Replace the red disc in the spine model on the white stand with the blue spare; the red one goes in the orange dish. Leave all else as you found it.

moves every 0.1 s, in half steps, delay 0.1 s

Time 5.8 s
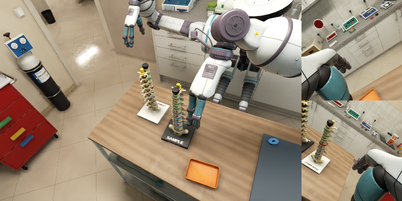C548 R462633496500600500448500414119t521486652i530630654m506630655e490658598 L526621346500600500553500585119t521514652i530370654m506370654e645611351

hold
E509503
E531509
E564518
E599528
E627536
E643541
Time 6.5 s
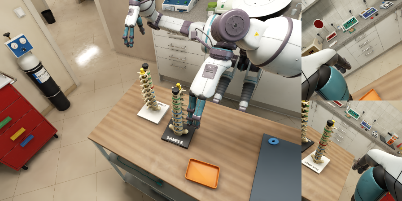C548 R462633496500600500448500414119t521486652i530630654m506630655e490658598 L526621346500600500553500585119t521514652i530370654m506370654e645611351

E646541
E635538
E612531
E577522
hold
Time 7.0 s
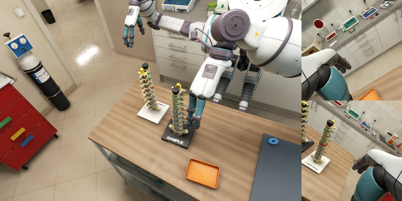C548 R462633496500600500448500414119t521486652i530630654m506630655e490658598 L526621346500600500553500585119t521514652i530370654m506370654e645611351

hold
hold
hold
hold
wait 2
R500496500 L500496500e496504499
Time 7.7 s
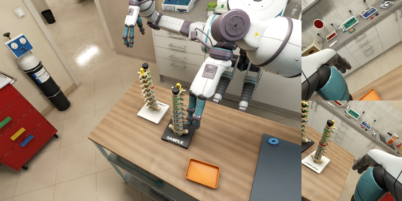C548 R462633496500600500448500414119t521486652i530630654m506630655e490658598 L526621346500600500553500585119t521514652i530370654m506370654e645611351

R500486502e485506484 L500486502e485516494
R500474502e478504475 L500470502e477518494
R500460500e475492472 L500458502e473510496
R500450500500500500500e477476473 L500448502e470500501
R502444500e478470475 L500444502498500500500e472492503
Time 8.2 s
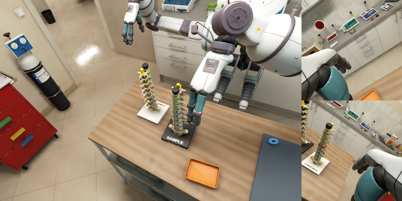C548 R462628496500600499448499415119t521486652i530630654m506630655e487658594 L526615347500600500553500585119t521514652i530370654m506370654e642614350

R502448500e485466480 L500448500e477484506
R502458500e490468486 L500458500e483482505
R500458500e492466489 L500458500e483480505
R500456500e492464491 L500456500e485474505
R500452500e492460491 L498452500e483472507
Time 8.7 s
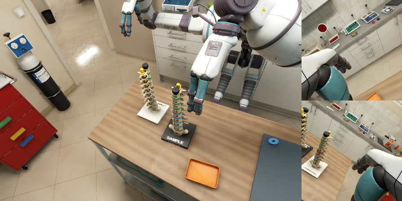C548 R462615496500600499448499414119t521486652i530630654m506630655e483650590 L526602347499600500553501585119t521514652i530370654m506370654e636610351

R500452500e492460491 L500454500e483474507
R500454498e494460491 L500454500e483474509
R500456498e495462493 L500458500e483476509
R500460498e494466491 L500462500e483482509
R498462498e494468491 L500466500e481486509
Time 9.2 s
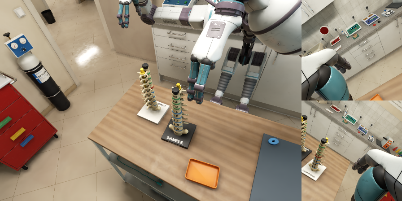C548 R462603496500600499448499415119t521486652i530630654m506630655e481639587 L526590347499600499553501585119t521514652i530370654m506370654e632603353

R498468498e499472494 L498472498e483488509
R500484498e497486492 L497486496502500498500e479506510
R500496498e497498492 L498500498e481516505
R498502498 L498508498
hold
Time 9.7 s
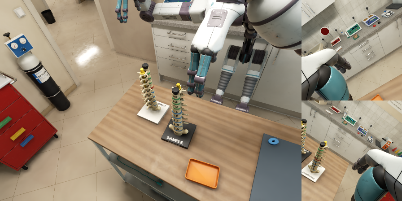C548 R462597496500600500448499415119t521486652i530630654m506630655e480634585 L526585346500600501553500585119t521514652i530370654m506370654e627603355

R502498500500500500500
R502498502 L502496502
B500499501
B499496504
B498490509
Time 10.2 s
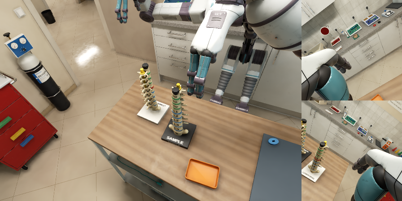C548 R462597496500600500448500415119t521486652i530630654m506630655e480634585 L526584346500600500553500585119t521514652i530370654m506370654e627604355

B497483515
B496476521
B495472526
B495468529
B495465531
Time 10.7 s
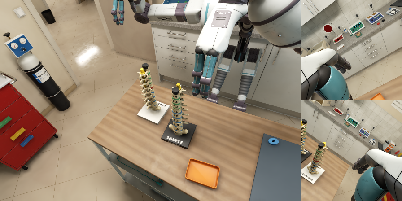C548 R456597492500600500453500412119t521486652i530630654m506630655e468634582 L529584346500600500548500588119t521514652i530370654m506370654e629604361

B495463533
B494463534
B494463534
B494465532
B495468529
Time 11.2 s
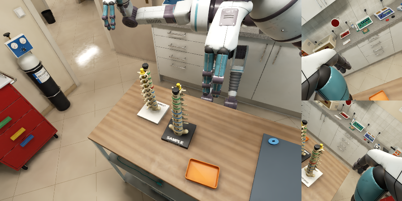C548 R445597483500600500463500407119t521486652i530630654m506630655e446634574 L533585346500600500538500592119t521514652i530370654m506370654e632604373

B496472525
B497477521
B497482517
B498488511
B499495505
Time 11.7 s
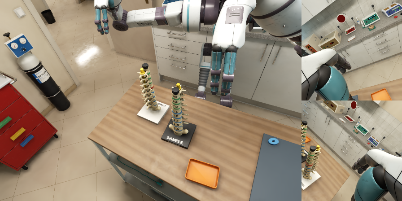C548 R436597475500600500472500404119t521486652i530630654m506630655e430634566 L537585347500600500529500596119t521514652i530370654m506370654e633604382

B498497504
B496492508
B493485515
B490478521
B488472526
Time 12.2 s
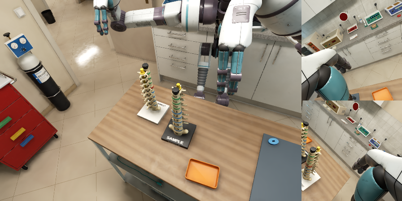C548 R436597473500600500474500403119t521486652i530630654m506630655e426634563 L540585347500600500526500596119t521514652i530370654m506370654e634603386

B486467531
B485465534
B484463536
B484463536
B485464535
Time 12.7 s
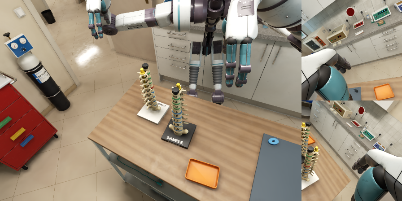C548 R428597466500600500486500401119t521486652i530630654m506630655e409634555 L546584354500600500515500599119t521514652i530370654m506370654e635603402

B486466533
B487470530
B489474525
B491480519
B494487513
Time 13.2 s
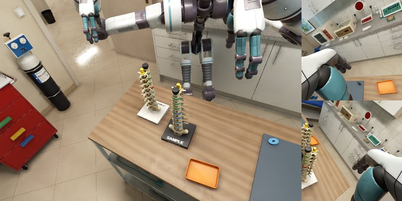C548 R422597458500600500497500400119t521486652i530630654m506630655e394634544 L552584360500600500504500600119t521514652i530370654m506370654e635604418

B497494507
hold
hold
hold
hold
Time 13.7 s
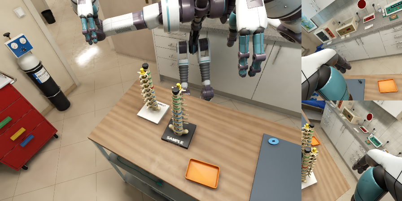C548 R421597456500600500500500400119t521486652i530630654m506630655e390634542 L553584361500600500501500600119t521514652i530370654m506370654e635603421

hold
E496501
E477508
E446518
E412529
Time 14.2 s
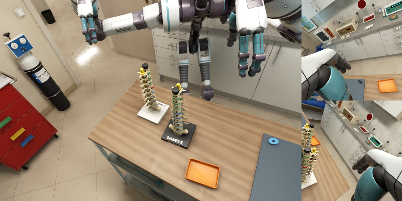C548 R421597456500600500500500400119t521486652i530630654m506630655e390634542 L553584361500600500501500600119t521514652i530370654m506370654e635603421

E388536
E380539
E391535
E421526
hold
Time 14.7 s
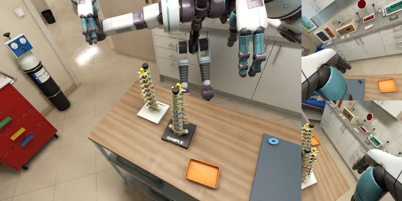C548 R421597456500600500500500400119t521486652i530630654m506630655e390634542 L553584361500600500501500600119t521514652i530370654m506370654e635603421

hold
hold
hold
hold
hold
hold
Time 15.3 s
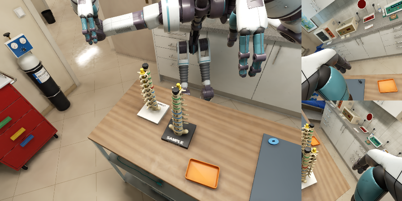C548 R421597456500600500500500400119t521486652i530630654m506630655e390634542 L553584361500600500501500600119t521514652i530370654m506370654e635603421

hold
Ri501500500
Ri502500500m502500500
Ri503500500m503500500
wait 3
Ri501500500
hold
hold
Li501500500
Li502500500m502500500
Li503500500m503500500
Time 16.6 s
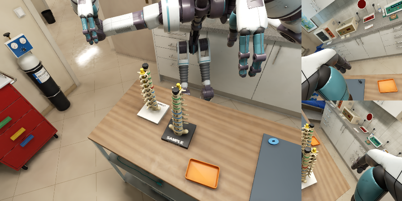C548 R421597456500600500500500400119t521486652i534629654m509630655e390634542 L553584361500600500501500600119t521514652i530370654m506370654e635603421

hold
hold
Li501500500
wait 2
R503500497
R515496487500494500500
R532492470499486503500
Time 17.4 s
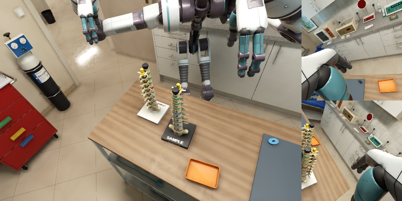C548 R421597456500600500500500400119t521486652i534629654m509630655e390634542 L553584361500600500501500600119t521514652i534371654m509370654e635603421

R555488455499480504500e496460476
R569486446499478504500e499450465
R571486447501476502500
R561490455501480502500
R546494468500486500500
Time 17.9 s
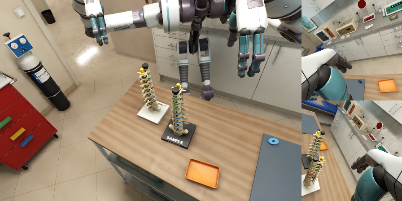C548 R435594445497600500516500401119t521486652i534629654m509630655e390623536 L553584361500600500501500600119t521514652i534371654m509370654e635603421

R527496485497492499500
R509500495497496499500
hold
hold
hold
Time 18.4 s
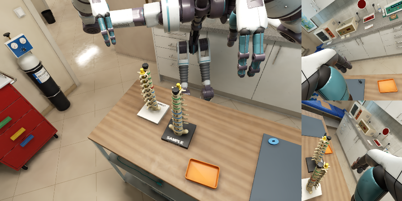C548 R441593441496600499523500403119t521486652i534629654m509630655e390617534 L553584361500600500501500600119t521514652i534371654m509370654e635603421

hold
R517508488500498500500i500497501m500499500 L491506518500502500500i500503501m500501500e507494502
R536520476500496500500t500504501i500493501m500496500 L477512539500506500500t500496501i500507501m500504500e523486507
R559528462501486502500t500507501i500490501m500492500 L463518561498518501500t500493501i500510501m500508500e540474512
R575532452499474503500t500510501i500489500m500490500 L458524571500530500500t500490501i500511500m500510500e547466516
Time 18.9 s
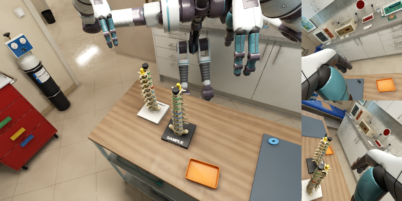C548 R444595438496600499525500403119t521487652i534626655m509629654e390615534 L551586365500600500503500600119t522513652i533374655m509371654e637602422

R581534450497464505500t500511501i500490500m500489500 L457522573501538502500t500490500i500510499m500511500e547466516
R577538452497462503500t500511500i500490500m500489500 L461520567503540501500t500489500i500510500m500511500e547464520
R574546448497466503500t500511500i500489500m500489500 L464522558503540501500t500489500i500510500m500511500e539476517
R568552444496474501500t500511500i500489500m500489500e510454473 L468518550503540503500t500489500i500511500m500511500e523502507
R553550451497484499500t500510500i500489500m500489500 L470514543503540503500t500489500i500511500m500511500e512522498
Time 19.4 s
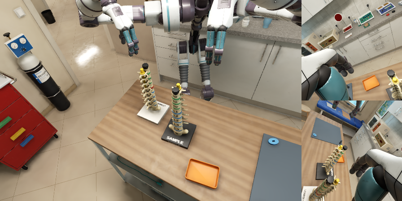C548 R462603427493600497548501412090t522502653i534611655m509614654e392604528 L542591381501600499530500595091t522499653i533389655m509386654e648594426

R532542464497494499500t500511500i500490500m500489500 L473514540503540503500t500488500i500511500m500511500
R513528483t500510500i500489500m500489500 L475516540503540501500t500489500i500511500m500511500
R503510495t500510500i500489500m500489500 L475514538501542502500t500489500i500505500m500512500
Rt500509500i500489500m500488500 L475510538501542502500t500491500i500505500m500505500
Rt500509500i500494500m501488500 L478512537503540501500t500498500i500503500m500505500
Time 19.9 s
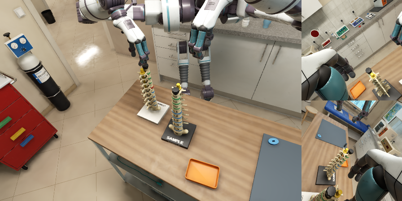C548 R471613418492600496556501417055t522519653i534592655m509596655e393598524 L534595393500600499564500576054t522480653i533407655m509405654e649600425

Rt500510500i500494500m501490500 L479512532502540499500t500498500m500503500
Rt500510500i500495500m500495500 L481514532502540499500t500499500m500502500
Rt500502499i500497499m500498499 L479512532501540502500t501485498i500507499m500507498
Rt501514497i499490498m499491498 L480512534501538502500t500498500i500501500m500501500
Rt500501500i500499500m500499500 L480514534502538499500t500493499i500504499m500504499
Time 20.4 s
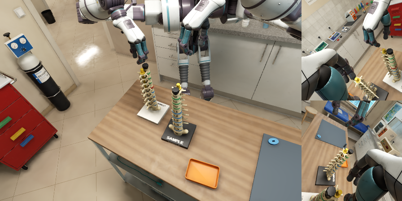C548 R471613418493600495556500417030t522532653i534582655m509583654e393598524 L529598402500600499587500549043t522474653i533411654m509410654e646607423

Rt500506499i500498500m500498500 L478512535502540499500t499506501i500497501m500497501e479520492
Rt499496501i501504501m500504501 L476514535502540499500e474520492
L478512535502540499500e477520493
Ri500502500 L476512537502540499500t500502500i500499500
L475514540501538502500
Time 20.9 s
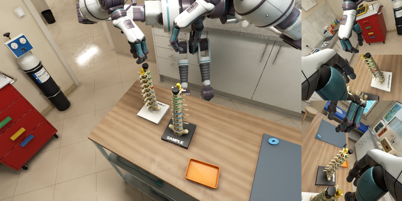C548 R471613418493600495556500417025t522535653i534581655m509581654e393599524 L523601411500600500599500515042t521473653i533411655m509411654e641612421

L473518545501538502500
L470518550502540499500
L464520556502540499500
L458524564502538499500
L455528574500536500500
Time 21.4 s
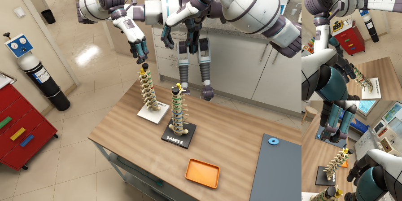C548 R471613418493600495556500417027t521534653i534581654m509582654e393598524 L516605423500600500598500480043t521474653i533411655m509410654e630619419

L452528579500534500500
L458524571502522499500
L469518552
L486510528
L497504509500500500500
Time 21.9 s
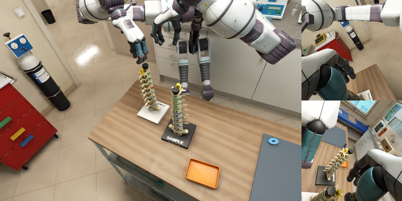C548 R471613418493600495556500417027t521534653i534581654m509582654e393598524 L505612441500600500591500458043t521474653i533411655m509410654e618623418

hold
hold
hold
hold
R500514500501500497500
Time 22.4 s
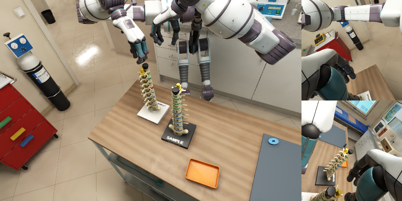C548 R471613418493600495556500417027t521534653i534581654m509582654e393599524 L505612442500600500591500458043t521474653i533411655m509410654e617623418

R502532499503500495500
R501550502506500492500
R501558502507500489500
R501552502505500490500
R501540502503500495500t500501500i500499500m500499500
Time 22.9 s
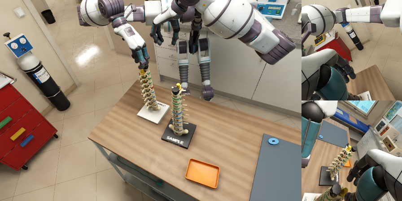C548 R472621418497600498556500417027t521534653i534581654m509582654e392604525 L505612442500600500591500458043t521474653i533411655m509410654e617623418

R503528501t500505500i500496500m500495500
R502520499
R500510500i500496500m500495500
Rt500503500i500496500m500495500
Rt500503500i500496500m500495500
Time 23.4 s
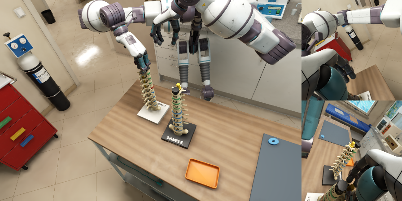C548 R472629418500600500556500417018t522539653i534578654m509577654e391608527 L505612442500600500591500458043t521474653i533411655m509410654e617623418

Rt500503500i500496500m500495500
Rt500503500i500496500m500495500
Rt500503500i500496500m500495500
Rt500503500i500496500m500495500
Rt500499500i500495500m500495500
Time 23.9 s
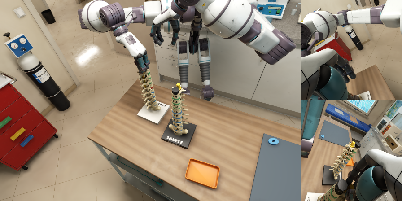C548 R472629419500600500556500417008t522542653i534572655m509570655e391608527 L505612442500600500591500458043t521474653i533411655m509410654e617623418

Rt500502499i500499499m500499499
Rt500508498i499498499m500498498
Rt501514496i499497498m500496497
Rt501514496i499495498
Ri499493498m499493497
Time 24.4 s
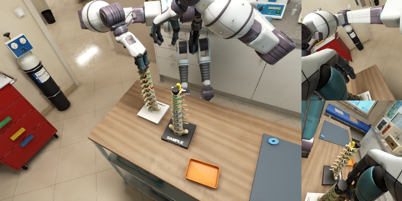C548 R472629419500600500556500417005t522544653i534570654m509568654e391608527 L505612442500600500591500458043t521474653i533411655m509410654e617623418

hold
R500498500
R500486500m500495498
R500472500
R500452500t500508498i498495498m500498499
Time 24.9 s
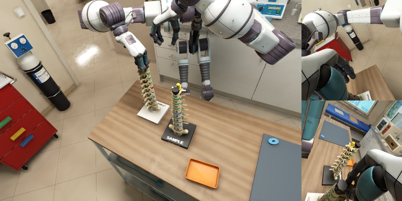C548 R472628419500600500556500417002t522545652i534570655m508566654e391607527 L505612442500600500591500458043t521474653i533411655m509410654e617623418

R500438500
R502428499
R500428500
R500428500
R497428499
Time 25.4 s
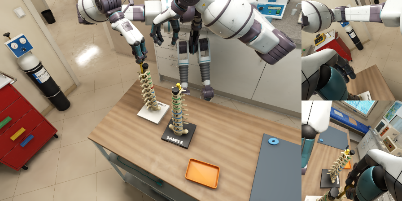C548 R472613419500600500556500417003t522545653i533571655m508566654e393599525 L505612442500600500591500458043t521474653i533411655m509410654e617623418

R500432500e509466489
R496438501 L497500497
R475452508i499493498 L481498487e489490499
R450464514t501509497m500497499 L463494476
R423474523t501510497 L435488462
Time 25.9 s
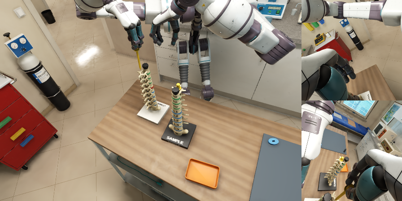C548 R471596419500600500556500417003t522545653i534571655m508566654e395591523 L504612441500600500591500458043t521474653i533411655m509410654e616623418

R405480531i498492498 L414484450e432466503
R395488534t501511497i498492497m500496498 L406488445e441434507
R395492534t501512496i498491497 L410492443e463412510
R399496533t501513496m500495498 L430500454e474418511
R399502533 L451506466e478442509
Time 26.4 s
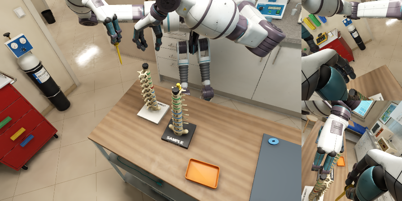C548 R447591427501600499556499417002t522545653i534570655m509566654e391604529 L483609429501600501591499458043t521474653i533410655m509410654e603610419

R399508533 L475504481e491472505
R399512533 L491502492e503494501
R399510533 Le502498499
R404504529 L500498500
R424500525
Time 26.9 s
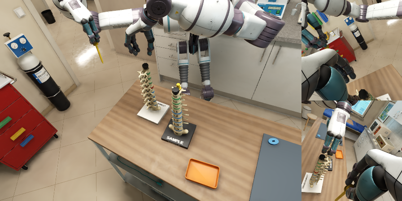C548 R421593435501600499556499417002t522545653i534570655m509566654e390618534 L476610424500600500591500458043t521474653i533410655m509410654e600602421

R445498518
R471498509
R490500501
hold
hold
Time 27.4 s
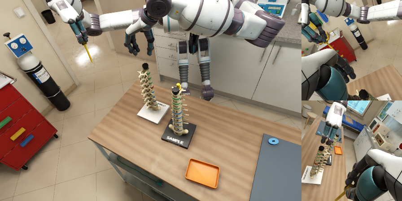C548 R409593439501600499556499417002t522545653i534570655m509566654e390621534 L476610424500600500591500458043t521474653i533410655m509410654e600602421

hold
hold
L500518500t500497500i500503500m500503500e508494499
L500538500t500493499i500504499m500503499e523494499
L500558500t500499500i500502500m500501500e524510496
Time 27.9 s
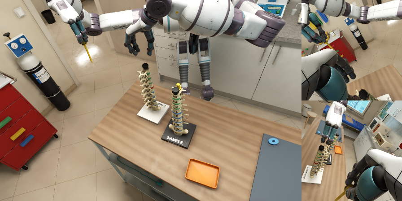C548 R408593439500600500556500417002t522545653i534570655m509566654e390621534 L476610424500600500591500458043t521474653i533411655m509410654e601602421

L498568501t500497500i500502500m500501500e517528494
L496562501t501490498i500506499m500505499
R500502500 L499552503t500499500i500502500m500502500
L500532500t500498500i500504500m500504500
L500520500t499501501i500503501m500503501
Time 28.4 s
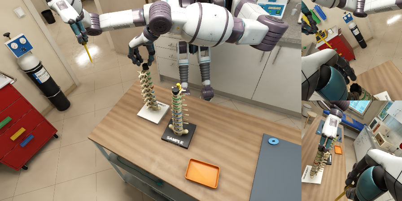C548 R409593439500600500556500417002t522545653i534570655m509566654e390621535 L476626425500600500591500458028t522464652i533417654m509416653e604607420

L500512500i500504500
Lt500497500i500505500m500504500
L500500500t500497500i500506500m500505500
Ri498490496m500496498 Lt500497500
Lt500502500i500500499m500504500
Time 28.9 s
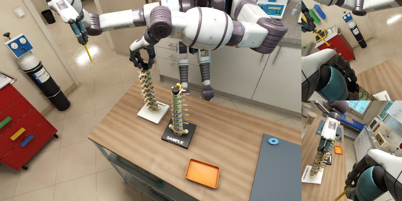C548 R409593439500600500556500417002t522545653i534570655m509566654e390621535 L476629425500600500591500458024t521465653i534422655m509420654e605609419

Lt500498500i500503499m500501500
Lt501487497i499508498m500505498
Lt502477494i498513497m500509496
Lt502480494i498511497m500508496
Li498511496m500509496
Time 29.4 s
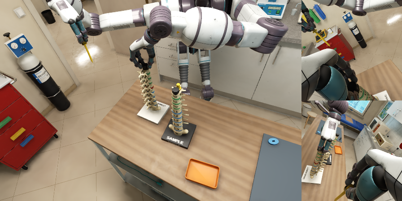C548 R409593439500600500556500417002t522545653i534569655m509566654e390621535 L476629425500600500591500458020t522464653i534424655m509423654e605609419

L500500500500480500500t502480494i498512496
L500498500500446500500e545460502
L502498499498420501500t502479494m499509497
L502498499498414501500t504480494
L500496500499414503500t508478493i497512496m499511496e527410518
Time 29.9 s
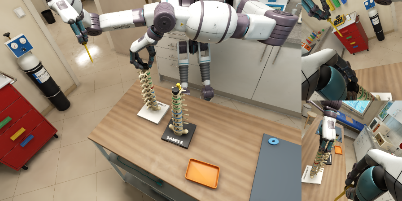C548 R409593439500600500556500417002t522545653i534569655m509566654e390621535 L476629425501600500599499489018t517462652i534426654m509423654e611602420

L499496498499414503500t510475492i497513496m499513495
L499496498498412501500t511474491i497513495m499514494e490422522
L500496500498414501500t508475492i497514495m500511495
L498496501498440501500t506473491i497515494
L498496501498470501500
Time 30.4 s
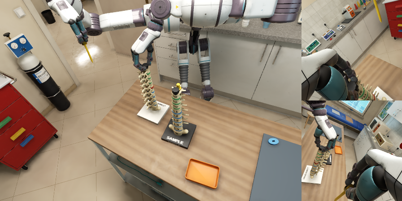C548 R409593439500600500556500417002t522545653i534569655m509566654e390621534 L476629425500600501576500566017t522462653i535425655m508425654e612583425

Li497515495
hold
hold
hold
L499496503500464500500
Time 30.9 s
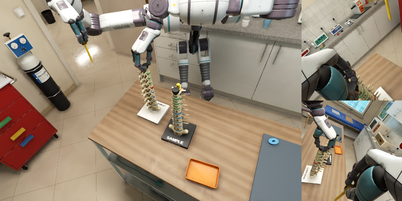C548 R409593439500600500556500417002t522545653i534569655m509566654e390621534 L476629425500600500571500571017t522463653i535425655m509425654e610580426

L499496503500426500500
L499496503499406498500e418434538
L499496503499402498500
L499496503499400498500e399452544
L499496503499400496500
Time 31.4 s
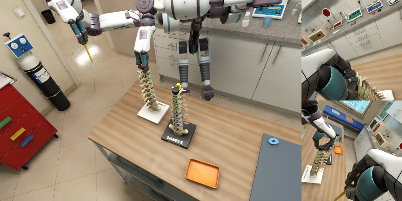C548 R408593440500600500556500417002t522545653i534569655m509566654e390621534 L476629425499600501510499599017t522462653i535425655m509425654e597569431

L499496503499400496500e394478543
L499496503499406496500e406466552
L501496502499436496500e431462548
Rt502513496m500497499 L501494502499468498500
hold
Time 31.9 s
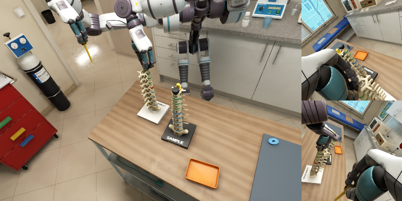C548 R408593439500600500556500417002t522545653i534569655m509566654e390621534 L476629425500600500442500581017t522462653i535425655m509425654e575562442

Lt505477492
Lt504478493i496514495m499509496
Lt504476492i496515495
L500496500499498498500t503481494i497512496m499507497
L500496500499492498500t501493499i500504499m500503499
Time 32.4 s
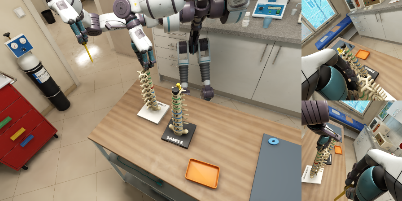C548 R408593439500600500556500417002t522545653i534569655m509566654e390621534 L476629425499600500440500580017t522462653i534424655m508425654e573561443

L501496502500486500500t500501500i501500500m501500500
L498496501500486500500m501499500
L498496501502496499500t501501500i500499500
L500498500502536499500m500499499
L502498499500578500500t501503499i499497499m500498499e572490476
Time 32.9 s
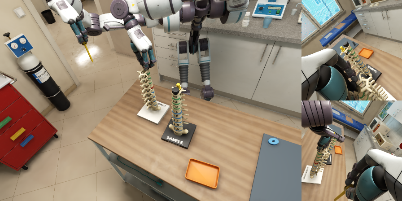C548 R409593439500600500556500417002t522545653i534569655m509566654e390621534 L476629425500600500436500576022t522464653i536422656m509422655e571562444

L504498499500606500500t500506500i499492499m500494499
L504498499501616502500i499490499m500492500e615510458
L504502499501618502500i499495500
L502500499501616502500t499500500m500498500e620554448
L501502497501610502500i499502500m500501500e608556456
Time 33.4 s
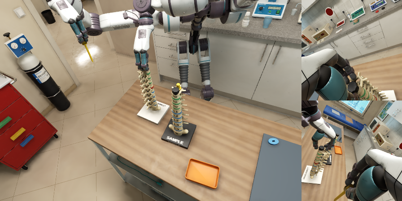C548 R409593440500600500556500417002t522545653i534569655m509566654e390621534 L476629425501600499525500597036t522470653i534414655m509414654e594563435

L501502497503602503500e591558464
L501502497503594503500
L500502500503590503500e549566471
L499502498503586501500
L497500499504582501500
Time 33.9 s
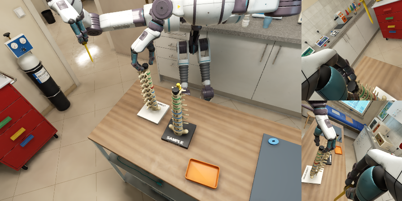C548 R409593439500600500556500417002t522545653i534569655m509566654e390621535 L477629425501600498590500543034t521469653i533415655m509415654e614578426

L497504499504582501500e491594471
L497502497504582501500
L497502499504584501500
L496504501504588499500e437578489
L496502501502590499500e428542498
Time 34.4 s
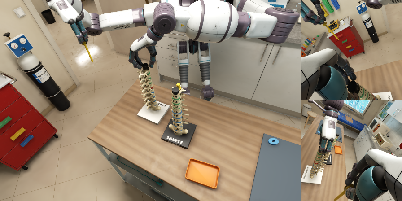C548 R409593439500600500556500417002t522545653i534569655m509566654e390621535 L476629425499600499596500471034t521469653i533415655m509415654e611599420

L496502501501592497500e414510507
L497498503501592497500i500501500e406490514
Rt503513496i497490496 L497500505503574497500t500496500i500504500m500504500e423478517
L497500503503550497500i500505500e446472516
L500500500501528497500t500496500i500505500m500505500
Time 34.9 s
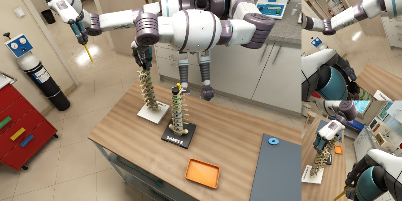C548 R408593439500600500556500417002t522545653i534570655m509566654e390621535 L476629425499600500552501414030t521467653i533417655m509417654e592603422

Rt502509498i498491497m500498499 Lt500496500i500505500m500505500
Rt502508498i498492497 L502500499499472498500t500501500i500504500
Rm500499500 L500500500499428498500t500498499i500501499m500500499
L504498499500404500500t501491498i499503499m500502499
L504498501501400502500t501484496i499506498m500504498e605446499
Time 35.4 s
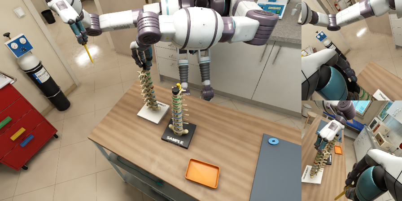C548 R408593439500600500556500417003t523545653i534570655m509566655e390621534 L476629425501600500570499429023t521465653i534422654m509422654e595600422

L503498501499402504500t502485496i499508498m500505498
L501496502499410504500t502485496i499510497m500507497e575408522
L501498502499416504500i498510497
L501496502499418503500e532380546
L501496502499420503500m499507498
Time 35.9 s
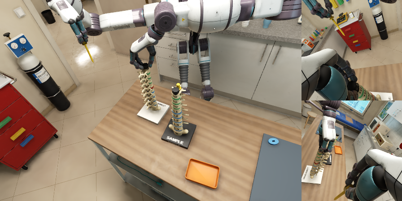C548 R409593439500600500556500417003t523545653i534570655m509566655e390621534 L476629425501600500600499494019t521462652i534422654m509423653e615581425

L501494502499422503500e490370566
L500494500499420503500
L500496500498420501500e459406562
L501496502498418501500e454458532
L500496500498410501500e444504502
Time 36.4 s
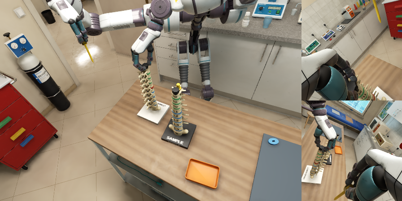C548 R409593440500600500556500417003t523545653i534570655m509566655e390621535 L476629425500600501575499566019t521462653i534422654m508423654e611552440

L500496500497400499500e425538483
L498496501497392499500e401550482
L498496501497388499500e390528505
L499496503499386498500e382524513
L499496503499384496500
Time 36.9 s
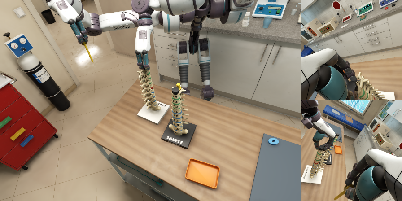C548 R409593439500600500556500417003t523545653i534570655m509566655e390621534 L476629425498600501493499600019t521463653i533423654m508424654e592558439

L499496503499398496500t501491498i499505499m500503499
L499496503499430496500t500499500i500501500m500501500
L501496502499462496500t500501500i500499500m500500499
L503496501501480497500t501501500m500500499
L501498502501490497500t501501499i500499499m500500499
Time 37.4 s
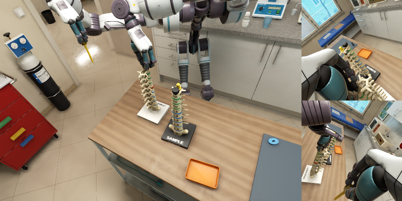C548 R409593439500600500556500417003t523545653i534570655m509566655e390621534 L476629425499600500434500575022t521464653i534421655m508423654e572562443

L501498502t501501500m500499500
Rt501509497 Lt500504500i500496500m500496500
Li499496500m500495500
Lt500503500i499496500m500497500
L500500500500518500500t500501500i500498500m500497500
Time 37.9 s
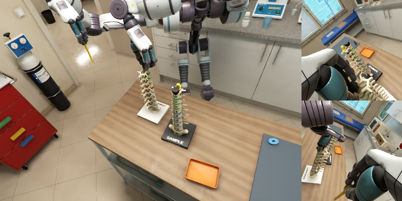C548 R409593439500600500556500417003t522545653i534570655m509566655e390621535 L476629426500600500432500573030t521468653i533417654m509418654e571563444

L500502500500558500500
L502502499500594500500m500498500e585494470
L506498498501610502500m500499501
L506498498501616502500e620520454
L504500499501618502500
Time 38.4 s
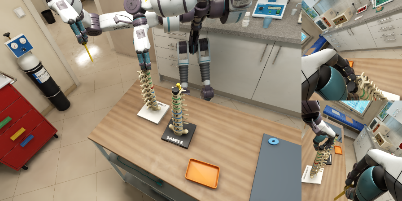C548 R409593440500600500556500417003t522545653i534570655m509566655e390621534 L476629425501600500491500600033t521469653i534416654m509416654e584562438

L501502497501616502500e617556451
L501502497501608504500e603552462
L503500497503600503500
L502500499503592503500e566564470
L501500497503588503500e546564474
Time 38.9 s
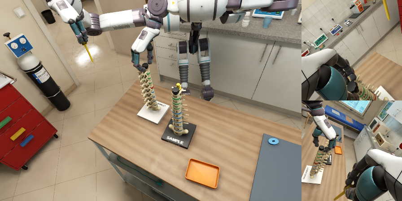C548 R409593439500600500556500417003t522545653i534570655m509566655e390621534 L476629425502600499571499570033t521469653i534416654m509416655e610574428

L499500496503584501500
L497502499503584501500
L497502499503584501500
L497502497503586501500e466588480
L497502499504588499500
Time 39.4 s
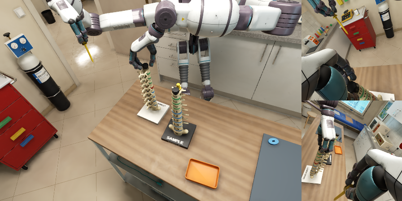C548 R409593439500600500556500417003t522545653i534570655m509566655e390621534 L476629425500600499600500494033t521469653i534416654m509416655e614593421

L498502501504590499500e430568493
L498500501502592499500e421524503
Rt500509498m500499499 L496500501502594499500e413494512
L496500501501584497500t500498500i500502500m501503500e415470517
L497500503501562497500t500496500i500504500m501505500e439460518
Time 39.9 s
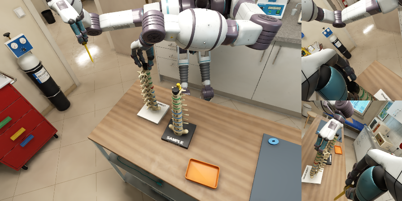C548 R409593439500600500556500417003t522545653i534570655m509566654e390621534 L476629425499600500565501424033t521469653i534416654m509416655e598605421

L498496501499538498500m500505500
L503498501499520498500t500496500i500504500m500505500
L502500499501494497500t500501500i500504500m500504500
L502500499499450498500i500504500
L502500499499414498500t501495499i500501500m500502499e597470487
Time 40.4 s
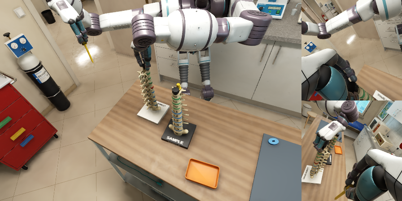C548 R409593439500600500556500417003t522545653i534570655m509566654e390621534 L476629425500600500550500414024t521466653i534422654m509422655e589600423

L504498501501400502500t501488498i499503499m499504498
L504498501499400504500t502482496i499506498m499507497e604428508
L503498501499406504500t502485496
L501496502499414503500t502485496i499509497m500509497e561394533
L501496502499418504500i498510497
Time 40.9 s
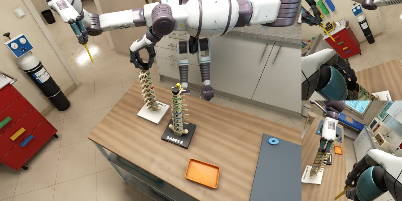C548 R409593439500600500556500417003t522545653i534570655m509566654e390621534 L476629425501600500598499480019t521462653i534422654m509424654e611586424

L501496502499420503500e519370559
L503494501499420503500
L501494502499420503500e476366581
L501494502499420503500
L501494502498420501500e448406574
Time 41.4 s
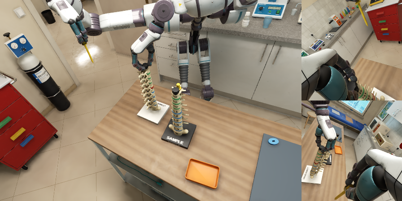C548 R409593439500600500556500417003t522545653i534570655m509566654e390621534 L476629425500600501587499549019t521462653i534422654m509424654e614555438

L501496502497416499500e444454541
L501496502497406499500e439502505
L499496503498398501500e426538480
L499496503498392501500e409564467
L499496503497388499500e396584465
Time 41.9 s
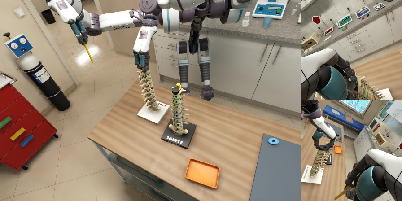C548 R409593439500600500556500417003t522545653i534570655m509566654e390621534 L476630425499600501525499597019t521462653i534422654m509424654e599547445

L499496503499384496500e384566487
L497496503499386496500t501487496i499507498m499507497
L497494505499410496500t500494498i500503499m500502499
L499494504499444496500t501500500i500499500m500499500
L501496502499470498500t501501500
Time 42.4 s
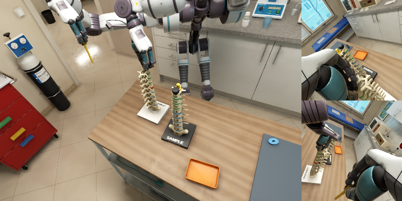C548 R408593439500600500556500417003t522545653i534570655m509566654e390621534 L476629425499600500440499580020t521462653i534421654m509423655e575561443

L501496502499486498500t501501500i499500500m500500499
L503496501499526498500t500501500i500499500e520490498
L500498500499572498500t500502500i500498500m500498500
L502498499500604500500t500505500i500495500m500494500e597492468
L504500499501614502500m500492500
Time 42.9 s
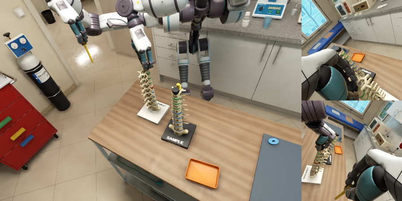C548 R408593439500600500556500417003t522545653i534570655m509566654e390621534 L476629425501600500451500587024t521464653i534419655m509421654e576560443

L504500499501616502500t500503500i500497500m500492499e623528451
L503502497501616502500m500497500
L501500497501612502500m500501500e612554455
L503502497503604501500e595556463
L502500499503596503500
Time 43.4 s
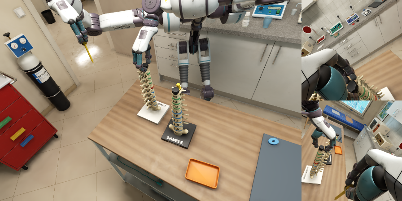C548 R409593439500600500556500417003t522545653i534570655m509566654e390621534 L476629425502600499557500582034t521469653i534415655m509414654e604568431

L500500500503590503500e556574467
L499502498505586503500e537568473
L499500496504584501500
L497502497503582501500
L497504499503580501500
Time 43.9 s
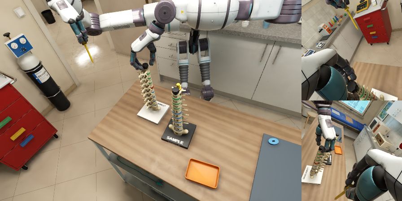C548 R409593439500600500556500417003t522545653i534570655m509566654e390621534 L477629425501600498598500518034t521469653i534415655m509415654e616584424

L497502499504582499500e460584481
L497502499504586499500
L496502501504590499500e425554495
L496502501503592497500e415522505
L496498501503594497500t500501500i500501500e408496513
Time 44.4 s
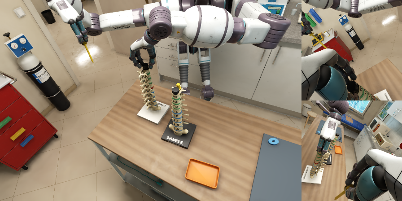C548 R409593439500600500556500417003t522545653i534570655m509566654e390621535 L476629425499600499588500452033t521469653i534415655m509415654e605604420

L497498503501580497500t500497500i500504500m500503500e417478517
L497500503501554497500t500496500i500505500m500505500e444470516
L501498502501530497500i500505500e468464512
L503500501501518497500t500496500i500506500m500505500
Lt500501500i500501500m500499500e488482508
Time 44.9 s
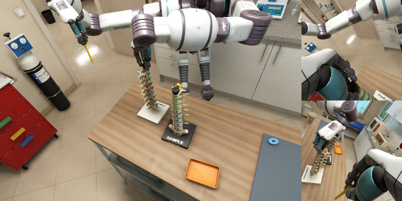C548 R408593440500600500556500417003t522545653i534570655m509566654e390621535 L476629425499600500545500411026t521466653i534420655m509420654e590600423

Lt501496499i499502499m500501499
L498500501499500498500t501491497i499503498m500503498
Lt501492498m500503499
Lt500494499i500503499
Re499500498 L500498500500476500500t500493499i499504500m500503500e532464500
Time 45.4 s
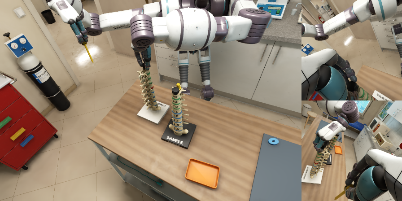C548 R409593439500600500556500417003t522545653i534570655m509566654e390621535 L476629425500600500543500410021t522463652i534422654m509422653e588598424

L500498500500438500500t501491498i499505499m500504499e575442498
Rt502509497 L502498499498410501500t501491498i499504499m500502499
L503498501499400503500i499505498m500503499
L502498499499400504500t501489497i499506498e594422518
L503498501499406504500t502488497m499505498
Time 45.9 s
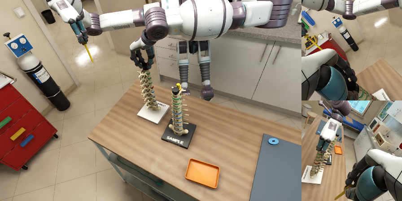C548 R409593439500600500556500417003t522545653i534570655m509566654e390621534 L476629425502600499588498452020t521463652i534422654m509423653e604586424

L503496501499412504500t502486496i499508498e550378551
L501496502499416504500
L501496502499420503500t502486496i499509498m500506498e496348590
L501496502499422503500m500507498
L499496503496424501500
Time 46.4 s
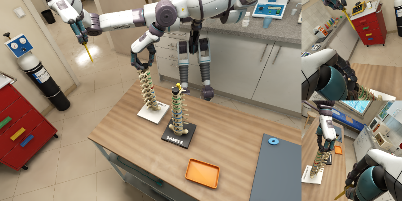C548 R409593439500600500556500417003t522545653i534570655m509566654e390621534 L476629425501600501597499526019t521462652i534422654m508423653e614555438

L501496502496424501500
L501496502498424501500e433414598
L501496502498422501500e446462554
L500496500498414501500e447494519
L500496500497406499500e439514499
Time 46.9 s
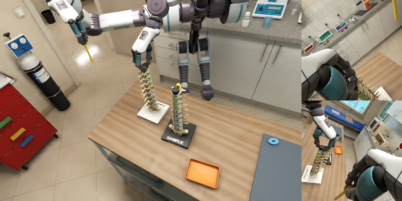C548 R408593440500600500556500417003t522545653i534570655m509566654e390621534 L476630425499600501558499581018t521462652i535423655m509423654e600530461

L499496503497396499500e427538478
L499496503497388499500e416566456
L498496501499384498500e408590444
L498496501501384497500t500487497m500506497e404610439
L499496503501408496500t500494499i499503499m500503499e422604448
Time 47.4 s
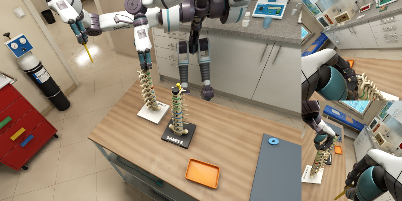C548 R408593439500600500556500417003t522545653i534570655m509566654e390621534 L476629425498600500477499597019t522462652i535423655m509424654e582543454

L499498503499440496500t501500500i500499500m500499500e448578464
L501498504499468496500t501500500
L501498504499484498500t501500500i500499500m500499500
L501498502499522498500t500501500i500499500m500499500
L502500499501568497500t500502500i500498500m500498500
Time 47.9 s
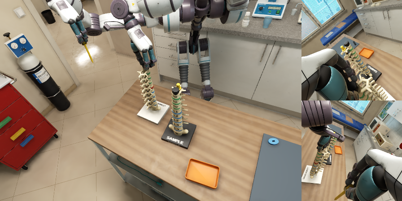C548 R409593439500600500556500417003t522545653i534570655m509566654e390621534 L476629425499600499433500574023t522464653i535421655m509422654e571558446

L504500499502602499500t500504499i500496499m500496499
L504500499500614500500t500503499m500496499e613512454
L504500499501618502500t500501500i500498500m500496500
L502500499501618502500t500501501i499498501e624546447
L501500497501612502500
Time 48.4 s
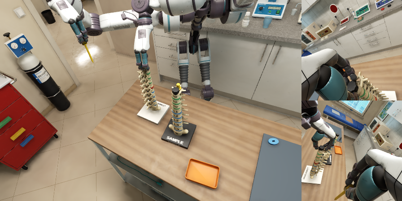C548 R409593440500600500556500417003t522545653i534570655m509566654e390621534 L476629425501600500519500598030t522467652i535416654m509417654e592561437

L501500497503606501500i499499500e596572454
L501502497503598503500t500501500
L501502497503592503500e561572467
L499502498503586503500e540566474
L499500498503584501500
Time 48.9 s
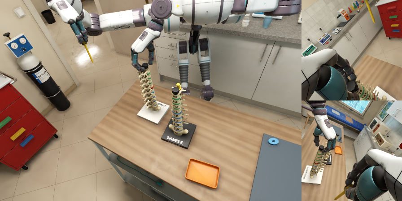C548 R409593439500600500556500417003t522545653i534570655m509566654e390621534 L477629425501600499588500547032t522468653i534415655m509416654e614577426

L497500499503584501500
L497500497504584501500
L497502497504586501500
L497504499504588499500e441578488
L498502501502590499500e427548496
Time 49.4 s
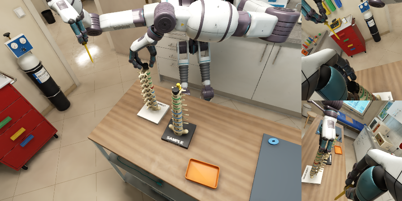C548 R409593439500600500556500417003t522545653i534570655m509566654e390621534 L476629425500600499597500474033t522469653i534415655m509416654e612599420

L497500503501592497500e413522505
L497498503501594497500e408492513
L497502503501580497500t500497500i500504500m501503500e419478516
L496500501501554497500t500496500i500505500m501504500e444466516
L498500501501532497500t500496500i500505500m500504500
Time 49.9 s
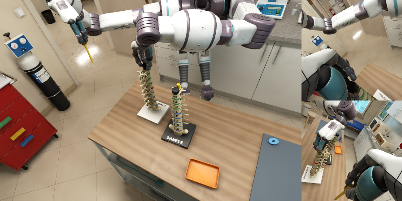C548 R408593439500600500556500417003t522545653i534570655m509566654e390621534 L476629425499600499553500415030t522467653i534417655m509417654e593604422

L500496500501518497500t500496500i500505500m500505500
L502502499501482497500t500501500i500501500m499500500
L500500500500434500500t500496499i500502499m500501499
L504500499498404501500t501490497i499504498m500503498e609472487
L506498500499398503500t502483495i499507497m500507497e611444497
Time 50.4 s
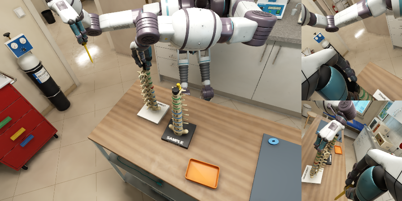C548 R408593439500600500556500417003t522545653i534570655m509566654e390621534 L475629425501600500568499426023t521465653i534422654m509421654e594601422

L505496503499402504500t502485496
L501494504499410504500t503487497i498510498e578410521
L501496504501416504500
L501494504499418504500m500505499e535384543
L503494503499420503500t504486496i499510497
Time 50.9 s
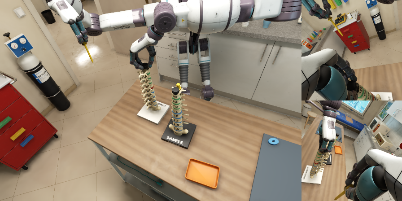C548 R409593439500600500556500417003t522545653i534570655m509566654e390621534 L476629425501600500600499498019t520462652i533422654m509424653e614582425

L503494503499422503500e496372564
L501494502499420503500m499506498
L501494504498420501500e462398565
L501494504498418501500e456448538
L501496502498412501500e446496507
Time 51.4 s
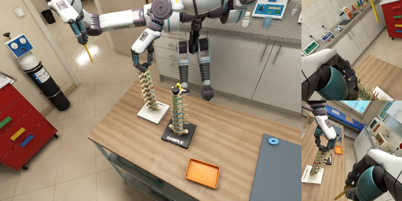C548 R409593440500600500556500417003t522545653i534570655m509566654e390621534 L477629425500600501577499563018t520461652i534421655m508424654e612553440

L499496503498402501500e427534484
L499496503497392499500e407552478
L497494503497388499500e389530501
L497494503497386499500
L497494503499384496500e376486547
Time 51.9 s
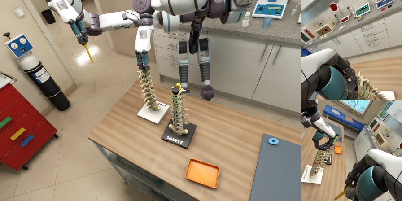C548 R409593439500600500556500417003t522545653i534570655m509566654e390621534 L476630425499600501498499600018t521462652i534422654m508425653e594559438

Rt500509498i499493498 L497494503499392496500t502491498i499506498m500503499
L499494503499422496500t501498500i500501500m500501500
L499494503499456498500t500501500i500499500m500500499
L501496502499478498500m500500499
L501496502499488498500t501501500m500499500
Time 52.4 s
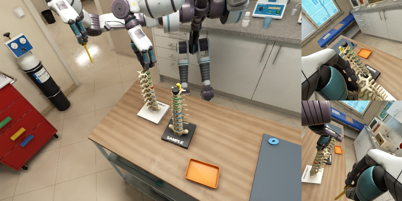C548 R408593439500600500556500417003t522545653i535570655m509567655e390621534 L476629425499600500435499576021t520463653i535420655m508423654e572559445

Lt501501500i500499500m500499500
L498498501500498500500t501504500i500496500m500496500
Li500496500
Lt500503500
Lm500497500
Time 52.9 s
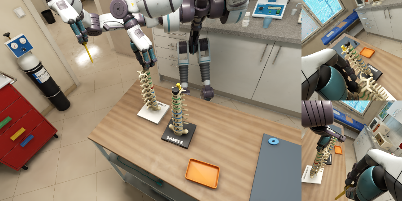C548 R409593439500600500556500417003t522545653i535570655m509567655e390621534 L476629426500600500432500573029t521467653i535416655m508420653e570559446

Li499499500m500497501
L500502500500530500500t500501500m500497501e524488496
L501502497500572500500m501498501
L505500496500602500500e596492466
L506500498500614500500
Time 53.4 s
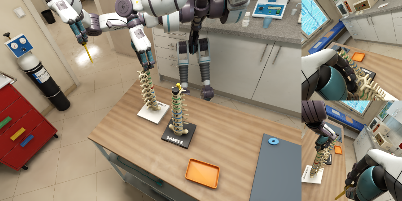C548 R408593440500600500556500417003t522545653i535570655m509567655e390621534 L475629426500600500450500587032t521468653i534415655m509416654e575558445

Rt502509497i498492497 L506500498501618502500m500499500e624526449
L504500499501618502500
L503500497501612504500e617562447
L501502497501606504500
L501500497503598503500
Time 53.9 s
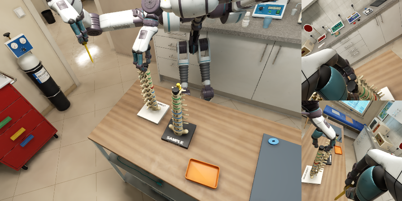C548 R409593439500600500556500417002t522545653i535570655m509567655e390621534 L476629425501600499555500584033t521468653i534415655m509415654e603565433

L501502497503592501500e559586462
L499502498503586501500
L499500498503584501500
L497500499503584501500
L499502498503584501500
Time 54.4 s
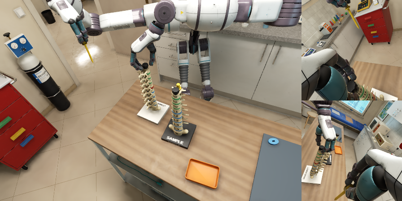C548 R409593439500600500556500417002t522545653i535570655m509567655e390621534 L476629425501600499596499527033t521468653i534415655m509415654e615586423

L499502498503586501500e463584483
L497502499502590499500
L497502499502592499500e425548497
L496502501503594497500e416518507
L496500501501596497500i500501500e410484515
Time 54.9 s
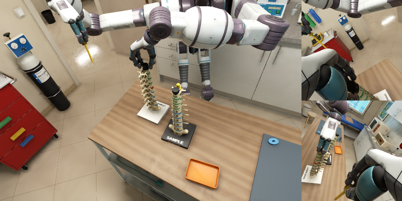C548 R409593439500600500556500417002t522545653i535570655m509567655e390621534 L476629425499600499583500444033t521468653i534415655m509415654e605606420

L497498503501580497500t500497501i500505500m500504500e422460519
L499498503501552497500m500505500e449456517
L501496502501530497500t500496500i500506500
L502504499499516498500t500495500i500505500m500505500
L501498497499478498500t500498500m500504500
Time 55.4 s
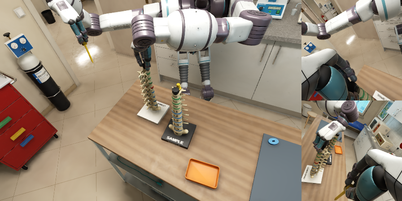C548 R408593440500600500556500417002t522545653i535570655m509567655e390621534 L476629425500600500546500411026t521466654i534420655m509420654e589600423

L501500497499430498500t500496499i500501499m500501499
L504498499500404500500t501491497i499503498m500502498
L504498501499400503500t502485495i499506497m500504497e608442501
L503498501499402504500t502484496i498508498m499506498
L501496502499410504500i498509498e578402525
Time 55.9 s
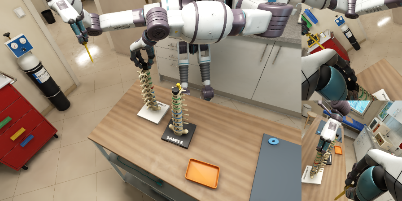C548 R409593439500600500556500417002t522545653i535570655m509567655e390621534 L476629425502600500585498448019t521462652i534422654m509422653e605594422

L501496502499416504500
L503496501499418503500t502486496i499509497m500506498
L503496501499420503500e511374560
L500496500499422503500
L501496502497420503500e472372581
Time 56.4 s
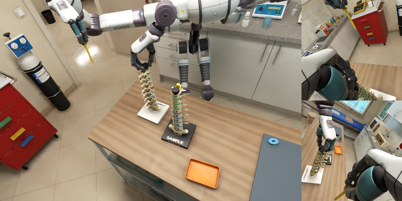C548 R409593439500600500556500417002t522545653i535570655m509567655e390621534 L476629425501600501596499528018t521461653i534422654m509423653e616566432

L503496501496420501500e459396573
L501496502498420501500e453446543
L500496500498412501500e446496507
L500496500498400501500e429532483
L498496501497390499500e410558470
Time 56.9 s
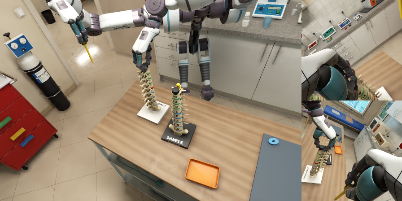C548 R409593440500600500556500417002t522545653i535570655m509567655e390621534 L476630425500600501552500586018t522461653i534422654m509423654e606548444

L498496501497388499500e394560480
L498496501499386498500
L499496503499384496500
L499494503499396496500t501491498i499505499m500503499
L501496502499428496500t500498500i500501500m500501500e425502529
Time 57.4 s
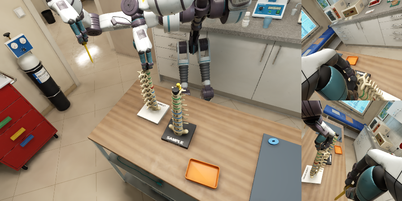C548 R409593439500600500556500417002t522545653i535570655m509567655e390621534 L476630425498600501465499594018t522462653i534423654m509424653e581558442

L503496501499458496500t500501500i500499500m500499500
L503496501499478498500
L501498502499504498500t501500500i500499500
L502498499501550497500t501501500i500499500m500499500
Rt503509497 L502498499501590497500t501504500i500496500m500496500e581492471
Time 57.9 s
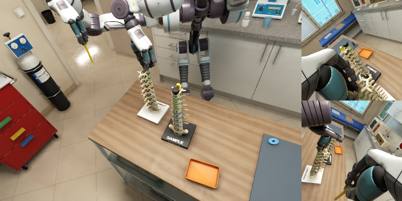C548 R409593439500600500556500417002t522545653i535570655m509567655e390621534 L476629425500600499438501578022t521464653i535420654m509422654e571559446

L504498499500612500500t500505500i499495500m500493500
L504500501501618502500i499496500m500492500e622516454
L504502499503618501500m500496501
L503502497503614501500e619558446
L501502497501608504500
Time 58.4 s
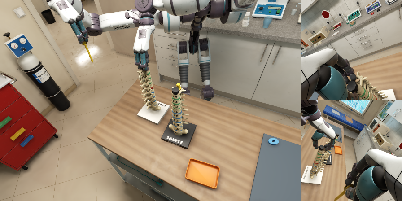C548 R409593440500600500556500417003t523545653i535570655m509567654e390621534 L476629425502600499531500595033t522468653i534416654m509414654e596561436

L501500497503602503500m500501500e586578455
L501502497503594503500
L499502498503588501500
L499502498503584501500
L497500499503584501500e506588473
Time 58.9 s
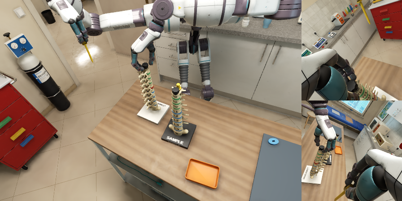C548 R409593439500600500556500417003t523545653i535570655m509567654e390621534 L477629425501600499592499539033t522468653i534416654m509415655e614580425

L497502499504584501500
L497502499504586501500
L497502499504588501500
L497502499502590499500e430566493
L496502501501592497500e423522504
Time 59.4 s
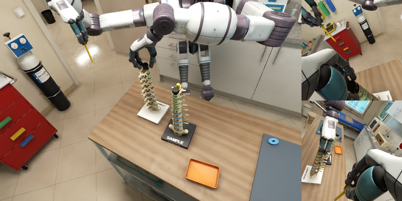C548 R409593439500600500556500417003t523545653i535570655m509567654e390621534 L476629425500600499594500465033t522469653i534416654m509415655e610603420

L497500503501596497500e413494512
L497498503501588497500t500498500i500502500m500503500e415468517
L497500503503564497500t500495500i500504500m500505500e437460519
L498498501501538497500i500504500m500505500e461458515
L500498500501522497500t500496500i500505500m500505500e478468511
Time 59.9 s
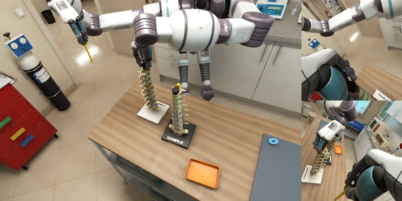C548 R408593439500600500556500417003t523545653i535570655m509567654e390621534 L476629425500600500549500413027t522466653i534418654m509418655e591602422

L502502499499512498500t500501500i500505500m500504500
Lt500499500i500499500m500501500
Lt500494498i500501499m500502498
Lt501490498i499502499m500503498
Lt500493498i499502499
L501500502500484500500t500493499i500502500m500504499e523478501
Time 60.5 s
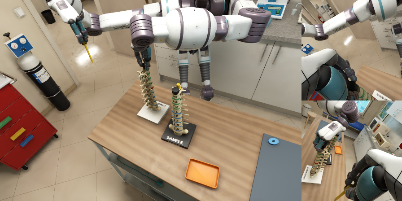C548 R409593439500600500556500417003t523545653i535570655m509567654e390621534 L476629425500600499543499410021t522463653i534422654m509422654e588598424

L501500502500446500500t500492498i500503499e568460497
L503498501501412502500t501489497i500504499m500505498e600442497
L504498501501398504500
L503496501499396504500t502487497i499505499e601412519
L503498501499404504500t502487497m500506498
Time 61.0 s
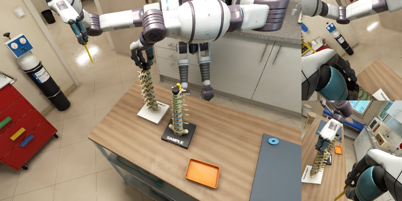C548 R409593439500600500556500417003t523545653i535570655m509567654e390621534 L476629425502600500582498443019t521462652i534422654m509423654e604587424

L501496502499412504500t502486496i498507498m500507498e551374553
L501498502499416503500t502485496i498509498m500508498
L501496502499420503500t503485496e496348590
L501496502499424503500
L501496502498426501500e449356620
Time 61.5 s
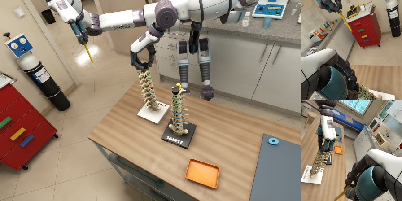C548 R409593439500600500556500417003t523545653i535570655m509567654e390621534 L476629425501600501598499518018t521461653i533422654m509423654e614555438

L501496502498428501500e434378619
L501496502498428501500e438418594
L501496502498426501500e448460553
L501496502497418499500e447488526
L500496500497408499500e441508505
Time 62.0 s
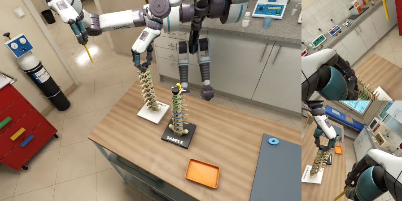C548 R408593440500600500556500417003t523545653i535570655m509567654e390621534 L477630425500600501572499569018t521461653i534422655m509423655e601531461

L498498501497398499500e429532483
L496496501497390499500e420558461
L498498501497386499500e411584447
L498498501499384498500e404606439
L499498503501398496500t501492498i499505499m500504499e414610444
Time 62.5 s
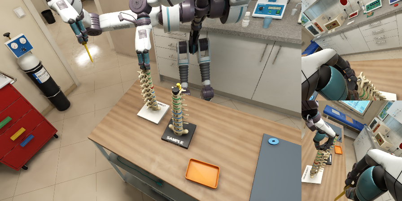C548 R409593440500600500556500417003t523545653i535570655m509567654e390621534 L476629425498600500493499600018t522461653i534422655m509423654e584541455

L499498503501430496500t500499500i500501500m500501500e438586459
L501498502499460496500t501500500i500499500m500499500e461556477
L501498502499480498500t501500500i500499500
L503500501501508497500t501500500i500498500m500499500
L502500499501554497500i500498500m500498500
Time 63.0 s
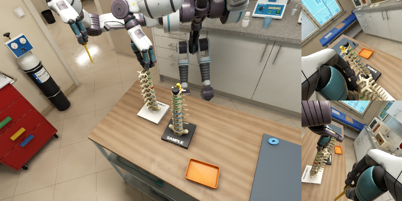C548 R409593439500600500556500417003t523545653i535570655m509567654e390621534 L476629425499600499433500574022t522463653i534421655m509422655e571559446

L502500499500592500500t500504499i500495499m500495499e583492471
L504498499500610500500t499506499i500494499m500492499
L504498499500614500500t499507500i500496500m500493500e615520454
L504500499501616502500t499503500m500497500e620538450
L501502497503614501500
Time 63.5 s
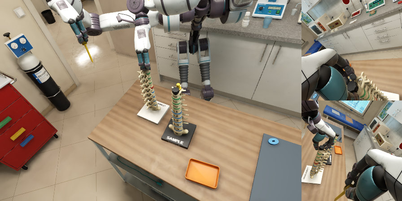C548 R409593440500600500556500417003t523545653i535570655m509567654e390621534 L476629425501600499501501600033t522469653i534415654m509415654e590560438

L501500497503608501500t500499500m500501500e602568452
L501502497503596503500t500498500i500502500m500502500
L501500497501570504500t500495500i500505500m500504500
L501502497501544504500i500505500m500505500
L498500501501524502500i500505500m500505500
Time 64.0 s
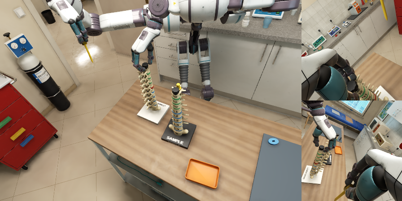C548 R409593439500600500556500417003t523545653i535570655m509567654e390621534 L477629425501600499576500564031t521468653i534417655m509416654e612575427

L499500503503504501500t500497500i500501499m500505500
L499500503503466501500t500497500m500504500e483486506
L501498502501430502500i500499500m500503500
L499498503500406500500t500497500
L497498503499394498500t501497499i499502500m500502499e407428543
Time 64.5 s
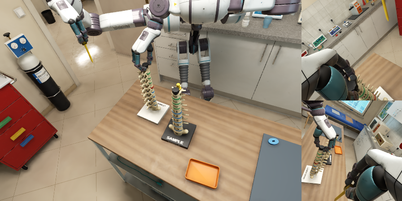C548 R409593439500600500556500417003t523545653i535570655m509567654e390621534 L477629425500600500567500574022t521463653i534419654m509423654e610575428

L495500504497388499500t501490498i499506499m500505498
L495500504497386499500t502485495i499508497m499508496e382450551
L496498501497386499500i499507498m499507497
L496498501499386496500t503486496i499507498m499508497e381486547
L496498499499408496500t502494499i499503500m500502500
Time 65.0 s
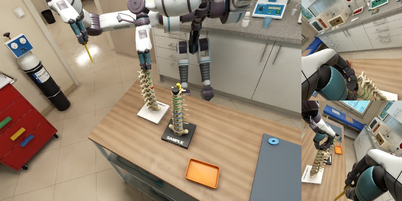C548 R409593440500600500556500417003t523545653i535570655m509567654e390621534 L477629426498600501477499597018t520461652i534421654m509425653e585562438

L497498499497440497500t500501501i500500501m501498501
L499498498497468499500i500499500
L499498498499482498500t501501500i500498500m501498500
Lm500498500
Lt501501500i500497500m500497500
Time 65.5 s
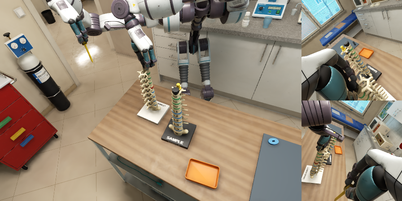C548 R409593440500600500556500417003t523545653i535570655m509567654e390621534 L476629426499600500433500574022t518463653i534419655m509423654e571563443

Lt502504500i500496500m500495500
Li500498500
hold
Lm500497500
L500500500500512500500
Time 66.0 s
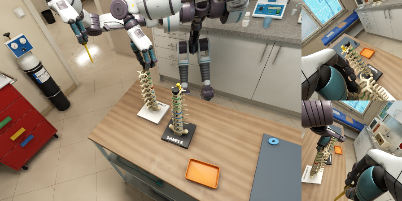C548 R409593439500600500556500417003t523545653i535570655m509567654e390621534 L476629425500600500432500573030t520467653i534416655m509418654e571563443

L500500500500550500500t501501500i500499500e542488488
Rt501508498i497492497 L500500500500588500500
L504498501500610500500e604498464
L506500498501616502500
L505500496501618502500e625536451
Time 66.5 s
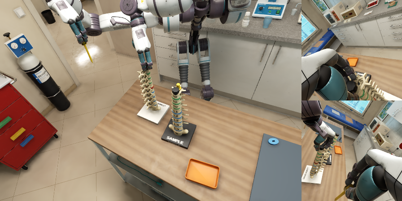C548 R408593440500600500556500417003t522545653i534570655m509566654e390621534 L476629426501600500468501595033t521468653i534415655m509415654e583562439

R499500498 L503502497503616501500
L501502497503608501500e605550461
L501500497503602503500
L499498498501594504500e570564469
L501502497503588503500e552566472
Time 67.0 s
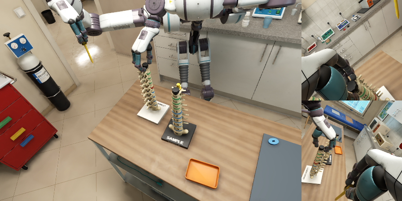C548 R409593439500600500556500417003t522545653i534570655m509566654e390621534 L477629425502600499569499572033t521468653i534415655m509415654e609573428

L499500498503584501500
L499502498503584501500e508586472
L497502497503584501500
L497502497503586501500
L497502499504588499500e451584485
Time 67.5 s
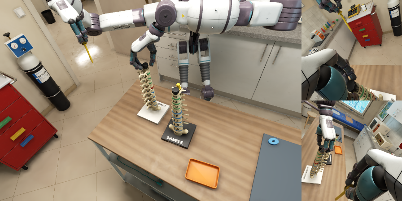C548 R409593439500600500556500417003t522545653i534570655m509566654e390621534 L477629425500600498600500505033t521468653i534415655m509415654e615592422

L498502501504590499500
L498500501502592499500e427530501
L496500501501594497500e415498511
L496496501501588497500t500498500i500502500m500501500e413466518
L496498501501566497500t500495500i500505500m500504500e432462518
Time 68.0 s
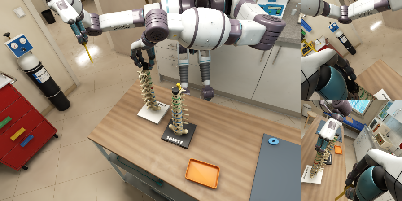C548 R409593439500600500556500417003t522545653i534570655m509566654e390621534 L476629425499600499573500432033t521469653i534415655m509415654e599605420

L498500501501542497500e459462516
L500498500501524497500t500496500i500505500m500504500e474470511
L502498499501512497500t500501500i500505500m500504500e485480507
L500498500499506498500i500505500m500504500
Li500501500m500504500
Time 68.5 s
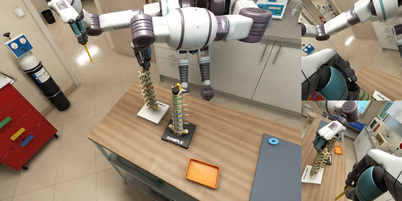C548 R409593439500600500556500417003t522545653i534570655m509566654e390621534 L476628425500600500543500410024t521465653i534421655m509420654e589597424

L500500500500500500500t500498500i500502499m499500500
Lt501493499i499503499m500501499
Lt501491498i499504499m500502499
Lt501492498i499505499
Lt501492498i499507498m500504499
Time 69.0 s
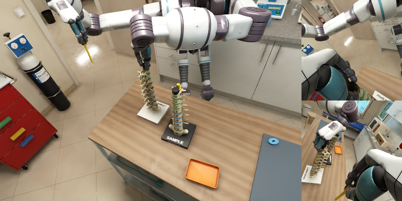C548 R409593439500600500556500417003t522545653i534570655m509566654e390621534 L476629425500600500542500409022t521464653i534422655m509422654e588597424

Lt501491498i499508498
Lt501489497m499505498
L500500500
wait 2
Re499500498 L500498500500494500500e509484501
L500496500500488500500e518472503
L500494500500482500500e527464504
L500494500500472500500t501488497
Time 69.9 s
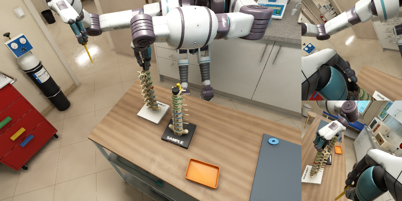C548 R409593439500600500556500417003t522545653i534570655m509566654e390621534 L476629425500600500546500411020t521464653i534423655m508424654e590594424

L502494499498448501500t502486496i499509497m500505498e563466498
L502496499499424503500t502484496m500506498
L504494499499410503500i498510497
L504494499499404503500t502484496
L503494501499406503500e569394538
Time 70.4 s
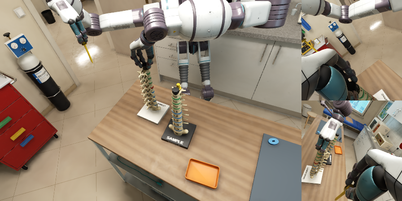C548 R409593439500600500556500417003t522545653i534570655m509566654e390621534 L476629425501600500584499445019t521463653i534423655m509424654e605584424

L503494501499414504500e548374556
L503494501499422503500
L503494501499426503500e493356589
L503494501498428501500
L503492501498428501500e453366612
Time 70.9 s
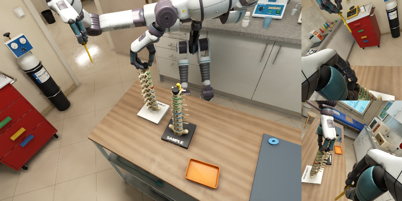C548 R409593439500600500556500417003t522545653i534570655m509566654e390621534 L476629425501600501599499511019t521463653i534423655m509423654e614554439

L503492501498428501500e439384617
L503494501498428501500e442418593
L503494501496428499500e452460554
L502492499496426499500e457488523
L502494499497416499500e447506507
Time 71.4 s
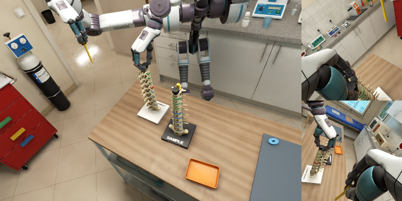C548 R408593440500600500556500417003t522545653i534570655m509566654e390621534 L476629425500600502574499568019t521462653i534423655m509423654e601530461

L501494502499400498500e433524488
L499494503499390498500e422550467
L499494503497386497500e412576451
L501494502499384496500e407600440
L501494502499384496500e405616441
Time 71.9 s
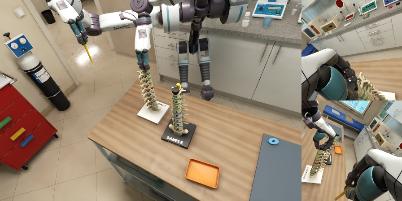C548 R408593439500600500556500417003t522545653i534570655m509566654e390621534 L476629425498600501489499599019t521462653i534422655m509423654e585540455

L501500502501410496500e421586465
L499502503501450496500
Rt500509497i499492497m500499500 L499494503501482496500
L503494503
L503494503t501491498i499509497m500504498
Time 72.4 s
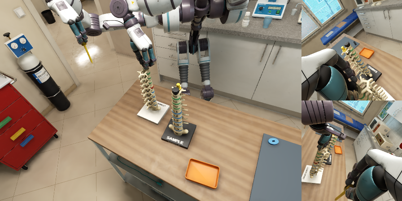C548 R408593439500600500556500417003t522545653i534570655m509566654e390621534 L476627425499600500432499573019t522462653i534423655m509424654e571556448

L501498502t501490498
Lt501488497i498510497m500505498
Lt501489497i498508497m500503498
Lt501489497m500503499
L502492499
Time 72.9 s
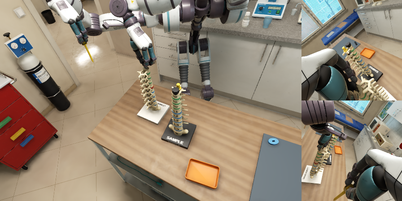C548 R409593439500600500556500417003t521545653i535569655m509567655e390621534 L476627426500600500432500573019t522463653i534424655m509424654e570556448

L504480499
L521480499
Rt502509497m500498499 L548494499
L578510495500502500500
L598522491500504500500
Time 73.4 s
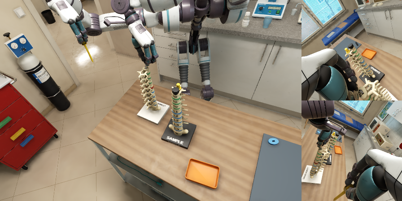C548 R408593440500600500556500417003t521545653i535569655m509567655e390621534 L480624426500600500432500573019t521463653i534423654m509424654e575554447

L609532487500506500500t501488497i498509498e606524451
L609538485502506499500t501486496i498510497m500505498e610536449
L606542482502506499500t502484496i498511497e604514472
L603542479501508497500e600496490
L601544480501508497500e600502490
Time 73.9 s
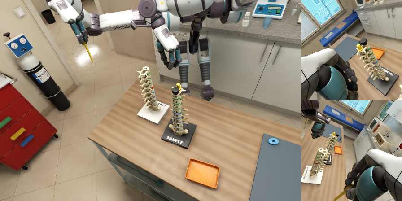C548 R409593439500600500556500417002t522545653i535569655m509567655e390621534 L504631423499600500435500576019t521463653i534423655m509424654e601557438

L600548478500510500500
L598552472500510500500
L599558468501512497500
L594560465502514499500e599532495
L591560464500514500500e599530501
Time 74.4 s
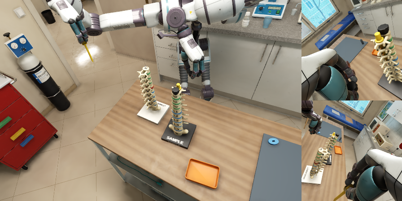C548 R409593440500600500556499417002t522545653i535569655m509567655e390621534 L530644417500600500442500581019t521463653i534423655m509424654e628562434

L589560462500514500500
L586564461499516498500
L582566456500516500500e595560502
L579570453500516500500e594566505
L577572452498516501500e585562510
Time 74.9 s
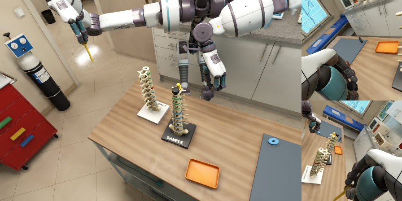C548 R409593440500600500556499417002t522545653i535569655m509567655e390621534 L555661405500600500455500589019t521463653i534423655m509424654e653573435

Rt503509498 L574574450498516501500e578556514
L569574448498514501500e568550516
L566578445500514500500e557548515
L561578442500512500500
L557580441498510501500
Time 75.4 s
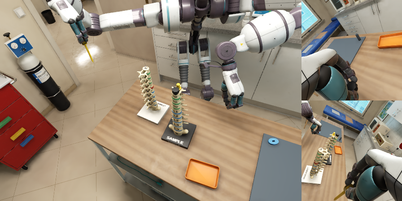C548 R409593440500600500556500417003t522545653i535569655m509566655e390621534 L574681392500600501468499595019t521463653i534423655m509424654e672587438

L553582438498510501500e536554507
L549584438498508501500e524550503
L542580436498506501500e516544499
L533580441498506501500e507546496
L525566448e504540494
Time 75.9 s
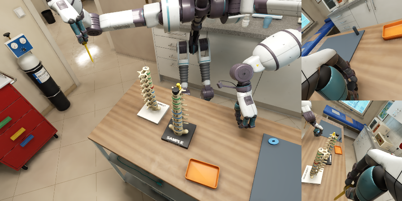C548 R409593439500600500556500417003t522545653i535569655m509567655e390621534 L587702377501600501476499597019t521463653i534423655m509424654e680601439

L516550459e498532492
L509540476498500501500e496526493
L502518480e497508497
L501512491
Lt501490497i499509497m500503499
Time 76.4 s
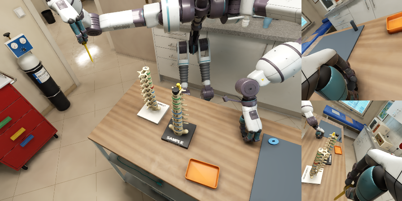C548 R409592439500600500556500417003t522545653i535569655m509567655e390621534 L591714367500600500478500597019t521463653i534423655m509424654e679607437

Lt501488496i499508497m500504498
Lt502486496m500505498
Lt502484496m500506498
Lt501493498i499504499m500503499
Lt500501500i500500501m500500501
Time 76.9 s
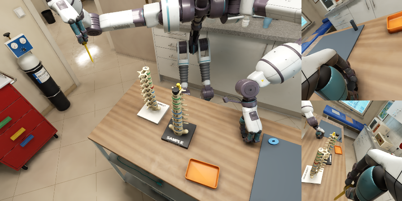C548 R409593439500600500556500417003t522545653i535569655m509567655e390621534 L591715367500600500478500597019t521463653i534423654m509424654e679608437

Li500499500m500499500
L498500501t500501500
Li500498500m500498500
Lt500501500i500498500m500498500
Lt500505500i500494500m500493500
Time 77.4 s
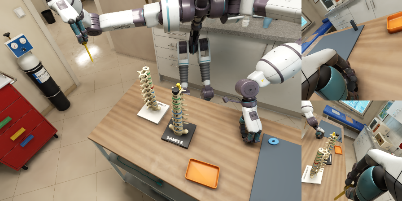C548 R409593439500600500556500417003t522545653i535569655m509567655e390621534 L591714367500600500478500597023t521465653i534422655m509422654e679608437

Lt501509500i499490500m500491500
L500496500t501509500m500493500
L500492500t501508500i499496500
L500478500t500501500
L500462500t500497501i500501500
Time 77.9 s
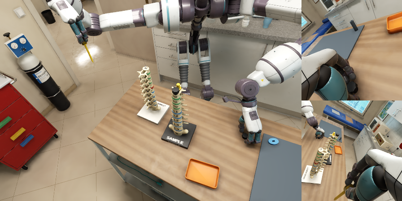C548 R409593439500600500556500417003t522545653i535569655m509567655e390621534 L591714367500600500478500597041t522474653i533412655m509414654e679608437

L500450500e509472510
L500448500e508468510
L500460500e504472507
hold
hold
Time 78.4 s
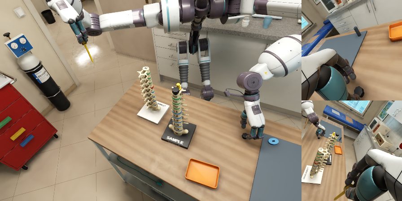C548 R409592439500600499556500417003t522545653i535569655m509567655e390621534 L591702367500600499478501597038t522471654i533413655m509413654e681601440

hold
hold
hold
hold
Lt499505501i499493502m499506497
Lt499519502i496478503m498521482
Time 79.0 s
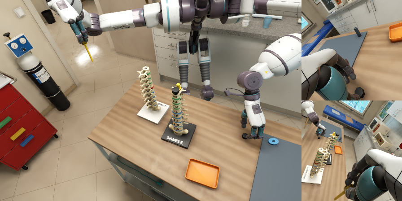C548 R409593439500600500556500417003t522545653i535569655m509567655e390621534 L591702367500600500478500597038t522471654i533413655m509413654e681601439

Lt500532501i493469501m499529462
Lt500536498i490467497m500525450
Lt501526496i493478495m502512459
Li495488496m501504481
Lm501501492
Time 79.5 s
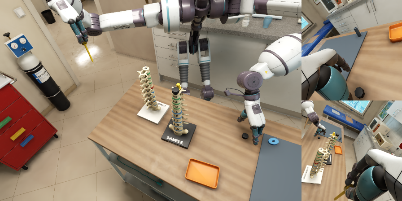C548 R409593439500600500556500417003t522545653i535569655m509567655e390621534 L591703367500600500478500597081t521511653i523373654m508446599e681601439

Lm500500496
hold
hold
hold
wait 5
L497478505500502500500t499494501i499509502
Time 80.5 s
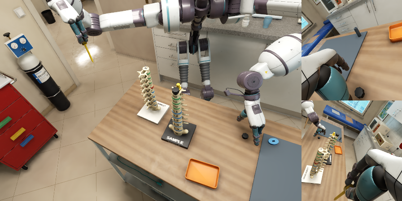C548 R409593439500600500556500417003t522545653i535569655m509567655e390621534 L591703367500600500478500597085t522514652i522370652m509446593e681601439

L497454509500504500500t499491501i499513502
L497422516501508497500t500488501i500515502e511452520
L498402520503512495500t500489500i500512500e513440525
L495388523502516493500t500489500i500511500e516436530
L495386523501518491500t500489500i500510500e514438531
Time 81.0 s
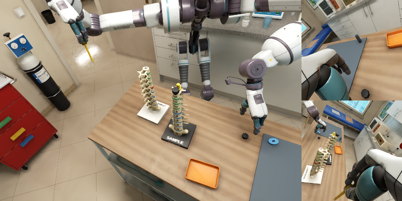C548 R409593439500600500556500417003t522545653i535569655m509567655e390621534 L590686370502600500484500599062t522500653i521388655m509446593e683593443

L494388525501522491500t500489500i500511500e511440532
L490390527503524489500t500488500i500511500e509438533
L484388528503526489500t500489500i500511500e504442530
L480388530500528487500t500489500i500505500e499442530
L477392533500530487500t500491500i500505500e497446528
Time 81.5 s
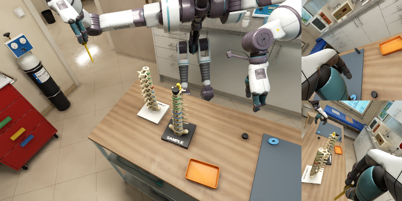C548 R409593439500600500556500417003t522545653i535569655m509567655e390621534 L588660377510599499503500600040t521484653i521403655m509446593e686578452

L471396535499534485500t500501500m500500499e500468519
L466404537499536485500t500496499i501510499m500500497e501484510
L463416535497536484500t499500500i500502500m500499500e498484507
L461424536495536485500t500499500i500501500m500500501e494492500
L459432536495536485500t501493499i501505499m500500499e492496496
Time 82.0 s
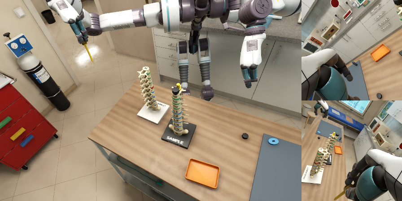C548 R409593439500600500556500417003t522545653i535569655m509567655e390621534 L581632386523597491535501594028t521477653i522411654m509446592e686569456

L457440535494536487500t501498500i500499500m500500501
L455446536494536487500t500499500
L451454537494536487500e486500488
L451458537492536488500e484508482
L450468535490536489500
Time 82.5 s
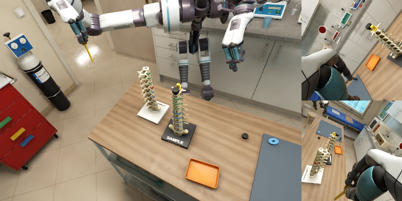C548 R409593440500600500556500417003t522545653i535569655m509567655e390621534 L569617395529592476564500577027t521475653i522409654m509446593e683567455

L450470533488536489500
L449476536489538491500
L447478536489538491500
L447484536489536491500e481488494
L446488535487536494500e482488495
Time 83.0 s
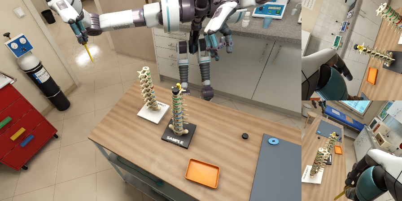C548 R409593440500600500556500417003t522545653i535569655m509567655e390621534 L556610404527586456585500552028t521475653i522409654m509446593e679566453

L444494533485536494500
L445498533486536496500
L444502533486538496500
L444504533486538496500
L441508532485538499500e482506485
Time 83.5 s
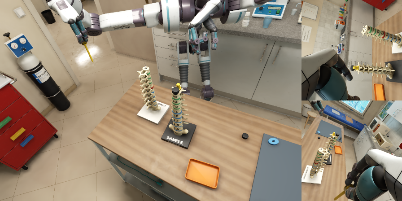C548 R409593439500600500556500417003t522545653i535569655m509567655e390621534 L541609412514578439598500522028t521475653i522409654m509446593e674564450

L439512533485536501500
L437516533485536501500
L435520534485538501500
L431524533484538501500
L426530533484538503500e464526468
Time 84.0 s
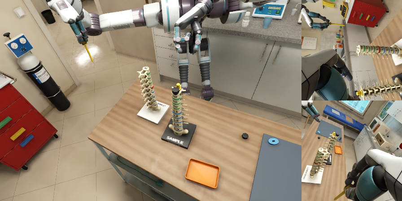C548 R409593440500600500556500417003t522545653i535569655m509567655e390621534 L524612420492568428599500489028t521475653i522409654m509446593e668567445

L418536533485538505500e457530464
L413542537487536504500e448538456
L411548536487534506500e438546453
L409552532487532506500
L410558527489530506500
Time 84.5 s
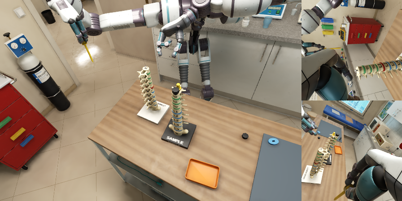C548 R409593440500600500556500417003t522545653i535569655m509567655e390621534 L501621429467558426591500459028t521475653i522409654m509446593e655575434

L413558524492524507500
L428548517496516506500
L448536509
L473518502
hold
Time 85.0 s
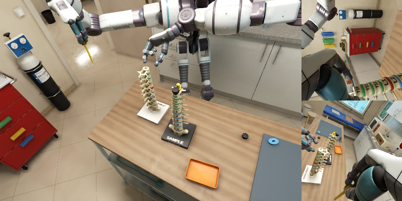C548 R408593439500600500556500417003t522545653i535569655m509567655e390621534 L482633434454553429584500446028t521475653i522409654m509446593e637589425

L500498500
hold
hold
hold
hold
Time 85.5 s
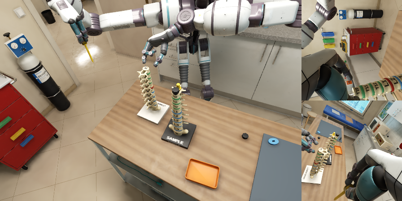C548 R409593439500600500556500417003t522545653i535569655m509567655e390621534 L482633434454553429584501446028t521475653i522409654m509446593e636590424

L499500498
hold
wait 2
L494506487e496494501
L486512477497500499500e491496499
L482514472e488506496
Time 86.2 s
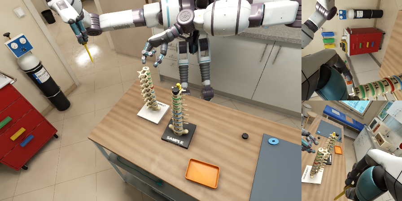C548 R409593439500600500556500417003t522545653i535569655m509567655e390621534 L481633433454553429584501446028t521475653i522409654m509446593e636589424

L483514474t500499500i500501500e488508496
L488508477t500496500i500504500e495504497
L491504484e495504497
L495500491t500496500i500504500
Lt500497500i501504500
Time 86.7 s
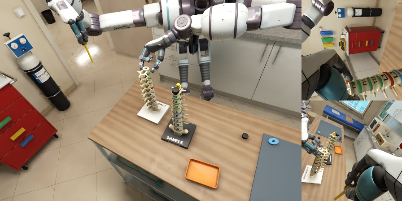C548 R408593439500600500556500417003t522545653i535569655m509567655e390621534 L478636427454553428584500446025t521474653i522411654m509446593e633590423

Lt500497500i501504500
Lt500497500i501504500
Lt500497500i500499500
Lt499497500
Lt499496500
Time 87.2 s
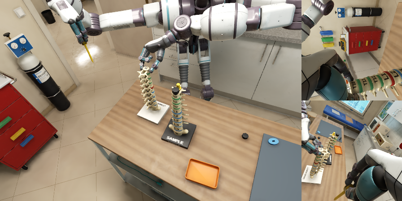C548 R409593439500600500556500417003t522545653i535569655m509567655e390621534 L477636427454553428584500446018t522469653i523415655m509446593e633591423

Lt500496500
Lt501500500
Lt501493498i501509498m500500498
Lt501484496i502518496m500501496
Lt502478494i503523494
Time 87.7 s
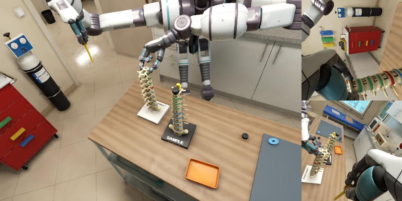C548 R409593439500600500556500417003t522545653i535569655m509567655e390621534 L477636426454553428584500446016t522466653i523414655m509446593e633591423

L501500502i503521494m500500496
Lt502477493i503521494m500500496
Lm500500496
Lm500500496
Lm500500496
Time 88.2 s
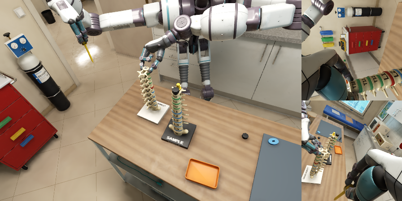C548 R409593439500600500556500417003t522545653i535569655m509567655e390621534 L477636426454553428584500446013t521465653i523416654m509446586e633591423

hold
L501490502m500500496
L501476502
L501456502500502500500
L501440502m500499498
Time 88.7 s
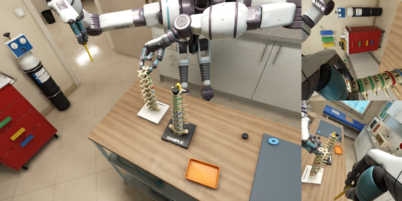C548 R409593439500600500556500417003t522545653i535569655m509567655e390621534 L477634426454553428584500446013t521465653i523416654m509446581e633589424

L511434501
L530444494
L558452483e564452534
L584456474e590458542
L601462469e607460551
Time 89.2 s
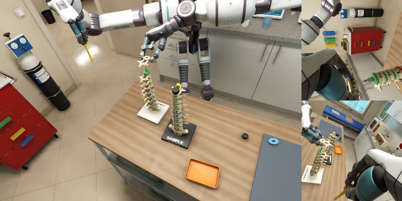C548 R408593440500600500556500417003t522545653i535569655m509567655e390621534 L481621426454553429584499445014t521465653i523416654m509445579e641576430

L609468466
L608478464502498499500
L607488461
L605498455e599498558
L606506451
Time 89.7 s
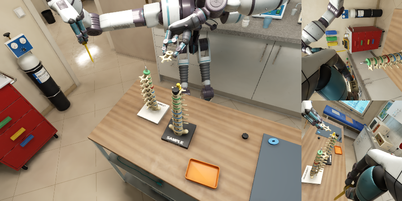C548 R409593440500600500556500417003t522545653i535569655m509566655e390621534 L510612417454552428584500446014t521465653i523416654m509445579e668570443

L605516447
L602528445
L595540442e574572526
L588550440e567574524
L576554442
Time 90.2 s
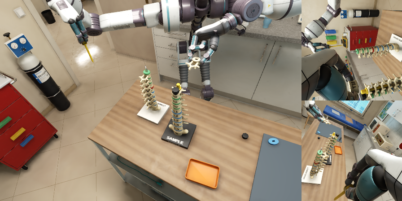C548 R409593439500600500556500417003t522545653i535569655m509566655e390621534 L536617404454553429584500446014t521465653i523416654m509445579e691582454

L563556448
L552556453
L544558456
L539564453500498500500e516548505
L537576452e511548503
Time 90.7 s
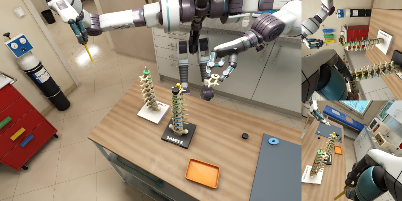C548 R409593439500600500556500417003t522545653i535569655m509566655e390621534 L551630391454553429584500446014t521465653i523416654m509445579e701601457

L535584446
L531596446499498498500
L526598445e497566490
L519602449e495562491
L514604451e490564489
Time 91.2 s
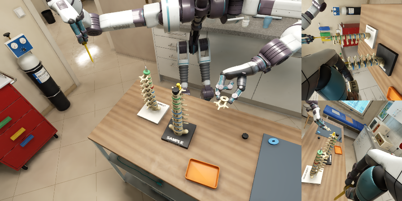C548 R409593439500600500556500417003t522545653i535569655m509566655e390621534 L559651378455553428585500447014t521465653i523416654m509445579e703617456

L508604453e482566485
L503610457e480572485
L499608458e476570485
L496608461e475570487
L493608465e470572487
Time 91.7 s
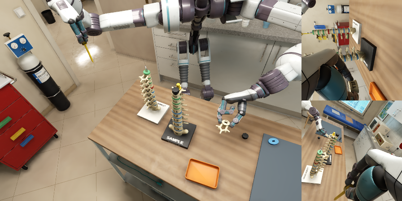C548 R409593439500600500556500417003t522545653i535569655m509566655e390621534 L562678366455553428585500447014t521465653i523416654m509445579e698635452

L492608469500498500500e469570489
L489606474e468570492
L491588480e473558496
L494570489e479546499
L496546495e485534501
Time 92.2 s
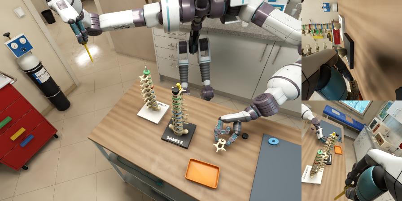C548 R409593439500600500556500417003t522545653i535569655m509566655e390621534 L560708357455553428585500447014t521465653i523416654m509445579e690653450

L499530498e492520501
L500518500
L499506498
hold
hold
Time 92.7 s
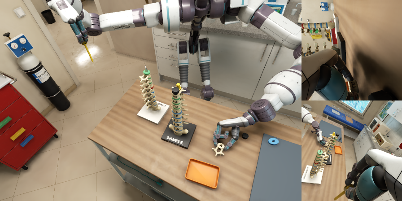C548 R409593440500600500556500417003t522545653i535569655m509566655e390621534 L559715356455553428585500448014t520465653i523416654m509445579e688658450

L500504500t502483496i502516496m500499500
L500502500t501494499i501506499m500499500
Lt500501500i500499500m500501500
Lm500501500
Li500499500
Lt500500499
Lt501502500i500497500
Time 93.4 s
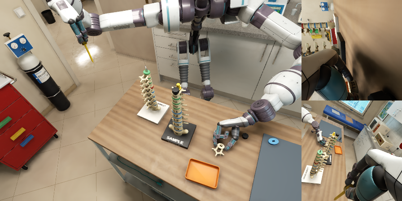C548 R409593439500600500556500417003t522545653i535569655m509566655e390621534 L559715356456553428585500448017t520467653i523414654m509445579e688658450

L500498500t501508500i499493500m500500504
L501494502t501509500i499493500m500500507
L504488505t501504500i500498500m500501510
L508476512t501503500i500498500m500501509
L513460519i500499500m500500507
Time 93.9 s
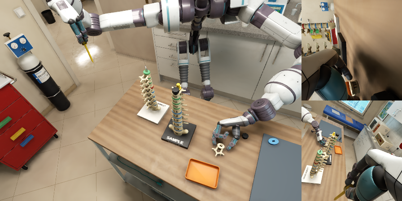C548 R409593439500600500556500417003t522545653i535569655m509566655e390621534 L560713357456553428585500448027t521474653i522408654m509446587e689657450

L519436532i500499500e536450513
L521418544e544434517
L515406552i500501500e544424519
L502408558e535424516
L487410563m500500501e524422509
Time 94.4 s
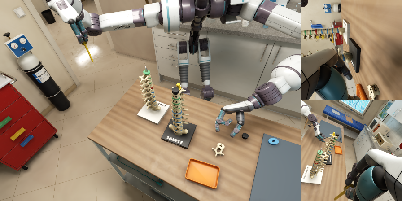C548 R409593439500600500556500417003t522545653i535569655m509566655e390621534 L564695367456553427585499448029t522476653i522407654m509446592e698644454

L473416566e518418505
L461422567e504414494
L453424568e492406488
L445432571502504499500e479394482
L440436568e470394478
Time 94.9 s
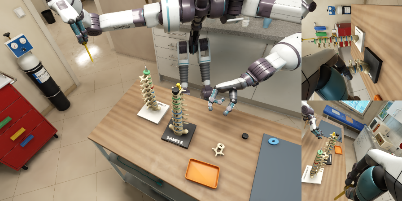C548 R409593439500600500556500417003t522545653i535569655m509566655e390621534 L555674384456553427585499448029t522476653i522408654m509446593e701621454

L439446564e470446478
L437452559e480502479
L437456559e479528475
L430456561e468528466
L421450562
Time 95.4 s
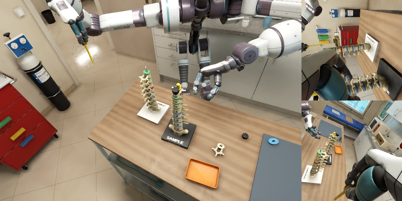C548 R409593439500600500556500417003t522545653i535569655m509566655e390621534 L539661401455553428584499446029t522476653i522408654m509446593e695611449

L416458563
L415460562499502503500
L414462560
L414464560
L412466558e403504448
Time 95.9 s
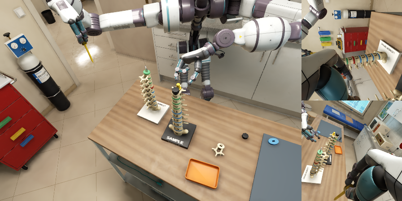C548 R408593439500600500556500417003t522545653i535569655m509566655e390621534 L520651415454553429584500446029t522476653i522408654m509446593e679616437

L407470558e397496450
L404472555e392494453
L405474550
L406478548
L417482536
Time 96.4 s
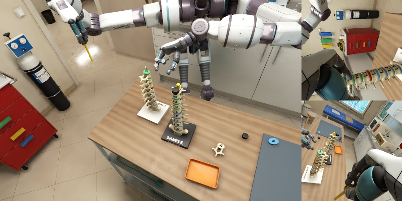C548 R409593439500600500556500417003t522545653i535569655m509566655e390621534 L494643430454553429584500446029t522476653i522408654m509446593e652615424

L435488521
L462494506
L486498502
L498500501
hold
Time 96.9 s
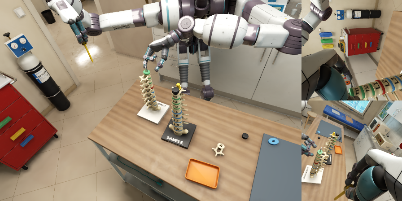C548 R408593439500600500556500417003t522545653i535569655m509566655e390621534 L482641434454553429584500446029t522476653i522408654m509446593e635615420

hold
L495504491
L489508478
L482512470
L481514468
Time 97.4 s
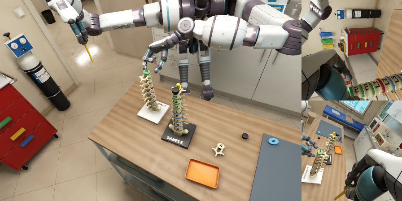C548 R409593440500600500556500417003t522545653i535569655m509566655e390621534 L481641433454553429584500446029t522476653i522408654m509446593e635616420

L483512474t499497500i500503500
L487506481t499496500i500504500
L492502490500502500500i500504500
Lt500497500i500504500
Lt500497500i500504500
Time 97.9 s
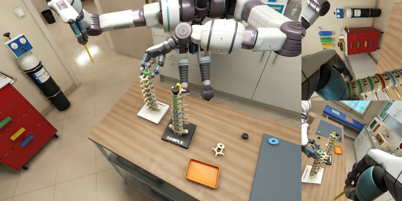C548 R409593439500600500556500417003t522545653i535569655m509566655e390621534 L477644427454553429584500445023t521472653i522411655m509446593e633617419

Li500504500
Lt500497500i500504500
Lt500497500i500499500
Lt500501500i500501500
Lt501492499i502510498m500500498
Lt502484496i503519495m500501496
Lt502478494i503523493
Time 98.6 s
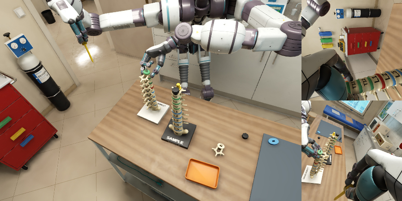C548 R409593439500600500556500417003t522545653i535569655m509566655e390621534 L477643427453553429584500445019t521469653i523415655m509446593e633617419

Lm500500496
L500490500t502478494i504522494m500500496
L500476500m500500496
L500454500m500500496e499458503
L500436500m500500496e499442504
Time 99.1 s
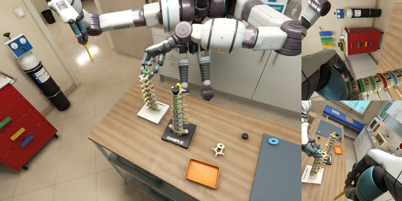C548 R409593439500600500556500417003t522545653i535569655m509566655e390621534 L477641427453553429584500445016t521467653i524416654m509446586e633615420

L500422500e502430508
L502420499i502523493m500500496
L517422501
L542430499
L571434498500502500500m500498498
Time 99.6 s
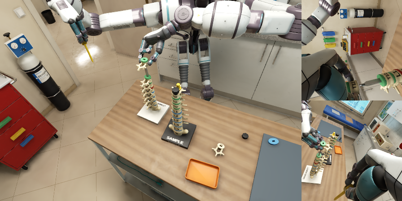C548 R408593439500600500556500417003t522545653i535569655m509566655e390621534 L478623427454553429584500445016t521468653i523417654m509446581e634600422

L593446495
L607460492500504500500e612478539
L612476489500504500500e619496543
L612494482500504500500e621514547
L611508478502504499500e618522552
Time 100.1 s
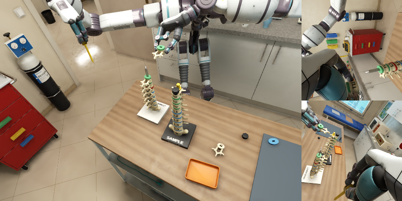C548 R409593439500600500556500417003t522545653i535569655m509566655e390621534 L501611425452553430582500443017t521468653i523417654m509444579e659593430

L609526473502506499500e615536555
L604538470500506500500
L596554466502506499500
L589564464501506497500
L577566464501506497500
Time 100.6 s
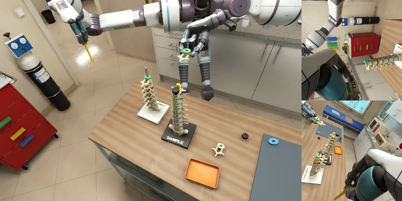C548 R409593440500600500556500417003t522545653i535569655m509566655e390621534 L528617419448552433579500439017t521468653i523417654m509444579e687604443

L561566467499506498500e550556538
L549564471500506500500e540552533
L545564470502506499500e533550529
L543566469502504499500
L539568470499504498500
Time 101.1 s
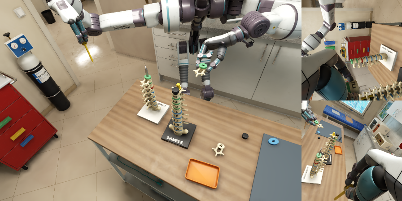C548 R409593439500600500556500417003t522545653i535569655m509566655e390621534 L544634411444553436576500435017t521468653i523417654m509444579e700619453

L538580469499506498500
L539590464500506500500e516560524
L538600460502506499500e514560523
L533602460502506499500e508560518
L529604461499504498500e503560516
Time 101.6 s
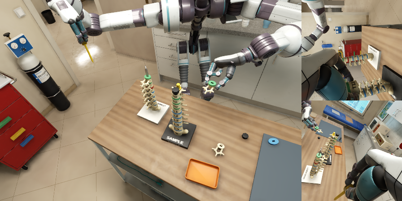C548 R409593439500600500556500417003t522545653i535569655m509566655e390621534 L553652403441553438573500431017t521468653i523417654m509444579e705634460

L525606462499504498500e498560513
L522604463499504498500e492556509
L518606465500504500500e490556508
L514608466e485556505
L510608465500502500500e482556502
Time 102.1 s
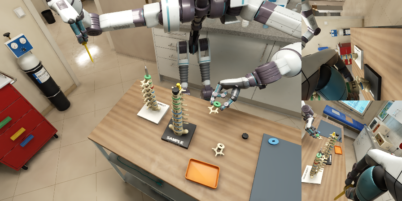C548 R409593439500600500556500417003t522545653i535569655m509566655e390621534 L560682392438553442569500427017t521468653i523417654m509444579e704650463

L508606468e479554501
L506602473499502498500e477552501
L504584480e479542501
L502564487e485530501
L500542494e490520501
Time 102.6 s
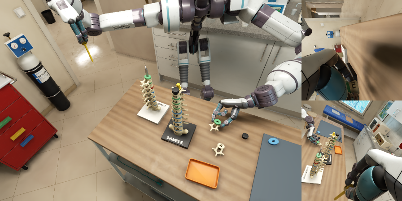C548 R409593439500600500556500417003t522545653i535569655m509566655e390621534 L561708384437553443567500426017t521468653i523417654m509444579e699664463

L501528496e494512502
L499516498e498506501
Rt503510497m500498499
hold
L500502500t504478494i503522494
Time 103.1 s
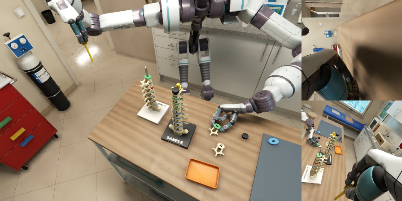C548 R409593440500600500556500417003t522545653i535569655m509566655e390621534 L561714383437553442568500426017t521468653i523417654m509444579e697667463

Lt504479494i503521494
Lt502490498i502510498
Lt499500500i500501500
L500500500t500501500i500499500
hold
Lt500500499i500499500
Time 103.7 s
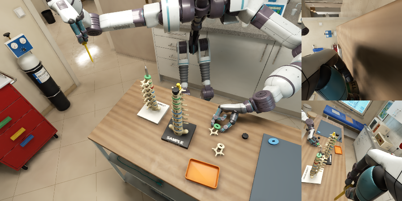C548 R409593440500600500556500417002t523545653i535570655m509566654e390621534 L561714383438553442568500426020t521470653i522415655m509444579e697667463

Lt500501500i500499500
Lt500505500i499495500m500500501
Lt500508501i499493500m500501507
L501496502t500506501i499495500
L503492503t501500500i500501500m500500507
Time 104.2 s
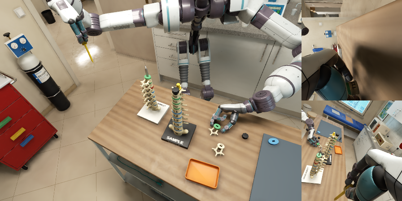C548 R409593439500600500556500417002t523545653i535570655m509566654e390621534 L561714383438553442568500426028t521475653i522409655m509445582e697667463

L509480508t501501500i500499500m500500507
L514468512m500500507
L513446519t500502500e524468509
L504424526e525456506
L483412533500498500500e518452496
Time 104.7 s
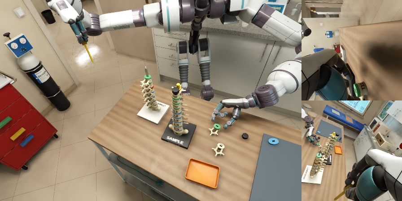C548 R409593439500600500556500417002t523545653i535570655m509566654e390621534 L564708386438553442568499426030t522477653i522407655m509445592e701664465

L456416540e503456482
L435426545501498502500e490460470
L424432544501496502500e483456461
L421440547500496500500
L418440550500496500500
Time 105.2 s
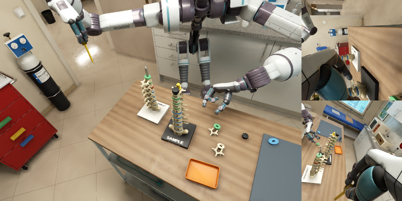C548 R409593439500600500556500417002t523545653i535570655m509566654e390621534 L550686397439553440570500429031t521477653i522407655m509445592e701651460

L418444550500494500500
L416446551501492502500e452446444
L414448551501490502500e446456444
L414450553500490500500e438484447
L412452554500490500500
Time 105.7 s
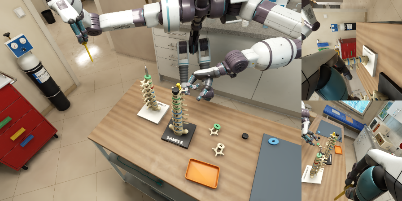C548 R409593439500600500556500417002t523545653i535570655m509566654e390621534 L529672410444553436575500434031t521477653i522407655m509445592e691639446

L414452551501488502500
L412452552501488502500
L412452552500490500500
L411454550500490500500
L411454550500492500500
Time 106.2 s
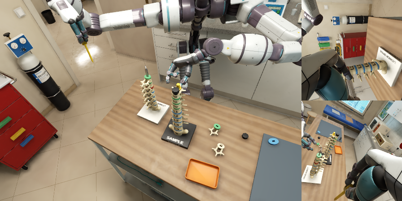C548 R409593439500600500556500417002t523545653i535570655m509566654e390621534 L507660423450553432581500441031t521477653i522407655m509445592e668645433

L411456548499492503500
L411456544499494503500
L422466532
L438474516
L462488506
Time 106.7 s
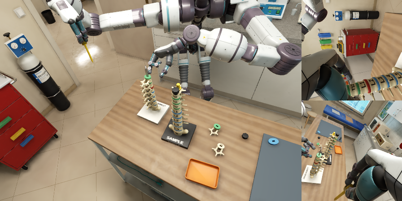C548 R408593439500600500556500417002t523545653i535570655m509566654e390621534 L485649434454553429584500445031t521477653i522407655m509445592e638645423

hold
hold
L502500499
L500500500500500500500
L495504491
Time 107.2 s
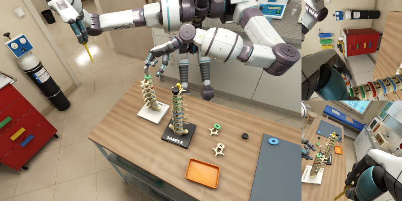C548 R409593439500600500556500417002t523545653i535570655m509566654e390621534 L482648434453553429584500445031t521477653i522407655m509445592e632644422

L487508479
L482512472
L482512470t500499500i500501500e493496498
L483510474t500495500i500504500
L487506479t500494500i501505500
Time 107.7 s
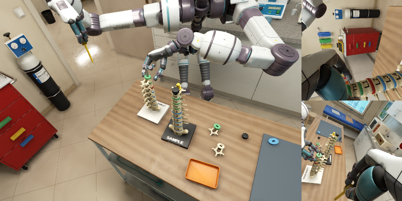C548 R409593439500600500556500417002t523545653i535570655m509566654e390621534 L478651428454553429584500445030t521477653i522407655m509445592e631645421

L492502490i501505500
Lt500496500i501505500
Lt500496500i500505500
L500500500t499500500i500501500
Lt501492498i501508498m500500499
Lt501483496i502517496m500501496
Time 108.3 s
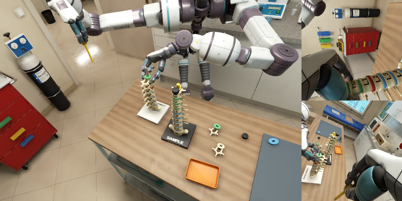C548 R409593439500600500556500417002t523545653i535570655m509566654e390621534 L477651426453553429584500445022t522471653i522413655m509445592e630644421

Lt502477494i503523494
Lm500500496
Lt502477494i504523494m500500496
Lm500500496
Lm500500496
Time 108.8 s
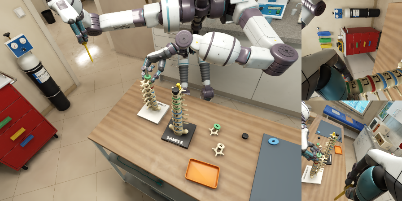C548 R409593439500600500556500417002t523545653i535570655m509566654e390621534 L477651426453553429584500445019t521470653i523415655m509446587e630644421

L500492500m500500496
L500478500
L500456500m500500496
Rt502509497i497492497 L500438500
L500426500
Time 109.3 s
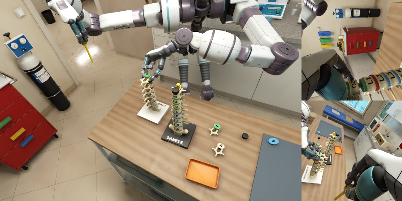C548 R409593439500600500556500417002t523545653i535570655m509566654e390621534 L477647426453553429584500445019t521470653i524415655m509446582e629641421

L500422500m500499498
L500424500
L500428500
L510444499
L526466502
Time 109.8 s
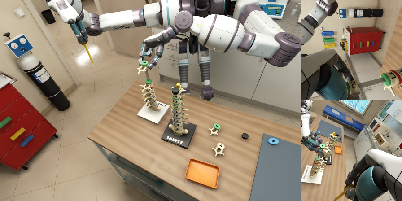C548 R409593439500600500556500417003t523545653i534570655m509566654e390621534 L477628427453553429584500445019t521470653i524416655m509445578e627627419

L550488505500504500500
L572502508500510500500e582502513
L585514508500516500500
L585518508500518500500
L578526506500520500500t504477494
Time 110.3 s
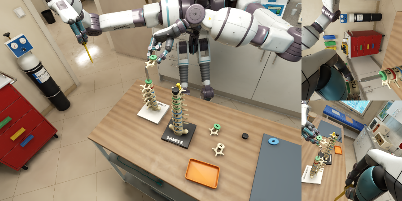C548 R409593439500600500556500417003t523545653i534570655m509566654e390621534 L490625428449553432580500440019t521470653i524416655m509445578e642626421

L573530505502522499500
L569536505502526499500
L568540503502526499500
Rt501509497 L566546503500528500500
L564550502500528500500
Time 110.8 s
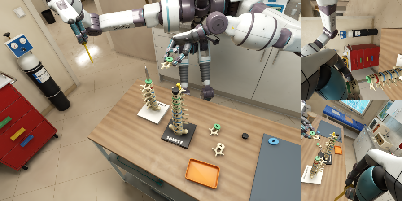C548 R408593439500600500556500417003t523545653i534570655m509566654e390621534 L509632430437553443567500425019t522470653i524416655m509445578e666633430

L558554502502528499500
L552560500501526497500
L548566499501526497500
L544572498502524499500e529560537
L542582499502522499500e525560538
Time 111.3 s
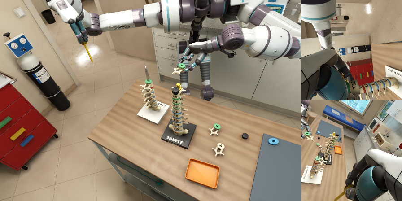C548 R409593439500600500556500417003t522545653i534570655m509566654e390621534 L523646431425553460547499412019t522470653i524416655m509445578e680648440

L539596498499522498500e521562539
L533606498499520498500e514564537
L524610496502518499500e509560533
L516612497502514499500e503556528
L509610495499510498500e498550526
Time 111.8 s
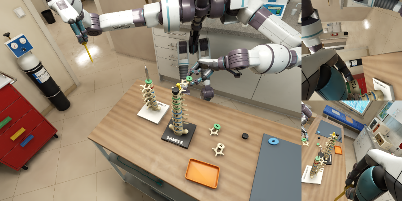C548 R409593439500600500556500417003t522545653i534570655m509566654e390621534 L531667431419552473532499405019t522470653i524416655m509445578e685665450

L503610495499508498500e493548523
L499610496499506498500e490546520
L497608497501506497500e487544519
L497598497499504498500e487540517
L495582497e488532514
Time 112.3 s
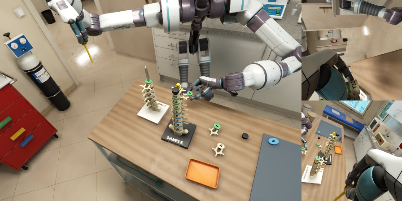C548 R409593439500600500556500417003t522545653i534570655m509566654e390621534 L533696430417552480523500403019t522470653i524416655m509445578e683678457

L496562499e493526511
L497540499e496514506
L500528500
L502516499
hold
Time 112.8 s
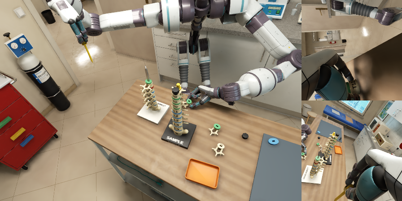C548 R409593439500600500556500417003t522545653i534570655m509566654e390621534 L532714430417553481522500402019t522470653i524416655m509445578e681684459

hold
Rt500509498m500499500 L500502500
Lt503478494i503521494
Lt501489498i501510498
L500500500t500501500i500500501
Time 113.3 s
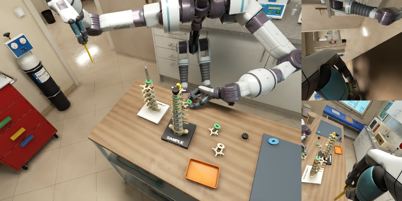C548 R409593439500600500556500417003t522545653i534570655m509566655e390621534 L532714430417553481522500402019t522470653i523416655m509445578e681684460

Li500499500
hold
Lt500501500i500500499
L500498500i500499500
Lt500505500i499495500m500500502
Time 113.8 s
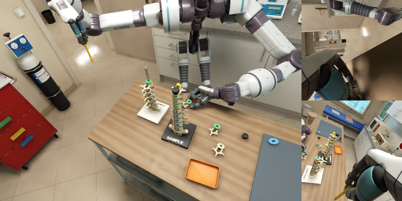C548 R409593439500600500556500417003t522545653i534570655m509566655e390621534 L532714430417553481522500402023t522472653i523413655m509445578e681684460

Lt500507500i499492500m500501507
L502496499t500505500i499494500
L504492501t500499500i500500499m500500507
L511480501t500501500i500499500m499500507
L518466505m499500507
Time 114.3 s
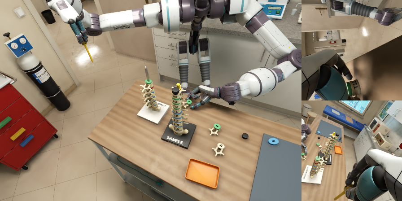C548 R409593439500600500556500417003t522545653i534570655m509566655e390621534 L532713430417553481522500402030t522477653i522408654m509445586e681684460

L517444494500498500500
L508424480500494500500e511464484
L486410469500486500500m500500501e498456469
L458408469500480500500e485458461
L437412481501472502500e475462456
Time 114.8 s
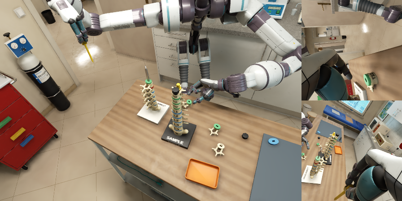C548 R409593439500600500556500417003t522545653i534570655m509566655e390621534 L533695425419553475529499404033t522479653i522406655m508446592e684676457

L426418493500466500500
L426428505500462500500
L426436512499460503500
L428446517499460503500
L429450521499462503500
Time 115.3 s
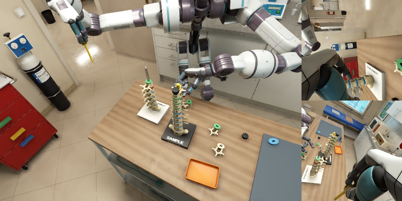C548 R409593439500600500556500417003t522545653i534570655m509566655e390621534 L515677424431554452557500418033t522479653i522405655m508446592e676665444

L426450524499462503500
L414446528499462503500
L405442531499464503500
L402442534498470501500
L411452531498478501500
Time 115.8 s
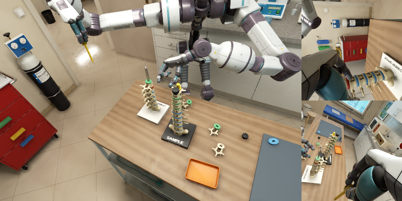C548 R409593439500600500556500417003t522545653i534570655m509566655e390621534 L495663430449553433580500440033t522479653i522405655m508446592e651667433

L429464521
L455478511
L480490504
hold
hold
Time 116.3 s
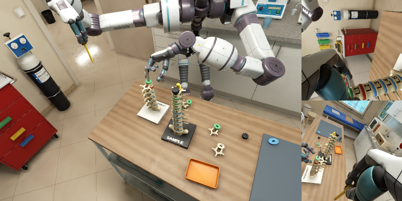C548 R409593439500600500556500417003t522545653i534570655m509566655e390621534 L482657434454553429584500445033t522479653i522405655m508446592e628667428

hold
L492506488
L483512474
L479514469
L482512470t500498500i500502500
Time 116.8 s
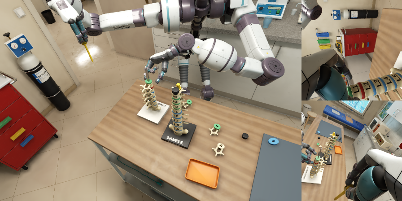C548 R409593440500600500556500417003t522545653i534570655m509566655e390621534 L480658432454553429584500445033t522479653i522405655m508446592e628667428

L486508477t500495500i500506500
L491506484
L493502492t500496500i500506500
Lt500496500i501506500
L500500500i501506500
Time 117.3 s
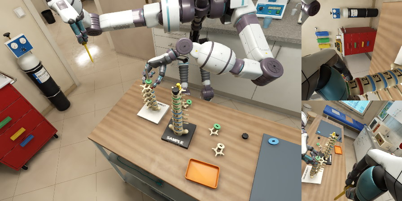C548 R409593439500600500556500417003t522545653i534570655m509566655e390621534 L477660426454553429584500445025t522474653i522411655m508446592e626667428

Lt500496500i500501500
Lt500493499i501508498m500500499
Lt501484497i502517496m500500496
Lt502477494i504525493
Lm500500496
Lt502477494i504525493m500500496
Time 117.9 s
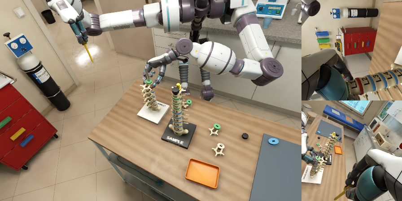C548 R409593439500600500556500417003t522545653i534570655m509566655e390621534 L477660426454553429584500445021t522471653i523414655m508446590e626668428

hold
L500498500m501500496
L500486500m501500496
L500468500
L501446502m500500496
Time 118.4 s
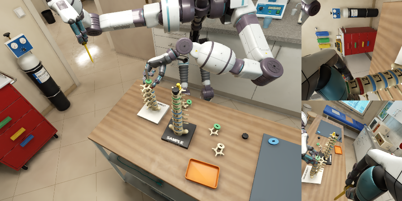C548 R409593439500600500556500417003t522545653i534570655m509566655e390621534 L477659426454553429584500445020t522471653i523414655m509446584e626667427

L502430499
L502422499
L500420500m500499498
L500418500
L500420500
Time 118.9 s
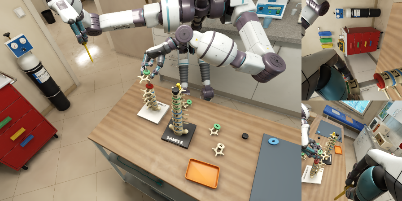C548 R408593439500600500556500417003t522545653i534570655m509566655e390621534 L477642426454553429584500445021t522471653i523415655m509445580e623655423

L500424500
L504432501
L517452501
L535474499
L559498495501502502500
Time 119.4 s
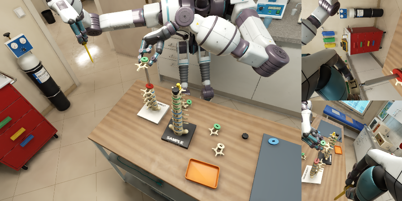C548 R408593439500600500556500417003t522545653i534570655m509566655e390621534 L478624426454553429584500445021t522471653i524415655m509445578e620643420

L576510494501506502500
L582520494500508500500t504477494i503524493
L580526495500508500500
L574532495502508499500
L572536493502510499500
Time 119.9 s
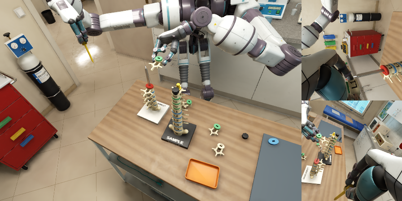C548 R409593439500600500556500417003t522545653i534570655m509566655e390621534 L494626425450552431581500442021t522471653i523415655m509445578e640648423

L569540492499512498500
L568544490499512498500
L566546491502512499500
L565548491502514499500
L562552490502514499500
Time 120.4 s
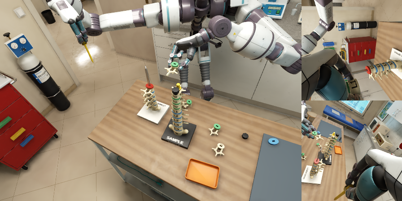C548 R409593439500600500556500417003t522545653i534570655m509566655e390621534 L514637424444553436575500434021t523471653i523415655m509445578e662656433

L560554489500514500500
L558558490500514500500
L556558490500516500500
L553560489501514497500
L551562488501514497500
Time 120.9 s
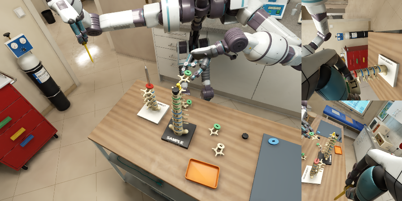C548 R409593439500600500556500417003t522545653i534570655m509566655e390621534 L529651422435552444565500424021t523471653i523415655m509445578e680664446

L551570488500514500500
L555578488500514500500
L557588488500514500500e540532558
L556594486501514497500
L552600485501510497500
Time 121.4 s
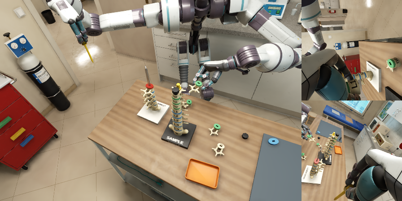C548 R409593439500600500556500417003t522545653i534570655m509566655e390621534 L542669419429552453555500417021t523471653i523415655m509445578e691673461

L548600486499510498500
L542602488500508500500e517530547
L538604488500506500500e513526540
L532602489501504497500
L527594491501504497500
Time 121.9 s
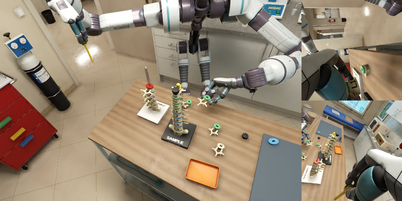C548 R409593439500600500556500417003t522545653i534570655m509566655e390621534 L554695415425552459548500412021t523471653i523415655m509445578e697682473

L515572495
L508554498
L504534499499500498500
L502522499
L501510497t501477494
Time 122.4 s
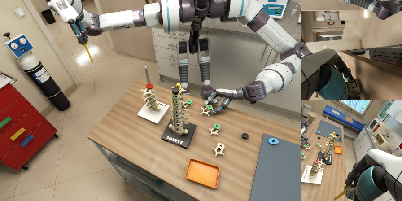C548 R409593439500600500556500417003t522545653i534570655m509566655e390621534 L558713414424553461546500411021t523471653i523415655m509445578e696688479

hold
L500502500
hold
Lt502482496i502518496
L500500500t501494499i501506499
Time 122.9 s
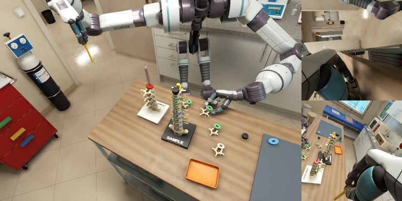C548 R409593439500600500556500417003t522545653i534570655m509566655e390621534 L558714414425553461546500411021t522471653i523415655m509445578e696688479

L500498500t501500500i500499500e503492497
Lt500501500
hold
Lt500501500i500500499
Lt500503500i500498500
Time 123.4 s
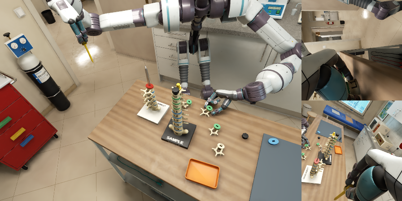C548 R409593439500600500556500417003t522545653i534570655m509566655e390621534 L558714414425553461546500411024t522473653i523412655m509445578e696687479

L500498500t500507500i499493500m500501504
Lt500507500i499492500m500500507
L503494501t500504500i499495500m500500507
L505488503t499499500i499500500m500500508
L512476504t499501500i499498500m499500507
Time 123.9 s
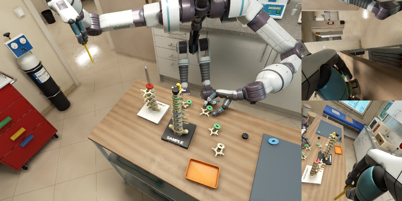C548 R409593439500600500556500417003t522545653i534570655m509566655e390621534 L558714414425553461546500411034t522479653i522406655m509445583e696687479

L515462508m499501506
L511438509t500502500
L499420509500498500500i500499500m500500502e514468485
L473412507500496500500e500468466
L447414505502494499500
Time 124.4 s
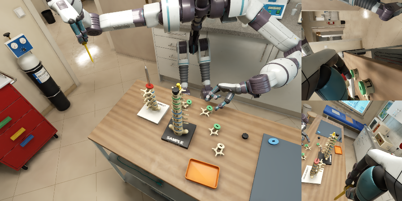C548 R409593439500600500556500417003t522545653i534570655m509566655e390621534 L560701416425553460547500412036t521481653i521403655m508446592e700682478

L427422507502492499500
L420432512501490497500
L413438516501488497500
L410442521501484497500e447482433
L407448524503480497500e440480431
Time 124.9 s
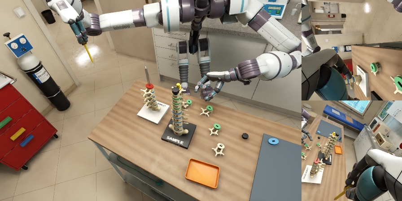C548 R409593439500600500556500417003t522545653i534570655m509566655e390621534 L543682418430555455554500416036t521481653i521403655m508446593e691678463

L405454525503478497500e431482432
L402458528503476497500e416488431
L401458531503474497500e402496433
L401462532505474496500
L399464533505474496500
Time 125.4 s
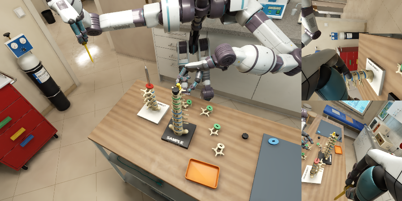C548 R409593439500600500556500417003t522545653i534570655m509566655e390621534 L519670424442560444570500428036t521481653i521403655m508446593e671674445

L399468533505476496500
L399470533503480497500
L401476531501484497500
L405480525502488499500
L424484512502492499500
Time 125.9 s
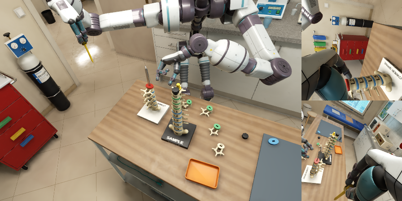C548 R409593439500600500556500417003t522545653i534570655m509566655e390621534 L496663432455564437581500441036t521481653i521403655m508446593e638674432

L448492500
L473498494
hold
hold
hold
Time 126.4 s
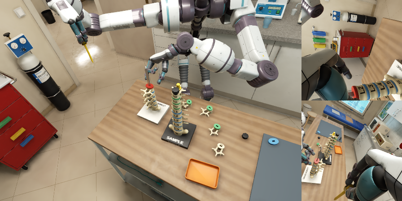C548 R409593439500600500556500417003t522545653i534570655m509566655e390621534 L482660433459565436584500446036t521481653i521403655m508446593e623672430

L492506488
L484512476498500501500
L482516470
L482514472t500498500i500502500
L484508478t500495500i500505500
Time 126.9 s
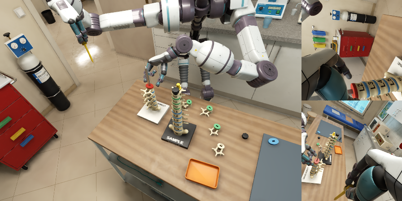C548 R409593439500600500556500417003t522545653i534570655m509566655e390621534 L479662430458564436584500445036t521481653i521403655m508446593e622673430

L489504485t500495500
L493502492t500495500i501505500
Lt500496500i501505500
Lt500496500i501505500
Lt500501500i500505500
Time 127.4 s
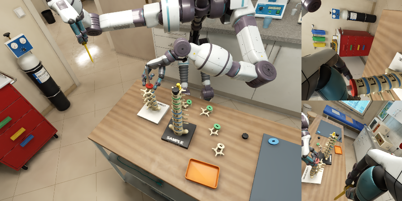C548 R409593439500600500556500417003t522545653i534570655m509566655e390621534 L477663426458564436584500445028t521475653i522409655m508446593e621673430

Lt500498499i500503499
Lt501492499i501508499m500500497
Lt501485497i501512497m500501496
Li501512498
Lt501485497i502514497m500500496
Lm500500496
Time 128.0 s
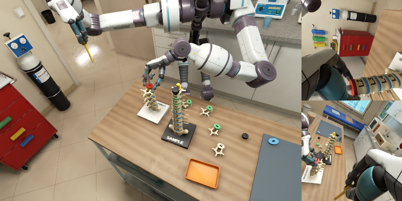C548 R409593439500600500556500417003t522545653i534570655m509566655e390621534 L477664426458564435584500445024t521473653i522412654m508446589e621673430

L501496502m500500496
L501484502m500500496
L501466502
L501444502m500500496
L502426499
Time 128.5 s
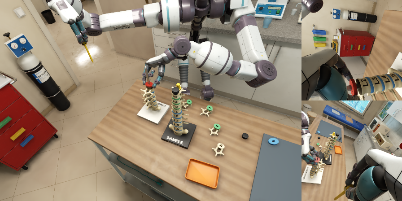C548 R409593439500600500556500417003t522545653i534570655m509566655e390621534 L477661426458564436584500445024t521473653i522412654m509446583e620671429

L503416501m500499497
L501412502
L501412502
L501410502m500499499
L501414502
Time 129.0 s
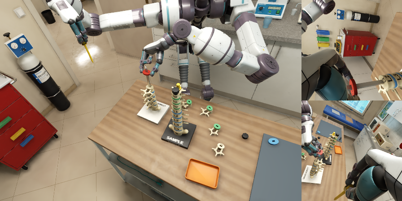C548 R408593439500600500556500417003t522545653i534570655m509566655e390621534 L477638426458564436584500445024t521473653i522412654m509445580e616657424

L502420499
L502440487
L503460472
L505472439502498499500
Rt502509497i499493497 L509476411502496499500
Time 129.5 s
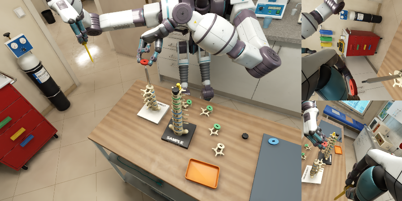C548 R409593440500600500556500417003t522545653i534570655m509566655e390621534 L477622422458564436584500445025t521473653i523412654m508444579e612645421

L513480393502494499500
L516484389502494499500
L518488387504492499500
L518492389504492499500
L520496388503490497500
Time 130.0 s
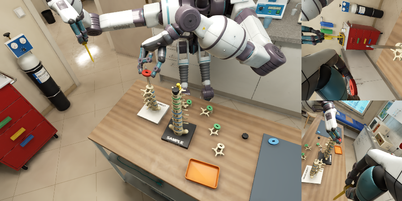C548 R409593439500600500556500417003t522545653i534570654m509566655e390621534 L481618395463567436587500450025t521473653i523412654m508444579e615641420

L523502389503490497500
L527510390505488496500
L530516391506488498500
L533522395504488499500
L537530400504490499500
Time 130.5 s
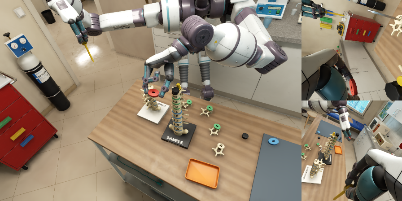C548 R409593439500600500556500417003t522545653i534570654m509566655e390621534 L487619369469571436590500457025t521473653i523412654m508444579e615638419

L536536412503490497500
L536538423503492497500
L536542436501492497500
L538548441502492499500
L538556448502494499500
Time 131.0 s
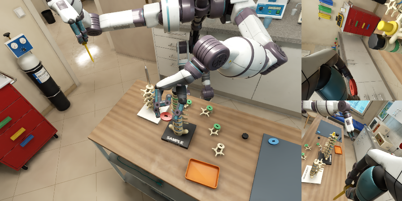C548 R409593439500600500556500417003t522545653i534570654m509566655e390621534 L497629345476574437593500465025t521473653i523412654m508444579e616639419

L541560453502496499500t502486498
L542562461502496499500e527526506
L541566465502496499500
L540568474499496498500
L542574480499496498500
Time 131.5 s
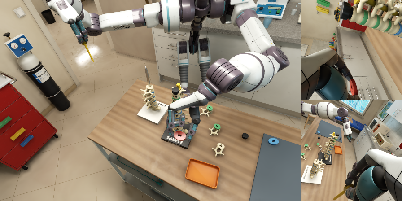C548 R409593439500600500556500417003t522545653i534570654m509566655e390621534 L508645334479575438595500468025t522473653i523412654m508444579e622646421

L541574484
L541576489502498499500
L542582493502498499500
L543588496502498499500
L547596497502498499500
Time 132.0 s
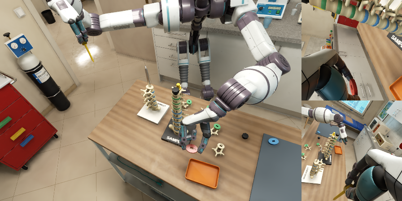C548 R409593439500600500556500417003t522545653i534570654m509566655e390621534 L518666331481576438595500470025t522473653i523412654m508444579e629658425

L546600500e540552527
L547604495500498500500e538550527
L542598493e530544526
L534582487
L522556484502500499500
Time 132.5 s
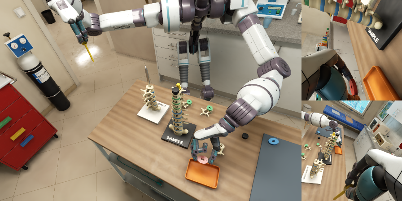C548 R409593439500600500556500417003t522545653i534570654m509566655e390621534 L530691330482576438596500472025t522473653i523412654m508444579e639671431

L511530490
hold
hold
hold
hold
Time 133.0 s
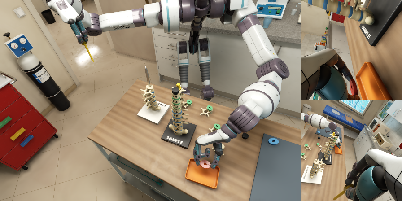C548 R409593439500600500556500417003t522545653i534570654m509566655e390621534 L532696328482577438596500472025t522473653i523412654m508444579e639674433

hold
L496518495
L494536487
L491556484
L489560480
L493556485
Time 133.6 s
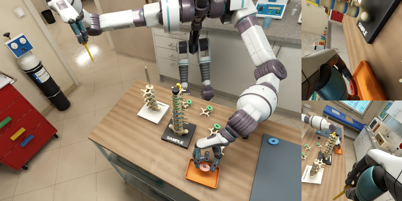C548 R409593440500600500556500417003t522545653i534570654m509566655e390621534 L531701326482577438596500472025t522473653i523412654m508444579e636676433

L495540491
L499528496
L499518498
L500510500
hold
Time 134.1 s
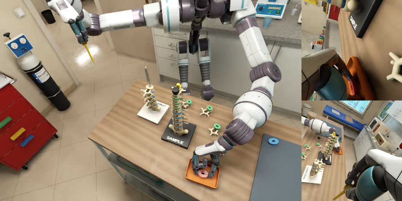C548 R409593439500600500556500417003t522545653i534570654m509566655e390621534 L530713323482577438596500472025t522473653i523412654m508444579e632679434

hold
hold
L501500497t501493499i501506499
Lt501500500i500501500
Lt500501500i500499500
L500498500
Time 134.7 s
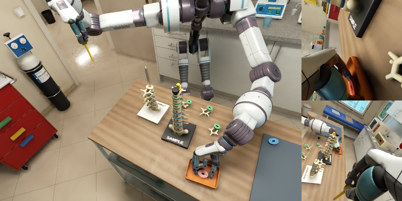C548 R409593439500600500556500417003t522545653i534570654m509566655e390621534 L530713323482577438596500472027t522475653i522411654m508444579e632679434

Lt500501500i500499500
Li500499500
Lt500504500i500496500
L500498500
L500494500i500498500m500501502
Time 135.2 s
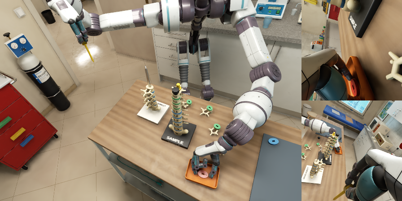C548 R409593439500600500556500417003t522545653i534570654m509566655e390621534 L530713323482577438596500472031t522477653i522408654m508444579e632679434

L500488500t500501500m500501507
L500474500i499500500m500502509
L501462502i499498500m500501509
Rt501508498m500498499 L511460507t500503500i499496500m500500507
L527466512i500496500
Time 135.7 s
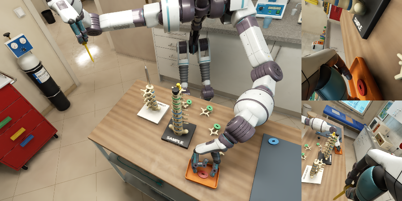C548 R409593439500600500556500417003t522545653i534570654m509566655e390621534 L530707324482576438596500472033t521479653i521406654m508446589e633677433

L554468524499498503500m500499503e566500514
L577464536499494503500
L594464543498492501500m500500501
L597464546496492501500
L597468546494490502500
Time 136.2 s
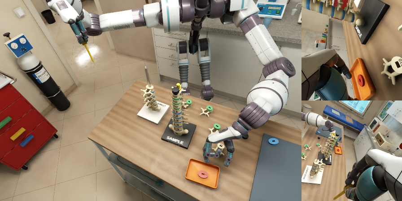C548 R409593439500600500556500417003t522545653i534570654m509566655e390621534 L547698331484575436597500476038t522482653i521403654m508445593e650677438

L598472548494486502500
L599470545494482502500
L600472547492480502500
L600474547490478501500
L599478545489476499500
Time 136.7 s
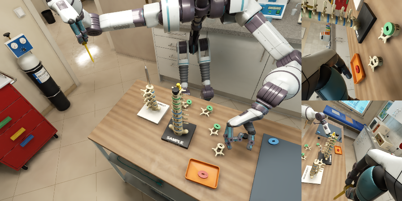C548 R409593439500600500556500417003t522545653i534570654m509566655e390621534 L570691342492571430599500489038t522482653i521403654m508446593e675679452

L599478545489476499500
L599480545489478499500
L600482543491480499500
L602488542494482500500
L604494540494484500500
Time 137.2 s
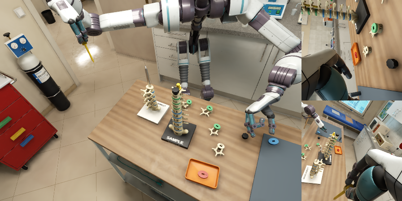C548 R409593439500600500556500417003t522545653i534570654m509566655e390621534 L599684355508564423599500510038t522482653i521403654m508446593e696679471

L600500537496488499500e572468577
L581506528497494499500
L557512519
L528512510
hold
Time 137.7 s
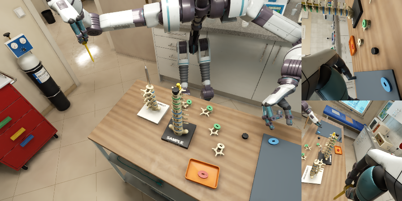C548 R409593440500600500556500417003t522545653i534570654m509566655e390621534 L619685362513561422599501517038t522482653i521403654m508446593e712672488

hold
hold
L502500499
hold
L501510497497500499500
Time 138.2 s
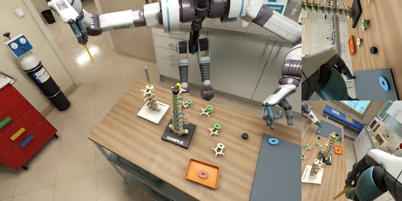C548 R409593439500600500556500417003t522545653i534570654m509566655e390621534 L621686362513562422599500517038t522482653i521403654m508446593e713672489

L499528496496502499500
L500554494491506499500
L501578489484512497500
L503590489480514496500
L503590489480514498500
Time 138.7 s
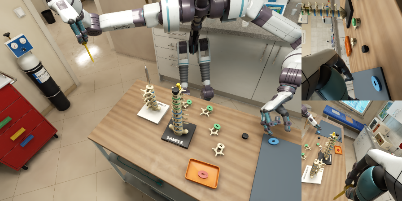C548 R409593439500600500556500417003t522545653i534570654m509566655e390621534 L621698360510555417599500512038t522482653i521403654m508446593e713675492

L501574491485510499500
L501556496491506499500
L499536498496502499500
L500524500
L500516500
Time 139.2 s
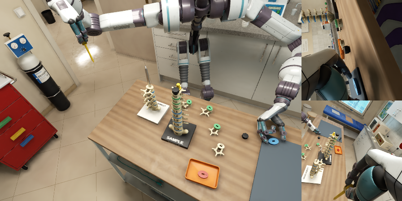C548 R409593439500600500556500417003t522545653i534570654m509566655e390621534 L621712358505547412600500506038t522482653i521403654m508446593e712679496

hold
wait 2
L500504500t500496500i500503500
L499506498t500495500i500505500
L499506498
Lt501495500i501505500
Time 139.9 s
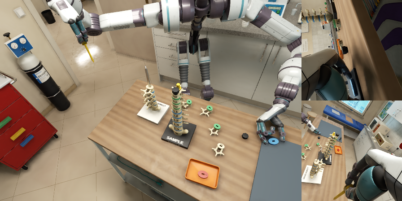C548 R409593440500600500556500417003t522545653i534570654m509566655e390621534 L621714358505547412600500506035t520480653i521403654m508446593e711680496

L502506499t501496500i501505500
Lt501496500
Lt501496500i501505500
Lt501496500
Lt501495500i501505500
Li501506500
Lt501495500
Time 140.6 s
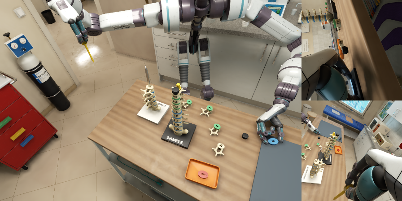C548 R409593440500600500556500417003t522545653i534570654m509566655e390621534 L621714358505546412600500506027t520473654i521406655m508446593e711680496

Lt501495500i501506500
Lt501498499i501504499
Lt501495499i501507499m500500497
Li501508499m500501496
L502502499
L502496499m500500496
L502488499t501495499i501508499m500500496
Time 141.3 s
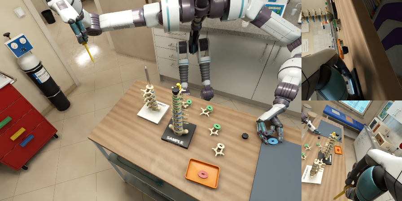C548 R409593440500600500556500417003t522545653i534570654m509566655e390621534 L621714358505547412600500506023t521471653i522408655m509447589e711680496

L500484500m500500496
L500488500m500500496
L500494500
Li501506499m500499497
hold
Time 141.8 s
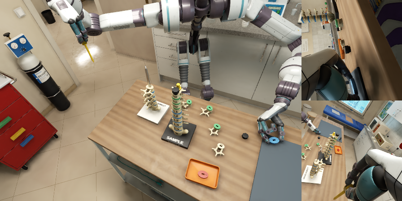C548 R409593439500600500556500417003t522545653i534570654m509566655e390621534 L621711358505547412600500506023t521471653i522409655m509446583e712679496

hold
hold
L490492503500502500500
L477484507500504500500
L458478514500508500500
L441478519500510500500
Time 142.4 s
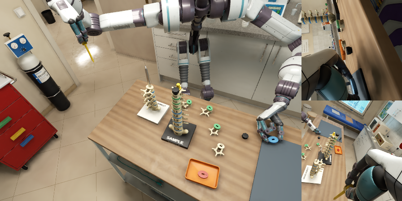C548 R409593439500600500556500417003t522545653i534570654m509566655e390621534 L619710359504547412600500505024t521471653i522409655m509445582e712679495

L430482523500512500500
L427492526500512500500
L427500526500514500500
L432506524501514502500
L443514519501510502500
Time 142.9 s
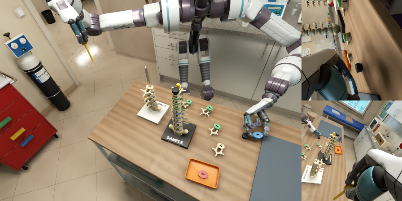C548 R409593439500600500556500417003t522545653i534570654m509566655e390621534 L601706365495547412600500494024t521471653i522409655m509445582e708682491

L460518513500508500500
L475518508
L490514503
L497512503
hold
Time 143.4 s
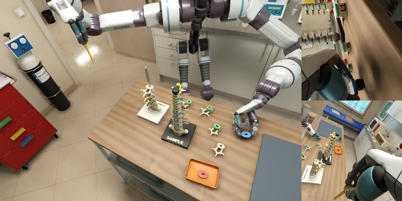C548 R409593439500600500556500417003t522545653i534570654m509566655e390621534 L592710368490547412599500489024t521471653i522409655m509445582e704685489

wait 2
Lt500497500i500503500
L500500500t500499500i500500501
Lt500501500i500499500
hold
Lt500501500i500499499
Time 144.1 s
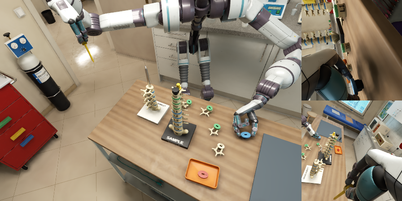C548 R409593439500600500556500417003t522545653i534570654m509566655e390621534 L592711368490547412599500488026t521472653i522408655m509445582e704685489

Lt500502500
Lt501504500i500497500
hold
Lt501504500m500500504
Lt500502500i500501500m500500507
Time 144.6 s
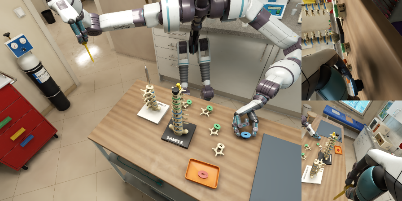C548 R409593439500600500556500417003t522545653i534570654m509566655e390621534 L592711368490547412599500488031t521476653i522405655m509445582e704685489

Lm500500508
Lm500500507
hold
hold
L500502500m500500501
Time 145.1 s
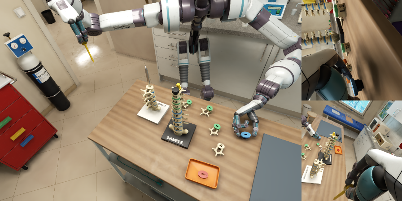C548 R409593439500600500556500417003t522545653i534570654m509566655e390621534 L592711368490547412599500488032t521478653i522406655m509446592e704685489

L500504500m500500501
L500506500t500496500i500503500
L500504500500498500500t500495500i500505500
Lt500495500
Lt500495500i501505500
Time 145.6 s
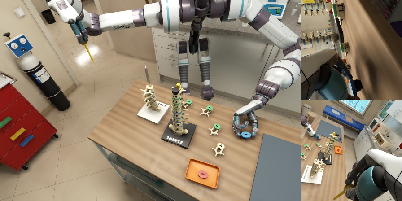C548 R409593439500600500556500417003t522545653i534570654m509566655e390621534 L592712368490547412599500489028t521475653i522408655m509446593e704686489

Lt500498500i500502500
Lt501495499i501506499m500500498
Lt501491498i501510498m500501496
Lt500490498
Lt500489498i501511498m500500496
Lm500500496
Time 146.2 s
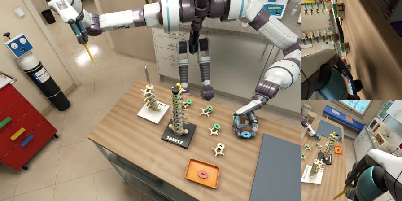C548 R409593439500600500556500417003t522545653i534570654m509566655e390621534 L592712368491547412599500489024t521473653i522411654m509447589e704686489

Lt501489498m500500496
L500496500m500500496
L500484500
L496464501m500500496
L492444507
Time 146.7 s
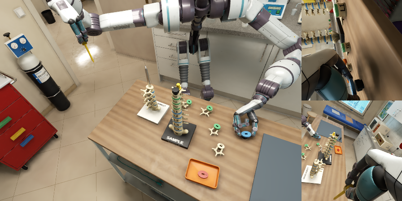C548 R409593439500600500556500417003t522545653i534570654m509566655e390621534 L592710368491547412599500489024t521472653i522411654m509446583e704686489

L482424514500502500500m500500497
L470410523500506500500m500499498
L459404530500510500500
L454404534502512499500
L450406535502514499500m500499499
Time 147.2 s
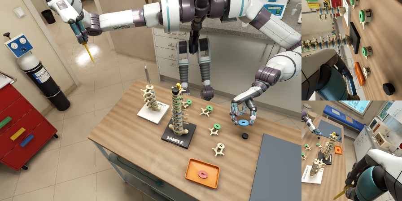C548 R409593439500600500556500417003t522545653i534570654m509566655e390621534 L584688374486546412599500484024t521472653i522411654m509445580e705681484

L449408536500514500500
L445410537501516502500
L443412538501518502500
L442414536500520500500
L440414536500520500500
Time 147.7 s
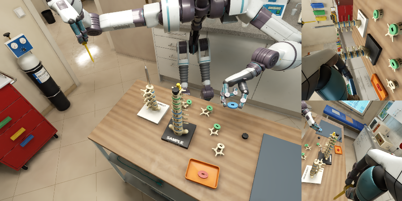C548 R409593439500600500556500417003t522545653i534570654m509566655e390621534 L570665383474547415596500471025t521472653i522411654m509444579e702674473

L437416538500518500500
L436418536500518500500
L432420537500516500500
L430420538503516501500
L428424538503514501500
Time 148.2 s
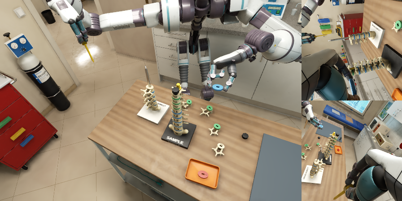C548 R409593439500600500556500417003t522545653i534570654m509566655e390621534 L553644394462547420590499457025t521472653i522411654m509444579e693666458

L425426535500512500500
Rt501509497i498493498 L421430536500510500500
L418434538501510502500
L413440537501510502500
L409446536498508501500
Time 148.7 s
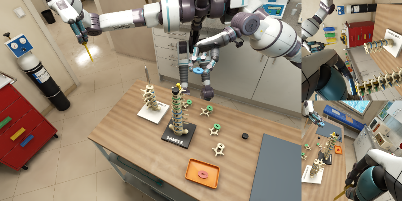C548 R409593439500600500556500417003t522545653i534570655m509566655e390621534 L533626404454547425585500448025t521472653i522411654m509444579e675658441

L404456536498506501500
L401466537
L397480538500504500500
L395492539500504500500
L395508539500504500500
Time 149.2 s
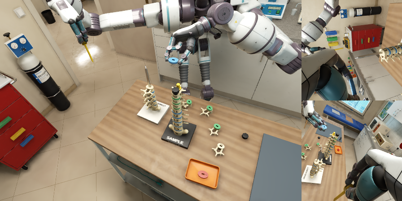C548 R409593439500600500556500417003t522545653i534570655m509566655e390621534 L507617413451547427583500444025t521472653i522411654m509444579e651649427

L399520537501504502500
L405528537
L413536537
L430534531498502501500
L449526523
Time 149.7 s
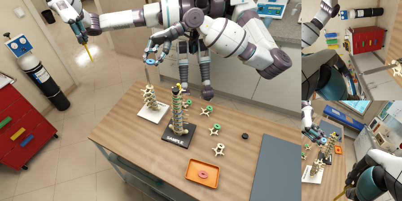C548 R409593439500600500556500417003t522545653i534570655m509566655e390621534 L483623423449547428582500443025t521472653i522411654m509444579e627650422

L471516514
L489508506
hold
hold
hold
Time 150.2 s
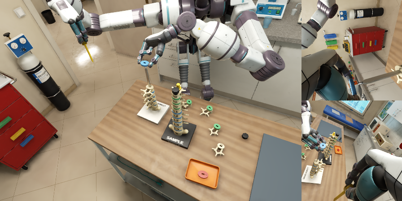C548 R409593439500600500556500417003t522545653i534570655m509566655e390621534 L477626425449547428581500442025t521472653i522411654m509444579e620652422

hold
Lt502490498
L501504502
L501508504
L501512504
L501510502
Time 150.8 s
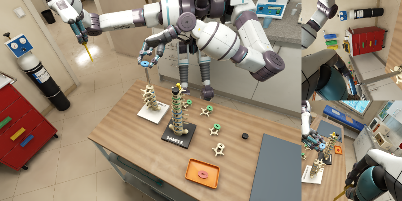C548 R409593439500600500556500417003t522545653i534570655m509566655e390621534 L477627426449547428581500442025t522473653i522411654m509444579e620653422

L500510500
L500508500
L500510500
L500510500
L500508500
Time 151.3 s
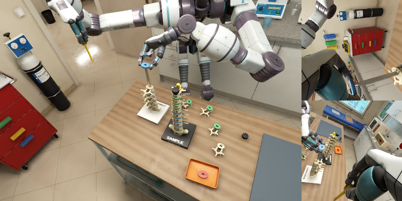C548 R409593439500600500556500417003t522545653i534570655m509566655e390621534 L477630426449547428581500442025t522473653i522411654m509444579e621655423

hold
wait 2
L500502500
L500504500
L500506500
L500506500
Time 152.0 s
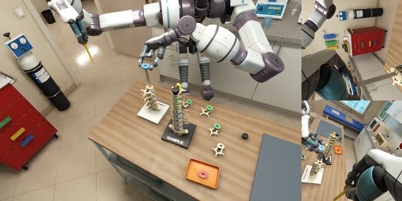C548 R409593439500600500556500417003t522545653i534570655m509566655e390621534 L477631426449547428581500442025t522473653i522411654m509444579e621656423

L500508500
L500508500
L500508500
L500506500
L500506500
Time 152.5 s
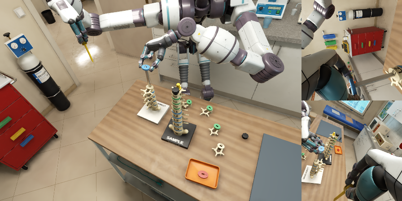C548 R409593439500600500556500417003t522545653i534570655m509566655e390621534 L477632426449547428581500442025t522473653i522411654m509444579e621657424

L500506500
L500508500
L501508502
L501514502
L500528500
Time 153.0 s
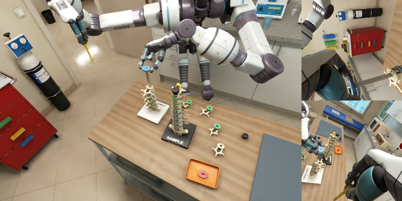C548 R409593439500600500556500417003t522545653i534570655m509566655e390621534 L477634426449547428581500442025t522472653i522411654m509444579e622658424

L499544498
L502554499
L502560499
L500562500
Rt500508498i498492497 L500562500
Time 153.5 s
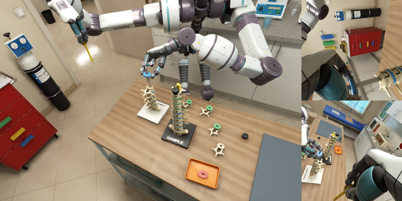C548 R409593439500600500556500417003t522545653i534570655m509566655e390621534 L477645426449547428581500442025t522472653i522411654m509444579e624666427

L500562500
L500558500
L500552500
L500540500
L501530502
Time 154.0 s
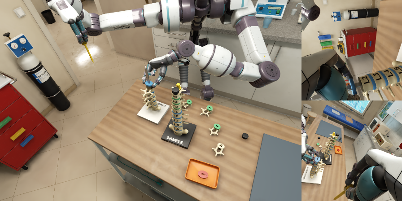C548 R409593439500600500556500417003t522545653i534570655m509566655e390621534 L477660426449547428581500442025t522472653i522411654m509444579e627676432

L500520500
hold
L502504499
hold
hold
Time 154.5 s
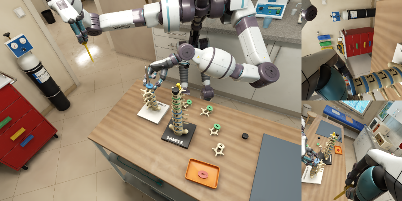C548 R409593440500600500556500417003t522545653i534570655m509566655e390621534 L477664426449546428581500442025t521472653i522411654m509444579e628679434

L500502500t501495499i501505499
Lt501500500i500500501
L500500500t500501500i500499500
hold
Lt500501500i500500499
Lt500501500i500499500
Lt500506500i499495500m500500501
L500498500t501507500i500493500m500501506
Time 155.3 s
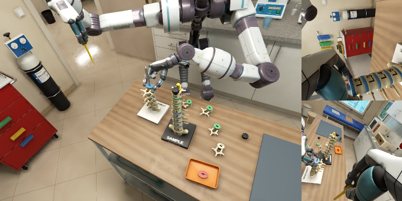C548 R409593439500600500556500417003t522545653i534570655m509566655e390621534 L477665426449547428581500442028t521474653i522408654m509444579e628679433

L501496504i500496500m500502509
L505494509m500502509
L513488521t500501500m500500507
L523482530t500499500i500501500m500499506
Rt501509497 L530482528
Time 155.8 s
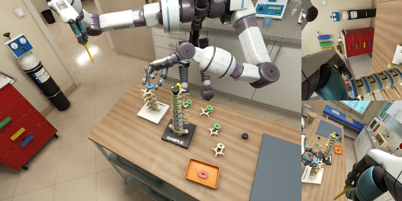C548 R409593439500600500556500417003t522545653i534570655m509566655e390621534 L478664427449547428581500442036t521481653i522403655m509447588e629678433

L537488517
L560498497501504497500
L586506480501512497500
L606512470503520497500
L615516464506526498500
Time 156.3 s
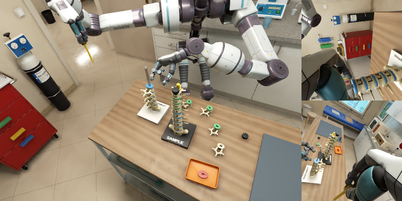C548 R408593439500600500556500417003t522545653i534570655m509566655e390621534 L491661430447547430579499439035t522480653i522404655m509445593e643675434

L616520462505530496500e652438539
L616524462505532496500e627476555
L612528463505530496500e603500563
L610534468505528496500
L608536469503522497500
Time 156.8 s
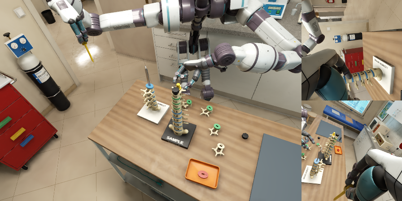C548 R409593440500600500556500417003t522545653i534570655m509566655e390621534 L517666423434551445564499423035t521480653i522404655m509445593e678667446

L607544473503518497500
L606550478502514499500
L603556481502510499500e562510568
L597566487501506497500e558508567
L588574492501504497500e551508565
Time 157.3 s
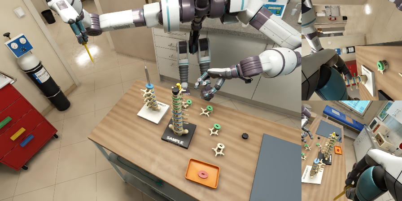C548 R409593439500600500556500417003t522545653i534570655m509566655e390621534 L547678417426552458549500413035t521480653i522404655m509445593e696670463

L575586503501504497500e541516562
L559590506e531518555
L532582506e514520537
L512562504e502518520
L499536503e496512506
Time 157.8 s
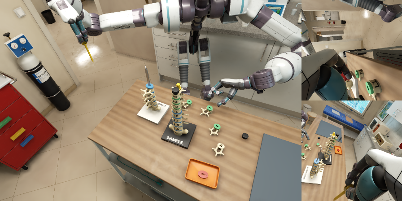C548 R409593439500600500556500417003t522545653i534570655m509566655e390621534 L564699417425553460547500412035t522480653i522404655m509445593e705674478

hold
hold
hold
L494514496500502500500
L487528492500504500500
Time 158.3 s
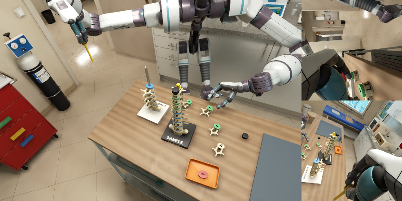C548 R409593439500600500556500417003t522545653i534570655m509566655e390621534 L564703417425554460547500412035t521480653i522404655m509445593e705675479

L482540489500506500500
L481540487500506500500
L484536490500504500500
L487526494t500499500i500501500e487510492
L492516496t500496500i500505500e494504494
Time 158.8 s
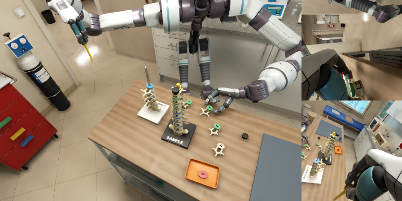C548 R409593439500600500556500417003t522545653i534570655m509566655e390621534 L560711415424553464543500410035t521480653i522404655m509445593e699681476

L495510497e496502495
L497506499t500496500i500505500
Lt500497500i501505500
Lt500497500
Lt500497500i501504500
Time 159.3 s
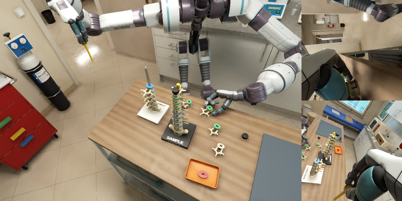C548 R409593439500600500556500417003t522545653i534570655m509566655e390621534 L558714414424553464543500410028t522476653i522410655m509445593e698682475

Lt500497500i500504500
Lt500496500i500504500
Lt500497500
Lt500488498i501511498m500500497
Lt501480496i503520495m500501496
Rt502509498 Lt502478495i504522494
Lt502476494i504524493m500500496
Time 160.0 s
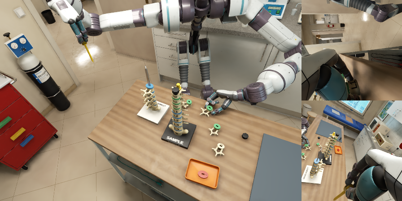C548 R409593439500600500556500417003t522545653i534570655m509566655e390621534 L558714414424553464543500410021t521472653i523415655m509446590e698682475

L500490500m500500496
L500480500t502476494m500500496
L498466501m500500496
L494458502
L478450503m500500496
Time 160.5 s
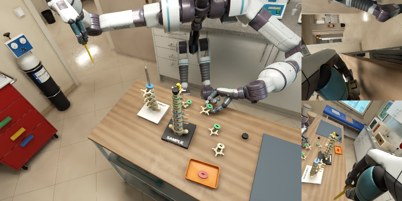C548 R409593439500600500556500417003t522545653i534570655m509566655e390621534 L558711414424553464543500410021t521471653i523415655m509446585e698681475

L459444509e486484471
L442434515500496500500t503476494m500500497e479482461
L431424514500494500500e474480454
L428422517501494502500m500499498e467482450
L429416515499494503500e465476446
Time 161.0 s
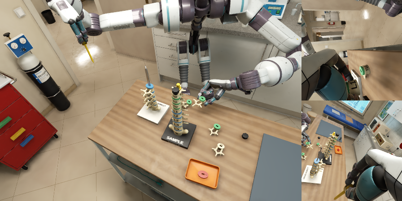C548 R409593439500600500556500417003t522545653i534570655m509566655e390621534 L545693417425554461546500411021t521471653i523415655m509446580e694677466

L434416515500490500500
L434414515500488500500
L433414514501486502500
L435414513499486503500
L435412513499482503500e453448442
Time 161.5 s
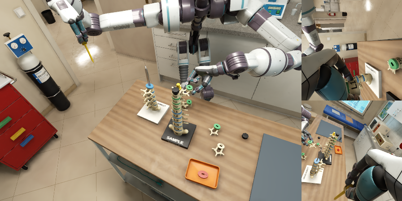C548 R409593439500600500556500417003t522545653i534570655m509566655e390621534 L530674420429554455553500415021t521471653i523415655m509445579e684669452

L437410512498480501500e449442441
L437410512500476500500
L436410510501474502500
L434410511501474502500
L434410509498474501500
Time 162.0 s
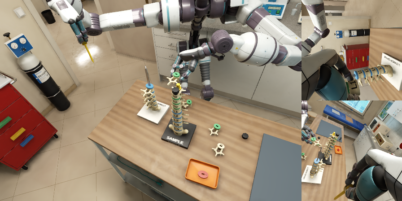C548 R409593439500600500556500417003t522545653i534570655m509566655e390621534 L512649423440554441570500429021t521471653i523415655m509445579e669656436

L431412508498476501500
L429416509498478501500
L425424508500480500500
L418432508500482500500
L414454507499488503500
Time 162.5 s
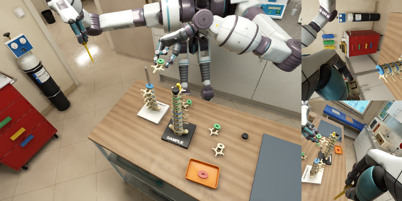C548 R409593439500600500556500417003t522545653i534570655m509566655e390621534 L496629425452554431582500442021t521471653i523415655m509445579e643642423

L416476508498492501500
L435498507
L456508506498498501500
L480510502
hold
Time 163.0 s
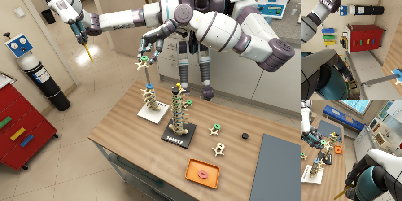C548 R408593439500600500556500417003t522545653i534570655m509566655e390621534 L478623427457554428586500448021t521471653i523415655m509445579e622635419

hold
hold
hold
hold
L499502498t504476494m500499500
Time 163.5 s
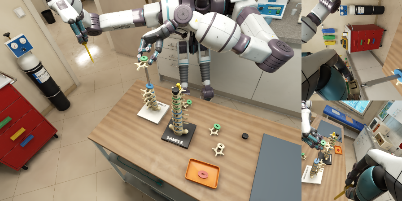C548 R409593439500600500556500417003t522545653i534570655m509566655e390621534 L477624427456553427586500448021t521471653i523415655m509445579e621636419

L497508499
L497512499
L496512499
L497510499
L500510500
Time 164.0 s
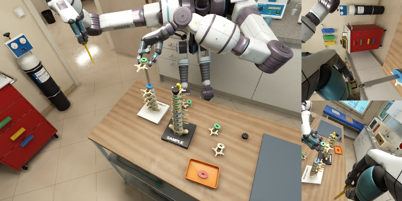C548 R409593439500600500556500417003t522545653i534570655m509566655e390621534 L476626426456553427586500448022t522471653i523415655m509444579e621637419

L500510500
L500510500
L500510500
L500510500
L500510500
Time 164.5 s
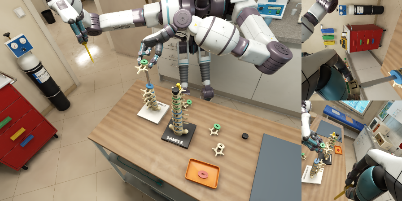C548 R409593439500600500556500417003t522545653i534570655m509566655e390621534 L476629427456553427586500448022t522471653i523415655m509444579e621639420

L500510500
L500512500
L500512500
L500512500
L500512500
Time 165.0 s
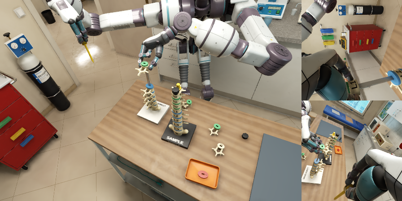C548 R409593439500600500556500417003t522545653i534570655m509566655e390621534 L476631427456553427586500448022t522471653i523415655m509444579e621641420

L500512500
hold
hold
hold
L500506500t501476494
L500518500
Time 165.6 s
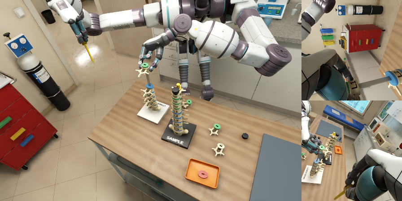C548 R409593439500600500556500417003t522545653i534570655m509566655e390621534 L476633426456553427586500448022t522472653i523415655m509444579e622643420

L500528500
L500534500
L500542500
L500556500
L500568500
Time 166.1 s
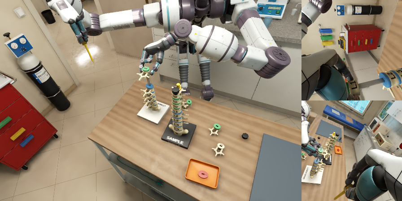C548 R409593439500600500556500417003t522545653i534570655m509566655e390621534 L477640427456553427586500448022t521471653i523415655m509444579e623648421

L500572500
L500566500
L500552500
L500538500
L500528500
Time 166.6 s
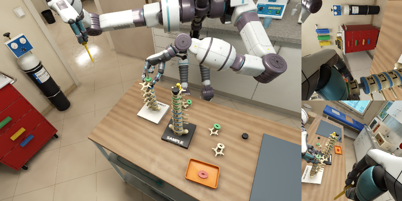C548 R409593439500600500556500417003t522545653i534570655m509566655e390621534 L476657426456553427586500448022t521471653i523415655m509444579e626660425

L500516500
L500506500502500499500
hold
hold
Lt502482496i503518496
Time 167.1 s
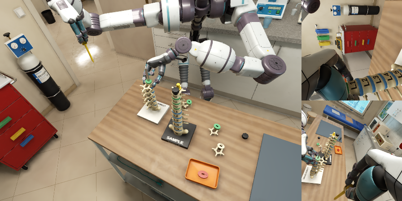C548 R409593440500600500556500417003t522545653i534570655m509566655e390621534 L477660427456553428586501448022t520471653i523415654m509444579e627662426

L499504498499500498500t501494499i501506499
Lt500501500i500499500
L499502498
Lt500501500i500499500
hold
Lt501503500i500498500
Lt501506500i499493500m500501504
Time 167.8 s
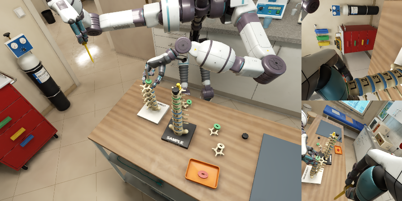C548 R409593439500600500556500417003t522545653i534570655m509566655e390621534 L477660426456553428586500448025t520474653i522413655m509444579e626662426

L501498504t501507500i499492500m500500507
L506496511t500504500i499494500m500500507
L516494522t501501500i500498500m500500508
L525492532t500498500i500501500m500501506
L530494528i500501500m500501506
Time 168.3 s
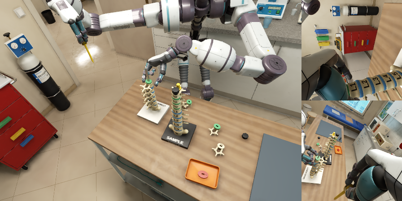C548 R408593439500600500556500417003t522545653i534570655m509566655e390621534 L479659429456553428586500448035t521480653i521405655m509445588e627662426

L539502517500502500500t500499500
L561516499500510500500
L585528485500520500500
L598536476502530499500
L597538475502536499500
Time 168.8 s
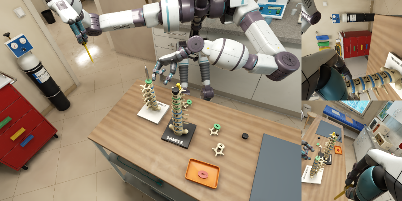C548 R408593439500600500556499417003t522545653i534570655m509566655e390621534 L493663431450553432580499440032t521478653i521406655m509446593e643662429

L583536477502538499500
L569532479502536499500
L561530482502534499500e576460528
L561534482502534499500e556518536
L565540485502536499500e543564547
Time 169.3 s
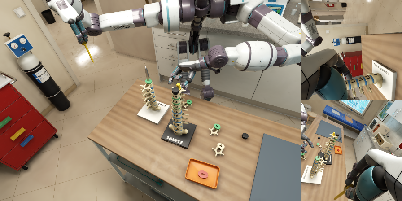C548 R408593440500600500556500417003t522545653i534570655m509566655e390621534 L512671427431553450558499419032t521478653i521406655m509446593e673649437

Rt501509497 L572548489502540499500
L578558493502538499500
L580572499502534499500
L574580507500528500500e535546548
L562588515500522500500e529538543
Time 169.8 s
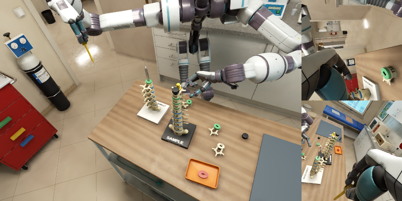C548 R409593439500600500556500417003t522545653i534570655m509566655e390621534 L531686426419553474530500405032t521478653i521406655m509446593e684664450

L540588520502516499500e519534534
L519574519e507528523
L502550514
L497522505
hold
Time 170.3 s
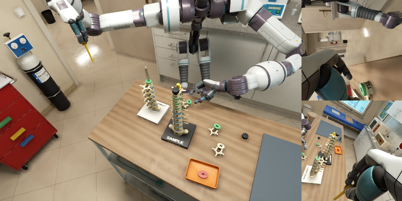C548 R409593439500600500556500417003t522545653i534570655m509566655e390621534 L538703431417553482521500402032t521478653i521406655m509446593e688673458

hold
hold
L491514499500502500500
L484528497500504500500
L480540496500506500500
L479540494498506501500
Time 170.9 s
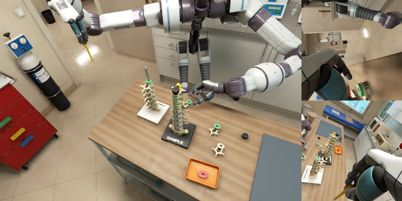C548 R409593440500600500556500417003t522545653i534570655m509566655e390621534 L536706431417553483520501402032t521478653i521406655m509446593e686675457

L482534495e478512490
L487526498t500499500i500502500
L491516499t500495500i500505500
L494512500
Li501505500
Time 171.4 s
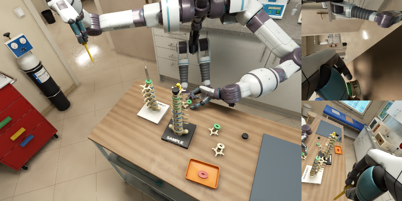C548 R409593439500600500556500417003t522545653i534570655m509566655e390621534 L532714430416553485517500402031t521477653i522407655m509446593e681679456

Lt500496500i501505500
Li501505500
L500500500t500496500i500505500
Lt500501500i500501500
Lt501492498i501508498m500500499
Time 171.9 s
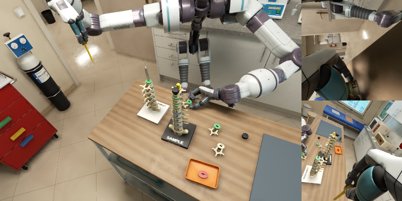C548 R409593439500600500556500417003t522545653i534570655m509566655e390621534 L532714430416553485517500402022t521472653i523414655m509446593e681679456

Lt501483496i502517496m500501496
Lt502476494i503522493
Lm500500496
Lt502477495i504522494m500500496
L500498500t502477494m500500496
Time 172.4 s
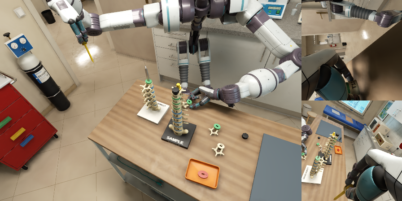C548 R409593439500600500556500417003t522545653i534570655m509566655e390621534 L532714430416553485518500402019t521471653i523416654m509446588e681679456

L500490500m500500496
L500476500
L497454499m500500496
L494432496e502468480
L489410491500494500500i502523493m500500496e500456475
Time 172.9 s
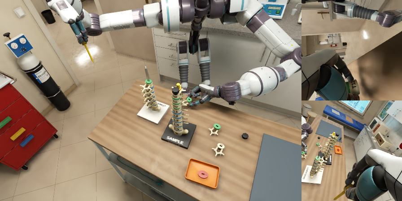C548 R409593439500600500556500417003t522545653i534570655m509566655e390621534 L532710430416553485518500402019t521470653i524416655m509446583e681678455

L480398490500488500500e499452471
L473394490500484500500e494452470
L468394492500482500500m500498499e491448467
L466392492500478500500e491442467
L462394493501474502500e491436467
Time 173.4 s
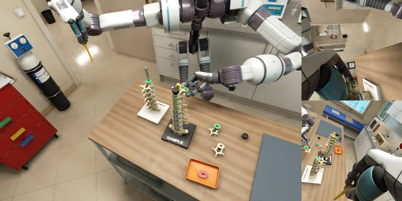C548 R409593439500600500556500417003t522545653i534570655m509566655e390621534 L526684427419554476528500404019t521470653i523416654m509446579e680665447

L459394497499470503500e491424465
L456396500499466503500e488410462
L453400503499462503500e479400461
L451402504499462503500
L447406505500462500500
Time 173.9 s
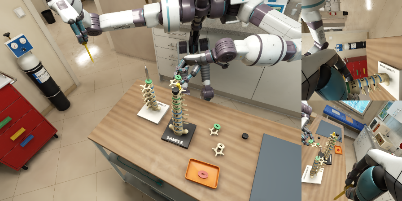C548 R409593439500600500556500417003t522545653i534570655m509566655e390621534 L515655425430554452556500417020t521470653i523416654m509444579e677643437

L443408506500464500500
L437408506499466503500
L430412506499468503500
L422420505498470501500
L413428505498476501500
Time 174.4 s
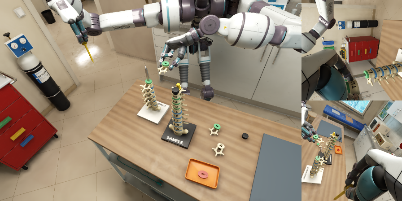C548 R409593439500600500556500417003t522545653i534570655m509566655e390621534 L500632426447554434578500438020t521470653i523416654m509444579e659624426

L408450503498482501500
L410474502498486501500
L426496499
L449508498
L475510495
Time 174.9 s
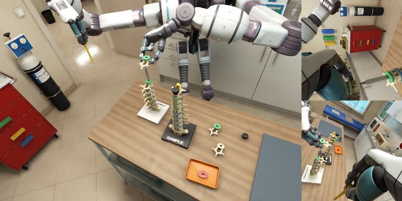C548 R408593439500600500556500417003t522545653i534570655m509566655e390621534 L480623427456554428585499448020t521470653i523416654m509444579e631616419

L493504498
hold
hold
hold
L499506498500508500500e515496501
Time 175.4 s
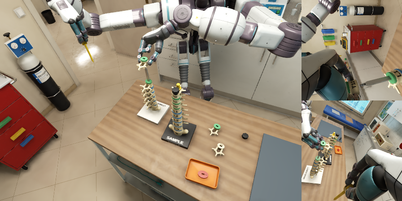C548 R409593439500600500556500417003t522545653i534570655m509566655e390621534 L477625427456553428585499448020t521470653i523416654m509444579e628617419

L501510497500516500500e526502502
L505510496501518502500e522510503
L504512499e515512501
L502510499
L498510501
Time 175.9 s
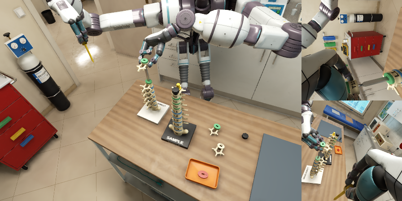C548 R409593439500600500556500417003t522545653i534570655m509566655e390621534 L477627426449553432580500440020t521470653i523416654m509444579e632618419

L498510501
L498510501
L500510500
L500512500
L500512500
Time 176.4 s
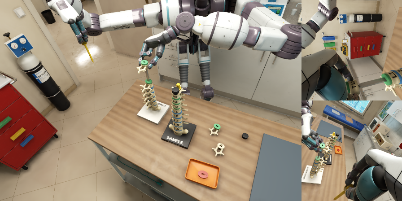C548 R409593439500600500556500417003t522545653i534570655m509566655e390621534 L477629426449553432580500440020t521470653i523416654m509444579e632620419

L501512502
L500510500
L500510500
L500510500
hold
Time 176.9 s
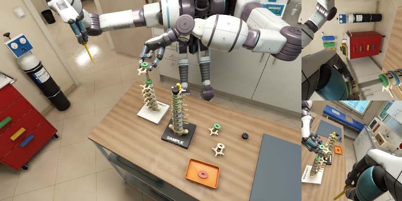C548 R409593439500600500556500417003t522545653i534570655m509566655e390621534 L477632426449553432580500440020t521470653i523416654m509444579e632622419

hold
L500500500
hold
L500504500
L500514500
L500524500
L500532500
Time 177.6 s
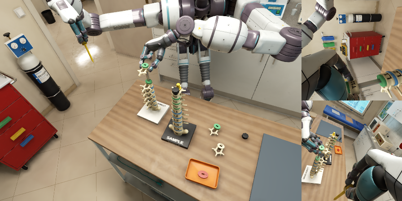C548 R409593439500600500556500417003t522545653i534570655m509566655e390621534 L477634426449553432580500440020t521470653i523416654m509444579e632624419

L500538500
L500548500
L500556500
L500552500
L500544500
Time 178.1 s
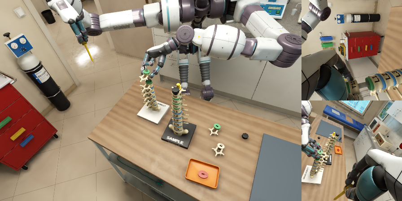C548 R409593439500600500556500417003t522545653i534570655m509566655e390621534 L477645426449553432580500440020t521470653i523416654m509444579e633632420

L500530500
L500520500
L500510500
hold
L500506500
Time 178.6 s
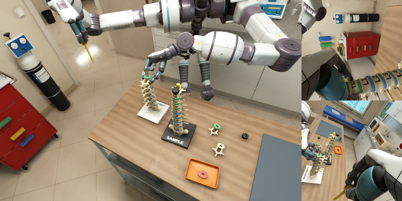C548 R409593440500600500556500417003t522545653i534570655m509566655e390621534 L477652426449552432580500440020t521470653i523416654m509444579e633638421

hold
Lt502484497i503516496
L500504500t501495499i501505499
L500504500499500498500t500501500i500499500
hold
Lt500501500
Li500499500
Lt501503500i500497500
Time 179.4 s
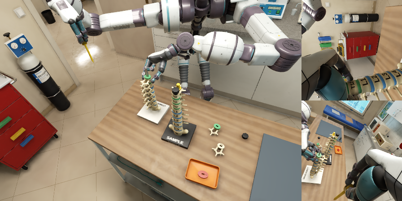C548 R409593439500600500556500417003t522545653i534570655m509566655e390621534 L477652426449553432580500440023t520472653i522413655m509444579e633638421

L500498500t501506500i499493500m500501505
Lt501506500m500502509
L501496504t501503500m500502509
L506496511i500499500m500500507
L516494522m500500505
L525494532m500499504
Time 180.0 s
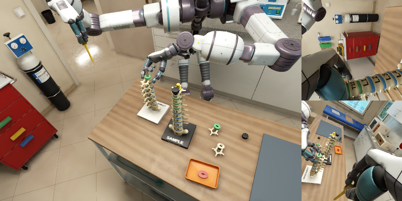C548 R409593439500600500556500417003t522545653i534570655m509566655e390621534 L477652427449553432580500440031t521477653i521407655m509446588e633638421

L532496525
L540502512
L560516491502502499500
L580528474502504499500
L593536463500506500500
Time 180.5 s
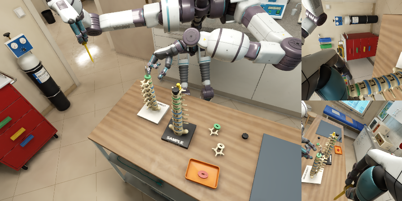C548 R408593440500600500556500417003t522545653i534570655m509566655e390621534 L485651432449553432580500440031t521477653i522406655m509445592e642639422

L598540457500506500500
L600544457502506499500e619478547
L597544456501508497500
L594546454499508498500
L593546450500508500500
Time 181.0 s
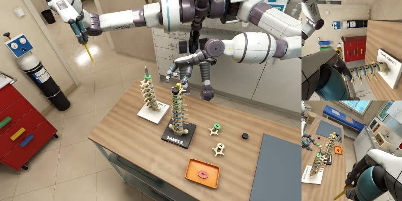C548 R409593439500600500556500417003t522545653i534570655m509566655e390621534 L511662422445553435576500435031t521477653i522407655m509445592e673636433

L593550450502510499500
L591548451502510499500
L589552450501508497500
L587556450501506497500
L587556450502506499500
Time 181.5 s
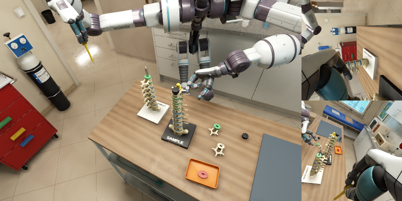C548 R409593440500600500556500417003t522545653i534570655m509566655e390621534 L535675409440553440571500429031t521477653i522407655m509445592e694631447

L584560449
L582562448499504498500e530554547
L577566447e524544541
L569568448500502500500e515542533
L562570452
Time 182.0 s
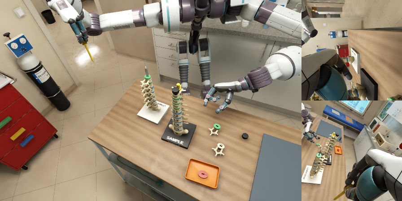C548 R409593439500600500556500417003t522545653i534570655m509566655e390621534 L554688397438553443568500427031t521477653i522407655m509445592e703648461

L542560461
L523546474499500498500
L506524485
L501508496
L500502500
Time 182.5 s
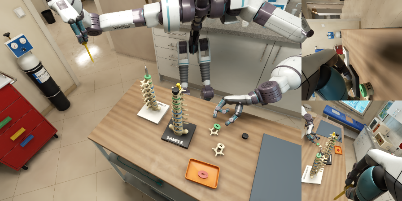C548 R409593439500600500556500417003t522545653i534570655m509566655e390621534 L566703387437553444567500426031t521477653i522407655m509445592e703656465

hold
hold
hold
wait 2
L496514493
L489528487500504500500
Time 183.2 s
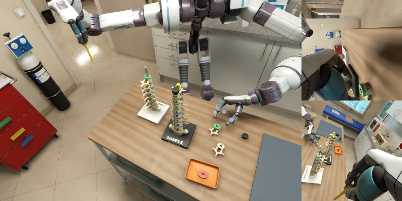C548 R409593439500600500556500417003t522545653i534570655m509566655e390621534 L566703387438554443567500426031t521477653i522407655m509445592e704656465

L484538484501506502500e478524484
L484538484499506503500e476522485
L487532487
L491524490t500499501i500502500
L494518494t500496500i501505500
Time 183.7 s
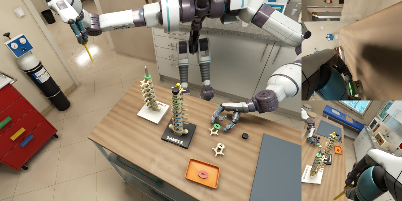C548 R409593439500600500556500417003t522545653i534570655m509566655e390621534 L562712383435553445564500423031t521477653i522407655m509445592e698662461

L496512495
Lt500495500i501505500
L498502501i500505500
Lt500497500i500505500
Lt500496500i500505500
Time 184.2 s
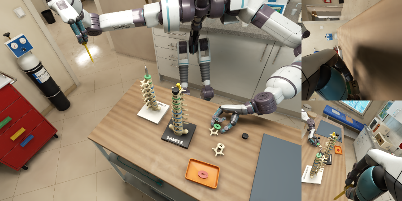C548 R409593439500600500556500417003t522545653i534570655m509566655e390621534 L561714383435553445564500424022t522472653i523414655m509445592e697664461

Lt500496500i501505500
Lt500497499i501504499
Lt501488498i502512497m500501497
Lt502480495i503520494m500501496
Lt502477494i503522493
Lt501476494i503523493m500500496
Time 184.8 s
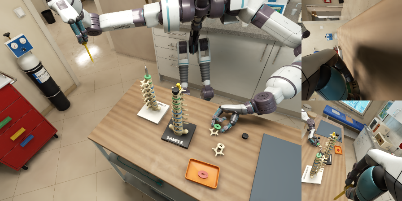C548 R409593439500600500556500417003t522545653i534570655m509566655e390621534 L561714383435553445564500424018t522470653i523417655m509446591e697664461

L500498500m500500496
L500490500t502477494m500500496
L500474500m500500496
L501450502e508472493
L500428506m500500496e512458492
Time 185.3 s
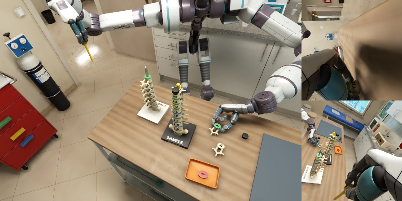C548 R409593439500600500556500417003t522545653i534570655m509566655e390621534 L561713383435553445565500424017t521469653i523417654m509446585e697663461

L497410516e520450498
L494398527500498500500e521446501
L491392537500496500500m500499498e524442503
L490392539500496500500e522440503
L487396542500496500500e517438501
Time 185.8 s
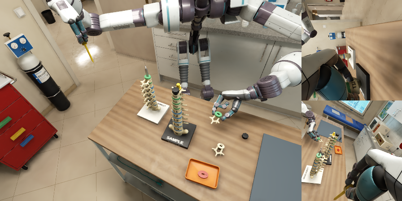C548 R409593439500600500556500417003t522545653i534570655m509566655e390621534 L560689388436553444566500425017t521469653i523417654m509446580e702649460

L484394541500496500500e515438501
L481396544502494499500e510442499
L476396544501494502500e508440498
L472396543501494502500e501432491
L468398542500492500500e496428489
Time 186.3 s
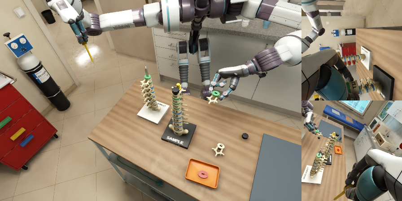C548 R409593439500600500556500417003t522545653i534570655m509566655e390621534 L556662399440553441570500428017t521469653i523417654m509445579e706633460

L461400542500492500500e491426484
L457400542499492503500e482416483
L450406540501490502500e474416477
L442404536500490500500e463410472
L433414533500490500500e449408466
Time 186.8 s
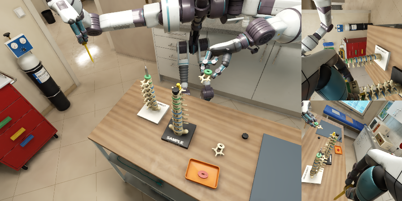C548 R409593439500600500556500417003t522545653i534570655m509566655e390621534 L548639409444553437575500433017t521469653i523417654m509445579e703612456

L423418529500490500500
L412430527501490502500
L402444522501490502500e413424453
L394460518499492503500e402430452
L389474515498492501500e392450447
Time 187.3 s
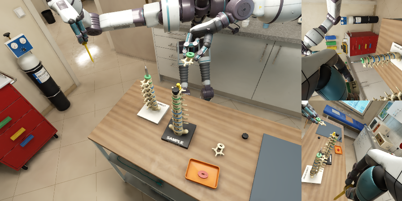C548 R409593439500600500556500417003t522545653i534570655m509566655e390621534 L526617417451554431581500442017t521469653i523417654m509445579e685590446

L388490511498492501500e385474443
L388506511500494500500e380494442
L389520513499494503500e383508446
L392530518499496503500e385522449
L402536524499496503500
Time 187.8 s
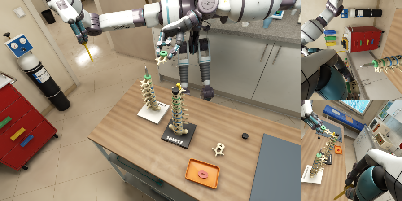C548 R409593439500600500556500417003t522545653i534570655m509566655e390621534 L497616420455554428585500447017t521469653i523417654m509445579e656582432

L414538526t504477494m500499500
L436532523
L458522518
L482512508
hold
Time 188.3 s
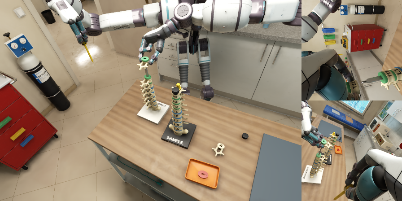C548 R408593439500600500556500417003t522545653i534570655m509566655e390621534 L478624426456553427586500449018t522469653i523417654m509444579e634589424

hold
hold
hold
L498506501499508498500
L500510500499518498500
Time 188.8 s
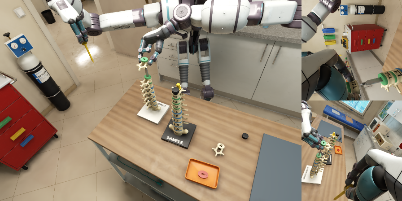C548 R409593439500600500556500417003t522545653i534570655m509566655e390621534 L477624426456553427586500448018t523469653i523417654m509444579e633590424

L502510499500520500500
L502510499
L502512499502504499500
L498510501502502499500
L498508501
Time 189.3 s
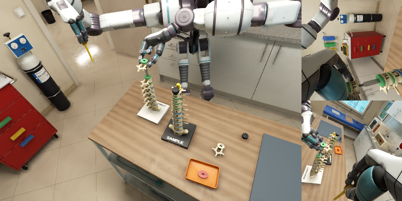C548 R409593439500600500556500417003t522545653i534570655m509566655e390621534 L477627426449553433580500439018t523469653i523417654m509444579e636590424

L500510500
L502510499
L502510499
L500510500
L498512501e496502499
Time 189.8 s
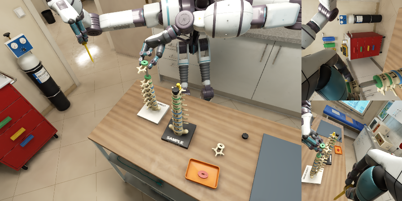C548 R409593439500600500556500417003t522545653i534570655m509566655e390621534 L477629426448553433579500439018t523469653i523417654m509444579e636592424

L498512501
L500512500
L502512499
hold
L500502500
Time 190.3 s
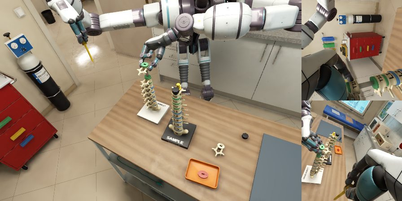C548 R409593439500600500556500417003t522545653i534570655m509566655e390621534 L477632427448553433579500439018t523469653i523417654m509444579e636594423

Lt501477494
hold
L500504500
L500514500
L500524500
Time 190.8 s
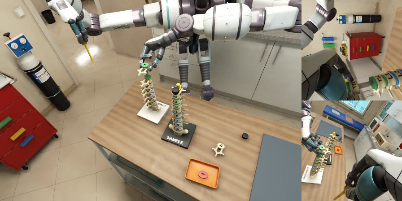C548 R409593439500600500556500417003t522545653i534570655m509566655e390621534 L477633427448553433579500439018t522469653i523417654m509444579e636594423

L500530500
L499534498
L499534498
L500532500
L500526500
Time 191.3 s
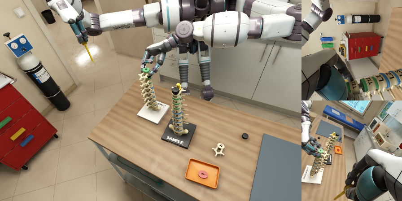C548 R409593439500600500556500417003t522545653i534570655m509566655e390621534 L477640427448553433579500439018t522469653i523417654m509444579e635601421

Rt500509497 L500518500
hold
hold
L499504498
hold
Lt501485496i502515496
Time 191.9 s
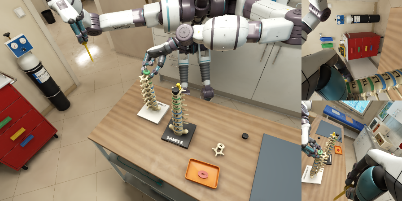C548 R409593440500600500556500417003t522545653i534570655m509566655e390621534 L477644427448553433579500439018t521469653i523417654m509444579e635605421

L499502498t500496499i500504499
Lt500501500i500499500
Rt501510497i498491497m500497499 L499500498
Lt500501500
Li500499500
Lt500504500i499497500
Lt501507500i499493500m500501505
L501498502i499493500m500500507
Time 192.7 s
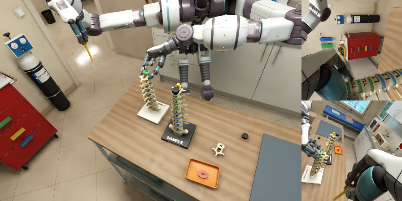C548 R409593439500600500556500417002t522545653i534569655m509566655e390621534 L477644426448553433579500439022t521472653i522414655m509444579e635605421

L502498506t500503500i499496500m500500507
L508496512i500499500m499500507
L516494524t500499500m499501506
L523492530m500501506
L530498526
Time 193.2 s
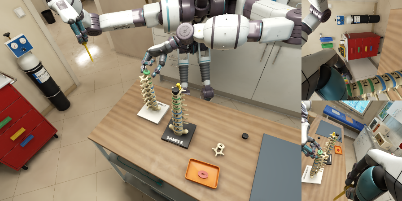C548 R408593439500600500556500417002t522545653i534569655m509566655e390621534 L478643429448553433579500439030t521477653i522408655m508445589e636605421

L539506510m500500502
L560518489
L577528473
L591536462500498500500e596512530
L593538455
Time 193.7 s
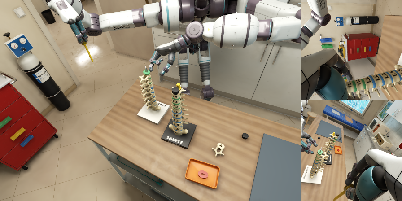C548 R408593439500600500556500417002t522545653i534569655m509566655e390621534 L491646430448553433579500439029t521476653i522408655m508446593e650607424

L592540453
L589540450500498500500
L588542446
L587544444502498499500
L584542443501496497500
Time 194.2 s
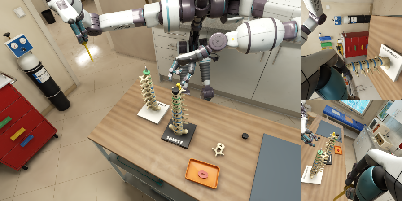C548 R409593439500600500556500417002t522545653i534569655m509566655e390621534 L514656417449552432580500440029t521476653i522408655m508446593e674610434

L582542442
L579546440499496498500
L578546436500496500500
L576548437502496499500
L573548434502496499500
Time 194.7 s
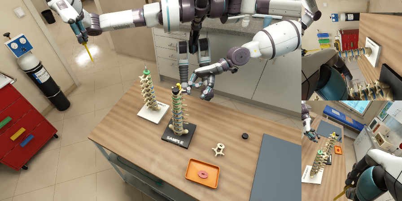C548 R409593440500600500556500417002t522545653i534569655m509566655e390621534 L536667402451552430582500442029t521476653i522408655m508446593e689603445

L570550431501496497500
L565552428499496498500
L560554426499496498500
L557560424e476492485
L550562422e483520480
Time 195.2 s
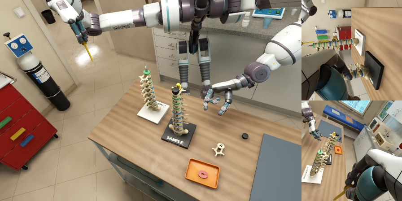C548 R408593440500600500556500417002t522545653i534569655m509566655e390621534 L553680384453552429583501445029t521476653i522408655m508446593e685587447

L540568424501496497500e493552477
L526574426e493574473
L514572434e484564471
L501562453
L495544472
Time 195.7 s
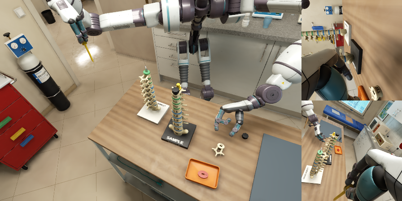C548 R409593439500600500556500417002t522545653i534569655m509566655e390621534 L562698365454553429584500446029t521476653i522408655m508446593e681597440

Rt502511497m500497498 L494520487
hold
hold
hold
L496514495e499518496
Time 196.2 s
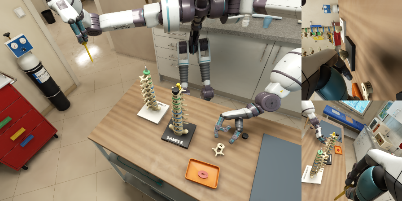C548 R409593439500600500556500417002t522545653i534569655m509566654e390621534 L562704361454553429584500446029t521476653i522408655m508446593e678602438

L492530488500502500500e495536491
L490540482
L490540482500502500500
L491532484
L492526490t500499500i500502500
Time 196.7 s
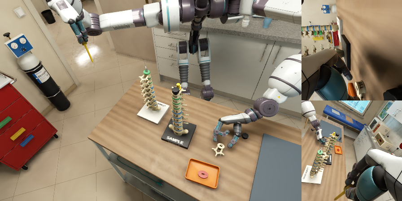C548 R409593439500600500556500417002t522545653i534569655m509566654e390621534 L560710358454553429584500445029t521476653i522408655m508446593e676609435

L496516493498500501500t500495500i500505500
L497512497
Li501505500
L499500498t500496500i501505500
Li501505500
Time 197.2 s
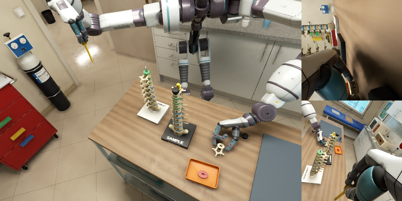C548 R409593439500600500556500417002t522545653i534569655m509566654e390621534 L558715356453553429583500445023t522472653i522412655m508446593e674613434

Lt500497500i500505500
Lt500496500i500505500
Lt500501500i500501500
Lt500492498i501508498m500500499
Lt501484496i502516495m500501496
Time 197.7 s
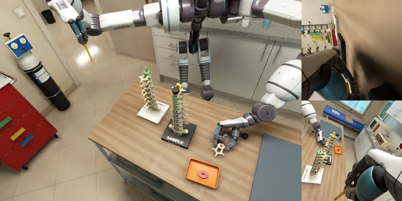C548 R409593439500600500556500417002t522545653i534569655m509566654e390621534 L558715356453553429584500445018t522470653i523417655m508446593e674613434

Lt502476494i503522493
Lm500500496
Li504521494m500500496
Lm500500496e508508504
Lm500500496e518522509
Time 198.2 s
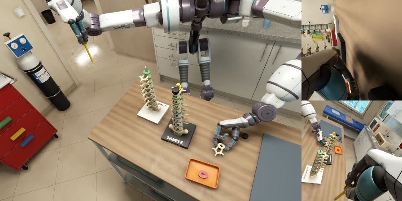C548 R409593439500600500556500417002t522545653i534569655m509566654e390621534 L558715356453553429584500445015t521467653i523419654m509446588e674613434

L500502500t503477494m500500496e523534511
Le520536510
Lm500500496e521534512
Le518534511
Le519534513
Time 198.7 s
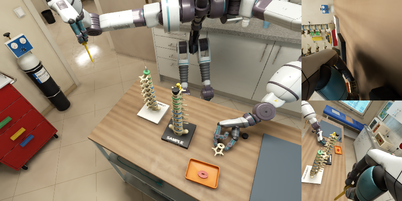C548 R409593440500600500556500417002t522545653i534569655m509566654e390621534 L558715356453553429584500445014t521467653i524419655m509446581e678620436

Lt504478494i502522493m500499498e514532510
Le514530510
Le511532509
Le512532511
Le512530511
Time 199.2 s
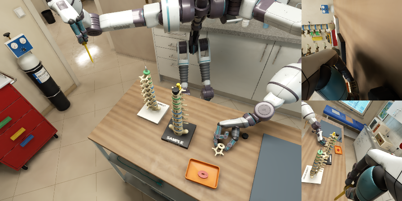C548 R409593439500600500556500417002t522545653i534569655m509566654e390621534 L558715356453553429583500445015t521467653i523419655m509445579e682628439

Le509532510
Le510532511
Rt502511497m500498500 Le510532511
Le508534510
Le508536512
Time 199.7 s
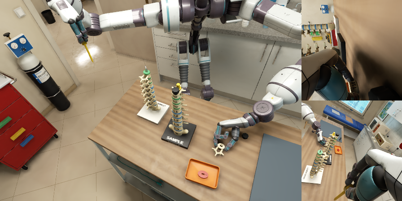C548 R409593439500600500556500417002t522545653i534570655m509566655e390621534 L558715356453553429583500445015t522467653i523419655m509445579e685636441

Le509536514
Rt502509497i498492497 Le506538513
Le507540515
Le505542515
Le503544516
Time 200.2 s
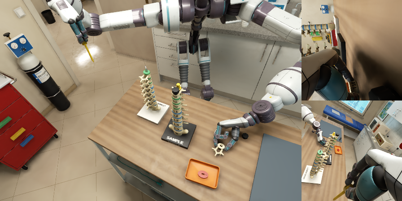C548 R409593439500600500556500417003t523545653i534570655m509566655e390621534 L558715356453553429583500445015t522467653i523420655m509445579e687645445

Le503546516
L498502501e501548516
Le499550517
Le498552520
Le494556521
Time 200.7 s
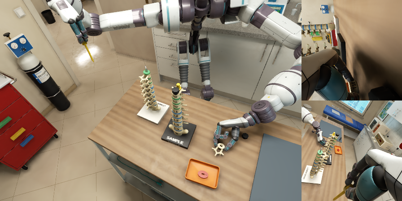C548 R409593439500600500556500417003t523545653i534569655m509566655e390621534 L558715356453553429583500445015t522467653i523420655m509445579e688657449

Le492558521
Le490558522
Le487560523
L498500501500500500500e483562525
Le478564524
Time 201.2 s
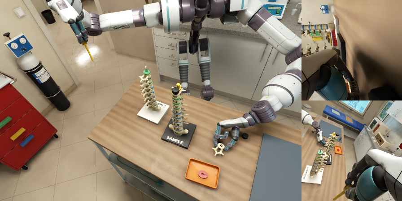C548 R409593439500600500556500417003t523545653i534569655m509566655e390621534 L558715356453553429583500445015t522467653i523419655m509445579e686671454

L500494500e484544516
L500482500
L501456502
L502434506
L505412515
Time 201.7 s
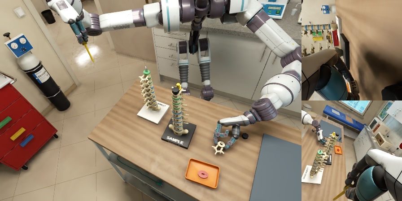C548 R409593439500600500556500417003t523545653i534569655m509566655e390621534 L558709356453553429583500445015t522467653i523420655m509445579e683679457

L507400529
L509392539
L509394546
L505394549500500500500
L502396550
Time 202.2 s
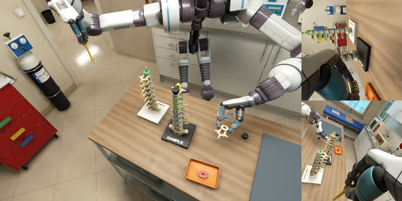C548 R409593439500600500556500417003t523545653i534569655m509566655e390621534 L561683365454553429584499445015t522467653i523420655m509445579e692666457

L498396551501498502500
L492398553
L489398556e517446494
L485400557
L479402557500500500500
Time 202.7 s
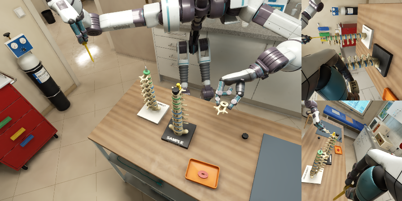C548 R409593439500600500556500417003t523545653i534569655m509566655e390621534 L559656379454553428584500446015t522467653i523419655m509445579e698653457

L473404557
L463408561502498499500
L457412561e484448470
L448416561
L440422560
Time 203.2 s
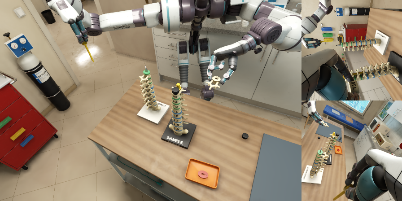C548 R409593439500600500556500417003t523545653i534569655m509566655e390621534 L551633395456553428585500448015t522467653i523420655m509445579e697640452

L429432559
L418440557499500503500
L410450553e424456443
L403462551e414458442
L397474546500500500500e403464441
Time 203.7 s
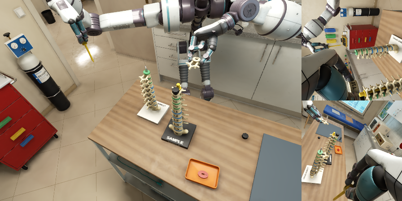C548 R409593439500600500556500417003t523545653i534569655m509566655e390621534 L531617409456553427585500448015t522467653i523420655m509445579e682629439

L392486542e395474444
L390498536e391482450
L390508532e389490456
L392518529e389498463
L391524527e391504468
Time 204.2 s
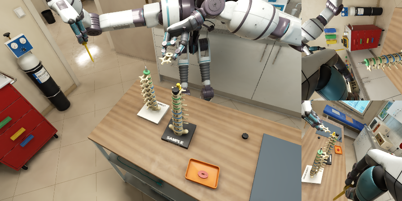C548 R409593439500600500556500417003t523545653i534569655m509566655e390621534 L503616419456553427586500448015t522467653i523419655m509445579e655622425

L397530525e395512475
L404536523e401518482
L425534521e418520489
L447526519e441518494
L475514513e472510499
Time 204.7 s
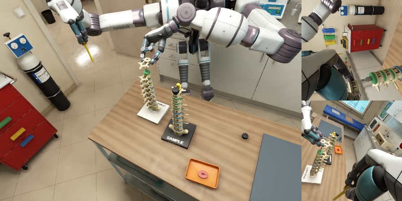C548 R408593439500600500556500417003t523545653i534569655m509566655e390621534 L479623425457553427586500448015t522467653i523419655m509445579e629624419

L493506504
hold
hold
hold
L497504499
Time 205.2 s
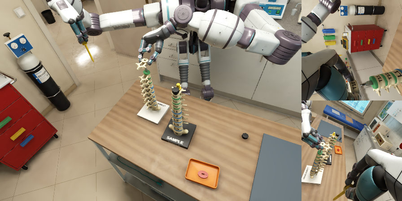C548 R409593439500600500556500417003t523545653i534569655m509566655e390621534 L477624426456553427586500448015t522467653i523420655m509445579e626625419

L497508499
L497510499
L499510498
L500510500
L500510500
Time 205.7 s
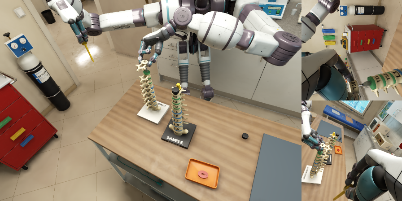C548 R409593439500600500556500417003t523545653i534569655m509566655e390621534 L477627426456553427585500448015t522467653i523420655m509445579e625627419

L500510500
L500510500
L500508500
hold
L500502500
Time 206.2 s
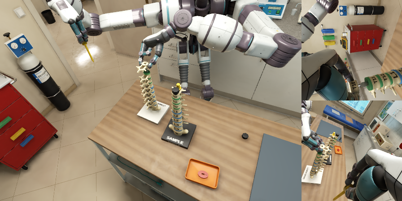C548 R409593439500600500556500417003t523545653i534569655m509566655e390621534 L477629426456553427585500448015t522467653i523420655m509445579e626629419

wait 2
L500502500
L500512500
L500524500
Rm500498498 L500530500
L501528502
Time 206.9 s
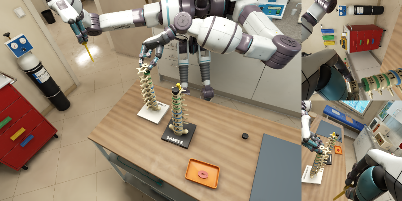C548 R409593439500600500556500417003t523545653i534569655m509566655e390621534 L477632426456553427585500448015t522467653i523419655m509445579e626632419

L501524502
L500522500t503478494m500499500
L500514500
hold
hold
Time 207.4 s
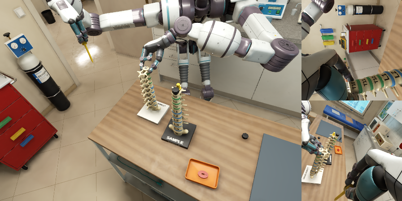C548 R409593440500600500556500417003t523545653i534569655m509566654e390621534 L477636426456553427586500448015t521467653i523419655m509444578e626636420

L500502500t502480495i503520494
L500500500t501491498i501509498
Lt500501500i500499500
hold
Lt500501500
Lt500501500i500500499
Lt500502500i500499500
L500498500t500505500i499494500m500501502
L503498503t501508500i499491500m500501507
L508496510t501505500i499493500
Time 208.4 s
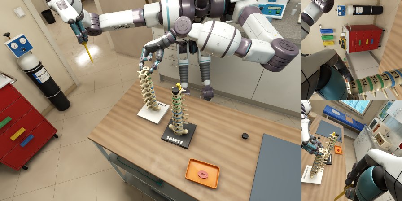C548 R409593439500600500556500417003t523545653i534569655m509566654e390621534 L477636426456553427586500448020t520470653i523416655m509444579e626636420

L516492524t501502500m500500507e506490500
L525486538m500500507e508486499
L530484545m500500507e513486500
L527488544m500500503e509490501
L517492526m500500502e504492501
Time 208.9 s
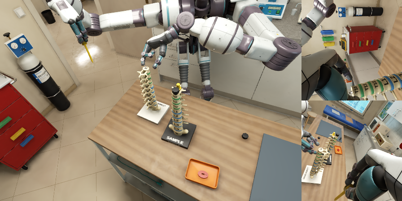C548 R409593439500600500556500417003t523545653i534569655m509566654e390621534 L481634433456553427585500448028t521476653i522408655m509445590e628634419

Lm500500501
L500500500
Lm500500501
hold
L500500500t500504501i501495501m500500505
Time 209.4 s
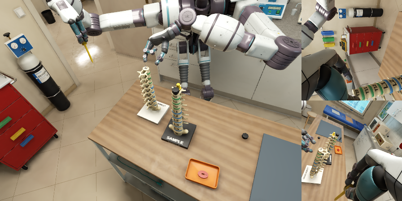C548 R409593439500600500556500417003t523545653i534569655m509566654e390621534 L484633437456553427585500448028t521476653i522408655m509446592e629633419

Lt500515502i500482502m498494527
Lt500527501i507471501m497465553
Lt501529499i507473499m500438555
Lt500525497i508481497m502437535
Li506490497m502457511
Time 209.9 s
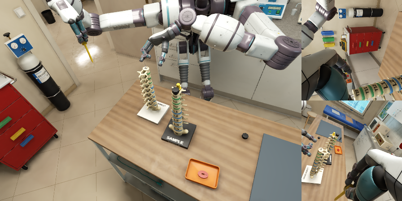C548 R409593439500600500556500417003t523545653i534569655m509566654e390621534 L484633437456553427585500448080t521499655i527380656m507418644e629633419

Lm502477500
hold
Li501496499
L501500504
L510500518
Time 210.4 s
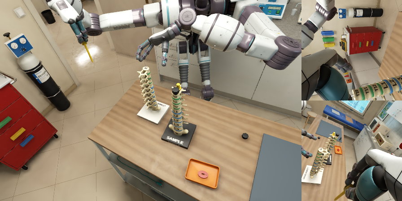C548 R409593439500600500556500417003t523545653i534569655m509566654e390621534 L484633437456553427585500448119t521514652i533375655m509370654e629633419

L521500527t500494501i501501500m500502500
L528500522t500490501i500506500m500506500
L535500505t500488501i500509500m500509500
L549504477t500488500i500509499m500511500e547542514
L567508453t500489500i500508499m500511500e576550521
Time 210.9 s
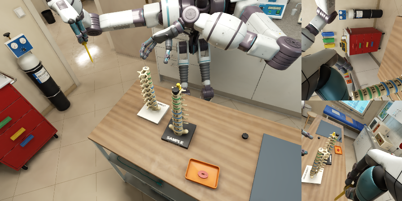C548 R409593440500600500556500417003t523545653i534569655m509566654e390621534 L488633441456553427585500448111t521506653i533377656m509373654e632635420

L579512438t500489500i500509500m500511500e597534527
L586510434t500489500i500510500m500511500e610514533
L586512436498498501500t500489500i500511500m500511500e612510539
L586512436t500488500i500511500m500511500e609508544
L586516436498500501500t500490500i500511500m500511500e607508549
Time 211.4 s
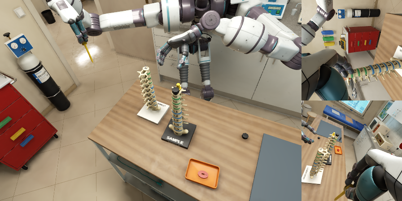C548 R409593439500600500556500417003t523545653i534569655m509566654e390621534 L506635428456553427585500448078t521489653i533392654m509390654e657643428

L586516436498500501500t500491500i500511500m500512500e604506554
L589520439496500501500t500493500i500510500m500511500e600506560
L590520441t500497500i500502500m500502500e596506563
L591524445496500501500t500503500i501500500m499500500e591508567
L591524449495498504500t500501500i500502500m500502500e586506571
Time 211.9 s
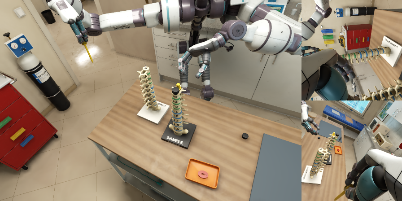C548 R409593439500600500556500417003t523545653i534569655m509566654e390621534 L529639412455550426585500448047t521475653i533408654m509408654e684645442

L594530452493498504500t500498500i500502500m500502500e582510576
L594532454493500504500t501488498i499506499m500506498e579506579
L596536460493500504500t500499500i500501500m500501500e573506581
L596540466493500504500t500498500i500501500m500501500e570506584
L597542475492500502500t499504501e564506586
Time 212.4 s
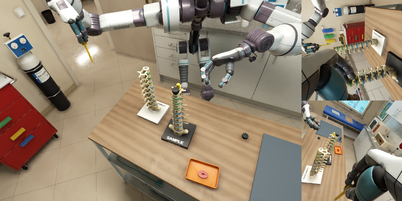C548 R409593439500600500556500417003t523545653i534569655m509566654e390621534 L555647398453544423585500448039t522470652i533412654m509411653e705646462

L597544481492500502500i500499500e558508588
L594546484494500502500t500501500e551508584
L587542484496500501500e541506573
L570530483
L549522484
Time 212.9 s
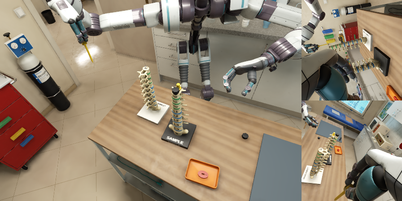C548 R409593440500600500556500417003t523545653i534569655m509566654e390621534 L577656393452539421585500448043t521474653i533410654m509410654e719648483

L525508487500498500500
Rt501509497m500499500
hold
hold
hold
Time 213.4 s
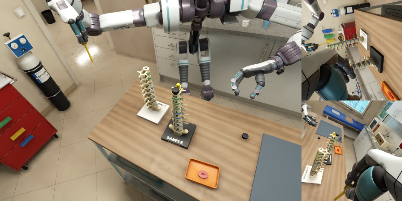C548 R409593439500600500556500417003t522545653i534569655m509566654e390621534 L586660390452538421585500448043t521474653i533410654m509410654e721649488

hold
hold
L496496499501500504500
L489488497503498510500
L481480494505496515500e494500489
L476472491507496523500e494500487
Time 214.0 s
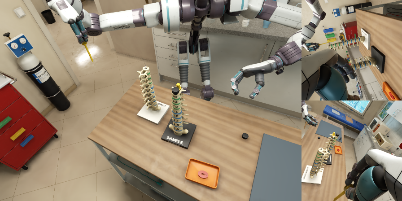C548 R409593439500600500556500417003t522545653i534569655m509567655e390621534 L586659390451538421586502448043t521474653i533410654m509410654e721649487

L472466486511494528500e491502484
L471458482515490533500e487506481
L469452476519488538500e486506477
L469450470521486544500e486508475
L473446463524484547500e483510474
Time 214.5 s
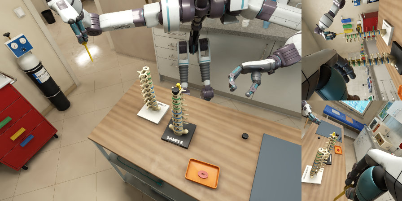C548 R409593439500600500556500417003t522545653i534569655m509567655e390621534 L578649387448534422585531457043t521474653i533410654m509410654e718649483

L479448454529480549500e480510471
L483452447533476550500
L488460439536474551500
L495472434540470550500e472516465
L502490430545468548500e471512463
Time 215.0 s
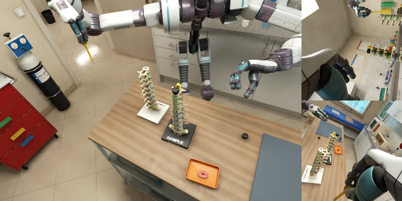C548 R409593439500600500556500417003t522545653i534569655m509567655e390621534 L573636374448534422568572486043t521474653i533410654m509410654e713650474

L505504427548466545500e470508461
L510522427551464540500e468506460
L510542434554462535500
L511560444559460531500
L510574455559460525500
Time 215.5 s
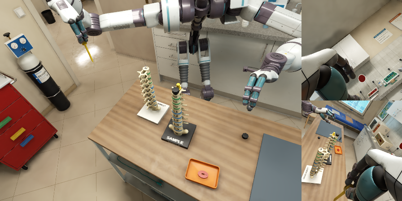C548 R409593439500600500556500417003t522545653i534569655m509567655e390621534 L574638358454548425537587533043t521473653i533410654m509410654e706651465

L507584470559462519500e466494461
L508594485559464514500e467490463
L511594496559464506500e469486464
L519594506555466495500e472482465
L526588515550470486500e472480467
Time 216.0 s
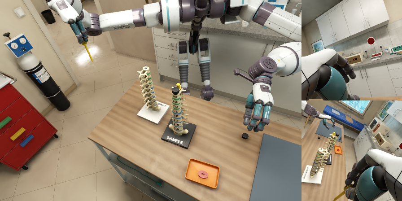C548 R409593439500600500556500417003t522545653i534569655m509567655e390621534 L577663350465577447500556583043t521474653i533410654m509410654e698650456

L530580522546476481500e475478470
L530570528544478479500e479476473
L528560533540482481500e480480477
L524546536536484482500e480482479
L523540537532488483500e484484482
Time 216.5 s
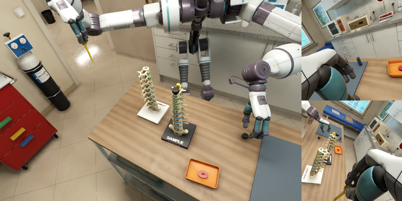C548 R409593439500600500556500417003t522545653i534569655m509567655e390621534 L585683357486596476486522597043t521474653i533410654m509410654e692645449

L519530532529490484500e484484482
L515522527523492486500e484486484
L509516522518494490500e490488489
L507508515511498494500e494492494
L504504507505500496500
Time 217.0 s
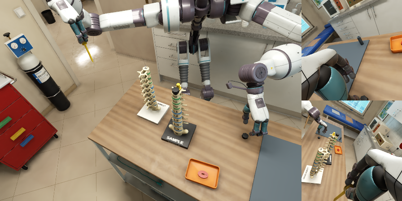C548 R409593439500600500556500417003t522545653i534569655m509567655e390621534 L590691365498600496479503598043t521474653i533410654m509410654e689642446

hold
hold
hold
L500516500t500497500i500502500m500503500
L502536499502498499500t500498500i501500500m500501500
L503562501t501493499i500503500m500503500
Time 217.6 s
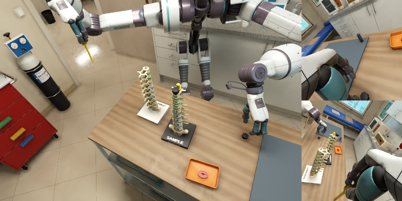C548 R409593439500600500556500417003t522545653i534569655m509567655e390621534 L591692366500600500479500598043t521473653i533410654m509410654e689642446

L503574501t500499500i500501500
L501574504t500497500e501530508
L503558503t500492499i500504499m500504499e500520506
L501542502t500501500i500499500m500500501e499514504
L501530502t500496500i500503500m500502500
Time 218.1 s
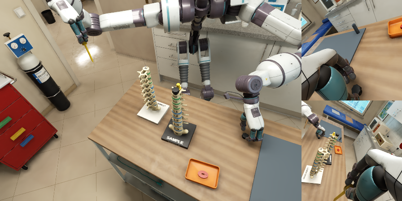C548 R409593439500600500556500417003t522545653i534569655m509567655e390621534 L591708367500600501478499598036t522469653i533412654m509413654e688649447

L500520500t499503501i500499501m500500501
L500514500t500498501i500503501m500504500
L500508500t500497500i500504500m500505500
Lt500496500i500505500m500505500
Lt500496500i500506500m500505500
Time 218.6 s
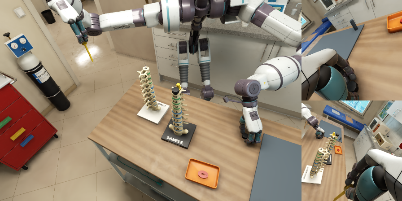C548 R409593439500600500556500417003t522545653i534569655m509567655e390621534 L591714367500600501478499597029t522465653i534415655m509417654e688652448

Lt500497500i500505500m500505500
Lt500496500i500502500m500505500
Lt500501500i500500499m500502500
Lt500493498i500504499m500502499
Lt501487496i499508498m500505497
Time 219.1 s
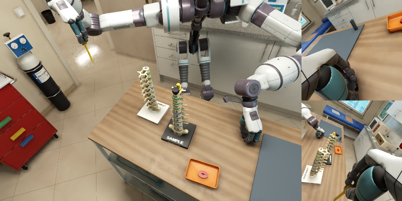C548 R409593439500600500556500417003t522545653i534569655m509567655e390621534 L591714367500600501478499597022t522463654i534420655m509423655e688652448

L500498500i499507499m500504498
L500486500t501489497
L500472500t501489497i499507498m499505498
L497462503
L490458509t501488497
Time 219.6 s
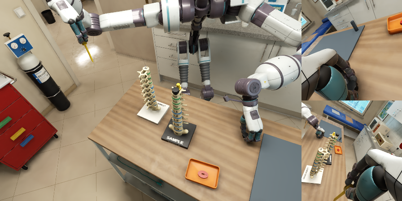C548 R409593439500600500556500417003t522545653i534569655m509567655e390621534 L591711367500600500478500597019t522461653i534421655m509423654e688651447

L478450524500498500500e494478489
L463440542500496500500e488476483
L450432554500494500500t502486497i499508498e475476475
L442428559501494497500t502485496i499509498m500506498e467478469
L437426559501492497500t502484495i498509497m500507497e456476462
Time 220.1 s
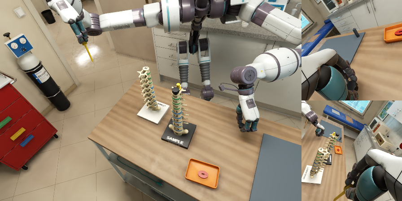C548 R409593439500600500556500417003t522545653i534569655m509567655e390621534 L585698375499600500475500597019t521461653i534421655m508423654e686646444

L435426559502490499500i498510497e446476459
L435428557502488499500e441472456
L432426556502486499500e433434450
L430428555502486499500e431394449
L427426553501486497500e426368453
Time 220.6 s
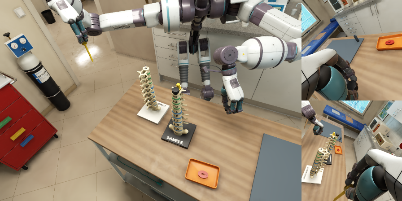C548 R409593439500600500556500417003t522545653i534569655m509567655e390621534 L569679390499600500466500594018t521461653i534421655m509424654e673637434

L424428552502486499500e418360462
L424428550502484499500e408354471
L423430548502486499500e404352483
Re500500500 L421430547502486499500e400348497
L418430544502488499500e396346511
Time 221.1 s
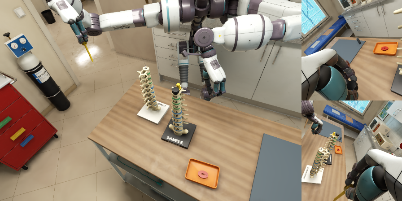C548 R409593439500600500556500417003t522545653i534569655m509567655e390621534 L550661403500600500455500589018t521461653i534421655m509424654e652602425

L417432542502488499500e397348525
Rt502508498m500498499 L416434540500490500500e394360537
L414436539500490500500e399398533
L411436536500492500500e404440521
L409442532503494501500e408464515
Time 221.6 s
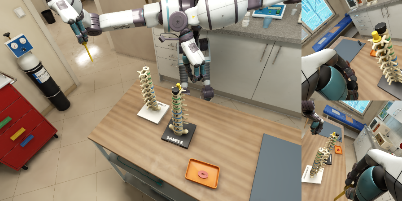C548 R409593440500600500556500417003t522545653i534569655m509566654e390621534 L529644414501600500446500584018t521461653i534421655m509424654e626567432

L408444526501496502500
L407448524500496500500
L402448524500496500500
L399452520500496500500
L397460515500496500500e400488529
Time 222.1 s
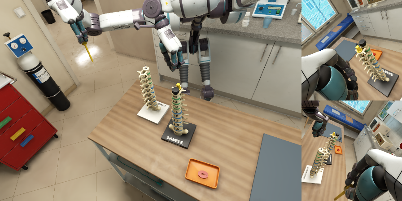C548 R409593439500600500556500417003t523545653i534569655m509566654e390621534 L507631420501600500442500581018t521461653i534421655m509424654e601560436

L398466510e401492531
L408478507e412500527
L423488504499498503500e430504523
L448500502
L467504502
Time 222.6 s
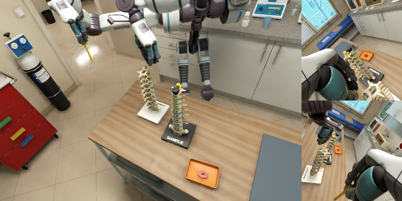C548 R408593439500600500556500417003t523545653i534569655m509566654e390621534 L480623424501600501439500580018t521461653i534421655m509424654e577559443

L486506502
hold
hold
hold
hold
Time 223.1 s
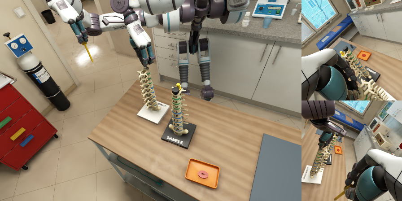C548 R409593439500600500556500417003t523545653i534569655m509566654e390621534 L476624425500600501439500579018t521461653i534421655m509424654e573560444

L501502502
L501504504498500501500
L501506504
L501506502
L500506500
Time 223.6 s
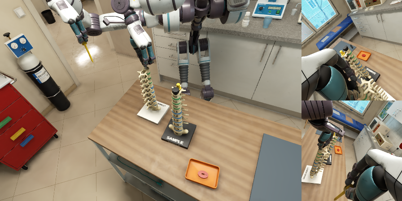C548 R409593439500600500556500417003t523545653i534569655m509566654e390621534 L476624425500600500439500579018t521461653i534421655m509424654e573560444

L500506500
L500506500
L500506500
L500506500
L500506500
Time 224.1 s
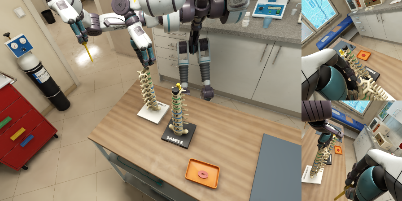C548 R409593439500600500556500417003t523545653i534569655m509566654e390621534 L476626425500600500439500579018t521461653i534421655m509424654e573561444

L500506500
L500506500
L500506500
L500500500
hold
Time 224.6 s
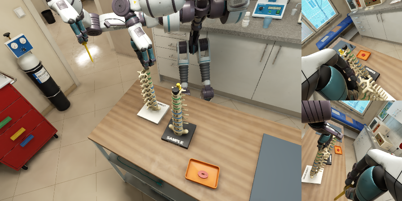C548 R409593440500600500556500417003t523545653i534569655m509566654e390621534 L476627425500600500439500579018t521461653i534421655m509424654e573561443

hold
hold
hold
hold
L500500500500530500500
L500502500500558500500
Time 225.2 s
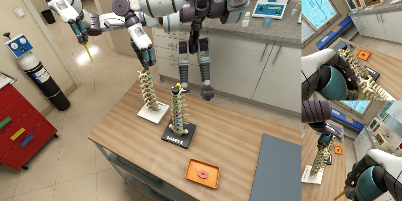C548 R409593439500600500556500417003t523545653i534569655m509566654e390621534 L476627425500600500439500579018t521461653i534421655m509424654e573562443

L504502499500572500500e568498476
L504500499500574500500
L504500499500574500500i499511497m500505498
L501500497501570502500e574520469
L501500497501546502500
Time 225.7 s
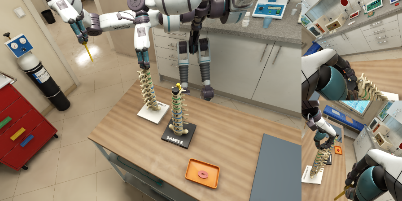C548 R409593440500600500556500417003t523545653i534569655m509566654e390621534 L476627425501600500499500600018t521461653i534421655m509424654e588562437

L502496499
L500492500
hold
L500496500
hold
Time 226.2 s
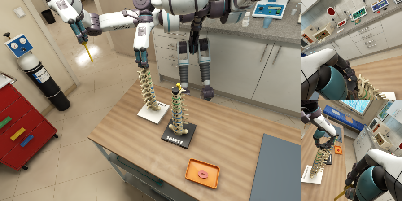C548 R408593440500600500556500417003t523545653i534569655m509566654e390621534 L476626425500600500513500599018t521461653i534421655m509424654e595564435

hold
hold
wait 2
L498500501
Lt503484496
L498500501
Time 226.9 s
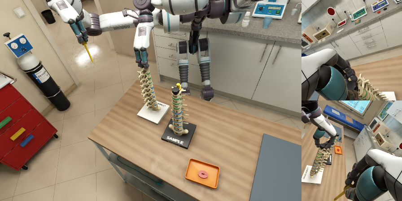C548 R409593439500600500556500417003t523545653i534569655m509566654e390621534 L476626425500600500513500599018t521461653i534421655m509424654e595564435

hold
hold
hold
L500500500500472500500
L500502500500442500500e442484523
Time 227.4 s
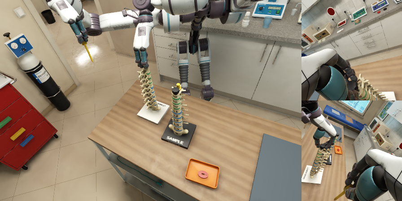C548 R409593439500600500556500417003t523545653i534569655m509566654e390621534 L476626425500600500513500599018t522461653i534421655m509424654e594564435

L497502503500428500500
L495502504500426500500e426486531
L498502501499426498500
L500500500499432498500
L501502502499456498500
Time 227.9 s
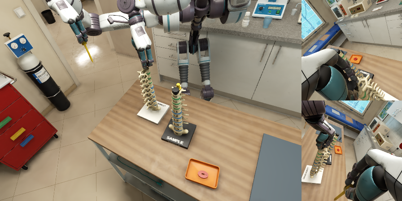C548 R408593440500600500556500417003t523545653i534569655m509566654e390621534 L476626425499600500451499587018t522461653i534421655m509424654e579561441

hold
L502500499
hold
hold
hold
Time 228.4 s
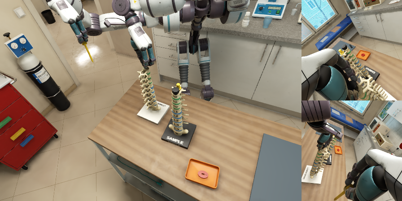C548 R409593439500600500556500417003t523545653i534569655m509566654e390621534 L476626426500600500440500580018t522461653i534421655m509424654e573562443

hold
L499502498
L501502497
L502504499
L503502501
L501502504
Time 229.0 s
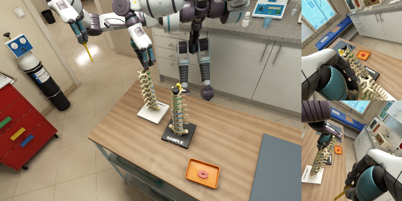C548 R409593439500600500556500417003t523545653i534569655m509566654e390621534 L476627425500600500440500580018t522461653i534421655m509424654e573562443

L501502504
L499502504
L497502503
L494502502
L496502499i497512496m500505499
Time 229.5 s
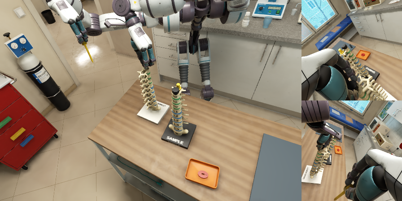C548 R409593439500600500556500417003t523545653i534569655m509566654e390621534 L476627426500600500440500580018t522461653i534421655m509424654e573562443

L497502497
L500502494
L503500495
L505500496
L506502500
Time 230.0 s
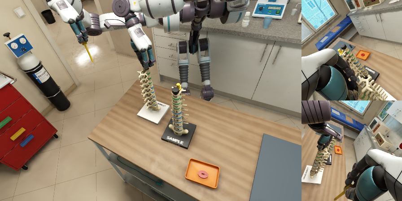C548 R409593440500600500556500417003t523545653i534569655m509566654e390621534 L476628425500600500440500580018t522461653i533421655m509424654e573563442

L507502502
L504502505
L502502506
L498502507
L496502506
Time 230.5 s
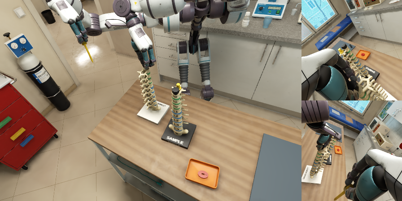C548 R408593439500600500556500417003t523545653i534569655m509566654e390621534 L477628426500600500440500580018t522461653i533421655m509424654e574563442

L493500504
L492500502
L492502501
L492502496
L498500501500500500500
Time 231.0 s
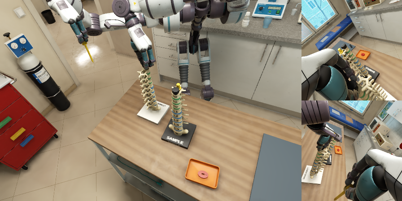C548 R409593439500600500556500417003t523545653i534569655m509566654e390621534 L476628426500600500440500580018t522461653i533421655m509423655e572563442

hold
hold
hold
hold
Lt501484495i499509498m499507497
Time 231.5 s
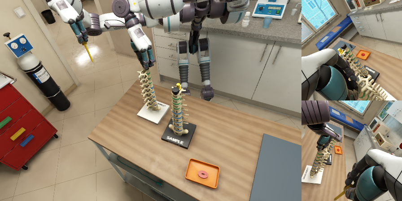C548 R409593439500600500556500417003t523545653i534569655m509566654e390621534 L476628426500600500440500580018t522461653i533421655m509423655e572563442

L498500501
L500502500
L502504499
L500506500
L498506501
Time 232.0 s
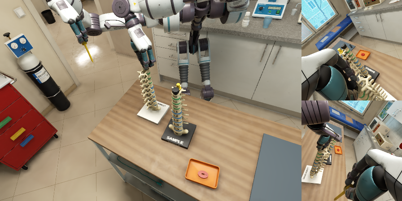C548 R409593439500600500556500417003t523545653i534569655m509566654e390621534 L476629426500600500440500580018t521460653i534420655m508424654e573563442

L498504501
L498508501
L498510501
L499500498500500500500
hold
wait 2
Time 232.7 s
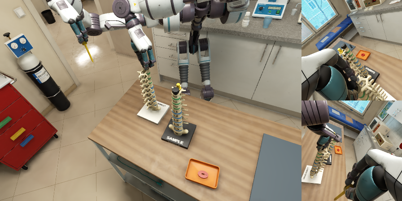C548 R409593440500600500556500417003t523545653i534569655m509566654e390621534 L476629426500600499440501580018t521461653i533421655m508424654e573564442

hold
L499502498502542499500
L499502498502584499500e575496473
L501502497502608499500
L499502498501612502500e612520457
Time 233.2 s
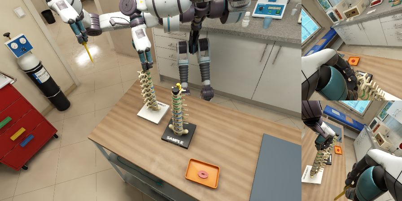C548 R409593440500600500556500417003t523545653i534569655m509566654e390621534 L476629426501600499473501596018t520461653i533421655m508424654e579563440

L499502498503614501500
L499502498503614501500e614560450
L499504496503608501500e600560459
L497504499503600501500e584556468
L497502499503594501500e563552475
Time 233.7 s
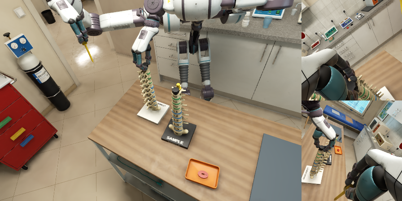C548 R409593439500600500556500417003t523545653i534569655m509566654e390621534 L476629425502600498564500576018t521461653i533421655m508424654e606572429

L497504499504590501500e546564474
L497504499504586501500
L496504499504584501500
L496504499503582501500e486592475
L496504501502584499500
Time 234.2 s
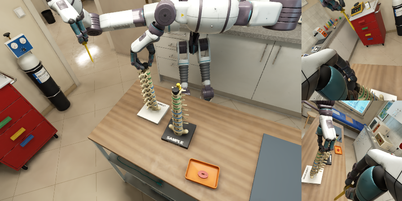C548 R409593439500600500556500417003t523545653i534569655m509566654e390621534 L476629425500600499600500510018t521462653i533422655m508425654e615589422

L496504501501586497500
L496506501503590497500e433560495
L496506501503594497500e423522504
L496504501501596497500e413492512
L497504503501588497500t502489497i499505498m500503498e418462519
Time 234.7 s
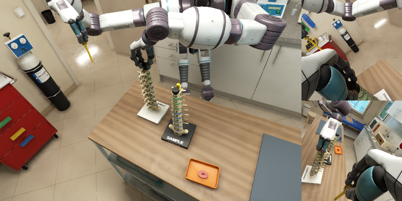C548 R409593439500600500556500417003t523545653i534569655m509566654e390621534 L476629424499600499577500436018t521461653i533422655m508425654e602605420

L497504503503564497500t500498500i500501500m500501500e437462519
L497504503501540497500t500501500i500499500m500499500
L499504503502522499500
L500504500501500497500t500500499i500499500m500498500e497494499
L500502500499454498500i500498500m500498500e553478493
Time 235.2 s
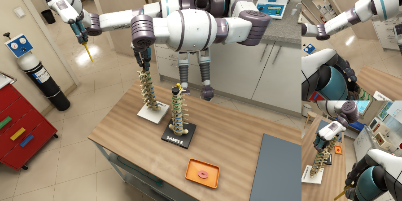C548 R409593439500600500556500417003t523545653i534569655m509566654e390621534 L475629425499600501544501410022t521465653i533421655m508424653e588600423

L500500500499414498500t500502499i500496500m500496500
L504498501500398500500t500505500i500495500m500493501e613448497
L507496502501398502500
L505496503499404504500m501495501e587406522
L501498502499412504500t501500500
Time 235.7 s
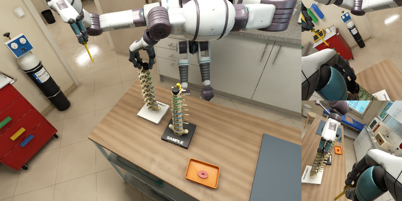C548 R409593439500600500556500417003t523545653i534569655m509566654e390621534 L476629425502600501593499465033t521469653i533415655m508417654e607589423

L499498503499418504500e542376550
L501498502499420503500
L501496502499422503500
L501496502499422503500e470362590
L501498502498420501500
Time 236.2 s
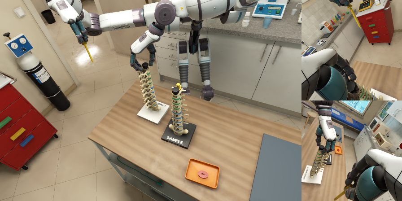C548 R409593439500600500556500417003t523545653i534569655m509566654e390621534 L476630425501600501596499529033t522469653i533415655m509415655e614558436

L499498503498418501500
L499500503497416499500e434434568
L498498501497410499500e437484527
L499500498497402499500e432524491
L499500498497392499500e419552472
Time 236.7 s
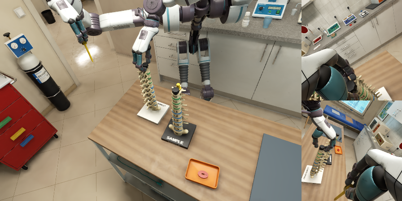C548 R408593440500600500556500417003t523545653i534569655m509566654e390621534 L476629426500600502552499586033t522469653i533415655m509415655e600537454

L497500499497386499500e404578458
L497502503499384496500e394600453
L497500503501384496500i500502500m500501500e389580477
L497502503500410494500t500497501i500505500m500505500
L499498503498444494500t500496501i500505500
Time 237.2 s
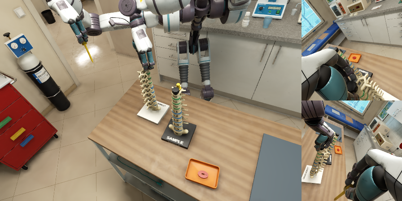C548 R408593439500600500556500417003t523545653i534569655m509566654e390621534 L476629425498600502449498586033t522469653i533416655m509416655e579556445

L501498504499470496500t500496500i500506500m500505500
L503498501499486498500t500495500i500505500m500505500
L502500499499526498500t500498499i500502499m500501499
L500500500500572500500t500494499i500503499m500502499
L502500499500604500500t501489497i499505498m499504498e598494466
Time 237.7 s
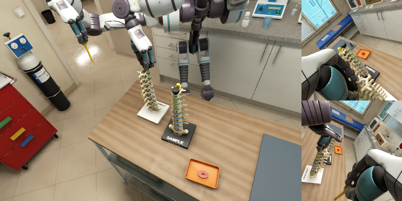C548 R408593439500600500556500417003t523545653i534569655m509566654e390621534 L476629425500600501444500583023t522464653i534421655m509421654e572558446

L504500499501614502500t501483495i499509497m499508497
L502500499501618502500e622528449
L501500497501618504500i499510497m500507497
L501500497501612504500e613566446
L501500497501604504500
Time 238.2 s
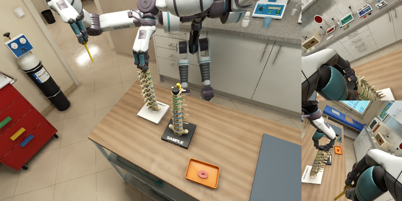C548 R409593440500600500556500417003t523545653i534569655m509566654e390621534 L476629425501600500532499595019t522461653i534422654m508423654e599562435

L499500498501596504500
L499500498503590503500e553588462
L499500498503586501500
L497500499503584501500
L497500499503584501500
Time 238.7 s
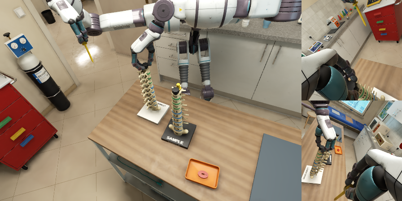C548 R409593439500600500556500417003t523545653i534569655m509566654e390621534 L476629425501600499595500532019t522462653i534422654m509423654e615582425

L497502499503584501500e478590478
L496502499504586501500
L496502499504590499500
L496502499502592499500e426538499
L496502501502592499500e420508507
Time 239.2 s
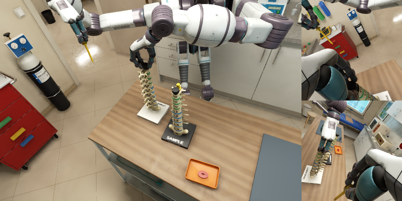C548 R409593439500600500556500417003t523545653i534569655m509566654e390621534 L476629425499600500590500457019t522462653i534422654m509424653e608604420

L496500501501592497500t500485496i498508498m500505499e408482515
L496500501501576497500t500494498i499504499m500502499e420468518
L496500501501552497500t500501500i500500499m500500499e447462517
L497500503501530497500i500499500m500499500e468464511
L498500501499516498500t499500500m500499500
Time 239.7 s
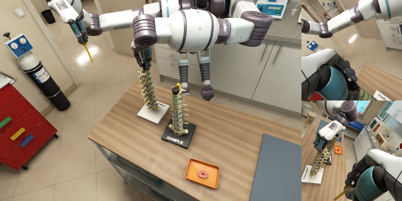C548 R409593439500600500556500417003t523545653i534569655m509566654e390621534 L476629425499600501547501412021t523464653i534421654m509424653e590601423

L498500501499508498500t499500499i500499500m500498500e491484505
Lt499501500i500498500m500497500e497490503
Lt499503500i500496500m500496500
Lt499503500
L500500500500498500500t500502500m500498500
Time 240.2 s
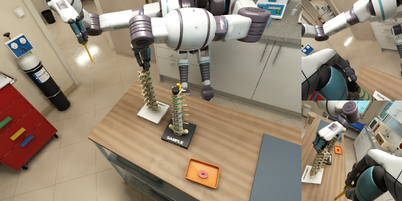C548 R409593439500600500556500417003t523545653i534569655m509566654e390621534 L475629425500600500542500409027t522467653i534418654m509420653e588597424

L502500499500470500500t500501500i500499500m500497501e541478497
L502500499500428500500t499500500i500499500m500497501e589456494
L506496498500402500500
L508496499501396502500t499501500e608426509
L504494501499400504500m500499500e593398526
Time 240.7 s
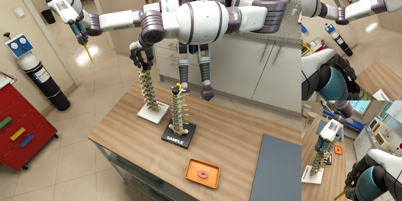C548 R408593439500600500556500417003t523545653i534569655m509566654e390621534 L475630425502600500575499434032t522468653i534416654m509416654e600590423

L503496501499406504500
L501500504499412504500e542372558
L501498502499418503500
L501498502499424503500e486352593
L501498502499426503500
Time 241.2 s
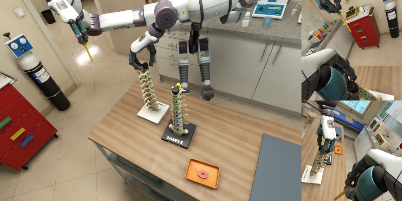C548 R409593439500600500556500417003t523545653i534569655m509566654e390621534 L476629425501600501600499509033t521469653i534416654m509416654e614560435

L501496502498426501500
L501498502498426501500e434390612
L500498500498426501500e441430583
L500500500498422501500e447470545
L499500498497412499500e445496518
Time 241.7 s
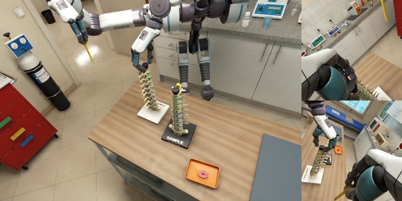C548 R408593440500600500556500417003t523545653i534569655m509566654e390621534 L476629426500600502569499573033t521469653i534416654m509415654e602531460

L499500498497402499500e434518497
L497500499497392499500e424542474
L496500501499386498500e414570455
L496500501499382496500e405594443
Rt501509497m500499500 L498502501499386496500i499501500m500501500e404612439
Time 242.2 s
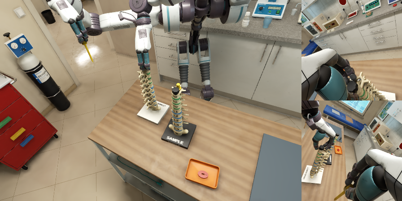C548 R409593440500600500556500417003t523545653i534569655m509566654e390621534 L476629426498600502484498599033t521469653i534416654m509415654e586538457

L500502500498412494500t500496500i499504500m500504500e426598453
L500504500500446494500e450572470
L503500501501472496500i500504500m500504500
L501500504499490498500t500497500i500504500m500504500
L503498501499532498500t500497500i500504500m500504500
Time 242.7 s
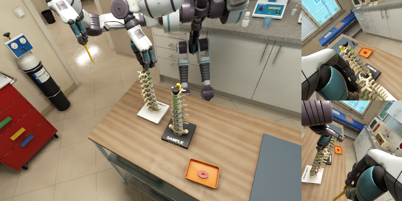C548 R408593439500600500556500417003t522545653i534569655m509566655e390621534 L476629425499600501434499575025t522465653i533420654m509420654e571558446

L500500500499576498500i500499500
L501500497500604500500t500497500m500499500e599500461
L502500499501614502500t500498499i500503499m500501499
L502500499501618502500t501492498i499508498m500504498e624532449
L501502497501618504500t501486496i499511497m500508497
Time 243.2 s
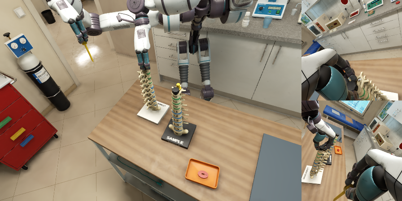C548 R409593440500600500556500417003t522545653i534569655m509566655e390621534 L476629426501600500503500600022t522463653i534420655m509422654e587559440

L501500497501610504500t501485496m500509497e612566449
L501500497503602503500
L500500500503596501500m500507498e571578460
L499500498503590503500e553572468
L499500498503586503500e536568474
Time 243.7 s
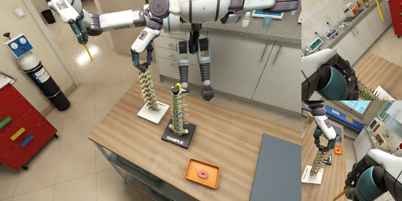C548 R409593439500600500556500417003t522545653i534569655m509566655e390621534 L476629425501600499582499557018t522462653i534422654m509424654e611575428

L500502500503584501500
L498502501504584501500
L498502501504584501500
L498502501504586499500
L496502501502588499500e434570490
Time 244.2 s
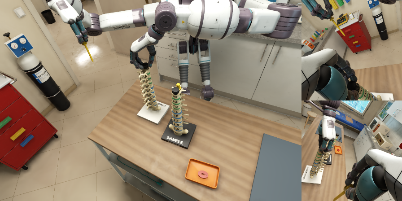C548 R409593439500600500556500417003t522545653i534569655m509566655e390621534 L476629425499600500599501486018t522462653i534423654m509424654e614596421

L496502501501590497500e424542500
L498502501501592497500e414516507
L497502503501592497500t500487496i499506499m499505498e410490515
L497500503501574497500t500495498i499502499m500502499e426470518
L499500503499550498500t501500500i500499500m500499500e448466515
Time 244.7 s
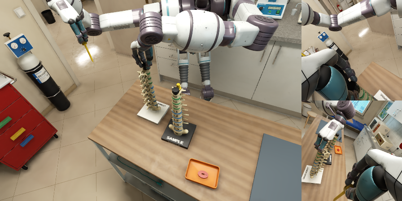C548 R409593439500600500556500417003t522545653i534569655m509566655e390621534 L476629425499600500565501424018t522462653i534423654m509424654e595605421

L499500503499528496500t501500500
L501500502499512496500t499500500i500499500m500498500
L500500500499472496500t499500500i500499500
L500502500499428498500t499501500i500497500m500497500
L504500499500402500500t499503499i500495500m500496500
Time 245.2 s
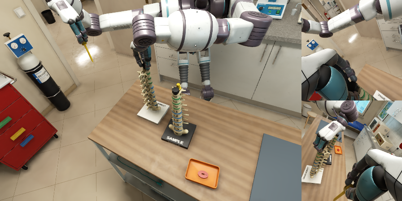C548 R408593439500600500556500417003t522545653i534569655m509566655e390621534 L475629425500600500550500413023t523465653i534421654m509423654e590601423

L506498500501398502500i500496500e607444499
L505496503501404502500i500498500
L501496504499410503500t500501500i500499500m500497500e571402523
L501502502499416503500t500500501m500497501
L500498500499418503500t500500501i500499501m500497501e536382545
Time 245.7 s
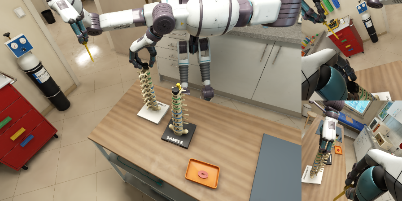C548 R409593439500600500556500417003t522545653i534569655m509566655e390621534 L476629425501600500599499487031t522468652i534417654m509418654e612586423

L503498501499420503500
L503496501499420503500e492372566
L501496502499420503500
L500498500498420501500
L500500500497418499500i500499500e449436548
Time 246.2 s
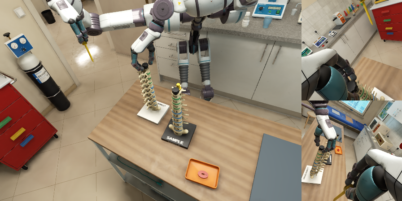C548 R409593440500600500556500417003t522545653i534569655m509566655e390621534 L476629425500600502584499554032t522468653i534416655m509416655e614556437

L499500498497410499500e440486516
L497502499497398499500e424530487
L497500499497390499500e407558474
L497500499497386499500e392554485
L498500501497386497500e383542503
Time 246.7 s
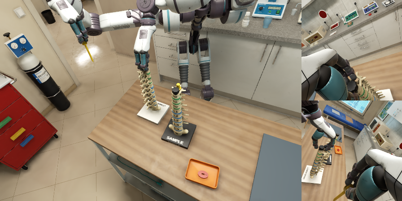C548 R409593439500600500556500417003t522545653i534569655m509566655e390621534 L476629425499600502514498599033t522468653i534415655m509416655e598555440

L497498503496384495500
L497500505498398494500t500497500i500505500m500503500
L499498503498430494500t500495500i500506500m500505500
L502500499499460496500i500507500m500505500
L504500499499478496500t500496500i500502499m500505500
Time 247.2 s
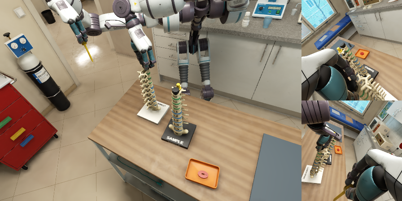C548 R408593440500600500556500417003t522545653i534569655m509566655e390621534 L476629426499600501437499578026t522465653i534418655m509419655e574562442

L502500499499488498500t499496500i499500499m500504500
Lt500499499i499504499m500501499
Lt500493498i499508499m500503498
Lt501487496i499511498m500506497
Lt501484495i499511497m500507497
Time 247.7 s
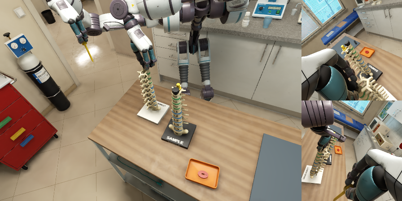C548 R409593440500600500556500417003t522545653i534569655m509566655e390621534 L476629426500600501432499573021t522463653i534421655m509423654e571563443

L500500500500520500500t501486496e516490499
L500500500500560500500t501489497i499508498m499503499
L502498499500594500500t502489497m499504499e587490471
L502498499501610502500t503488497
L502500499501616502500t503486496i498510497m500505498e619522453
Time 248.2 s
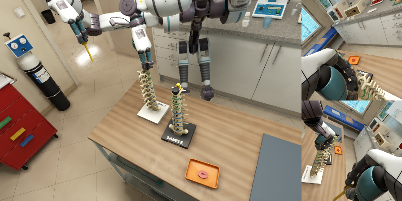C548 R409593440500600500556500417003t522545653i534569655m509566655e390621534 L476629425501600500472500596019t521462652i534422655m508424654e579561441

L499500498503618503500t503484496i498511497m500506498
L500500500503614503500e614560450
L500500500503606503500e599552463
L500500500503600503500
L498502501503592503500e560564470
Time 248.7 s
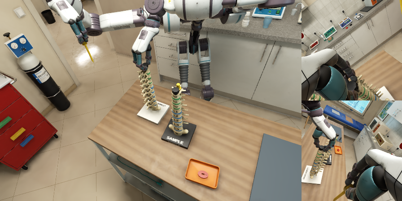C548 R409593439500600500556500417003t522545653i534569655m509566655e390621534 L477629425501600499565500576019t521462653i534422655m509424654e607570430

L498502501503588503500e542564474
L498502501503584501500
L498502501503584501500
L498502501502584499500
L499502503502584499500
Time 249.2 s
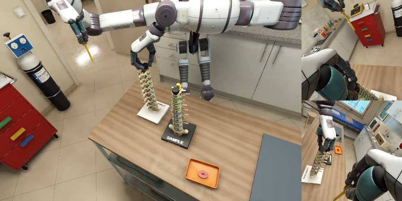C548 R409593439500600500556500417003t522545653i534569655m509566655e390621534 L476629425500600499599500516019t521462653i534422655m509424654e616589423

Rt502508498m499498499 L497502503503586497500e441574488
L497502503503590497500t504485496m500505498
L497502503501594497500e417522504
L499502504501596497500e411492512
L499502504499586498500t502491498i499506498m500502499e420464518
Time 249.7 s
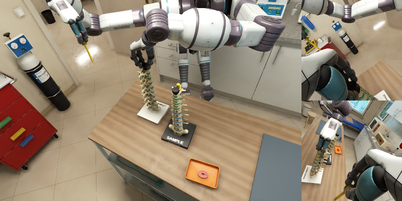C548 R409593439500600500556500417003t522545653i534569655m508566654e390621534 L476629424499600500576501435018t521462653i534422655m509425654e602606420

L499502504499562498500t500499500i500501500m500500501e439454518
L501500504499536496500t499500500i500499500m500499500
L501500502499518496500t499500499i500498500m500498500
L503502501499490496500
L502502499499444496500t500500499i500498500m500498500
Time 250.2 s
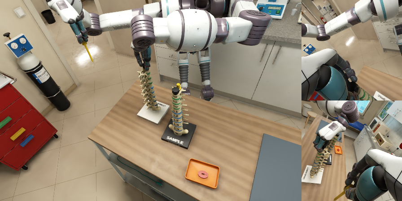C548 R409593440500600500556500417003t522545653i534569655m508566654e390621534 L476629425499600501544501410023t521465653i534421655m509424654e589600423

L504500499499410498500t500503500i500495500m500495500
L504498501500400500500t501505500i500494500m500493500e609446498
L505496503499402503500t502505501m500494501
L503496503499408503500t501502501i500498500m500496501e581406522
L501500502499414503500t500499501
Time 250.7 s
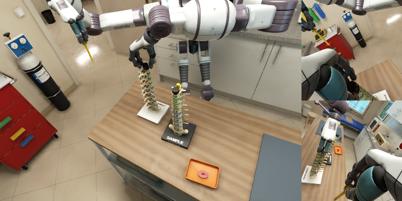C548 R409593439500600500556500417003t522545653i534569655m508566654e390621534 L476629425501600500594499466034t521470653i534415655m509417654e608590423

L500500500499418503500t500498500e538382546
L500496500499420503500
L503496501499420503500
L503496501499420503500e474366582
L503498501496420501500
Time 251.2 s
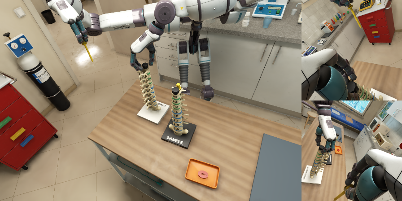C548 R409593439500600500556500417003t522545653i534569655m508566654e390621534 L476629425501600501595499530033t521469653i534415655m509415655e615561434

L500498500496418499500e446408572
L500500500497414499500e444464535
L499502498498406501500e437508502
L499502496497396499500e422538481
L499500496497390499500e405564468
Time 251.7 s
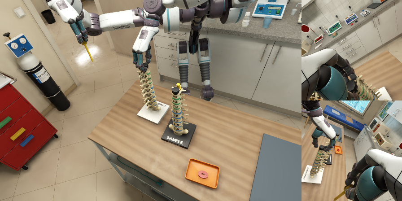C548 R409593440500600500556500417003t522545653i534569655m508566654e390621534 L476629426499600502542499591033t521469653i534415655m509415655e603545447

L498500501497388497500e394582465
L497500503499386496500e385564489
L497500503499386496500t500498500i500502500m500502500
L498498501498412494500t500495500i500506500m500505500
L501498502496446495500t500495500
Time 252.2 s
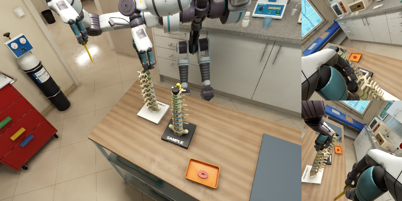C548 R408593439500600500556500417003t522545653i534569655m508566654e390621534 L476629426498600502448498585032t521468653i534416655m509416655e579559442

L502498499497472497500t500495500i500506500m500505500e468496517
Lt500495500i499501500m500504500
L502500499499532498500t500497499i499503499m500502499
L502500499499576498500t501491497i499505498m500503498
L504500499500606500500t501488496i499508497m500504497e599498463
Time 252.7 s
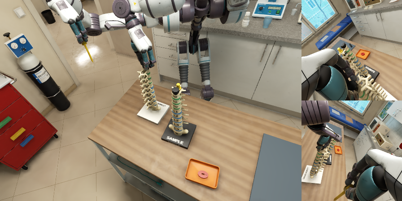C548 R408593439500600500556500417003t522545653i534569655m508566654e390621534 L476629426500600500440500580022t522463654i534420655m509422655e573559445

L504500499501614502500t501487497i499508498m500505498
L501498497501618502500t501486496i499508498m500506498e621528452
L501498497501616502500t501486496i499509498
L499498498501610504500e609558454
L499500498503604503500e593560461
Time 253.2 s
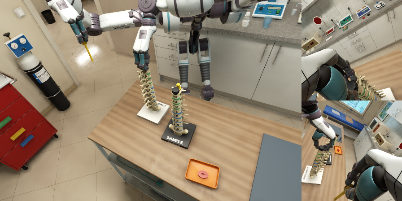C548 R409593439500600500556500417003t522545653i534569655m508566654e390621534 L477629425502600500533500594019t522461653i534421655m509422654e599564434

L499500498503596503500
L499500498503588503500e553572468
L497500499503582503500e536566474
L498500501503580501500
L498500501503580501500
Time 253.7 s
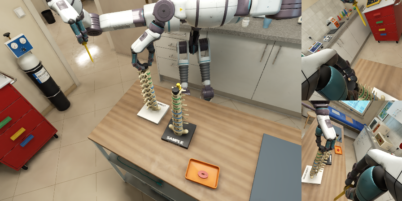C548 R409593439500600500556500417003t522545653i534569655m508566654e390621534 L477629425500600499595500532019t521462653i534422655m509423654e616580425

L496502501503582501500
L496502501502584499500e460584481
Rt501508498 L497500503501588497500
L497500503501590497500
L497502503501594497500e411534504
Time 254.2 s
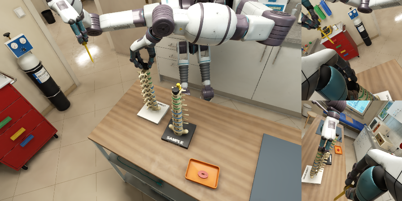C548 R409593439500600500556500417003t522545653i534569655m508566654e390621534 L476629425499600499591500458019t521462653i534422655m509423654e609602420

L497502505501596497500t502486496i499507498m500504498e410492515
L497500505501580497500t501494498i499503499m500502499e422462519
L497500505501552497500t501500500i500499500m500499500e449458517
L499500504499530496500t500501500e466464513
L501500502499516496500i500498500m500498500e482468510
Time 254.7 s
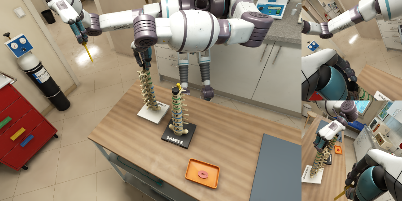C548 R408593439500600500556500417003t522545653i534569655m508566654e390621534 L476629425498600501547502412022t522464653i534422655m509423653e591602422

L501498502499508496500m500498500
L500502500499502498500t500500499i500497500m500497500
Lt500503499i500495500m500495500
L500500500t500504500m500495501
hold
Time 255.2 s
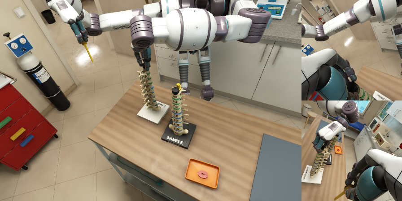C548 R409593439500600500556500417003t522545653i534569655m508566654e390621534 L476629425500600501542501409029t521467652i534417655m509418653e588598424

Lt500502501
hold
Lt500499500
L502500499
hold
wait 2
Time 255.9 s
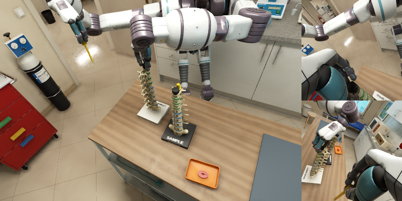C548 R409593439500600500556500417003t522545653i534569655m508566654e390621534 L476629425500600500542500409033t521469653i534416655m509416654e588598424

L500500500500458500500e549468496
L497500499500416500500
L506496498500396500500e612430501
L507496502499396503500
L504494501499402504500e588394530
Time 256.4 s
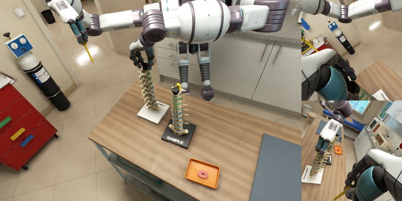C548 R409593439500600500556500417003t522545653i534569655m508566654e390621534 L476629425502600500584498445033t521469653i534416655m509416654e602589423

L499498503499410504500
L498498501499414504500
L499498503499418503500e509356579
L501498504499422503500
L501496504496424501500e455348618
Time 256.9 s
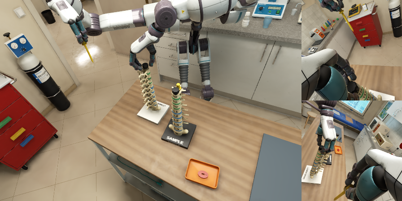C548 R409593439500600500556500417003t522545653i534569655m508566654e390621534 L476629425501600501598499520033t521469653i534416655m509416654e614558436

L501498502498426501500
L500496500498426501500e438404600
L500498500498426501500e446446566
L501500497496418501500e447478536
L499500498497408499500e440504509
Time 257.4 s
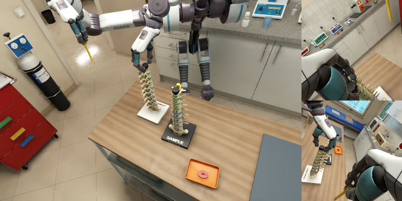C548 R408593440500600500556500417003t522545653i534569655m508566654e390621534 L476629426500600502570499572033t521469653i534416655m509416654e602531460

L498500501497398499500e429528488
L496500501497390499500e417554466
L496502501497384497500e408582450
L496500501499382496500e403604441
L498504501501394496500t500498500i500503500m500503500e410612443
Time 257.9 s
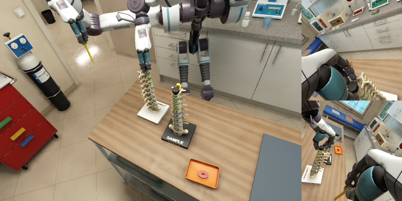C548 R409593440500600500556500417003t522545653i534569655m508566654e390621534 L476629426498600501476499597033t521469653i534416655m509416654e585541454

L500502500499426496500t500496500i500505500m500505500e438590457
L501502502499458496500t500496500e461556477
L503500503499478496500t500496500i500505500m500505500
L501500504499504496500t500496500i500504500m500504500
L500500500499550498500t500501500i500501500m501500500
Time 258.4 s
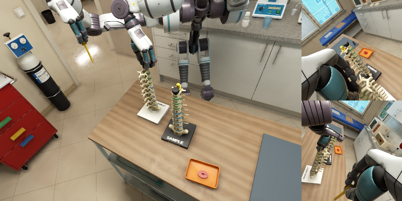C548 R409593439500600500556500417003t522545653i534569655m508566654e390621534 L476629425499600500433500574023t521465653i534421655m509422654e571559445

L500500500502590499500t500496499i499503499m500501499
L504500499502610499500t501490497i499507497m500505497e606504459
L504500499501616502500t502484495i498509497m499508496
L502500499501618502500t501485496m500507498e624538449
L501500497501616502500t501485496i499509498
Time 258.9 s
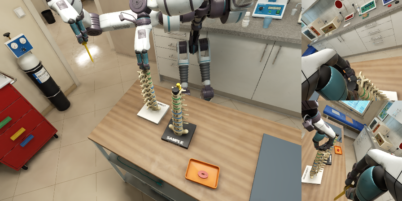C548 R409593439500600500556500417003t522545653i534569655m508566654e390621534 L476629425501600500511500599019t522462652i534421654m509423653e590561438

L499498498501608504500i499509498e603568454
L499500498503600503500
L500500500503594503500e564576464
L500500500503588503500e546566472
L498500501503584501500
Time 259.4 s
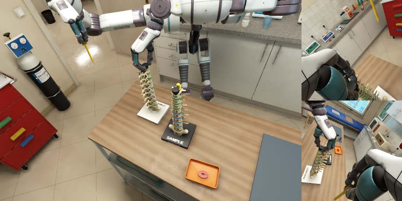C548 R409593439500600500556500417003t522545653i534569655m508566654e390621534 L477629425501600499586500552019t522462652i534422655m509423654e613577427

L498500501503584501500
L498502501504584501500
L498502501504584501500e466588480
L496502501502588499500
L497502503502590499500
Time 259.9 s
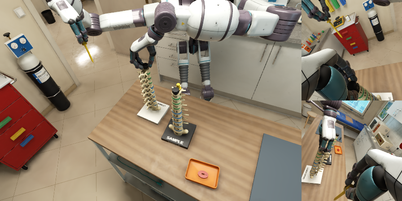C548 R409593439500600500556500417003t522545653i534569655m508566654e390621534 L476629425500600500599500487019t521462652i534422655m509423654e613598420

L497502503501592497500e417536502
L497502503501596497500e411494512
L497500505501588497500t501491498i499504499m500504499e413468518
L497500505501564497500t500499500i500501500m500501500e434466517
L499500504499538496500t500501500i500499500m500499500
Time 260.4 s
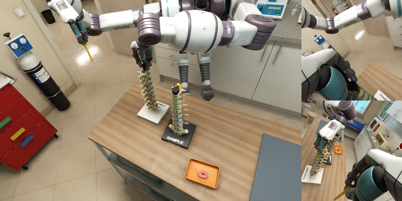C548 R409593439500600500556500417003t522545653i534569655m508566654e390621534 L476629425498600501554502416020t521463653i534423654m509424654e594604421

L501500502499520496500m500498500
L501502502499494496500i500498500m500498500
L500502500499448496500t500499499i500498500m500498500
L502500499497412499500t500502499i500495500m500496500e597472487
L506498500498400501500t501503500i500495500m500494500
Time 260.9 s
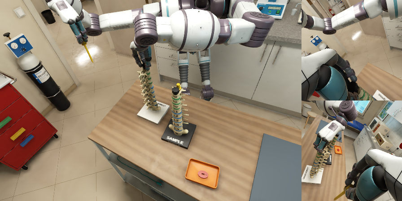C548 R408593439500600500556500417003t522545653i534569655m508566654e390621534 L475629425501600500563499422025t520466653i534420655m509421654e592602422

L507498502499400503500t501504500e601430505
L503496501499406504500t501502501i500498500
L501496502499414504500e566402527
L501500502499418504500
L502498499499420503500e524380549
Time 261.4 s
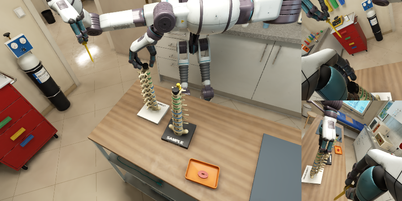C548 R409593440500600500556500417003t522545653i534569655m508566654e390621534 L476629425501600500600499494033t521469653i534416655m509416654e613584424

L502498499499420503500
L502496499499420503500e483374569
L501498502498420501500
L501498502498420501500e458432545
L500500500497416499500e451486512
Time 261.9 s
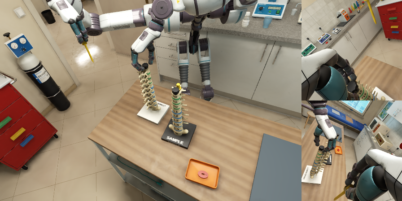C548 R409593439500600500556500417003t522545653i534569655m508566654e390621534 L477629425500600501584499554033t521469653i534416655m509416654e613554439

L499502496497404499500e434528486
L499502496497392499500e410542483
L497500499497388499500e393536495
L497498503497386497500
L497498505496384495500
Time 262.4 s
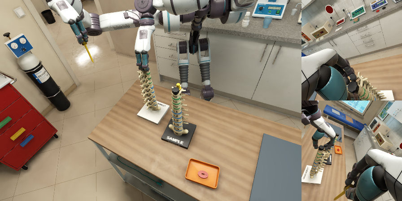C548 R409593439500600500556500417003t522545653i534569655m508566654e390621534 L477629425499600502514498599033t521469653i534416655m509416654e596559438

L497498505496386495500t500498500i500501500m500501500
L499500503497414497500t500494500i500505500m500504500e412502533
L501500497497448497500
L503498497499472496500t500495500i499500500m500504500
L504498499499484498500t500496500i500498500m500504500
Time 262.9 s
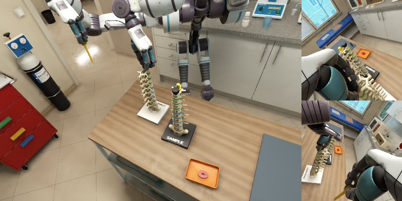C548 R408593440500600500556500417003t522545653i534569655m508566654e390621534 L476629426499600500438499578026t521465653i534418655m509419654e573559445

L502500499499492498500t500501500i500501500m500501500
L500500500t500494498i500505499m500501499
Lt501487496i499509498m500503498
Lt501485496i499508498m500505498
Li499508498
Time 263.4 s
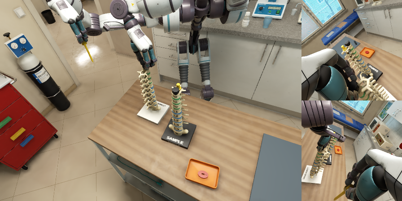C548 R408593440500600500556500417003t522545653i534569655m508566654e390621534 L476629426500600500432500573021t521462653i534419654m509422653e570559446

Lt502486496i499509498
L502500499500520500500t502484496m500504499
L501500497500560500500t502486496m500503499e553490483
L501500497501594502500t502490497i499507498m500502499
L501500497501610502500t502489497e609502460
L501500497501616502500t503488497i498508498m499504499
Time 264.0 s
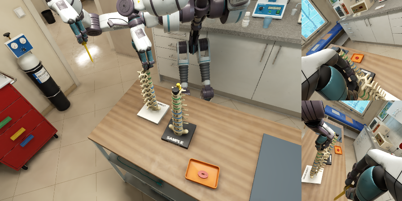C548 R408593440500600500556500417003t522545653i534569655m508566654e390621534 L476629426501600500463500593020t520461653i534420655m509423653e579558443

L499500498501618502500t503485496i498509498m499504499e622542447
L499502498503614501500m500505498
L499500498503606501500m500504498e601574450
L499502498503600503500i499510497e581580457
L498502501503592503500
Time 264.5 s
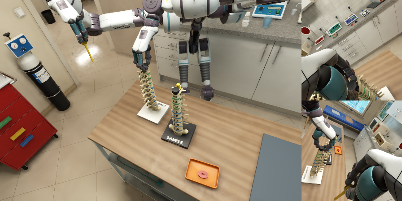C548 R409593439500600500556500417003t522545653i534569655m508566654e390621534 L477629425502600499551500586019t521461653i533420655m509423653e607569430

L498502501503586501500
L498502501503584501500
L496502501504584501500e504588473
L496502501504584501500
L497502503502586499500
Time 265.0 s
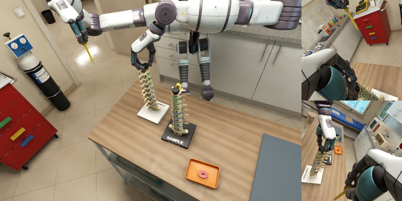C548 R409593439500600500556500417003t522545653i534569655m508566654e390621534 L477629425500600499599500516019t521461653i534420655m508423653e615591422

L497502503502588499500
L497502505501590497500e427546496
L497502505501592497500e422516505
L497502505501594496500e409494513
L498502507501584496500t502491498i499505499m500502500e415472517
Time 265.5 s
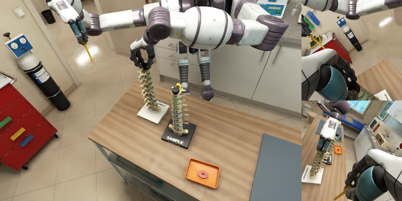C548 R409593439500600500556500417003t522545653i534569655m508566654e390621534 L476629424499600499581501442019t521461653i534420654m508423653e602606420

L498500507501562496500t500499500i500501500m500501500e437458519
L500500506501538497500t500500499i500499500m500499500e460468513
L501500504501522496500t500500499m500498500
L503504503499496496500t500499499i500498500
L501500502499448496500i500498500m500498500
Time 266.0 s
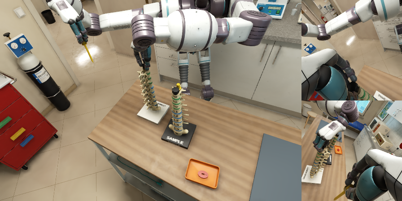C548 R408593439500600500556500417003t522545653i534569655m508566654e390621534 L476629425499600501545501411023t520465653i534420654m508424653e588601423

L504500501499412498500t501502500i500495500m500496500
L506498500500400500500i500497500m500497500e608458494
L505496503499400503500
L503496503499406503500t500502500m500499500e586414518
L501498504499414504500t500501500m500498501
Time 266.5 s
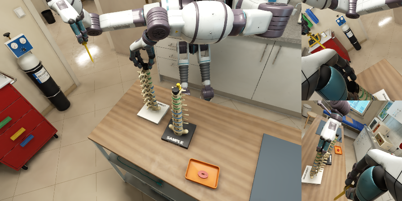C548 R409593439500600500556500417003t522545653i534569655m508566654e390621534 L476629425501600500590499457029t521467653i534416654m508419653e607592422

L501498502499418503500m501497501e539384542
L500498500501418502500
L500496500499420503500t501501501e500368565
L503500501499420503500
L501498502498420501500e462376582
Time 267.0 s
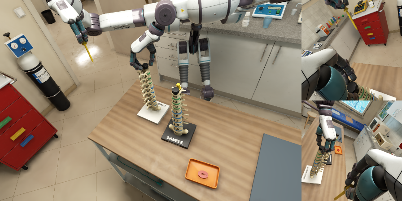C548 R409593439500600500556500417003t522545653i534569655m508566654e390621534 L476629425501600501598499522032t521468653i534416655m509416654e615564433

L501498502498418501500m500499501e449408569
L500498500497416499500e446458535
L499500498497406499500e437508500
L499502496497396499500e422542479
L497502499497390499500e403568469
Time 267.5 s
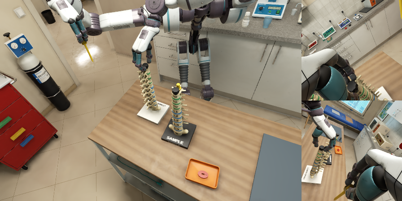C548 R409593440500600500556500417003t522545653i534569655m508566654e390621534 L477629426500600501552499586033t521469654i534416655m509415655e604548444

L498500501497388497500e391560483
L499500503497384497500
L497500503499384496500t500498500i500501500m500502500
L497496505498410494500t500494500i500504500m500505500e406500535
L501498502498444494500i500505500m500506500
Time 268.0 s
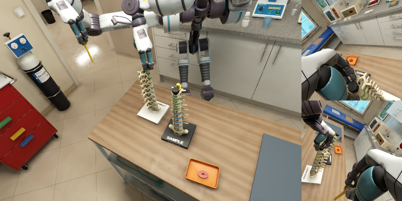C548 R409593439500600500556500417003t522545653i534569655m508566654e390621534 L476629426498600501457498590033t522469654i534416655m509415655e579559442

L504498499497470497500t500494500i499500500m500506500
L504500499499482498500t500495500i500499500m500506500
Lt500499500m500506500
L500500500t500500499m500506499
Lt500494499i500502500m500502499
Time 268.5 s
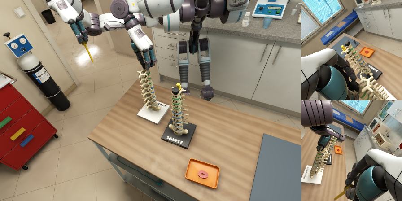C548 R409593439500600500556500417003t522545653i534569655m508566654e390621534 L476629426500600501432499573023t522464654i534417655m509424655e571560445

Lt500487497i499505499m499504498
Lt501485496i499506498m499505497
Lt501489497i499503499m499505498
L499500498500510500500t501486496i499505499m500507497
L501500497500538500500t502480494i499508498m500510496
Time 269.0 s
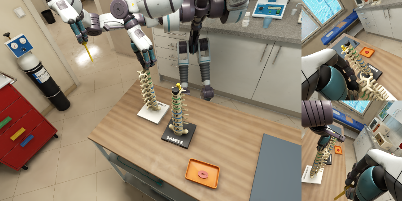C548 R409593439500600500556500417003t522545653i534569655m508566654e390621534 L476629426500600501432500573020t522462653i533419654m509424655e571560445

L501498497500564500500t502478493i499510497e558490483
L501498497498576501500t502476492i499511497m499512495
L501498497499578503500t503473491i499512497m499513494
L499498498501578502500t503472490m499513494e582508469
L499498498501578502500i498512496
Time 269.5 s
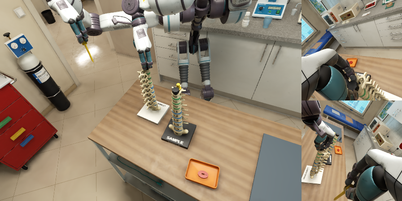C548 R409593440500600500556500417003t522545653i534569655m508566654e390621534 L477629426501600500477500597018t522461653i534420654m509425655e584559441

L499498498501578502500
L499500498501578502500e581538463
L497500499503578501500
L497498499503576501500e571552466
L497500499503576501500
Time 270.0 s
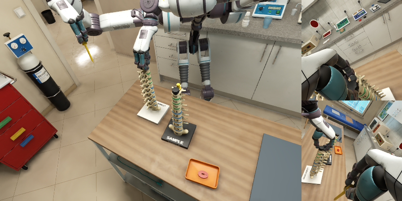C548 R409593439500600500556500417003t522545653i534569655m508566654e390621534 L477629425501600499545500589018t521460653i533420654m508425654e603566432

L498500501501578502500e555564469
L498500501503578501500
L496500501503576501500
L496500501503576501500
L497500503503578501500
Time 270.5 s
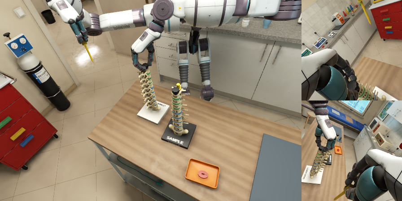C548 R409593439500600500556500417003t522545653i534569655m508566654e390621534 L477629425501600499591500540018t521460653i533420654m508425654e615583424

L497500505503578501500e479580480
L496500506502578499500
L496500508502578499500
L497500509503578497500t499473490i499514496m500510495e437554495
L497500509501580497500e434514503
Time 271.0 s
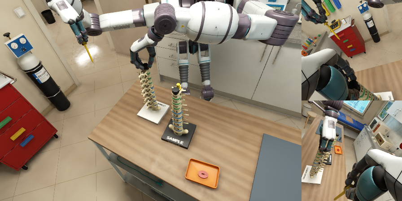C548 R409593439500600500556500417003t522545653i534569655m508566654e390621534 L476629424499600499596501474017t525460653i533419654m508428653e610603420

L499500509501572497500e442478509
L499498511501554497500t496473490m500507497e455464511
L499496511501538496500t493474490e463474510
L501498504500484500500t490474490m500504498e516512497
hold
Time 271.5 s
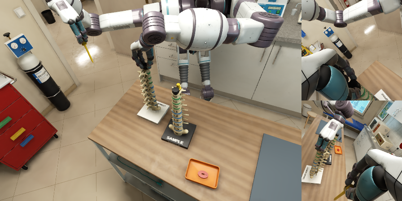C548 R409593439500600500556500417003t522545653i534569655m508566654e390621534 L476629424499600500570501429014t530459653i534418654m508431652e598602421

hold
Lt491475491m501507497
L500498506
L500498506499502496500t495487496i499507498m500504498
L502496508497502497500t500499500i500499500m499500500e497480503
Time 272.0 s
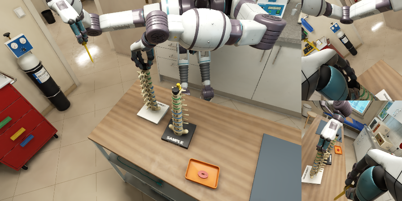C548 R408593439500600500556500417003t522545653i534569655m508566654e390621534 L476629423498600500579502439015t527459653i534418654m508429653e602604420

L502496508497502497500t500500499m499499500e499472504
Lt499500500i500499500e504470505
Lt499500500m500499500e504470505
L502496506t499500500i500499500m501498500
R512500498e500500500 Lt499504499i500495500m501493500e499478504
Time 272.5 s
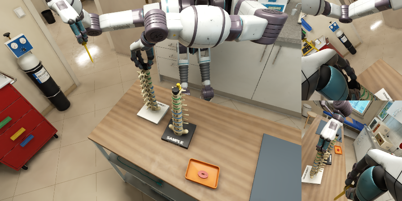C548 R408593439500600500556500417003t522545653i534569655m508566654e390621534 L476629423499600499579500438019t527461653i534416654m507428653e602599421

R531500492 Lt496510499i499491500m501484500e504476505
R556498486 L504494505t494511499i499493500m502482500
R581498478 L503490503499500498500t495507500i500497500m501488500
R598500470 L502482499t498502501i500502500m501498501e498474507
R604498464t501511497m500497499 L499464498t499499501i500503500m500503501e497460511
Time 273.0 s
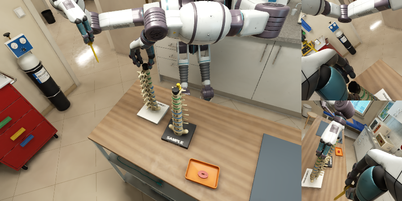C548 R416593437500600500556500417003t522545653i534569655m508566654e390618534 L476628424499600499578500438041t523471653i533408655m509412654e603594422

R605496466t501512496i497492497m500497498 L508450499i500503500e503464510
R605496468t502513496i497491497m500496498 L521444501i500503500e515470508
R607496467 L547444497e542472505
R609498466 L580456495e570484500
R608498464 L602474492e594496499
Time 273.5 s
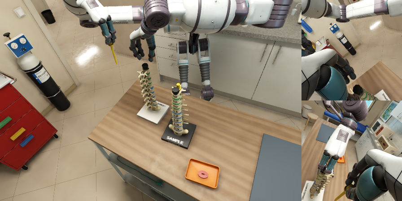C548 R446593428499600501556501417002t522545653i534570655m509566654e391604530 L480616424500600498578499438038t521471653i534413655m509413654e606586424

R606500465 L611494493e602510498
R591502470 L599508495e595514500
R568506478 L575508497e568508503
R540506487 L544502498
R513506494 L515502501
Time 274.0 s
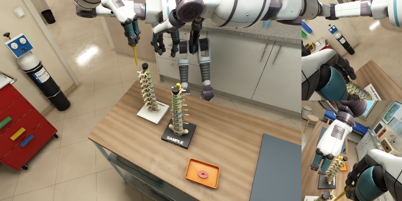C548 R470593420499600500556501417002t522545653i534570655m509566654e395588524 L505614422499600498578499438037t521471653i534413655m509413654e629586424

hold
hold
R500500500
hold
L504500499
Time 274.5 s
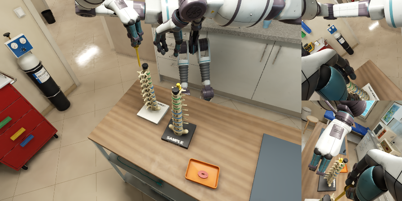C548 R472594419500600500556500417002t522545653i534570655m509566654e396587523 L507614422500600499578499438037t521471653i534413655m509413654e631587424

R503498501
R502498499
L500500500
hold
hold
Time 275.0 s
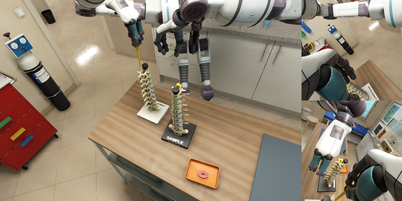C548 R473593419500600500556500417002t522545653i534570655m509566654e396586523 L507614422500600499578499438037t521471653i534413655m509413654e631587424

R500508500499500496500
R498516501498500494500
R496522501498500494500
R496520501
R498520501
R500520500
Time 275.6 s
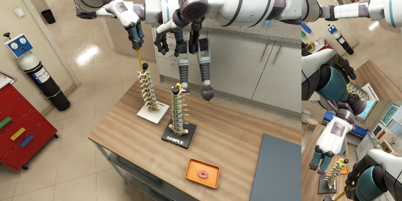C548 R472597419503600499556497417002t522545653i534570655m509566654e395591524 L507614422500600499578499438037t521471653i534413655m509413654e631587424

R500526500
R500534500
R498540501
R498544501
R500546500
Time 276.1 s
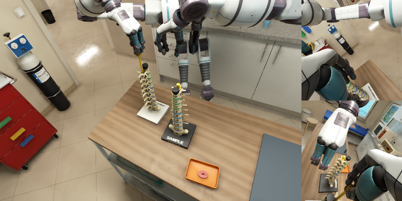C548 R472605419503600499556497417002t522545653i534570655m509566654e393596525 L507614422500600499578499438037t521471653i534413655m509413654e631587424

R500546500
R500546500
R500546500t501512496i498490496m500497499
R499546498
R499546498
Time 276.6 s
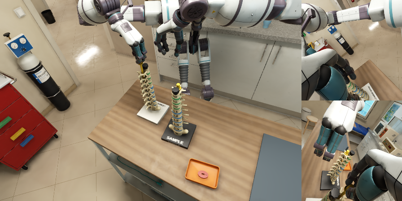C548 R472617419503600499556497417002t522545653i534570655m509566654e392603526 L507614422500600499578499438037t521471653i534413655m509413654e631587424

R499544498t501510497i498491497m500498499
R500542500t501508498i498492497
R500534500
R500526500
R500512500m500499499
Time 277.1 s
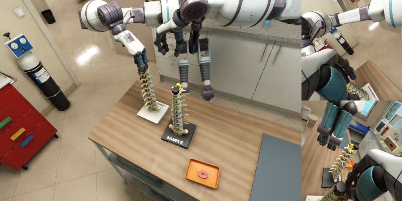C548 R472628418503600499556497417002t521545653i534569655m509566654e391609528 L507614422500600499578499438037t521471653i534413655m509413654e631587424

hold
hold
hold
hold
R497502499
R496502499
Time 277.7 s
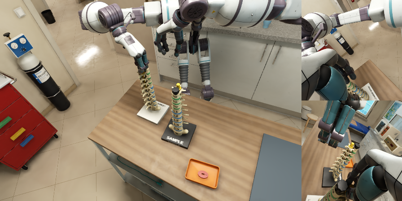C548 R472629418503600499556497417003t521545653i534569655m509566654e391610528 L507614422500600499578499438037t521471653i534413655m509413654e631587424

hold
hold
hold
R500500500501500504500t501504499i499496499m500499500
R502500499502500508500t500499500i500499500m500499500
R502500499i500501500m500501500
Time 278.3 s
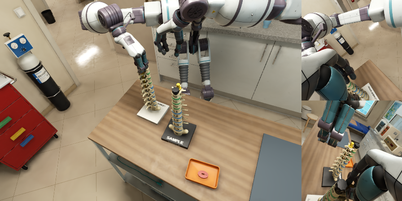C548 R471629418503600499556498417003t522545653i534570655m509566654e391610528 L507614422500600499578499438037t521471653i534413655m509413654e631587424

Rt500499500
R498500501i500501500m500502500
Rt500499500i500501500m500502500
R500498500t500495500i499505500m500507500
R502496499t500492500i500509499m500515500
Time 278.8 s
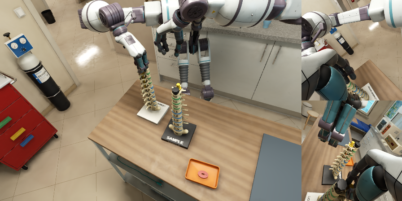C548 R471629418500600500556500417006t522543653i534572655m508567654e391608527 L507614422500600499578499438037t521471653i534413655m509413654e631587424

R502482499t500489500i500513499m500520500
R498464501t500493500i499511499m501517500
R494450506i500505500m501505500
R488444514i500499501m500498501
R473444532m500495501
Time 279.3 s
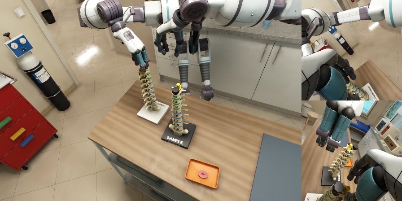C548 R471623419500600500556500417034t521533653i533586654m509588654e391605527 L507614422500600499578499438037t521471653i534413655m509413654e631587424

R454448551i500498500
R441458565
R436470569
R436478569
R442484566
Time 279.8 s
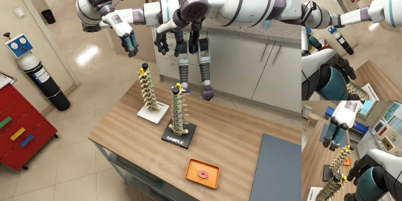C548 R459611432501600499556499417030t521532653i534583654m509583655e390617532 L507614422500600499578499438037t521471653i534413655m509413654e631587424

R454486553e501546515
R468486538
R483492520
hold
hold
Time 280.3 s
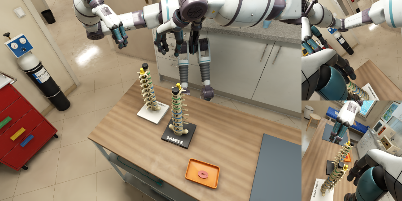C548 R449607444501600499556499417031t521532653i534583654m509583655e390629536 L507614422500600499578499438037t521471653i534413655m509413654e631587424

R499500498
hold
hold
hold
hold
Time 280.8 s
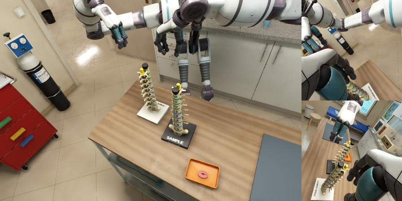C548 R449607444500600500556500417031t521532653i534583654m509583655e390629536 L507614422500600499578499438037t521471653i534413655m509413654e631587424

hold
hold
hold
hold
hold
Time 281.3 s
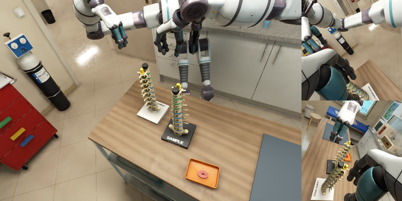C548 R449607444500600500556500417031t521532653i534583654m509583655e390629536 L507614422500600499578499438037t521471653i534413655m509413654e631587424

done
